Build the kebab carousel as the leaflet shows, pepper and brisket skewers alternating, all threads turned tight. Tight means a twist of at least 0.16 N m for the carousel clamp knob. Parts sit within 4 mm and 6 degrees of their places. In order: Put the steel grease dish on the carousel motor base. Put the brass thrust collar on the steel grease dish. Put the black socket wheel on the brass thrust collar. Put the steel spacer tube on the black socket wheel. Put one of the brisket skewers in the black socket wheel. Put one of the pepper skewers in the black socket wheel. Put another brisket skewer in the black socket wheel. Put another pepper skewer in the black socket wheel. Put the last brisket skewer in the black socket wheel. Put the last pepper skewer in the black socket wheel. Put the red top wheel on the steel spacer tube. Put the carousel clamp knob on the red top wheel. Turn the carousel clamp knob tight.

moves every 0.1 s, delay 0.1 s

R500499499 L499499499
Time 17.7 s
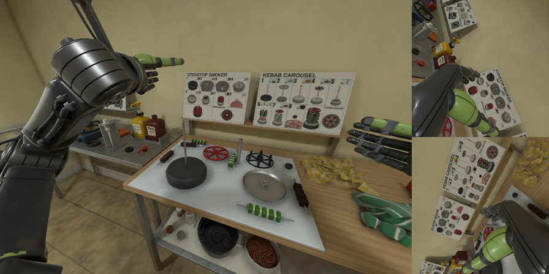C525 R574523311432490573566536566096t515488623i521606624m504606625r487607622l472604602e630574227 L472497356560491579578486439096t515512623i521394624m504394625r487393622l472396602e406543315 E520525

E497510
E489532
R499499499 L500499499 E480555
E476566
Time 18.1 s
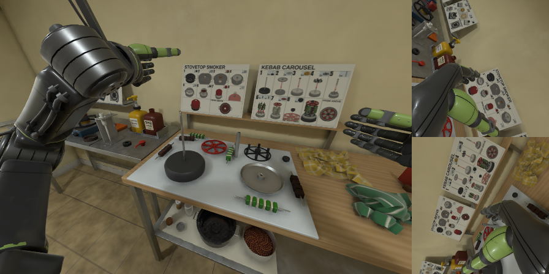C529 R572522313431490571564536568096t515488623i521606624m504606625r487607622l472604602e630572230 L469496356558491581580486441096t515512623i521394624m504394625r487393622l472396602e403542313 E518529

E481554
hold
hold
hold
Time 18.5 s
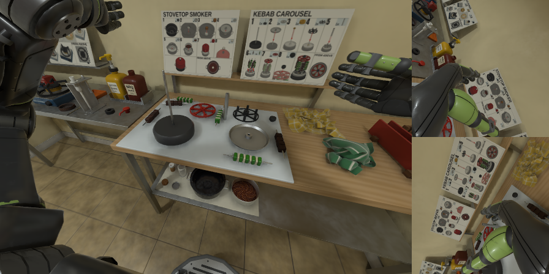C541 R565517320426490566559536572096t515488623i521606624m504606625r487607622l472604602e629568242 L460491355552491585584486447096t515512623i521394624m504394625r487393622l472396602e397537307 E514542

hold
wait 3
R500497499 L499497499
R500492499e500493500 L499492499e500493500
R500485499e500486499 L500485499e500486500
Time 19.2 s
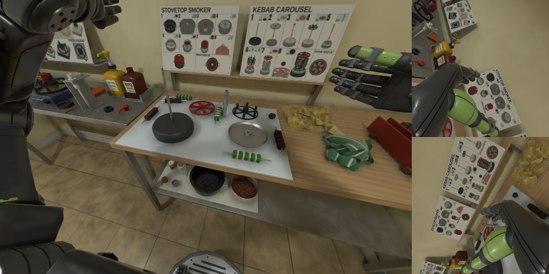C542 R565517321425490566559536572096t515488623i521606624m504606625r487607622l472604602e629568243 L459491355552491585584486448096t515512623i521394624m504394625r487393622l472396602e397537307 E514542

R500479499e500480500 L500479498e500480500
R499475499e500477503 L500475498e501478501
R499475499e499477503 L500475499e501477501
R499476499e500478501 L500476499e500478500
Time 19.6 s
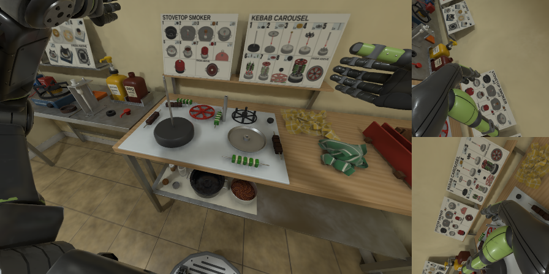C542 R565515321425490566559536572096t515488623i521606624m504606625r487607622l472604602e629568243 L459489355552491585584486448096t515512623i521394624m504394625r487393622l472396602e398538307 E514542

R500478499e500479500 L499478499e500479500
R500478498e500479499 L499479499e500480500
R499479498e500479499 L500479499e500479500
R499478499e500479500 L500477498e500479500
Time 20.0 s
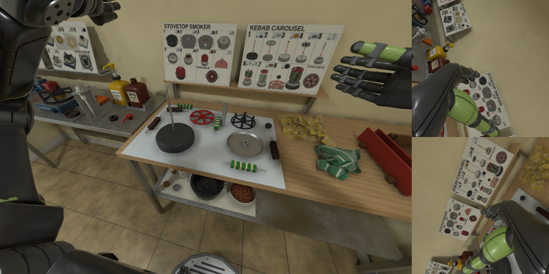C542 R565515321425490566559536572096t515488623i521606624m504606625r487607622l472604602e629568243 L459489355552491585584486448096t515512623i521394624m504394625r487393622l472396602e398537307 E514542

R500478499e500480500 L499478498e500480500
R500479498e500480500 L499479498e499480500
R499479498e500480500 L499479499e499480500
R499478499e500479500 L500478499e500479500
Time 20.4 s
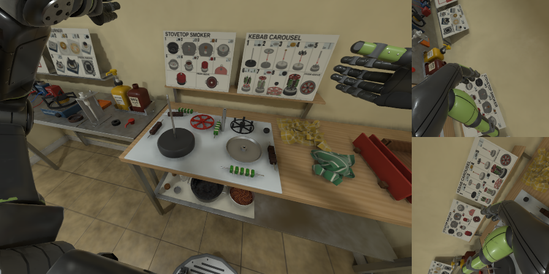C542 R565515320425490566559536572096t515488623i521606624m504606625r487607622l472604602e629568243 L459489354552491585584486448096t515512623i521394624m504394625r487393622l472396602e398537307 E514542

R499481499e500481498 L500481499e499481500
R500487499e501485495 L500487498e497485499
R500493498 L499494498
R500498498
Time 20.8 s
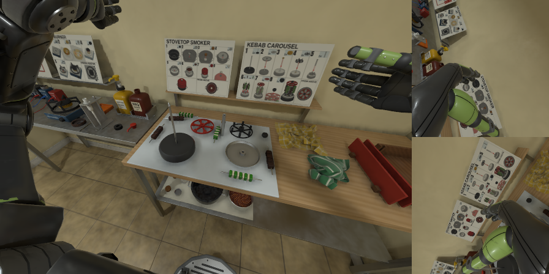C542 R564517320425490566559536572096t515488623i521606624m504606625r487607622l472604602e629568242 L459491354552491585584486448096t515512623i521394624m504394625r487393622l472396602e397537306 E514542

hold
hold
hold
hold
B502504500
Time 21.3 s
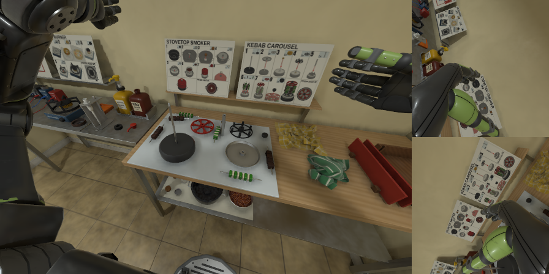C542 R565517320425490566559536572096t515488623i521606624m504606625r487607622l472604602e629567242 L459491354552491585584486448096t515512623i521394624m504394625r487393622l472396602e397537306 E514542

B506512500
B511522499
B516532499
B521540499
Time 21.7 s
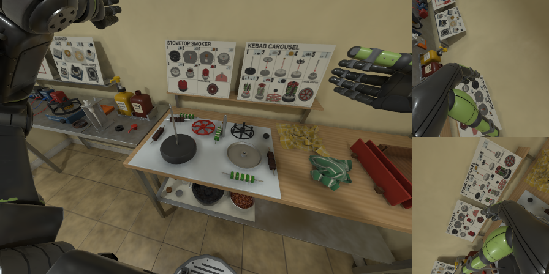C542 R564517321425489566559536573096t515488623i521606624m504606625r487607622l472604602e627567244 L459490355552491585584487448096t515512623i521394624m504394625r487393622l472396602e395537308 E514542

B524547499
B527553498
B529557498
B530559498
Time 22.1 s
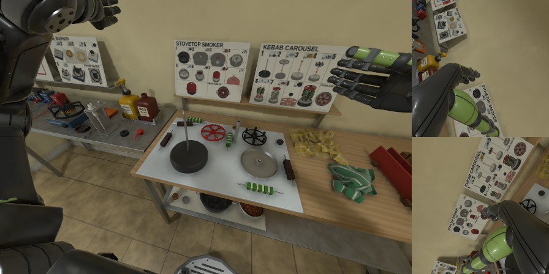C542 R564517321425490566559536572096t515488623i521606624m504606625r487607622l472604602e629567243 L459491355551491585584486448096t515512623i521394624m504394625r487393622l472396602e396537306 E514542

B530560498
B530560498
B529557498
B527553498
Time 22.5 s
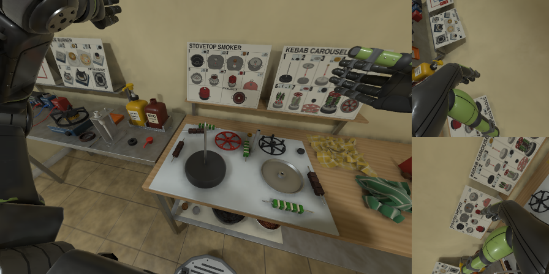C542 R565517320425490566559536572096t515488623i521606624m504606625r487607622l472604602e629567242 L459491354552491585584486448096t515512623i521394624m504394625r487393622l472396602e397537306 E514542

B525548499
B521542499
B517534499
B513525499
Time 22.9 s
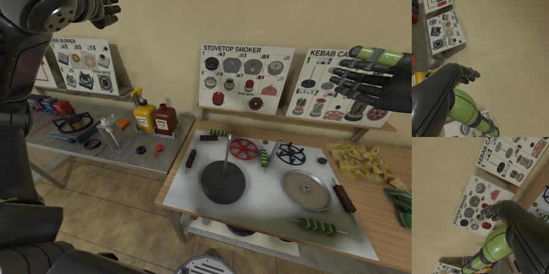C542 R565517320425490566559536572096t515488623i521606624m504606625r487607622l472604602e630567241 L459491354552491585584486448096t515512623i521394624m504394625r487393622l472396602e398537305 E514542

B508516499
hold
hold
hold
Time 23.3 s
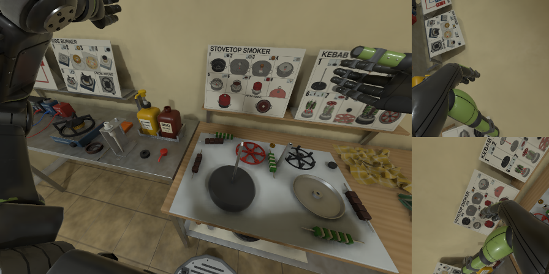C542 R565517320425490566559536572096t515488623i521606624m504606625r487607622l472604602e631567240 L460491354552491585584486448096t515512623i521394624m504394625r487393622l472396602e399536305 E514542

B500501500 E491504
E467515
E437529
E414539
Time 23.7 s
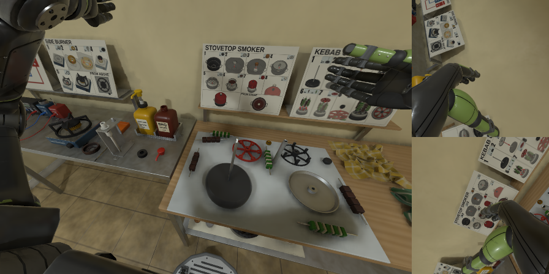C543 R561516323423490563556536575096t515488623i521606624m504606625r487607622l472604602e628567248 L454490353548491587586487451096t515512623i521394624m504394625r487393622l472396602e393537303 E511543

E410541
E430532
hold
hold
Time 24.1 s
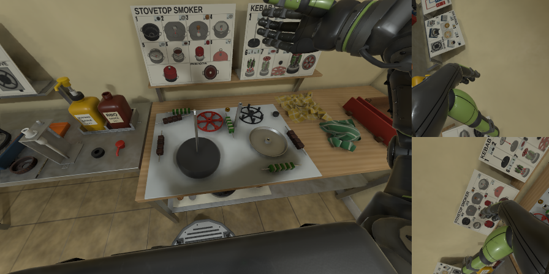C552 R525513340406490532527536589096t515488623i521606624m504606625r487607622l472604602e615564293 L415487332515491598598486484096t515512623i521394624m504394625r487393622l472396602e376533263 E491552

hold
hold
hold
hold
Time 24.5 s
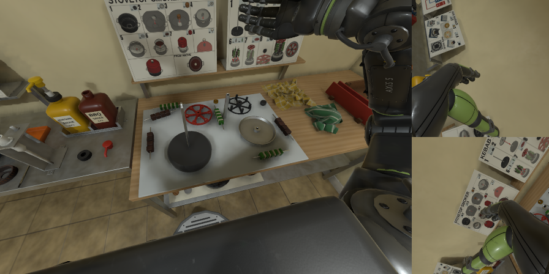C554 R518513342404490526521536591096t515488623i521606624m504606625r487607622l472604602e611563300 L409487327509491599599486490096t515512623i521394624m504394625r487393622l472396602e374533256 E488554

hold
Rm500499500
Ri498500500m500485500r500492501l500499501
Ri496500500m500453485r500462496l502480507
Ri495500500m501446465r502438471l505448498
Rm502461454r503449450l507439471
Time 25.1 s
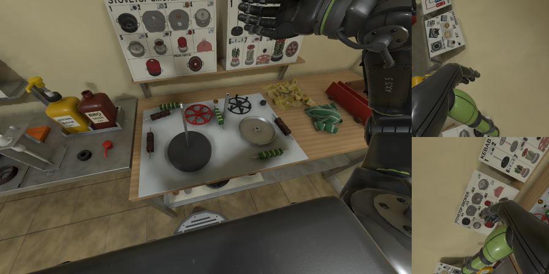C554 R518513342404490526521536591092t515488623i519605624m504583623r487591623l472598605e611563300 L409487327509491599599486490096t515512623i521394624m504394625r487393622l472396602e374533256 E488554

Ri498500500m502484466r503476452l505461452
Rm501495484l502488465
Rr500500492l500501484
Rr500500498l500501496
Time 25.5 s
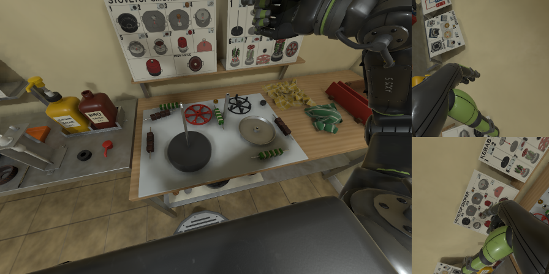C554 R518513342404490526521536591072t515488623i515605624m506544576r490540568l479538565e611563300 L409487327509491599599486490096t515512623i521394624m504394625r487393622l472396602e374533256 E488554

R502502499500500499500t500511501i500489501m500500499l500501497
R505509500500500497500
R511519501501499493500t500514501i500486501
R518530503501498490500t500512500i500487500
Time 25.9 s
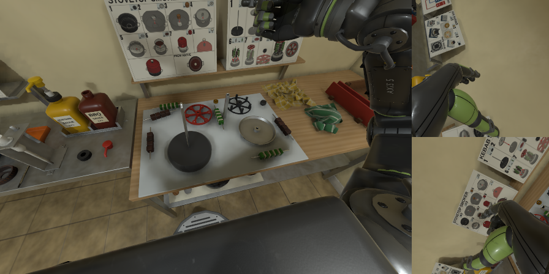C554 R519515343404492526522536591058t515497624i515596625m506543574r490540566l478539560e612564298 L409487327509491599599486490096t515512623i521394624m504394625r487393622l472396602e374533256 E488554

R520532504501499489500t500513500i500487500
R517527503500499490500t500511500i500495500
R514523502500499492500t500511500i500491500m500500499r500500499l501500499
R512522503500499492500t500502500i500497500m500500501r500501500l501500500e519472464
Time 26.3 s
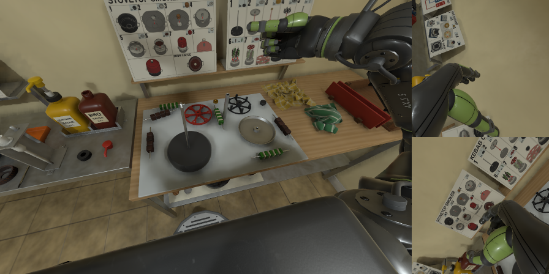C554 R526528345403506524525531592036t515512624i515582625m506543574r490540566l478539560e622563284 L409487327509491599599486490096t515512623i521394624m504394625r487393622l472396602e374533256 E488554

R512523503501499492500t500505499i500493499m500501500e518444455
R514526503501499490500t500499500i500501500m500500501
R518531503500499489500
R521534504500499488500
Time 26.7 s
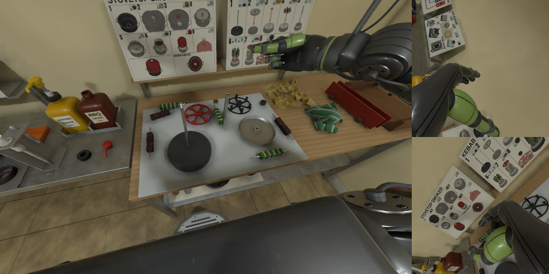C554 R532539346404518523527527592027t515517624i515576625m506544574r490541566l479539560e629543266 L409487327509491599599486490096t515512623i521394624m504394625r487393622l472396602e374533256 E488554

R525541506501499486500
R527548507501498484500
R528551507501498483500
R528550507500498483500
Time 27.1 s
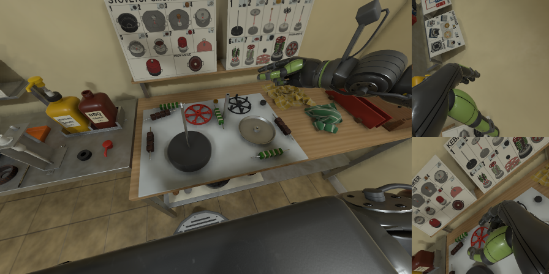C554 R543558349409537521530521593030t515516624i515578625m506543575r490541566l479539560e628531258 L409487327509491599599486490096t515512623i521394624m504394625r487393622l472396602e374533257 E488554

R528550507500498482500
R527550506501499482500
R526550506501499483500
R527550507500498483500
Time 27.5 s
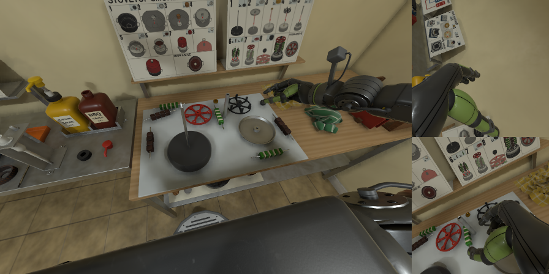C554 R555581352421558519531512594030t515516624i515578625m506543575r490541566l479539560e628531260 L409487327509491599599486490096t515512623i521394624m504394625r487393622l472396602e374533256 E488554

R527550507500498483500
R526549506501499483500
R524545506501499485500
R521538505501499487500
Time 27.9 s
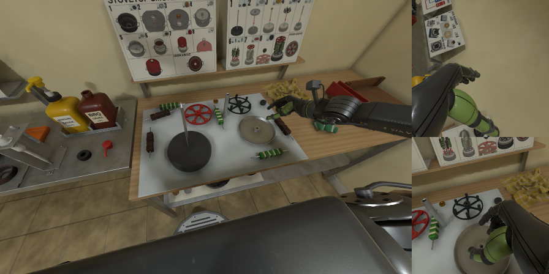C554 R567604356437576517530503595030t515516625i515578625m506543575r490541566l479539560e629539264 L409487327509491599599486490096t515512623i521394624m504394625r487393622l472396602e374533256 E488554

R515528503500499490500
R509517502500500493500
R504507500
hold
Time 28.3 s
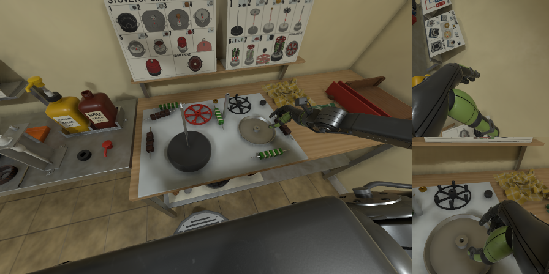C554 R575618358449584517529498596030t515516625i515578625m506543575r490541566l479539560e629546267 L409487327509491599599486490096t515512623i521394624m504394625r487393622l472396602e374533256 E488554

hold
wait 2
R499498499
R499497498
hold
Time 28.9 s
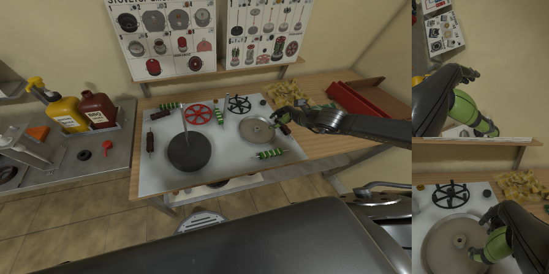C554 R575618358450585517529498596030t515516624i515578625m506543575r490541566l479539560e629546267 L409487327509491599599486490096t515512623i521394624m504394625r487393622l472396602e374533256 E488554

hold
R499499499
R496503500
R491508501
R485516502
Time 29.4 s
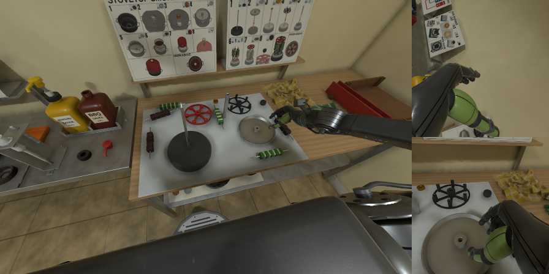C554 R574619358450585517529498596030t515516624i515578625m506543575r490541566l479539560e629547267 L409487327509491599599486490096t515512623i521394624m504394625r487393622l472396602e374533256 E488554

R482522503
R481524504
R483522504
R489516502
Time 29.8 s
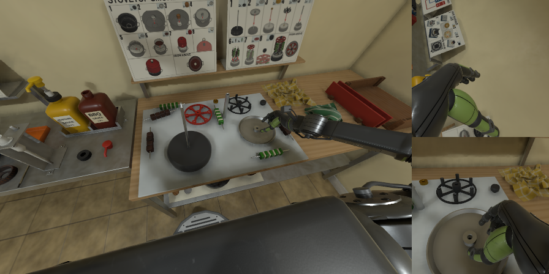C554 R567628359450585517529498596030t515516625i515578625m506543575r490541566l479539560e627558271 L409487327509491599599486490096t515512623i521394624m504394625r487393622l472396602e374533256 E488554

R493510501
hold
R499500499
hold
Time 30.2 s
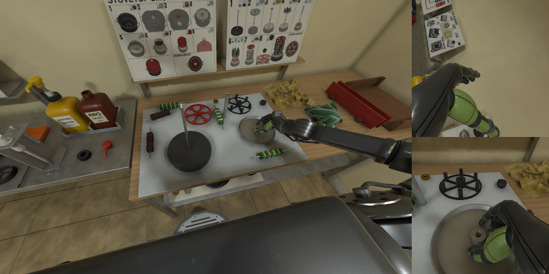C554 R564633360450585517529498596030t515516624i515578625m506543575r490541566l479539560e626565273 L409487327509491599599486490096t515512623i521394624m504394625r487393622l472396602e374533256 E488554

hold
Rt500504500i500496500
R500501499t500509499i500492499m500500499r500500499l500500499
R500503499t500503500i500497500r500499500l500499500
R500504499t501511498i501490498m500500498r500500499l500500499
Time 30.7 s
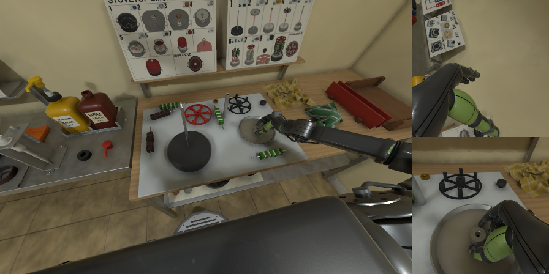C554 R564634360450585517529498596022t515521624i515573625m506543574r490541566l479539559e626565273 L409487327509491599599486490096t515512623i521394624m504394625r487393622l472396602e374533256 E488554

R500504499t500498500i500502500m500500501r499500500l500500501
R500504499501499500500m500500501
R500499499500500500500t498493501i499504501r500500501
R499498498t497492501
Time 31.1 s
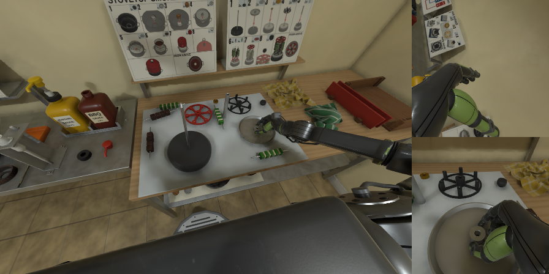C554 R564635361449584517529498596019t517524623i516574625m506543574r490540566l479539560e626566274 L409487327509491599599486490096t515512623i521394624m504394625r487393622l472396602e374533257 E488554

Rt497493501
Rt498495501i500499500l500500499
hold
hold
R500498498501499499500t499502500i500497500
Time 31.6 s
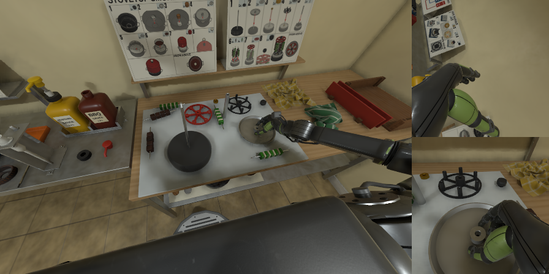C554 R564634361449585517529498596026t516518625i515575625m506543574r490540566l479539559e626565273 L409487327509491599599486490096t515512623i521394624m504394625r487393622l472396602e374533256 E488554

R499497498t500507499i501494499m500500499r500500499
R499496498t500515497i501487497m500500497r500500497l500500498
Rt501514497i501487497m500500497l501500497
Rt501515496i502485496m500500497r500500497
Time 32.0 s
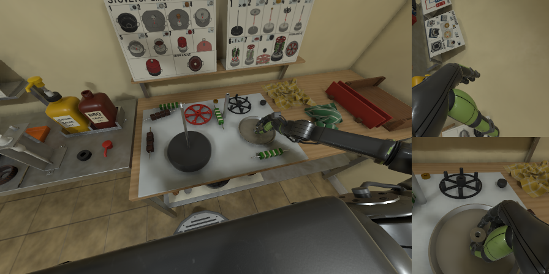C554 R564634360450585517528497596015t515526624i516568624m506543572r490540564l478539558e626565273 L409487327509491599599486490096t515512623i521394624m504394625r487393622l472396602e374533256 E488554

Rt502517495i502483495m500500497r500500497l501501497
Rt502518495i502482495m500500497r500500497
Rt502518495m500500497r500500497l500500498
R500499499i503482495m500500497r500500497l500500498
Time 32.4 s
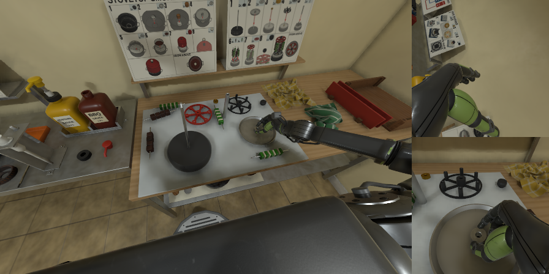C554 R564634360450585517528497596014t515527624i515567624m506543568r490540560l479540554e626565273 L409487327509491599599486490096t515512623i521394624m504394625r487393622l472396602e374533256 E488554

Rm500500497l500500498
Rm500500497r500501498l500501498
hold
R499498499m500501498r499501498l500501499
R499497499
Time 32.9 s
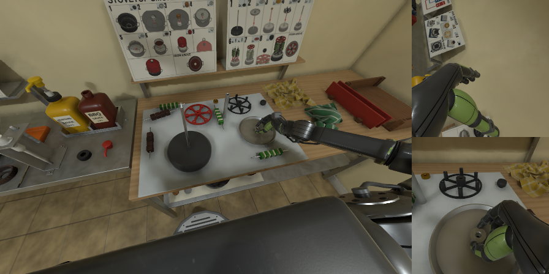C554 R564634360450585517528497596014t515526624i516567625m506544564r490541558l479541552e626565273 L409487327509491599599486490096t515512623i521394624m504394625r487393622l472396602e374533256 E488554

R499494498501499500500
R497484497m500501499r500502499l500501499
R492474496501498500500
R484462494500495500500
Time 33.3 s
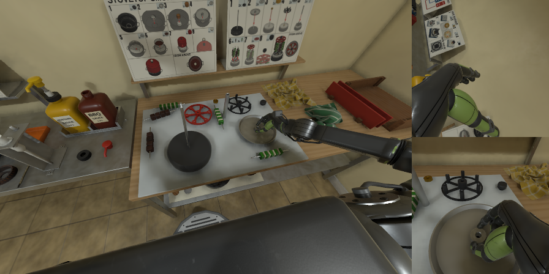C554 R563630360450585517527496596015t515526624i516567625m506545563r490542556l478542551e626563273 L409487327509491599599486490096t515512623i521394624m504394625r487393622l472396602e374533256 E488554

R477455490500493500500
R470450488500491500500
R466449487500490500500
R464449486499490500500
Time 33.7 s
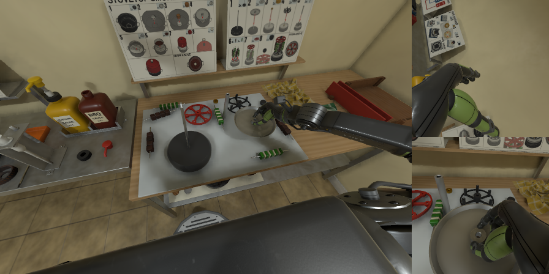C554 R552611356448585512517496599015t515526624i516567625m506545562r490543556l478542551e627557272 L409487327509491599599486490096t515512623i521394624m504394625r487393622l472396602e374533256 E488554

R464449486499490500500
R464449487500489500500
R464449487500489500500
R464449486500489501500
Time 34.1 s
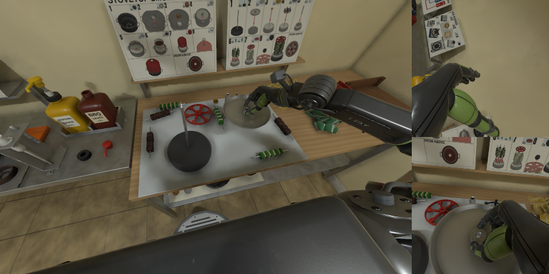C554 R537589350448585504501497600015t515526624i516567625m506545562r490543556l478542551e625560278 L409487327509491599599486490096t515512623i521394624m504394625r487393622l472396602e374533256 E488554

R464448486500489501500
R464448486499490500500
R464449486499490500500e467495546
R463453486500490500500e465488543
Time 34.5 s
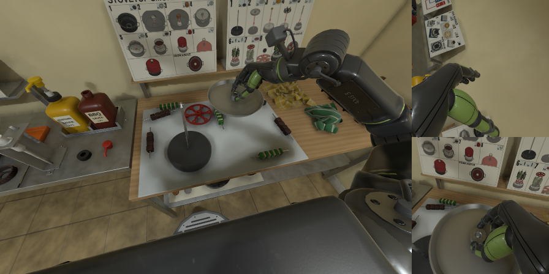C554 R522567344448585495486497599015t515526624i516567625m506545562r490543556l478542551e615566294 L409487327509491599599486490096t515512623i521394624m504394625r487393622l472396602e374533256 E488554

R461458485500489501500e462488540
R457471484500489501500
R454485483500490500500t503519495
R451499482500490500500
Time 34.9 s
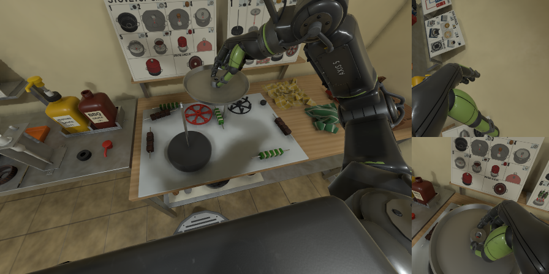C554 R504553337449585487470497595015t515526624i516567625m506545562r490543556l478542551e599561312 L409487327509491599599486490096t515512623i521394624m504394625r487393622l472396602e374533256 E488554

R451509482500490500500
R458513484500491501500
R468510487500492501500
R481506491500494501500
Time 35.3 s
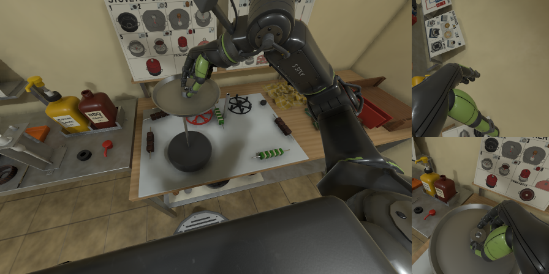C554 R485557330452585479457498590015t515527624i516567625m506545562r490543556l478542551e583561321 L409487327509491599599486490096t515512623i521394624m504394625r487393622l472396602e375533256 E488554

R490503495500496501500
R497501497
hold
hold
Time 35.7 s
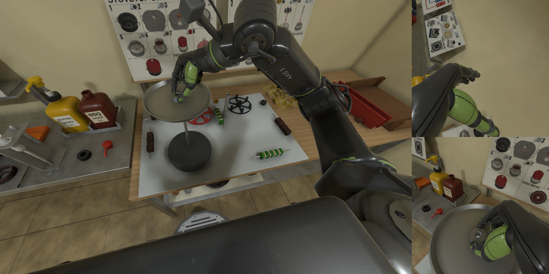C554 R480558328453585477452498588015t515527624i516567625m506545562r490543556l478542551e578563322 L409487326509491599599486490096t515512623i521394624m504394625r487393622l472396602e374533256 E488554

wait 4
R502499499
hold
R502499499
hold
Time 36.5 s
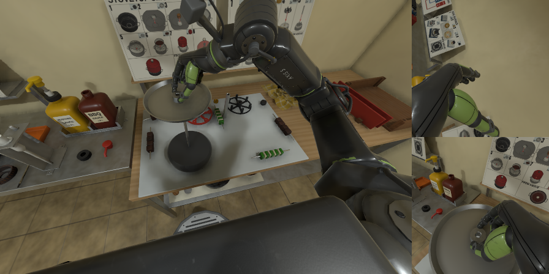C554 R481558328453585477452498588015t515527624i516567625m506545562r490543556l478542551e579563322 L409487326509491599599486490096t515512623i521394624m504394625r487393622l472396602e374533256 E488554

hold
hold
R502500498500500499500
R503502497501499499500
R503503497501499499500
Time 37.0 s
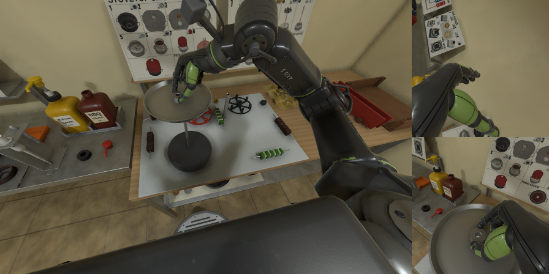C554 R481559328453585477452498588015t515527624i516567625m506545562r490543556l478542551e579563322 L409487326509491599599486490096t515512623i521394624m504394625r487393622l472396602e374533256 E488554

R503503498t504518495
R504503499500500499500
R503504499
R502504499
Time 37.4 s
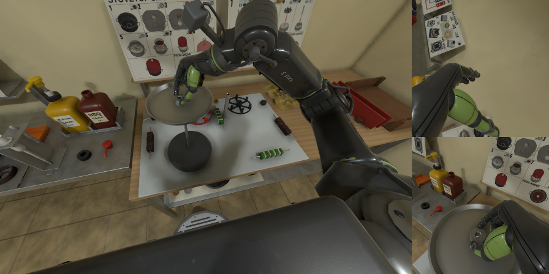C554 R482561328454586477451498587015t517527624i516567625m506545562r490543556l478542551e580564322 L409487326509491599599486490096t515512623i521394624m504394625r487393622l472396602e374533256 E488554

R501504499
R501505499
R501498499
R501494498
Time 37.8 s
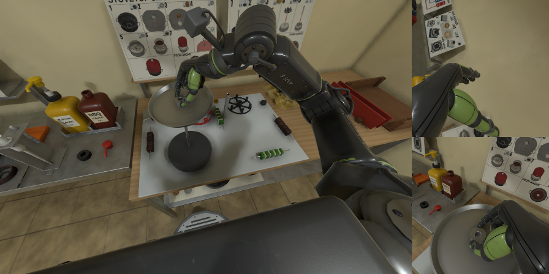C554 R482563328455586477452498587014t517527624i516568625m506545562r490543556l478542551e581565321 L409487326509491599599486490096t515512623i521394624m504394625r487393622l472396602e374533256 E488554

hold
Rt501518495
hold
hold
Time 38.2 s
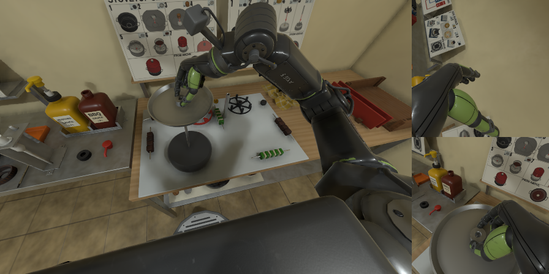C554 R482562328455586477452498587014t517527624i516568625m506545562r490543556l478542551e580564321 L409487326509491599599486490096t515512623i521394624m504394625r487393622l472396602e374533256 E488554

R501497498
R501494498
R501491498
R501491499
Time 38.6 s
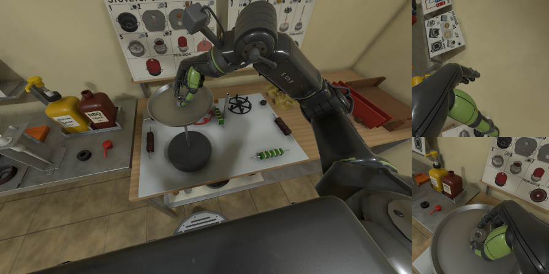C554 R482561327455586477451498587014t516527624i516568625m506545562r490543556l478542551e580563322 L409487326509491599599486490096t515512623i521394624m504394625r487393622l472396602e374533256 E488554

R501492499
R501493500
hold
R501498499
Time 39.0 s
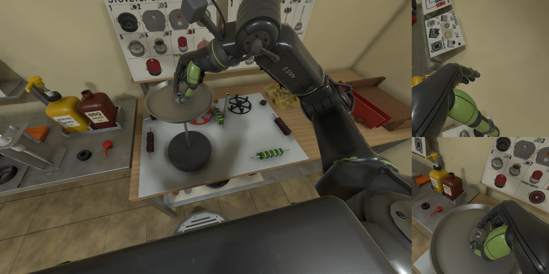C554 R482558328455586477451498587014t516527624i516568625m506545562r490543556l478542551e579562322 L409487326509491599599486490096t515512623i521394624m504394625r487393622l472396602e374533256 E488554

hold
hold
hold
R501500499
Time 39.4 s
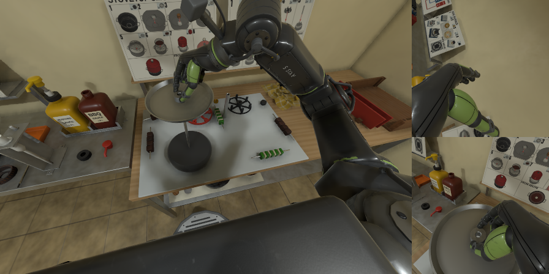C554 R482558328455586477452498587014t516527624i516568625m506545562r490543556l478542551e579561322 L409487326509491599599486490096t515512623i521394624m504394625r487393622l472396602e374533256 E488554

R501501500
R502503500499500501500
R502504501
R501504500
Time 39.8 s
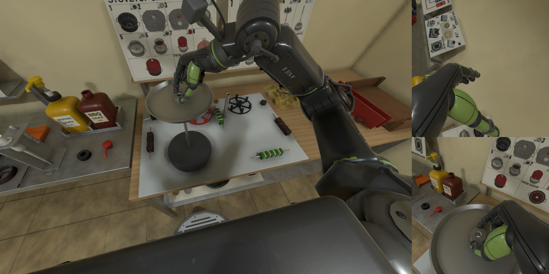C554 R482559328454586476451498587014t516527624i516568625m506545562r490543556l478542551e580562322 L409487326509491599599486490096t515512623i521394624m504394625r487393622l472396602e374533256 E488554

R501504500500500501500
R501504499
R501504499
R501504499
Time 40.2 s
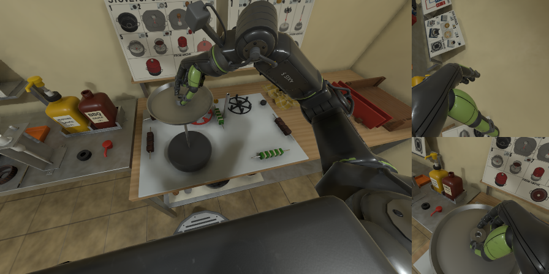C554 R482561328453585476451498587014t516527624i516568625m506545562r490543556l478542551e581564321 L409487326509491599599486490096t515512623i521394624m504394625r487393622l472396602e374533256 E488554

R501504499
R501504499
R501504499
R502504498
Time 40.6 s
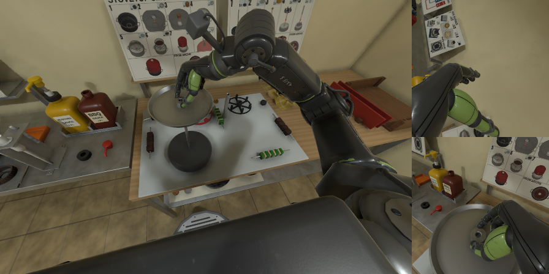C554 R482564328453585476451498587014t516527624i516568625m506545562r490543556l478542551e581566321 L409487326509491599599486490096t515512623i521394624m504394625r487393622l472396602e374533256 E488554

R501504498
R501502499
hold
hold
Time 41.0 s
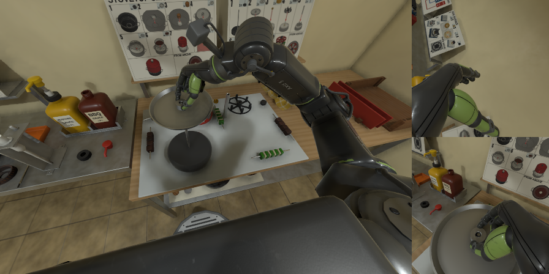C554 R482566328453585476451498587014t516527624i516568625m506545562r490543556l478542551e582567320 L409487326509491599599486490096t515512623i521394624m504394625r487393622l472396602e374533256 E488554

hold
R501505499
R501514499
R502526499
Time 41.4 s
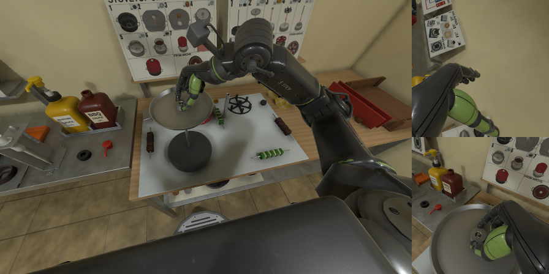C554 R482567328453585476451498587014t516527624i516568625m506545562r490543556l478542551e582568320 L409487326509491599599486490096t515512623i521394624m504394625r487393622l472396602e374533256 E488554

R502534499
R501541499
R501543499
R501544499
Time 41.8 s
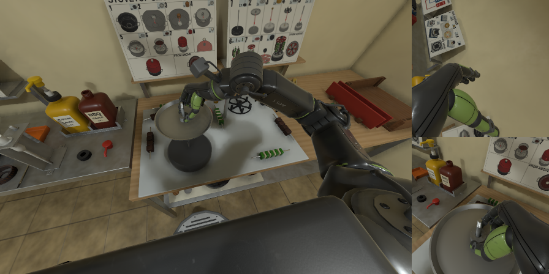C554 R482581328453585476451498587014t516527624i516568625m506545562r490543556l478542551e586576316 L409487326509491599599486490096t515512623i521394624m504394625r487393622l472396602e374533256 E488554

R501544499
R502545500500501499500
R502544500
R501542499
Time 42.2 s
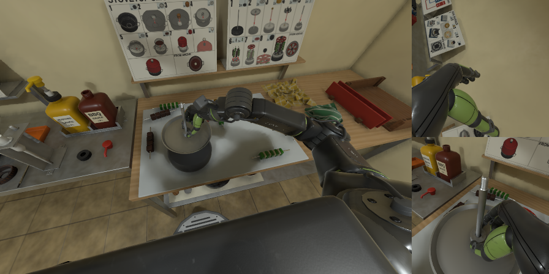C554 R482601328453585476452499587014t516527624i516568625m506545562r490543556l478542551e589586309 L409487326509491599599486490096t515512623i521394624m504394625r487393622l472396602e374533256 E488554

R501538499
R502530499
R502521499t500513496i501486496
R501512499t500504499i500495499
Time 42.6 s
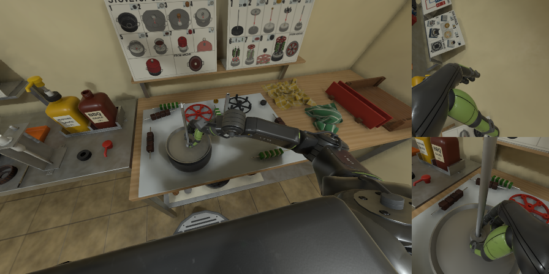C554 R482617328453585476452499588014t517527624i516568625m506545562r490543556l478542551e591592304 L409487327509491599599486490096t515512623i521394624m504394625r487393622l472396602e374533256 E488554

R501505500t500499500i500501500
Rt500497500i500503500
Rt500496500i500505500
Rt499492500i500508500m500499505r500498504l500498503
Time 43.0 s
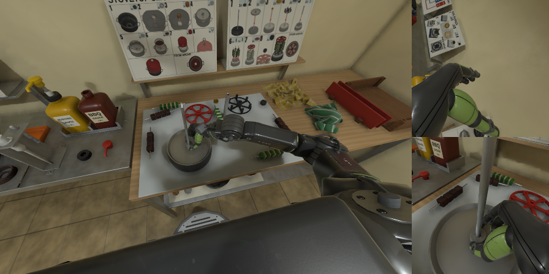C554 R482621329453585476452499588018t517525624i516570625m506545562r490543556l478542551e591594303 L409487327509491599599486490096t515512623i521394624m504394625r487393622l472396602e374533256 E488554

R501499499i500505500m500498507r500499504l501497505
Rt499496500i499502500m500498507r500498507l501498506
R502497499m500500506
R504492501m500500505r500499505l500500504
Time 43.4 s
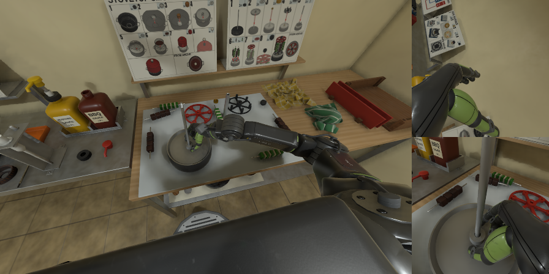C554 R482621329453585476452499588027t516518624i516576625m506543569r490541561l479539555e591594303 L409487327509491599599486490096t515512623i521394624m504394625r487393622l472396602e374533256 E488554

R508485503r500500502l500500502
R512477505r500500502
R514474506l500500501
R512478505
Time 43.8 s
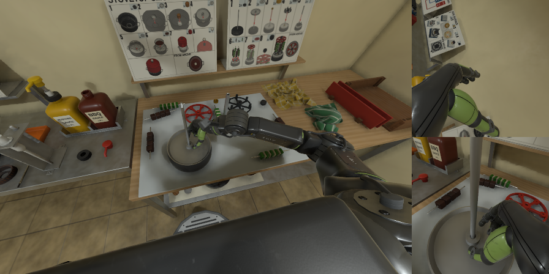C554 R485615330453585476452499588027t515517624i515576625m506543574r490540565l478539559e594590304 L409487327509491599599486490096t515512623i521394624m504394625r487393622l472396602e374533256 E488554

R508486503
hold
hold
hold
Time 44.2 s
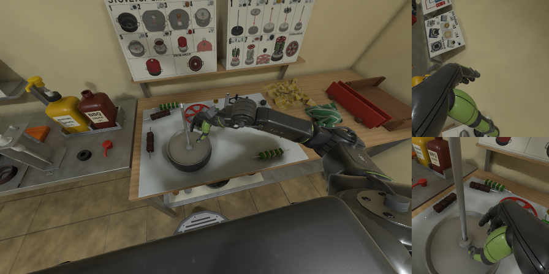C554 R489609332453585476452499588027t515517624i515576625m506543574r490540566l478539560e596586304 L409487327509491599599486490096t515512623i521394624m504394625r487393622l472396602e374533256 E488554

hold
hold
R500499499
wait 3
Rt500498501i500503501
Rt500490502i500512502
Rt500480501i500521501
Rt500476498i501523498
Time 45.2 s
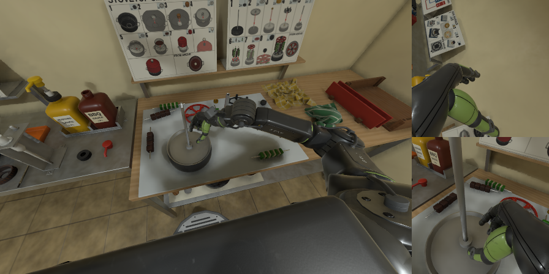C554 R488609332454585476452499588034t515514625i515581626m506543574r490540566l478539560e596586304 L409487327509491599599486490096t515512623i521394624m504394625r487393622l472396602e374533256 E488554

Rt500481497i501516497
hold
Ri500503499
hold
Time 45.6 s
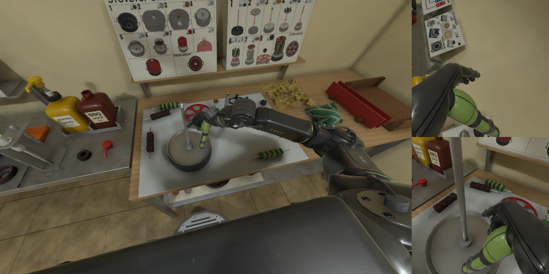C554 R488609332454585476452499588070t515488623i516604624m506543574r490540566l478539560e596586304 L409487327509491599599486490096t515512623i521394624m504394625r487393622l472396602e374533256 E488554

Rt500503501i500496501
R503497505501501500500t500512501i500489501
R506495512501502500500t500511501i500487501
R511491524500504501500t500511500i500488495
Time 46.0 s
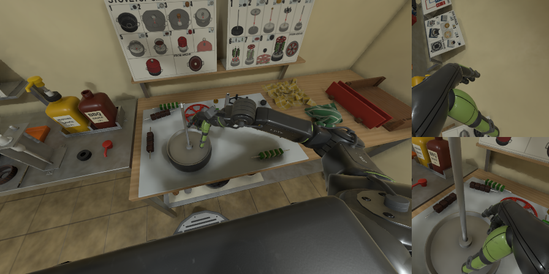C554 R489609333453585476452498588064t515492624i516599625m506543574r490540566l478539560e596586304 L409487327509491599599486490096t515512623i521394624m504394625r487393622l472396602e374533256 E488554

R516488536500506501500t500509496i500488487
R520485546500507500500t500511489i500488483
R522483551500508500500t501512483i501490488
R523482553501509500500t500510486i500497495
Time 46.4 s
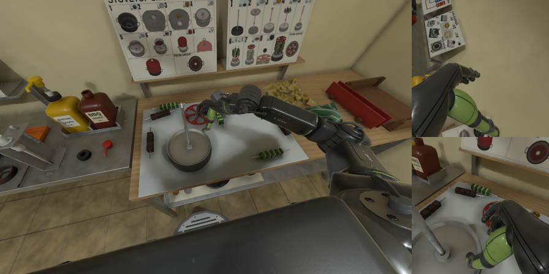C554 R495605348451585480459498591039t516508620i516580613m506543574r490540566l478539560e598582306 L409487327509491599599486490096t515512623i521394624m504394625r487393622l472396602e374533256 E488554

R524482553501509500500t500505493i500498499
R523483553501509501500t500503498
R523483553501509501500i500497500
R522490551501509500500t500501500i500499500
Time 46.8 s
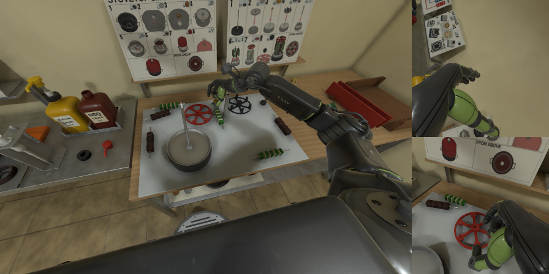C554 R504597372449585487472498596027t516517607i516576608m506543574r490540566l478539560e596577309 L409487327509491599599486490096t515512623i521394624m504394625r487393622l472396602e374533256 E488554

R521499548501509500500t500501500
R519514544501509500500i500501500
R517527540501509500500
R516539537501509500500
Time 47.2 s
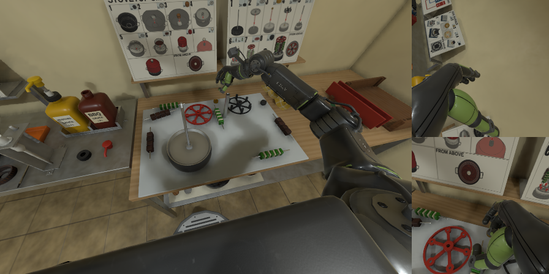C554 R513597394447585494484497599025t516519607i516575608m506543574r490540566l478539560e590575314 L409487326509491599599486490096t515512623i521394624m504394625r487393622l472396602e374533256 E488554

R515545535501509500500
R514546531501509500500
R512541528501508500500
R509531521501506499500
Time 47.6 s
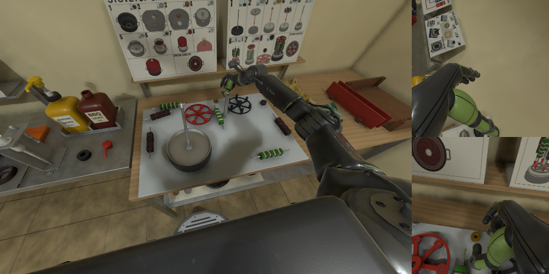C554 R520615410446584501496497600025t516519607i516575608m506543574r490540566l478539560e581580316 L409487326509491599599486490096t515512623i521394624m504394625r487393622l472396602e374533256 E488554

R506520513501504499500
R503510506
hold
hold
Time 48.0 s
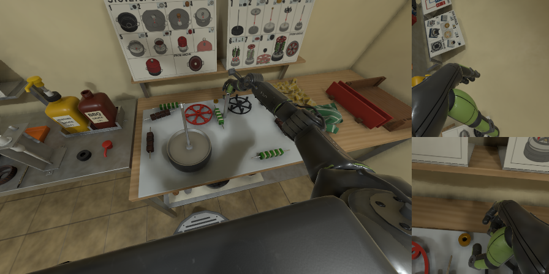C554 R523625417447585504502496600025t516519607i516575608m506543574r490540566l478539560e574581318 L409487326509491599599486490096t515512623i521394624m504394625r487393622l472396602e374533256 E488554

hold
R497503499
R492507499
R487514498
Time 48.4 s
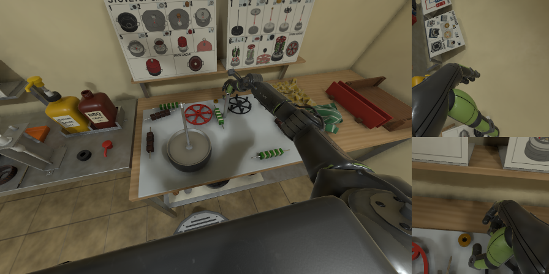C554 R522626417447585505503496600025t516519607i516575608m506543574r490540566l478539560e573581318 L409486326509491599599486490096t515512623i521394624m504394625r487393622l472396602e374533256 E488554

R484520497
R484521498
R487519499
R491514499
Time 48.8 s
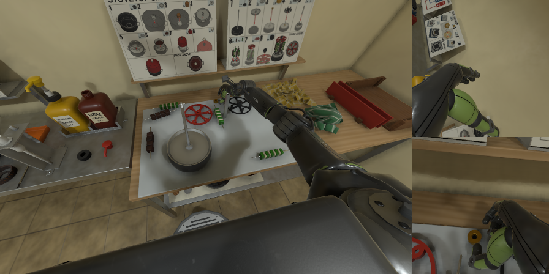C554 R516633417447585505502496600025t516519607i516575608m506543574r490540566l478539560e567584319 L409487326509491599599486490096t515512623i521394624m504394625r487393622l472396602e374533256 E488554

R494508498
R498503498
hold
hold
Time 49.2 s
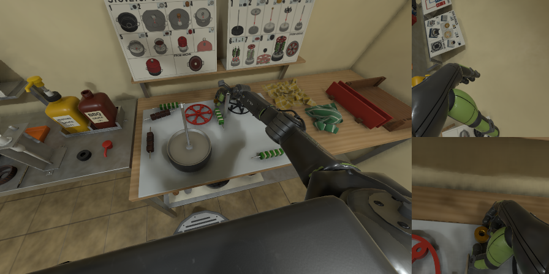C554 R513638417447585505502496600025t516519607i516575608m506543574r490540566l478539560e562585319 L409487326509491599599486490096t515512623i521394624m504394625r487393622l472396602e374533256 E488554

R500498499
hold
hold
hold
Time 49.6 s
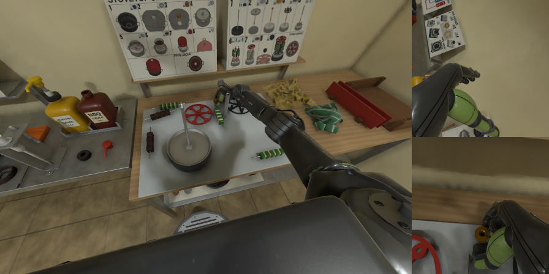C554 R513638417447585505502496600025t516519607i516575608m506543574r490540566l478539560e562585319 L409487326509491599599486490096t515512623i521394624m504394625r487393622l472396602e374533256 E488554

hold
R502497498
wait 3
Rt500502500i500499500
R500500499t500503499i500497499r500500499l501500499
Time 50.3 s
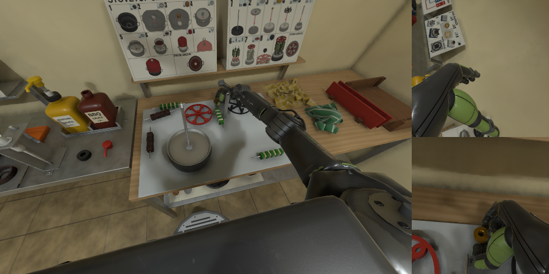C554 R513638417447585505503496600025t516519607i516575608m506543574r490540566l478539560e563585319 L409487326509491599599486490096t515512623i521394624m504394625r487393622l472396602e374533256 E488554

R501501499t500502500i500497500r500501500l501500500
R501502499t500503499i500496499m500500499r500500499l500500499
R501503498t500501500i500499500m500501500r500500501l500500501
Rt500502499i500497499m500500499r500500499l500500499
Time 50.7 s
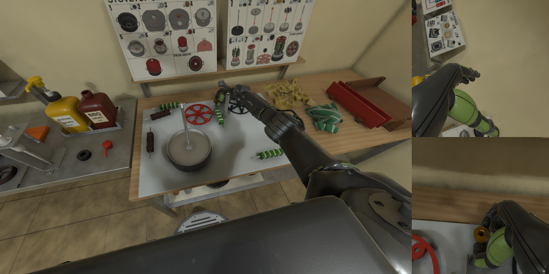C554 R513639417447585505503496600021t516522606i517572607m506543574r490540566l479539559e561585319 L409487326509491599599486490096t515512623i521394624m504394625r487393622l472396602e374533256 E488554

R501498498t500499501i500501501m500500501r500500501l500500501
Rt500499501
hold
hold
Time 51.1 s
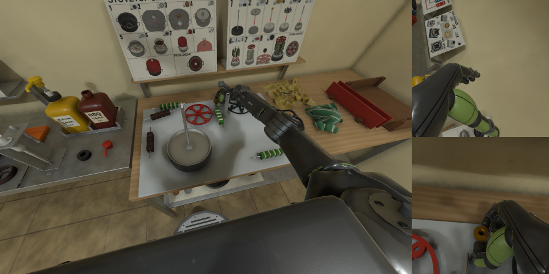C554 R513639417447585505503496600020t517522606i517571608m506543574r490540566l478539560e561585319 L409487326509491599599486490096t515512623i521394624m504394625r487393622l472396602e374533256 E488554

hold
hold
R500499498500501500500t500501500i500498499r500500499l500500499
Rt500504499i500495498m500500498r500500498l501500498
R500500497t501507498i501493497m500500497r500500497l501500497
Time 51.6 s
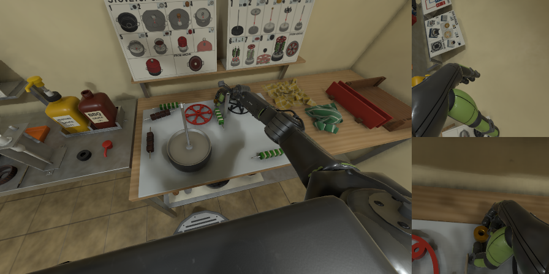C554 R513639417447585505503496600020t517522606i517571607m506543574r490540566l478539560e562585319 L409487326509491599599486490096t515512623i521394624m504394625r487393622l472396602e374533256 E488554

R500502497t501508498i501493498m500500497r500500497
Rt500505499i500496499m500500497r500500497l501500497
Rt499503500i500497500m500500497r500500497
Rt500504499m500500497r500500497l500500498
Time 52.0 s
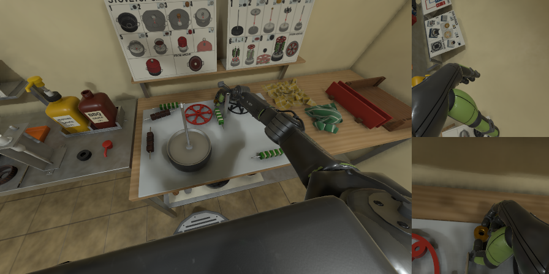C554 R513639417447585505503496600014t517526605i517567606m506544570r490540562l479539556e562585319 L409486326509491599599486490096t515512623i521394624m504394625r487393622l472396602e374533256 E488554

Ri501495499m500500497r500500497l500500498
Rt500505499i501495498m500500497l500500498
Rt500507499i501492498m500500497r500501497l500501498
Rm500500497l500501498
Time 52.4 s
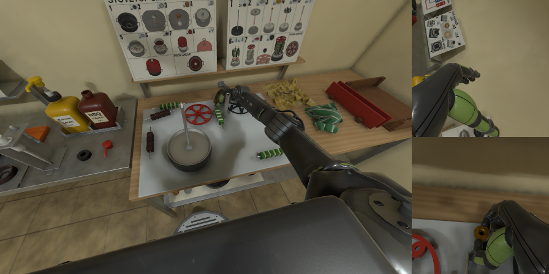C554 R513639417447585505503496600014t518527606i518567607m506544566r490540559l479540553e562585319 L409487326509491599599486490096t515512623i521394624m504394625r487393622l472396602e374533256 E488554

Rt500507498
Rm500501498r499501499l500501499
R500499498
R500496498
R499488496t500506498i501494498r500501499l500501499
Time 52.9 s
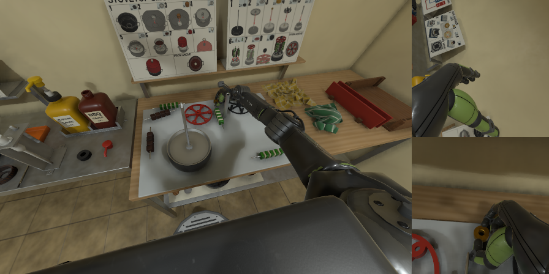C554 R513639417447585505503496600014t517527606i517567607m506544563r490541557l478541551e562585319 L409487327509491599599486490096t515512623i521394624m504394625r487393622l472396602e374533256 E488554

R498477491501499500500t500503499i501496499
R498468482501497500500i501497499r500501500l501500500
R496460471500495501500i501496499m500500501
R494455464500494501500t500504498i501495498l500500501
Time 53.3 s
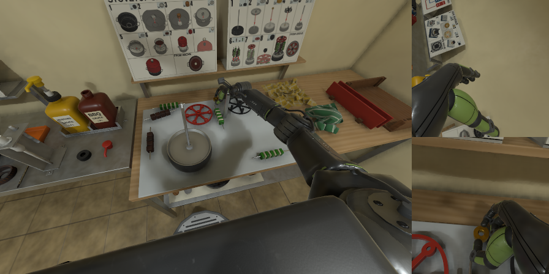C554 R512631413447585505502495600014t517527606i518567607m506545563r490542556l478542551e571584317 L409487326509491599599486490096t515512623i521394624m504394625r487393622l472396602e374533256 E488554

R493453460500493500500t500505498m500501500
R492454458499492500500t500506498i500494497
R491453457499491500500t500507498i500493497m500500499r500501499l500500499
R489454456499491500500i501493497
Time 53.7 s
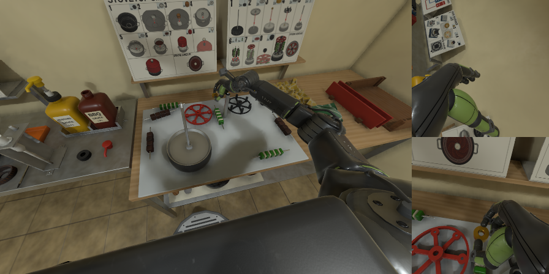C554 R509612397447585500492495600014t517527606i518567607m506545563r490542557l478542552e587580313 L409486326509491599599486490096t515512623i521394624m504394625r487393622l472396602e374533256 E488554

R487454456499492501500
R485457454499492501500t501507497
R483459453500491500500
R481461452499491500500
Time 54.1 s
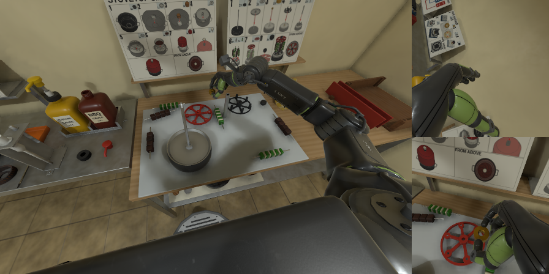C554 R504594377447585494481495598014t517527607i517567607m506545563r490543556l478542551e594574311 L409487326509491599599486490096t515512623i521394624m504394625r487393622l472396602e374533256 E488554

R480462452499492500500e497491505
R479462452499492500500
R479461452500491500500
R480463453500491500500
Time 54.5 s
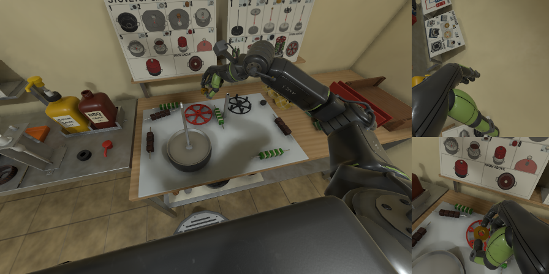C554 R496579357449585487470496595014t517527607i518567607m506545563r490543556l478542551e594570313 L409487326509491599599486490096t515512623i521394624m504394625r487393622l472396602e374533256 E488554

R481467453499492500500
R483473458499492501500
R486482465500492501500
R490491475500494500500
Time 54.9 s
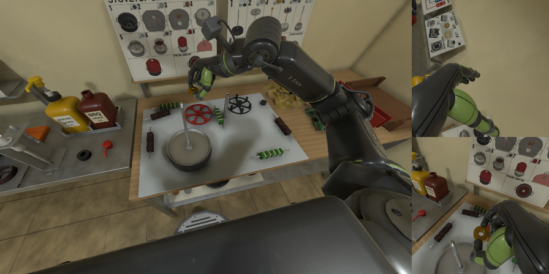C554 R488565338450585482459496591014t517527607i518567607m506545563r490543556l478542551e589564317 L409487327509491599599486490096t515512623i521394624m504394625r487393622l472396602e374533256 E488554

R495497485499496500500t500505498i501495498
R498500492t500503499i501497499
R500500496500499500500i500497499m500500501r500499501l501500501
Rm500500502l501499501
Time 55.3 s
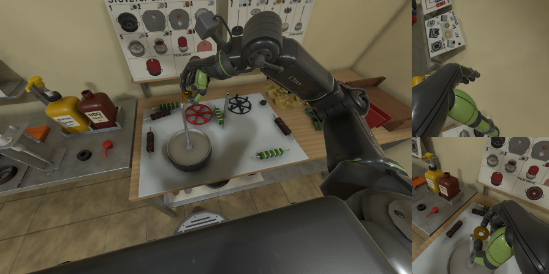C554 R485563330451585478454496589014t517527607i518567607m506545563r490543556l478542551e587563319 L409487327509491599599486490096t515512623i521394624m504394625r487393622l472396602e374533256 E488554

Rr500499502
hold
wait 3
R501500500
hold
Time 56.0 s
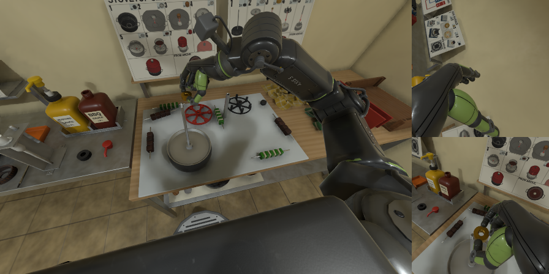C554 R485563330452585478453496588014t517527607i517567607m506545565r490542558l478541552e587562319 L409487327509491599599486490096t515512623i521394624m504394625r487393622l472396602e374533256 E488554

hold
hold
R500499498
R497500498
R496501498
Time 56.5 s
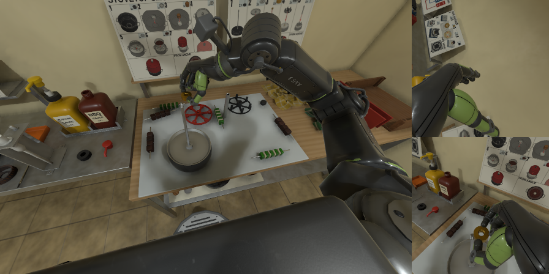C554 R484564330452585478453496588014t517527607i517567607m506545565r490542558l478541552e587563319 L409487327509491599599486490096t515512623i521394624m504394625r487393622l472396602e374533256 E488554

R496501498499501501500
R496500497
R496500496
R496501496
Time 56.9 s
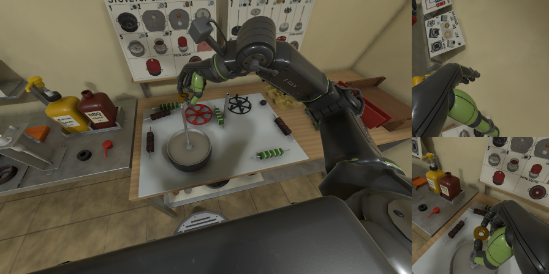C554 R482564329451584478454497589014t517527607i517567607m506545565r490542558l478541552e585563320 L409487327509491599599486490096t515512623i521394624m504394625r487393622l472396602e374533256 E488554

R496501497499500500500
R497501497
R498502498
R499504498500500501500
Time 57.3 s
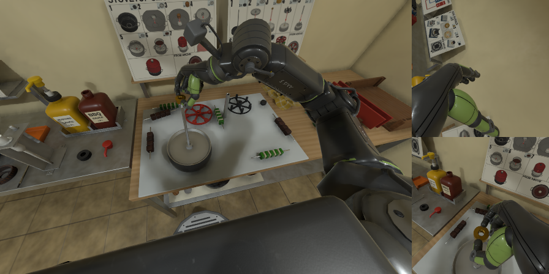C554 R480565328451584477454498589014t517527607i517567607m506545565r490542558l478541552e583563320 L409487327509491599599486490096t515512623i521394624m504394625r487393622l472396602e374533256 E488554

R500504498
R501504499
R501504499
R501505499
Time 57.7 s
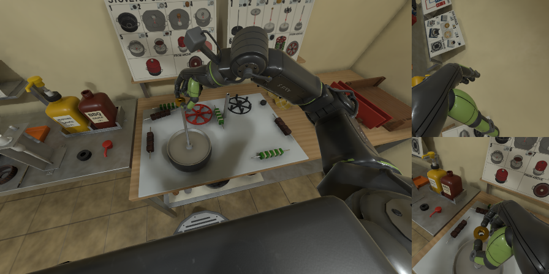C554 R480568328450584477454497589014t517527607i517567607m506545565r490542558l478541552e584565320 L409487327509491599599486490096t515512623i521394624m504394625r487393622l472396602e374533256 E488554

R501504499
R501504499
R501505499
R501505499
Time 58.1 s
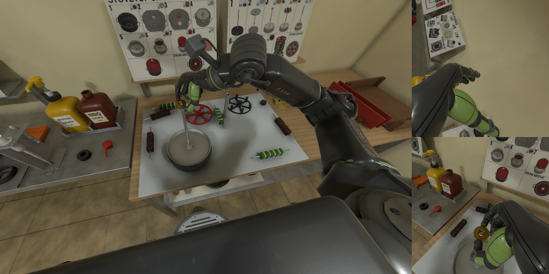C554 R480570328450583477454497589014t517527607i517567607m506545565r490542558l478541552e584566319 L409487327509491599599486490096t515512623i521394624m504394625r487393622l472396602e374533256 E488554

R501504500
R501504500l500500501
hold
hold
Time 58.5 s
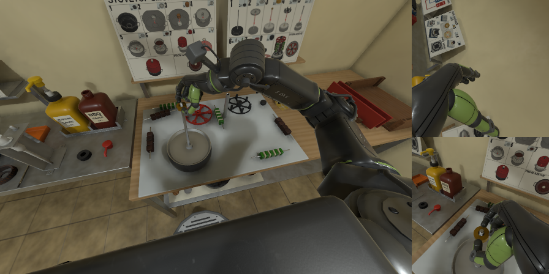C554 R480572328450583477454497589014t517526607i517567607m506545565r490542558l478541552e585568319 L409486327509491599599486490096t515512623i521394624m504394625r487393622l472396602e374533256 E488554

hold
R500507499t500504498i501496498r500501499
R499516499t500505498i501495498m500500499l500501499
R499529499t500506498i501494498r500501498
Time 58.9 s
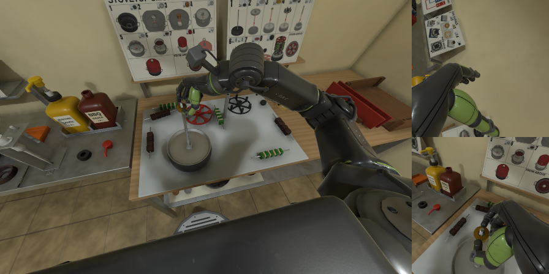C554 R480574328450583477454497589014t517526607i518566607m506545565r490543558l478541553e585568319 L409487327509491599599486490096t515512623i521394624m504394625r487393622l472396602e374533256 E488554

R500539500t500505498i501495498
R500546500t500506498m500500499
R500547499t500505498l501500499
R500548499i500496499
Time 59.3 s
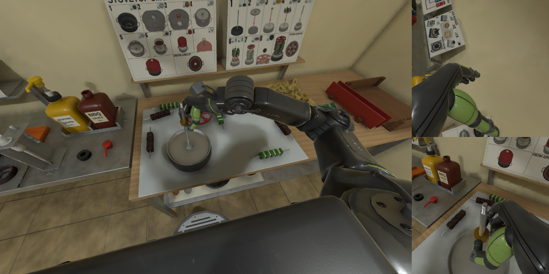C554 R480592328450583476454497589014t517526607i518566607m506545563r490543556l478542551e588577314 L409487327509491599599486490096t515512623i521394624m504394625r487393622l472396602e374533256 E488554

R500548499t500504498i500497499
R500546500m500500501r500500501l500500501
R501543500
R501536500500500499500t501505498i501496498r499500500
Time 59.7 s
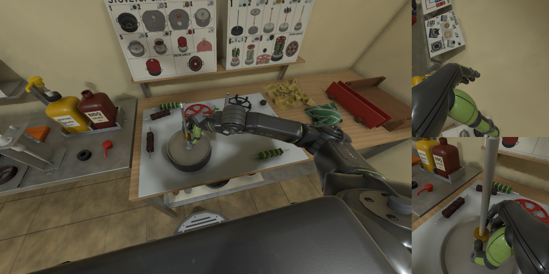C554 R480612328450583476454497589014t517526607i517566607m506545563r490543557l478542551e590587308 L409487327509491599599486490096t515512623i521394624m504394625r487393622l472396602e374533256 E488554

R500526500t500503499i500497499m500500499r500500499
R500514499t500501500i500499500
R501506500t499499500i500501500m500500499r501500500
Rt499496500i499503500m500500501
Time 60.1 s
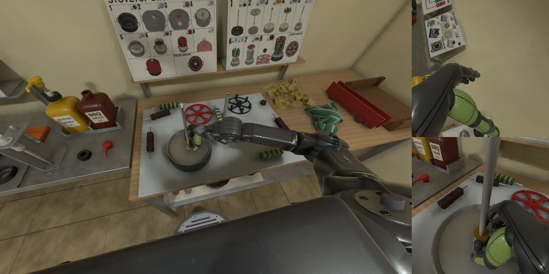C554 R480622328450583476454498589015t517526607i517567607m506545563r490543556l478542552e591592304 L409487327509491599599486490096t515512623i521394624m504394625r487393622l472396602e374533256 E488554

R500501499t499495500i500505500m500500501
hold
Rt499497501
R501499499t498497501
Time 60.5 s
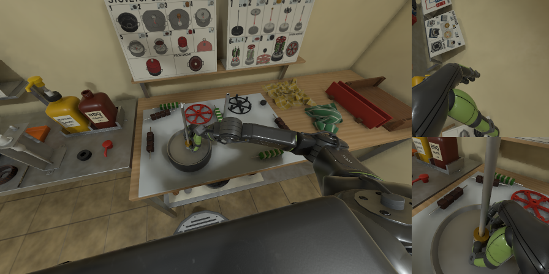C554 R480622329450584476454498589021t517523606i517571607m506545564r491543557l478542552e591592304 L409487327509491599599486490096t515512623i521394624m504394625r487393622l472396602e374533256 E488554

R503494500t498497501i499500500
R505488503m500500501r499500501
R510479505501500501500t501500500i499501500m500499505r499499502l500500502
R514474506m500500506r500498506l501498505
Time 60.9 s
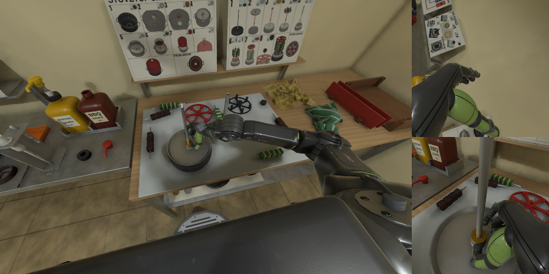C554 R481619330450584476454498589024t515520607i517572607m506545564r490543557l478542552e592591305 L409487327509491599599486490096t515512623i521394624m504394625r487393622l472396602e374533256 E488554

R514477505m500500506r500499504l500499503
R510484503m500499505r500500504l501497504
R505492501m500499504r500500502l501498503
Rr500500502
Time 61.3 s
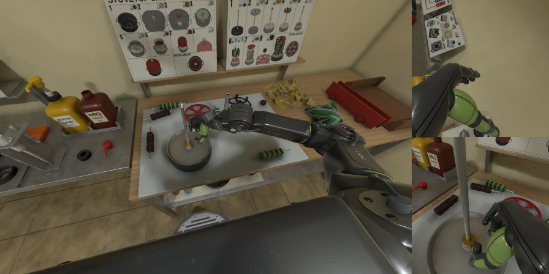C554 R486611332450583477454497589023t516520607i517573607m506544572r490541563l479539557e596585305 L409486327509491599599486490096t515512623i521394624m504394625r487393622l472396602e374533256 E488554

Rr500500502
Rl500501501
Ri500500501
Rt501499503i499504506
Rt501491513i498514515r500499501
Rt500479517i498525516
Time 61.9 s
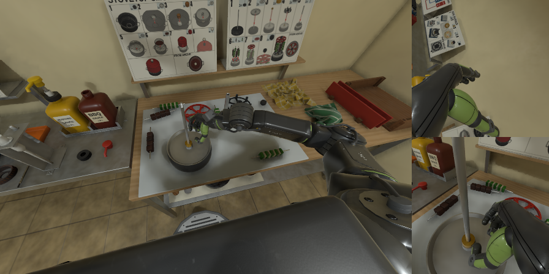C554 R486611332450583477454497589025t517519609i516576612m506543574r490541565l479539559e596584305 L409487327509491599599486490096t515512623i521394624m504394625r487393622l472396602e374533256 E488554

Rt499472511i500526508
Rt500479503
Rt499490500
Rt498495499
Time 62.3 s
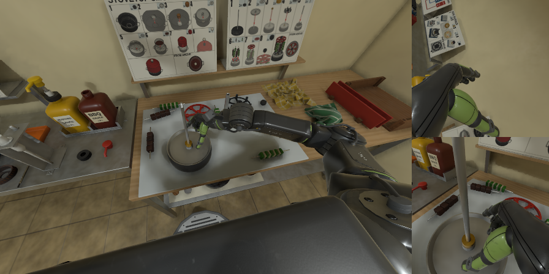C554 R486611332450583477454497589069t517491624i515605624m506543574r490541566l479539559e596584305 L409487327509491599599486490096t515512623i521394624m504394625r487393622l472396602e374533256 E488554

hold
R502499500t499509501i500495502
R506499504500502500500t500516501i500489501
R512500509500503500500t500515501i500489501
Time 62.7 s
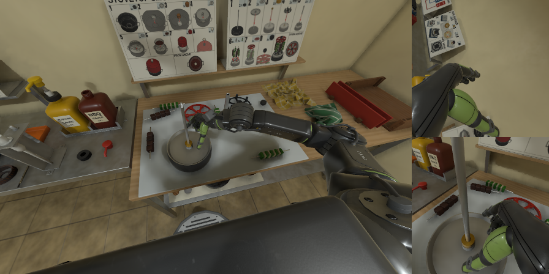C554 R486611332450583477454497589064t515494624i515602625m506543574r490541566l479539559e596584305 L409487327509491599599486490096t515512623i521394624m504394625r487393622l472396602e374533256 E488554

R524500516500505500500t500511500i500488500
R535500522500506499500t500512500i500488500
R544500528501508499500t500506500i500488500
R548500531501508499500t500504500i500495500
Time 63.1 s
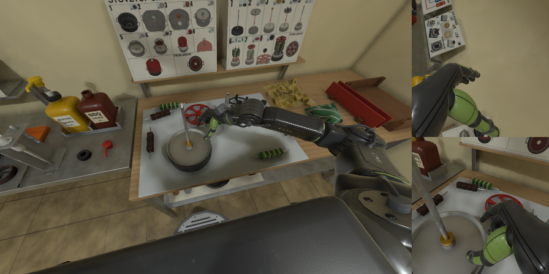C554 R498611341449584481461497592038t515511625i515585625m506543574r490540566l479539559e603581302 L409487327509491599599486490096t515512623i521394624m504394625r487393622l472396602e374533256 E488554

R550501532500509499500t500503500i500495500
R550500533500509499500
R549500534500509499500t500503500
R548500534500509499500i500496500
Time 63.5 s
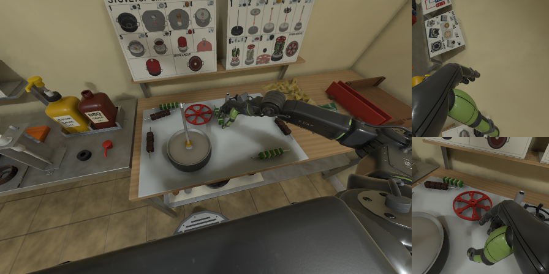C554 R519612356448585488474498597032t515514625i515578625m506543574r490540566l479539559e613574294 L409486327509491599599486490096t515512623i521394624m504394625r487393622l472396602e374533256 E488554

R544501537500509498500t500507499i500491499m500500498r500500498l500500498
R540502540501509498500t500501500i500501500m500500501r499500500l500500501
R535503544501509499500t500499500m500500501r500500501l500500501
R532504548500509499500i500505500
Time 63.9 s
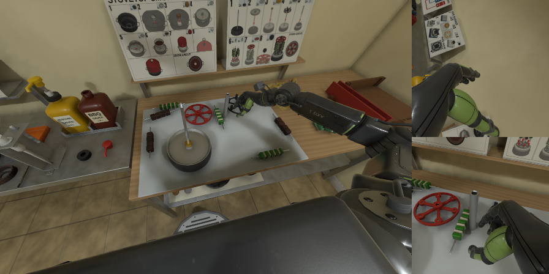C554 R538613373449586495487498599026t515518624i515575625m506543574r490540565l479539559e615571292 L409487327509491599599486490096t515512623i521394624m504394625r487393622l472396602e374533256 E488554

R529504550500509498500
R527504549500509498500
R525503545501509499500
R522503539501508499500
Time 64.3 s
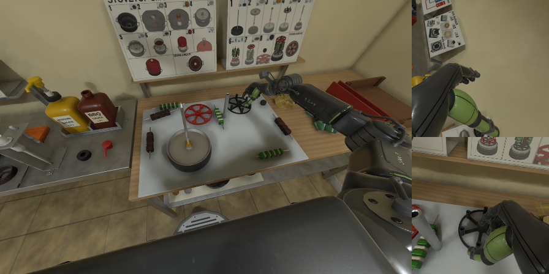C554 R550615395450587501500499600030t515516624i515578625m506543574r490540566l479539560e609573299 L409487327509491599599486490096t515512623i521394624m504394625r487393622l472396602e374533256 E488554

R516502528501506498500
R509501518
R504499508501502499500
hold
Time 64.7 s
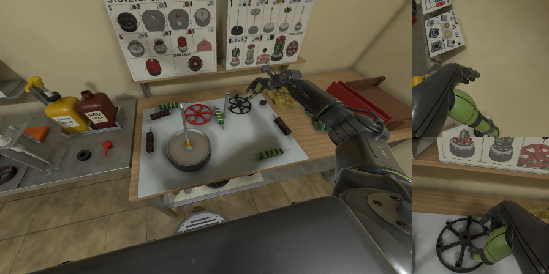C554 R557617407451587505506498600030t515516624i515578625m506543574r490540566l479539560e601574306 L409486326509491599599486490096t515512623i521394624m504394625r487393622l472396602e374533256 E488554

hold
R499499499500500500500
hold
R499499499
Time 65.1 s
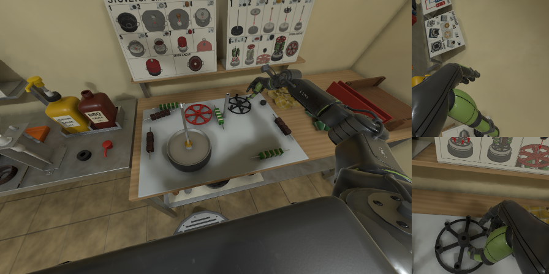C554 R557617407451587505507498600030t515516624i515578625m506543574r490540566l479539560e601574306 L409486326509491599599486490096t515512623i521394624m504394625r487393622l472396602e374533256 E488554

hold
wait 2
R499498498
hold
hold
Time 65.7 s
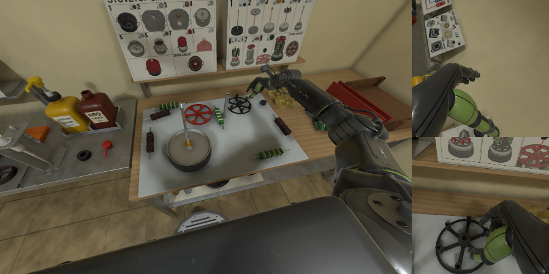C554 R556617407451587506507498600030t515516624i515578625m506543574r490540566l479539560e601574306 L409486326509491599599486490096t515512623i521394624m504394625r487393622l472396602e374533256 E488554

hold
R497503499
R494508499
R490515500500499500500
R488519502500498500500
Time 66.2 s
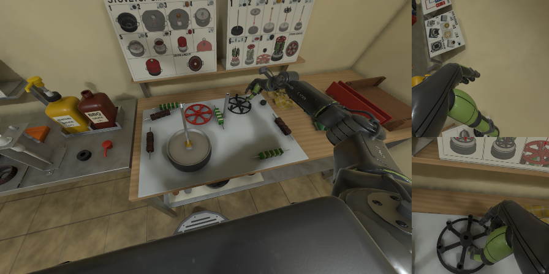C554 R555619407451587505507498600030t515516624i515578625m506543574r490540566l479539560e600575306 L409486326509491599599486490096t515512623i521394624m504394625r487393622l472396602e374533256 E488554

R487521502
R488520501500499500500
R490517500
R493512499t500506500i500495500
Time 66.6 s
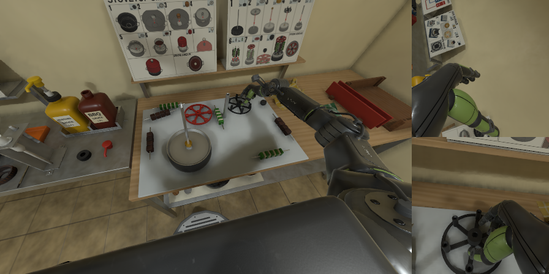C554 R550629408451587504505498600030t515516624i515578625m506543574r490540566l479539560e595579308 L409487326509491599599486490096t515512623i521394624m504394625r487393622l472396602e374533256 E488554

R496506499
R499501499t500505500i500496500
R499499499
Rt501507499i501493499m500500498r500500498l500500498
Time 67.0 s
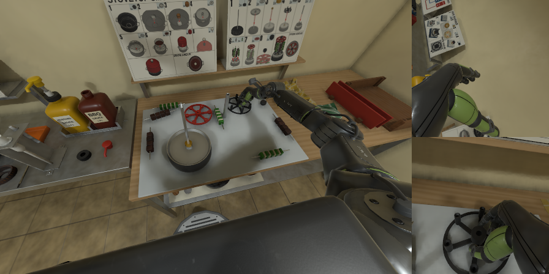C554 R548631408451587504505498600022t515522624i515574625m506543574r490540566l479539560e594581309 L409486326509491599599486490096t515512623i521394624m504394625r487393622l472396602e374533256 E488554

Rt501513497i502487497m500500497r500500497
R499499499t501519495i502481495m500500497l501500497
Rm500500497r500500497
R500499499t502518495i502482496m500500497r500500497l501501497
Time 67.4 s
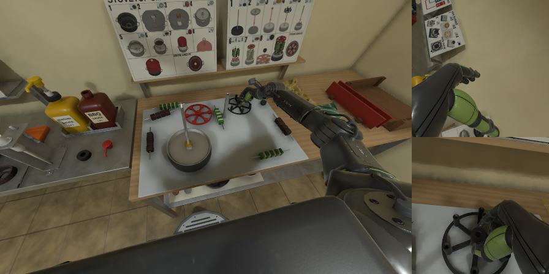C554 R548632408451587504505498600014t515527623i516568624m506544571r490540563l479539557e593581309 L409486326509491599599486490096t515512623i521394624m504394625r487393622l472396602e374533256 E488554

Rt502518495m500500497
Ri502482495m500500497r500500497l500500498
Rm500500497l500500498
Rm500500497r499500497l500500498
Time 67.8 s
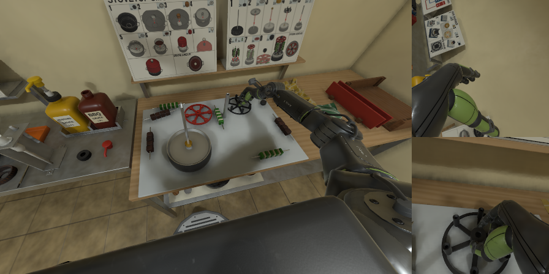C554 R548632408451587504505498600013t516527624i516568625m507544567r491540560l479540554e593581309 L409486326509491599599486490096t515512623i521394624m504394625r487393622l472396602e374533256 E488554

R500499498
R499497498m500501498r500501498l500501498
R499493498
R499483498
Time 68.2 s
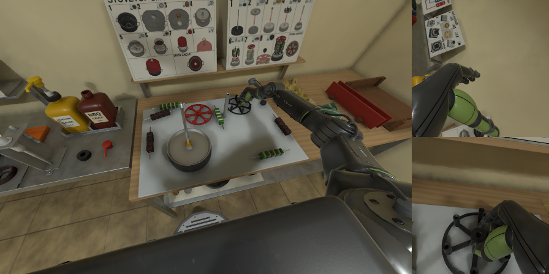C554 R548631408451587504505498600014t516527624i515568625m507544564r490541557l479541552e593581309 L409487326509491599599486490096t515512623i521394624m504394625r487393622l472396602e374533256 E488554

R499472498m500501499r499501499l500501499
R498459497501499501500
R496450495500497501500
R495442493500495500500r500501499
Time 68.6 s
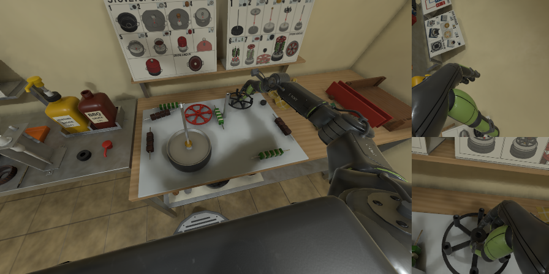C554 R547618407451587504504497600014t516527624i515568625m506545563r490542556l478542551e596577309 L409486326509491599599486490096t515512623i521394624m504394625r487393622l472396602e374533256 E488554

R494438492500494500500
R494437491500494500500
R493437491500494500500
R492437490500494500500
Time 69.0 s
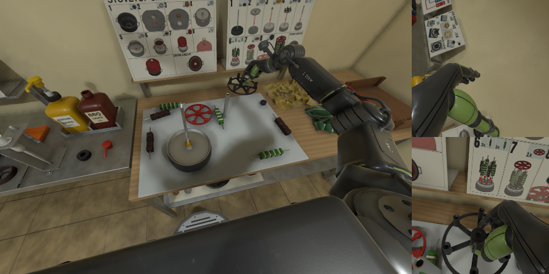C554 R544592404451587500496497600014t516527624i515568625m506545563r490543556l478542551e599567310 L409486326509491599599486490096t515512623i521394624m504394625r487393622l472396602e374533256 E488554

R490439489500493500500
R486447483500493500500
R480458476500494500500
R473471466500494500500
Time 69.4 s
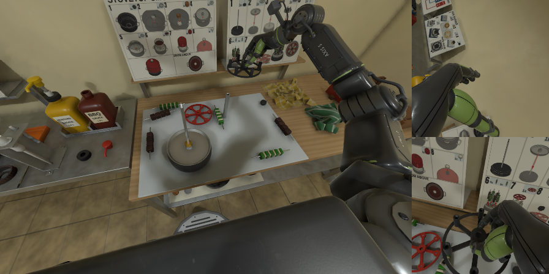C554 R539569398451587496486497599014t516527624i515568625m506545563r490543556l478542551e598558312 L409487326509491599599486490096t515512623i521394624m504394625r487393622l472396602e374533256 E488554

R467481459500493500500
R463488455499493500500
R460491453499494500500
R459492452500494500500
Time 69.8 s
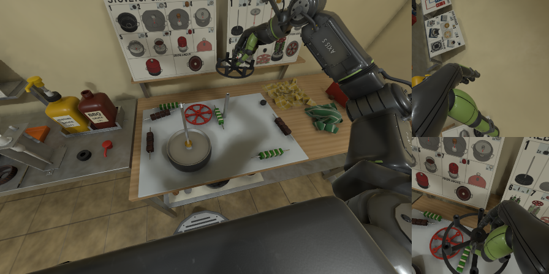C554 R525561380452587491477498597014t516527624i515568625m506545563r490543556l478542551e600556311 L409486326509491599599486490096t515512623i521394624m504394625r487393622l472396602e374533256 E488554

R459492451500494501500
R460492451500493501500e495494504
R460491452500493500500e490494508
R460491452499493500500t501519495r500501500e483493512
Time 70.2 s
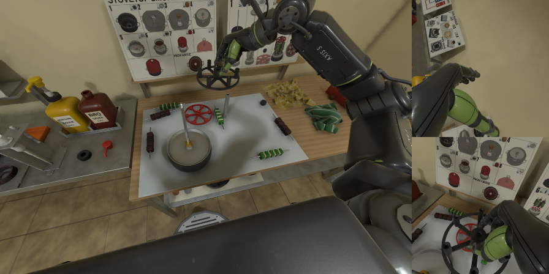C554 R508559359453587487468497595014t516527624i515568625m506545563r490543556l478542551e600555312 L409487326509491599599486490096t515512623i521394624m504394625r487393622l472396602e374533256 E488554

R460493452499494500500
R461492454500494500500
R464495456500493500500
R470496463500494500500
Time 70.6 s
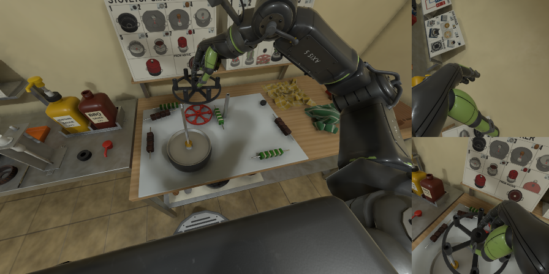C554 R491556339455587483460497592014t515527624i515568625m506545563r490543556l478542551e592552317 L409487327509491599599486490096t515512623i521394624m504394625r487393622l472396602e374533256 E488554

R478499471500495500500
R486501481500496500500
R493502490499497500500
hold
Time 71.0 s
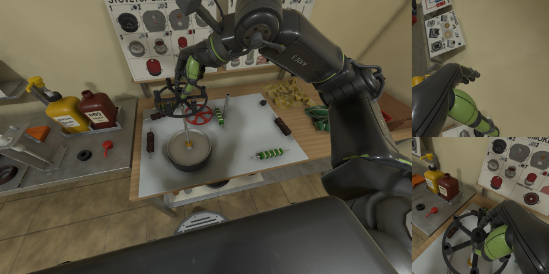C554 R482556329456588480454498589014t515527624i515568625m506545563r490543556l478542551e584550321 L409487327509491599599486490096t515512623i521394624m504394625r487393622l472396602e374533256 E488554

hold
R501499499500500501500
hold
hold
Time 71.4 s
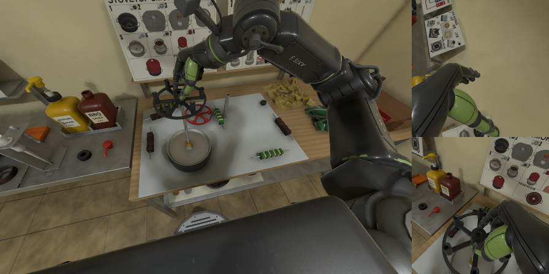C554 R481557328456587479453498588014t515527624i515568625m506545563r490543556l478542551e583550321 L409487327509491599599486490096t515512623i521394624m504394625r487393622l472396602e374533256 E488554

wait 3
R502499500
hold
R502499499
hold
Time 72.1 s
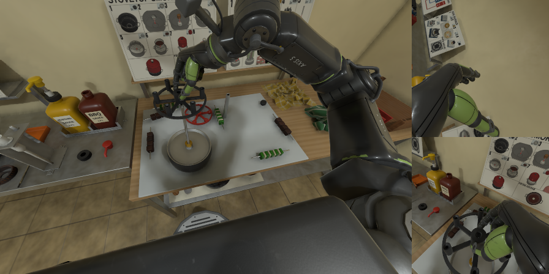C554 R482557328456587479453498588014t515527624i515568625m506545563r490543556l478542551e584550321 L409487326509491599599486490096t515512623i521394624m504394625r487393622l472396602e374533256 E488554

hold
hold
R500501500
R500503500
R501504500500501499500
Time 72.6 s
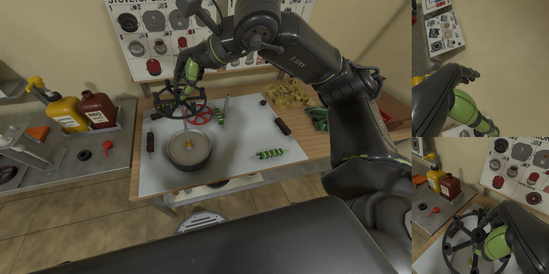C554 R482557328456587479453498588014t515527624i515568625m506545563r490543556l478542551e584551321 L409487326509491599599486490096t515512623i521394624m504394625r487393622l472396602e374533256 E488554

R502504499
R501504499499500500500
R501504499
R501504499500500500500
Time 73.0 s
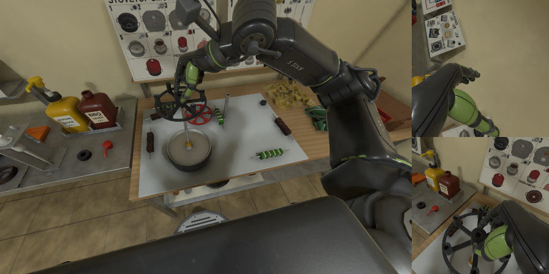C554 R482559329456587478454499589014t515527624i515568625m506545563r490543556l478542551e584552321 L409487326509491599599486490096t515512623i521394624m504394625r487393622l472396602e374533256 E488554

R501504499
R501505499
R501505499
R501504499
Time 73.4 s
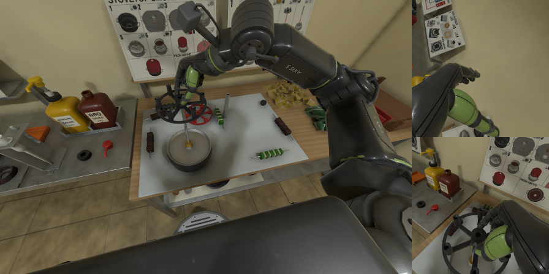C554 R482562329456587478454499589014t515527624i515568625m506545563r490543556l478542551e584553321 L409487326509491599599486490096t515512623i521394624m504394625r487393622l472396602e374533256 E488554

R501504499
R501504499
R501503499
R501501499
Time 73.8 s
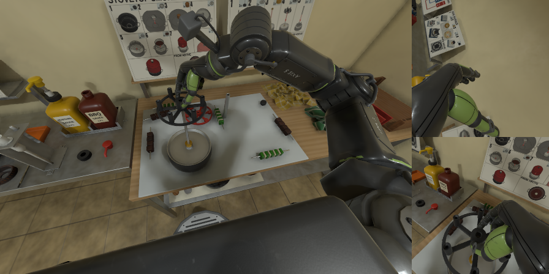C554 R482564329457587478454499589014t515527624i515568625m506545563r490543556l478542551e585554321 L409487326509491599599486490096t515512623i521394624m504394625r487393622l472396602e374533256 E488554

hold
hold
R500506499
R499515500
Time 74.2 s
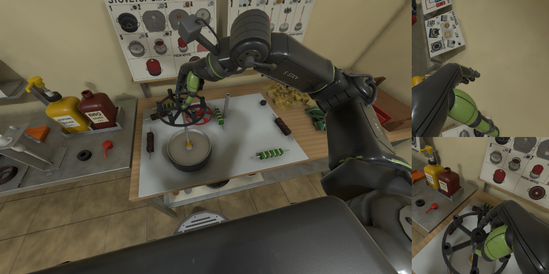C554 R482565329456587478454499589014t515527624i515568625m506545563r490543556l478542551e585555321 L409487327509491599599486490096t515512623i521394624m504394625r487393622l472396602e374533256 E488554

R500527500
R501537500
R500544500
R500545500
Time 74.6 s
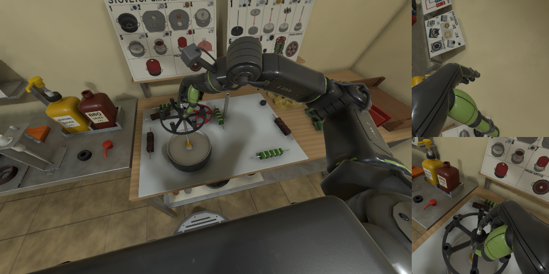C554 R481576329457587478454499589015t515527624i515567625m506545563r490543556l478542551e587561319 L409487327509491599599486490096t515512623i521394624m504394625r487393622l472396602e374533256 E488554

R501546500
R501546500
R501545500
R501541499
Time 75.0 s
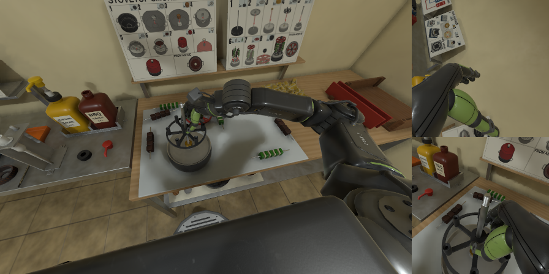C554 R481596329456587478453499588015t515526624i515567624m506545563r490543556l478542551e590572315 L409487327509491599599486490096t515512623i521394624m504394625r487393622l472396602e374533256 E488554

R501533500
R501523500t501515496i502488497
R501513500t501505499i501496499
R501505499t500499500i500501500
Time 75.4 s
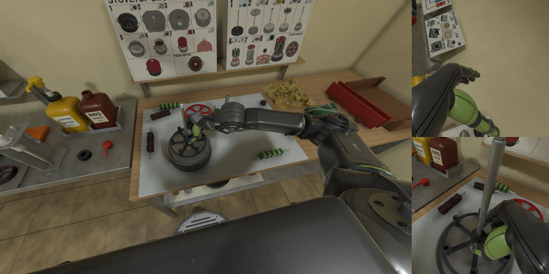C554 R481611329456587478453499588015t515526624i515567625m506545563r490543556l478542551e591580312 L409487327509491599599486490096t515512623i521394624m504394625r487393622l472396602e374533256 E488554

Rt500497500i500503500
R500501499t499496500i499505500
Rt500492500i500508501m500499505r500498504l500498504
Rt500494500i500505501m500498507l500499503
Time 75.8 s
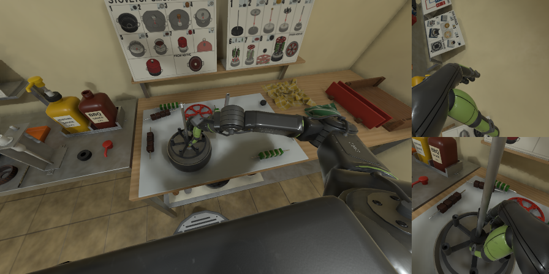C554 R481612329456587478454499589020t515523624i515570625m506545563r490543556l478542551e591580311 L409487327509491599599486490096t515512623i521394624m504394625r487393622l472396602e374533256 E488554

Rt500497500m500498507r500498507l501498505
Rm500500506r500500504
Rm500500504r500500504l500500502
Rl500500502
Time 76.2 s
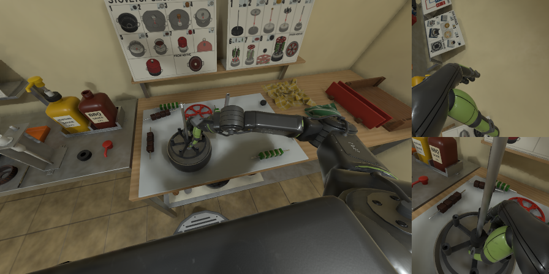C554 R481612329456587478454499589027t515518624i515575626m506543571r490541562l479539556e591581311 L409487327509491599599486490096t515512623i521394624m504394625r487393622l472396602e374533256 E488554

R501498499m500500501r500500502l501499502
Rr500500502l501499503
Rm500500501
Rr500499501
R501496500
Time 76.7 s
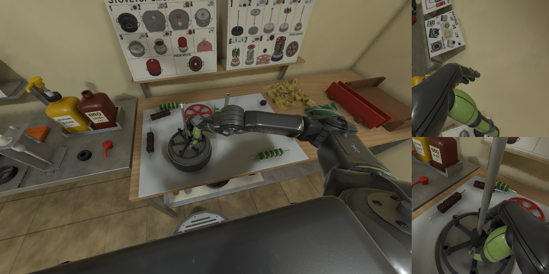C554 R481612329456587478454499589027t515518624i515575626m506543574r490541566l479539559e591580311 L409487327509491599599486490096t515512623i521394624m504394625r487393622l472396602e374533256 E488554

R503491501
R507483503
R511475505
R513474506500501501500
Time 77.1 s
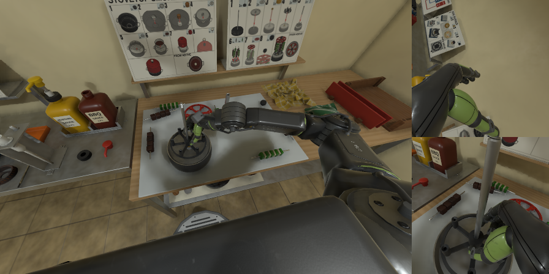C554 R483609330456587478454499589027t515518624i515575626m506543574r490540566l479539560e592578311 L409487327509491599599486490096t515512623i521394624m504394625r487393622l472396602e374533256 E488554

R511480504
R507488502500500500500
hold
hold
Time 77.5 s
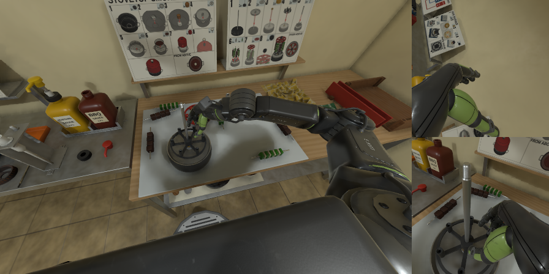C554 R487600332455587478454499589027t515518624i515575626m506543574r490540566l479539560e595573311 L409487327509491599599486490096t515512623i521394624m504394625r487393622l472396602e374533256 E488554

hold
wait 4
Rt500499500i500502500m500500501
Rt500493501i501509501m499501511
Rt500483501i504516501m498514534
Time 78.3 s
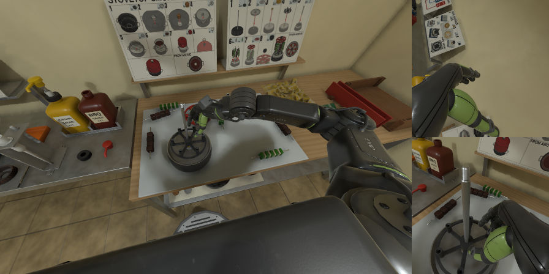C554 R487600332456587478454499589027t515518624i515576626m506543575r490540566l479539560e595573311 L409487327509491599599486490096t515512623i521394624m504394625r487393622l472396602e374533256 E488554

Rt500475499i505524499m499537546
Rt500478498i506521498m501557536
Ri505512498m502541516
Ri503504499m501527501
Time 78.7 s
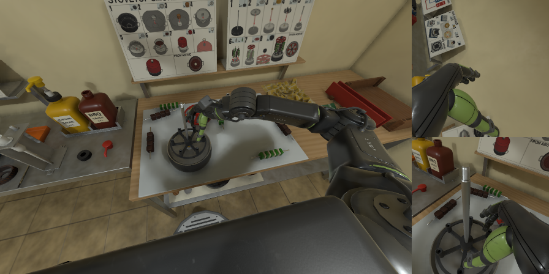C554 R487600332456587478454499589083t515493624i520602625m505579624r490540566l479539560e595573311 L409487327509491599599486490096t515512623i521394624m504394625r487393622l472396602e374533256 E488554

hold
hold
hold
R503498505501501499500t500516501i500488501m500488500
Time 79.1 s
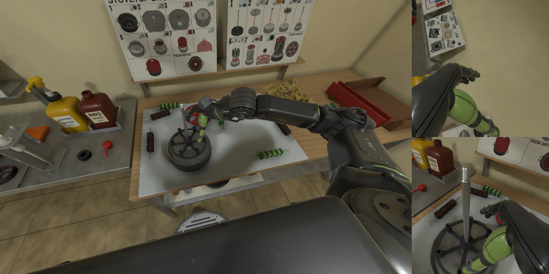C554 R487600332456587478454499589096t515488623i523606624m506606625r490540566l479539560e595573311 L409487327509491599599486490096t515512623i521394624m504394625r487393622l472396602e374533256 E488554

R508496513502502497500t500517501
R516493523502504494500t500514501i500488500m500488500
R523490532503505491500t500513500i500489500m500488500
R529488539504505489500t500514500i500488500m500488500
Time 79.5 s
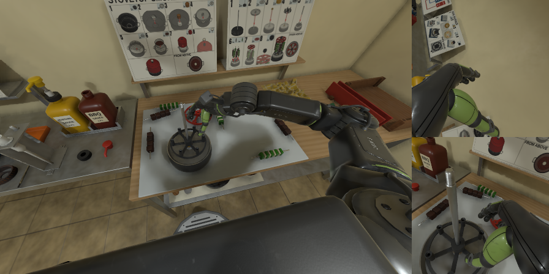C554 R490599338459589482457499590074t515504624i523593625m506594625r490540566l479539560e596571312 L409487327509491599599486490096t515512623i521394624m504394625r487393622l472396602e374533256 E488554

R533487544504506488500t500512500i500489500m500488500
R534487545504507487500t500503500i500490500m500489500
R533487545504506487500t500502500i500495500m500495500
R533487545504506487500t500498500i501500500m501500500
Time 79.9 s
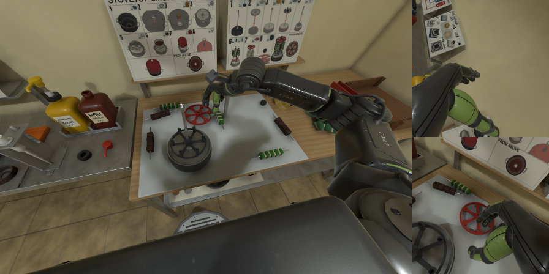C554 R504594357474596490465501594046t515518625i523578626m506578625r490540566l479539560e597563313 L409487327509491599599486490096t515512623i521394624m504394625r487393622l472396602e374533256 E488554

R533488545505506487500t500506499i500498499m500498499r500500499l500501499
R529489541505506489500t500502500i500498500m500498500r500501500l500501500
R525490535504505490500t500507499i500495499m500496499r500500499l500500499
R519492525503504492500t500499500i500501500m500501500r500500501l500500501
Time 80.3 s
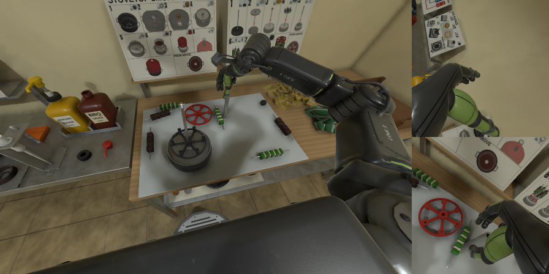C554 R518590377491600497474501596040t515520624i523575625m506575625r490540566l479539559e594558315 L409487326509491599599486490096t515512623i521394624m504394625r487393622l472396602e374533256 E488554

R512494515502503495500i500501500m500500501
R506497507
hold
R501499499
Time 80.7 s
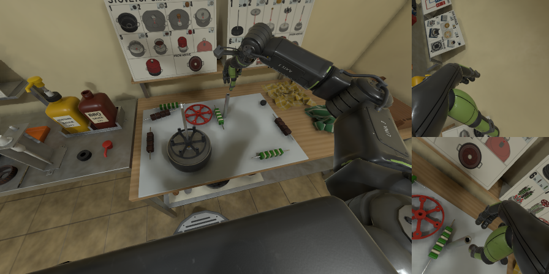C554 R524588385499600500478500597040t515520624i524575625m506575626r490540567l479539560e592556317 L409487326509491599599486490096t515512623i521394624m504394625r487393622l472396602e374533256 E488554

Rr500500499
hold
R500504498
R499510498
R500517498
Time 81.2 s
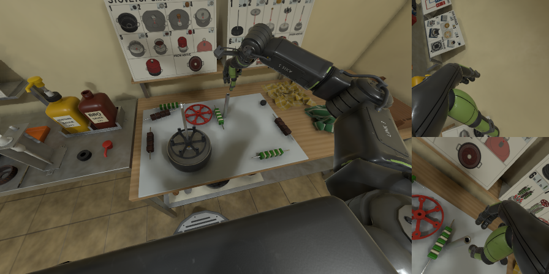C554 R524588385499600500478500598040t515520624i524575625m506574626r490540566l479539560e592556317 L409487326509491599599486490096t515512623i521394624m504394625r487393622l472396602e374533256 E488554

R501522498
R502524498
R502524498
R501519498
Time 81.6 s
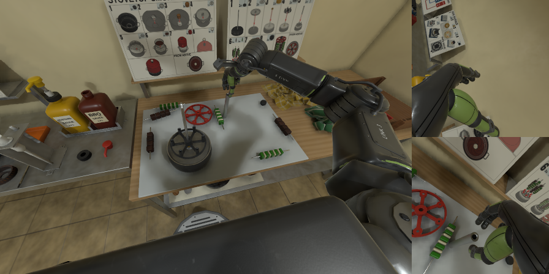C554 R525598385499600500478500598040t515520624i524575625m506574626r490540566l479539560e593560316 L409487326509491599599486490096t515512623i521394624m504394625r487393622l472396602e374533256 E488554

R500513498t500504500i500495500m500494499
R500507499i500490500
Rt500504500i500496500m500494499
R500500499t500503500i500496500m500496500
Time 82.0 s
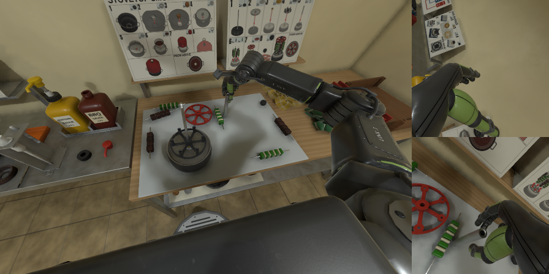C554 R525604384499600500478500598033t515522624i524570625m506570625r490540566l479539560e593563315 L409487326509491599599486490096t515512623i521394624m504394625r487393622l472396602e374533256 E488554

Rt500503500i500496500m500496500
Rt500503500m500496500
R500499499t500504500i500495500m500496500
Rt500504500i500496500m500496500
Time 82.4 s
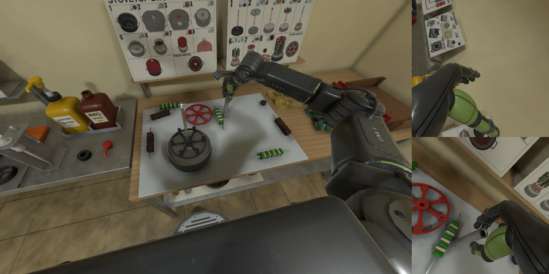C554 R525605384499600500478500598024t515526624i524564625m506565625r490540566l479539560e593563315 L409487326509491599599486490096t515512623i521394624m504394625r487393622l472396602e374533256 E488554

Rt500504500i500495500m500496500
R501499499t500504500i500495500m500496500
Rt500504500i500495500m500498500
Rt500499500i500495500m500501500
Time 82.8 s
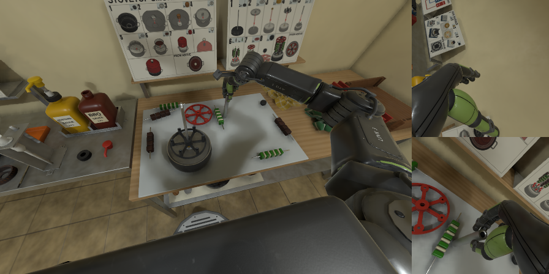C554 R525605384499600500478500598015t515530624i524559625m506560625r490540566l479539560e593563315 L409487326509491599599486490096t515512623i521394624m504394625r487393622l472396602e374533256 E488554

Rt500505499i499498499m500498499l500500499
Rt501513496i499496497m500494497r500500498l500500497
Rt501516495i499496497m500493497r500500497l501500497
Rt501514496i499495498r500500497
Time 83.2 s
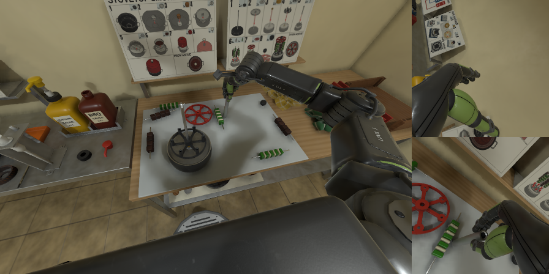C554 R525605384499600500478500598012t515531624i523556625m506560625r490540565l478539559e593563315 L409487326509491599599486490096t515512623i521394624m504394625r487393622l472396602e374533256 E488554

Rm499492497r500500497l501501498
Rr500500497l500500498
Rt501513496r500500497l500500498
Rt501514496r500500497l500500498
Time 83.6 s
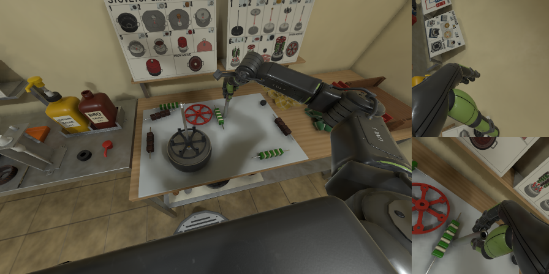C554 R525605384499600500478500598011t516532624i523556625m506560625r490540561l479540555e593563315 L409487326509491599599486490096t515512623i521394624m504394625r487393622l472396602e374533256 E488554

R500498499l500501498
Ri499494498r500501497l500501498
Rt500515495m500491496l500501498
hold
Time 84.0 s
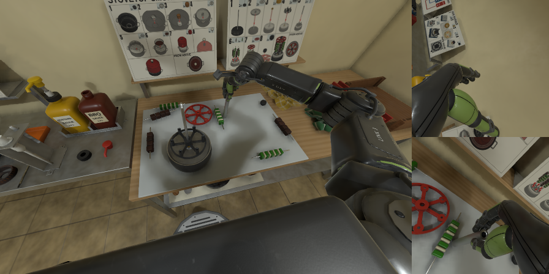C554 R525605384499600500478500598011t516532624i524556625m506560625r490541558l479541553e593563315 L409487326509491599599486490096t515512623i521394624m504394625r487393622l472396602e374533256 E488554

Rr499501499l500501499
R500497499t500516495m500490496l500501499
R499495499i498494498r499502499
R499489499t501517494
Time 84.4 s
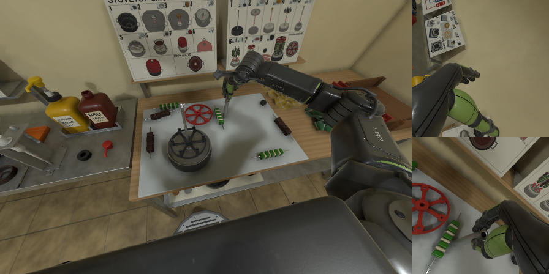C554 R525604384499600500478500598011t516532624i524556625m507560625r490542556l478542551e593563315 L409487326509491599599486490096t515512623i521394624m504394625r487393622l472396602e374533256 E488554

R499480498i499493498m499489495
R498469495
R494461491500497500500t501518494i499493497
R488455484500493500500
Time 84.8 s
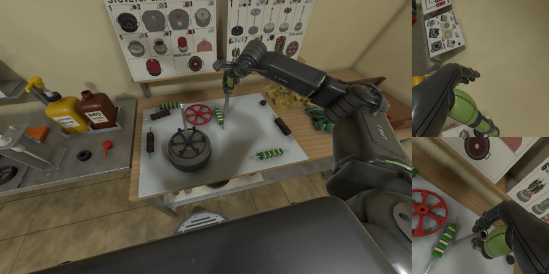C554 R524595383499600500477500597010t516533624i524555625m507560625r490543556l478542551e593560316 L409487326509491599599486490096t515512623i521394624m504394625r487393622l472396602e374533256 E488554

R482453475500490500500
R478453469500488500500
R475454466500487500500
R473454465500486500500e490478505
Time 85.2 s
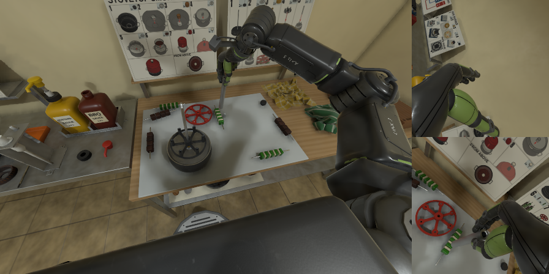C554 R516575373499600500463499593010t516533624i524555624m507560625r490543556l478542551e592552317 L409487326509491599599486490096t515512623i521394624m504394625r487393622l472396602e374533256 E488554

R473453464500485500500e488477505
R474453464499485500500e483476506
R474454464499486500500
R473453464500486500500
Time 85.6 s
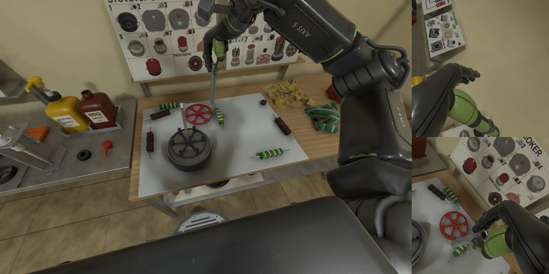C554 R504555358500600500443500582010t516533624i524555624m507560625r490543556l478542551e586542319 L409486326509491599599486490096t515512623i521394624m504394625r487393622l472396602e374533256 E488554

R473453464500485500500
R474455464500485501500
R476459465500486500500
R478467469500487500500
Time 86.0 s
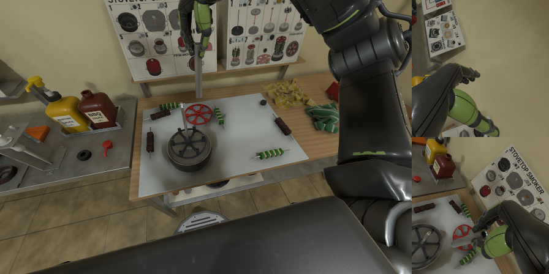C554 R492536342499600501427499568010t516533624i524555624m507560625r490543556l478542551e576531321 L409487326509491599599486490096t515512623i521394624m504394625r487393622l472396602e374533256 E488554

R481478473499487500500
R487489480499490500500
R493496488500493501500
R497500494500496501500
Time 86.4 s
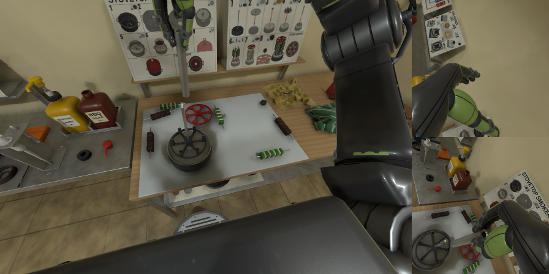C554 R485528333500600500417500555010t516533624i524555624m507560625r490543556l478542551e568524322 L409487326509491599599486490096t515512623i521394624m504394625r487393622l472396602e375533256 E488554

hold
hold
hold
Ri498495498m499488494
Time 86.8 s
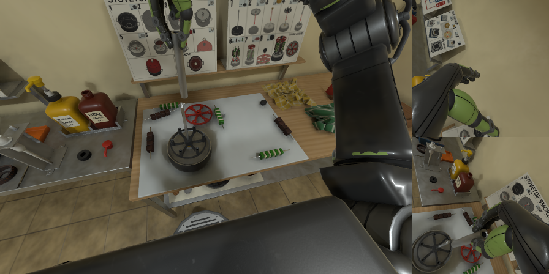C554 R484529332500600500415500553010t516533624i524555624m507560625r490543556l478542551e567525322 L409487327509491599599486490096t515512623i521394624m504394625r487393622l472396602e374533256 E488554

hold
hold
hold
hold
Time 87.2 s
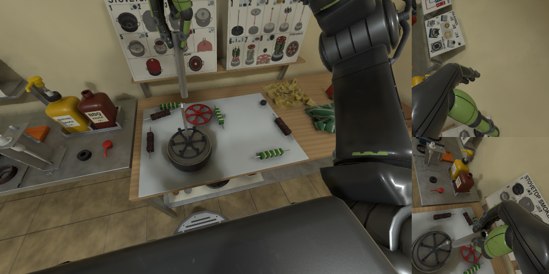C554 R484529332500600500415500553010t516533624i523556625m506560625r490543556l478542551e567525322 L409487326509491599599486490096t515512623i521394624m504394625r487393622l472396602e374533256 E488554

R503499499
hold
hold
hold
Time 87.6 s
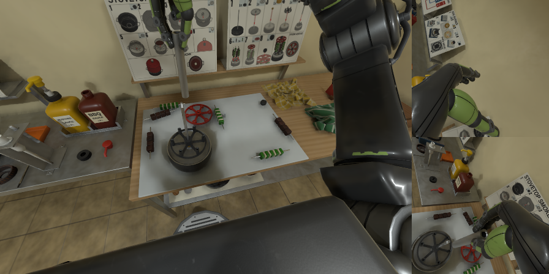C554 R484529332500600500415500553010t516533624i523556625m506560625r490543556l478542551e568525322 L409487326509491599599486490096t515512623i521394624m504394625r487393622l472396602e374533256 E488554

R500500498
R498500497
R498501496501501500500
R498501495
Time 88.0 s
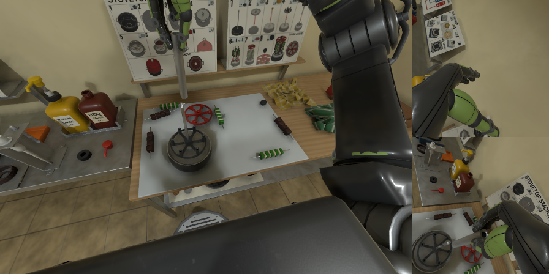C554 R483529331500600500415500553010t516533624i523556625m506560625r490543556l478542551e567525322 L409487326509491599599486490096t515512623i521394624m504394625r487393622l472396602e374533256 E488554

R498500494501500500500
R498500494
R498500494501500500500
R499501494t500518494
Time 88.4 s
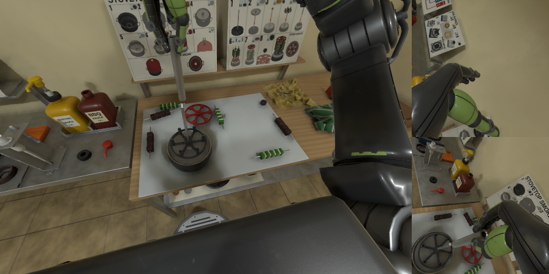C554 R482530329500600501416499554010t516533624i523556625m506560625r490543556l478542551e566524322 L409487326509491599599486490096t515512623i521394624m504394625r487393622l472396602e374533256 E488554

R499501495
R500502496
R500503497
R501504498501500500500
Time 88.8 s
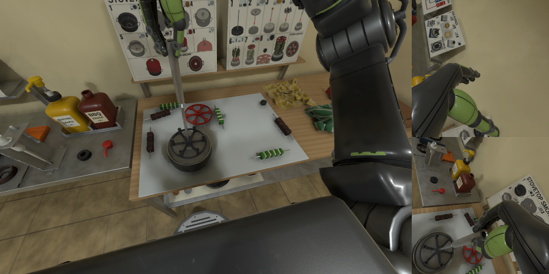C554 R481531328500600502416499554010t515533624i523556625m506560625r490543556l478542551e566524322 L409487326509491599599486490096t515512623i521394624m504394625r487393622l472396602e374533256 E488554

R502504499
R502504499
R501504499
R501505499
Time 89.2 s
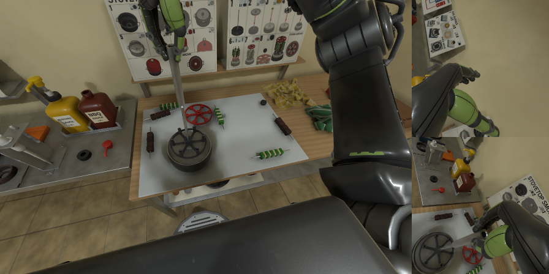C554 R481534328500600503416499554010t515533624i523556625m506560625r490543556l478542551e566526322 L409487326509491599599486490096t515512623i521394624m504394625r487393622l472396602e374533256 E488554

R501505499
R502504499
R502504499
R501504499
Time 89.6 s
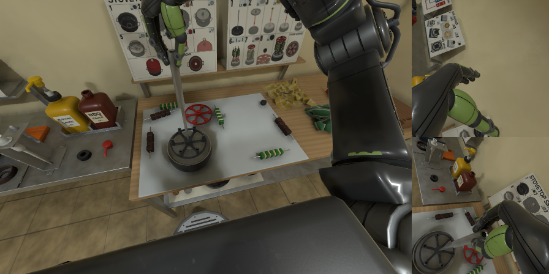C554 R481536328500600503416499554010t515533624i523556625m506560625r490543556l478542551e567527323 L409487326509491599599486490096t515512623i521394624m504394625r487393622l472396602e374533256 E488554

R501503499
hold
hold
Rt499518494i500495499
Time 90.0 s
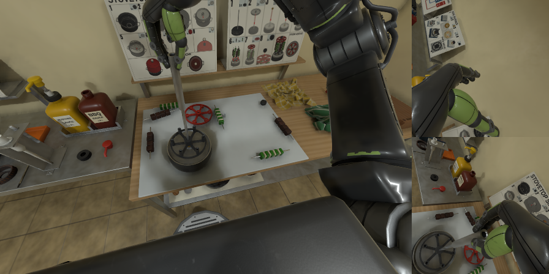C554 R481537328500600503416499554010t515533624i523556625m506560625r490543556l478542551e567528323 L409487326509491599599486490096t515512623i521394624m504394625r487393622l472396602e374533256 E488554

hold
hold
hold
R501505499
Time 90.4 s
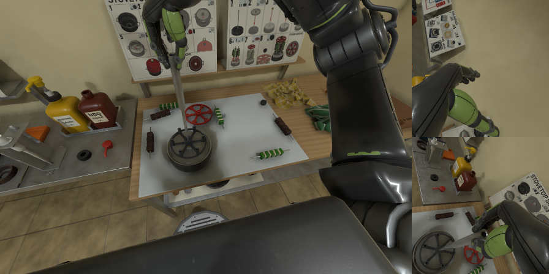C554 R481537328500600503416499554010t515533624i524555625m506560625r490543556l478542551e567528323 L409487326509491599599486490096t515512623i521394624m504394625r487393622l472396602e374533256 E488554

R500513499
R500523500
R501530500
R502537499
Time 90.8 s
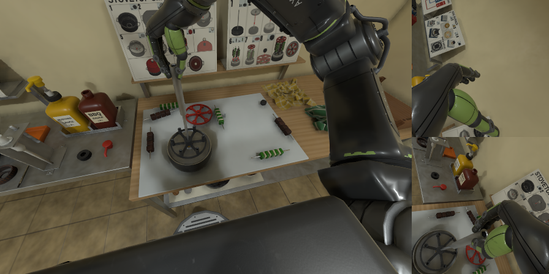C554 R481545328500600503416499554010t515533624i524555625m506560625r490543556l478542551e568531324 L409487326509491599599486490096t515512623i521394624m504394625r487393622l472396602e374533256 E488554

R502540499
R502540499
R501540499
R501538499
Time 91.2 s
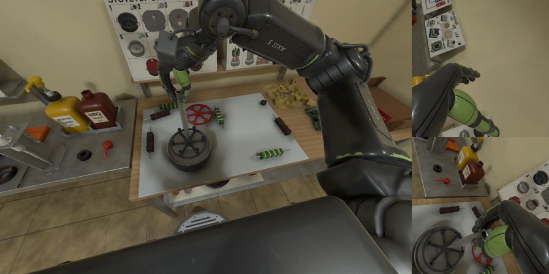C554 R481563328500600502416499554010t515533624i524555625m506560625r490543556l478542551e572541325 L409487326509491599599486490096t515512623i521394624m504394625r487393622l472396602e374533256 E488554

R501534499
R501526499
R501517499t500513496i499497499m500490496
R501509499t500505499i500499500m500497499
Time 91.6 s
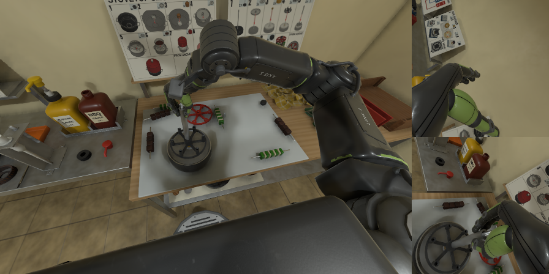C554 R481576328500600502416499553010t515533624i524555625m506560625r490543556l478542551e575550324 L409487326509491599599486490096t515512623i521394624m504394625r487393622l472396602e374533256 E488554

R501504499t500499500i500501500m500501500
Rt500497500i500503500m500503500
Rt500495500i500505500m500505500
Rt500488500i500516500m500512500r500498504l501498503
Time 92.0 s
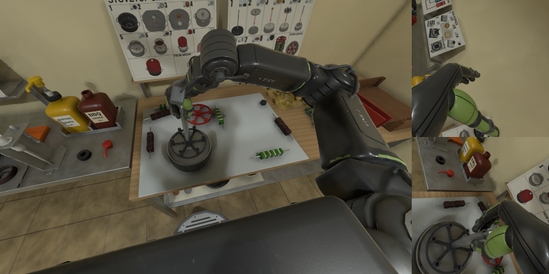C554 R481578328500600502416498553015t514530624i524557625m506563625r490543556l478542551e575552324 L409487326509491599599486490096t515512623i521394624m504394625r487393622l472396602e374533256 E488554

Rt500492500m500509500r500499504l500499503
Rm500505500r500498507l501498505
Rl500499503
Rr500500503
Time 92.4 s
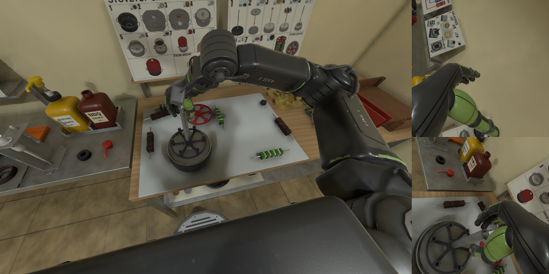C554 R481578328500600502416499553036t514521624i524572625m506573625r490541562l478540555e575552324 L409487327509491599599486490096t515512623i521394624m504394625r487393622l472396602e374533256 E488554

Rt501500500r500500502l500500502 Li499500500m500513500r500505501
Rr500500502 Li496500500m500539491r500528499l501515506
Li495500500m501556468r501560477l505546502
Rr500500501l501500502 Li496500500m502544454r502557452l507562477
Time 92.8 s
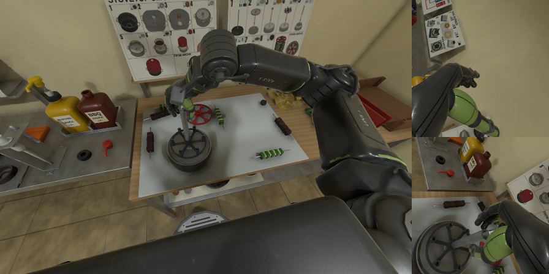C554 R481578328500600502416499553037t515521624i524572625m506573625r490540565l478540558e575552324 L409487326509491599599486490088t515512623i518394624m504424620r487414622l473406607e374533256 E488554

Rr500500501 Lm502521462r505531449l506545454
Lm501505481r502506470l504516459
Lr500500490l501501482
Lm500500498
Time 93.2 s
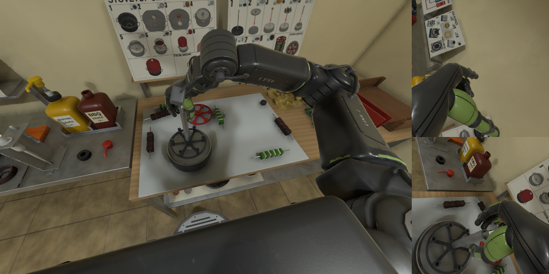C554 R481578328500600502416499553037t515521624i524572625m506573625r490540566l479540559e575552324 L409487326509491599599486490072t515512623i516395624m506457576r490460568l478462563e374533256 E488554

R501497499 L502501500t500491501i499514501r500500499l500499497
R500492499 L503507503498502502500t500488501i499517501r500500499l500499497
R499485500500501500500 L504517508496503505500t500486501i500514501
R500475500500501501500 L506528513493505507500t500488500i500513500
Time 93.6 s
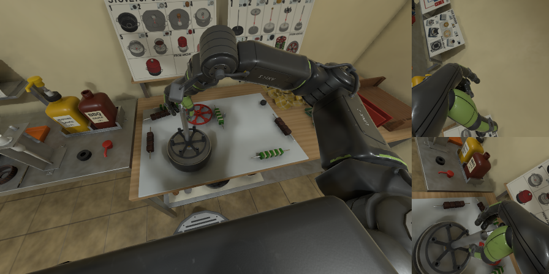C554 R481576328500600502416499554037t515521624i524572625m506573625r490540566l479540559e575551325 L409489328511493599599488488054t515502624i515410625m506456574r490460567l478461560e374534256 E488554

R504468501500503502500 L508538518491507509500t500487500i500513500
R511466504499507503500 L510545522489509512500t500488500i500511500e493518490
R518468508498512506500 L511549524488510513500t500489500i500505500e493517489
R526474513497517509500 L511550524487510512500t500499500e496516494
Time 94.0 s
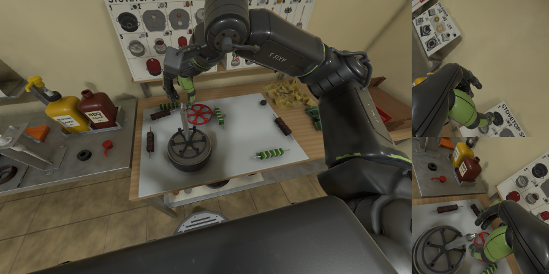C554 R483563329496600501420496560037t515521624i524572625m506573625r490540566l479540559e575544324 L413508336522510597598501478031t515487624i515424625m506457574r490460566l478461560e372540253 E488554

R533481518496522511500 L512550525487510512500t500489499i501514498m500500498r500500498l500500499e497517498
R536489521495525512500 L512550525488510513500t500497500i500503500m500499500r500499500l501500500e499514500
R537497521495526513500 L511550525488510513500t500496500m500500501
R537505520495526513500 L511551525487509513500m500500501r500500501
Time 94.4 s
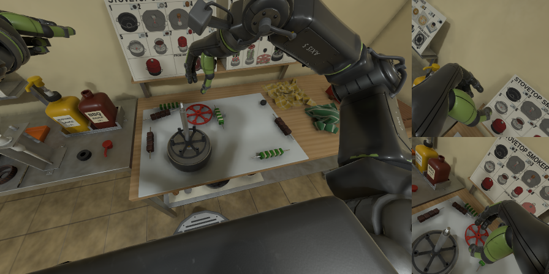C554 R496556338479598499446489583037t515521624i524572625m506573625r490540566l479540559e587544319 L418531347532533589592513462021t515479624i515431625m506456573r490460566l479461559e370547252 E488554

R537508521495526513500 L511551526487509512500
R537512521495526513500 L511550526488510512500i500499500e505509512
R537513521495526513500 L511551525488510512500
R536513520495525512500 L511550525488510513500
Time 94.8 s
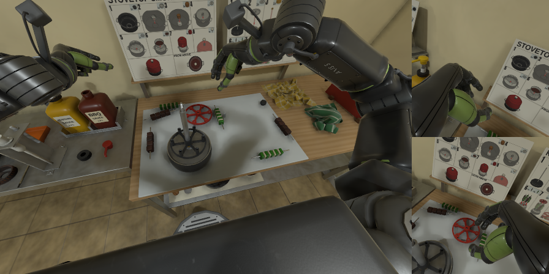C554 R511561347460592504485489598037t515521624i524572625m506573625r490540566l479540559e602551310 L422556358536555576582520446022t515479624i515427625m506456574r490460566l479461560e372553256 E488554

R535514519495525512500 L512552525487510513500
R531512517496523511500 L512551526488509512500e513506524
R526509514497519509500 L511551526488509512500
R518506510498513506500 L511550526488509513500
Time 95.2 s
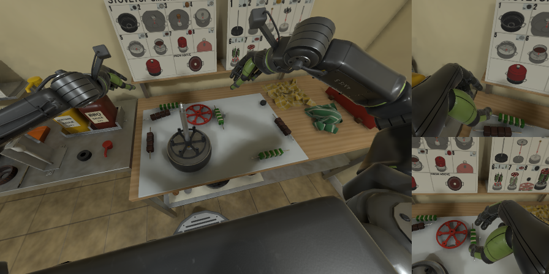C554 R524566356448584514521497598037t515521624i524572625m506573625r490540566l479540559e611554301 L427579369534574558569523431022t515479624i515427625m506456574r490460566l479461560e376556265 E488554

R511503505499508504500 L512551526488509512500
L512551526488510512500
R500499499500501500500 L511549525488509512500e528504531
L510545523489508511500
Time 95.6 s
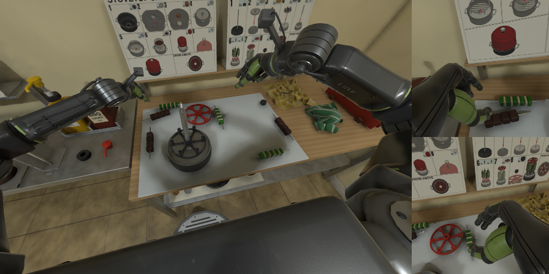C554 R528567358445582518531500595037t515521624i524572625m506573625r490540566l479540559e614555297 L432602379526589538553520418022t515479624i515427625m506456574r490460566l479461560e385560277 E488554

L509536519491507509500
L506526512494505506500
L503514507497502504500
L501505502499501502500
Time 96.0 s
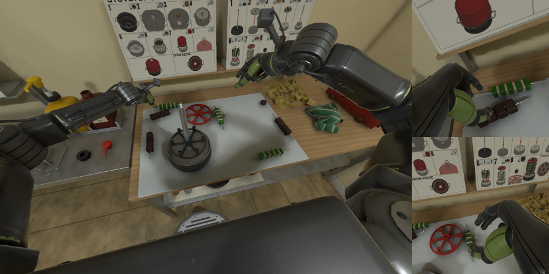C554 R528567358445582518531500595037t515521624i524572625m506573625r490540566l479540559e614555297 L435618386518595525542516411022t515479624i515427625m506456574r490460566l479461560e396562286 E488554

hold
hold
R500499499
hold
hold
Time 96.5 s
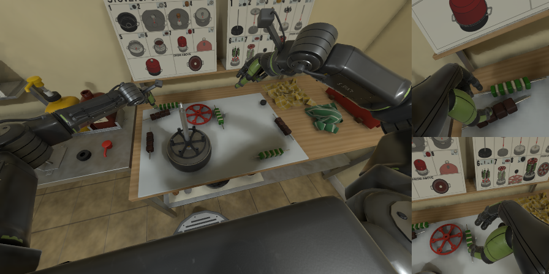C554 R528567358445582518531500595037t515521624i524572625m506573625r490540566l479540559e614555298 L435618387517595525542516410022t515479624i515427625m506456574r490460566l479461560e398563287 E488554

R498499499 L499498498
R497499498 L498497498
hold
hold
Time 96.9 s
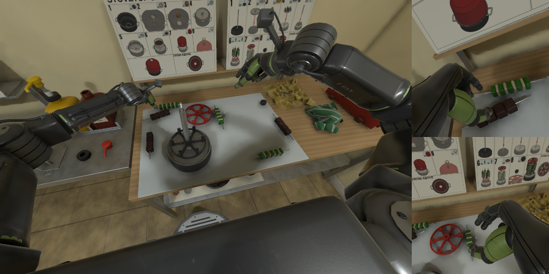C554 R528567358445582518531500595037t515521624i524572625m506573625r490540566l479540559e613555298 L435618387517595525542516411022t515479624i515427625m506456574r490460566l479461560e397563287 E488554

hold
L504501499
L508503499
L514508500500499500500
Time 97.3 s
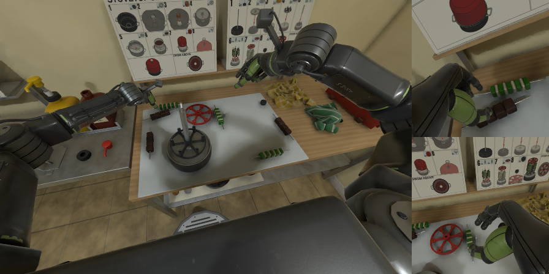C554 R528567358445582518531500595037t515521624i524572625m506573625r490540566l479540559e613555298 L436618387517595525542516410022t515479624i515427625m506456574r490460566l479461560e398563287 E488554

L518513502
L519518502500499500500
L515519501e515509507
L509519500500499500500
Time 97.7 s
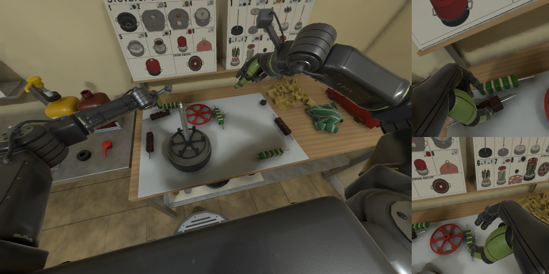C554 R528567358445582518531500595037t515521624i524572625m506573625r490540566l479540559e613555298 L443625388517595525543516411022t515479624i515427625m506456574r490460566l479461560e403567290 E488554

L503517499
L501513498
L499507498
L499502499
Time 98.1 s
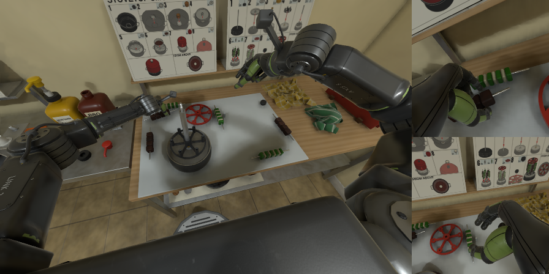C554 R528568358445582518531500595037t515521624i524572625m506573625r490540566l479540559e613555298 L446632388517595525543515411022t515479624i515427625m506456574r490460566l479461560e406570291 E488554

L499500499
hold
hold
Lt500496500i500503500r500500499
L500501498t500492499i500508499m500500497r500500497l500500498
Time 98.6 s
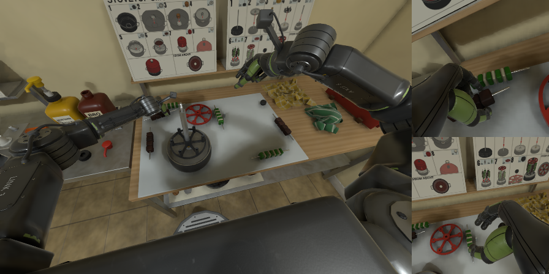C554 R528568358445582518531500595037t515521624i524572625m506573625r490540566l479540559e613555298 L445632388516595525543516411022t515479624i515427625m506456574r490460566l479461560e406571291 E488554

L500502498t499500500i500501500m500500501r499500500l499500500
L500503498t500503500m500500501r500500501
L499504499l500500501
L499504499
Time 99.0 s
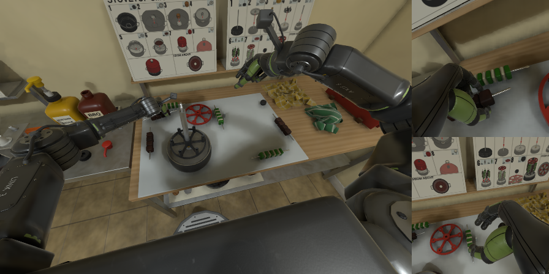C554 R528568358445582518531500595037t515521624i524572625m506573625r490540566l479540559e613555298 L446634388516595525543516411020t515477624i515429625m506457574r490460566l478461560e407572291 E488554

L500503499
L500503499
L500502499
hold
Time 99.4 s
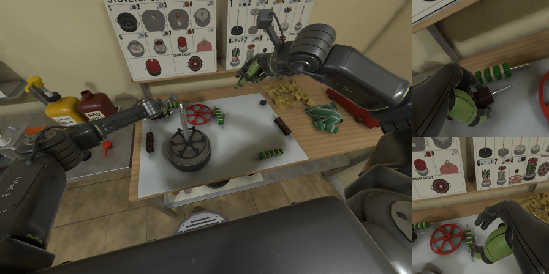C554 R528568358445582518531500595037t515521624i524572625m506573625r490540566l479540559e613555298 L445636388516595525543515411021t515478624i515428625m506457574r490460566l479461560e407573291 E488554

hold
L499497499
L498495500t500495499i500505499m500500499r500500499l500500499
L497494501t501491498i501509498m500500497r500500497l501500497
L496496501t500493499i500506499m500500497
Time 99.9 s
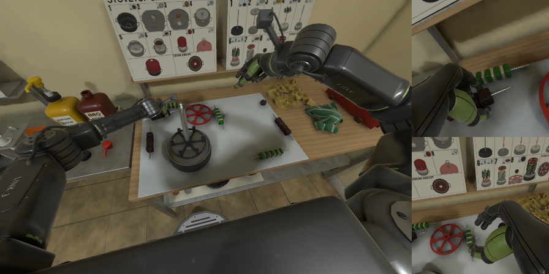C554 R528568358445582518531500595037t515521624i524572625m506573625r490540566l479540559e613555298 L445635388516595525543516411017t515476624i515431625m506457573r490460565l479461559e407573291 E488554

Lt499502501i499499501m500500502r500500501l500500501
L499499499t500500501i500501500m500500502
Lt500495499i501505499m500500499r499499499l500499499
Lt501491498i501509498m500500497r500500497
Lm500500497r500500497
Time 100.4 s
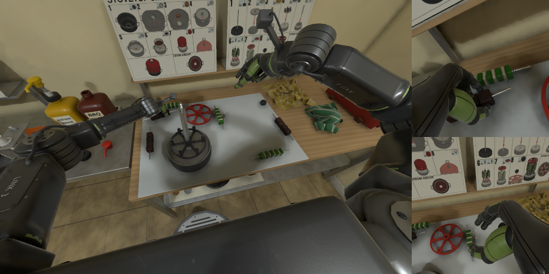C554 R528568358445582518531500595037t515521624i524572625m506573625r490540566l479540559e613555298 L445635389516595525543516411013t515473624i516433625m506457573r490460565l479461559e407572291 E488554

Lm500500497r500500497l501500498
L499499498m500500497r500500497l501499498
Lm500500497l500500498
Lm500500497r500500497l500500498
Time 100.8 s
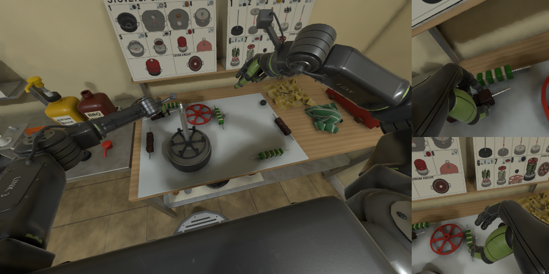C554 R528568358445582518531500595037t515521624i524572625m506573625r490540566l479540559e613555298 L445635389516595525543516411012t515472624i515434625m507457569r490460561l479460555e407572291 E488554

hold
Lt500493499m500500497r500499498l500499498
hold
hold
Li501508498m500499499r499499499l500499498
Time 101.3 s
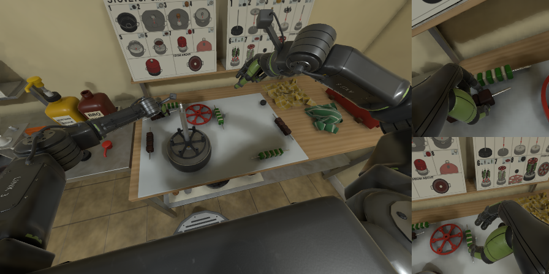C554 R528568358445582518531500595037t515521624i524572625m506573625r490540566l479540559e613555298 L445635389516595525543516411012t515472624i515434625m507457564r490459558l478459552e407572291 E488554

hold
hold
L499496498m500499499r500499499
L499491497
L497482497e495489501
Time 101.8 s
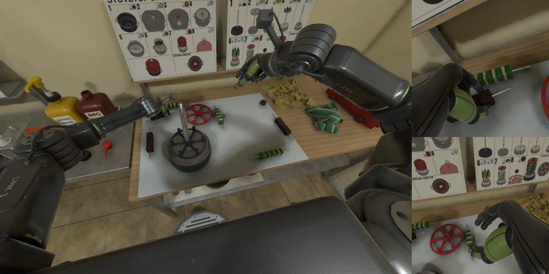C554 R528568358445582518531500595037t515521624i524572625m506573625r490540566l479540559e613555298 L444634388516596525544515411013t515473624i515434625m507455563r490458556l478458551e407572291 E488554

L495474496
L490466493
L486461491
L480459489t501491498r500499500
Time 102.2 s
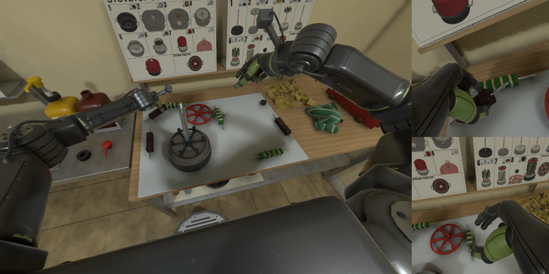C554 R528567358445582518531500595037t515521624i524572625m506573625r490540566l479540559e613555298 L442622387516595525544516411013t515473624i515435625m507455562r490458556l478458550e402567290 E488554

L476460488e478477487
L474461486e477477484
L474462486e480480485
Re500498501 L476464487e484482485
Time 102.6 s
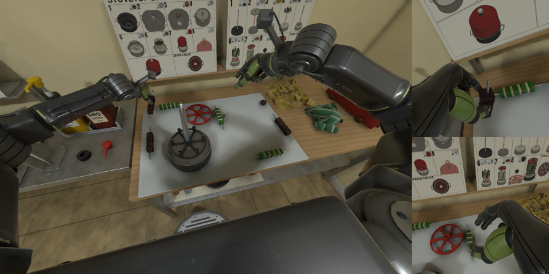C554 R528568358445582518531500595037t515521624i524572625m506573625r490540566l479540559e614555298 L432606382516595525544516412013t515472624i515435625m507455562r490457556l478458550e393557284 E488554

L480467488500501500500
R500498499 L485474491
L491484494
L496492497
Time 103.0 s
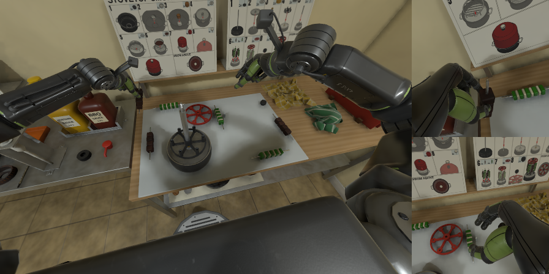C554 R528568358445582518531500595037t515521624i524572625m506573625r490540566l479540559e614555298 L424594378516595525543516411013t515472624i515435625m507455562r490457556l478458550e386551278 E488554

L499497499
hold
hold
hold
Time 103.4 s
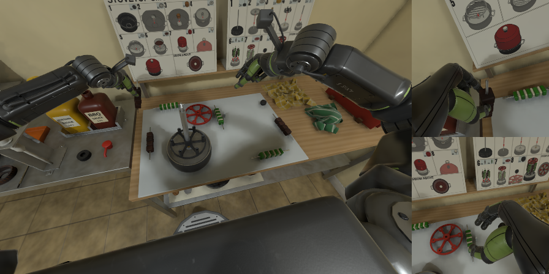C554 R528568358445582518531500595037t515521624i524572625m506573625r490540566l479540559e614555298 L423593378517595525543516411013t515472624i515435625m507455562r490457556l478458550e385550277 E488554

hold
hold
L501498499
hold
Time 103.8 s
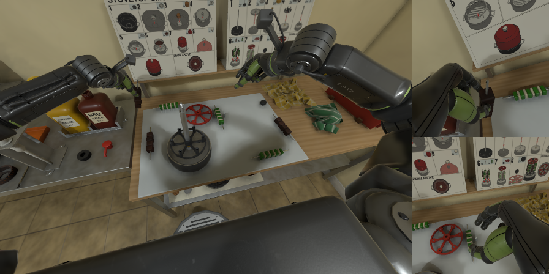C554 R528568358445582518531500595037t515521624i524572625m506573625r490540566l479540559e614555298 L423593378517595525543516411013t515472624i515435625m507455562r490457556l478458550e385551277 E488554

hold
hold
L504495492500501499500t501487497i502512497m500500501l500500501
L509492483500502498500t500486496i502514496
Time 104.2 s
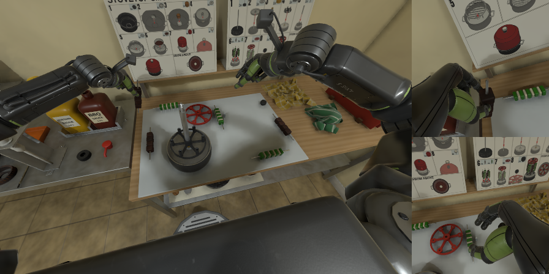C554 R528568358445582518531500595037t515521624i524572625m506573625r490540566l479540559e614555298 L424593378517595525543515411012t515472624i515435625m507455562r490457556l478458550e386550278 E488554

L514488473500504496500t500485496i502515496
L520485464500505494500t501485496
L524482456500506493500m500500499e485494479
L527481451500507492500e484493476
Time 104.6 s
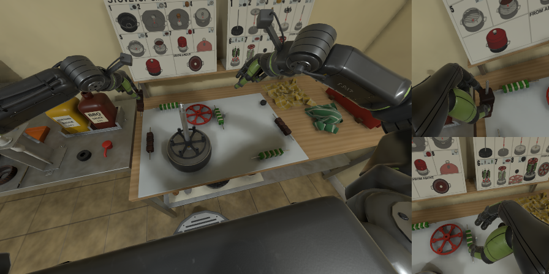C554 R528568358445582518531500595037t515521624i524572625m506573625r490540566l479540559e614555298 L431588365525594524539513409012t514472624i515435625m507455563r490457556l478458551e381550272 E488554

L529481449500508491500e486495477
L529481450499508491500e488495478
Re498502502 L528480451499508491500
L529482450499508492500
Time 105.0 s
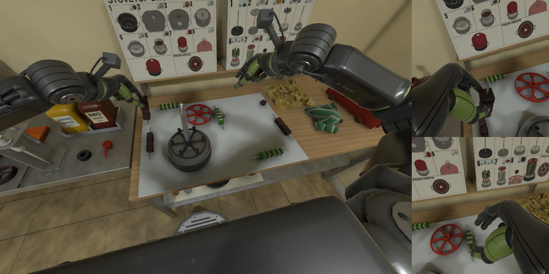C554 R528567358445582518531500595037t515521624i524572625m506573625r490540566l479540559e614554298 L444579344539590520530509405012t514472624i515435625m507455562r490457556l478458551e375546262 E488554

L529481455500508491500
L528489463499508491500
L525493475499507492500
L521498486500506493500
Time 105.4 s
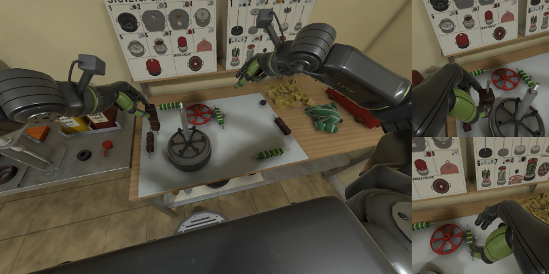C554 R528567359445582518531500595037t515521624i524572625m506573625r490540566l479540559e614555298 L457573327552584515520505402012t514472624i515435625m507455562r490457556l478458551e372546256 E488554

L515500494500505495500
L509501498500503496500
L504500500
L501499499500501499500
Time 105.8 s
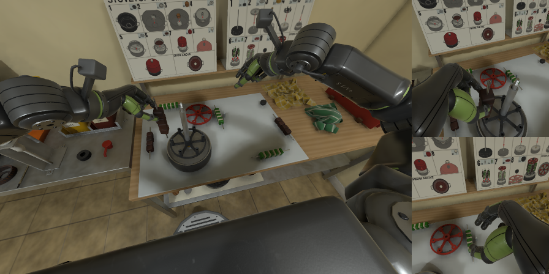C554 R528567359445582518531500595037t515521624i524572625m506573625r490540566l479540559e614555298 L463573325558580512515504401012t514472624i515435625m507455562r490457556l478458551e372547256 E488554

hold
hold
L500499499
hold
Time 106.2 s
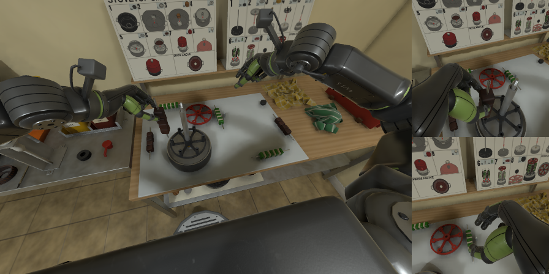C554 R528567359445582518531500595037t515521624i524572625m506573625r490540566l479540559e614555298 L463573325558580512514504401012t514472624i515435625m507455562r490457556l478458551e372547256 E488554

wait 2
L501500499
L502501500499500499500
L501503501
L500504501499500499500
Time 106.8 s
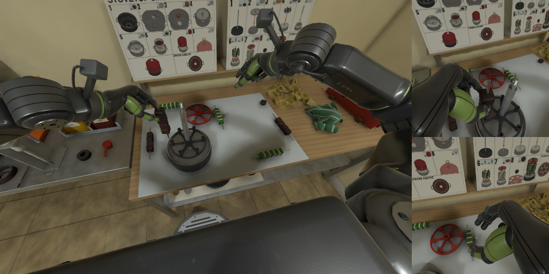C554 R528567359445582518531500595037t515521624i524572625m506573625r490540566l479540559e614555298 L463574325559580511514503401012t514472624i515435625m507455562r490457556l478458551e372548257 E488554

L500504501499500498500
L501503502499500498500
L500503502
L500504501499500499500t503485496
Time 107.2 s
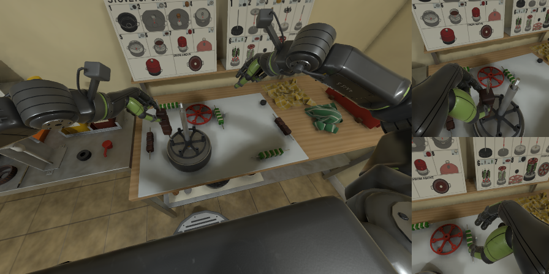C554 R528567359445582518531500595037t515521624i524572625m506573625r490540566l479540559e614555298 L464576326561579510514501401012t514472624i515435625m507455562r490457556l478458551e372549257 E488554

L500504500
L500504500
L500505499
L500505499
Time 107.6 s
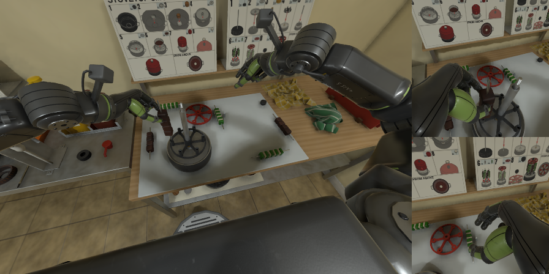C554 R528567359445582518531500595037t515521624i524572625m506573625r490540566l479540559e614555298 L464578327561579509514500401012t515472624i515435625m507455562r490457556l478458551e372550258 E488554

L500504499
L500504499
L500503498
L500501498
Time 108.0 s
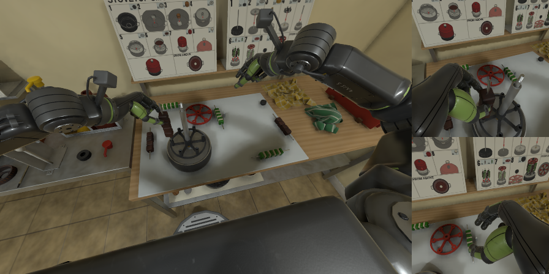C554 R528567359445582518531500595037t515521624i524572625m506573625r490540566l479540559e614555298 L464580327561579509514500401012t515472624i515435625m507455562r490457556l478458551e372551258 E488554

hold
hold
L500500498
L501502498
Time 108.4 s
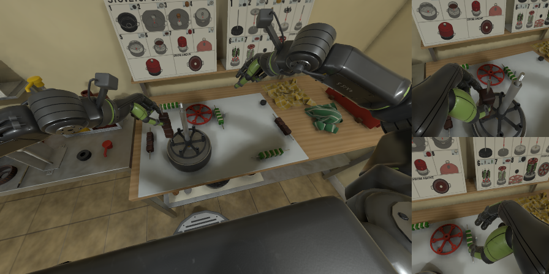C554 R528567359445582518531500595037t515521624i524572625m506573625r490540566l479540559e614555298 L464581327561579509514500401012t515472624i515435625m507455562r490457556l478458551e372552258 E488554

L500506499
L499509499
L499508499
L500504499
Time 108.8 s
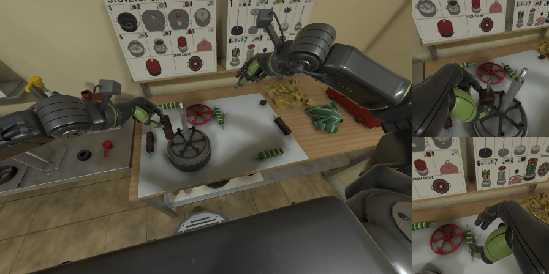C554 R528567359445582518531500595037t515521624i524572625m506573625r490540566l479540559e614555298 L464584326561579509514500401012t515472624i515435625m507455562r490457556l478458551e372553257 E488554

L500501499500496500500
L500500498500491500500t501489497i502511497
R500499499 L500499497501489500500t500496499i500504499
L500499497501490500500t500501500i500499500
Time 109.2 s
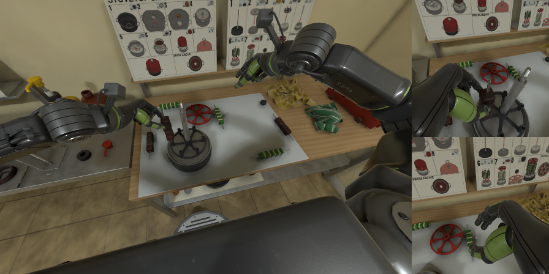C554 R528567359445582518531500595037t515521624i524572625m506573625r490540566l479540559e614555298 L464585326560579514523500403012t515472624i515435625m507455562r490457556l478458551e373554258 E488554

L501499498500494500500t500503500i500497500
Lt500505500i500495500
Lt500509500i500491500m500501505r500502503l501502503
L499499499t500506500i500494500m500502507r500501503l500501503
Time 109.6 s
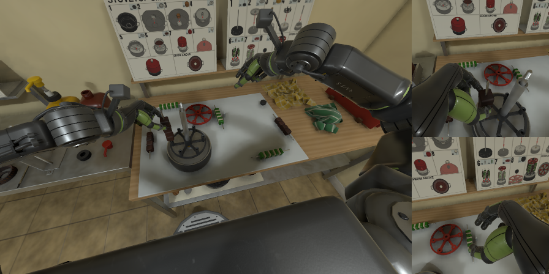C554 R528567359445582518531500595037t515521624i524572625m506573625r490540566l479540559e613555298 L464585326559579519530500404019t515477624i515430625m507455562r490457556l478458551e374555260 E488554

Lm500501508r500502506l500501504
Lm500500506r500501503
Rt500499501i500502501m500499499 Lm500500505r500500502
Rt500492502i498510502m499490494 Lr500500502l500500502
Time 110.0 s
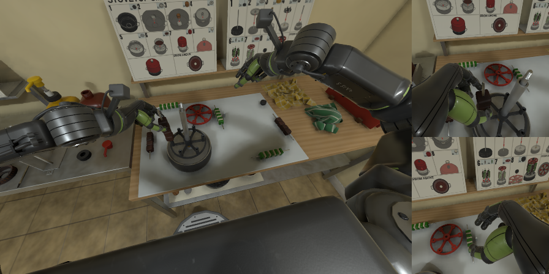C554 R528567359445582518531500595037t515521624i524573625m506573625r490540566l479540559e614555298 L464585326559579518530500404025t515481624i515426625m507457572r490459562l478460556e374555260 E488554

Rt500481501i496521501m499475477
Rt500473499i495527499m500475463 Lr500500502
Rt500476497i494522497m502484461 Lr500500502l501500501
Rt500485497i495511497m501495477
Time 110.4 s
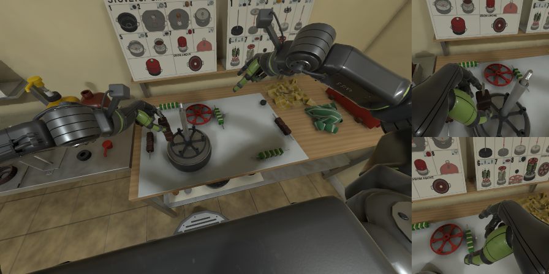C554 R528567359445582518531500595060t515497625i520599626m506545593r490540566l479540559e614555298 L464585326559579518530500404025t515482624i515426625m507457574r490459564l478460558e374555260 E488554

Rm500500489
Rm500500495 Lr500501501l500501501
hold
hold
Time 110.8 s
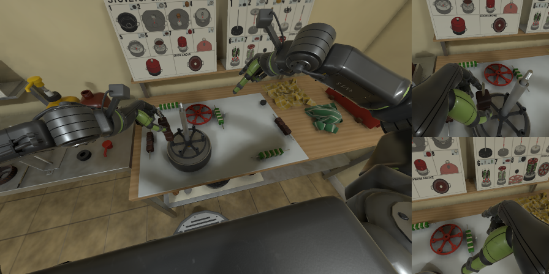C554 R528567359445582518531500595070t515488623i516602625m506544575r490540566l479540559e614555298 L464585326559579518530500404025t515482624i515426625m507457574r490460566l478460559e374555260 E488554

R503505495499499499500t500512501i499489500 L497494497l501500501
R509513490499496497500 L493488494
R517523483498493495500t500514501i500489500 L486480490e492486483
R525531477497490492500t500513500i500490500 L480475486
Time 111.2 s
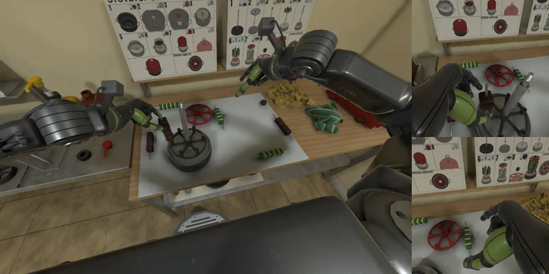C554 R530572356447584515527500596053t515499624i515591625m506543574r490540566l479540559e616555295 L462582325559579518530500404025t515482624i515426625m507457574r490460566l479461560e373554258 E488554

R530537472496488490500t500513500i500488500 L472472480
R533541470495487490500t500512500i500489500 L465472475
R534543470495486490500t500502500i500499500 L459473477
R533543470496486489500t500508499i501493499m500500498r500500499l500500499 L457475484
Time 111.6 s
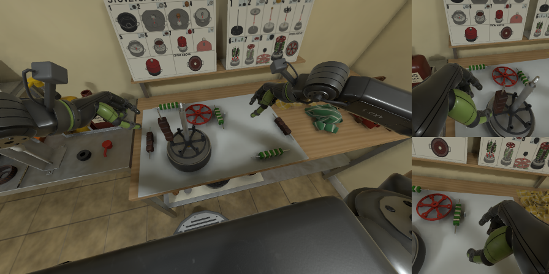C554 R544589344458591501510504599032t515514624i515578626m506543574r490540566l479540559e625553279 L449570317559579519530501405025t515482624i515426625m507457574r490460566l479461560e367548242 E488554

R533543470496486489500t500502500i500497500m500501500r501500500l500499500 L457478497
R533543471495486489500t500503500 L460481506
R532541473495487490500t500504500i500495500 L470485509
R528536477496489491500t501512499i501487498m500500497r499500497l500501498 L480490507
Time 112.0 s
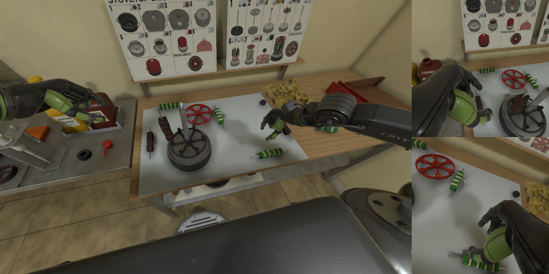C554 R559608331474596488490510599028t515517624i515575626m506544574r491540566l479539559e630547263 L431562317559578519530500405025t515482624i515426625m507457574r490460566l479461560e365548226 E488554

R521526482497492493500t500501500i500501500m500499500r499500500l500501500 L490495503
R513516488498495496500l500500501
R506507493499497498500m500500502
R502502497t500497500
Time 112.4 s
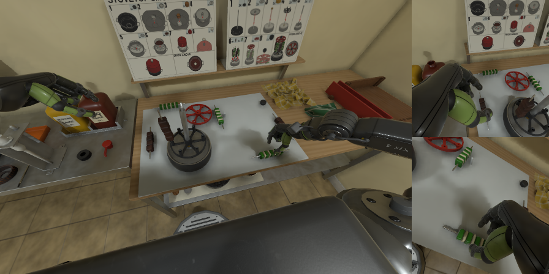C554 R567619324484597482480515597024t515520624i515574625m506543574r490540566l478539559e630543257 L427560318559578519530500405025t515482624i515426625m507457574r490460566l479461560e365548225 E488554

hold
hold
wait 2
R495503498
R490508497 L500499500
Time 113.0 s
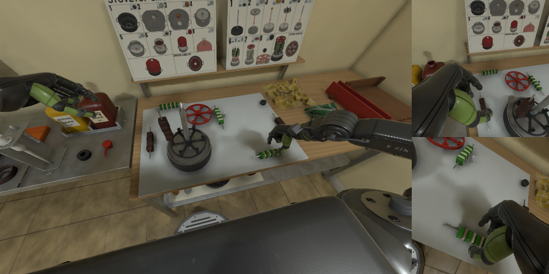C554 R567619324484597481480515597026t515518624i515575626m506544574r490540566l478539560e631543257 L427560318559579519530500405025t515482624i515426625m507457574r490460566l479461560e365548225 E488554

R486514497
R485518497
R487520497500499500500
R491520498
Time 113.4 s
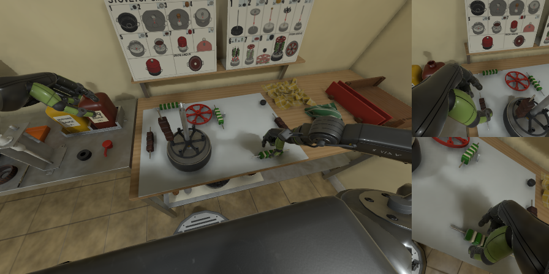C554 R562625323484597481480516597026t515518624i515575626m506544574r490540566l478539560e630547262 L427560318559579519530500405025t515482624i515426625m507457574r490460566l479461560e365548225 E488554

R496518498
R498513499t500505500i500495500
R500507499
R500503499t500505500i500495500
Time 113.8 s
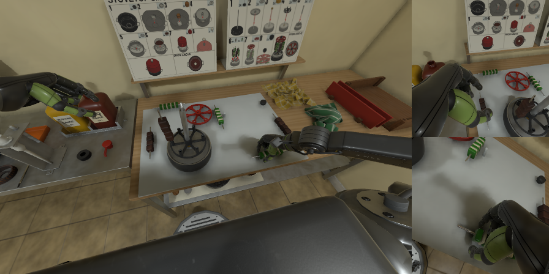C554 R559632322484597481479516597025t515519624i515574626m506544574r490540566l478539560e629550266 L427560318559579519530500405025t515482624i515426625m507457574r490460566l479461560e365548225 E488554

Rt500501500
Rt500505500i500494499m500500498r500500499l501500498
R501500500t501508499i501490498m500500497r500500497l501500497
Rt501509499i501491498m500500497
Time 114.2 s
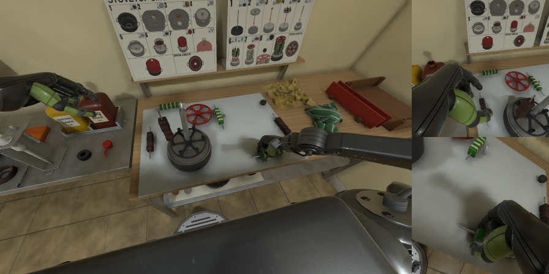C554 R559633322484597481479516597017t515524624i515569625m506544574r490540566l479539559e629551267 L427560318559579519530500405025t515482624i515426625m507457574r490460566l479461560e365548225 E488554

Rt500508498i501492498m500500497r500500497l501500497
Rm500500497r500500497
Rt500508498m500500497l501501498
Rm500500497r500500497l500500498
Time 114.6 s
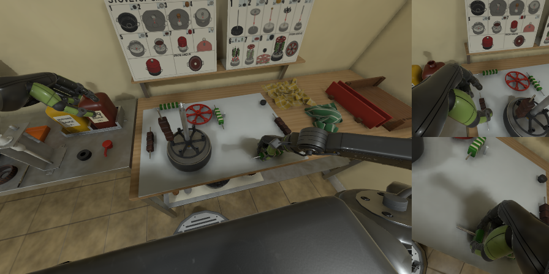C554 R560634322484597481479516597013t516527624i516565625m506544570r490540562l479539556e629551267 L427560318559578519530500405025t515482624i515426625m507457574r490460566l479461560e366548225 E488554

Rm500500497l500500498
hold
R500499499m500500497r500501498l500501498
R498498499
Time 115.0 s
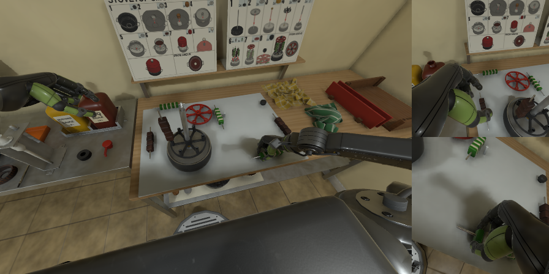C554 R560634322484597481479515597013t516527624i516565625m507544566r490540559l479539553e629551267 L427560318559578519530500405025t515482624i515426625m507457574r490460566l479461560e366548225 E488554

R497496499500501500500
R499489499m500501499r500501499l500501499
R503481500
R507472500500500501500
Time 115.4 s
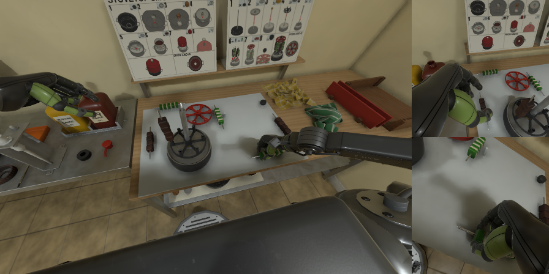C554 R559632322484597481480515597013t515527624i516565625m507544564r490541557l478541552e629550266 L427560318559579519530500405025t515482624i515426625m507457574r490460566l479461560e365548225 E488554

R511466501r500501499l500501500
R516463502e502486478
R519463503e502488476
R523464504e501489476
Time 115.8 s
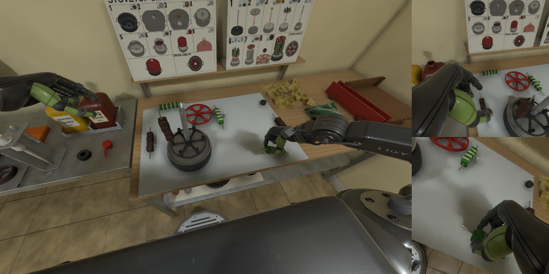C554 R564619323483597481480515597013t515527624i516565625m507545563r490542556l478542551e631544259 L427560318559578519530500405025t515482624i515426625m507457574r490460566l479461560e365548225 E488554

R526466504
R527465505 L500499499
R526466505
R523468504
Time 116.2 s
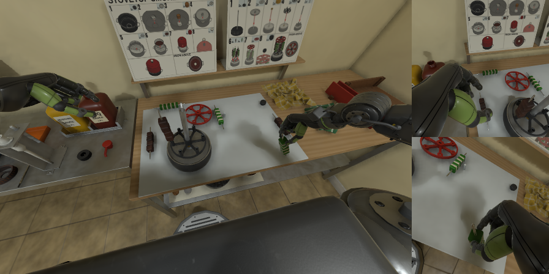C554 R575604325483597481480515597013t515527624i516565625m507545563r490542556l478542551e631540249 L427560318559579519530500405025t515482624i515426625m507457574r490460566l479461560e365548225 E488554

R519472503
R513480502
R508486501
R504493501
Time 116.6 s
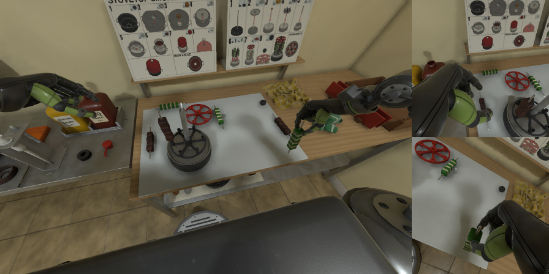C554 R583592327483597481480515597012t515528624i516565625m507545563r490542556l478542551e630539244 L427560318559579519530500405025t515482624i515426625m507457574r490460566l479461560e365548225 E488554

R501497500
hold
hold
R490498499t502508498i501491498r499501500
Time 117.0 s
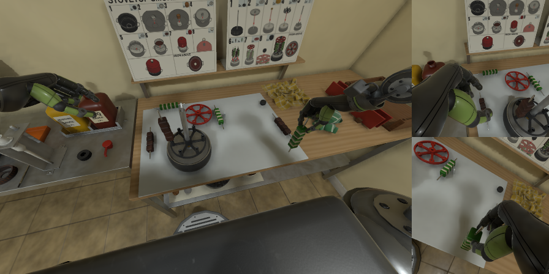C554 R584591327484597481480515597011t515529624i516564625m507545563r490542556l478542551e630538244 L427560318559579519530500405025t515482624i515426625m507457574r490460566l479461560e365548225 E488554

R480496499501499501500t502512497i501488497
R466492500501498501500i501488497
R455488502501498502500t502513496i502487496
R446485503501497502500i502486496r500500499
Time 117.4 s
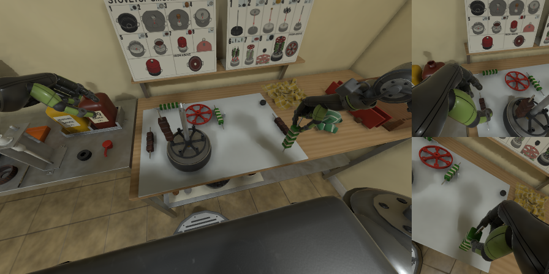C554 R576589327483597482478514597010t516529624i515563625m507545563r490543556l478542551e630540248 L427560318559579519530500405025t515482624i515426625m507457574r490460566l479461560e365548225 E488554

R440483504502496502500t501514497
R438482504502496502500
R439481504501497502500
R439482503501497502500e470523572
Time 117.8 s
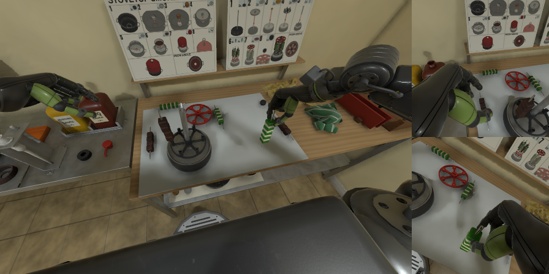C554 R551582329481597483473511596012t516528624i515564625m507545563r490543556l478542551e628549270 L427560318559579519530500405025t515482624i515426625m507457574r490460566l479461560e365548225 E488554

R438482503502496503500e460514569
R438482503502496502500e454508565
R439482502502496502500
R442484501502496502500
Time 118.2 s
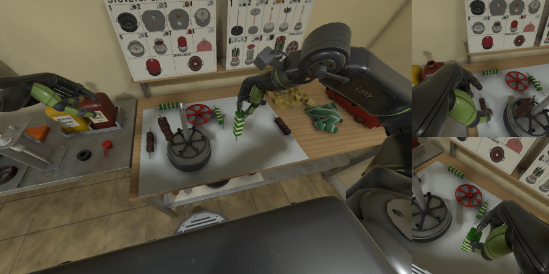C554 R525575331479597484468508594012t516528624i515565625m507545563r490543556l478542551e612556300 L427560318559579519530500405025t515482624i515426625m507457574r490460566l479461560e365548225 E488554

R447487500502496503500
R457492499501496502500
R468497498501497502500
R480500498501498502500
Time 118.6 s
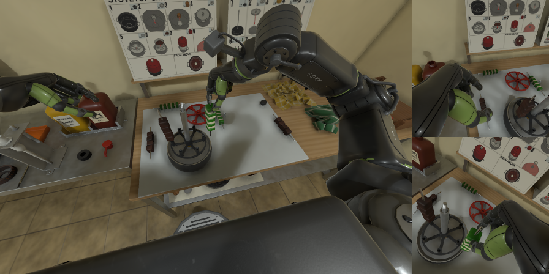C554 R502570331478596485462506592012t516528624i515565625m507545563r490543556l478542551e592556317 L428560318559578519530500405025t515482624i515426625m507457574r490460566l479461560e366548225 E488554

R490501498
R497501498501500501500t500515495
hold
R501499499
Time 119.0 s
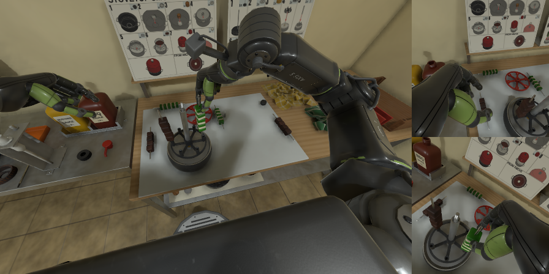C554 R496570331477596486460504592012t516528624i515565625m507545563r490543556l478542551e587556320 L428560318559578519530500405025t515482624i515426625m507457574r490460566l479461560e366548225 E488554

hold
hold
hold
hold
R503499499
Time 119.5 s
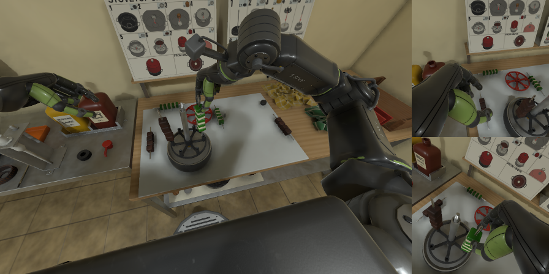C554 R496570331476596486461504592012t515528624i515565625m507545563r490543556l478542551e587556320 L427560318559578519530500405025t515482624i515426625m507457574r490460566l479461560e366548225 E488554

hold
hold
hold
R501499499501500500500
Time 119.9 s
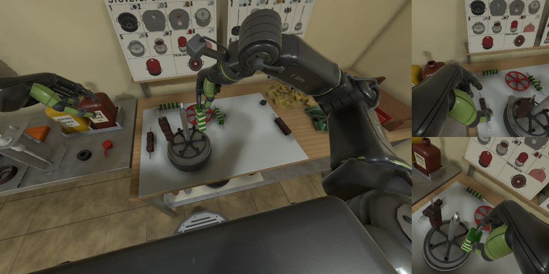C554 R496570331476596486460504592012t515528624i515565625m507545563r490543556l478542551e587556320 L427560318559578519530500405025t515482624i515426625m507457574r490460566l479461560e366548225 E488554

R501500500502500500500
R502502500502500500500
R502504499
R502504499
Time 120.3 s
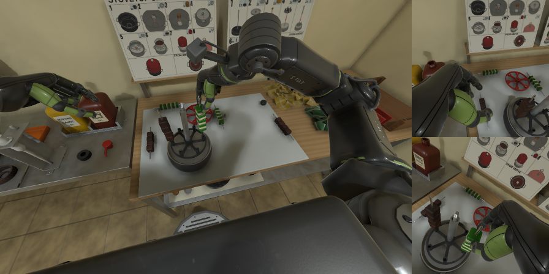C554 R496571331476596488460502592012t515528624i515565625m507545563r490543556l478542551e588556319 L428560318559578519530500405025t515482624i515426625m507457574r490460566l479461560e366548225 E488554

R501504499
R501505499
R501505499
R502503500
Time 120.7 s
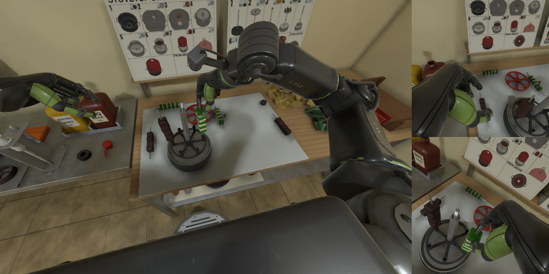C554 R496574331476596488460502592012t515528624i515565625m507545563r490543556l478542551e588558319 L427560318559578519530500405025t515482624i515426625m507457574r490460566l479461560e366548225 E488554

hold
R501499499
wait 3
R501503499
R501507499
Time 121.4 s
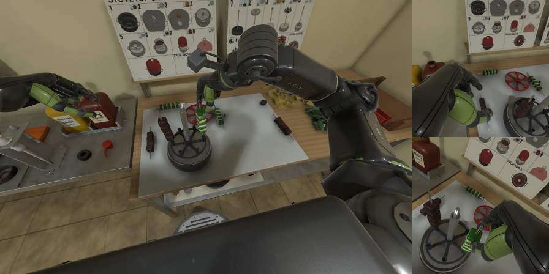C554 R496574331476596488460502592012t515528624i515565625m507545563r490543556l478542551e589558319 L427560318559578519530500405025t515482624i515426625m507457574r490460566l479461560e366548225 E488554

R501509498
R502508498
R501504501500497500500
R500501505501492500500
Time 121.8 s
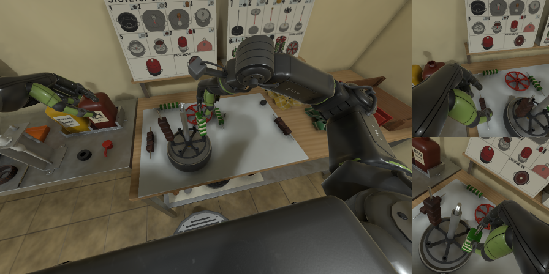C554 R496578331476596488460502592012t515528624i515565625m507545563r490543556l478542551e589560318 L427560318559578519530500405025t515482624i515426625m507457574r490460566l479461560e366548225 E488554

R499499508501488500500
R498499510500485500500t500514496i503484495
R496499511500483500500
R495499511500481501500
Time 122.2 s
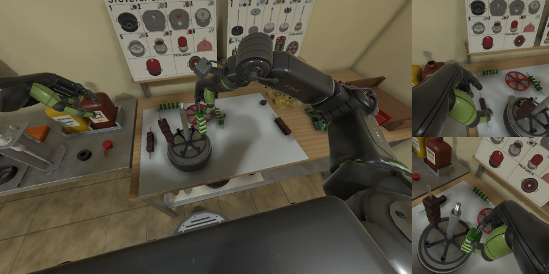C554 R495579334479597485446502584012t515528624i515565625m507545563r490543556l478542551e590562317 L427560318559578519530500405025t515482624i515426625m507457574r490460566l479461560e366548225 E488554

R494498510500480501500
R493498509501481501500
R492499508501482501500
R492499507500483500500t501511497i502487496
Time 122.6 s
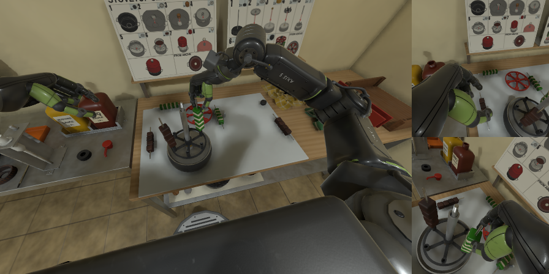C554 R493578339484596479424501565012t514528624i516565625m507545563r490543556l478542551e588563318 L427560318559578519530500405025t515482624i515426625m507457574r490460566l479461560e366548225 E488554

R493499505500487500500t500504499i500496499
R495499503501490500500t500499500i500501500
Rt500497500i500503500
Rt500495500i500505500
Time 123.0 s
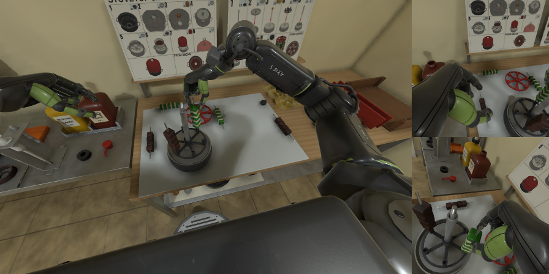C554 R490579341489597477412501548013t514527624i515566626m507545563r490543556l478542551e583563321 L428560318559578519530500405025t515482624i515426625m507457574r490460566l479461560e366548224 E488554

Rt501491500i500509500m500499505r500500503l501498503
Rt501494500i500507500m500500506r500499504l500499503
Rm500500506r500498507l501498505
Ri499500500m500500506r500499504l500499503
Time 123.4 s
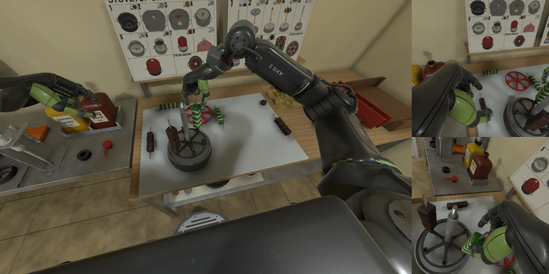C554 R489579342489597477412501547025t515519624i516574626m507544567r490542559l478541553e583563321 L428560318559578519530500405025t515482624i515426625m507457574r490460566l479461560e366548225 E488554

R501498500r500501503
R501493501m500500503r500500502l500500502
R502487502500501500500r500500502
R506481504500502500500
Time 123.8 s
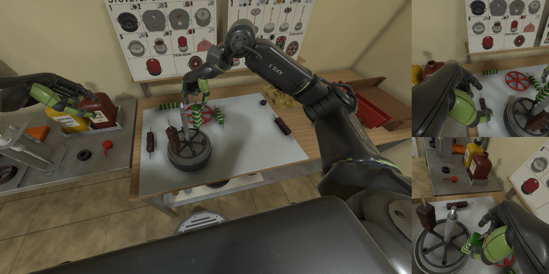C554 R489578342489597477412501547026t515519624i515575626m507544573r490542563l478540557e582563321 L427560318559578519530500405025t515482624i515426625m507457574r490460566l479461560e366548225 E488554

R512480506500506500500i500501500r500499501l501500501
R522486507500512500500r500499501l501500501
R532497507500517500500
R541509507501523500500r500500501l500500501
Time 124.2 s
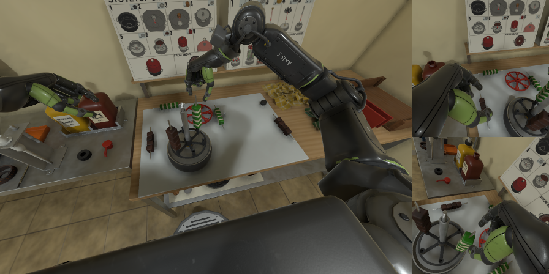C554 R494571345487597478417502556026t515519624i515575626m507544574r490540565l479539559e585559320 L428560318559578519530500405025t515482624i515426625m507457574r490460566l479461560e366548224 E488554

R546517507501528500500
R547521506500529500500
R547521506500529500500
R547522506500529500500
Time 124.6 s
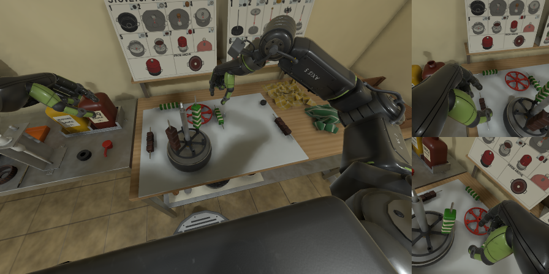C554 R512577348479597485444501583026t515519624i515576626m507544574r490540566l478539560e602561310 L427560318559578519530500405025t515482624i515426625m507457574r490460566l479461560e366548225 E488554

R547522506500529500500
R546521506500529500500
R546521506500529499500
R546522506500530499500
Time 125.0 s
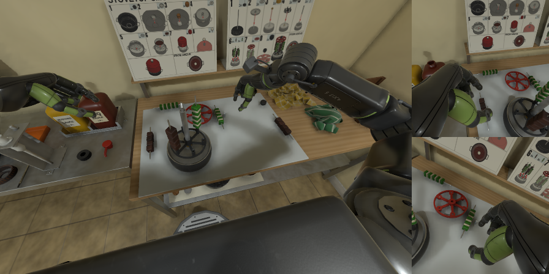C554 R532587352474597496485501599026t515519624i515576626m507544574r490540566l478539560e615561296 L427560318559578519530500405025t515482624i515426625m507457574r490460566l479461560e366548225 E488554

R545522506500530500500
R545521506500529500500
R546521506500529499500
R546521506501530499500
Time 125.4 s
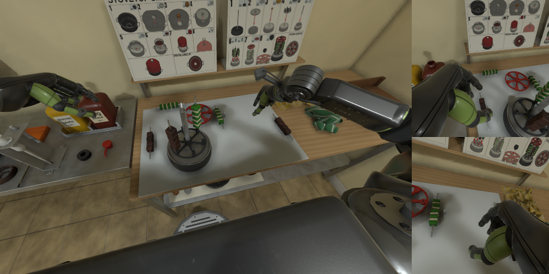C554 R551597356475596507529501596026t515519624i515576626m507544574r490540566l478539560e621560287 L427560318559578519530500405025t515482624i515426625m507457574r490460566l479461560e366548225 E488554

R545522506501530499500
R545522506500529500500
R545521507500529500500
R545521506500529499500
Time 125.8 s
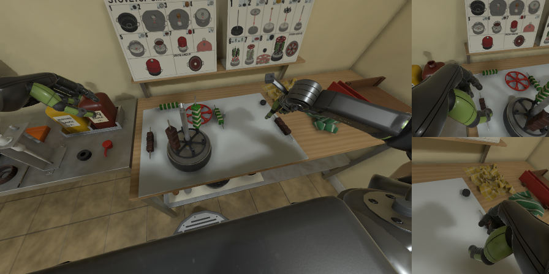C554 R571607359480597517567501574026t515519624i515576626m507544574r490540566l478539560e623560283 L427560318559578519530500405025t515482624i515426625m507457574r490460566l479461560e365548225 E488554

R542520506500529499500
R539518505500526500500
R533515504500522500500
R523511503501516499500
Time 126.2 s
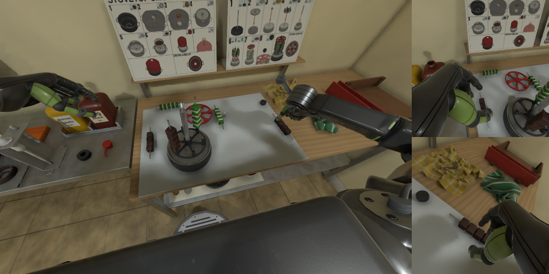C554 R590616363489597523592501540026t515519624i515576626m507544574r490540566l478539560e623562283 L427560318559579519530500405025t515482624i515426625m507457574r490460566l479461560e365548225 E488554

R514506501501510499500
R506502500
hold
hold
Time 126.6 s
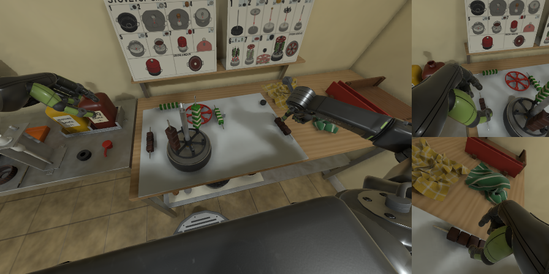C554 R597619364494596526597500524026t515519624i515576626m507544574r490540566l478539560e622564284 L427560318559579519530500405025t515482624i515426625m507457574r490460566l479461560e365548225 E488554

hold
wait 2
R498498499
hold
hold
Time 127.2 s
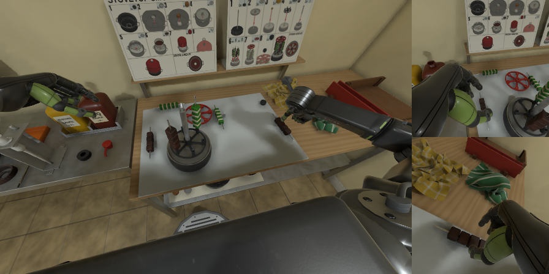C554 R597619364494596526597500525026t515519624i515576626m507544574r490540566l478539560e622564284 L427560318559579519530500405025t515482624i515426625m507457574r490460566l479461560e365548225 E488554

R500499499
hold
R500500500
R498504503
R495508508e494505509
R495512516e490508514
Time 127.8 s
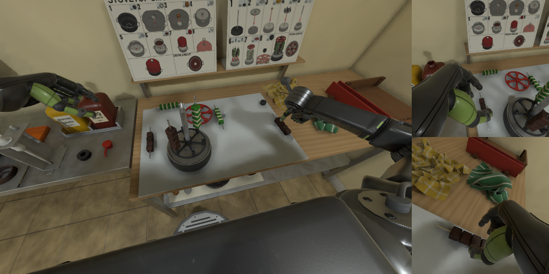C554 R596621365494597525597500525026t515519624i515576626m507544574r490540566l478539560e621565285 L427560318559579519530500405025t515482624i515426625m507457574r490460566l479461560e365548225 E488554

R495516520
R496520517500499500500
R497520512
R499517505500500500500
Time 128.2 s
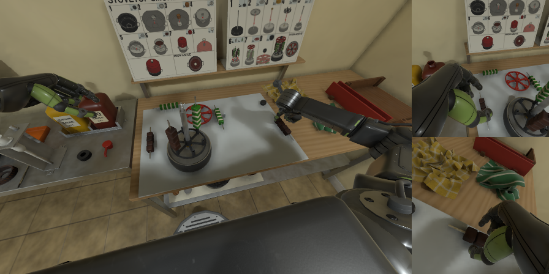C554 R594629373493597525597500525026t515519624i515576626m507544574r490540566l478539560e616570291 L427561318559579519530500405025t515482624i515426625m507457574r490460566l479461560e366548225 E488554

R500513501t500504501i500494500
R500508499
R500503499t500504500i500494500
Ri500497499
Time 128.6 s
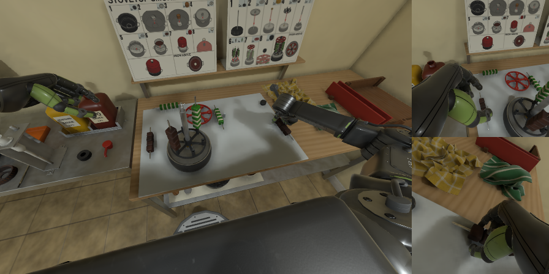C554 R594634374493597525597500525021t515522625i515571626m507544574r490540566l478539560e614572292 L427560318559579519530500405025t515482624i515426625m507457574r490460566l479461560e365548225 E488554

Rt500505499i501493499m500500498r500500498l501500498
R500500499t500507498i501492498m500500497r500500497
Rt500508498i501491498m500500497r500500497l501500497
Rt501507499i501493499m500500497r500500497
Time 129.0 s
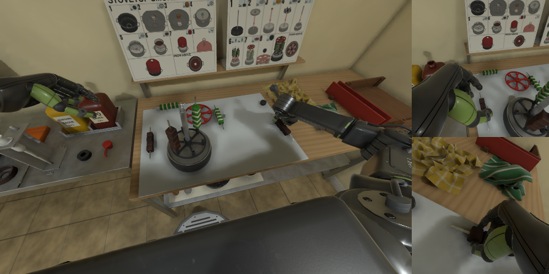C554 R594634374493597525597500525013t515527623i516565625m507544571r490540564l479539558e614573292 L427560318559579519530500405025t515482624i515426625m507457574r490460566l479461560e365548225 E488554

Ri501493499m500500497r500500497l500500498
Rm500500497r500500497l500500498
Rt500508499i500492498m500500497r500500497l500500498
Rm500500497r500501497l500501498
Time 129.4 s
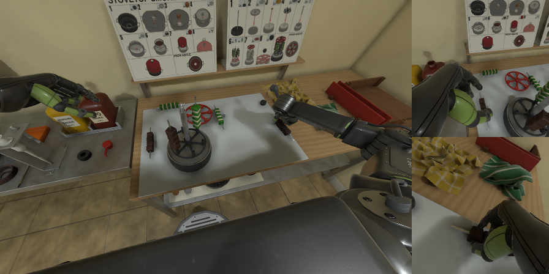C554 R594634374493597525597500525013t515527624i516565625m507544568r490540560l479540555e614573292 L427560318559579519530500405025t515482624i515426625m507457574r490460566l479461560e365548225 E488554

hold
R499499498t501508498m500500497r500501498l500501498
R499497498
R499492497
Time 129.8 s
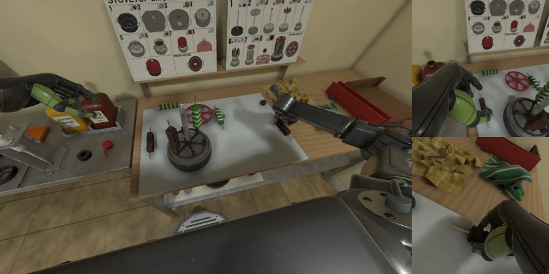C554 R594634374493597525597500525012t515528624i515565625m507544564r490541558l478541552e614573292 L427560318559579519530500405025t515482624i515426625m507457574r490460566l479461560e365548225 E488554

R499483495i502491498m500501499r500501499l500501499
R501474492
R503465488
R504460483500501500500r499501499
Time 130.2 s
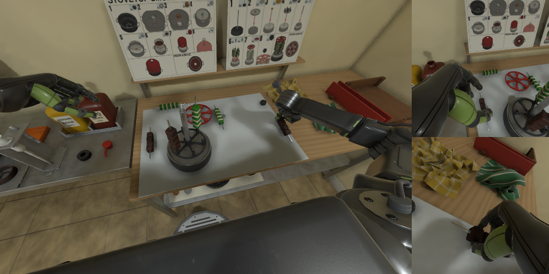C554 R594626371493597525597500525013t515527624i516565625m507545563r490542557l478542551e616570291 L427560318559579519530500405025t515482624i515426625m507457574r490460566l479461560e365548225 E488554

R505459478
R506461474
R507462472
R507462472
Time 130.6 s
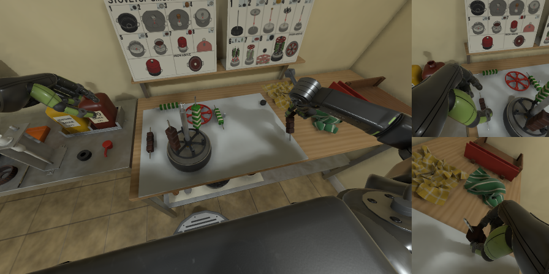C554 R597610362494597525597500524013t515527624i516565625m507545563r490543556l478542551e622562284 L427560318559578519530500405025t515482624i515426625m507457574r490460566l479461560e365548225 E488554

R506464474
R505469478
R504477485
R502485491
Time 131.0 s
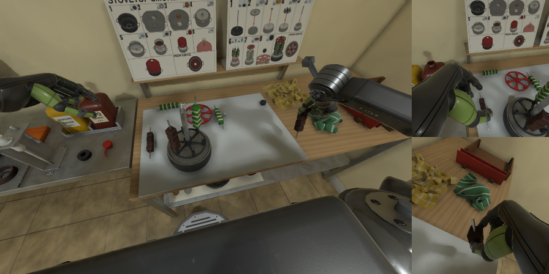C554 R599596352494597525597500524013t515527624i516565625m507545563r490543556l478542551e627554276 L427560318559578519530500405025t515482624i515426625m507457574r490460566l479461560e365548225 E488554

R501492495
hold
hold
R492497497501497501500
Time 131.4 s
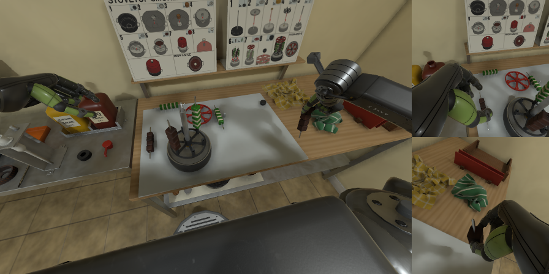C554 R600593350494597525597500524013t515527624i516565625m507545563r490543556l478542551e627552273 L427560318559579519530500405025t515482624i515426625m507457574r490460566l479461560e365548225 E488554

R483493494501494502500t501512497i501488496
R473487491502488503500t502514496i502486495
R464482489502483505500t502515496i502485496
R457478488503479506500t502516496
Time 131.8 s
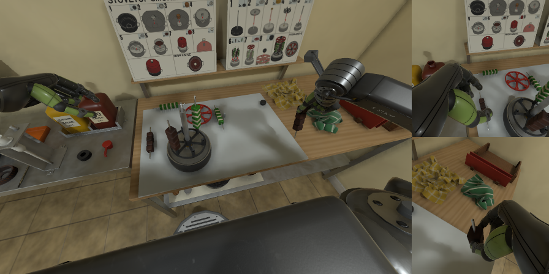C554 R591590348487596526593503537012t515527624i516564625m507545563r490543556l478542551e627552273 L427560318559579519530500405025t515482624i515426625m507457574r490460566l479461560e365548225 E488554

R451475487503476507500
R449474487503475507500i502485495
R448475487503475507500
R448477487504475507500
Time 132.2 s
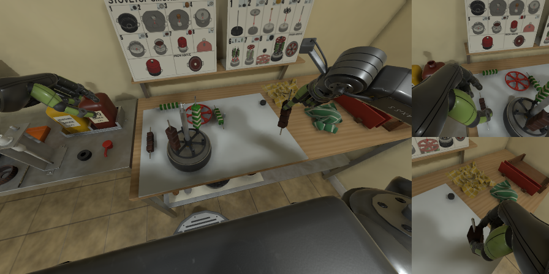C554 R569580343469593522574508567012t515528624i516564625m507545563r490543556l478542551e628551273 L427560318559579519530500405025t515482624i515426625m507457574r490460566l479461560e365548225 E488554

R448479487504475507500
R447484487503475507500
R445490487503475507500e490505523
R443495488503475508500
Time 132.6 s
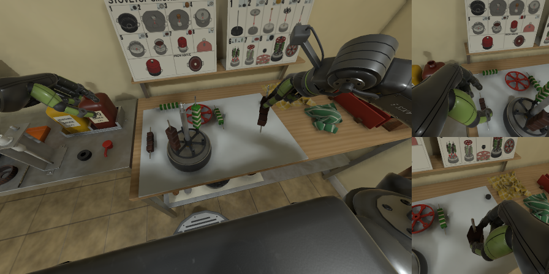C554 R546572337454588513544510589012t515528624i516564625m507545563r490543556l478542551e625553280 L427560318559579519530500405025t515482624i515426625m507457574r490460566l479461560e365548225 E488554

R443497487503475508500
R444499487504475507500
R444500487504475507500
R447501489503475507500
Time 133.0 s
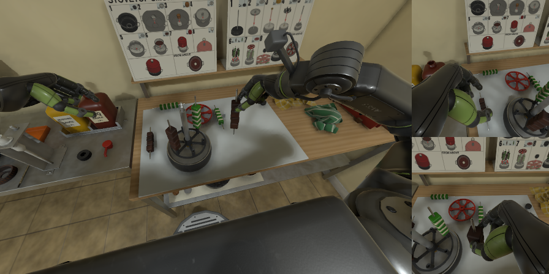C554 R521571331444583497507508599012t515528624i516564625m507545563r489543556l478542551e618557292 L427560318559579519530500405025t515482624i515426625m507457574r490460566l479461560e366548225 E488554

R452502492503476507500
R462503496503478507500
R472504498503481506500
R483503500503486505500
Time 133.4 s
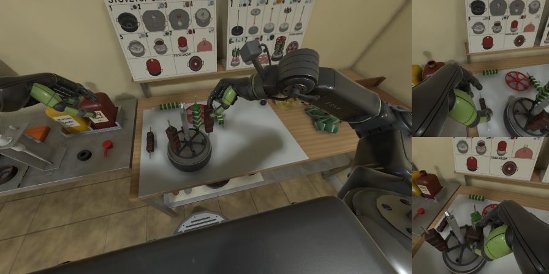C554 R502572327440577480472503596012t515528624i516564625m507545563r490543556l478542551e609564302 L427560318559578519530500405025t515482624i515426625m507457574r490460566l479461560e366548225 E488554

R491502501502491503500
R497501500501496502500
hold
R501499499
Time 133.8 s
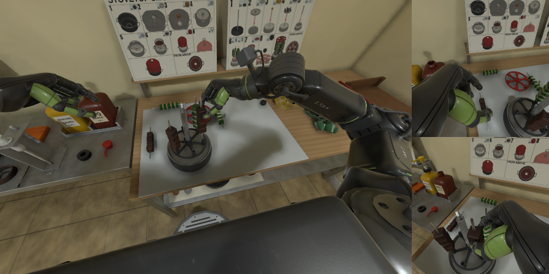C554 R498573327440576475461499592012t515528624i516564625m507545563r490543556l478542551e607567304 L427560318559578519530500405025t515482624i515426625m507457574r490460566l479461560e366548225 E488554

hold
hold
hold
hold
R502499499
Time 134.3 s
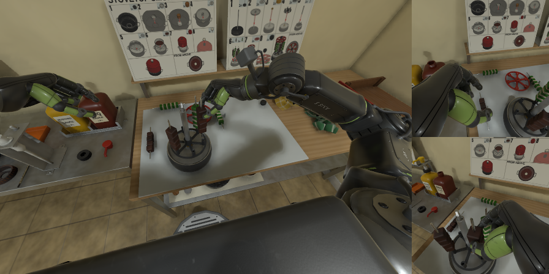C554 R498573328439576475461499592012t515528624i516564625m507545563r490543556l478542551e607567304 L427560318559578519530500405025t515482624i515426625m507457574r490460566l479461560e366548225 E488554

hold
hold
hold
R500501499
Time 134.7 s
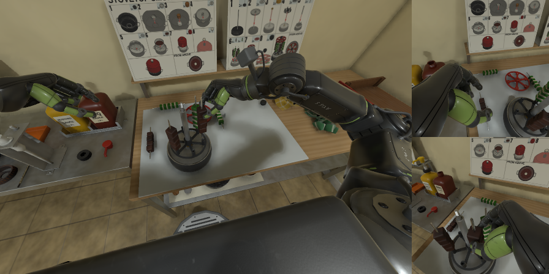C554 R498573328439576475461499592012t515528624i516564625m507545563r490543556l478542551e607567304 L427560318559578519530500405025t515482624i515426625m507457574r490460566l479461560e366548225 E488554

R500503500
R501504500499501500500
R502504499
R502504499500500499500
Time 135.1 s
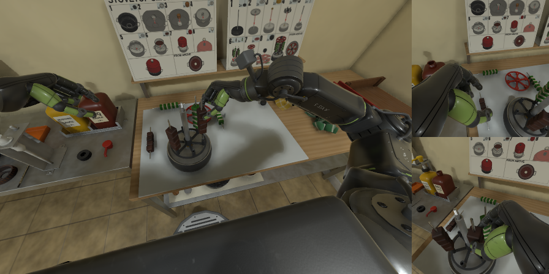C554 R498575328439575475462500592012t515528624i516564625m507545563r490543556l478542551e607568303 L427560318559578519530500405025t515482624i515426625m507457574r490460566l479461560e366548225 E488554

R501505499
R501505499
R501505499
R501504499
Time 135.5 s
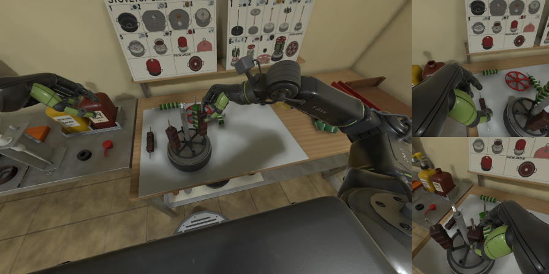C554 R498577328440576475461500592012t515528624i516564625m507545563r490543556l478542551e607569303 L427560318559578519530500405025t515482624i515426625m507457574r490460566l479461560e366548225 E488554

R501504499
R501503499
hold
hold
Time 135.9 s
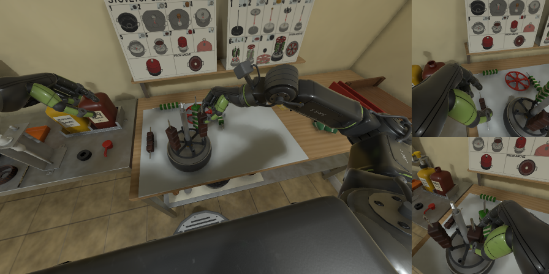C554 R498579328440576475461500592012t515528624i516564625m507545563r490543556l478542551e608570302 L427560318559578519530500405025t515482624i515426625m507457574r490460566l479461560e366548225 E488554

hold
R500503499
R500508499
R500509499
R501508499
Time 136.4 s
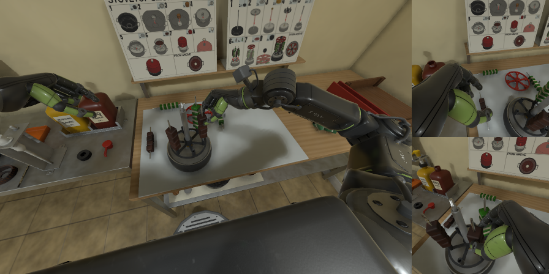C554 R498582328440576475461500592012t515528624i516564625m507545563r490543556l478542551e608571302 L427560318559578519530500405025t515482624i515426625m507457574r490460566l479461560e366548225 E488554

R501504502500497500500
R501500505500494500500
R500498509500492501500
R499499512500490501500
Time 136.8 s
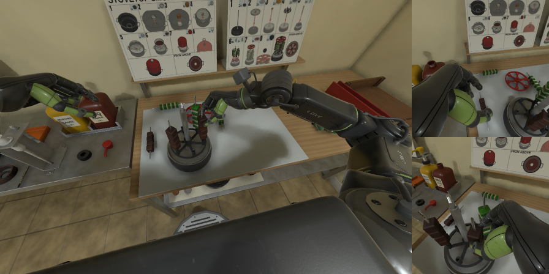C554 R498584329442576471456500590012t516528624i516564625m507545563r490543556l478542551e608571301 L427560318559578519530500405025t515482624i515426625m507457574r490460566l479461560e366548225 E488554

R498499514500488500500
R496499514500486500500
R494499514501486500500e484500514
R493498514501485500500t500515496
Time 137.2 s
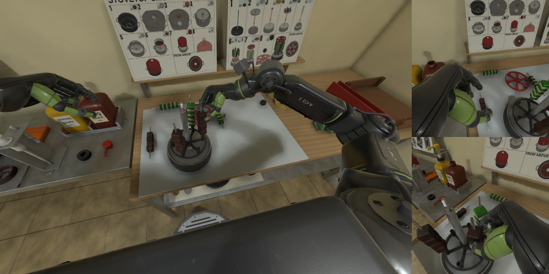C554 R497584335448576460440500580012t516528624i516564625m507545563r490543556l478542551e604572305 L427560318559578519530500405025t515482624i515426625m507457574r490460566l479461560e366548225 E488554

R492498513500485500500
R491499512500486501500
R490499509501487501500
R491499507501488500500t500511497i501489497
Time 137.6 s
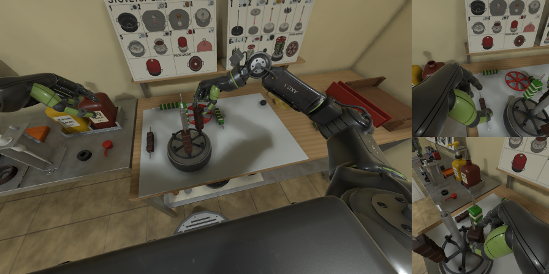C554 R493584341457576450424500565012t515528624i515564625m507545563r490543556l478542551e595573311 L427560318559578519530500405025t515482624i515426625m507457574r490460566l479461560e366548225 E488554

R492498505500491500500t500504499i500496499
R494499504500494500500t500499500i500501500
R497499501500496500500t500497500i500503500
Rt500495500i500505500
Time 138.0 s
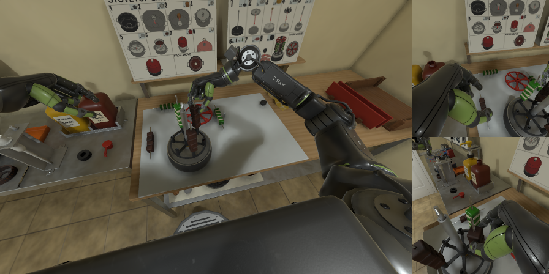C554 R490584343464576445416500555015t515526624i515566625m507545563r490543556l478542551e588574316 L428560318559578519530500405025t515482624i515426625m507457574r490460566l479461560e366548224 E488554

Rt500491500i500509500m500499505r500499502l501498503
R502499499t500494500i500507500m500498507r500498506l500499503
Rt500497500m499498507r500499504l501498505
Rm499500506l500499503
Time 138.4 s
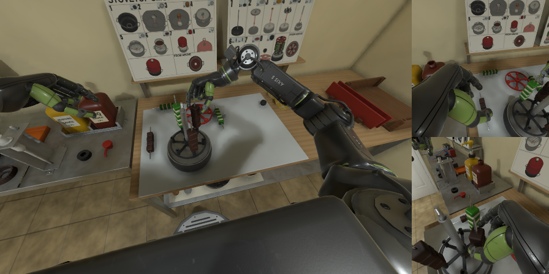C554 R490584343465576445416500554025t515519624i515574625m507543568r490541560l478540554e587574316 L428560318559578519530500405025t515482624i515426625m507457574r490460566l479461560e366548224 E488554

R501499500m500501504r500500502l500500503
R502499500m500501503l500500502
Rr500500502
Rm500500501r500500502l501500501
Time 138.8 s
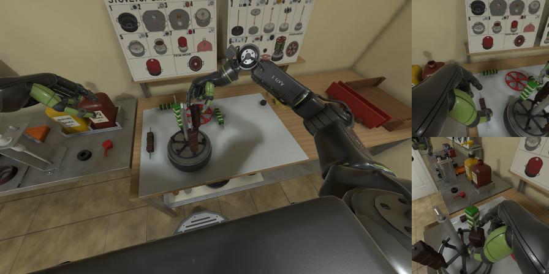C554 R490584343465576445416500554026t515518624i515575625m506544573r490541563l478540558e587574316 L427560318559578519530500405025t515482624i515426625m507457574r490460566l479461560e366548224 E488554

Rr500500502l501500501
Rr500500502l501500501
R501497501 L502501499500502501500i500499500
R503494505500501500500r500499501l500500501 L502504500500505503500
R506487508500502500500 L504511502501511506500
R510480512500503500500 L506518505502517509500
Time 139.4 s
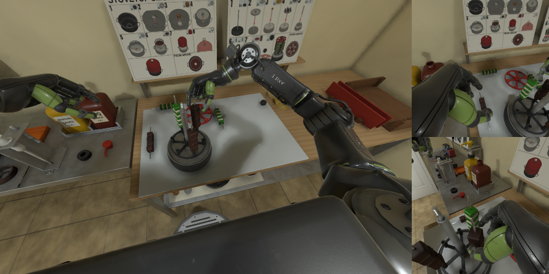C554 R491583344464576445416500555026t515518624i515575625m506544574r490541565l479539559e587573317 L428561318558580517527501404026t515482624i515425625m507457574r490460566l479461560e366548225 E488554

R514475513500507500500 L508525508502521512500
R517472511501514499500 L509529509503524514500
R520474508501520498500e511491497 L510531509503526515500e502502525
R523480505501525498500e530485485 L510531508503527515500
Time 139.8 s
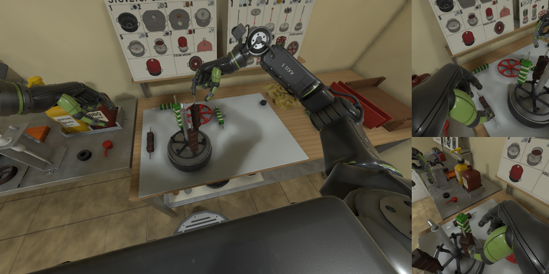C554 R495573350459576450423501564026t515518624i515575625m506544574r490540566l478539560e590568316 L430572321547588503496506400026t515482624i515425625m507457574r490460566l479461560e366550232 E488554

R527488503501529498500 L509531509503527515500
R531493503501530498500 L509532509503527516500
R531498503501529498500 L508531511503527516500
R530499504501529498500 L506531513503527515500
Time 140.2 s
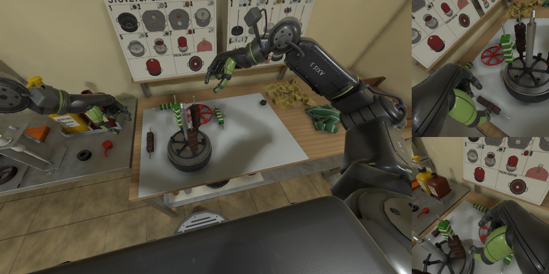C554 R506567353445578471455501589026t515518624i515575625m506544574r490540566l478539560e603562308 L433587324525596492456504410026t515482624i515425625m507457574r490460566l479461560e368551244 E488554

R530499504500529498500 L504531515503527515500
R530498504500530498500 L502530516503527515500
R528498504501528498500 L502529516503526515500
R525499503501526498500 L502529516503526515500
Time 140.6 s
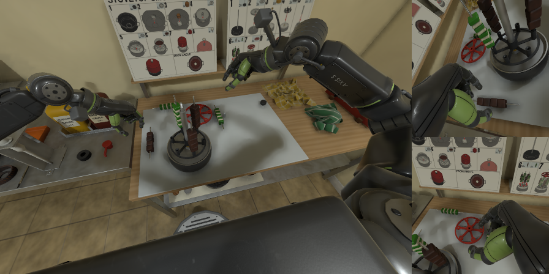C554 R519567356440580498498501600026t515518624i515575625m506544574r490540566l478539560e612558300 L434601331499600490424493436026t515482624i515425625m507457574r490460566l479461560e373555259 E488554

R520499502500521498500 L502528515503526514500e517504528
R514498501500514499500 L501526513503524513500
R507499500500508499500 L500521511503519511500
L500514507502513508500
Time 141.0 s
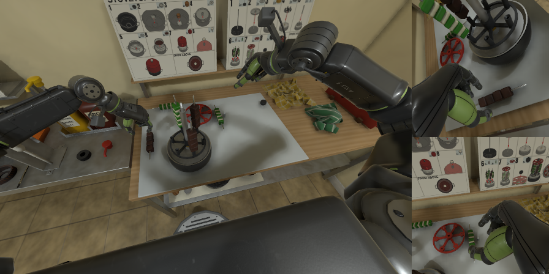C554 R528567359444581517529500596026t515518624i515575625m506544574r490540566l478539560e613557298 L433613338476597499408477468026t515482624i515425625m507457574r490460566l479461560e380557271 E488554

L500508503501507504500
hold
hold
hold
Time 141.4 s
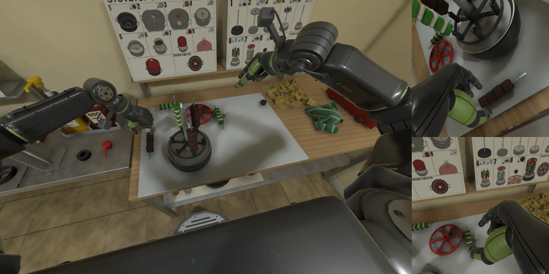C554 R528567359445582518531500595026t515518624i515575625m506544574r490540566l478539560e613557298 L433618340470595504407471480026t515482624i515425625m507457574r490460566l479461560e383558274 E488554

hold
hold
R498499498
hold
hold
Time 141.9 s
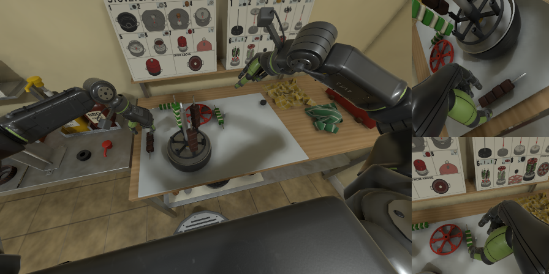C554 R528567359445582518531500595026t515518624i515575625m506544574r490540566l478539560e613557299 L433618340470595504407471479026t515482624i515425625m507457574r490460566l479461560e383558274 E488554

hold
L501501495
L503505490
L504512485
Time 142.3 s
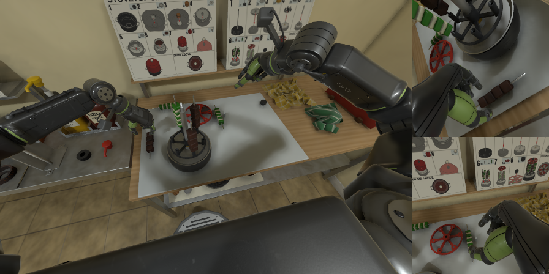C554 R528567358445582518531500595026t515518624i515575625m506544574r490540566l478539560e613557299 L433618339470595504407471479026t515482624i515425625m507457574r490460566l479461560e383559274 E488554

L504518482
L504521484500500501500
L503522488
L502520493
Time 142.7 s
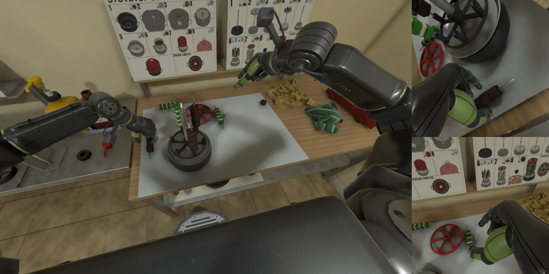C554 R528567359445582518531500595026t515518624i515575625m506544574r490540566l478539560e613557299 L435626333469595504407470479026t515482624i515425625m507457574r490460566l479461560e381562271 E488554

L500515497t500495500i500504500
L500508499
L500503499t500495500i500504500
Lt500499500i500501500
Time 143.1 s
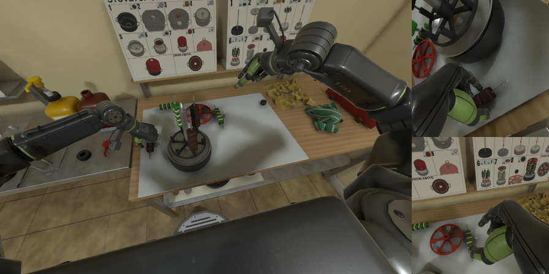C554 R528567359445582518531500595026t515518624i515575625m506544574r490540566l478539560e613557299 L435632332469595504407470479020t515477624i515428625m507457574r490460566l479461560e381565270 E488554

Lt500496499i500505499m500500499r500500499l500500499
L500500499t500497500i500504500m499500500r500499500l500501500
Lt500497500r500499500
Lt500498501i500498501r500500501
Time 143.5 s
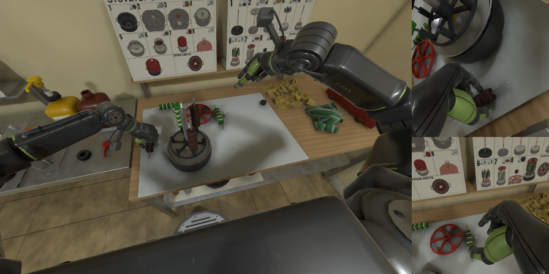C554 R528567359445582518531500595026t515518624i515575625m506544574r490540566l478539560e613557299 L436632332469595504407470479015t515474624i515431625m506457574r490460566l479461559e381565271 E488554

Lt500497500i500498500
Lt500496500
Lt499500500i500501500l500499500
Lt500496499i500505499r500500499l500499499
Lt501492498i501510498m501500497r500500497l500500497
Lt501491498l501500497
L500496499m500500497r500500497
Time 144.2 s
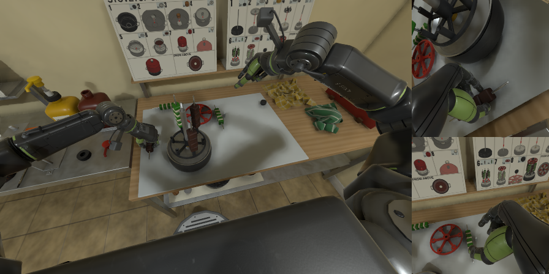C554 R528567359445582518531500595026t515518624i515575625m506544574r490540566l478539560e613557299 L435632332469595504407470479011t515471624i515432625m506457573r490460565l479461558e381565271 E488554

L500491499m500500497r500500497l501499497e500493502
L499483500t500495499i500505499m500500497r500500497
L498475504t500498500i500502500m500500497r500500497l500500498
L498467509t500498500i500503500m500500497r500500497l500500498
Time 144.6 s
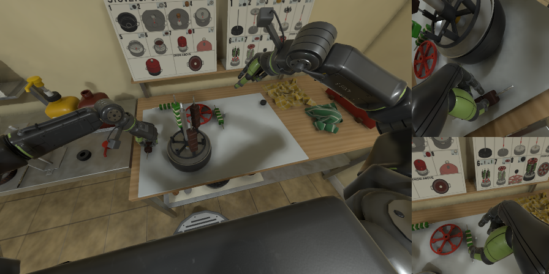C554 R528567359445582518531500595026t515518624i515575625m506544574r490540566l478539560e613557299 L435629332469595504407470479001t516464623i516439624m507457569r490460561l479460555e381563271 E488554

L497463513t499504502i499495502m500500499r500500499l500500499
L498475510t499500502i499499502m500500508r499500506l500501506
L499491503t500498501i500501501
Lt500495500i500506500
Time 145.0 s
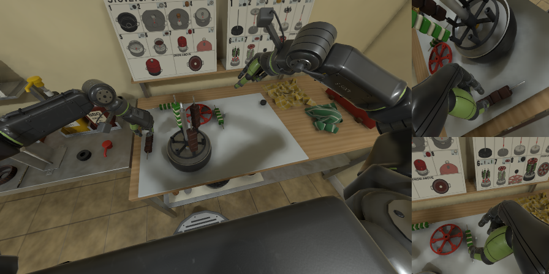C554 R528567359445582518531500595026t515518624i515575625m506544574r490540566l478539560e613557299 L434616337469595504407470479004t515465625i515436626m507457569r490460561l479461555e382558273 E488554

Lt500494500i501506500
Lt500495500i501506500
Li501506500
Re501491499 Li501506500
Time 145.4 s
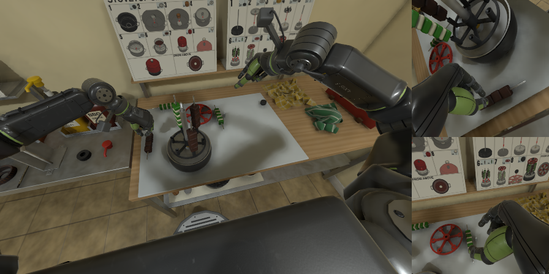C554 R528567359445582518531500595026t515518624i515575625m506544574r490540566l478539560e613557299 L434616337469595504407470479000t515459625i516444626m507457575r490460566l479461560e382558273 E488554

Re505484496 Lt500495498i500505498m500500499
Re505482496 Lt501490496i502510496m500500497r500499497l501499498
Re503482496 Lt500493498i500504498r500500497l501500497e501501501
Re502483496 Lt500497499i500501500m500500497r500500497l500500498
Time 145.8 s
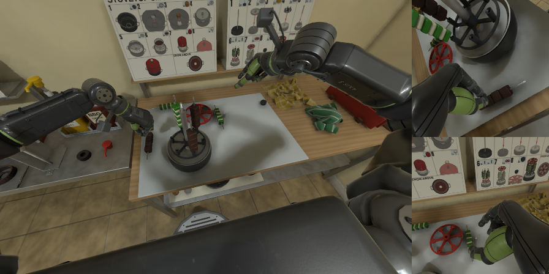C554 R528567359445582518531500595026t515518624i515575625m506544574r490540566l478539560e614551297 L434616337469595504407470479000t515459625i517449625m507457573r490460565l479461559e382558273 E488554

Re502484496 Lt500498499i500499500m500500499r501500500
Re500484497 Lt500496499i500501500m500500501r500500502l500500501
R499498499e502483496 Lt501494498i501504499m500500501r500500501
Re501482496 Lm500500499r500499499l500499500
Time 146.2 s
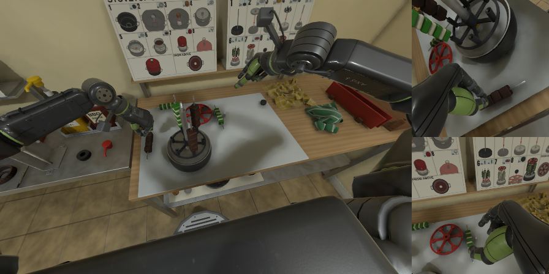C554 R528567359446582518531500595026t515518624i515575625m506544574r490540566l478539560e616544295 L434616337469595504407470479000t514460625i517449626m507457571r490460564l479461557e382558273 E488554

Re501484496 Ll500499499
Re500484496 Lm500500498r500499498l500499498
Re500484496
Re499483496 Lm500500498
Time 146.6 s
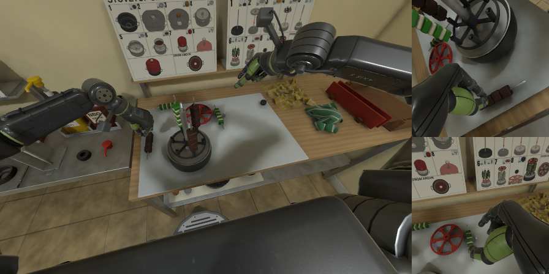C554 R528567359446582518531500595026t515518624i515575625m506544574r490540566l478539560e616537293 L434616337469595504407470479000t515459625i517448626m507457570r490459563l478460557e382558273 E488554

Re498482496 Lr500500499l501500499
Re499485496
Lt500495498
hold
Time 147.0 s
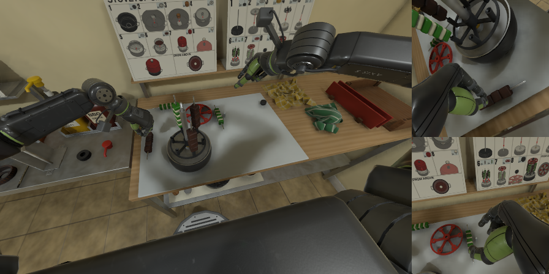C554 R528567359446582518531500595026t515518624i515575625m506544574r490540566l478539560e615530291 L434616337469595504407470479000t515459625i517448626m507457568r490459561l479460555e382558273 E488554

hold
R497505501499503500500t500503500i500497500
R495512505498508501500t501508499i501492499m500500498r500500499l501500498 Li501503498
R493522510495513501500t500503500i500496500m499500500r501500500l501500500
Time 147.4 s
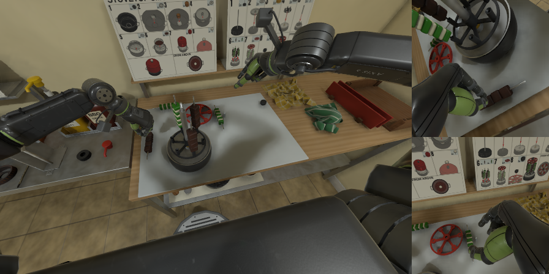C554 R527568359446582518533501594025t515519624i515574625m506544574r490540566l478539560e614529292 L434616337469595504407470479000t515459624i517448626m507457568r490459561l479460555e382558273 E488554

R492530515493517501500t500499500i500501500m500500501r500500501e473491527 Lt500496498
R489537519491522501500r500500501 Lt500498499i499499500m500500501r500500501l500500501
R488542521490525501500 Lm500500503r500500502l500501502
R488545522490526501500 Lt500496499i500499500
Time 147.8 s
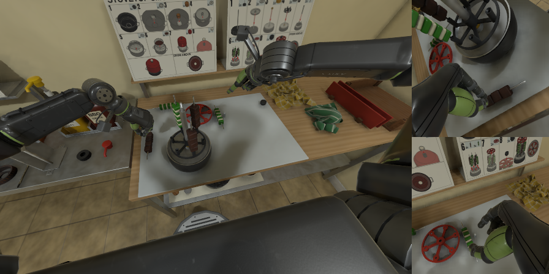C554 R524581366450583523555510583022t515521624i515572625m506544574r490540566l479539560e604526303 L434616337469595504407470479000t514461624i518450625m507457569r490459561l479460555e382558273 E488554

R489544522490526501500
R489544522489526501500
R489543522489525502500e451518527 Li500498500r500501501l500500501
R490539520491523502500 Lm500500501
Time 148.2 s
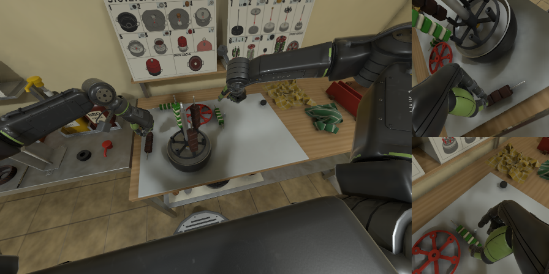C554 R520601376458587527582523553023t515521624i515573625m506544574r490540566l479539560e585531318 L435616337469595504407470479000t514461624i518450625m507457571r490459563l479461557e382558273 E488554

R492533517492520501500
R494524511494514500500 Lt500497498
R496514507497509500500
R499506503 Lt500496499i500499500
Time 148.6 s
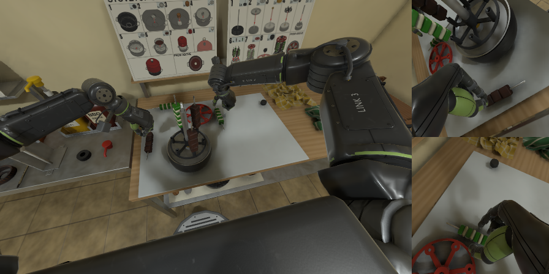C554 R516616384465590528593529524023t515521624i515573625m506544574r490540566l479539560e569539325 L435616337469595504407470479000t514461624i518450625m507457572r490460564l478461558e382558272 E488554

R501501500500501500500 Lt500494498i500500499m500500499r500499499l501500499
Lm500500498r500499498l501499498
Lt500495499m500500498
Lt501495499m500500498
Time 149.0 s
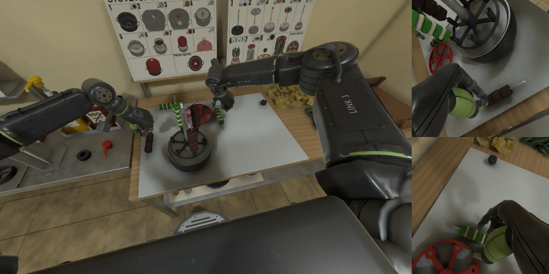C554 R516618385466590528594529520023t515521624i515573625m506544574r490540566l479539560e567541325 L435616337469595504407470479000t514461624i518450625m507457571r490459563l479460557e382558273 E488554

Lr499500499l500500499
R501498499 Lt500496498i500498500
Lt500497498m500500501r500500501l500500501
Lr500500501
Lt501495499i501500500l500501500
Lt501495499m500500499r500500499l500500499
Li500499500
R500501502 Lm500500498r500500499
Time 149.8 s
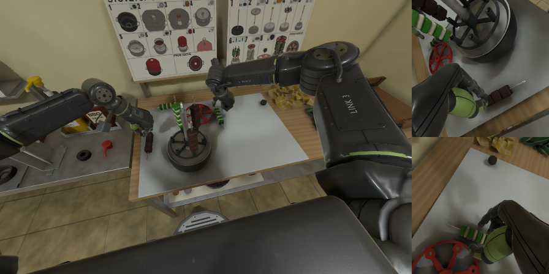C554 R516618385466590528594529520023t515521624i515573625m506544574r490540566l479539560e567541325 L435616337469595504407470479000t514461624i519450625m507457570r490459562l478460556e382558273 E488554

R500504505
R499509510
R498515515500499500500
R498519516500498500500
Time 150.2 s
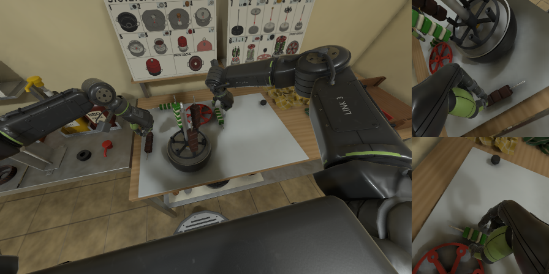C554 R516621389466590528594529520023t515521624i515573625m506544574r490540566l479539560e565543326 L435616337469595504407470479000t514461624i518450625m507457568r490459561l478460556e382558273 E488554

R499521512500498500500 Lr500499499
R500519507
R501516502 Lt500496498
R501510499t500502500i500499500
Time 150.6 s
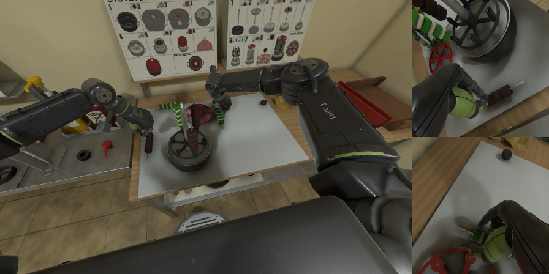C554 R515630394466590527593529522023t515521624i515573625m506544574r490540566l479539560e560550327 L435616337469595504407470479000t514461624i518450625m507457568r490458561l478460555e382558272 E488554

R501505499t500507499i500494499m500500498r500500498l500500499
R500501499t500501500i500499500m499500500r500501500l500499500 Li500498500l501500499
Rt500505499i500496499m500500499r500500499l500500499 Li500498500
R501499499t500502501i500497501m500500501r500500501l500500501 Li500498500
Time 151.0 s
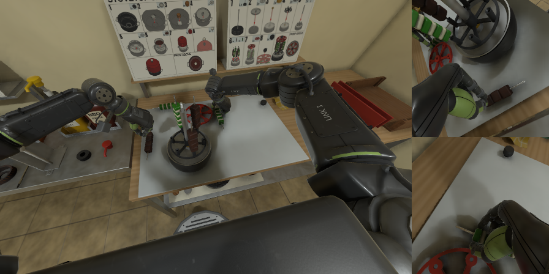C554 R515632394466590527593529522018t515524624i515570625m506544574r490540565l479539559e559552327 L435616337469595504407470479000t514461623i518450625m507457568r490458561l479460555e382558273 E488554

R501500499 Li500498500
Rt500498500i500501500 Li500498500
Rt500503499i500498499l500500499 Li500498500
Rt500507498i500493498m500500497r500500497l500500497 Lt500496499i500498500
Rt501509498i501491498l501500497 Li500498500
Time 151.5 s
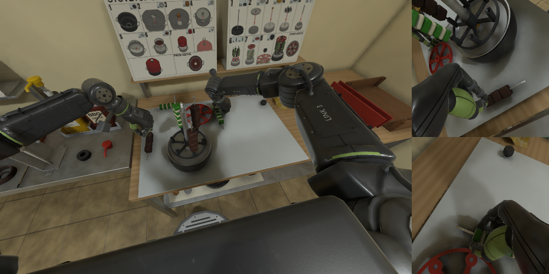C554 R515633394466590527593529522016t515526624i516568625m506544574r490540566l479539560e559552327 L435616337469595504407470479000t514461623i518450625m507457568r490458560l479460555e382558273 E488554

Rt501507499i501493499m500500497r500500497l501501497 Li500498500
Rt500503500i500497500m500500497r500500497l501501498 Li500498500
Rt500502500m500500497r500500497l500500498 Li500498500
Ri500497499m500500497r500501498l500500498 Li500498500
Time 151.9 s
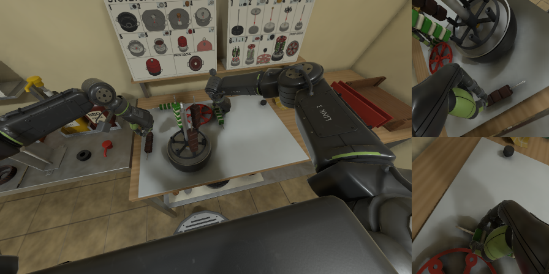C554 R515633394466590527593529522014t515527624i516567625m506544570r490540562l479540556e559552327 L435616337469595504407470479000t514461623i518450625m507457568r490458560l479460555e382558273 E488554

Li500498500
Li500498500
Li500498500
Li500498500
Li500498500
Li500498500
R500498499 Li500498500
R500496500 Li500498500
R500491499500501500500 Li500498500
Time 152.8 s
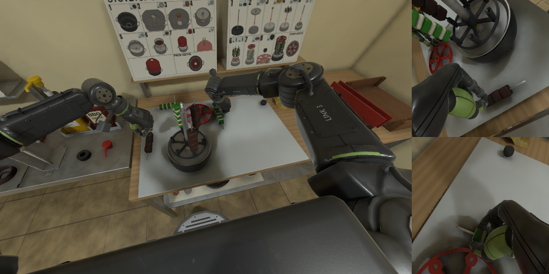C554 R515633394466590527593529522014t515526624i515567625m506544567r490541560l479540554e559552327 L435616337469595504407470479000t514461623i519450625m507457568r490458560l479460555e382558273 E488554

R501483497 Li500498500
R502476493t500504499m500500501l500500501 Li500498500
R503469489 Li500498500
R503464485 Li500498500
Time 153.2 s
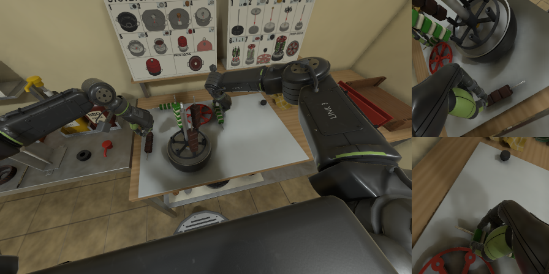C554 R515626393466590527593529521014t515527624i515567625m506544567r490541560l479540554e561548327 L435616337469595504407470479000t514461623i519450625m507457568r490458560l479460555e382558272 E488554

R505462482i500496500 Lt500497499i500498500
R506464478t501503500 Li500498500
R506465474t502504499i501495499m500500499 Li500498500
R506466472t502505499i501494498r500501499l500501499e517477491 Li500498500
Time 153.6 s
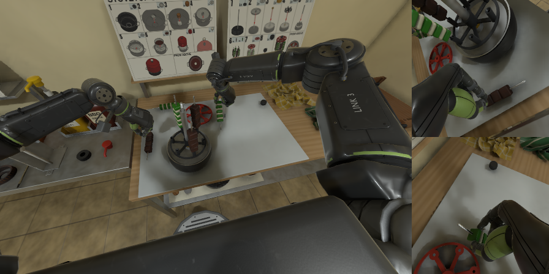C554 R517611385466590528593529521013t514528624i515567626m506544568r490541560l478540555e569538324 L435616337469595504407470479000t514461623i519450625m507457568r490458560l479460555e382558273 E488554

R506465472t501506499i501494498m500501498r499501498l500501498e516477490 Li500498500
R506467475500500500500t500507498i500493498m500501498e515480490 Li500498500
R505470478t500508498m500500497r500501498l500501498 Li500498500
R504475483i501493498m500500497r500501498 Li500498500
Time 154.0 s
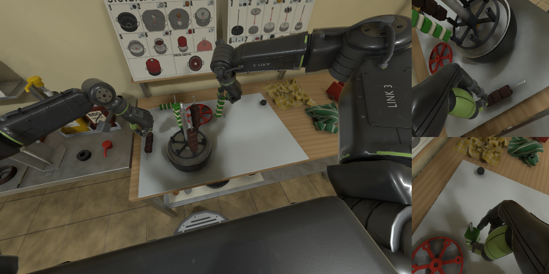C554 R520597374466590528593529521013t515528624i515566625m506544566r490542559l478541553e577528320 L435616337469595504407470479000t514461623i519450625m507457568r490458560l479460555e382558273 E488554

R503483488i501492498r500501498l500500498 Li500498500
R501490493m500501499 Li500498500
Li500498500
Li500498500
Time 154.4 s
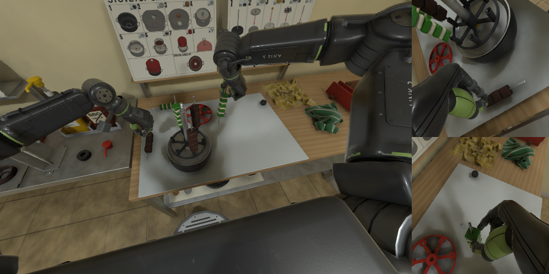C554 R521590369466590528593529521012t515528624i515566625m507545563r490543556l478541551e580524318 L435616337469595504407470479000t514461623i519450625m507457568r490458560l479460555e382558273 E488554

Li500498500
Li500498500
R500497497501498501500t501512497i502488497 Lt501496499i500498500
R498496494502496501500t501514496i502486496 Li500498500
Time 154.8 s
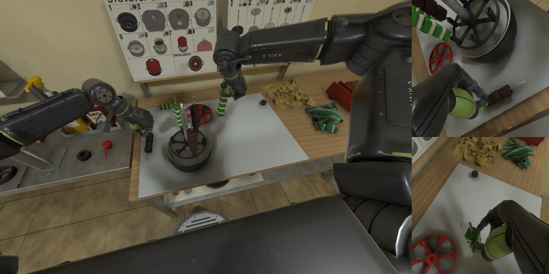C554 R521590369466590528593529521013t515528624i515566625m507545563r490543556l478541551e580524318 L435616337469595504407470479000t514461623i519450625m507457568r490458560l479460555e382558273 E488554

R496492489503491501500 Li500498500
R495487482504484502500t502514496 Li500498500
R494483477506478503500 Li500498500
R493481473507474503500 Li500498500
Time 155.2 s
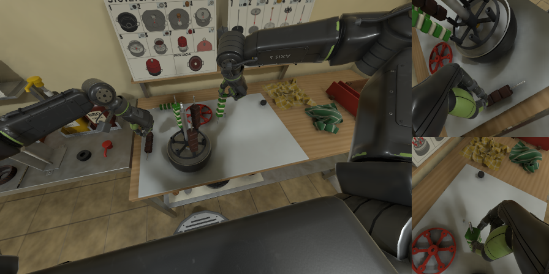C554 R519586365460588526589529535012t515529624i515566625m507545563r490543556l478541551e585523315 L435616337469595504407470479000t514461623i519450625m507457568r490458560l479460555e382558273 E488554

R492480471507473503500 Li500498500
R491479471507472504500 Li500498500
R491479472507472504500e526500480 Li500498500
R491479472507472503500e524502481 Li500498500
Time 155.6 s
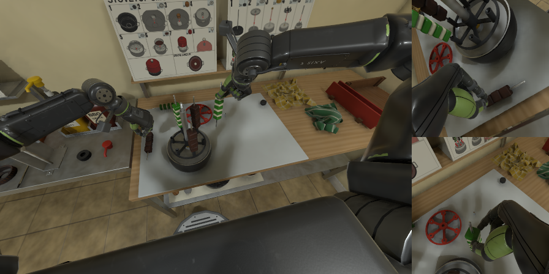C554 R514578353447583516566528570012t515529624i515566625m507545563r490543556l478541551e596523308 L435616337469595504407470479000t514461623i519450625m507457568r490458560l479460555e382558273 E488554

R490482470507472503500 Li500498500
R489486470507472504500 Li500498500
R489490470507472504500 Li500498500
R489494471507472503500 Li500498500
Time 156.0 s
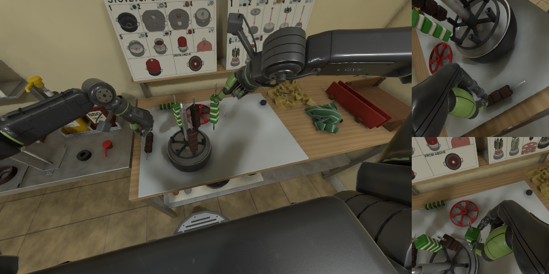C554 R510571340440580501530521593012t515529624i515566625m507545563r490543556l478541551e607526300 L434616337469595504407470479000t514461623i519450625m507457568r490458560l479460555e382558273 E488554

R487498476507472503500 Li500498500
R486501483507472504500e507511495 Li500498500
R486503491506473504500e503509499 Li500498500
R487503497506476503500e500507503 Li500498500
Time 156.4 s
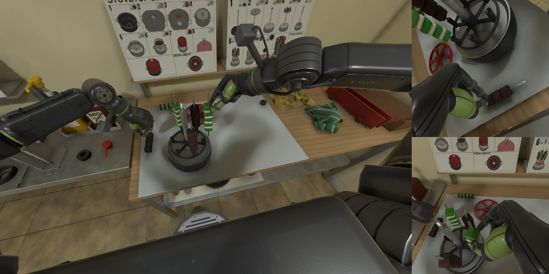C554 R504570329439578484488511599012t515529624i515566625m507545563r490543556l478541551e612531297 L434616337469595504407470479000t514461623i519450625m507457568r490458560l479460555e382558273 E488554

R489503501505481503500 Li500498500
R492501501503487502500 Li500498500
R496500499502493501500 Li500498500
Li500498500
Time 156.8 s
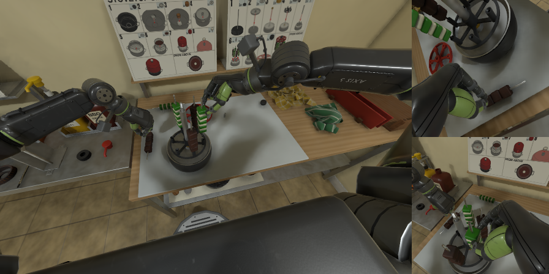C554 R499571328443577472460504591012t515529624i515566625m507545563r490543556l478541551e611534298 L435616337469595504407470479000t514461623i519450625m507457568r490458560l479460555e382558273 E488554

Li500498500
R500499499 Li500498500
Li500498500
Li500498500
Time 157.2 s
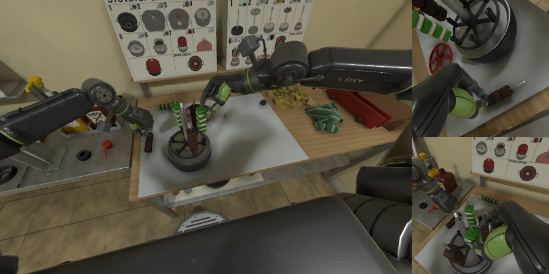C554 R499571328443577471458503591012t515529624i515566625m507545563r490543556l478541551e611534299 L434616337469595504407470479000t514461623i519450625m507457568r490458560l479460555e382558273 E488554

Lt500497498i500498500
Li500498500
Li500498500
Li500498500
Li500498500
R499499498 Li500498500
Lt500496499
hold
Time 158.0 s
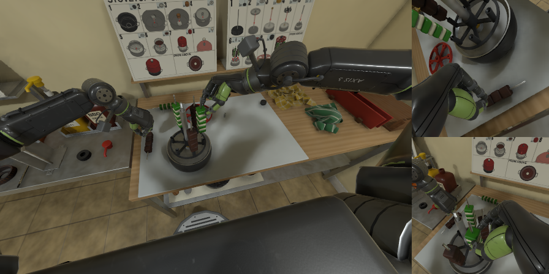C554 R499571328443577471458503591012t515529624i515566625m507545563r490543556l478541551e611534299 L434616337469595504407470479000t514462623i519451625m507457568r490458560l479460555e382558273 E488554

hold
R500500499 Li500498500
R501502499 Li500498500
R501504498499501499500 Li500498500
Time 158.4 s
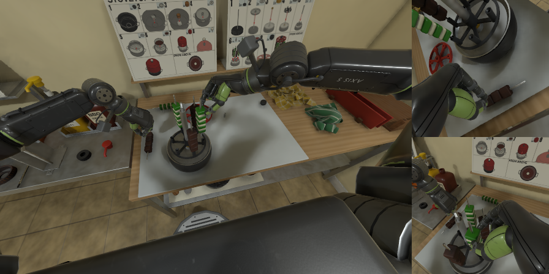C554 R499572328443577471458503591012t515529624i515566625m507545563r490543556l478541551e611534299 L435616337469595504407470479000t514461623i519451625m507457568r490458560l479460555e382558273 E488554

R501504498t500514496
R501504499
R501504499499500500500
R501505499
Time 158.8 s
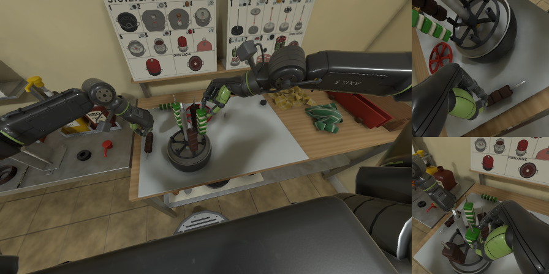C554 R499574328443577471459504591012t514529624i515566625m507545563r490543556l478541551e611535299 L435616337469595504407470479000t514461623i519451625m507457568r490458560l479460555e382558273 E488554

R500505499
R500505499
R500504498
R500503499
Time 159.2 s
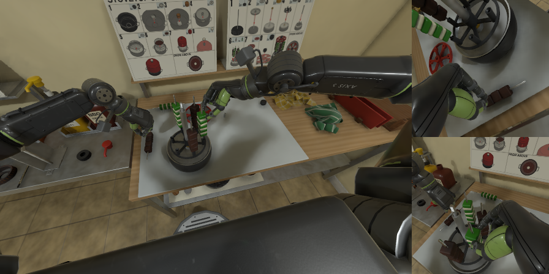C554 R499576328444577470458505591012t514529623i515566625m507545563r490543556l478541551e611536299 L434616337469595504407470479000t514461623i519451625m507457568r490458560l479460555e382558273 E488554

hold
R500499499
Rt502514496
hold
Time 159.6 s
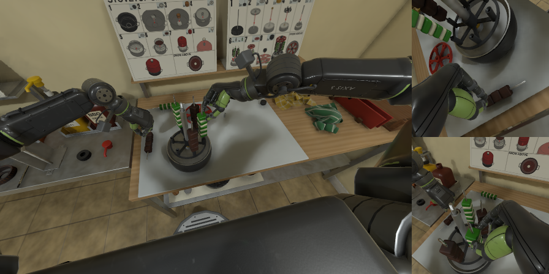C554 R500577328444577470459505591012t514529623i515566625m507545563r490543556l478541551e611536299 L434616337469595504407470479000t514461623i519451625m507457568r490458560l479460555e382558273 E488554

hold
R499503499
R499508500
R500510499
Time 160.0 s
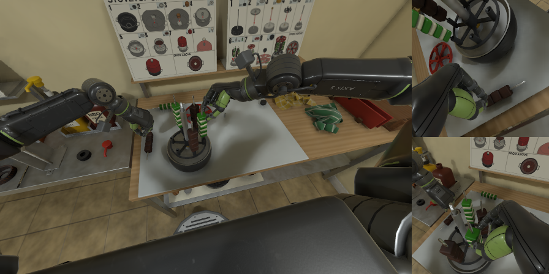C554 R499578328443577470459505591012t514529624i515566625m507545563r490543556l478541551e611536299 L434616337469595504407470479000t514461623i519451625m507457568r490458560l479460555e382558273 E488554

R501508500
R501504501501502500500
R501501504501505500500
R500499505500507500500
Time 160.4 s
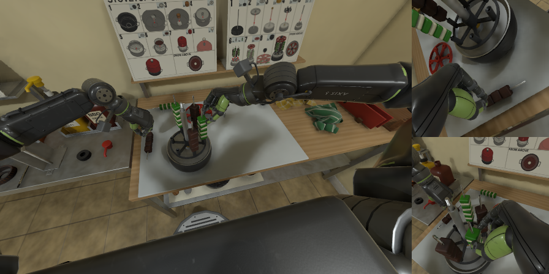C554 R500582329443577471459505591012t514529624i515566625m507545563r490543556l478541551e611538300 L434616337469595504407470479000t514461623i519451625m507457568r490458560l479460555e382558273 E488554

R499499506500507500500t502510498i502490498
R499499506500507500500t500503499i500496499e496495503
R499499505500506500500t499499500i500501500e496496503
Rt499497500i500503500
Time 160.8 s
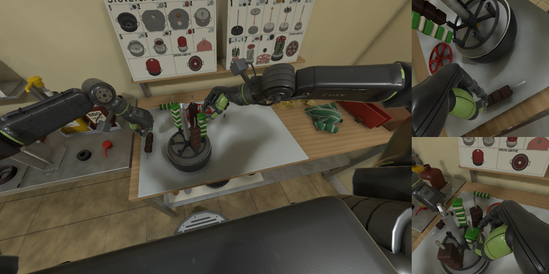C554 R499582332440577476469505595012t515529624i515566625m507545563r490543556l478541551e610537301 L434616337469595504407470479000t514461623i519451625m507457568r490458560l479460555e382558273 E488554

Rt500495500i500505500
Rt500492500i500507500m500499505r500498503l500500503
Ri500505500m500500506r500497504l500499503
Rm500500506r500498507l501498506
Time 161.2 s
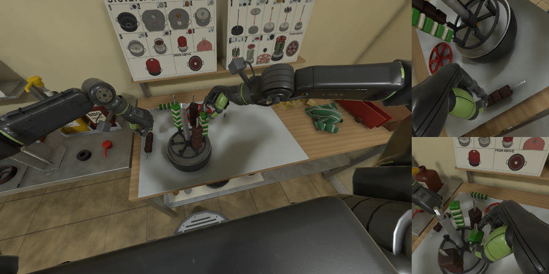C554 R499582333440577478471505596020t514523624i515572625m507545564r490542557l478541552e610537301 L435616337469595504407470479000t514461623i519451625m507457568r490458560l479460555e382558273 E488554

R501498499m500500505l501499503 L499500500500501500500t500497499i500497500
R503495501t501499501m500499505r500500504l500501503 L497501503500503500500t500507501i499489502m500500502r500500502l500500502
R507489503l500500502 L495503506500505499500t500519501i498476502m500500505r500502503l500501503
R514482504r500500502 L494503506500506499500t500523501i497472501m500500506r500502504l500502503
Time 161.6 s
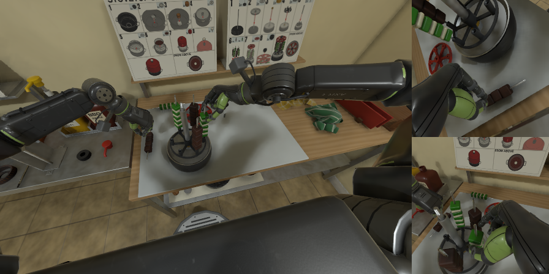C554 R500581333440577478471505596025t514519624i515574625m507544572r490540564l478540557e610537300 L434616338469595504406470481000t514463623i519449626m507457569r490458561l479460555e382558273 E488554

R522476506 L495502505500505500500t501516500i498480499r500501503l500501503
R532473508l501500501 L497500502t501507500i499492498
R539472509 Lt500501500i499499499r500499502
R545472510500500500500 L500499499t500499500r500500501
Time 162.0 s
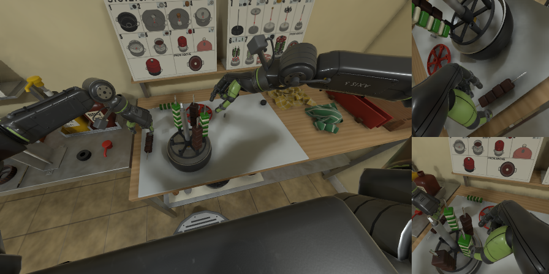C554 R509572336440577478472505596026t515519625i515575625m507544574r490540566l478540559e616537293 L432618340470595506405471488030t515484624i516422626m507457574r490460565l479461559e384559274 E488554

R546474511l500499501 Li499501500
R542477510
R534481508
R523487505
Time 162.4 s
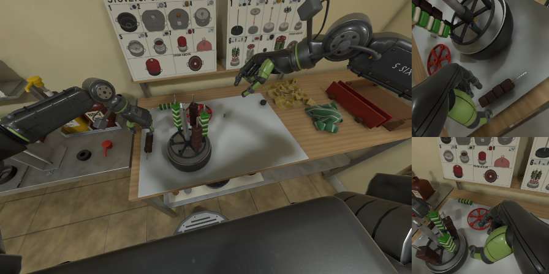C554 R528561342440577479472505596026t515519625i515575625m507544574r490540566l479539560e623542282 L432618340470595506405471487028t515483624i515423626m507457575r490460566l479461559e383559275 E488554

R513492503 Li500501500
R505496500 Lt500499501
R501498499
hold
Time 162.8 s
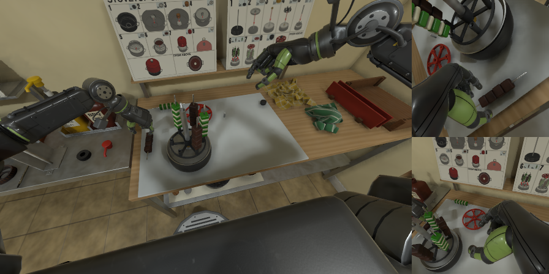C554 R535557343440577478472505596026t515519625i515575625m507544574r490540566l478539560e624543279 L432618340470595506405471487028t515483624i515424626m507457575r490460566l479461559e383559275 E488554

hold
L500502495
L501507490
L502513485
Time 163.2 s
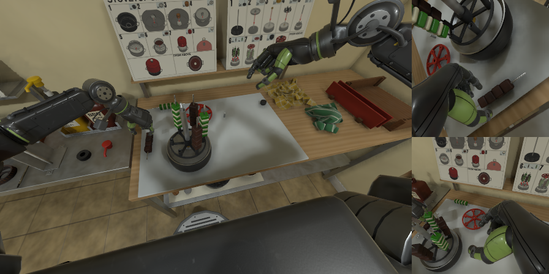C554 R535557343440577478472505596026t515519625i515575625m507544574r490540566l478539560e624543279 L432619339470595506405471487027t515482625i515424626m507457575r490460566l479461559e383560274 E488554

L503517481501500500500
L502521482
L501522487e497506494
L501519493
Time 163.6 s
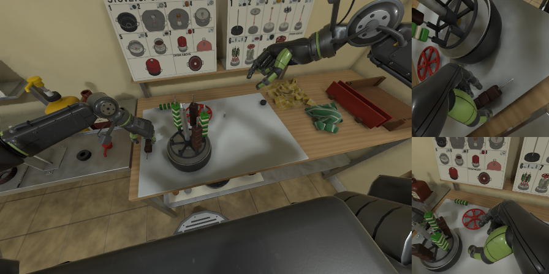C554 R535557343440577478472505596026t515519625i515575625m507544574r490540566l478539560e624543280 L433627333470595507405471487027t515482625i515424626m507457575r490460566l479461559e381563270 E488554

L500515498t500494500i500507500
L500509499
L500503499t500497499i500503499
Lt501495499i501506499m500500499r500500499
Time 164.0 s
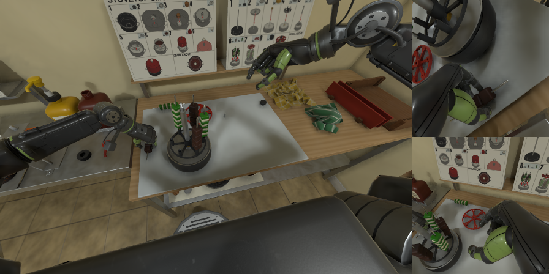C554 R535558343440577478472505596026t515519625i515575625m507544574r490540566l478539560e624543279 L433633332470595507405471487019t515477625i515430626m507457575r490460566l479461559e381565270 E488554

Lt500495500i500502500m499500500r499500500
L499500499t500497500i500499500
Lt500496500r500500501
Lt500498499i500504499
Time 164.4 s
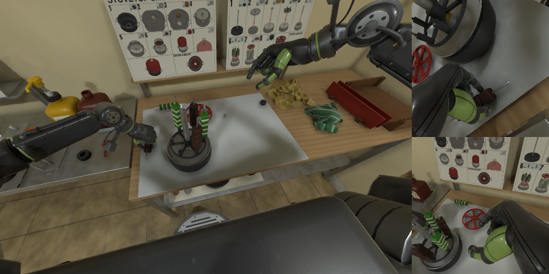C554 R535558343440577478472505596026t515519625i515575625m507544574r490540566l478539560e624543280 L433633332470595507405471487015t515474624i515431625m506457574r490460566l478461559e381565270 E488554

Lt501494498i501510498m500500497r500499498l501499498
Lt501492498i501511498r500500497
Li501509498m501500497r500500497l501500497
Lm501500497r500500497l501500497
Lm500500497r500500497
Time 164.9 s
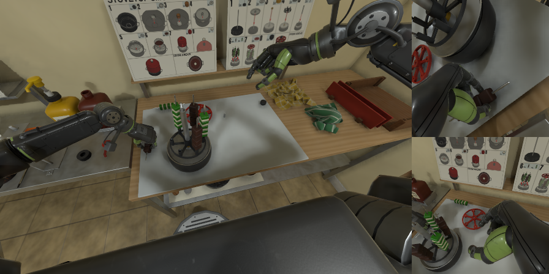C554 R535558343440577478472505596026t515519625i515575625m507544574r490540566l478539560e624543279 L433633332470595507405471487013t515473624i516433625m506457571r490460564l479461557e381565270 E488554

Lm500500497r500500497l500500498
L500497499m500500497r500500497l500500498
L500492500
L499484502m500500497r500499497l500499498
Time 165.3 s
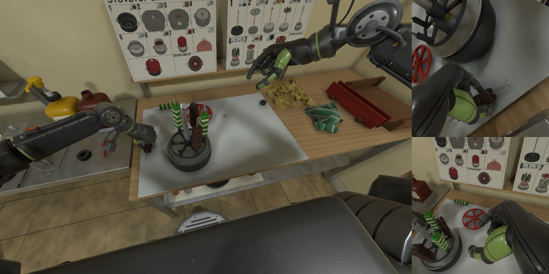C554 R535558343440577478472505596026t515519625i515575625m507544574r490540566l478539560e624543279 L433633332470595507405471487013t515473624i516433625m507457567r490460560l479460554e381565270 E488554

L498476504
L498467509
L497462514t500496499i500504499m500499498r500499499l500499499
L497460520l500499499
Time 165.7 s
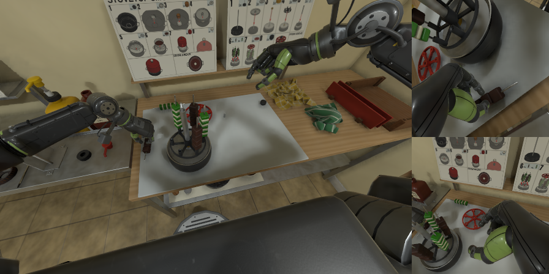C554 R535558343440577478472505596026t515519625i515575625m507544574r490540566l478539560e625543280 L433624334470595507405471487002t516466623i516441623m507457564r490459557l479460552e381562271 E488554

L497468518t499502502i499497502m500500510r500501509l500502508
L499484509t499502502
Lt499500502i499499502
Lt500497501i500503501
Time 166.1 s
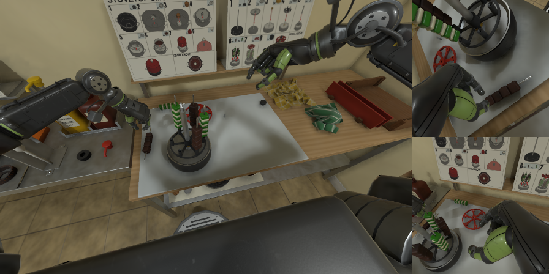C554 R535558343440577478472505596026t515519625i515575625m507544574r490540566l478539560e624543279 L432611341470595507405471487003t515466624i516439625m507457571r490460564l478461558e383557275 E488554

L499499498t500495500i501504500
Lt500494500i501506500
Lt500495500i501506500
Lt500495500i501506500e501507500
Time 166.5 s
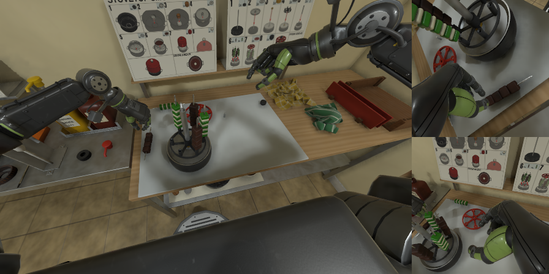C554 R535558343440577478472505596026t515519625i515575625m507544574r490540566l478539560e625543279 L432611341470595507405471487000t515461625i516443626m507456574r490460566l478461560e383557275 E488554

Lt500497499i500503499e503516501
Lt500492497i501508497m500500499r500500499l501499498e505522502
Lt500493498i501507498m500500497r500500497e506525501
Lt500494499i501505499l501500497e508526502
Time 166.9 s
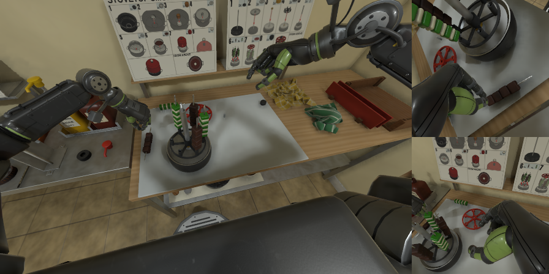C554 R535558343440577478472505596026t515519625i515575625m507544574r490540566l478539560e624543279 L432611341470595507405471487000t515458624i516447626m507456574r490460566l479461559e384563275 E488554

Li501505498m500500497r500500497l500500498e509526501
Lm500500497l500500498e511525502
Lr500499498l500499498e512524502
L499500499e514524503
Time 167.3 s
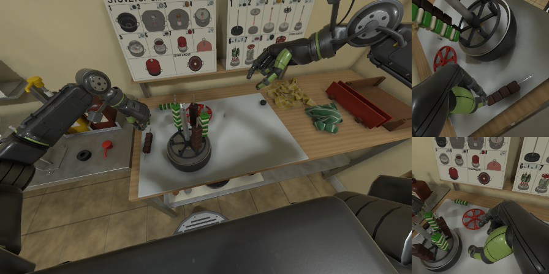C554 R535558343440577479472505596026t515519625i515575625m507544574r490540566l478539560e624543279 L432611341470595507405471487000t515458625i517447626m507456570r490460562l479460556e388574275 E488554

Le515524503
Lt501496498e516522503
L499499498
L499499498500500500500i501505499
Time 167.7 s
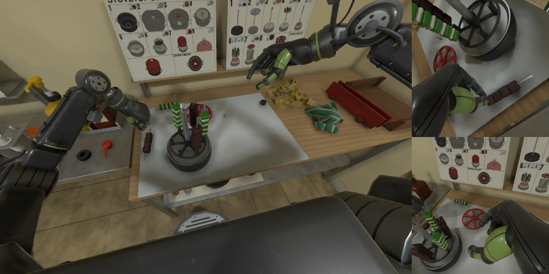C554 R535558343440577478472505596026t515519625i515575625m507544574r490540566l478539560e624543279 L432611341470595507405471487000t515457625i517446626m507456568r491459561l479460555e394584276 E488554

L499499499t500496498
hold
hold
L498506497500502500500t500497499i500503499
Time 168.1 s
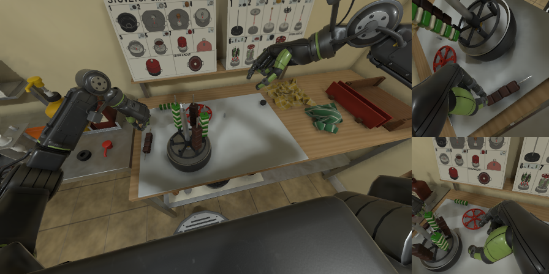C554 R535558343440577478472505596026t515519625i515575625m507544574r490540566l478539560e624543279 L432611341470595507405471487000t515458624i517447626m507456568r491459561l479460555e394585276 E488554

L496513496500503500500t500505500i499495500m500500502r499500501l500501501
L495516495500503500500t500518501i498483501m500500504r500500502l500502503
L496514495500503500500t500524500i498477500m499500505r500499503l500501504
L498508497r500500503
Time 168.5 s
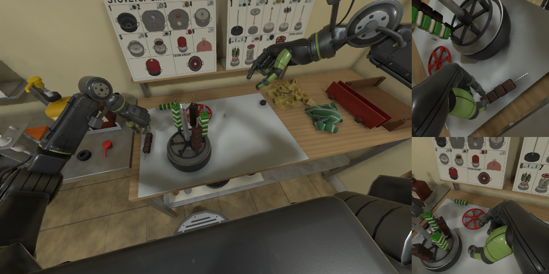C554 R535558343440577478472505596026t515519625i515575625m507544574r490540566l478539560e624543279 L431617340470595508405471491008t515469625i516436627m507456571r490459563l479461557e394587274 E488554

L499502498500501500500t500509499m500500502
Ll500500501
Lr500501501
Li500501499
L500502495r500500501
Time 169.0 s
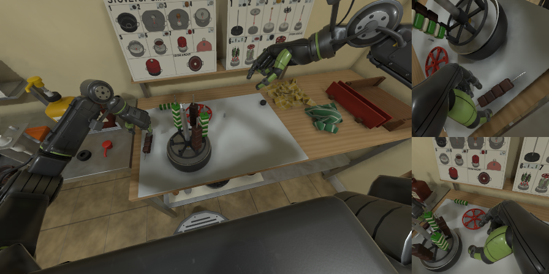C554 R535558343440577478472505596026t515519625i515575625m507544574r490540566l478539560e624543279 L431618340470595508405471492028t515482624i515423626m506457574r490460565l478461559e393588273 E488554

L501506491t500499501
L502512486
L502517482
L502521483
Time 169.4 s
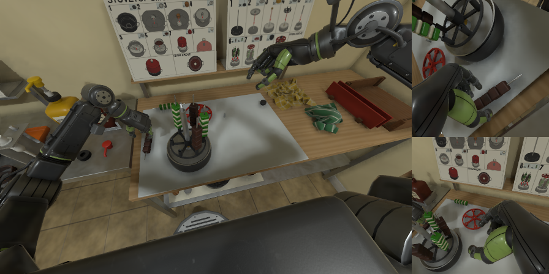C554 R535558343440577478472505596026t515519625i515575625m507544574r490540566l478539560e624543279 L431621337470595508405471492027t515482625i515424625m506457574r490460566l478461560e392590270 E488554

L501521487
L500519493
L500515497t500494499i500504500
L500509499
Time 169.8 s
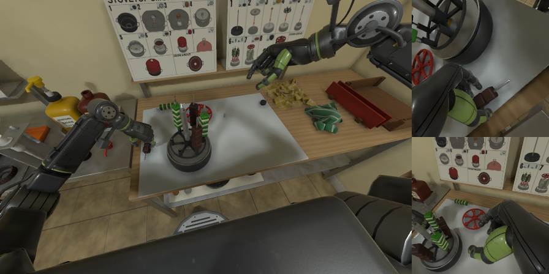C554 R535558344440577478472505596026t515519625i515575625m507544574r490540566l478539560e624543280 L432630331470595508405471492026t515482625i515424625m506457574r490460566l478461560e391594265 E488554

L500503499t500495500i500504501
Li500504500
Lt500499500i500503500
L500500499t501493498i501508498m500500498r500500498l501500498
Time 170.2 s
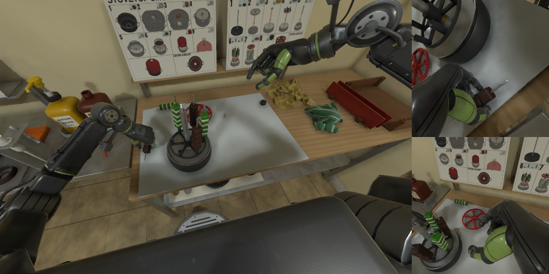C554 R535558344440577478472505596026t515519625i515575625m507544574r490540566l478539560e624543279 L432633331470595508405471493018t515476624i515429626m507457574r490460566l478461560e391595264 E488554

Lt501490498i501509498m500500497r500500497
L499500499i501508498m500500497r500500497l501499497
Lm500500497r500500497
Lm500500497r500500497l501500498
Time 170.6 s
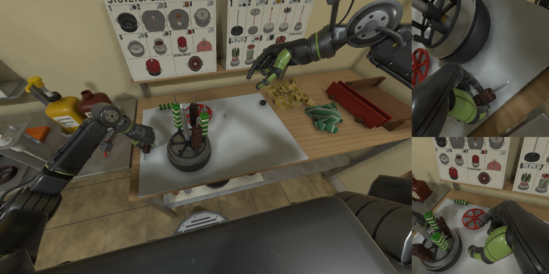C554 R535558344440577478472505596026t515519625i515575625m507544574r490540566l478539560e624543279 L432633331470595508405471493013t516472624i515433625m507456571r490460563l479461557e391595264 E488554

Li501507499m500500497r500500497l500500498
Lm500500497r500500497l500500498
Lm500500497l500500498
Lt500492498i500508498m500500497r500499497l500499498
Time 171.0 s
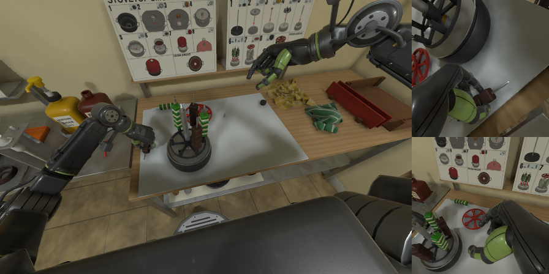C554 R535558344440577478472505596026t515519625i515575625m507544574r490540566l478539560e624543280 L432633331470595508405471493013t515472624i516433625m507456568r490460560l479460554e391595264 E488554

L499497499
L499493500i501508498m500499498l500499498
L499484502m500499498r499499499
L499475504
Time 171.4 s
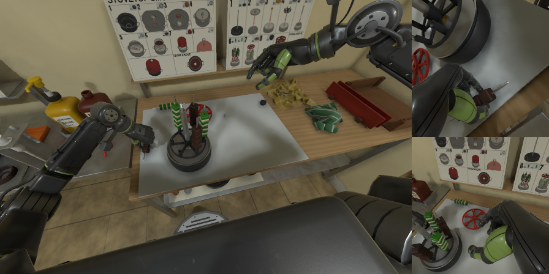C554 R535558344440577478472505596026t515519625i515575625m507544574r490540566l478539560e624543280 L432632331470595508405471493012t515472624i515433625m507456564r490459557l479459552e391594264 E488554

L499467509
L499463514t500497500i500502500r500499499l500499499
L498462519t499503502i499497502m499501511r500501509l501502508
L499475513t499502502i499498502
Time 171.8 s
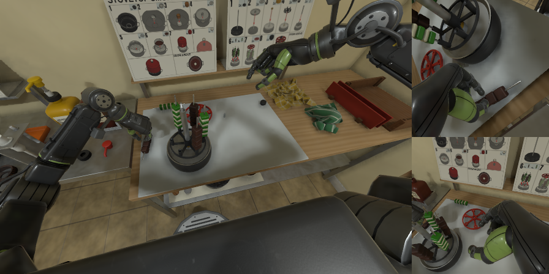C554 R535558344440577478472505596026t515519625i515575625m507544574r490540566l478539560e624543280 L432619336470595508405471492001t516464622i516441623m507455563r490458556l478459551e392589271 E488554

L499491504t500500502i500500502r500501508
Lt500497501i500503501l500500502
L499499498t500495500i500505500m500500501
Lt500494500i500507500
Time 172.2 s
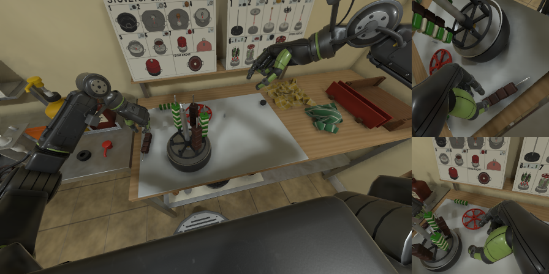C554 R535558343440577478472505596026t515519625i515575625m507544574r490540566l478539560e624543279 L431613339470595508405471492002t515465625i516439626m506457574r490460566l479461559e393586274 E488554

Lt500495500i501506500
Lt500495500i501507499
Lt500496499i501506498r500500499e494490500
L500499499t501492497i502510497m500500498r500500497l500500498e487480499
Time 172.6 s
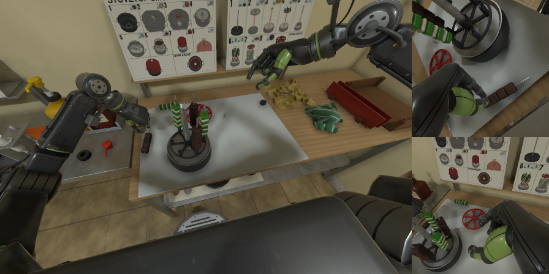C554 R535558343440577478472505596026t515519625i515575625m507544574r490540566l478539560e624543279 L431613339470595508405471492000t515459625i516446626m506457574r490460566l479461559e393586275 E488554

L499498499t501495498i501506498m500500497e485475499
Lm500500497r500500497l501500497e486474499
Lm500500497r500500497l501499498e488473500
Lm500500497r500499498l500499498e490474500
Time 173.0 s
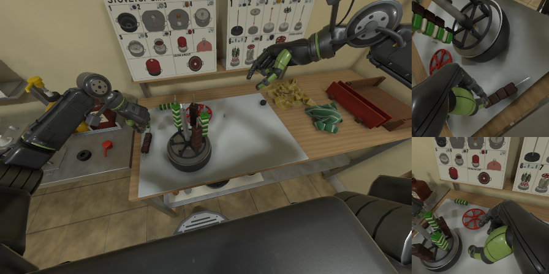C554 R535558343440577478472505596026t515519625i515575625m507544574r490540566l478539560e624543279 L432613339470595508405470492000t515459624i517448626m506457571r490460563l479461557e388576274 E488554

Lr500499498e492474500
L500499499i501504499e494474501
Lt500496499e495474501
L500499499t500496498e497474502
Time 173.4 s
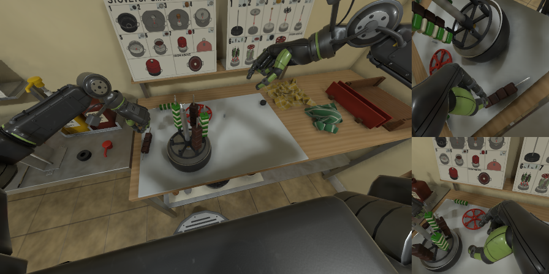C554 R535558343440577478472505596026t515519625i515575625m507544574r490540566l478539560e624543279 L432613339470595508405470492000t515459624i517448626m506457569r490459561l478460555e384564274 E488554

L500498499e499474503
Le499475501
Re500498500 Le501475502
Lt500496499e502476502
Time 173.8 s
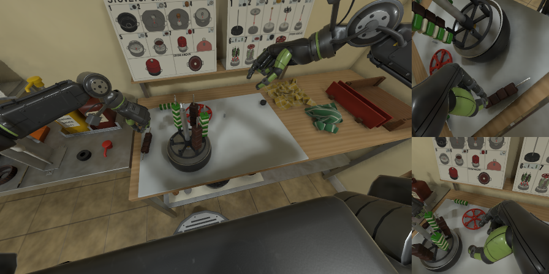C554 R535558343440577478472505596026t515519625i515575625m507544574r490540566l478539560e624543279 L432613339470595508405470492000t515459624i517448626m506457568r490459560l478460555e383553275 E488554

hold
Le502493502
hold
hold
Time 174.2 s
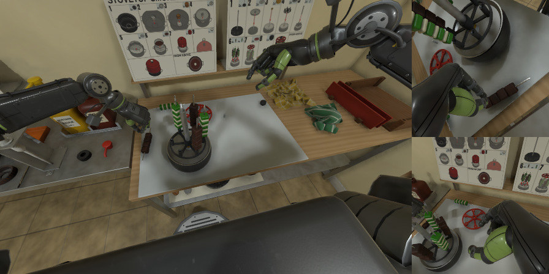C554 R535558343440577478472505596026t515519625i515575625m507544574r490540566l478539560e624543279 L431614339470595508405471492000t515460624i517448626m506457568r490459560l478460555e383546275 E488554

Li500503499
Lt500497499
L499499499500496500500t500503499i500496500m500500501r500500501l501500501
L499500499500491500500t500515500i499484501m500500504r500500502l500500502
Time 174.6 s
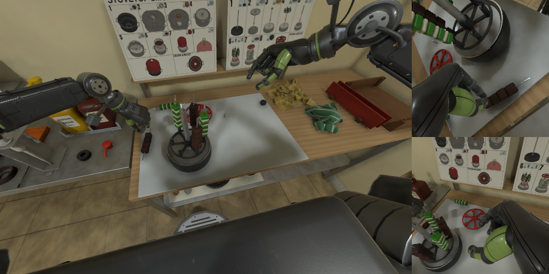C554 R535558343440577478472505596026t515519625i515575625m507544574r490540566l478539560e625543279 L431613340470595507405471492000t515460624i517448626m506457568r490459560l478460555e383546275 E488554

L499500500500484500500t500522500i498475501m500500505r500500503l500500503
L499500500500478500500i498480500m500500504r500500503l500500502
L499500500501473500500t500510500l500500502
L499501501501470500500r500500502
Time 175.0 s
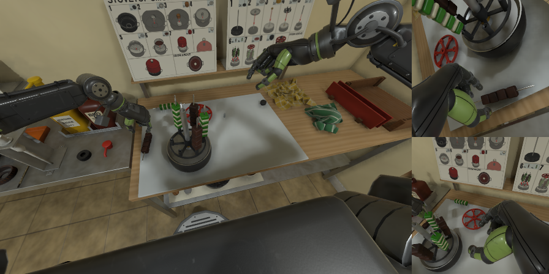C554 R535558343440577478472505596026t515519625i515575625m507544574r490540566l478539560e624543279 L431614340469595499411470467025t515480624i515425626m506457574r490459564l478460558e383545274 E488554

L498501501500469499500e500493499
L498501501500469499500i500501499r500501501l501501501
L499500500500469500500r500501501
L499500500500469500500
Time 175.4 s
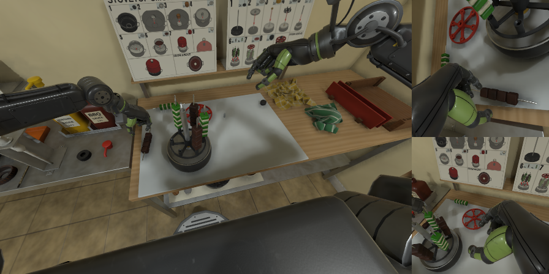C554 R535558343440577478472505596026t515519625i515575625m507544574r490540566l478539560e625543279 L431615340473595486435471430027t515483624i515424625m506457574r490459566l479461560e382542273 E488554

L498501500500469500500t500499500e504494504
L497501500500469500500
L498500500501468500500
L498501500500468500500
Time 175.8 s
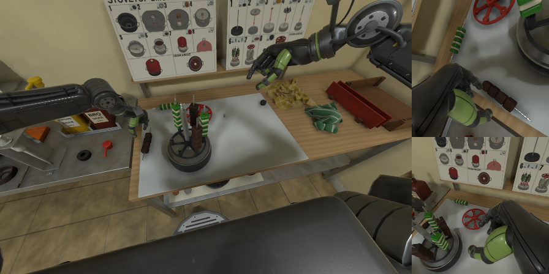C554 R535558343440577478472505596026t515519625i515575625m507544574r490540566l478539560e624543279 L430615340482595475473471408027t515482624i515424625m506457574r490460566l479461560e383540274 E488554

L497501500500469500500e507495507
L497501500500469500500
L497501500500469500500
L498501499500469499500
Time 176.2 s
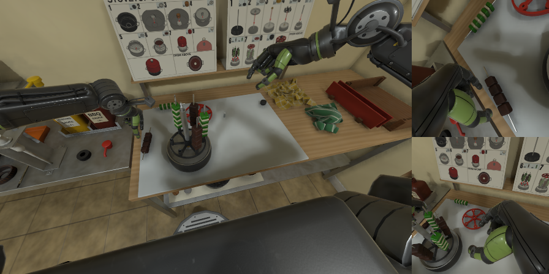C554 R535557343440577478472505596026t515519625i515575625m507544574r490540566l478539560e624543279 L430616340495595469518471406026t515482624i515424625m506457574r490460566l479461560e386538277 E488554

L497501498500469500500
L497501499500469500500e509498509
L497501499500469500500
L498501499500469500500
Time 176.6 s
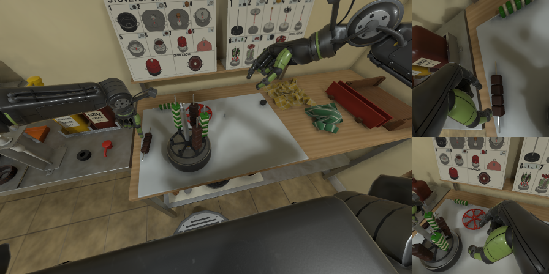C554 R535557343440577478472505596026t515519625i515575625m507544574r490540566l478539560e624543279 L429617340509595470558471424026t515482624i515424625m506457574r490460566l479461560e389539280 E488554

L498501498500469500500
L498501498500469500500
L497501498500469500500e509500508
L498501498500469499500
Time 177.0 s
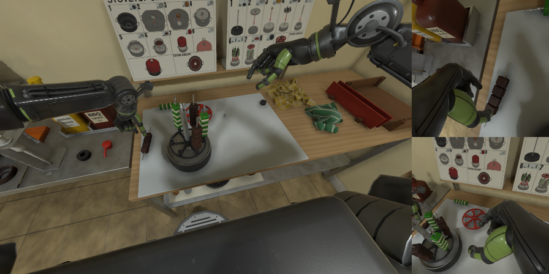C554 R535558343440577478472505596026t515519625i515575625m507544574r490540566l478539560e624543279 L429618340522595478586471458026t515482624i515424625m506457574r490460566l479461560e392540284 E488554

L498500498500471500500
L498501497500475500500
L498500498500482500500
L498500498500488500500
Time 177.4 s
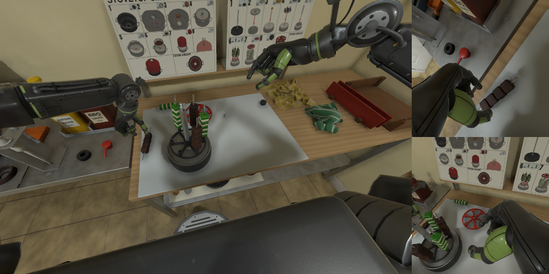C554 R535558343440577478472505596026t515519625i515575625m507544574r490540566l478539560e624543279 L428618340528595489596471496026t515482624i515424625m506457574r490460566l479461560e395541286 E488554

L499500498500494500500
hold
hold
L500502503
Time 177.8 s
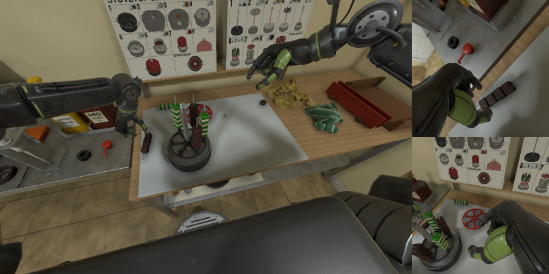C554 R535558343440577478472505596026t515519625i515575625m507544574r490540566l478539560e624543279 L428618340529595491596471503026t515482624i515424625m506457574r490460566l479461560e395542287 E488554

L500506508
L501512513500500499500
L501517516500499499500
L501521515
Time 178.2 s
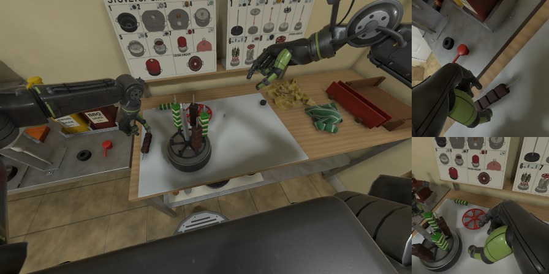C554 R535558343440577479472505596026t515519625i515575625m507544574r490540566l478539560e624543279 L429622345530595490595470504026t515482624i515424625m506457574r490460566l479461560e398544289 E488554

L501522511
L500519505
L499514500t500496500i500504500e505507504
L499508499e503502502
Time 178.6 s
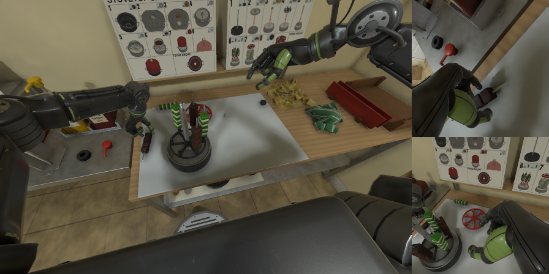C554 R535558343440577478472505596026t515519625i515575625m507544574r490540566l478539560e624543279 L429631349530595490595470504026t515482624i515424625m506457574r490460566l479461560e402550292 E488554

L499503499t500496500i500504500
Lt500496500i500504500
Lt500498500i500502500
Lt501494499i501506499m500500498r500500498l500500498
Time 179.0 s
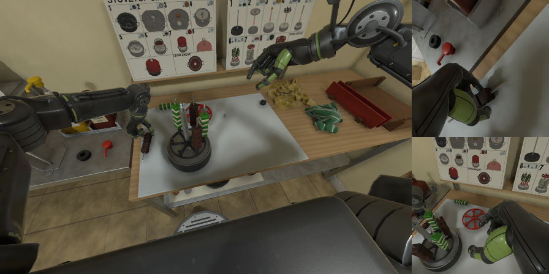C554 R535558343440577478472505596026t515519625i515575625m507544574r490540566l478539560e624543279 L429633349530595491595471504019t515477624i515429625m506457574r490460566l479461560e403551293 E488554

L499500499t501492498i501509498m500500497r500500497l501500497
Lt501492498m500500497r500500497
Lt500494499i500506499m500500497r500500497l501500497
Lm500500497r500500497
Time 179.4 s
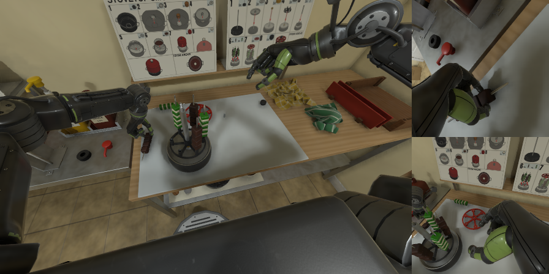C554 R535558343440577478472505596026t515519625i515575625m507544574r490540566l478539560e624543279 L429633349530595491595471504013t516473623i516433624m506457571r490460563l479461557e403551293 E488554

Lt500494499i500506499m500500497r500500497l500500498
Lt501493499i501507499m500500497r500500497l500500498
Lm500500497l500500498
Lt501492499m500500497r500499497l500499498
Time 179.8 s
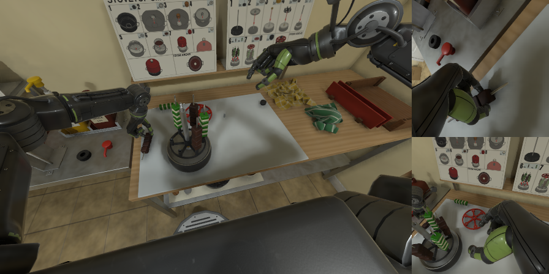C554 R535558343440577478472505596026t515519625i515575625m507544574r490540566l478539560e624543279 L429633349530595491595471504013t515473624i516433625m506457567r490460559l479461554e403551293 E488554

L500497498
L500493498i500508498m500499498l500499499
L499485496
L499476493t500492498i501509498m500499499r499499499l500499499
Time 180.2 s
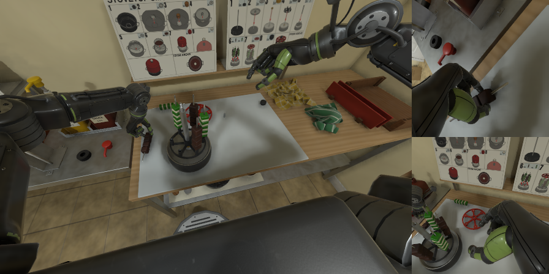C554 R535558343440577478472505596026t515519625i515575625m507544574r490540566l478539560e624543279 L429632349530595491595471504008t516469624i515436624m506456564r490459557l479460552e403550292 E488554

L500467487t500496499i501505499m500499499
L500461482r500499499l500499499
L500468482t499502502i499497502m500501512r500501510l501502508e489481490
L500484490t499502502i499497502r500501510e496488495
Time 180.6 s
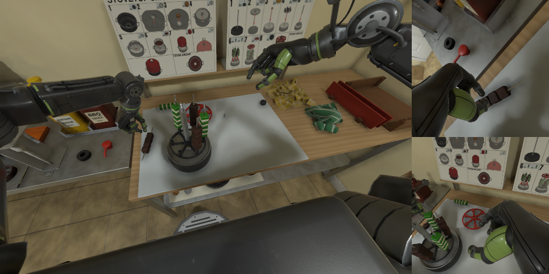C554 R535558343440577478472505596026t515519625i515575625m507544574r490540566l478539560e624543279 L429618343530595491595471504000t516464622i516443623m506455563r490459557l478459551e398543289 E488554

Lt499500502i499499502
Lt500496501i500503501r500500502l500500502
Lt500495500i500504500
Lt500494500i501506500
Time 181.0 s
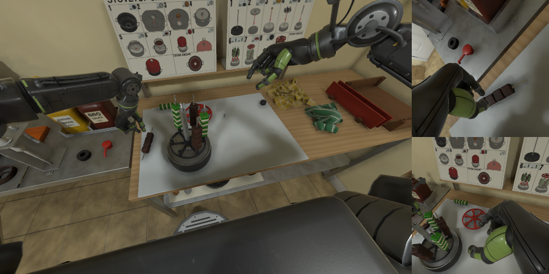C554 R535558343440577478472505596026t515519625i515575625m507544574r490540566l478539560e624543279 L430616342530595491595470504000t515464625i516441626m506457574r490460566l479461560e397540287 E488554

Lt500498500i500503500
L499500497502500502500t500516500i499486500
L500502496505501504500t500522500i499480500
L502504495509501506500t500518499
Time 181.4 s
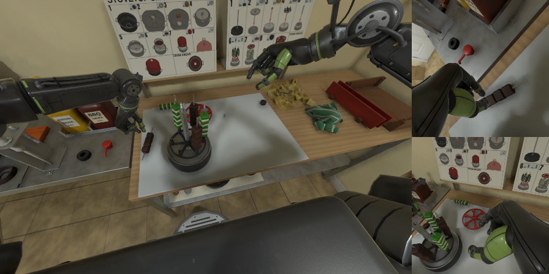C554 R535558343440577478472505596026t515519625i515575625m507544574r490540566l478539560e624543279 L430616342528596493596472503007t515469625i515437626m506456575r490460566l479461560e397540287 E488554

L502506494512501508500
L502506493511501507500
L502505494509501506500
L501502496505501504500
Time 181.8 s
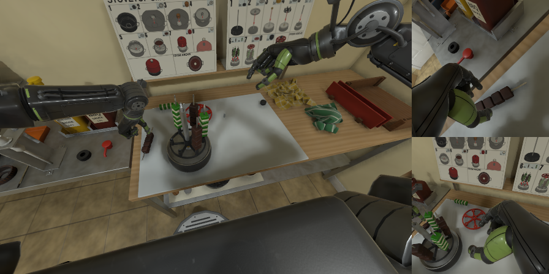C554 R535558343440577478472505596026t515519625i515575625m507544574r490540566l478539560e624543279 L430619340518598507598482498026t515481624i515425626m506456575r490460566l479461560e396539287 E488554

R499499499 L500500498502501501500
hold
hold
L500504503
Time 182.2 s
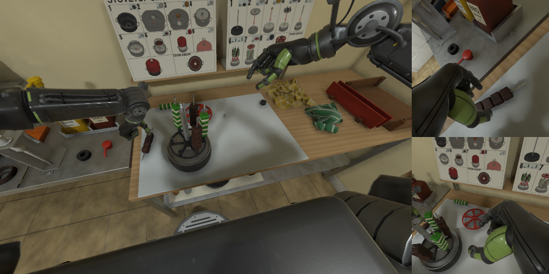C554 R535558344440577478472505596026t515519625i515575625m507544574r490540566l478539560e624543279 L431619340516598510599484496026t515482624i515425626m506456575r490460566l479461560e396539286 E488554

L501509508
L501515514
L501520518
L501523514e514512511
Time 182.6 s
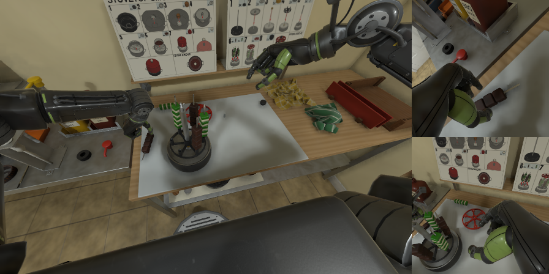C554 R535558344440577478472505596026t515519625i515575625m507544574r490540566l478539560e624543279 L431624345516598510599484496026t515482624i515425626m506456575r490460566l479461560e398542289 E488554

L501523507500499500500e511511508
L500517502
L499511499
L499505499
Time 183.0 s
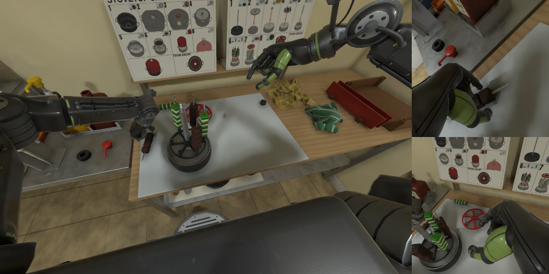C554 R535558343440577478472505596026t515519625i515575625m507544574r490540566l478539560e624543279 L432633348516598510599484497026t515482624i515425626m506456575r490460566l479461560e403548292 E488554

L499501499
hold
hold
L499500498t500497500i500505499
L499503498t501493499i501509498m500500498r500500498l500500498
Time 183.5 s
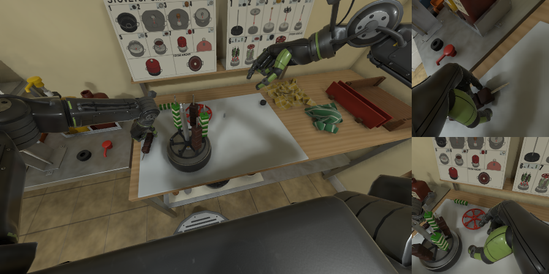C554 R535558343440577478472505596026t515519625i515575625m507544574r490540566l478539560e624543279 L432634348516598510599484497026t515482624i515425626m506456575r490460566l479461560e403549292 E488554

L500505498t500498500i500503499m500500499r500500499l500500499
L500504499t500495500i500504500m500500499r500500499
L500504499t500493499i500507499m500500497r500500497l501500497
L499504499t500501501i500498501m500500501r500500501l500500501
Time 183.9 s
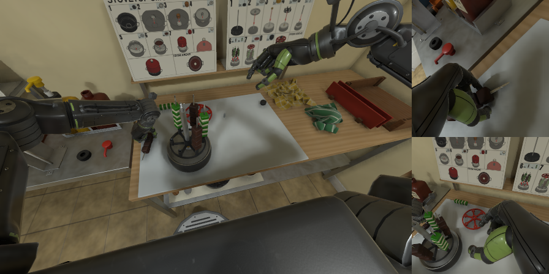C554 R535558343440577478472505596026t515519625i515575625m507544574r490540566l478539560e624543279 L432636348516598510599484497017t515476624i515431625m506457573r490460565l479461558e403550293 E488554

L500499498i500496501
Lt499505501i499494501l500500502
Lt500502500
Li499496500
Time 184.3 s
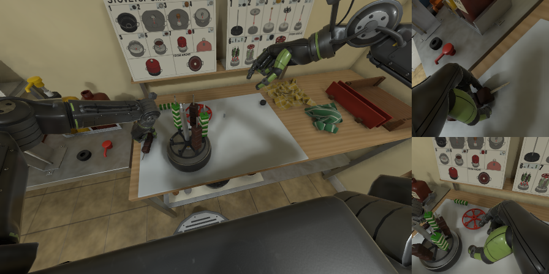C554 R535558344440577478472505596026t515519625i515575625m507544574r490540566l478539560e624543279 L432636348516598510599484497020t515478625i515429625m506457574r490460566l479461559e403550293 E488554

L499500499
hold
L499499499t500497499i500501500
L499497499t500492499i501505500m500500498r500500499l500500499
L498496499t500490498i501509498m500500497r500500497l501500497
Lt501492498m500500497
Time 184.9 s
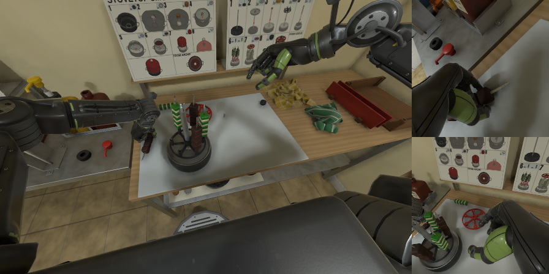C554 R535558343440577478472505596026t515519625i515575625m507544574r490540566l478539560e624543279 L431636348516598510599484497014t515473624i515431625m506457573r490460565l479461559e403550293 E488554

L499497499t500495499i500506499m500500497r500500497l501499497
L499498499t501494499i501506499m500500497r500500497
Lm500500497l500500498
Lt501493499i501507499m500500497r500500497l500500498
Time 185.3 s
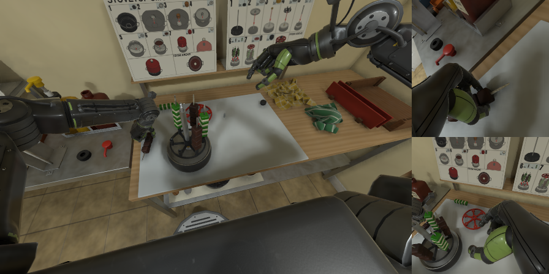C554 R535558343440577478472505596026t515519625i515575625m507544574r490540566l478539560e624543279 L431635348516598510599484497012t515472623i516433625m506456569r490460561l479460555e403549292 E488554

Lt500493499m500500497l500500498
Lm500500497r500499497l500499498
Lt500492498i500508498m500500497l500499498
hold
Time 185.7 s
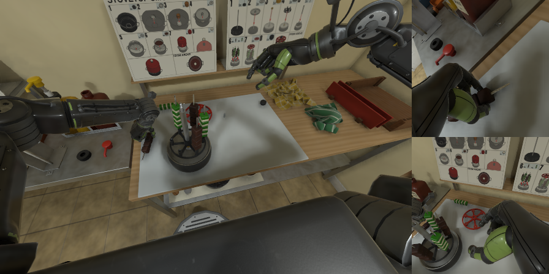C554 R535558343440577478472505596026t515519625i515575625m507544574r490540566l478539560e624543279 L431635348516598510599484497012t515471624i516433625m507456565r490459558l479460552e403549292 E488554

Li501509498m500499498r500499499l500499499
L500498498
L500495498
L499489497r499499499
L499481495500501500500
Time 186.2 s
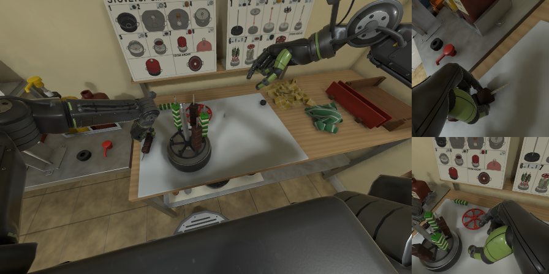C554 R535558343440577478472505596026t515519625i515575625m507544574r490540566l478539560e624543279 L431635348516598510599484497012t515471624i515433625m507455563r490458557l478459551e403549292 E488554

L499472491
L499465486
L499461480e488475488
L499460475e488473486
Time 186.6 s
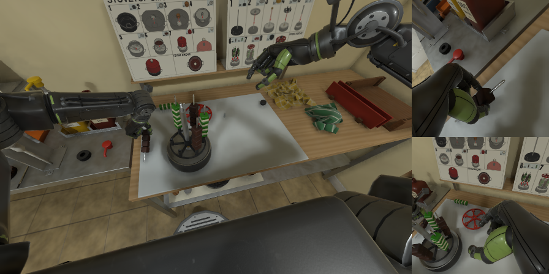C554 R535558343440577478472505596026t515519625i515575625m507544574r490540566l478539560e624543279 L431624345516598510599484496012t515471624i515433625m507455563r490458556l478458551e399543289 E488554

L498462472500500500500
L498463470
L498464470
L498465473
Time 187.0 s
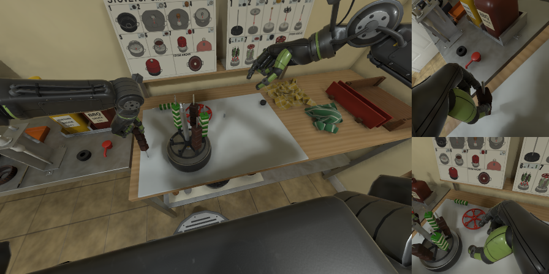C554 R535558343440577478472505596026t515519625i515575625m507544574r490540566l478539560e624543279 L431607334516598510599484496012t515471624i515434625m507455563r490458556l478458551e392532282 E488554

L498471479
L499479486
L500487491
hold
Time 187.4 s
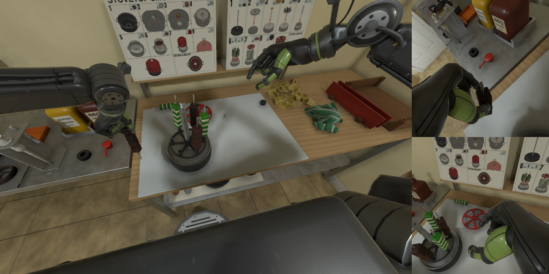C554 R535558344440577478472505596026t515519625i515575625m507544574r490540566l478539560e624543280 L431595325516598510599484496012t515471624i515434625m507455563r490458556l478458551e388527276 E488554

hold
hold
hold
hold
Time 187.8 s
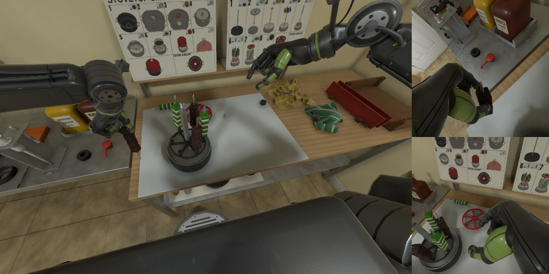C554 R535558344440577478472505596026t515519625i515575625m507544574r490540566l478539560e624543279 L431594324516598510599484497012t515471624i515434625m507455563r490458556l478458551e388526275 E488554

L499500498
hold
hold
hold
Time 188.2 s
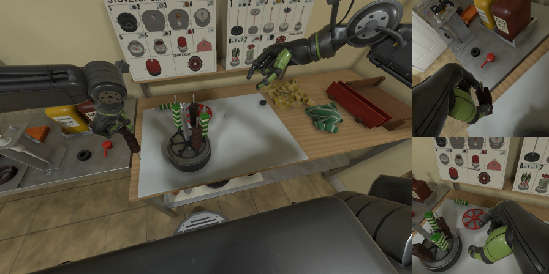C554 R535558344440577478472505596026t515519625i515575625m507544574r490540566l478539560e624543279 L431594324516598510599484497012t515471624i515434625m507455563r490458556l478458551e388526275 E488554

L503497498501504500500t502490498i501510498r500499500
L508494498503509499500t502486496i502514496e500494497
L515489499505515498500t502485496
L521484500507521497500t502485496i503515496
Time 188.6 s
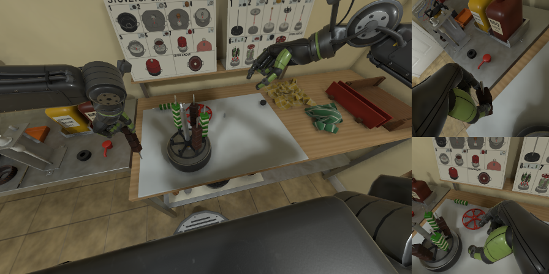C554 R535558344440577478472505596026t515519625i515575625m507544574r490540566l478539560e624543279 L433593324518598511598483487011t515471624i515434625m507455563r490457556l478458551e388525274 E488554

L525480501508525496500i502515496
L528479501509527496500
L529479501509529496500r500500499
L529479502509529496500e493497490
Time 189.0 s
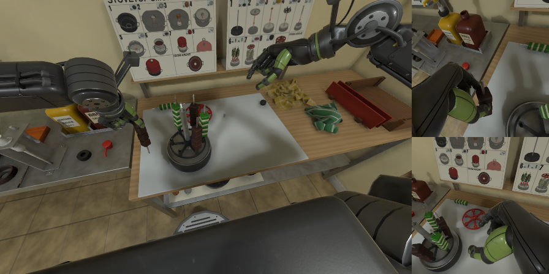C554 R535558344440577478472505596026t515519625i515575625m507544574r490540566l478539560e624543279 L445585325528595514585482450011t515471624i515434625m507455563r490457556l478458551e386523272 E488554

L528480502509529496500e493499490
L527481502510529496500e492504491
L524487501509529495500e490509491
L520492502509528495500
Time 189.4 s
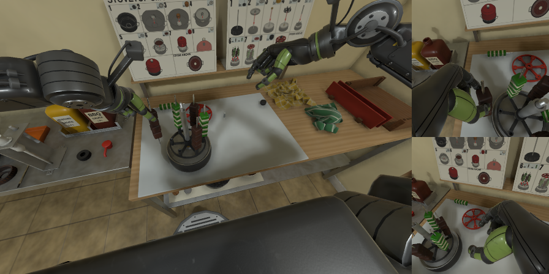C554 R535558344440577478472505596026t515519625i515575625m507544574r490540566l478539560e624543280 L458577326539591512554488417011t515471624i515434625m507455563r490457556l478459551e384523268 E488554

L515498502509526496500
L512501501508523496500
L508502500505517497500
L504501500503511498500
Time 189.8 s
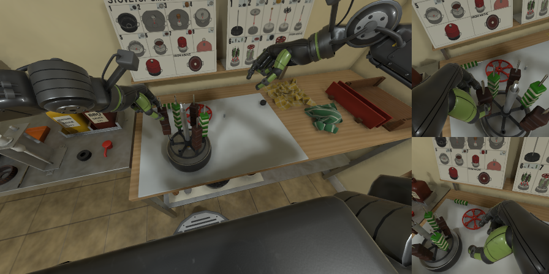C554 R535558344440577478472505596026t515519625i515575625m507544574r490540566l478539560e624543280 L466576327548588506519496402011t515471624i515434625m507455563r490457556l478459551e379530265 E488554

L502500499502505499500
hold
hold
L499499499500500499500
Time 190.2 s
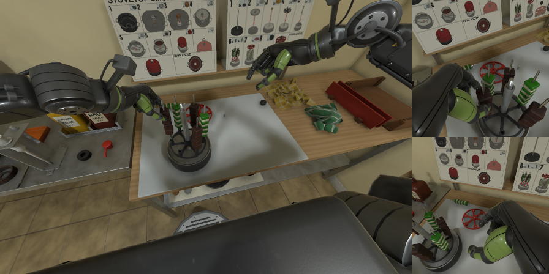C554 R535558344440577478472505596026t515519625i515575625m507544574r490540566l478539560e624543279 L467577327549587504512498401011t515471624i515434625m507455563r490457556l478459551e378532264 E488554

hold
hold
Lt501485496
hold
hold
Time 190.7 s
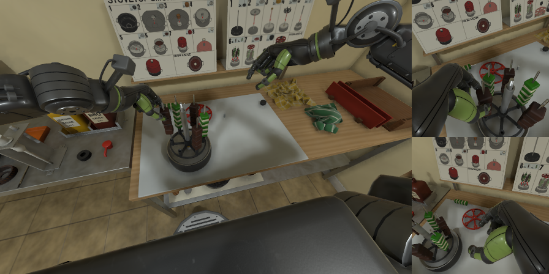C554 R535558344440577478472505596026t515519625i515575625m507544574r490540566l478539560e624543279 L467577327549587504512498401011t515471624i515434625m507455563r490457556l478459551e378532264 E488554

L499500499499500500500
L498501500
L498502501499501501500
L498503501
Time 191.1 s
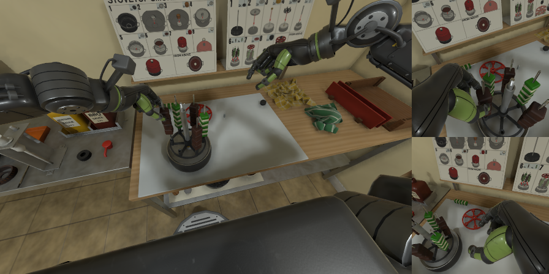C554 R535558344440577478472505596026t515519625i515575625m507544574r490540566l478539560e624543280 L466577328549587503512497401011t515471624i515434625m507455563r490457556l478459551e378532264 E488554

L499504500499500500500
L499504499
L499504498
L499504498
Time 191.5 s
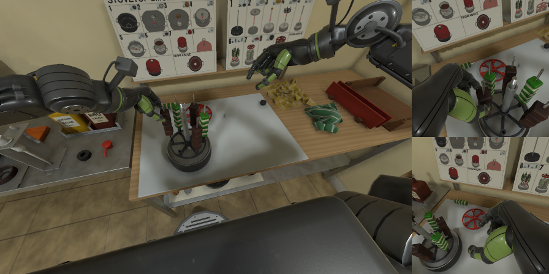C554 R535558344440577478472505596026t515519625i515575625m507544574r490540566l478539560e624543279 L466579328549587502511496401011t515471624i515434625m507455563r490457556l478459551e378533264 E488554

L499503499
L499503499
hold
hold
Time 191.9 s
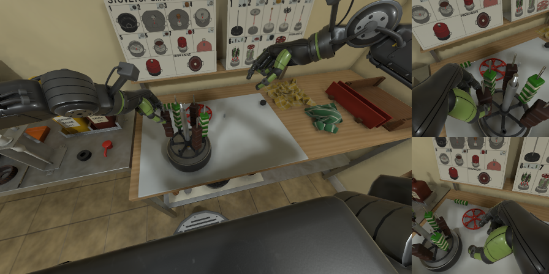C554 R535558344440577478472505596026t515519625i515575625m507544574r490540566l478539560e624543279 L466581328549587502511496401011t515471624i515434625m507455563r490457556l478459551e378534265 E488554

hold
L499503498
L499508498
L499510498e499502500
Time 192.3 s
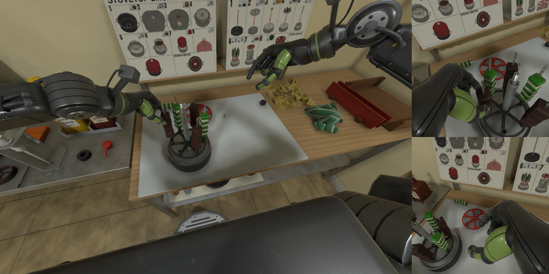C554 R535558344440577478472505596026t515519625i515575625m507544574r490540566l478539560e624543280 L466583328549587502511496401011t515471624i515434625m507455563r490457556l478459551e378535265 E488554

L499508499
L499504502500504500500
L499501504500509500500
L500500507500514500500
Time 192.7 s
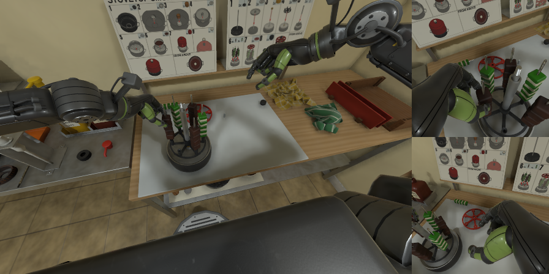C554 R535558344440577478472505596026t515519625i515575625m507544574r490540566l478539560e624543280 L466586329549587500507496400011t515471624i515434625m507455563r490457556l478459551e378536265 E488554

L501499510500518500500
L502499511500520500500
L503499512500522500500
L504499512501523500500
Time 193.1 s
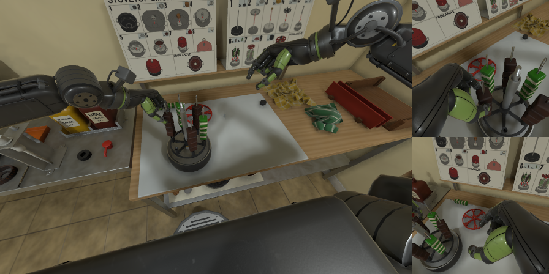C554 R535558344440577479472505596026t515519625i515575625m507544574r490540566l478539560e624543280 L466586333547587486481495402011t515471624i515434625m507455563r490457556l478459551e378537267 E488554

L505499511501523500500
L506499510501521500500
L506499508500519500500t500489497i502512497
L505499506500516500500t500496499i501504499
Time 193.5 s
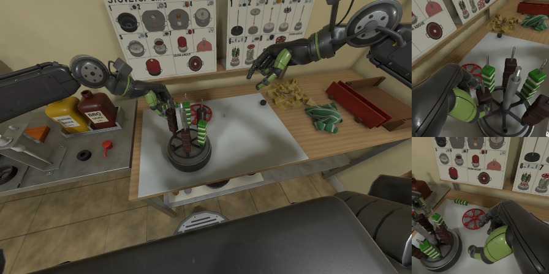C554 R535558344440577478472505596026t515519625i515575625m507544574r490540566l478539560e624543279 L468586338540587473451496413011t515471624i515434625m507455563r490457556l478459551e383542274 E488554

L504499504501512500500t500501500i500499500
L502499501501506500500t500503500i500497500
Lt500505500i500495500
Lt500509500i500492500m500501505r500500503l500500503
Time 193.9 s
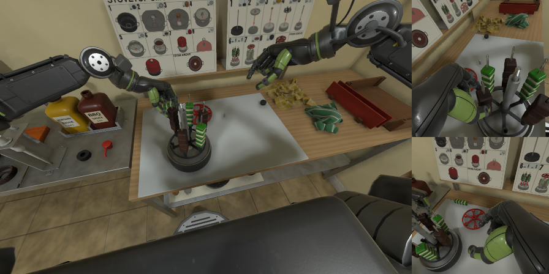C554 R535558343440577478472505596026t515519625i515575625m507544574r490540566l478539560e624543279 L470586339536587467438496421015t515474624i515432625m507455563r490457556l478459551e387545279 E488554

Li500494500m500502507r500501504l500501503
Lt500504500i500497500m500501509r500502507l501502506
Lr500501504l500501503
Lm500499504r500499503l500500503
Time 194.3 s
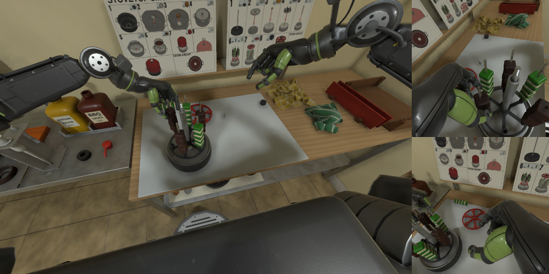C554 R535558343440577478472505596026t515519625i515575625m507544574r490540566l478539560e624543279 L470586339536587467439496421025t514481624i515425625m507457571r490459562l478460556e387545279 E488554

L499499499r500500502l500500502
L498497499r500500502e501498501
L497493500500501500500e500495499
L494485503500500500500r500501501l501500501e501492500
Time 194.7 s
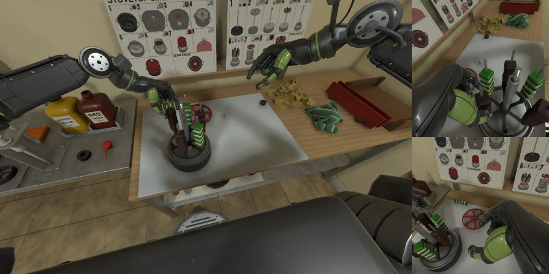C554 R535558343440577478472505596026t515519625i515575625m507544574r490540566l478539560e624543279 L469585339536587467439496421026t514481624i515425625m507456574r490459564l478460558e387545279 E488554

L490475508500498500500m500500501
L487469515502495500500r500501501
L486476523503491501500l500501501
L486489530503487502500
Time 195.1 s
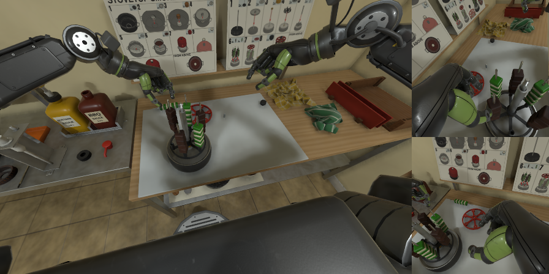C554 R535558343440577478472505596026t515519625i515575625m507544574r490540566l478539560e624543279 L465575345537588471443497418026t514481624i515425625m507456574r490460566l479460559e387541279 E488554

L487510535504483502500e506496505
L487527539505481502500
L487538540506481502500
L486543540506481503500
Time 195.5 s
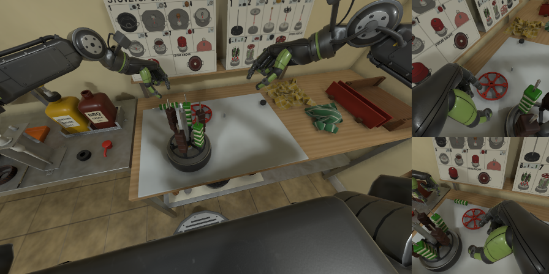C554 R535558343440577478472505596026t515519625i515575625m507544574r490540566l478539560e624543279 L460581362540591485465500406026t514481624i515425625m507456574r490460566l479461560e390539281 E488554

L487546540506480503500
L487545541506480502500e519509517
L488546541506480502500e524510519
L488544540506480503500e528514520
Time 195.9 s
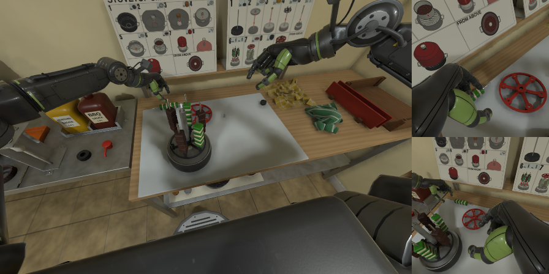C554 R535558343440577478472505596026t515519625i515575625m507544574r490540566l478539560e624543279 L454601380538592504492507401026t514481624i515425625m507456574r490460566l479461560e396544287 E488554

L489541536506482503500
L490535530505485502500
L493525521504489501500
L495515512503493501500
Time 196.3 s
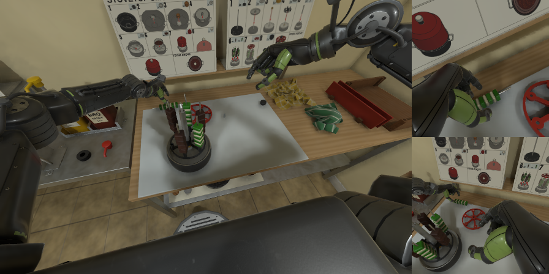C554 R535558343440577478472505596026t515519625i515575625m507544574r490540566l478539560e624543279 L450617395532593518515514402026t514481624i515425625m507456574r490460566l479461560e407551295 E488554

L497506504
L499501500
L500499499500499500500
L500499498
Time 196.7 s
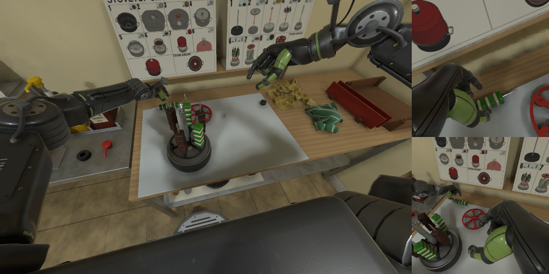C554 R535558343440577478472505596026t515519625i515575625m507544574r490540566l478539560e624543279 L449620398531593521519516403026t514481624i515425625m507456574r490460566l479461560e411555297 E488554

hold
hold
L503502500
L506505502
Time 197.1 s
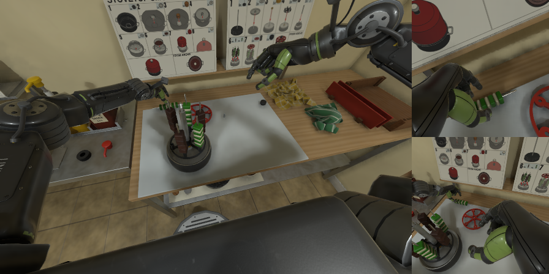C554 R535558343440577478472505596026t515519625i515575625m507544574r490540566l478539560e624543279 L449620398530593521520516403026t514481624i515425625m507456574r490460566l479461560e411555297 E488554

L511510506
L513513510500499500500
L513517510
L510518509
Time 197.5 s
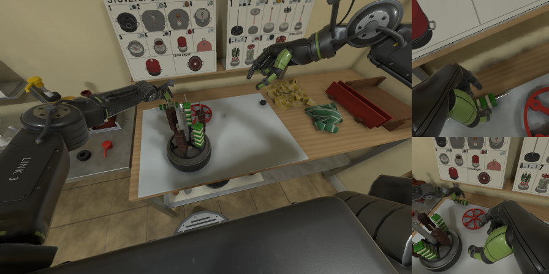C554 R535558343440577478472505596026t515519625i515575625m507544574r490540566l478539560e624543279 L454625402530593521520515403026t514481624i515425625m507456574r490460566l479461560e418559299 E488554

L506518504501499500500
L502517500
L500512499
L500507498
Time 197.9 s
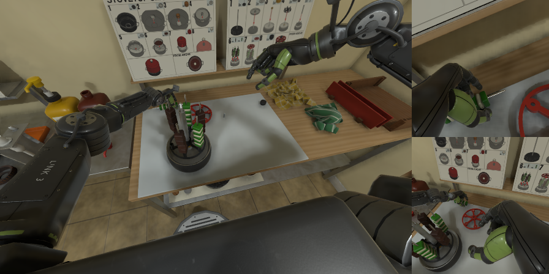C554 R535558343440577478472505596026t515519625i515575625m507544574r490540566l478539560e624543279 L457633404530593522521516404026t514481624i515425625m507456574r490460566l479461560e426567300 E488554

L500502498
hold
L499499498
hold
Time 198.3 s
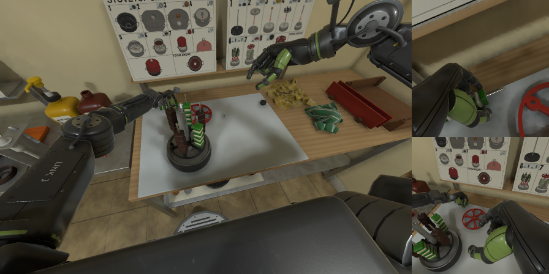C554 R535558343440577478472505596026t515519625i515575625m507544574r490540566l478539560e624543279 L457635405530593522521516404026t514481624i515425625m507456574r490460566l479461560e428569300 E488554

hold
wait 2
L499498497
L499497496
hold
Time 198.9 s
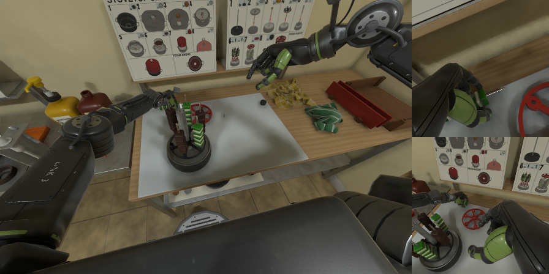C554 R535558343440577478472505596026t515519625i515575625m507544574r490540566l478539560e624543279 L456635404530593522521516404026t514481624i515425625m507456574r490460566l479461560e428569300 E488554

hold
hold
L500500498t500497500i500503500
L500502497t501492499i501508499m500500498r500500499l500499498
L501503496t500497500i500503500m499500500r500499500l500500499
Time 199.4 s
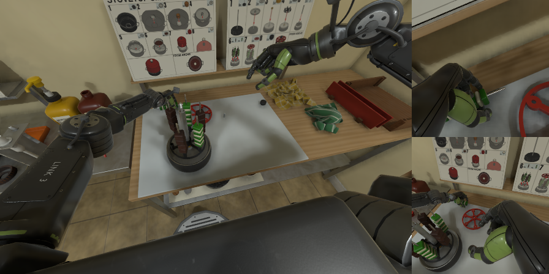C554 R535558343440577478472505596026t515519625i515575625m507544574r490540566l478539560e624543279 L456635404530593522521516404025t514481624i515425625m507456574r490460566l479461560e428569300 E488554

L500504496t501492499i501508499m500500498r500500499l501500499
L500504497t500502500i500498500m500500501r500500501l501500501
L500498498t500503501
L500498498l500500501
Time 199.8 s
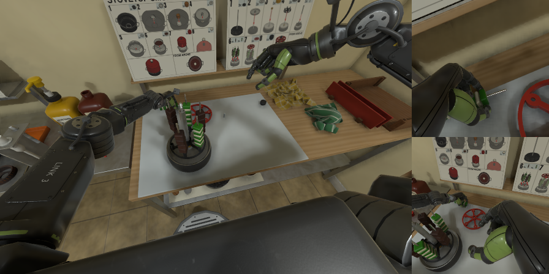C554 R535558343440577479472505596026t515519625i515575625m507544574r490540566l478539560e624543279 L457636404530593522521516404016t516475624i516432625m506457573r490460565l479461559e428570301 E488554

Lt499504501i499499500
L499499498t500501500
hold
hold
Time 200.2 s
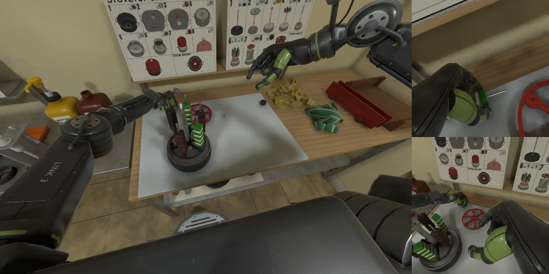C554 R535558343440577478472505596026t515519625i515575625m507544574r490540566l478539560e624543279 L457636404530593522521516404021t515478625i515428625m506456574r490460566l479461560e428569300 E488554

L499498498t499498500
L499496498500499500500t500494499i501505499m500500499r500500499l500500499
L499495499t500490498i501509499m500500497r500500497l501500497
L499495499t501494499i501506499
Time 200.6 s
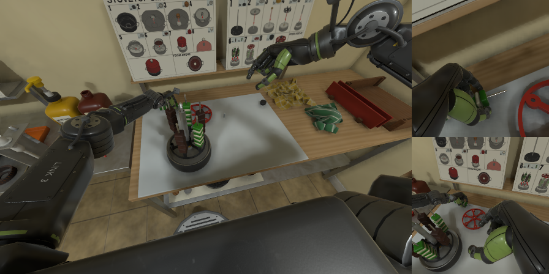C554 R535558343440577478472505596026t515519625i515575625m507544574r490540566l478539560e624543279 L457635404530593522522516404018t515476624i515429625m506457574r490460566l479461560e428569300 E488554

Lt500494499i500505499m500500497r500500497l501500497
L499498498m500500497r500500497l500500497
Lt500493499i500506499m500500497r500500497
Lm500500497r500500497l500500498
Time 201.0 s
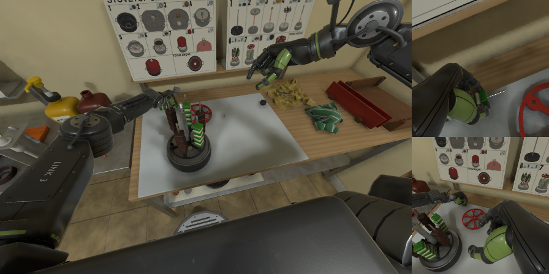C554 R535558343440577478472505596026t515519625i515575625m507544574r490540566l478539560e624543279 L456635404530593522522516404012t515472624i515433624m506456570r490460562l479461556e428569300 E488554

Li501507499m500500497r500500497l500499498
Lt500492498m500500497l500499498
Li501508498m500500497r500499498l500499498
hold
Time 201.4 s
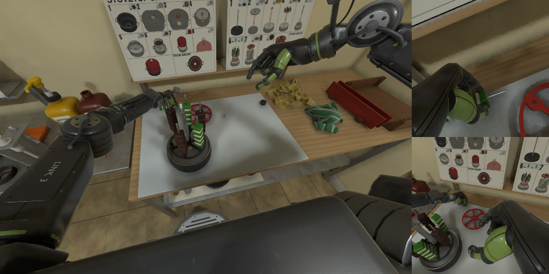C554 R535558343440577478472505596026t515519625i515575625m507544574r490540566l478539560e624543279 L456635404530593522522516404012t515472624i515434625m507456566r490460558l479460553e428569300 E488554

Lm500499498l500499499
L500496497t501492498r499499499l500499499
L500493495
L499486492
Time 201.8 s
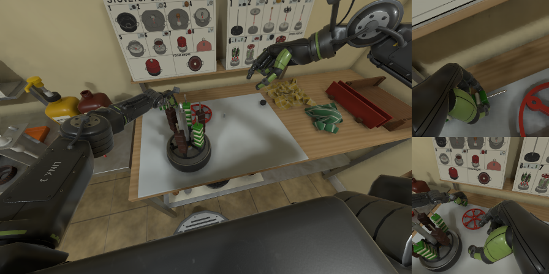C554 R535558343440577478472505596026t515519625i515575625m507544574r490540566l478539560e624543279 L456635404530593522522516404012t515472624i515434625m507456563r490459557l478459551e427568300 E488554

L497479488r500498499
L495472483
L493467479
L489464476e467469488
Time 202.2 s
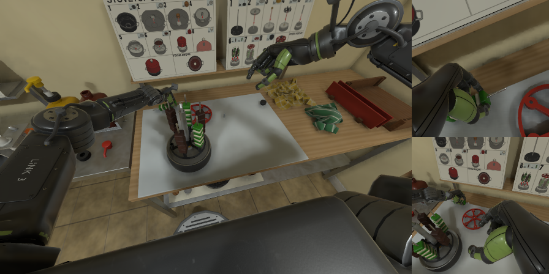C554 R535558343440577478472505596026t515519625i515575625m507544574r490540566l478539560e624543279 L456627400530593522522516404012t515472624i515434625m507455563r490457556l478459551e418560299 E488554

L485463475
L481465474
L479467474
L477466477
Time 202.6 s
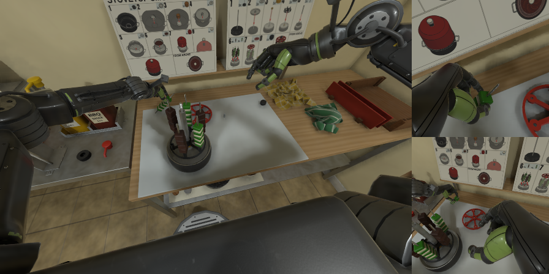C554 R535558343440577478472505596026t515519625i515575625m507544574r490540566l478539560e624543279 L450612390530593523523516404012t515471624i515434625m507455563r490457556l478459551e403548292 E488554

L476465481e478476480
L477467486
L480470490
L485477494
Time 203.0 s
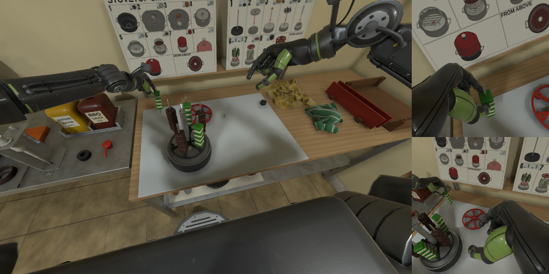C554 R535558343440577478472505596026t515519625i515575625m507544574r490540566l478539560e625543279 L440598383530593522523516404012t515471624i515434625m507455563r490457556l478459551e393539284 E488554

L490484496500501500500
L494492497
L498496498
hold
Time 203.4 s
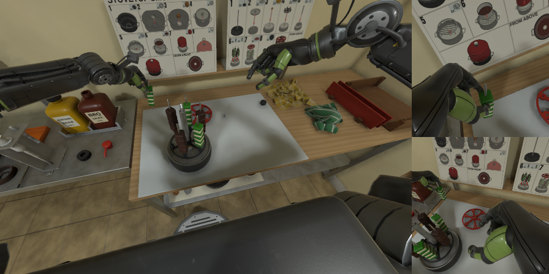C554 R535558343440577478472505596026t515519625i515575625m507544574r490540566l478539560e625543279 L435591381530593522522516404012t515471624i515434625m507455563r490457556l478459551e390536280 E488554

hold
hold
L499499499
L499499500
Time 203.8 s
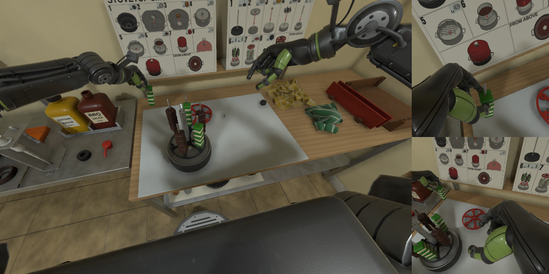C554 R535558343440577478472505596026t515519625i515575625m507544574r490540566l478539560e624543279 L435591381530593522522516404012t515471624i515434625m507455563r490457556l478459551e390536280 E488554

hold
hold
hold
L502497491t500488497i502512497
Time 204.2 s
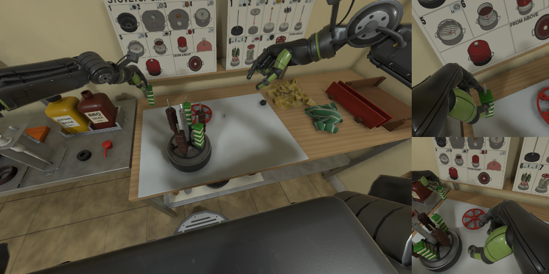C554 R535558343440577478472505596026t515519625i515575625m507544574r490540566l478539560e624543279 L435591382530593522522516404012t515471624i515434625m507455563r490457556l478459551e390536281 E488554

L505494482500502499500t500486496i502514496
L510489470499504498500e488492485
L514485459498505497500e485489479
L518482451498507496500e482490474
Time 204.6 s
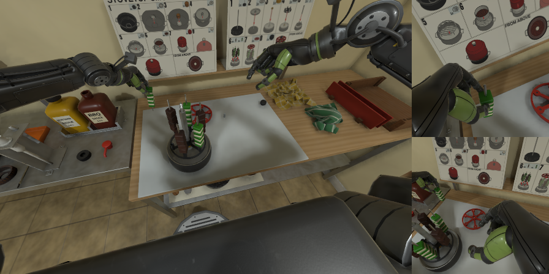C554 R535558343440577478472505596026t515519625i515575625m507544574r490540566l478539560e625543279 L438589375532592520519515403011t514471624i515434625m507455563r490457556l478459551e387535276 E488554

L519482446498508496500t502486496e482493472
L521481443497508495500e483493471
L521482443497508495500e485495472
L521481444497508495500e487495473
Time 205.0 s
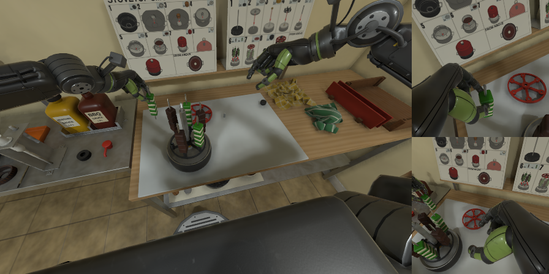C554 R535558343440577478472505596026t515519625i515575625m507544574r490540566l478539560e625543279 L447581353540591514510511401011t514471624i515434625m507455563r490457556l478459551e379531265 E488554

L521482445497508496500e489497475
L522486450497508496500e492498480
L522491458497508495500e495499486
L520497472497507496500
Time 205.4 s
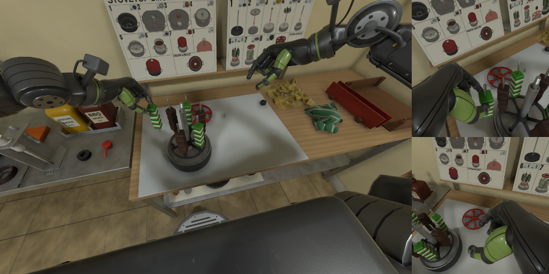C554 R535558344440577478472505596026t515519625i515575625m507544574r490540566l478539560e625543280 L456574330546588507500507400011t515471624i515434625m507455563r490457556l478459551e374529254 E488554

L518501485497506496500
L514503495498505497500
L509502501499504498500
L504500501
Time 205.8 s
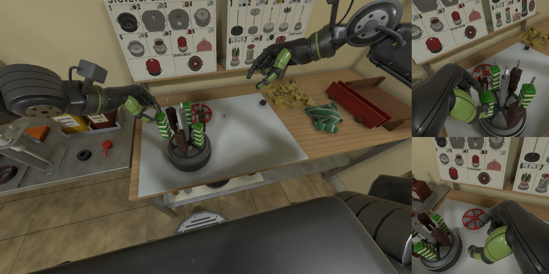C554 R535557344440577478472505596026t515519625i515575625m507544574r490540566l478539560e624542280 L464574322551586499492504400011t515471624i515434625m507455563r490457556l478459551e374529254 E488554

hold
hold
hold
hold
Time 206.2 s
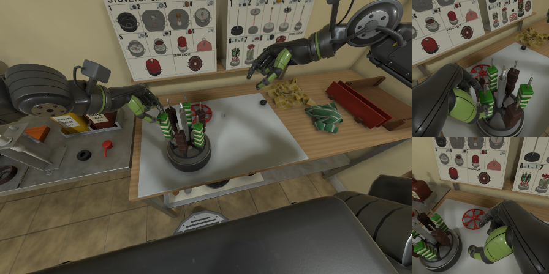C554 R535558344440577478472505596026t515519625i515575625m507544574r490540566l478539560e624543280 L465574323552585498490504401011t515471624i515434625m507455563r490457556l478459551e374529255 E488554

hold
L500500500499500500500
L499501500497500500500
L499502500496500500500
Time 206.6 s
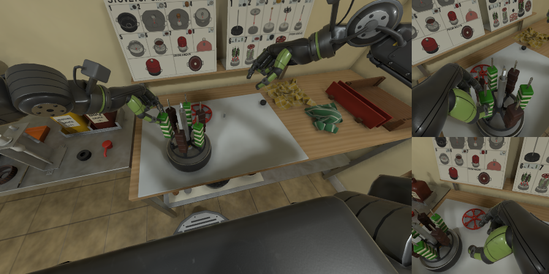C554 R535557344440577478472505596026t515519625i515575625m507544574r490540566l478539560e624543280 L465575323552585498490503401011t515471624i515434625m507455563r490457556l478459551e375529256 E488554

L499504499
L499505499
L499505499
L500504499
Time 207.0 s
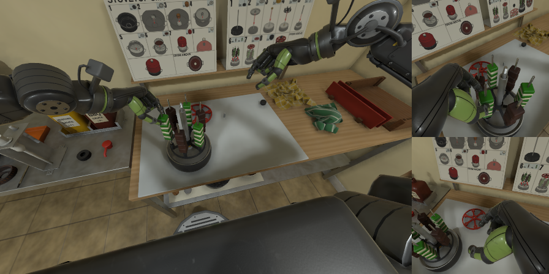C554 R535558344440577478472505596026t515519625i515575625m507544574r490540566l478539560e624543280 L465577323552585494490500401011t515471624i515434625m507455563r490457556l478459551e375530256 E488554

L500504499
L500504499
hold
hold
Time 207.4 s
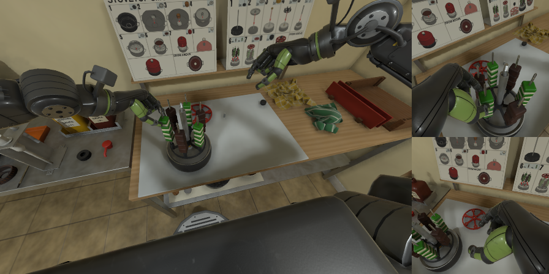C554 R535558344440577478472505596026t515519625i515575625m507544574r490540566l478539560e624543280 L465579323552585494490500400011t515471624i515434625m507455563r490457556l478459551e375531257 E488554

hold
L499501498
L499503498
L499506499
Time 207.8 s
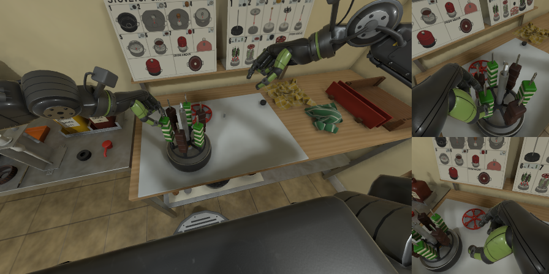C554 R535558344440577478472505596026t515519625i515575625m507544574r490540566l478539560e624543280 L465579323552585494490500401011t515471624i515434625m507455563r490457556l478459551e375531257 E488554

L499508499
L500507499
L500505500
L499502502500499500500
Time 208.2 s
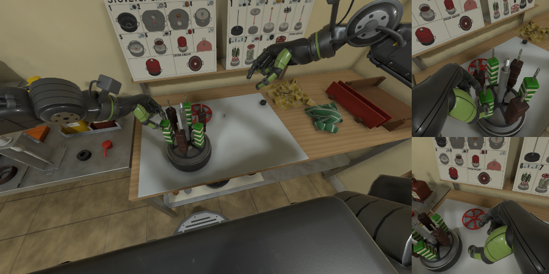C554 R535558344440577478472505596026t515519625i515575625m507544574r490540566l478539560e624543280 L465583323552585494490499401011t515471624i515434625m507455563r490457556l478459551e375533258 E488554

L497500504
L497500508500498500500
L497500511
L498500511500498499500e504497506
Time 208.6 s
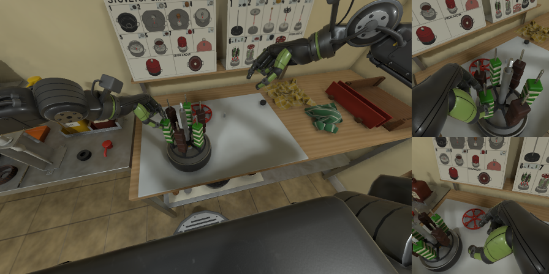C554 R535557344440577479472505596026t515519625i515575625m507544574r490540566l478539560e624543280 L464583326552585495492499400011t515471624i515434625m507455563r490457556l478459551e375533259 E488554

L499500511500498499500t501490498i502510498
L500500509501498500500t500496499i500504499
L500501507t500501500i500499500
L500501503500499500500t500503500i500497500
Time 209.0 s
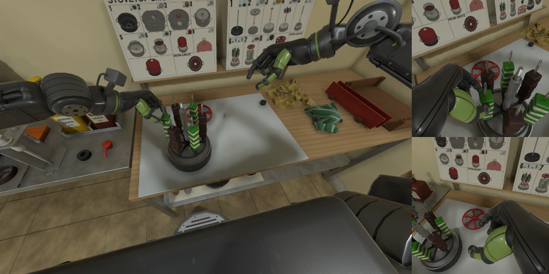C554 R535558344440577478472505596026t515519625i515575625m507544574r490540566l478539560e624543280 L464583331553585496494500400012t515472624i515434625m507455563r490457556l478459551e377532261 E488554

Lt500504500i500495500
Lt500508500i500492500m500501505r500502503l500500503
Lt500508500i500495500m500500506r500503504l500501503
Lt500504500m500500506r500502506l501502506
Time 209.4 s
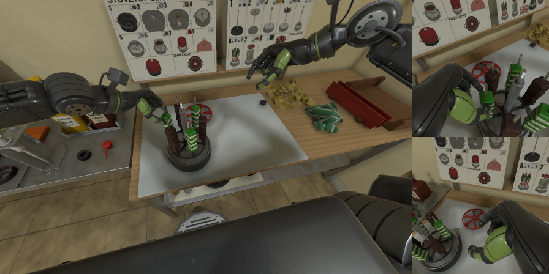C554 R535558344440577478472505596026t515519625i515575625m507544574r490540566l478539560e624543280 L464584332553585497495499400020t515477624i515428625m507456564r490457557l478459551e377532262 E488554

Lm500500506l500501503
R498501500t500498500i500503500 L498497499i500499501l500500502
R495507504 L496493499m500500503r500500502l500500502
R489516510501501499500 L492486499r500500502
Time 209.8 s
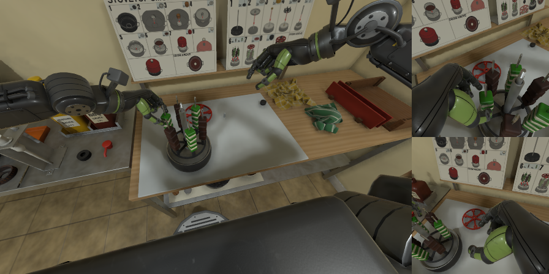C554 R535558344440577479472505596026t515518625i515575625m507544574r490540566l478539560e624543280 L464584332553585497495499400025t515481624i515426625m507456573r490460562l478460556e377532262 E488554

R483525518t500499500 L485478499r500500502
R477532524502502498500 L478470500r500500502l501500501
R474538529503502498500 L471464501m500500501l501500501
R472541531503502498500 L464461501
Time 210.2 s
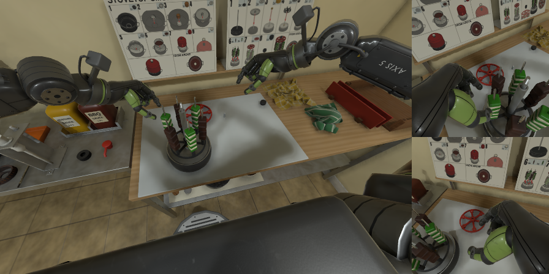C554 R528568352441578480473504596029t515517625i515577625m507544574r490540566l478539560e621541287 L458575332553585497495499400026t515481624i515425626m507456574r490460565l478460558e374531257 E488554

R472543532502502498500e474497535 L458465502e493498479
R471543532502502498500 L455472503
R472542533503503498500 L456481503
R472542533503503498500 L462489503
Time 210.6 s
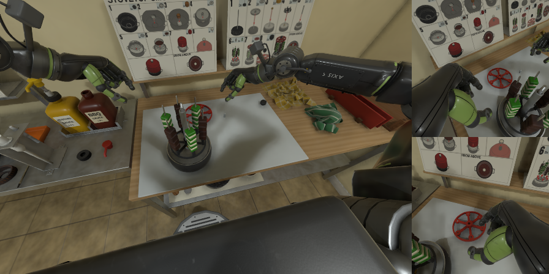C554 R517587366443580483475502597029t515517625i515577625m507544574r490540566l478539560e610541302 L441561334553585497495500400026t515481624i515425626m507456574r490460566l479460559e371530248 E488554

R473542533503502498500 L472495502
R474541532503502498500 L484498501
R476538529503502498500 L493499499
R480531524502502498500
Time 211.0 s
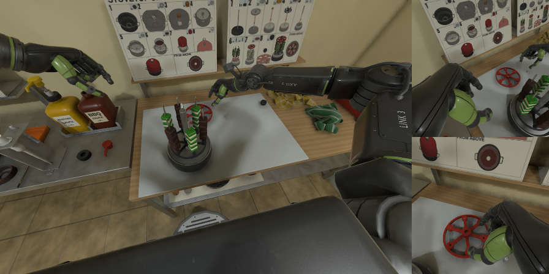C554 R505606380445583487477500597029t515517625i515577625m507544574r490540566l478539560e595546315 L429558335553585497495499400026t515481624i515425626m507456574r490460566l479460559e370533244 E488554

R487521517502502499500e474510514
R493511510
R498505504
L502499499
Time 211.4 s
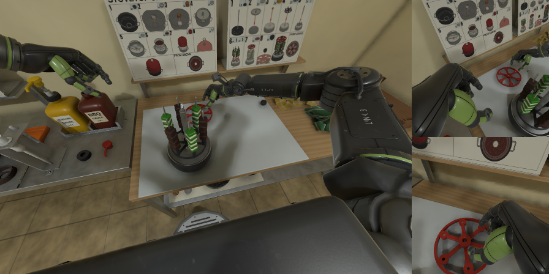C554 R498616388446584490479498598029t515517625i515577625m507544574r490540566l478539560e584551321 L428558335553585497495499400026t515481624i515425626m507456574r490460566l479460559e370533243 E488554

hold
hold
hold
hold
R501498499 L502499499
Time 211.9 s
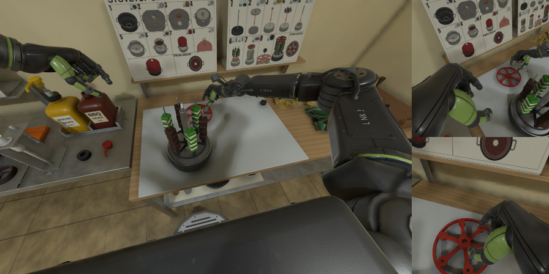C554 R498617388446584491479498598029t515517625i515577625m507544574r490540566l478539560e584551321 L428558335553585497495499400026t515481624i515425626m507456574r490460566l479460559e370533244 E488554

hold
hold
R501499499
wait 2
R498502498
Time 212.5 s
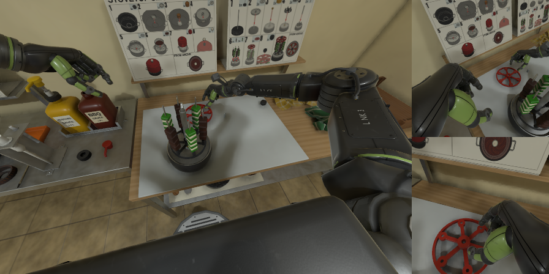C554 R498616389446584491479498598029t515517625i515577625m507544574r490540566l478539560e584551321 L428558335553585497495499400026t515481624i515425626m507456574r490460566l479460559e370533244 E488554

R496507497
R493513496
R489518495500499500500
R487521495
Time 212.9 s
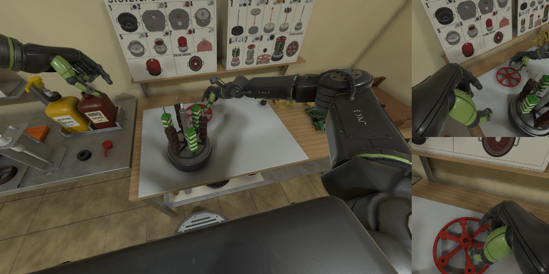C554 R497620388446584491479498598029t515517625i515577625m507544574r490540566l478539560e582553322 L428558335553585497495499400026t515481624i515425626m507456574r490460566l479460559e370533244 E488554

R488520495500499500500
R490516496
R493512497t500504500i500497500
R496507497t500506500i500496500
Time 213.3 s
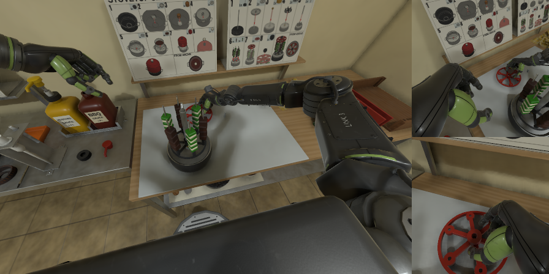C554 R491628387446584489478498597029t515517625i515577625m507544574r490540566l478539560e577558323 L428558335553585497495499400026t515481624i515425626m507456574r490460566l479460559e370533244 E488554

Ri500496500
Rt500502499i500499500
R500499499t501507498i501493499m500500499r500500499l500501499
Rt500504500i500496500m500500501r500500501l501500500
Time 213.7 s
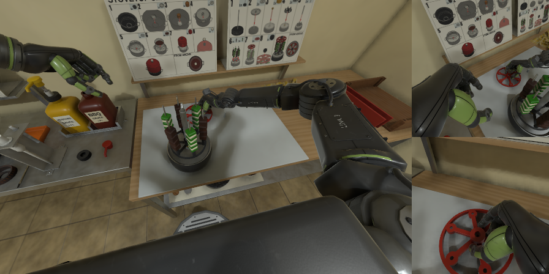C554 R490630386446584489478498597022t515522624i515574625m507544574r490540566l478539560e576559323 L428558335553585497495499400026t515481624i515425626m507456574r490460566l479460559e370533244 E488554

R500500498r500500501
Rt500500501i500499500
Rt500508498i501491498m500500498r500500498l500501498
Rt501516495i502483495m500500497r500500497l500500497
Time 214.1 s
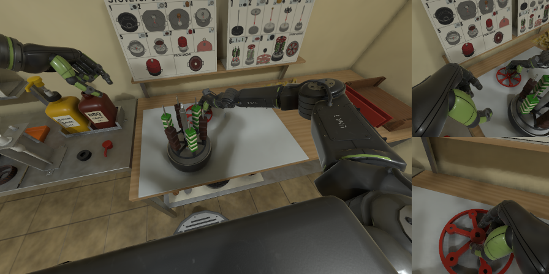C554 R490631386446584490478498597017t515525624i515570625m507544574r490540567l479539560e576560324 L428558335553585497495499400026t515481624i515425626m507456574r490460566l479460559e370533244 E488554

Rt501518494i502482495m500500497r500500497l501500497
Rt502519495i503480495m500500497r500500497l501500497
Rm500500497r500500497
Rt501513497i502485497m500500497r500500497l500500498
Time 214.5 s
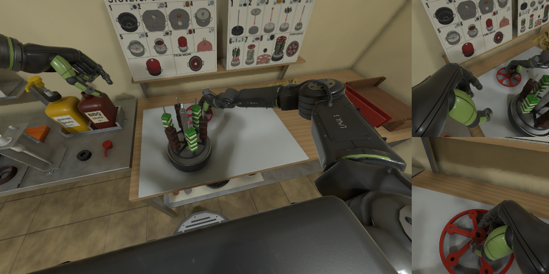C554 R490631386446584490478498597014t515528624i516568625m507544570r490540562l479539556e576560323 L428558335553585497495499400026t515481624i515425626m507456574r490460566l479460559e370533244 E488554

Rt500507498i500492498m500500497r500500497l500500498
Rm500500497l500500498
Rt501507498m500500497r500501497l500501498
Ri501492498m500500497l500501498
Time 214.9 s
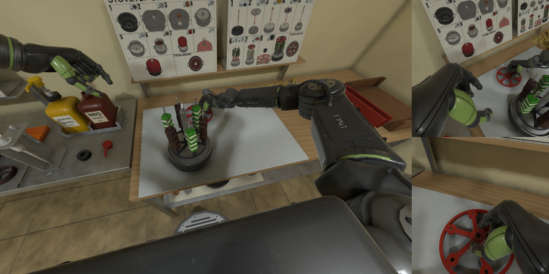C554 R490631386446584490478498597015t515527624i515569625m507544566r490540559l479539553e576560323 L428558335553585497495499400026t515481624i515425626m507456574r490460566l479460559e370533244 E488554

hold
Rm500501498r500501499l500501499
hold
R501498498
R500496499r499501499l500501499
R500491499
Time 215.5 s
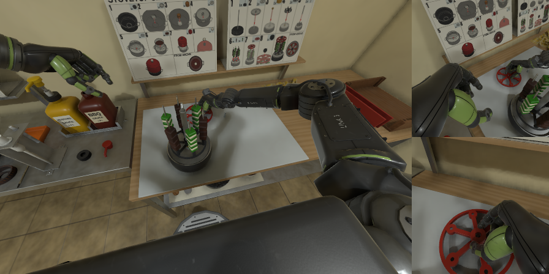C554 R490631386446584490478498597015t515527624i515569625m507545563r490541557l478541551e576560323 L428558335553585497495499400026t515481624i515425626m507456574r490460566l479460559e370533244 E488554

R500481497500501500500
R500470495
R500457492500502500500t501508498i501491498r500501500
R500448489500503500500t501511498i501489498
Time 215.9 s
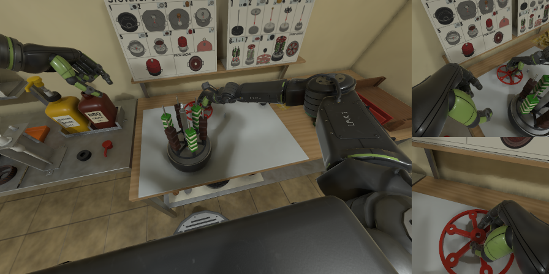C554 R489621385446584490479498598015t515526624i515569625m507545563r490542556l478542551e578556323 L428558335553585497495499400026t515481624i515425626m507456574r490460566l479460559e370533244 E488554

R499442486500504500500t502513497i502487497e512470495
R498440484500504500500t501515496i502485496e510467494
R498439483500504500500t502517495i503483495e509469493
R499439484500504500500t502519494i503481494e508471492
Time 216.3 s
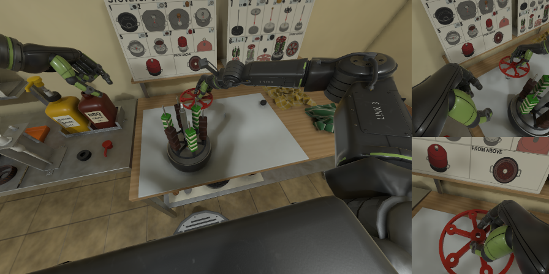C554 R489597380446584494485497599015t515527624i515568625m507545563r490543556l478542550e583543321 L428558335553585497495499400026t515481624i515425626m507456574r490460566l479460559e370533244 E488554

R499439484499504500500e504470492
R498440483499504500500t502520495i502480494e501470492
R498442480500504500500e501472491
R497449475500504500500e501475491
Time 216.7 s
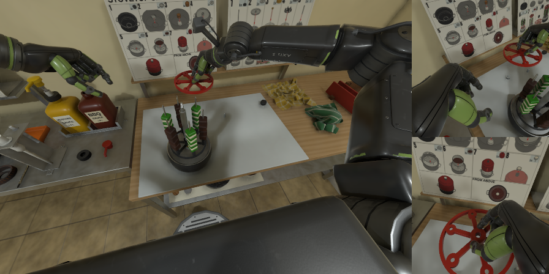C554 R488571373446584497492498600014t515527624i516568625m507545563r490543556l478542550e586530317 L428558335553585497495499400026t515481624i515425626m507456574r490460566l479460559e370533244 E488554

R496461467500504500500e502478491
R495474457500504500500e502481491
R494487447500504500500e502484491
R493496442499504500500e499485493
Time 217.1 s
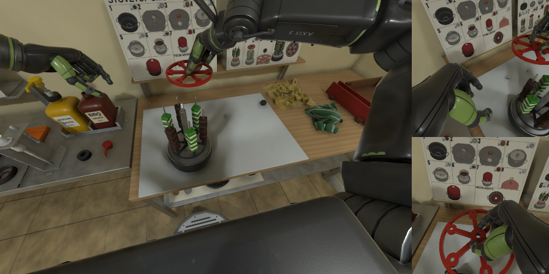C554 R486557358446584502499497600014t515527624i516568625m507545563r490543556l478542550e587520313 L428558335553585497495499400026t515481624i515425626m507456574r490460566l479460559e370533244 E488554

R493499442499504500500e494484495
R493501447500504500500e490484497
R494504457500503500500e488487499
R496505469499502500500e488491500
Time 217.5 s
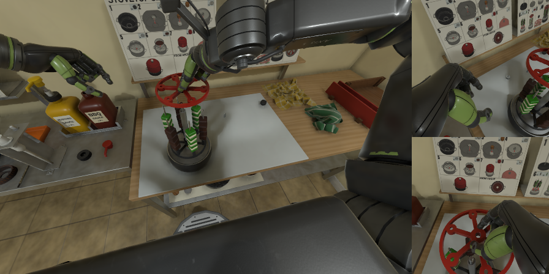C554 R483557335446584505505497600014t515527624i516568625m507545563r490543556l478542550e585513310 L428558335553585497495500400026t515481624i515425626m507456574r490460566l479460559e370533244 E488554

R498504481499502500500
R500503490
R501501495
hold
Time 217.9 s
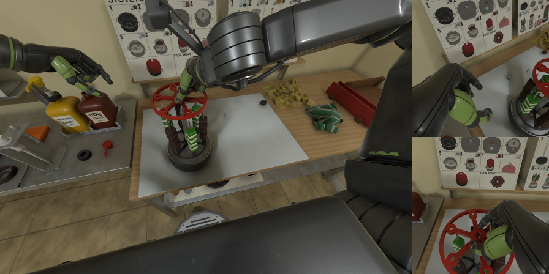C554 R482559328446584506508498600014t515527624i516568625m507545563r490543556l478542550e582511310 L428558335553585497495499400026t515481624i515425626m507456574r490460566l479460559e370533244 E488554

hold
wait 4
R502499500
hold
hold
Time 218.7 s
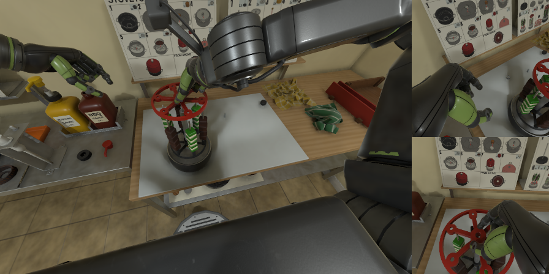C554 R482559328446584506507498600014t515527624i516568625m507545563r490543556l478542550e582511310 L428558335553585497495499400026t515481624i515425626m507456574r490460566l479460559e370533244 E488554

hold
R501500500
R501502500500501500500
R502503501500502499500
R502504501
R502504500
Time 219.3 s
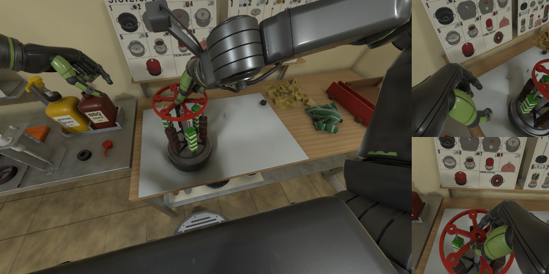C554 R482560329447584507509498600014t515527624i516568625m507545563r490543556l478542550e581511311 L428558335553585497495499400026t515481624i515425626m507456574r490460566l479460559e370533244 E488554

R502505499
R502505499
R501504499
R501504499
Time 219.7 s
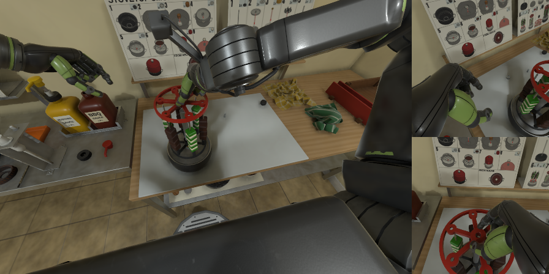C554 R482563329447584507509498600014t515527624i516568625m507545563r490543556l478542550e581512312 L428558335553585497495499400026t515481624i515425626m507456574r490460566l479460559e370533244 E488554

R501505499
R501505499
R501504499
R502504499
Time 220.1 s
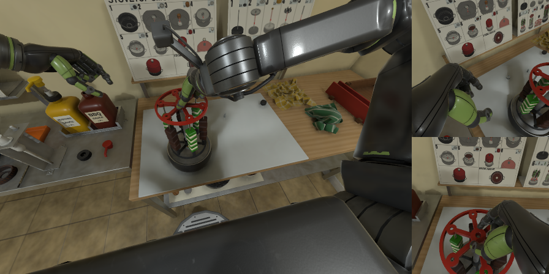C554 R482565329447584507509498600014t515527624i516568625m507545563r490543556l478542550e580513312 L428558335553585497495499400026t515481624i515425626m507456574r490460566l479460559e370533244 E488554

R502505499
R501505500
R501505500
R501505500
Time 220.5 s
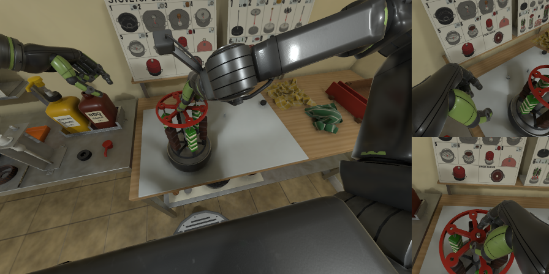C554 R482567329447584507509498600014t516527624i515567625m507545563r490543556l478542550e580514313 L428558335553585497495500400026t515481624i515425626m507456574r490460566l479460559e370533244 E488554

R501505500
R501504499
hold
L501499500
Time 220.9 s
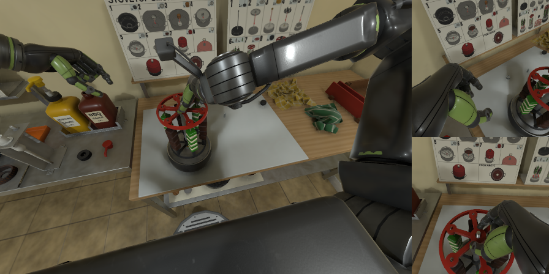C554 R482569329447584507509498600014t516527625i516567625m507545563r490543556l478542550e580515314 L428558335553585497495500400026t515481624i515425626m507456574r490460566l479460559e370533245 E488554

hold
hold
Rt501515496i502487497
R500500499500501500500t500504499i500496499
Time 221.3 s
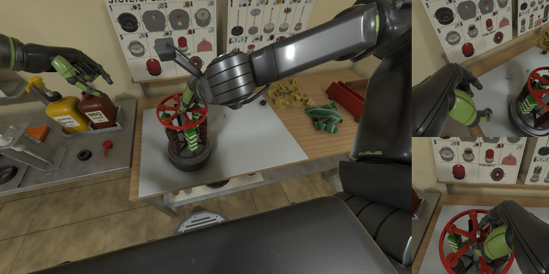C554 R482569329447584507509498600014t516527625i516567625m507545563r490543556l478542550e580515314 L428558336553585497495499400026t515481624i515425626m507456574r490460566l479460559e370533245 E488554

R503496499t500499500i500501500
R507491499t500497500i500503500
R514484500t500494500i500505500m500500501e516494489
R521481503500500499500t500492499i500507500m500499505r500498504l500499501
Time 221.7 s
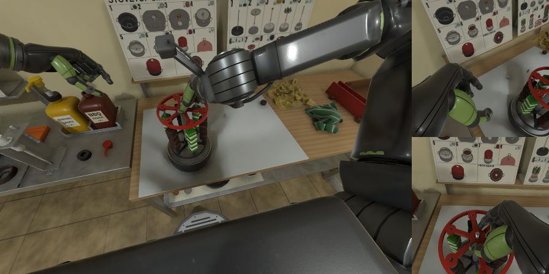C554 R483568329447584507510498599018t516524625i516569625m507545563r490543556l478542550e581515313 L428558336553585497495499400026t515481624i515425626m507456574r490460566l479460559e370533244 E488554

R529485509500500498500t500495500i500504500m500500506r500499504l501498505
R535492518499501496500m500500506r500498507l501497505
R540502528499502495500t499500500m499500506l501499505
R543510534499503494500t499501500r500499505l500500504e530517487
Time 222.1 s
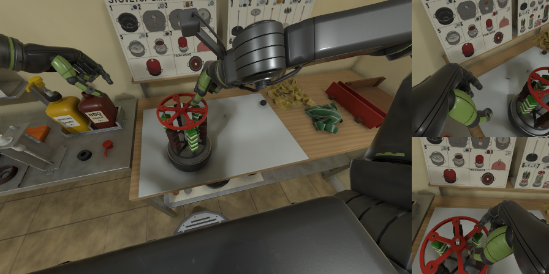C554 R494562334450586507511498599027t516517624i515575625m507544569r490541561l479540555e593516307 L428558335553585497495500400026t515481624i515425626m507456574r490460566l479460559e370533245 E488554

R544514536498503493500m500499503r500500502e526517487
R543515536498502493500t500496500i500504500r500500502l500500502e522517489
R543519535499502493500t500496500m500500501
R542521534499503493500
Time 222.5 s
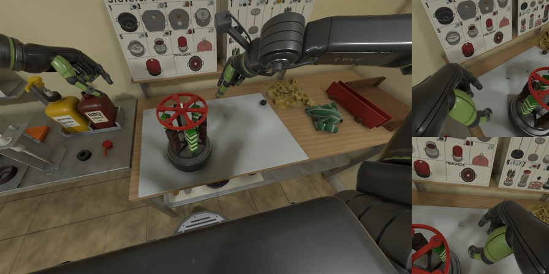C554 R513568349458591506514500599027t515517624i516576625m506543574r490540565l478540559e605523301 L428558335553585497495499400026t515481624i515425626m507456574r490460566l479460559e370533244 E488554

R541524533499503493500
R540525533499503493500
R540527533499503493500
R539527533499503493500e501507501
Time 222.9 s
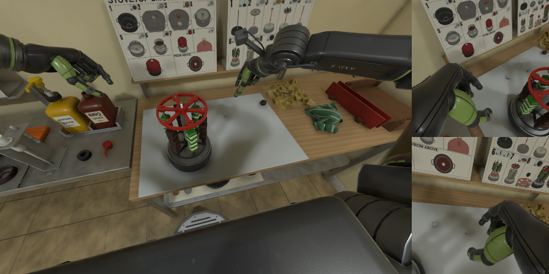C554 R531579364468595505518500598032t515514624i515579625m506544574r490540566l478539559e610531299 L428558335553585497495500400026t515481624i515425626m507456574r490460566l479460559e370533244 E488554

R539527533499503493500
R539526532499503493500
R539527532499503493500
R539527533499503493500
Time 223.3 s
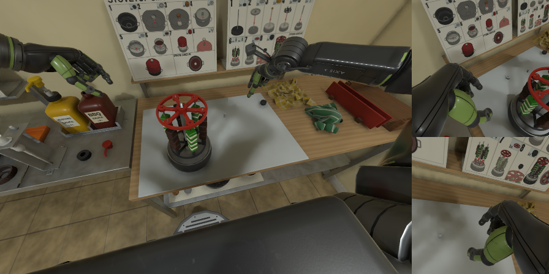C554 R548591379478597504522501598032t515514624i515579625m506544574r490540566l478539559e610534300 L428558335553585497495499400026t515481624i515425626m507456574r490460566l479460559e370533244 E488554

R539527533499503493500
R538526533499502493500
R538526532499502493500
R538526532499503493500e480508519
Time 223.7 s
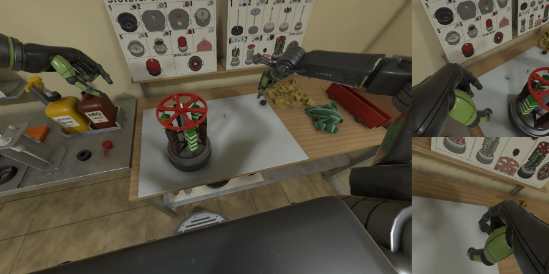C554 R566603393488599502525501597032t515514624i515579625m506544574r490540566l478539559e606539305 L428558335553585497495499400026t515481624i515425626m507456574r490460566l479460559e370533244 E488554

R534524530500503494500e479511519
R529519526500502495500
R521514518500502496500
R512508511501501497500
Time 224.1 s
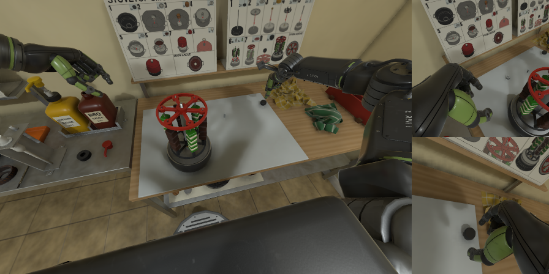C554 R581615406497600500528501596032t515514624i515579625m506544574r490540566l478539559e599544312 L428558335553585497495499400026t515481624i515425626m507456574r490460566l479460559e370533244 E488554

R505503505
hold
hold
hold
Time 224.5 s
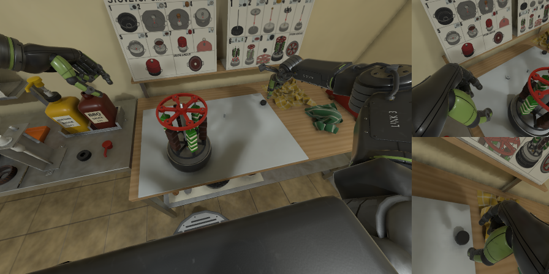C554 R585617410500600501529500596032t515514624i515579625m506544574r490540566l478539559e596546314 L428558335553585497495499400026t515481624i515425626m507456574r490460566l479460559e370533244 E488554

hold
hold
R498499499
R498498498
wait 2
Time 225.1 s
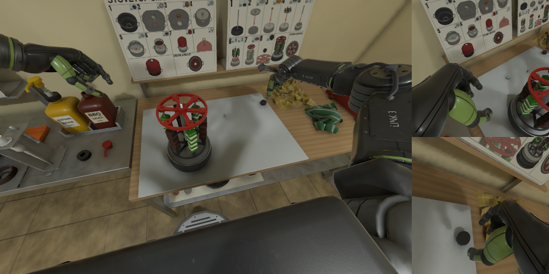C554 R584617410500600501529499596032t515514624i515579625m506544574r490540566l478539559e596546314 L428558335553585497495499400026t515481624i515425626m507456574r490460566l479460559e370533244 E488554

R500499499
hold
R499501499
R498506498
R498513499
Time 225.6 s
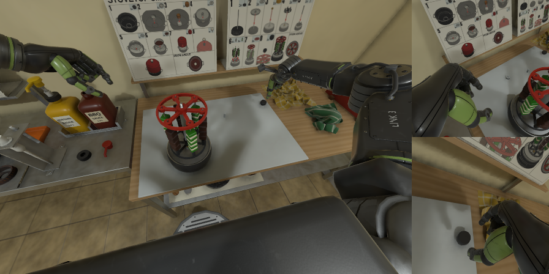C554 R584618410500600501529499596032t515514624i515579625m506544574r490540566l478539559e596546314 L428558335553585497495499400026t515481624i515425626m507456574r490460566l479460559e370533244 E488554

R498520501
R498523501
R499524501
R500521500
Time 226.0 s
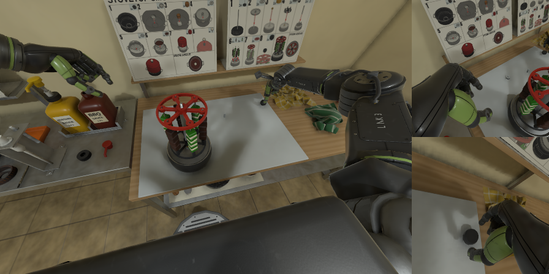C554 R584627410500600500529500596032t515514624i515579625m506544574r490540566l478539559e593551316 L428558335553585497495499400026t515481624i515425626m507456574r490460566l479460559e370533244 E488554

R500516499
R500509498t500506500i499495500
R499504498
Rt500505500
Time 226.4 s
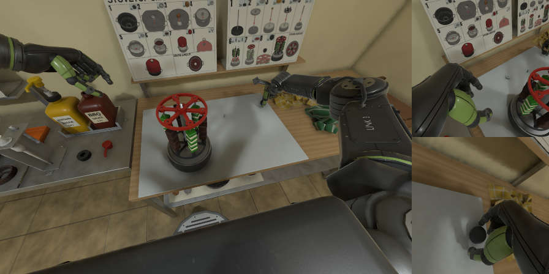C554 R583633411500600501529500596028t515517624i515576625m506544574r490540566l478539559e591555317 L428558335553585497495499400026t515481624i515425626m507456574r490460566l479460559e370533244 E488554

R500499499t500503500i500497500
Rt500507499i501493499m500500498r500500498l501500499
R500499499t501512498i502487498m500500497r500500497l501500497
Rt501514497i502486497m500500497r500500497
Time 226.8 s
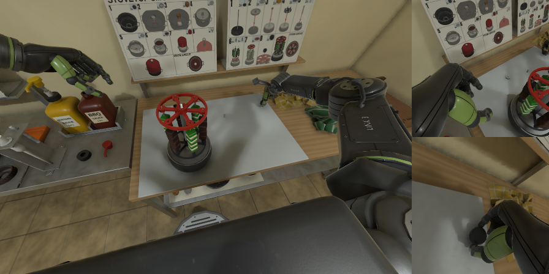C554 R583634411500600501529499596019t515523624i515571625m506543573r490540565l479539559e591555317 L428558335553585497495499400026t515481624i515425626m507456574r490460566l479460559e370533244 E488554

R500499498t501513497m500500497r500500497l501500497
Ri501488497m500500497r500500497
Rm500500497r500500497l500500498
Rm500500497r500500497l500500498
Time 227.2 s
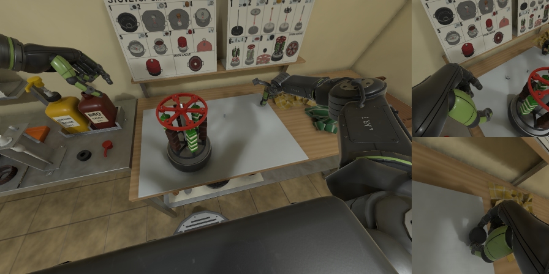C554 R583634411500600501529499596017t515525624i516570625m506544569r490540561l479539555e591556317 L428558335553585497495499400026t515481624i515425626m507456574r490460566l479460559e370533244 E488554

Rm500500497l500500498
Rm500500497r500501497l500501498
hold
Rm500501498l500501499
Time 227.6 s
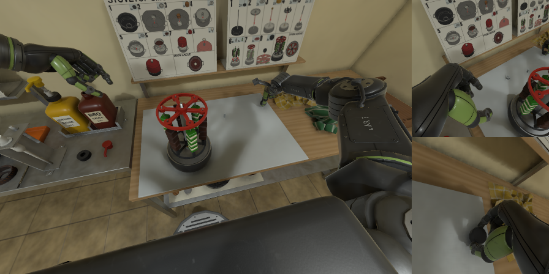C554 R584634411500600501529499596017t515525624i515570625m506544565r490540558l479540552e591556317 L428558335553585497495499400026t515481624i515425626m507456574r490460566l479460559e370533244 E488554

hold
Rm500501498r500501499l500501499
R501499498
hold
R500499498r499501499
hold
R500497498
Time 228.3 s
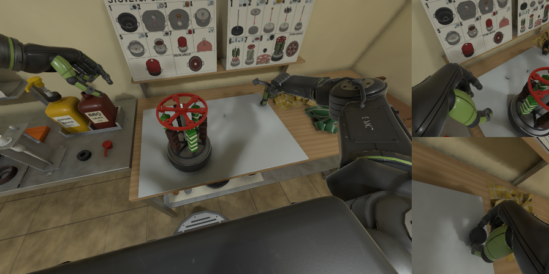C554 R584634411500600501529499596017t515525624i515570625m506545562r490542556l478542551e591556317 L428558335553585497495499400026t515481624i515425626m507456574r490460566l479460559e370533244 E488554

R500494497
R497486495
R493478493500498500500
R486470487500494500500
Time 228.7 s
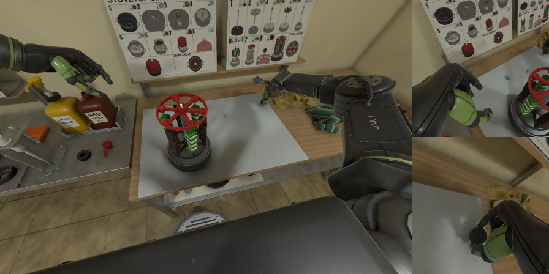C554 R583630409500600501529499596017t515525624i515570625m506545562r490542556l478542551e592554316 L428558335553585497495499400026t515481624i515425626m507456574r490460566l479460559e370533244 E488554

R477466480500491500500
R468465473500487500500e519476484
R462466468500485500500e517479485
R460467466500484500500e515482485
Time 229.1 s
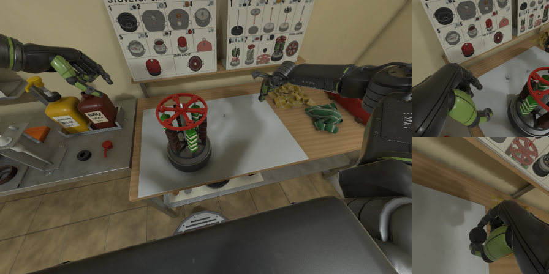C554 R572617401500600501514499599017t515525624i515570625m506545562r490542556l478542551e600544311 L428558335553585497495499400026t515481624i515425626m507456574r490460566l479460559e370533244 E488554

R459466466499483501500e512485487
R459467466499483501500e509487489
R459466466499483500500e506487491
R459467465499483500500e502486494
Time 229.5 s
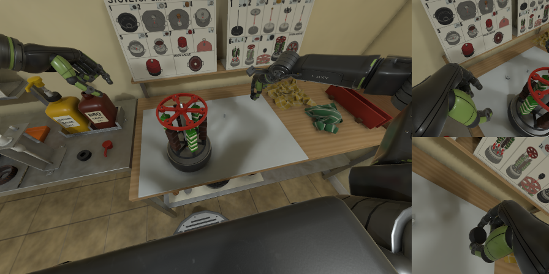C554 R555603386499600501489499599017t515525624i515570625m506545562r490542556l478542551e606537305 L428558335553585497495499400026t515481624i515425626m507456574r490460566l479460559e370533244 E488554

R459466465499483500500
R459467466500483500500
R458466466500483500500
R458467465499483500500
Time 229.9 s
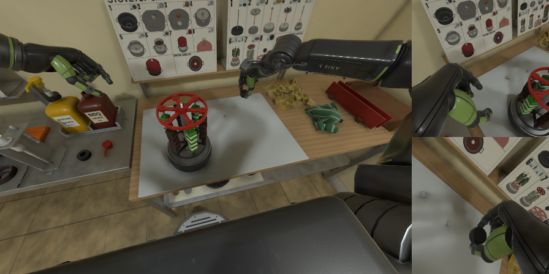C554 R538589372500600501465499594017t515525624i515570625m506545562r490542556l478542551e607532302 L428558335553585497495499400026t515481624i515425626m507456574r490460566l479460559e370533244 E488554

R459467465499483500500
R459468466499483500500e488482504
R458469466499483501500e484481506
R456471465500483501500e481483508
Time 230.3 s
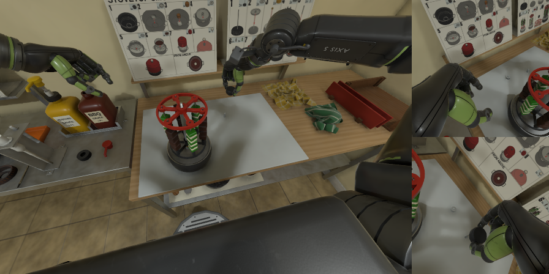C554 R520575357500600501443499582017t515525624i515570625m506545562r490542556l478542551e604525303 L428558335553585497495499400026t515481624i515425626m507456574r490460566l479460559e370533244 E488554

R456473465500484500500e478483509
R455474465500484500500e475482510
R455476465499483500500e473483510
R457479467499483501500e472485509
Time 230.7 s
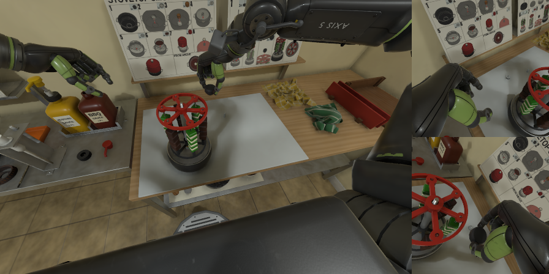C554 R500564343500600501425500566017t515525624i515570625m506545562r490542556l478542551e595517306 L428558335553585497495499400026t515481624i515425626m507456574r490460566l479460559e370533244 E488554

R461482469500484501500
R468487474500486501500
R476494480500487500500
R486500487500490500500
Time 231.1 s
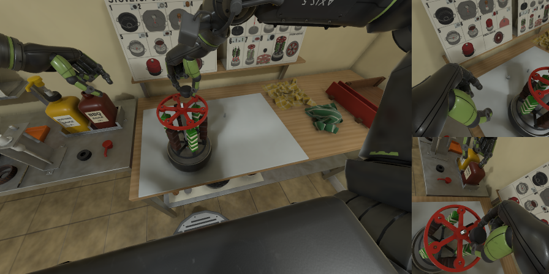C554 R484558331500600501412500547017t515525624i515570625m506545562r490542556l478542551e584511310 L428558335553585497495499400026t515481624i515425626m507456574r490460566l479460559e370533244 E488554

R493502493500494501500
R498501496499497501500
hold
R502499499
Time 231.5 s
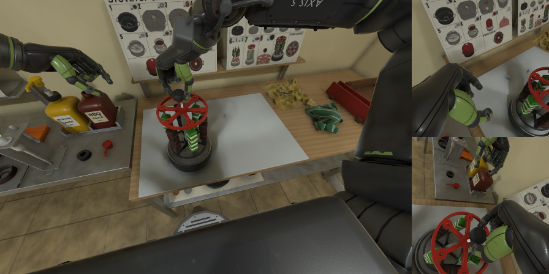C554 R481558328500600500408500539017t515525624i515570625m506545562r490542556l478542551e580512312 L428558335553585497495499400026t515481624i515425626m507456574r490460566l479460559e370533244 E488554

hold
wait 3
R503500500
hold
R502499500
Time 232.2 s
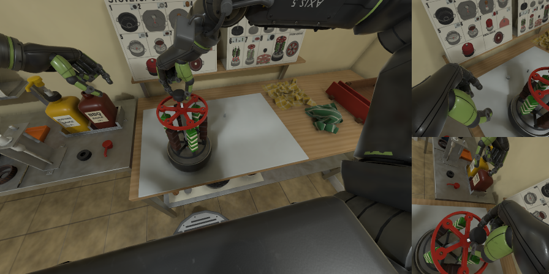C554 R481559328500600500408500539017t515525624i515570625m506545562r490542556l478542551e580512312 L428558335553585497495499400026t515481624i515425626m507456574r490460566l479460559e370533244 E488554

hold
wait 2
R502501498
R502504498
R502504498
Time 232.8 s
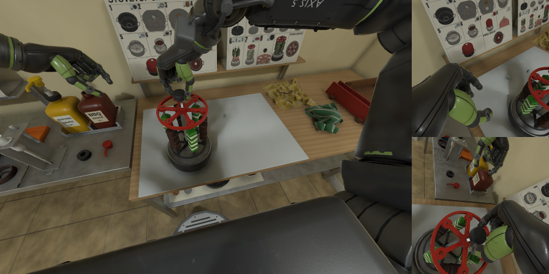C554 R481559328500600500408500539017t515525624i515570625m506545562r490542556l478542551e581513312 L428558335553585497495499400026t515481624i515425626m507456574r490460566l479460559e370533244 E488554

R503504498
R502504498
R502504499
R501504499
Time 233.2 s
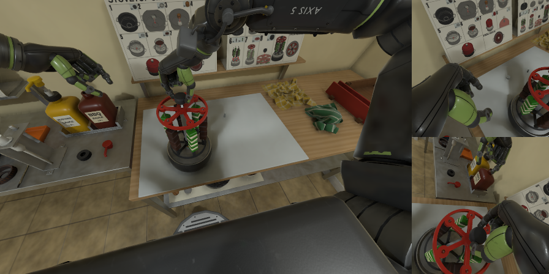C554 R482561328500600500408500539017t515525624i515570625m506545562r490542556l478542551e581514312 L428558335553585497495499400026t515481624i515425626m507456574r490460566l479460559e370533244 E488554

R501504499
R501504499
R501503499501500500500
hold
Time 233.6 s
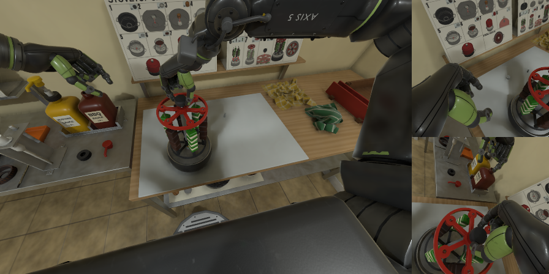C554 R482563328500600500408500539017t515525624i515570625m506545562r490542556l478542551e581514313 L428558335553585497495499400026t515481624i515425626m507456574r490460566l479460559e370533244 E488554

hold
hold
R501501499499518500500t502515497i502485497r500501500e493483493
R501501499499536500500t502519495i503481495
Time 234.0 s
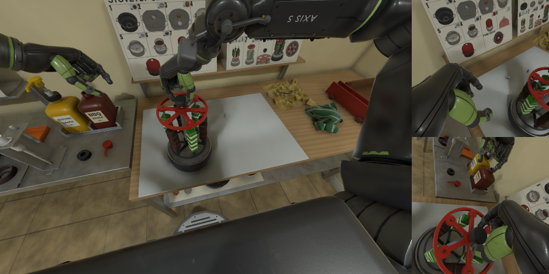C554 R482563328500600501408500539017t515525624i515569625m506545562r490542556l478542551e581514313 L428558335553585497495500400026t515481624i515425626m507456574r490460566l479460559e370533244 E488554

R500501498499545499500
R500502498499549499500t502520495i502479494
R500502498500552499500t504519495e454466483
R501502498500553499500
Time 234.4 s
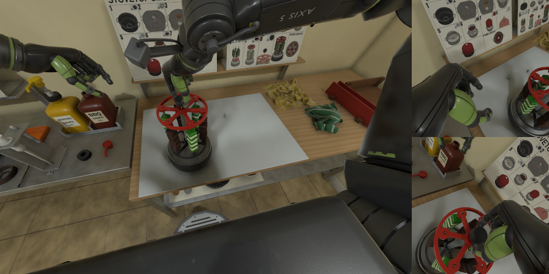C554 R482564328500600499447501585017t513526624i516570625m506545562r490543556l478542551e571501307 L428558335553585497495500400026t515481624i515425626m507456574r490460566l479460559e370533244 E488554

R501501498500554499500
R501502498500554499500e443485486
R502502498500554499500
R502502497499554499500
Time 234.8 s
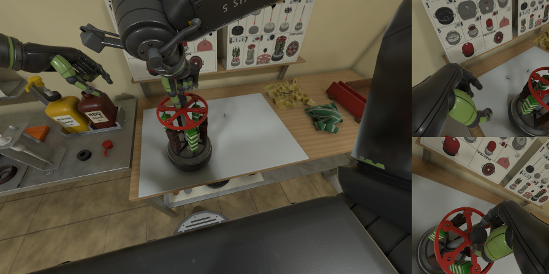C554 R482564329500600500523500597016t514526624i515570625m506545562r490543556l478542551e550491300 L428558335553585497495499400026t515481624i515425626m507456574r490460566l479460559e370533244 E488554

R502502497499554500500e459517508
R502502497499554500500e469534525
R502502497499555499500t501509498i502489498e476544532
R502502497499554499500t499500500i500499500e476531518
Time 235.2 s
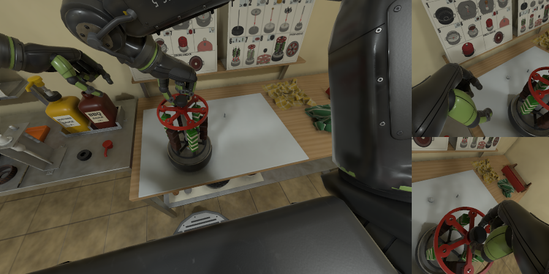C554 R482563329499600500586500551016t516526624i515570625m506545562r490543556l478542551e534497303 L429558335553585497495499400026t515481624i515425626m507456574r490460566l479460559e371533244 E488554

R502502496499530499500t499498500i500502500
R502502495499488500500t499497500i499504500e505507508
R502500496500458500500e518495503
R502498499501448501500e522478490
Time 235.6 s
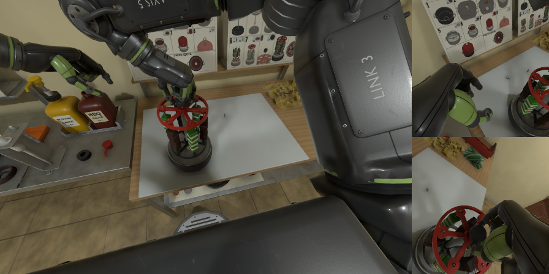C554 R482564328500600499598500518020t516524624i515573625m506545562r490543556l478542551e530505309 L429558335553585497495499400026t515481624i515425626m507456574r490460566l479460559e371533244 E488554

R502498499501447501500e528478490
R502498499500447500500
R501499500500447500500t500498500m500499504r500499502l500499501
R501499500500447501500i501499500
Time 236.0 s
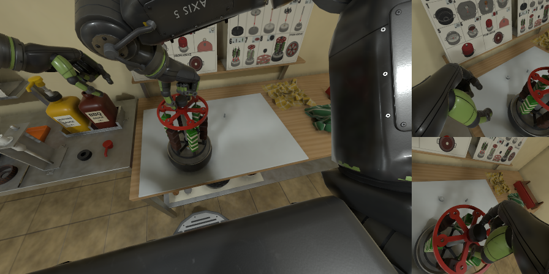C554 R482564328500600500556500583023t515522624i514575625m506545562r490543556l478542551e543498307 L429558335553585497495500400026t515481624i515425626m507456574r490460566l479460559e371533245 E488554

R502499500500447501500t500498500l500500501
R502499499500447500500m500500502r500500502l501500502
R502499499501447500500m500500503
R502499499500447501500t500499500m500500505r500500502l501498503
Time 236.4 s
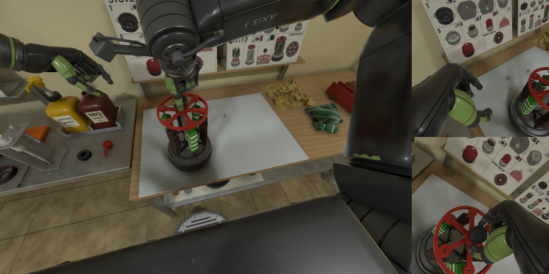C554 R482564328501600499480501598024t515520624i515574625m506544566r490542558l478541553e563504312 L429558335553585497495499400026t515481624i515425626m507456574r490460566l479460559e370533244 E488554

R502499500500449501500t500504500i500495500m500500507r500498507l501498506
R502499500500452501500
R501499500500459501500t500504500i500501500
R501499500500476501500t500503500i500501500
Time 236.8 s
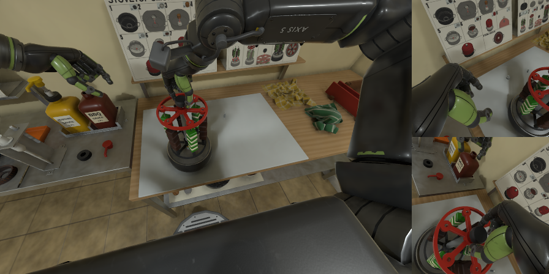C554 R482564328501600500418500557020t515523624i515572626m506543574r490540565l479539558e579518316 L428558335553585497495500400026t515481624i515425626m507456574r490460566l479460559e370533244 E488554

Rt500505499i501493499m500500499r500500499
Rt501513497i502484497m500500497r500500497l500501498
Rt501520494i502478494l501500497
Ri502480494m500500497r500500497l501500497
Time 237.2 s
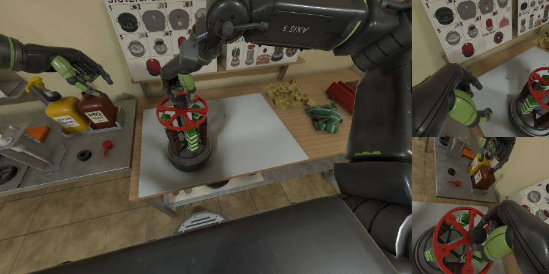C554 R482564328500600500408500538017t515525624i516570625m506544573r490540565l479539559e581523317 L428558335553585497495499400026t515481624i515425626m507456574r490460566l479460559e370533244 E488554

Rt502521494i503479494m500500497r500500497l501500497
R501499498m500500497r500500497
Rm500500497r500500497l500500498
Rm500500497r500501497l500500498
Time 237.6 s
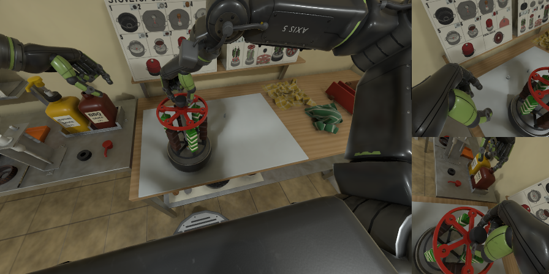C554 R482564328500600500408500539016t515525624i516569625m506544568r490540561l479539555e581523317 L428558335553585497495499400026t515481624i515425626m507456574r490460566l479460559e370533244 E488554

hold
Rm500500497r500501498l500501498
hold
R501499498500514499500e496487496
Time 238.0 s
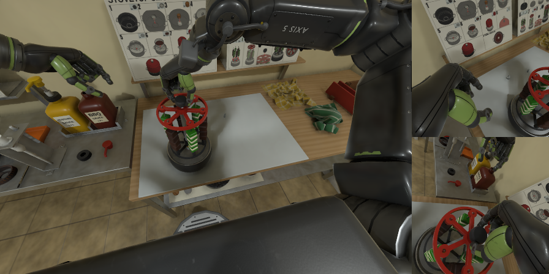C554 R482564328500600500408500539016t515525624i516569625m506544565r490541558l479540552e581523317 L428558335553585497495499400026t515481624i515425626m507456574r490460566l479460559e370533244 E488554

R501500498499532499500m500501498r500501499l500501499
R501500497500544500500
R501500497500551500500
R501500498500554500500t506520495r499501499l500501500e457465491
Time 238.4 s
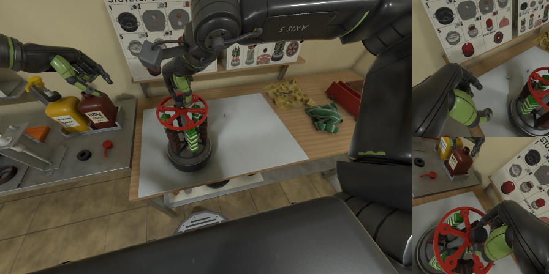C554 R482564328500600500437500577016t513526624i517570625m506545563r490542557l478541551e577514314 L428558335553585497495499400026t515481624i515425626m507456574r490460566l479460559e370533244 E488554

R501500498500554499500
R501500497500554499500
R500500497499554499500t504518495i501479494r500501500e446483489
R501500497499554499500
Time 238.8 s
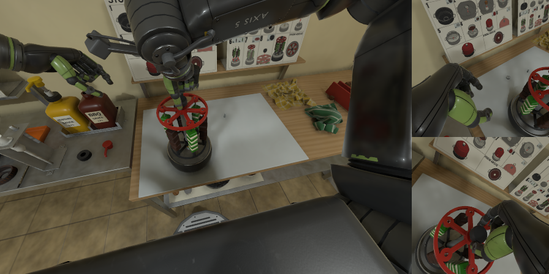C554 R482564328500600500511500599016t515527624i516571626m506545563r490542556l478542551e558502311 L428558335553585497495499400026t515481624i515425626m507456574r490460566l479460559e370533244 E488554

R501500497500554499500t504516495i502480494
R501500497500554499500t502515496i502481495
R501500497499554500500t501514496
R501500497499554500500t500508498i501489498e469521508
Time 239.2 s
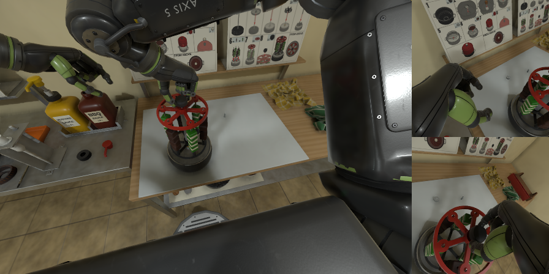C554 R482564328500600500579500561016t518527624i515571625m506545563r490543556l478542551e538499307 L429558335553585497495499400026t515481624i515425626m507456574r490460566l479460559e371533244 E488554

R501500497499554499500t499501500i501499500e473517504
R502500497499534499500t499498500i501502500
R502500497500493500500t499497500i500504500e503505505
R502499498500460501500t499496500i500503500e517495503
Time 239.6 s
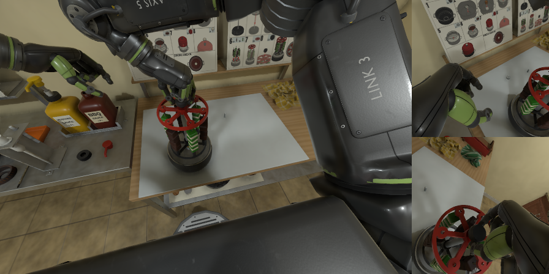C554 R482564328501600500600499509019t518525624i515574626m506545563r490543556l478542551e528504308 L429558335553585497495499400026t515481624i515425626m507456574r490460566l479460559e371533244 E488554

R503498499500448501500e523482493
R503498500501447501500
R501499500501447500500t500498500m500500501r500500501l500500501
R500499500500447500500t499498500i500499500m500499505r500498503l501498503e539499506
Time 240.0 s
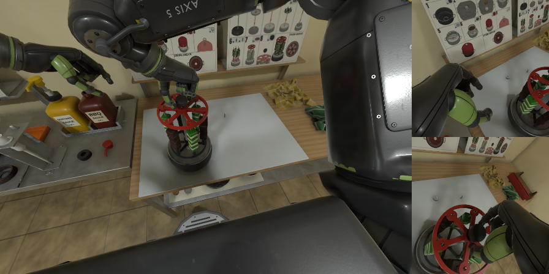C554 R482564328500600500566500575024t517522624i515576626m506545563r490543556l478542551e539500308 L429558335553585497495500400026t515481624i515425626m507456574r490460566l479460559e371533245 E488554

R501499500500447500500m500499506r500497504l500499502
R502498499500447501500t499499500m500500506e550517513
R502499499500447501500t499499500m500500505r500499503l501498503
R503499499500447501500t499499500m500500504
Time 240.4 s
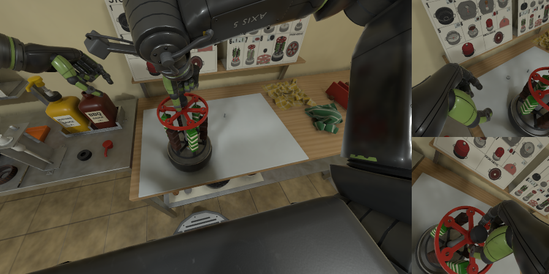C554 R482564328500600499492501600025t517520624i515575626m506544569r490540560l478541554e558503311 L429558335553585497495499400026t515481624i515425626m507456574r490460566l479460559e371533245 E488554

R502499499500447501500t499499500m500500503r500500502l501499503
R502500500500449500500t499505500i500494500m500500503r500500504l500500504
R502500500500452500500t499505500
R501499500500457501500i500497500m500500501e518527506
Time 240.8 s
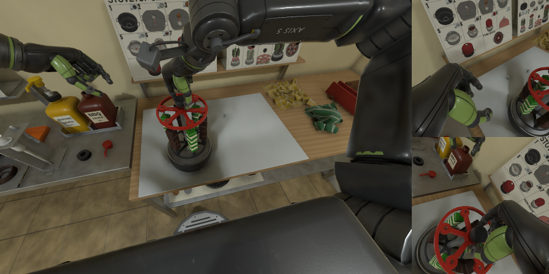C554 R482564328501600500424501565022t515522624i515573626m506544574r490540565l479539558e576516316 L428558335553585497495500400026t515481624i515425626m507456574r490460566l479460559e370533244 E488554

R501499500500475501500t500499500i500497499
R501499500499492501500t500507499i501490498m500500499r500501499l500501499
Rt501516496i502482495m500500497r500500497l501500497
Rt502521494i503478493r500500497l501501497
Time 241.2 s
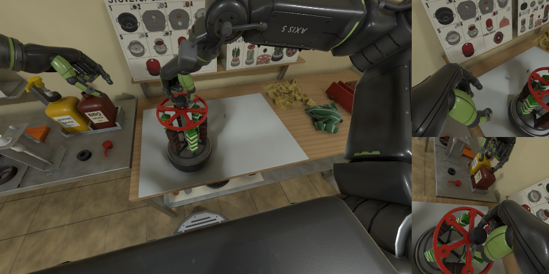C554 R482564328500600500408500538018t515524624i515570625m506544574r490540565l478539559e581523317 L428558335553585497495499400026t515481624i515425626m507456574r490460566l479460559e370533244 E488554

R502499498500504500500i503479494m500500497r500500497
R502499498500521500500t502521494m500500497r500500497l501500498
R501500498500538499500i503479494m500500497r500500497l500500498
R501499498500548499500t502519495m500500497r500500497l500500498
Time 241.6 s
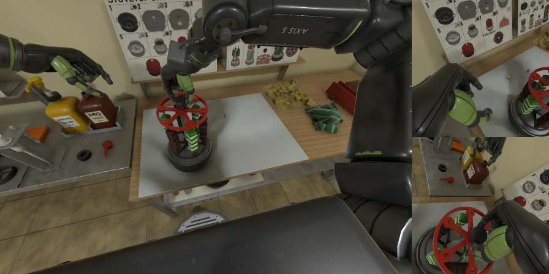C554 R482564328500600499418500557016t515525624i516569625m506544569r490540561l479540556e580521316 L428558335553585497495499400026t515481624i515425626m507456574r490460566l479460559e370533244 E488554

R501499498500552500500e464466492
R501500498500554500500t503519495m500500497r500501497l500501498
R501499497500554499500
R501499497500554499500t504518495i502479494m500500497l500501498e447478490
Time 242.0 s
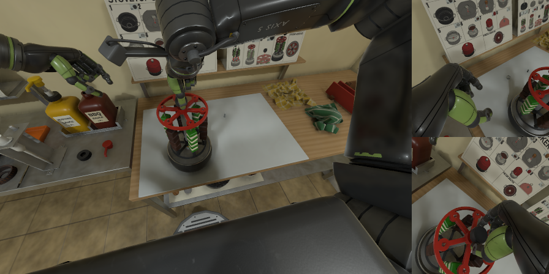C554 R482564328500600499480501598016t514526624i516570625m507544566r490541558l478540553e567507313 L428558335553585497495499400026t515481624i515425626m507456574r490460566l479460559e370533244 E488554

R501500497500554499500
R502500497499554499500t504516496i502480495m500501498r500501499l500501499
R502500496499554499500t503515496i503481495l500501499e453494489
R501500496499554499500t501514496r500501499e456494486
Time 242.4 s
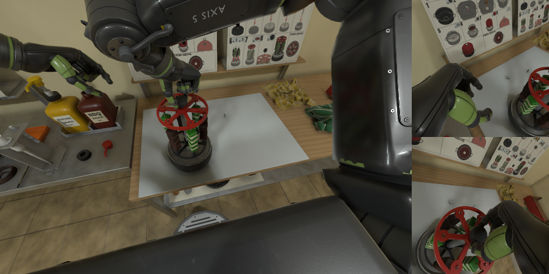C554 R482564328500600500556500583016t516526624i515570626m507544563r490541557l478542551e546501309 L429558335553585497495499400026t515481624i515425626m507456574r490460566l479460559e371533244 E488554

R501500496499554500500t500512497i502484496e464512501
R501500497499553500500t500505499i500493499e472524510
R501500497498550499500t500499500i499500500e475514502
R501500496499518499500t499497500i499503500r500500501e489505500
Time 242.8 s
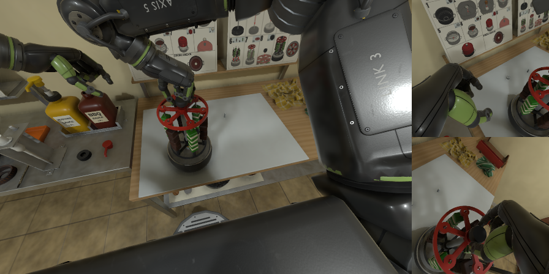C554 R482564328500600500598500518018t517525624i516571626m506545563r490542556l478542551e531504308 L429558335553585497495499400026t515481624i515425626m507456574r490460566l479460559e371533244 E488554

R501499496500476500500t500496500i500505500e510503506
R502499498500453501500e520490499
R502499500500447501500e525481492
R502498500500447501500
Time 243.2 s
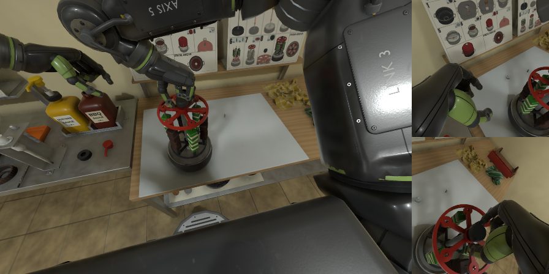C554 R482564328500600500586500550024t517521624i516576626m506545563r490542557l478542551e533503309 L429558335553585497495500400026t515481624i515425626m507456574r490460566l479460559e371533244 E488554

R501499499500447500500t500499500i500499500m500499503r500499502l500499501
R501499500501447500500t499498500m500500506r500500504l501498505
R501499500500447501500m500499506
R502498499500447501500t499499500r500500503
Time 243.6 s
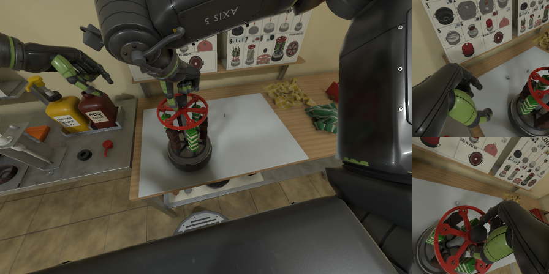C554 R482564328501600500524500597025t516520624i516575626m506544567r490541560l478540554e549500310 L429558336553585497495499400026t515481624i515425626m507456574r490460566l479460559e371533245 E488554

R502499499500447501500m500499503l500500502
R502499499500447501500m500500503r499500502
R502500499500447500500t499503500i499495499m500500504r500499504l500499504
R502500500500449500500t499504500i499494499r500499504
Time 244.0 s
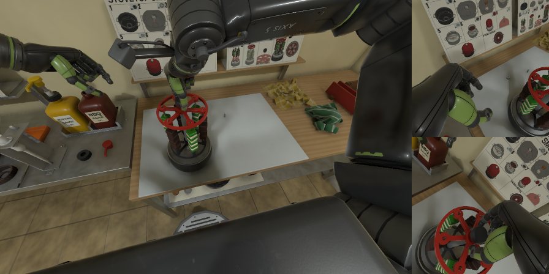C554 R482564328501600499447501585025t516519624i516575626m506543572r490541563l478540557e570510314 L428558335553585497495500400026t515481624i515425626m507456574r490460566l479460559e370533244 E488554

R502500500500452501500t500504500i500494500
R502499500500464501500t500504500i501500500e514523505
R501499499500483501500t500501500i500499500
Rt500506499i501491498m500500499r500500499l500500499
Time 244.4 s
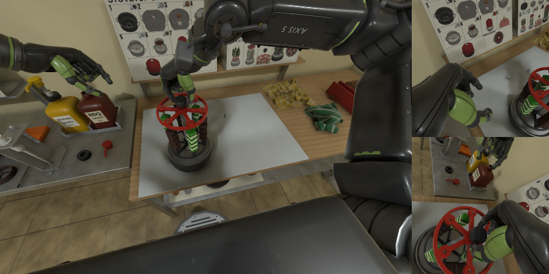C554 R482564328501600500408500540019t515524624i515572626m507543574r490540566l478539560e580523317 L428558335553585497495499400026t515481624i515425626m507456574r490460566l479460559e370533244 E488554

Rt501514497i502483496m500500497r500500497l501500497
Rt502520494i503479494m500500497
R502499499499510500500m500500497r500500497l501501497
R501499498499529500500t502521494i502479494m500500497r500500497l501500497
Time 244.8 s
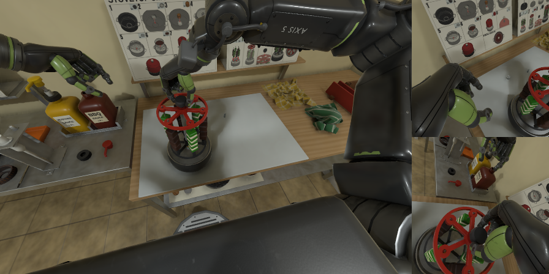C554 R482564328500600500408500540016t515525624i516569625m507543571r490540563l479539557e581523317 L428558335553585497495499400026t515481624i515425626m507456574r490460566l479460559e370533244 E488554

R501500497500543499500i502479494m500500497r500500497l500500498
R501499497500550499500t503520495m500500497r500500497l500500498
R501499498500553500500t504519495m500500497r500500497l500500498e460466492
R501500498500553500500t503517495i503479494m500500497l500501498
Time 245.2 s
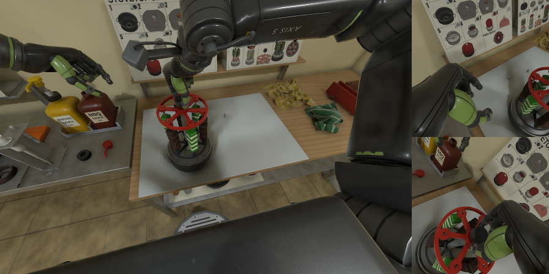C554 R482564328500600499450501587016t514526624i514570625m507543567r490540559l479539554e574513315 L428558335553585497495499400026t515481624i515425626m507456574r490460566l479460559e370533244 E488554

R501500498500554499500t503515496i503481495m500500497r500501498l500501498
R501500497500554499500t503514496i503482495m500501498e446481490
R501500497500554499500i503483496l500501499
R501500497499554499500m500501499r499501499l500501499
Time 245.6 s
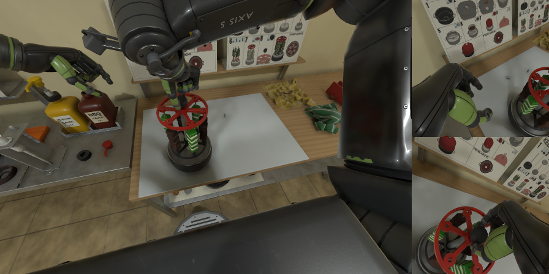C554 R482564328499600500527500596016t515526624i515571625m507544564r491541557l479540552e553502311 L428558335553585497495499400026t515481624i515425626m507456574r490460566l479460559e370533244 E488554

R501500497499554499500t502515496i503479494m500501499e454493487
R501500497499554499500t501516496r499501499l500501499
R501499497499554500500t500510498i501486497e469520506
R502500497499554500500t500503500i500497500l500499500e475522508
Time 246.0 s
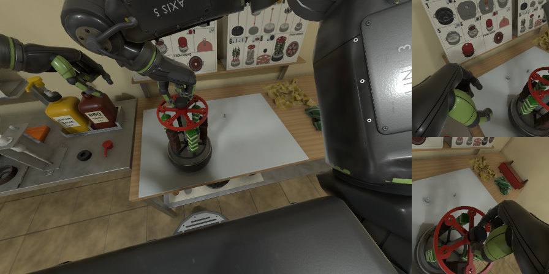C554 R482565329500600501588499547016t516526624i516571626m507545563r490542556l478542551e535500306 L429558335553585497495500400026t515481624i515425626m507456574r490460566l479460559e371533244 E488554

R502500496498540500500t500499500i500502500m500499501r501499501l500499501e481509500
R501500495499501500500t500497500i500504500e498504503
R502499497500465500500t500497500i500504500e514499505
R502499499500449501500e522485495
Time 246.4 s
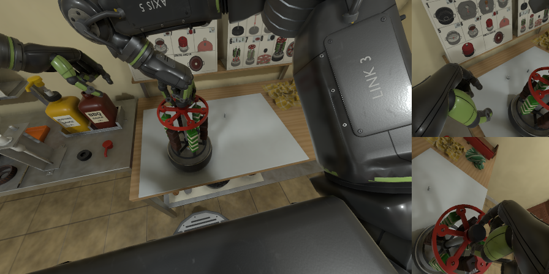C554 R482565328500600500598500521021t516524624i515574626m507544563r491541557l478541552e530505309 L429558335553585497495500400026t515481624i515425626m507456574r490460566l479460559e371533244 E488554

R502498500500446501500t500498500i500501500m500500501r500500501l501500501
R502498499500446500500t499498500i500499500m500500504r499500503e534490500
R501499499500447500500t499498500m500500506r499500504l500500502
R501499500500447501500m500500506l501498503e544509512
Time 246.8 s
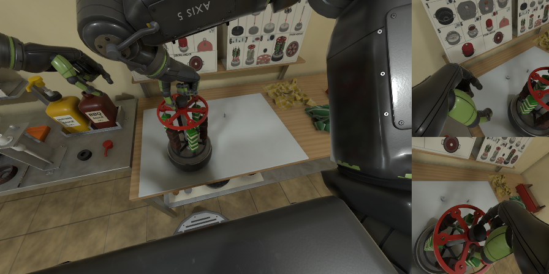C554 R482565328501600499553500585024t516521624i515576626m507544566r490541559l478541553e542500308 L429558335553585497495500400026t515481624i515425626m507456574r490460566l479460559e371533245 E488554

R501499500500447501500t500499500r500500502l501498503
R502499499501447501500t500499500i500499499r500500502
R502499499501448501500m500500501r500500502l500500502
R502499499500447501500m500500502r500500502l500500503
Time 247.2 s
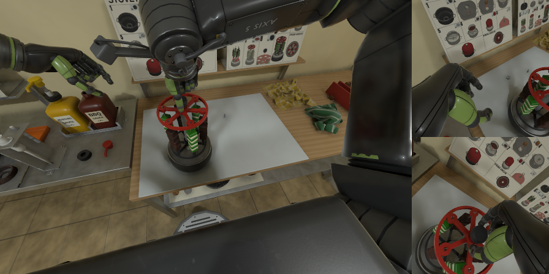C554 R482565328500600500476500597024t515520624i515574625m507544571r490541562l479539556e562505313 L428558335553585497495499400026t515481624i515425626m507456574r490460566l479460559e370533244 E488554

R502499500500448500500t500504500i500496500m500500503r500499503l500500503
R502500500500450500500
R502499500500455501500t500504500i500496500
R501499500499471501500t500499500i499500500r500500501e509518504
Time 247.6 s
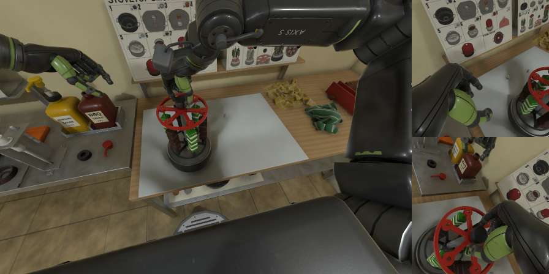C554 R482565328501600500416501554020t515523624i515572625m507544574r490540565l479539559e578519316 L428558335553585497495500400026t515481624i515425626m507456574r490460566l479460559e370533244 E488554

R501499499499489501500t500507499i501493499m500500499r500500499
Rt501515497i502486497m500500497r500500497l501500498
Rt502521494i503481494
R501499499500502500500m500500497r500500497l501500497
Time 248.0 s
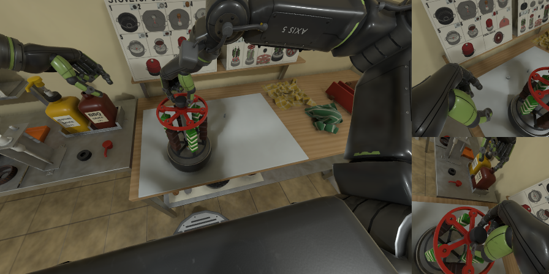C554 R482565328500600500408500538017t515525624i515570625m507544572r490540564l479539558e581523317 L428558335553585497495499400026t515481624i515425626m507456574r490460566l479460559e370533244 E488554

R501500499500518500500t502521494i502480494m500500497r500500497
R501500498500535499500m500500497l501500498
R500499497500546499500m500500497r500500497l500500498
R500499498500551500500t503520495m500500497l500500498e465466492
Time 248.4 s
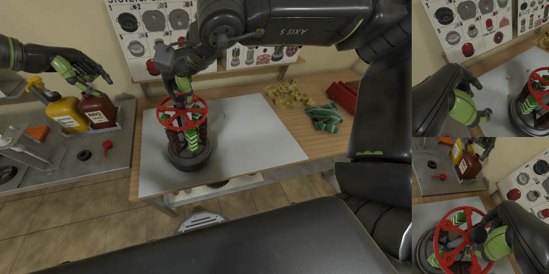C554 R482565328501600500426501567016t515526624i515570625m507544568r490540561l479539555e579519316 L428558335553585497495499400026t515481624i515425626m507456574r490460566l479460559e370533244 E488554

R501499498500554500500
R501499498500554500500m500500497r500501498l500501498
R501500498500554499500
R501500497499554499500e447483490
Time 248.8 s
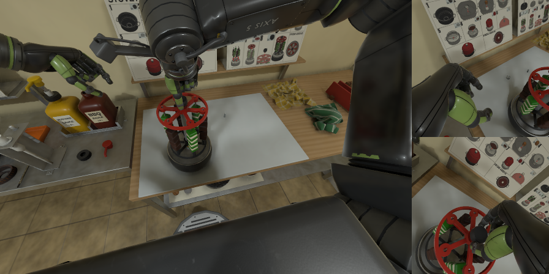C554 R482564328499600500496500600016t515527624i514571625m507544564r490540558l479540553e562505313 L428558335553585497495499400026t515481624i515425626m507456574r490460566l479460559e370533244 E488554

R501500497499554499500t502519494m500501499r500501499l500501499
R501500497499553499500e453495490
R501500497499553499500e455494486
R501500497499554499500t501517495i503479495r500501499l500501499e463508497
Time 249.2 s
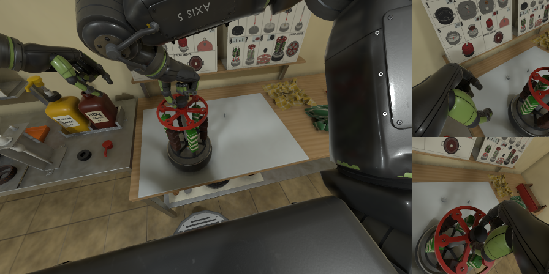C554 R482565328500600500569500573016t516527624i514571625m507545563r490541557l478541552e542500308 L429558335553585497495499400026t515481624i515425626m507456574r490460566l479460559e371533244 E488554

R502500496499554500500t500508498i502490498e471524510
R502500497498553500500t499500500i500501500r500499500l500499500e475517504
R502500496498526499500t499498500i500502500r500499501l500499501
R502499496499483500500t499497500i499504500e506504506
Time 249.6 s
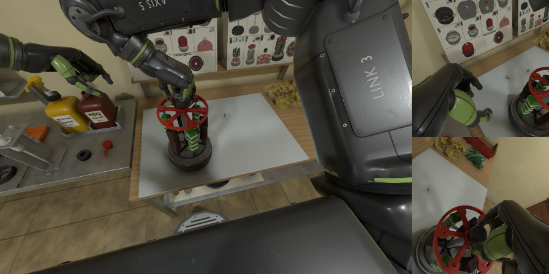C554 R482564328500600500600500506018t516525624i515572625m507545563r490541557l478541551e529504308 L429558335553585497495499400026t515481624i515425626m507456574r490460566l479460559e371533244 E488554

R502499497500455501500e519494503
R502499499500448501500e524483494
R502499499500447501500t499496500i500499500m500499504r500500502l501499502
R501499500500447501500m500499505l501499504
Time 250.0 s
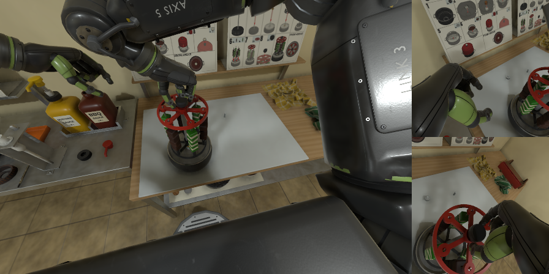C554 R482565328500600499577500564022t516523624i514575625m507545563r490541557l478541552e535501308 L429558335553585497495500400026t515481624i515425626m507456574r490460566l479460559e371533245 E488554

R501498500501447500500m500499507r499501504
R501499500501447500500t500499500i501499500l500500503
R501499499500447501500r500500502
R502499499500447501500r500499501
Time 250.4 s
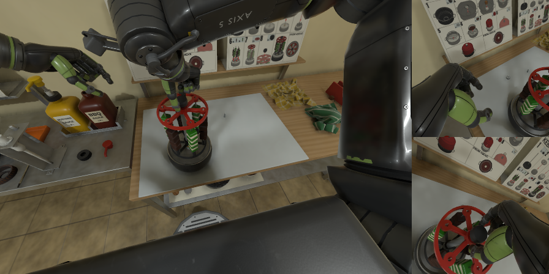C554 R482565328501600500508500600024t515520624i515575625m507543571r490541561l478540556e553502311 L429558335553585497495499400026t515481624i515425626m507456574r490460566l479460559e371533245 E488554

R503499499500447500500r500500502l501500501
R502499499500447500500t500501500m499500503r500499504l501499503
R502499500500449501500t500505500i500496500
R502500500499452501500
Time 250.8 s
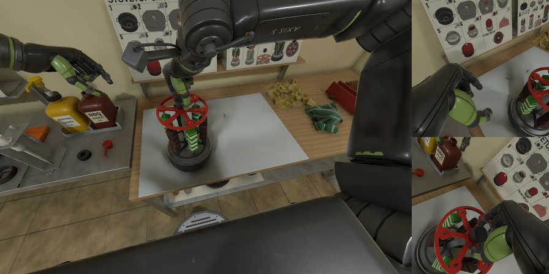C554 R482564328501600500434501575024t515520624i515574625m506543573r490540565l479539559e573513315 L428558335553585497495500400026t515481624i515425626m507456574r490460566l479460559e370533244 E488554

R501500500499460501500t500504500i500496500m500500501e516524505
R501499500500478501500t500501500i500498500
Rt500508498i501492498m500500499r500500499l500501499
Rt501516496i502484496m500500497r500500497l500500497
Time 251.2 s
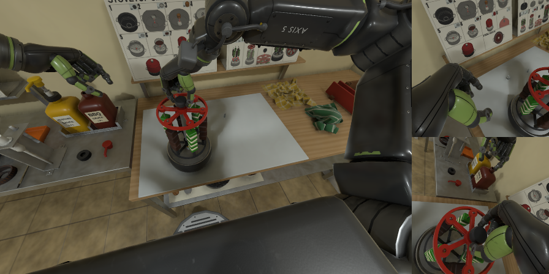C554 R482565328500600500408500538019t515524624i515571625m506543574r490540566l479539560e581523317 L428558335553585497495499400026t515481624i515425626m507456574r490460566l479460559e370533244 E488554

Rt501520494i502480494m500500497l501500497
R501499499500508500500i502481495m500500497r500500497l501500497
R501499498499525500500t502520494i503480494m500500497r500500497l501501497
R501499498499540500500m500500497
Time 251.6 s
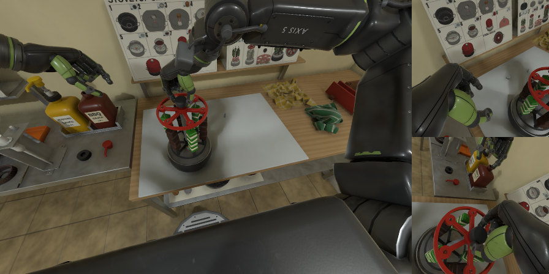C554 R482565328500600500412500547016t515526624i515570625m506543570r490540562l479539556e581522317 L428558335553585497495499400026t515481624i515425626m507456574r490460566l479460559e370533244 E488554

R501499498500549499500m500500497r500500497l500500498
R500499498500552499500t503519495m500500497l500500498
R500500498500554499500m500500497r500501497l500500498
R501499498500554499500e449473491
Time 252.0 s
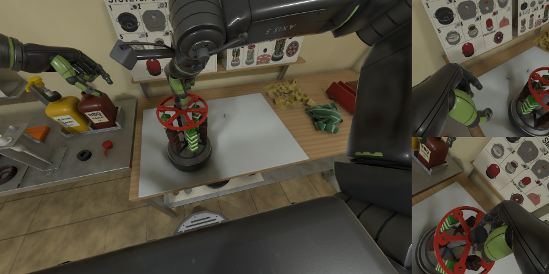C554 R482565328500600499464501593016t514526624i516570625m506543566r490540559l479540553e570510314 L428558335553585497495499400026t515481624i515425626m507456574r490460566l479460559e370533244 E488554

R501499497500554499500t504519495m500501498l500501499
R501500497500554499500
R501500497499554499500r500501499l500501499
R501500497499554499500e454493487
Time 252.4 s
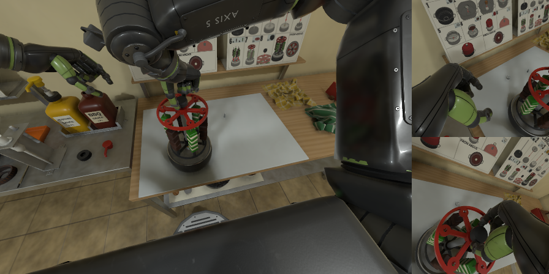C554 R482565328500600500542500591016t515527624i516571625m506544564r490541557l479541552e549502310 L428558335553585497495499400026t515481624i515425626m507456574r490460566l479460559e370533244 E488554

R501500497499553499500
R501499496499553499500t502514496i501484496m500501499r500501499l500501500e467516503
R502500497499554500500t500505499i500495499m500500499r499500500l500501500e473521508
R502500497498546500500t499499500i500501500m500499500r500499500l500499500e478510500
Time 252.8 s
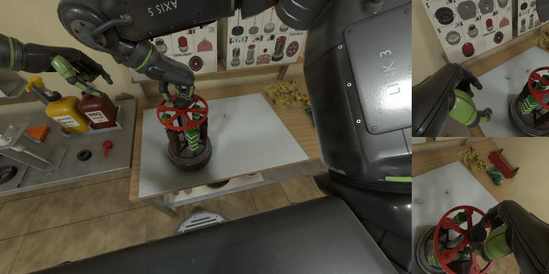C554 R482565329500600501594500533016t517527624i516571625m506545563r490542556l478542551e533502308 L429558335553585497495499400026t515481624i515425626m507456574r490460566l479460559e371533244 E488554

R502500496499509499500t498497500i500503500m500499501l500499500e494505501
R502499496500470500500t499497500i500503500e512502506
R502499498500450501500e521487497
R502499500500446501500e526481493
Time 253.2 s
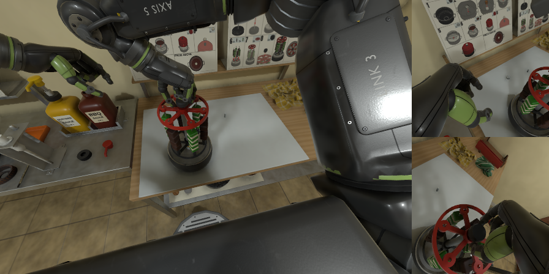C554 R482565328500600500593500536021t515523624i516575625m506544564r490541556l478541551e531505309 L429558335553585497495500400026t515481624i515425626m507456574r490460566l479460559e371533244 E488554

R502499500500447500500
R501498499500447500500t500497500i500499500m500500503r500500502l501500501
R501499500500447501500i500498500m500500505l501498502
R502499500500447501500m500500504
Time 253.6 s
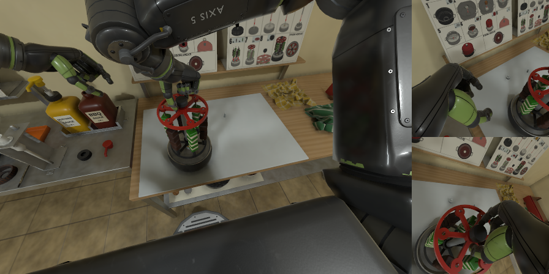C554 R482565328500600499539500592023t515521624i516575625m506544566r491541557l478541552e545500309 L429558336553585497495500400026t515481624i515425626m507456574r490460566l479460559e371533245 E488554

R502499499500447500500i500498500r500500502l500500502
R502499498501447500500l500500501
R502499499500447501500r500500502l500500501
R502499500500448501500t500504500i499501500m500500506r499500507l500500506
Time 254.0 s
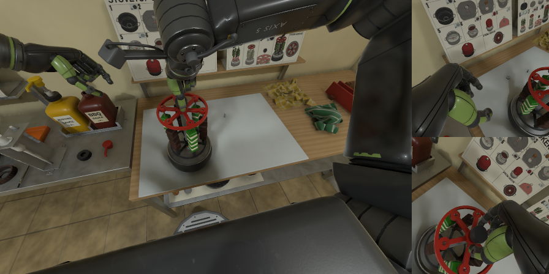C554 R482565328501600500461501592024t515520624i516574625m506544568r491541560l478539554e566507314 L428558335553585497495499400026t515481624i515425626m507456574r490460566l479460559e370533244 E488554

R502500500500450501500
R502500500500453501500t500504500r500500504
R501499500500468501500t500501500
R501499500499486501500t500504499i501493499m500500499r500500499l501500499
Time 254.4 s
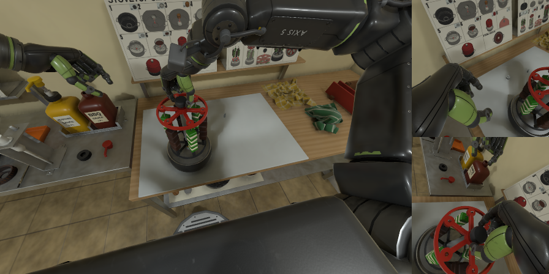C554 R482565328500600500410500544021t515524624i515575625m506544574r490540566l478539560e580522317 L428558335553585497495499400026t515481624i515425626m507456574r490460566l479460559e370533244 E488554

R500499499499497500500t501512497i502486497m500500497r500500497l501500497
Rt501519495i502480495m500500497
R501499498500501500500t501519495m500500497r500500497l501500497
R501499498500514500500t502520495i502482496m500500497r500500497e497487496
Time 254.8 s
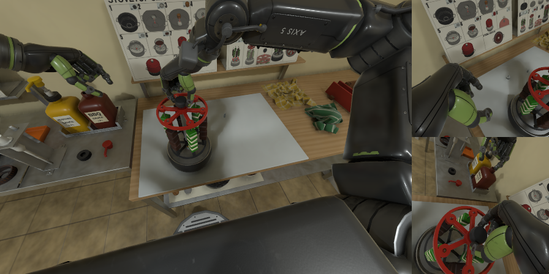C554 R482565328500600500408500538017t515525624i515569624m506544571r490540563l479539557e581524318 L428558335553585497495499400026t515481624i515425626m507456574r490460566l479460559e370533244 E488554

R501499498500532500500m500500497r500500497l500500498
R501499498500545500500t503520494m500500497r500500497l500500498
R501500498500551500500m500500497r500500497l500500498
R501500498500553499500e458467493
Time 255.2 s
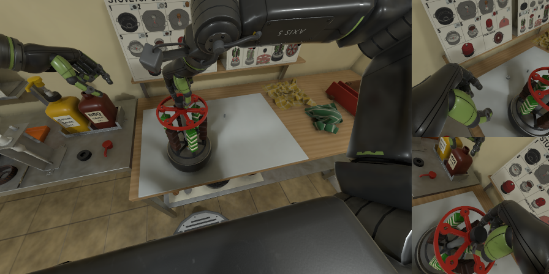C554 R482565328500600500437500578016t515527624i515571625m506544567r490540560l479540554e577516315 L428558335553585497495499400026t515481624i515425626m507456574r490460566l479460559e370533244 E488554

R501500498499553499500t503518495i503480494m500500497r500501498l500501498
R501500498499554499500
R501500498500554499500e446482490
R501500497500554499500m500501498r499501499l500501499
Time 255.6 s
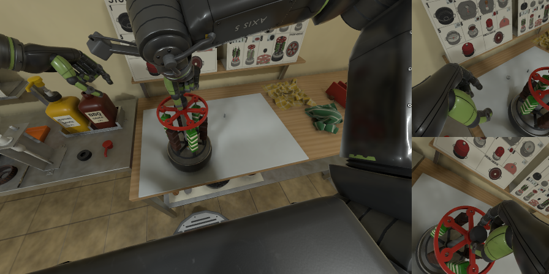C554 R482565328499600500512501599016t515527624i516571625m506544564r490541557l479541552e558504312 L428558335553585497495499400026t515481624i515425626m507456574r490460566l479460559e370533244 E488554

R501500497499554499500
R501500497498554499500e454494486
R501500497499554499500r500501499e460503492
R501499496499554500500t501510498i500489498e470522508
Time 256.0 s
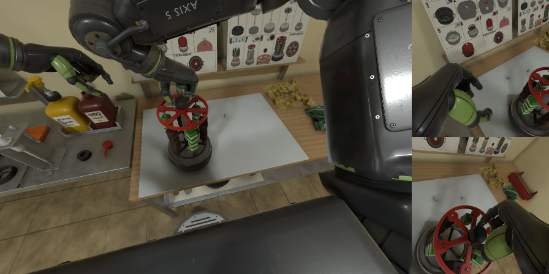C554 R482565328500600500580500560016t516527624i517571625m506545562r490542557l478541551e538500307 L429558335553585497495499400026t515481624i515425626m507456574r490460566l479460559e371533244 E488554

R501500497498553500500t500501500i500499500r500499500e475520507
R502500497498533499500t498498500i500502500r500499501
R502500496499492500500t498497500i500503500e502505505
R502500497500460501500i500502500e517495503
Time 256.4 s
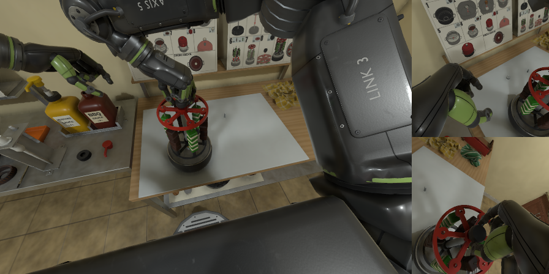C554 R482565328501600500600499509019t516525624i517573625m506545562r490541557l478541551e529505308 L429558335553585497495499400026t515481624i515425626m507456574r490460566l479460559e371533244 E488554

R502499499500448501500e522482494
R502498500500446500500t500499500
R501498500501447500500
R501499500500447501500
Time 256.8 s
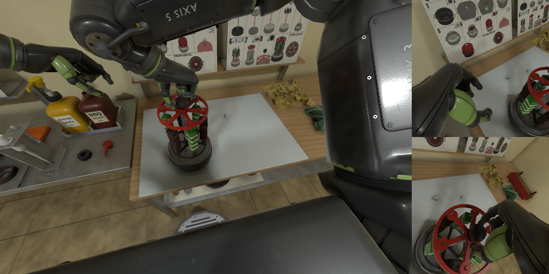C554 R482565328501600499566500575022t515523624i517575625m506545562r490541557l478541551e538501308 L429558335553585497495500400026t515481624i515425626m507456574r490460566l479460559e371533245 E488554

R501499500500447501500
R502499499500447501500
R502499499500447500500t500498500m500500501r500500501l500500501
R502499499501447500500t500497500i499499500m500499506r500500502l500499504
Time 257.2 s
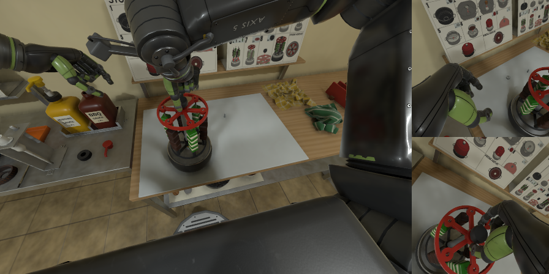C554 R482565328500600499492501600022t515523624i517575625m506545562r490541557l478541551e557504312 L429558335553585497495499400026t515481624i515425626m507456574r490460566l479460559e370533244 E488554

R502499499500447501500t500497500m500500507r500501504l500499503
R502499500500448501500t500504500i499496500m500499510r500499508l501498507
R502500501500451501500i499495500
R502500500500458501500e518527505
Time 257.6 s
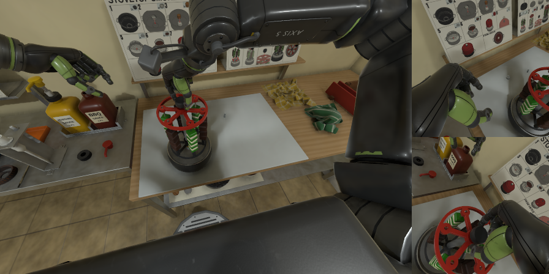C554 R482565328501600500424500565021t515523624i515573625m506543572r490540564l479539558e576516316 L428558335553585497495500400026t515481624i515425626m507456574r490460566l479460559e370533244 E488554

R501499500499475501500t500501500i500498500
Rt500509498i501490498m500500498r500500498l500500499
Rt501517496i502483496m500500497r500500497l501500497
R501499499500500500500t500511498i501490498m500500497r500500497
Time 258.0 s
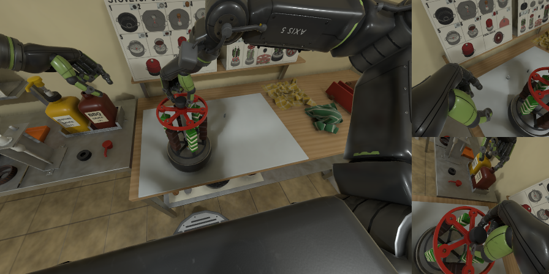C554 R482565328500600500408500538017t515524624i515570625m506543573r490540565l479539559e581524317 L428558335553585497495499400026t515481624i515425626m507456574r490460566l479460559e370533244 E488554

Rt500508498i501493498m500500497r500500497l501501497
Rm500500497r500500497
R501499499500505500500m500500497r500500497l500500498
R501499498500521500500m500500497r500500497l500500498
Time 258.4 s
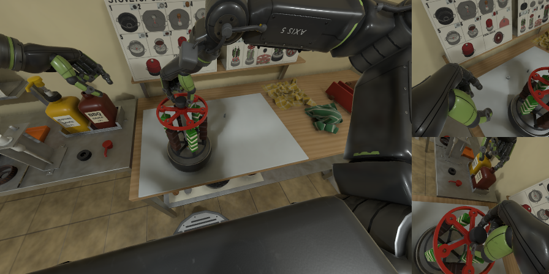C554 R482565328500600500408500539017t515524624i515570625m506543569r490540561l479540555e581524317 L428558335553585497495499400026t515481624i515425626m507456574r490460566l479460559e370533244 E488554

R501499498500538500500
R501499498500548500500m500500497r500501497l500501498
R500499498500552500500t502510498i501490498m500500497l500501498e463466493
R500499498500553500500t502512498i501488498m500501498
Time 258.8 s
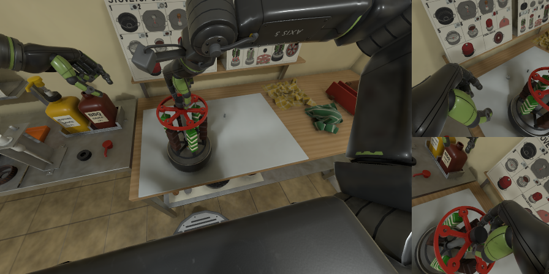C554 R482565328500600500444500583017t514525624i515571625m506543565r490541558l479540553e575515315 L428558335553585497495499400026t515481624i515425626m507456574r490460566l479460559e370533244 E488554

R501499498500554499500t503513497i502485497m500501498r500501499l500501499
R501499498499554499500t503515496i502483496m500501499l500501499e447478490
R501500498499554499500t503517495i502480494m500501499r499501499
R502500498499554499500i502479494r499501499
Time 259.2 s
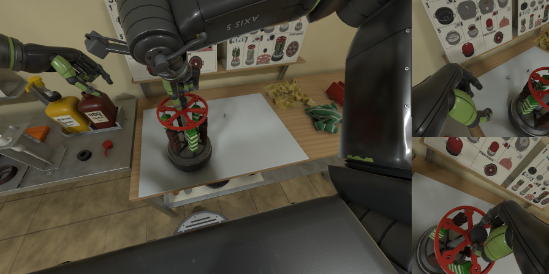C554 R482565328500600500520500598016t514526624i515571625m506544563r490542556l478542551e555503312 L428558335553585497495499400026t515481624i515425626m507456574r490460566l479460559e370533244 E488554

R502499497499553499500t503517495r500502499e454495489
R502500497499554500500t502517495e457494486
R501499497500554500500t500515496i503483496r500501500e465512501
R501499496499554500500t499506499i501493499r500499500
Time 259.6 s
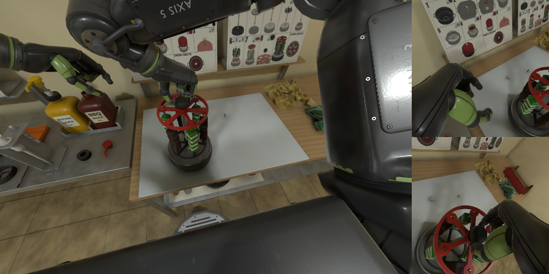C554 R482565329500600501584500554016t517526624i514570625m506545563r490543556l478542551e537500307 L429558335553585497495499400026t515481624i515425626m507456574r490460566l479460559e371533244 E488554

R502500497498550500500t499499500i499500500e476514502
R502500496498517500500t499497500i499503500e491507501
R501499496499476500500t500497500i500504500e509505507
R502499497500453501500e519489499
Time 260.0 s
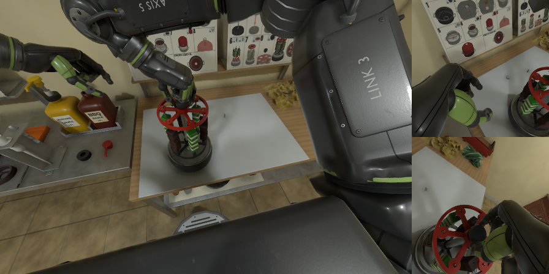C554 R482565328500600500599500515020t516524624i514573625m506545563r490542556l478542551e529505308 L429558335553585497495499400026t515481624i515425626m507456574r490460566l479460559e371533244 E488554

R502499499500447501500i500501500e524481493
R502499500500446500500
R501499500500447501500
R501499500500447501500e542501506
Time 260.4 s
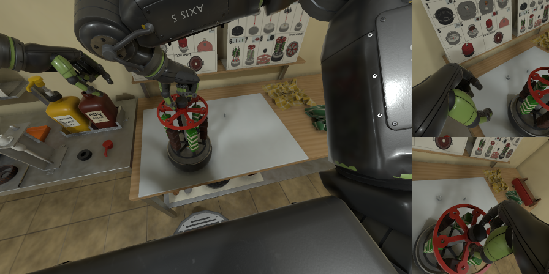C554 R482565328501600499560500580023t516522624i514575625m506545563r490542556l478542551e540500309 L429558335553585497495500400026t515481624i515425626m507456574r490460566l479460559e371533245 E488554

R501499500500447501500
R501498499501447501500t499499500i500499500m500499502r500499502l500499501e549520513
R502499499501447501500t499498500m500499505l500499504
R503499500500447500500t499498500m500498507r500499506l500499503
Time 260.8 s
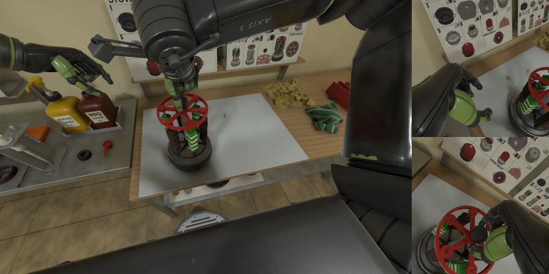C554 R482565328500600500484500599023t516521624i514575625m506544564r490541557l478541552e560504312 L429558335553585497495499400026t515481624i515425626m507456574r490460566l479460559e370533245 E488554

R502499500500447500500t499503500i501496500m500500509r500499509l501498507
R502500500500450501500i501494500
R502500500499453501500t500504500
R501499499499464501500t500499500i500498500e513523505
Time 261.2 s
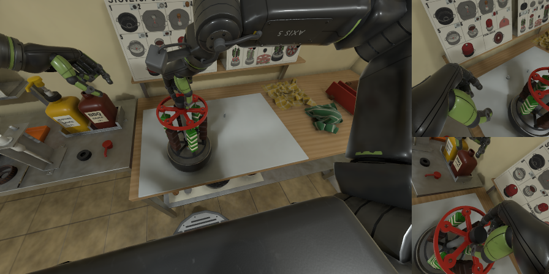C554 R482565328501600500420501560020t515523624i515572626m507544573r490540566l479539559e577518316 L428558335553585497495499400026t515481624i515425626m507456574r490460566l479460559e370533244 E488554

R501499499500482501500t500507499i501491498r500500499l500500499
R501499499t501516496i502484496m500500497r500500497l501500498
Rt502521494i503480494l501500497
Rm500500497r500500497
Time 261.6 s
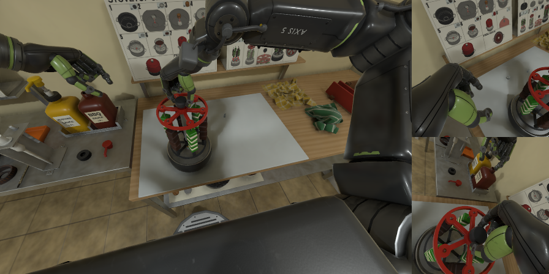C554 R482565328500600500408500538017t515525624i515569625m507544572r490540564l479539558e581523317 L428558335553585497495499400026t515481624i515425626m507456574r490460566l479460559e370533244 E488554

R501499499500511500500t502521494i503479494m500500497r500500497l501500497
R501499498500529500500m500500497r500500497
R501499497500542499500m500500497r500500497l500500498
R501500498499549500500m500500497r500500497l500500498
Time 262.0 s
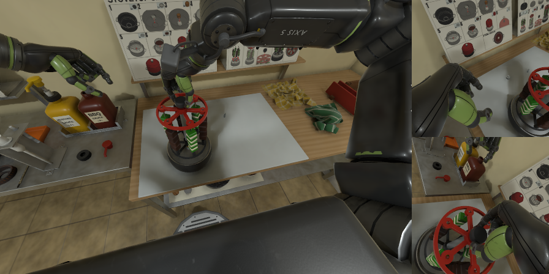C554 R482565328500600500422500562016t514526624i516570625m507544568r491540561l480539555e579520316 L428558335553585497495499400026t515481624i515425626m507456574r490460566l479460559e370533244 E488554

R500500498500553500500e460466493
R501499498500554499500t504519495m500500497r499501498l500501498
R501499498500554499500
R501500497500554499500e447482490
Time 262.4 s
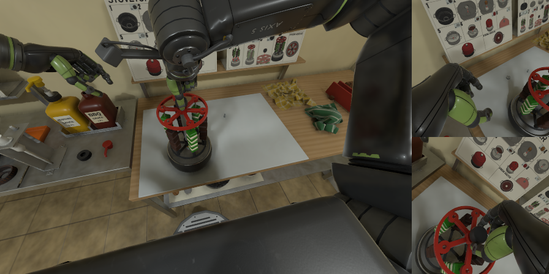C554 R482565328500600499488501599016t514526624i516570625m507544565r490541558l479539552e564507313 L428558335553585497495499400026t515481624i515425626m507456574r490460566l479460559e370533244 E488554

R501500497500554499500i502479494m500501498r500501499l500501499
R501500497499554499500
R501500497499553499500t503517495i502480494r500501499l500501499e454493487
R501500497499553499500t502516496r500501499l500501500
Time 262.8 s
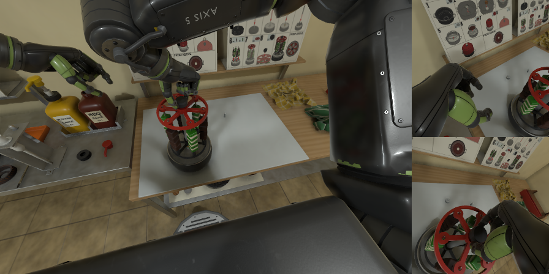C554 R482565329500600500563500578016t516527624i515570625m507545562r490541557l478541551e544501310 L428558335553585497495499400026t515481624i515425626m507456574r490460566l479460559e371533244 E488554

R501499496499554500500t501511497i502487497e469519507
R501500497499554500500t499503500i500497500e475522509
R502500497498540500500t498498500i500501500r500499501l500499500e481510500
R502500496499501500500t499497500i500503500e498504502
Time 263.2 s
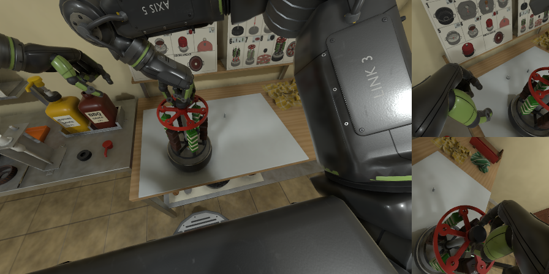C554 R482565328500600500599500512018t517525624i515571626m507545562r490542556l478541551e530505309 L429558335553585497495499400026t515481624i515425626m507456574r490460566l479460559e371533244 E488554

R502499496500465500500t500496500i500504500e514499504
R501499498500449501500t500497500e520480491
R501499500500446501500t500497500i500501500m500500501r500500501l501500501e524472484
R502498500500446500500m500499502
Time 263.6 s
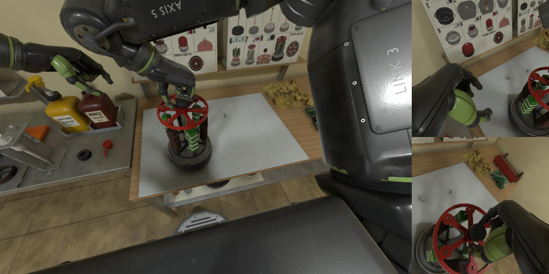C554 R482565328500600500582500557024t516522624i515576626m507545562r490541557l478540551e534502308 L429558335553585497495500400026t515481624i515425626m507456574r490460566l479460559e371533244 E488554

R502499500500447500500t499499500i500499500m500499505r500500502l500500502
R501499500500447501500t499499500m500499505
R501499500500447501500r500500502
R502498499501447501500r500500502l500500502
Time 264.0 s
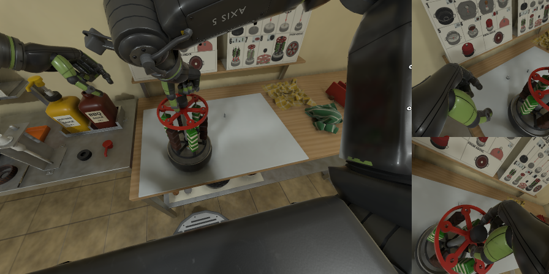C554 R482565328500600499515501599025t515520624i515575626m507544568r490541559l478540553e551499308 L429558336553585497495499400026t515481624i515425626m507456574r490460566l479460559e371533245 E488554

R502499499501447501500m500500502
R502499499500447500500m500500504r500500502l500500503
R502499500500448500500t500504500i500494499m500500506r500499505l501499505
R502499500500451501500
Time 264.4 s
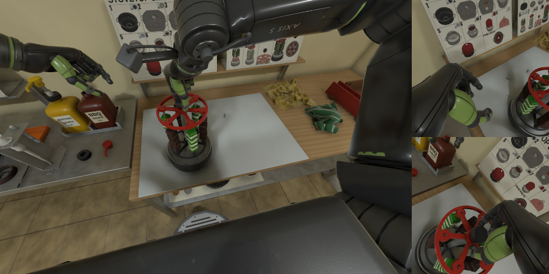C554 R482565328501600500440501580024t515520624i515575626m507544571r490541562l478540556e571509313 L428558335553585497495500400026t515481624i515425626m507456574r490460566l479460559e370533244 E488554

R502500500500455501500t500504500i500494500e521530507
R502499500499471501500t500504500i500501500
Rt500506499i501494499m500500499l500500499
Rt501513497i502486496m500500497r500500497l500500497
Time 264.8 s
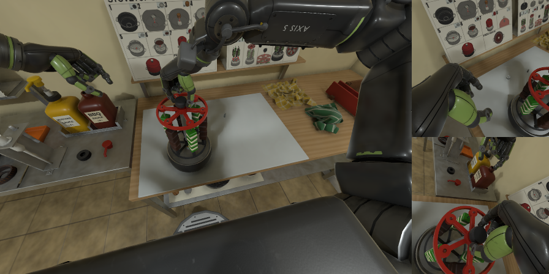C554 R482565328500600500408500539019t516524624i515572625m507544574r490540566l479539559e581521316 L428558335553585497495499400026t515481624i515425626m507456574r490460566l479460559e370533244 E488554

R500499498500500500500t501519494i503479494l501500497
R500499499500502500500t501521493i503477493m500500497r500500497
R501499498500517500500t502523493i503477493m500500497r500500497l501501498
R502499497500535500500m500500497l500500498
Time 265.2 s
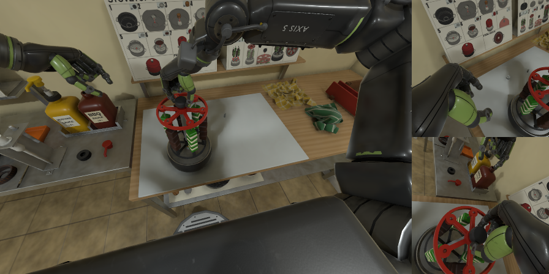C554 R482565328500600499409500542016t515525624i515569625m507544571r490540562l479539556e581521316 L428558335553585497495499400026t515481624i515425626m507456574r490460566l479460559e370533244 E488554

R502499497500547499500i503477493m500500497r500500497l500500498
R501499497500552499500t504522493m500500497r500500497l500500498e464464491
R501499497500553500500i503475492m500500497l500501498
R501499497500554500500m500500497r500501498l500501498
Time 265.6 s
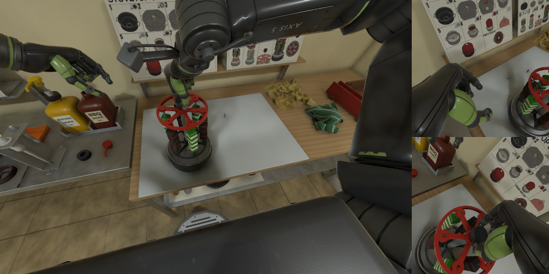C554 R482565328500600499457501590015t514527624i515570625m507544567r491540559l479540553e572509313 L428558335553585497495499400026t515481624i515425626m507456574r490460566l479460559e370533244 E488554

R501499497500540499500e459481492
R502499497500519499500i504475492m500501498r499501499l500501499
hold
Rm500501499r500501499l500501499
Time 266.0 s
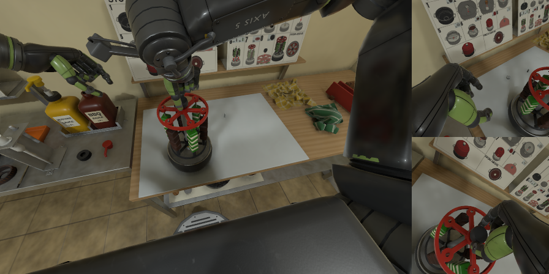C554 R482565328500600500502500600016t515527624i514571625m507544564r490541557l478541552e558500309 L429558335553585497495499400026t515481624i515425626m507456574r490460566l479460559e371533244 E488554

R502499497
R501499496499509500500
R501499496499522500500r499501499
R501499496500522499500
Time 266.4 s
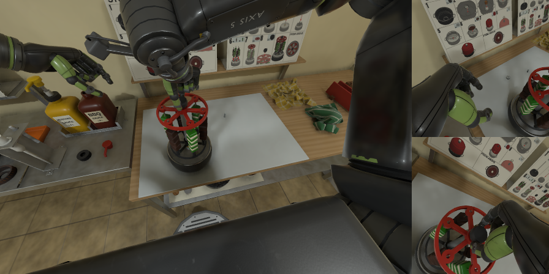C554 R482565328499600500511500599016t515527624i514571625m507545563r490542556l478542551e556500309 L429558335553585497495499400026t515481624i515425626m507456574r490460566l479460559e370533244 E488554

R502499496500511499500
hold
hold
R503499496499502500500
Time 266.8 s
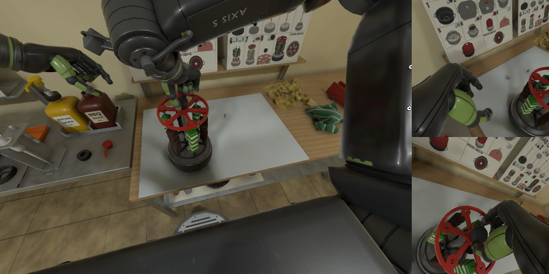C554 R482565328500600501526499597016t513527623i515571625m507545563r490542556l478542551e551499308 L429558335553585497495499400026t515481624i515425626m507456574r490460566l479460559e371533244 E488554

R502499496499507500500
R502499496499512499500
R502499496499510499500t506520494r500501500
hold
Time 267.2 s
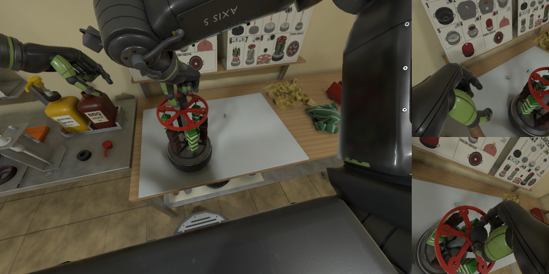C554 R482565328500600501536499593016t513527623i515571625m507545563r490542556l478542551e548499307 L429558335553585497495499400026t515481624i515425626m507456574r490460566l479460559e371533243 E488554

hold
hold
R502499498500500500500t508520494
hold
hold
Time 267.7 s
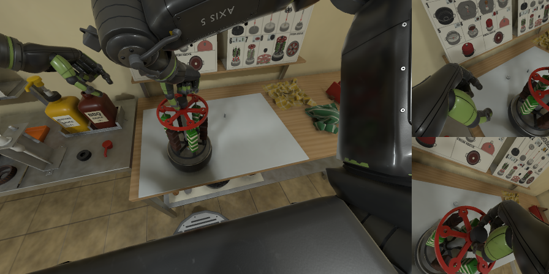C554 R482565328500600501537499593016t513527624i515571625m507545563r490543556l478542551e548498307 L429558335553585497495499400026t515481624i515425626m507456574r490460566l479460559e371533244 E488554

hold
R501499499500500500500
hold
Rt508522493
hold
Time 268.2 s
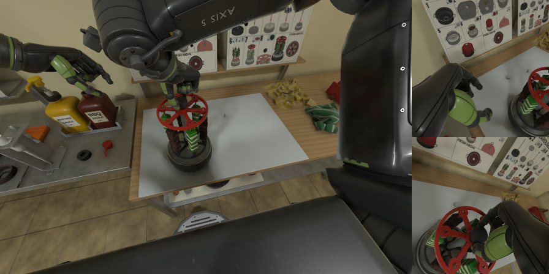C554 R482565329500600501536499593016t513526624i515570625m507545563r490543556l478542551e547499308 L429558335553585497495499400026t515481624i515425626m507456574r490460566l479460559e370533244 E488554

R501499499500500500500
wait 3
Rt507518495i503480494
Rt503507499i501492499
Rt500499500i500501500
Rt500497500i499503500
Rt501496500i500505500
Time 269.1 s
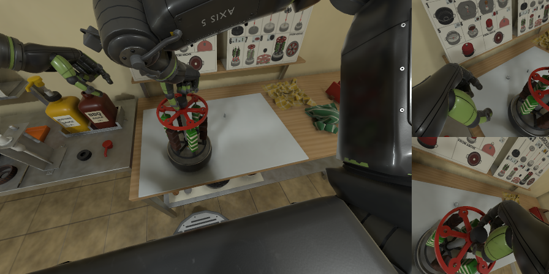C554 R482565329500600501535499593019t513525624i515572625m507545563r490543556l478542551e548499308 L428558335553585497495499400026t515481624i515425626m507456574r490460566l479460559e370533244 E488554

Rt501493500i500505500m500499504r500500503l500500502
Rt501495500i500502500m500498507r500499504l501498505
Rm500498508r501496505l500499503
Rt501499500i500499500m499500506r500498505l501498505
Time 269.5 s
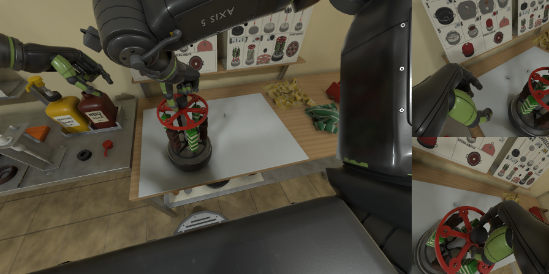C554 R482565329500600501536499593026t514519624i515577625m507543569r490542559l478541554e547499308 L429558335553585497495499400026t515481624i515425626m507456574r490460566l479460559e371533244 E488554

Rm499501504r500501504
Rr500501503
Rr500500502l500500502
hold
Rr500499501
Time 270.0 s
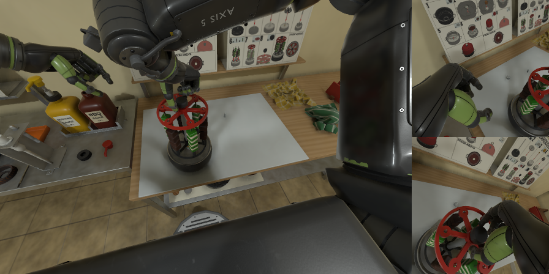C554 R482565329500600501536499593027t515518624i515576625m506544574r490541565l479539559e547499308 L429558335553585497495499400026t515481624i515425626m507456574r490460566l479460559e371533244 E488554

R502495499
R502489499
R508481502500500502500
R516475507501499505500
R528475514503499509500
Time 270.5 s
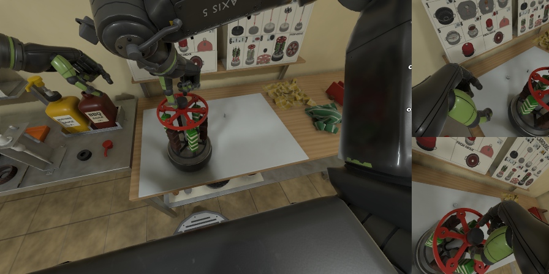C554 R483561329499600501536499593027t515518624i515576625m506544574r490540566l479539559e550498307 L429558335553585497495499400026t515481624i515425626m507456574r490460566l479460559e371533244 E488554

R540478521505499513500
R550481528505499516500
R554484531506498517500e577524490
R555486531506498518500e574531484
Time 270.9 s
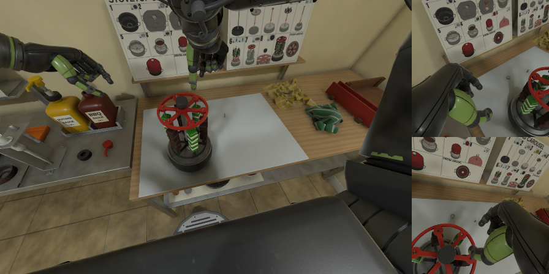C554 R497551338481598507534500594027t515518624i515576625m506544574r490540566l479539559e575501306 L429558335553585497495500400026t515481624i515425626m507456574r490460566l479460559e371533245 E488554

R554486530506499518500e568538480
R551488529506499517500e558540478
R546489526506499515500
R534492519504499511500
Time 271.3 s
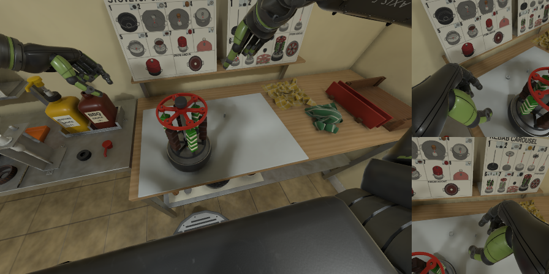C554 R518545352456589514531501595027t515518624i515576625m506544574r490540566l479539559e604516297 L428558335553585497495499400026t515481624i515425626m507456574r490460566l479460559e370533244 E488554

R522494512502500507500
R510496505502500503500
R502498501501500501500
hold
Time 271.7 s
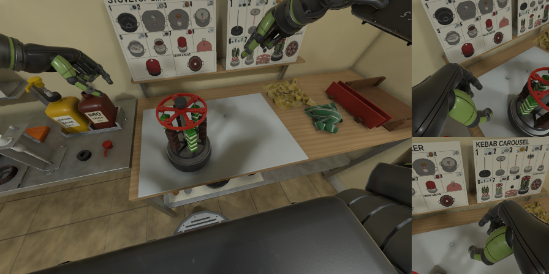C554 R528543359446582517530500595027t515518624i515576625m506544574r490540566l479539559e613525292 L428558335553585497495499400026t515481624i515425626m507456574r490460566l479460559e370533244 E488554

hold
hold
hold
hold
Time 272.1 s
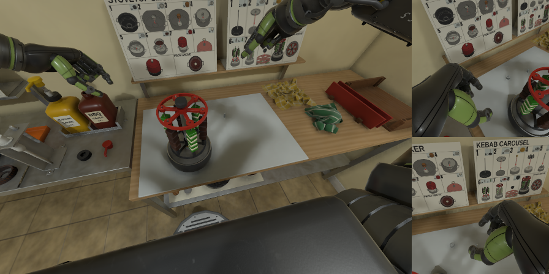C554 R528543359446582517530500595027t515518624i515576625m506544574r490540566l479539559e613525292 L428558335553585497495499400026t515481624i515425626m507456574r490460566l479460559e370533244 E488554

hold
hold
hold
hold
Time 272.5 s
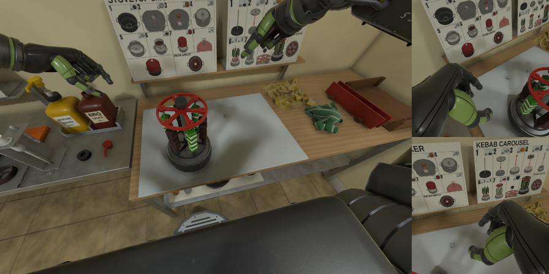C554 R528543359446582517530500595027t515518624i515576625m506544574r490540566l479539559e613525292 L428558335553585497495499400026t515481624i515425626m507456574r490460566l479460559e370533244 E488554

hold
hold
hold
hold
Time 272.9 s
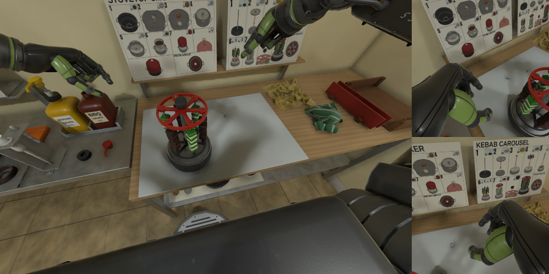C554 R528543359446582517530500595027t515518624i515576625m506544574r490540566l479539559e613525292 L428558335553585497495499400026t515481624i515425626m507456574r490460566l479460559e370533244 E488554

done
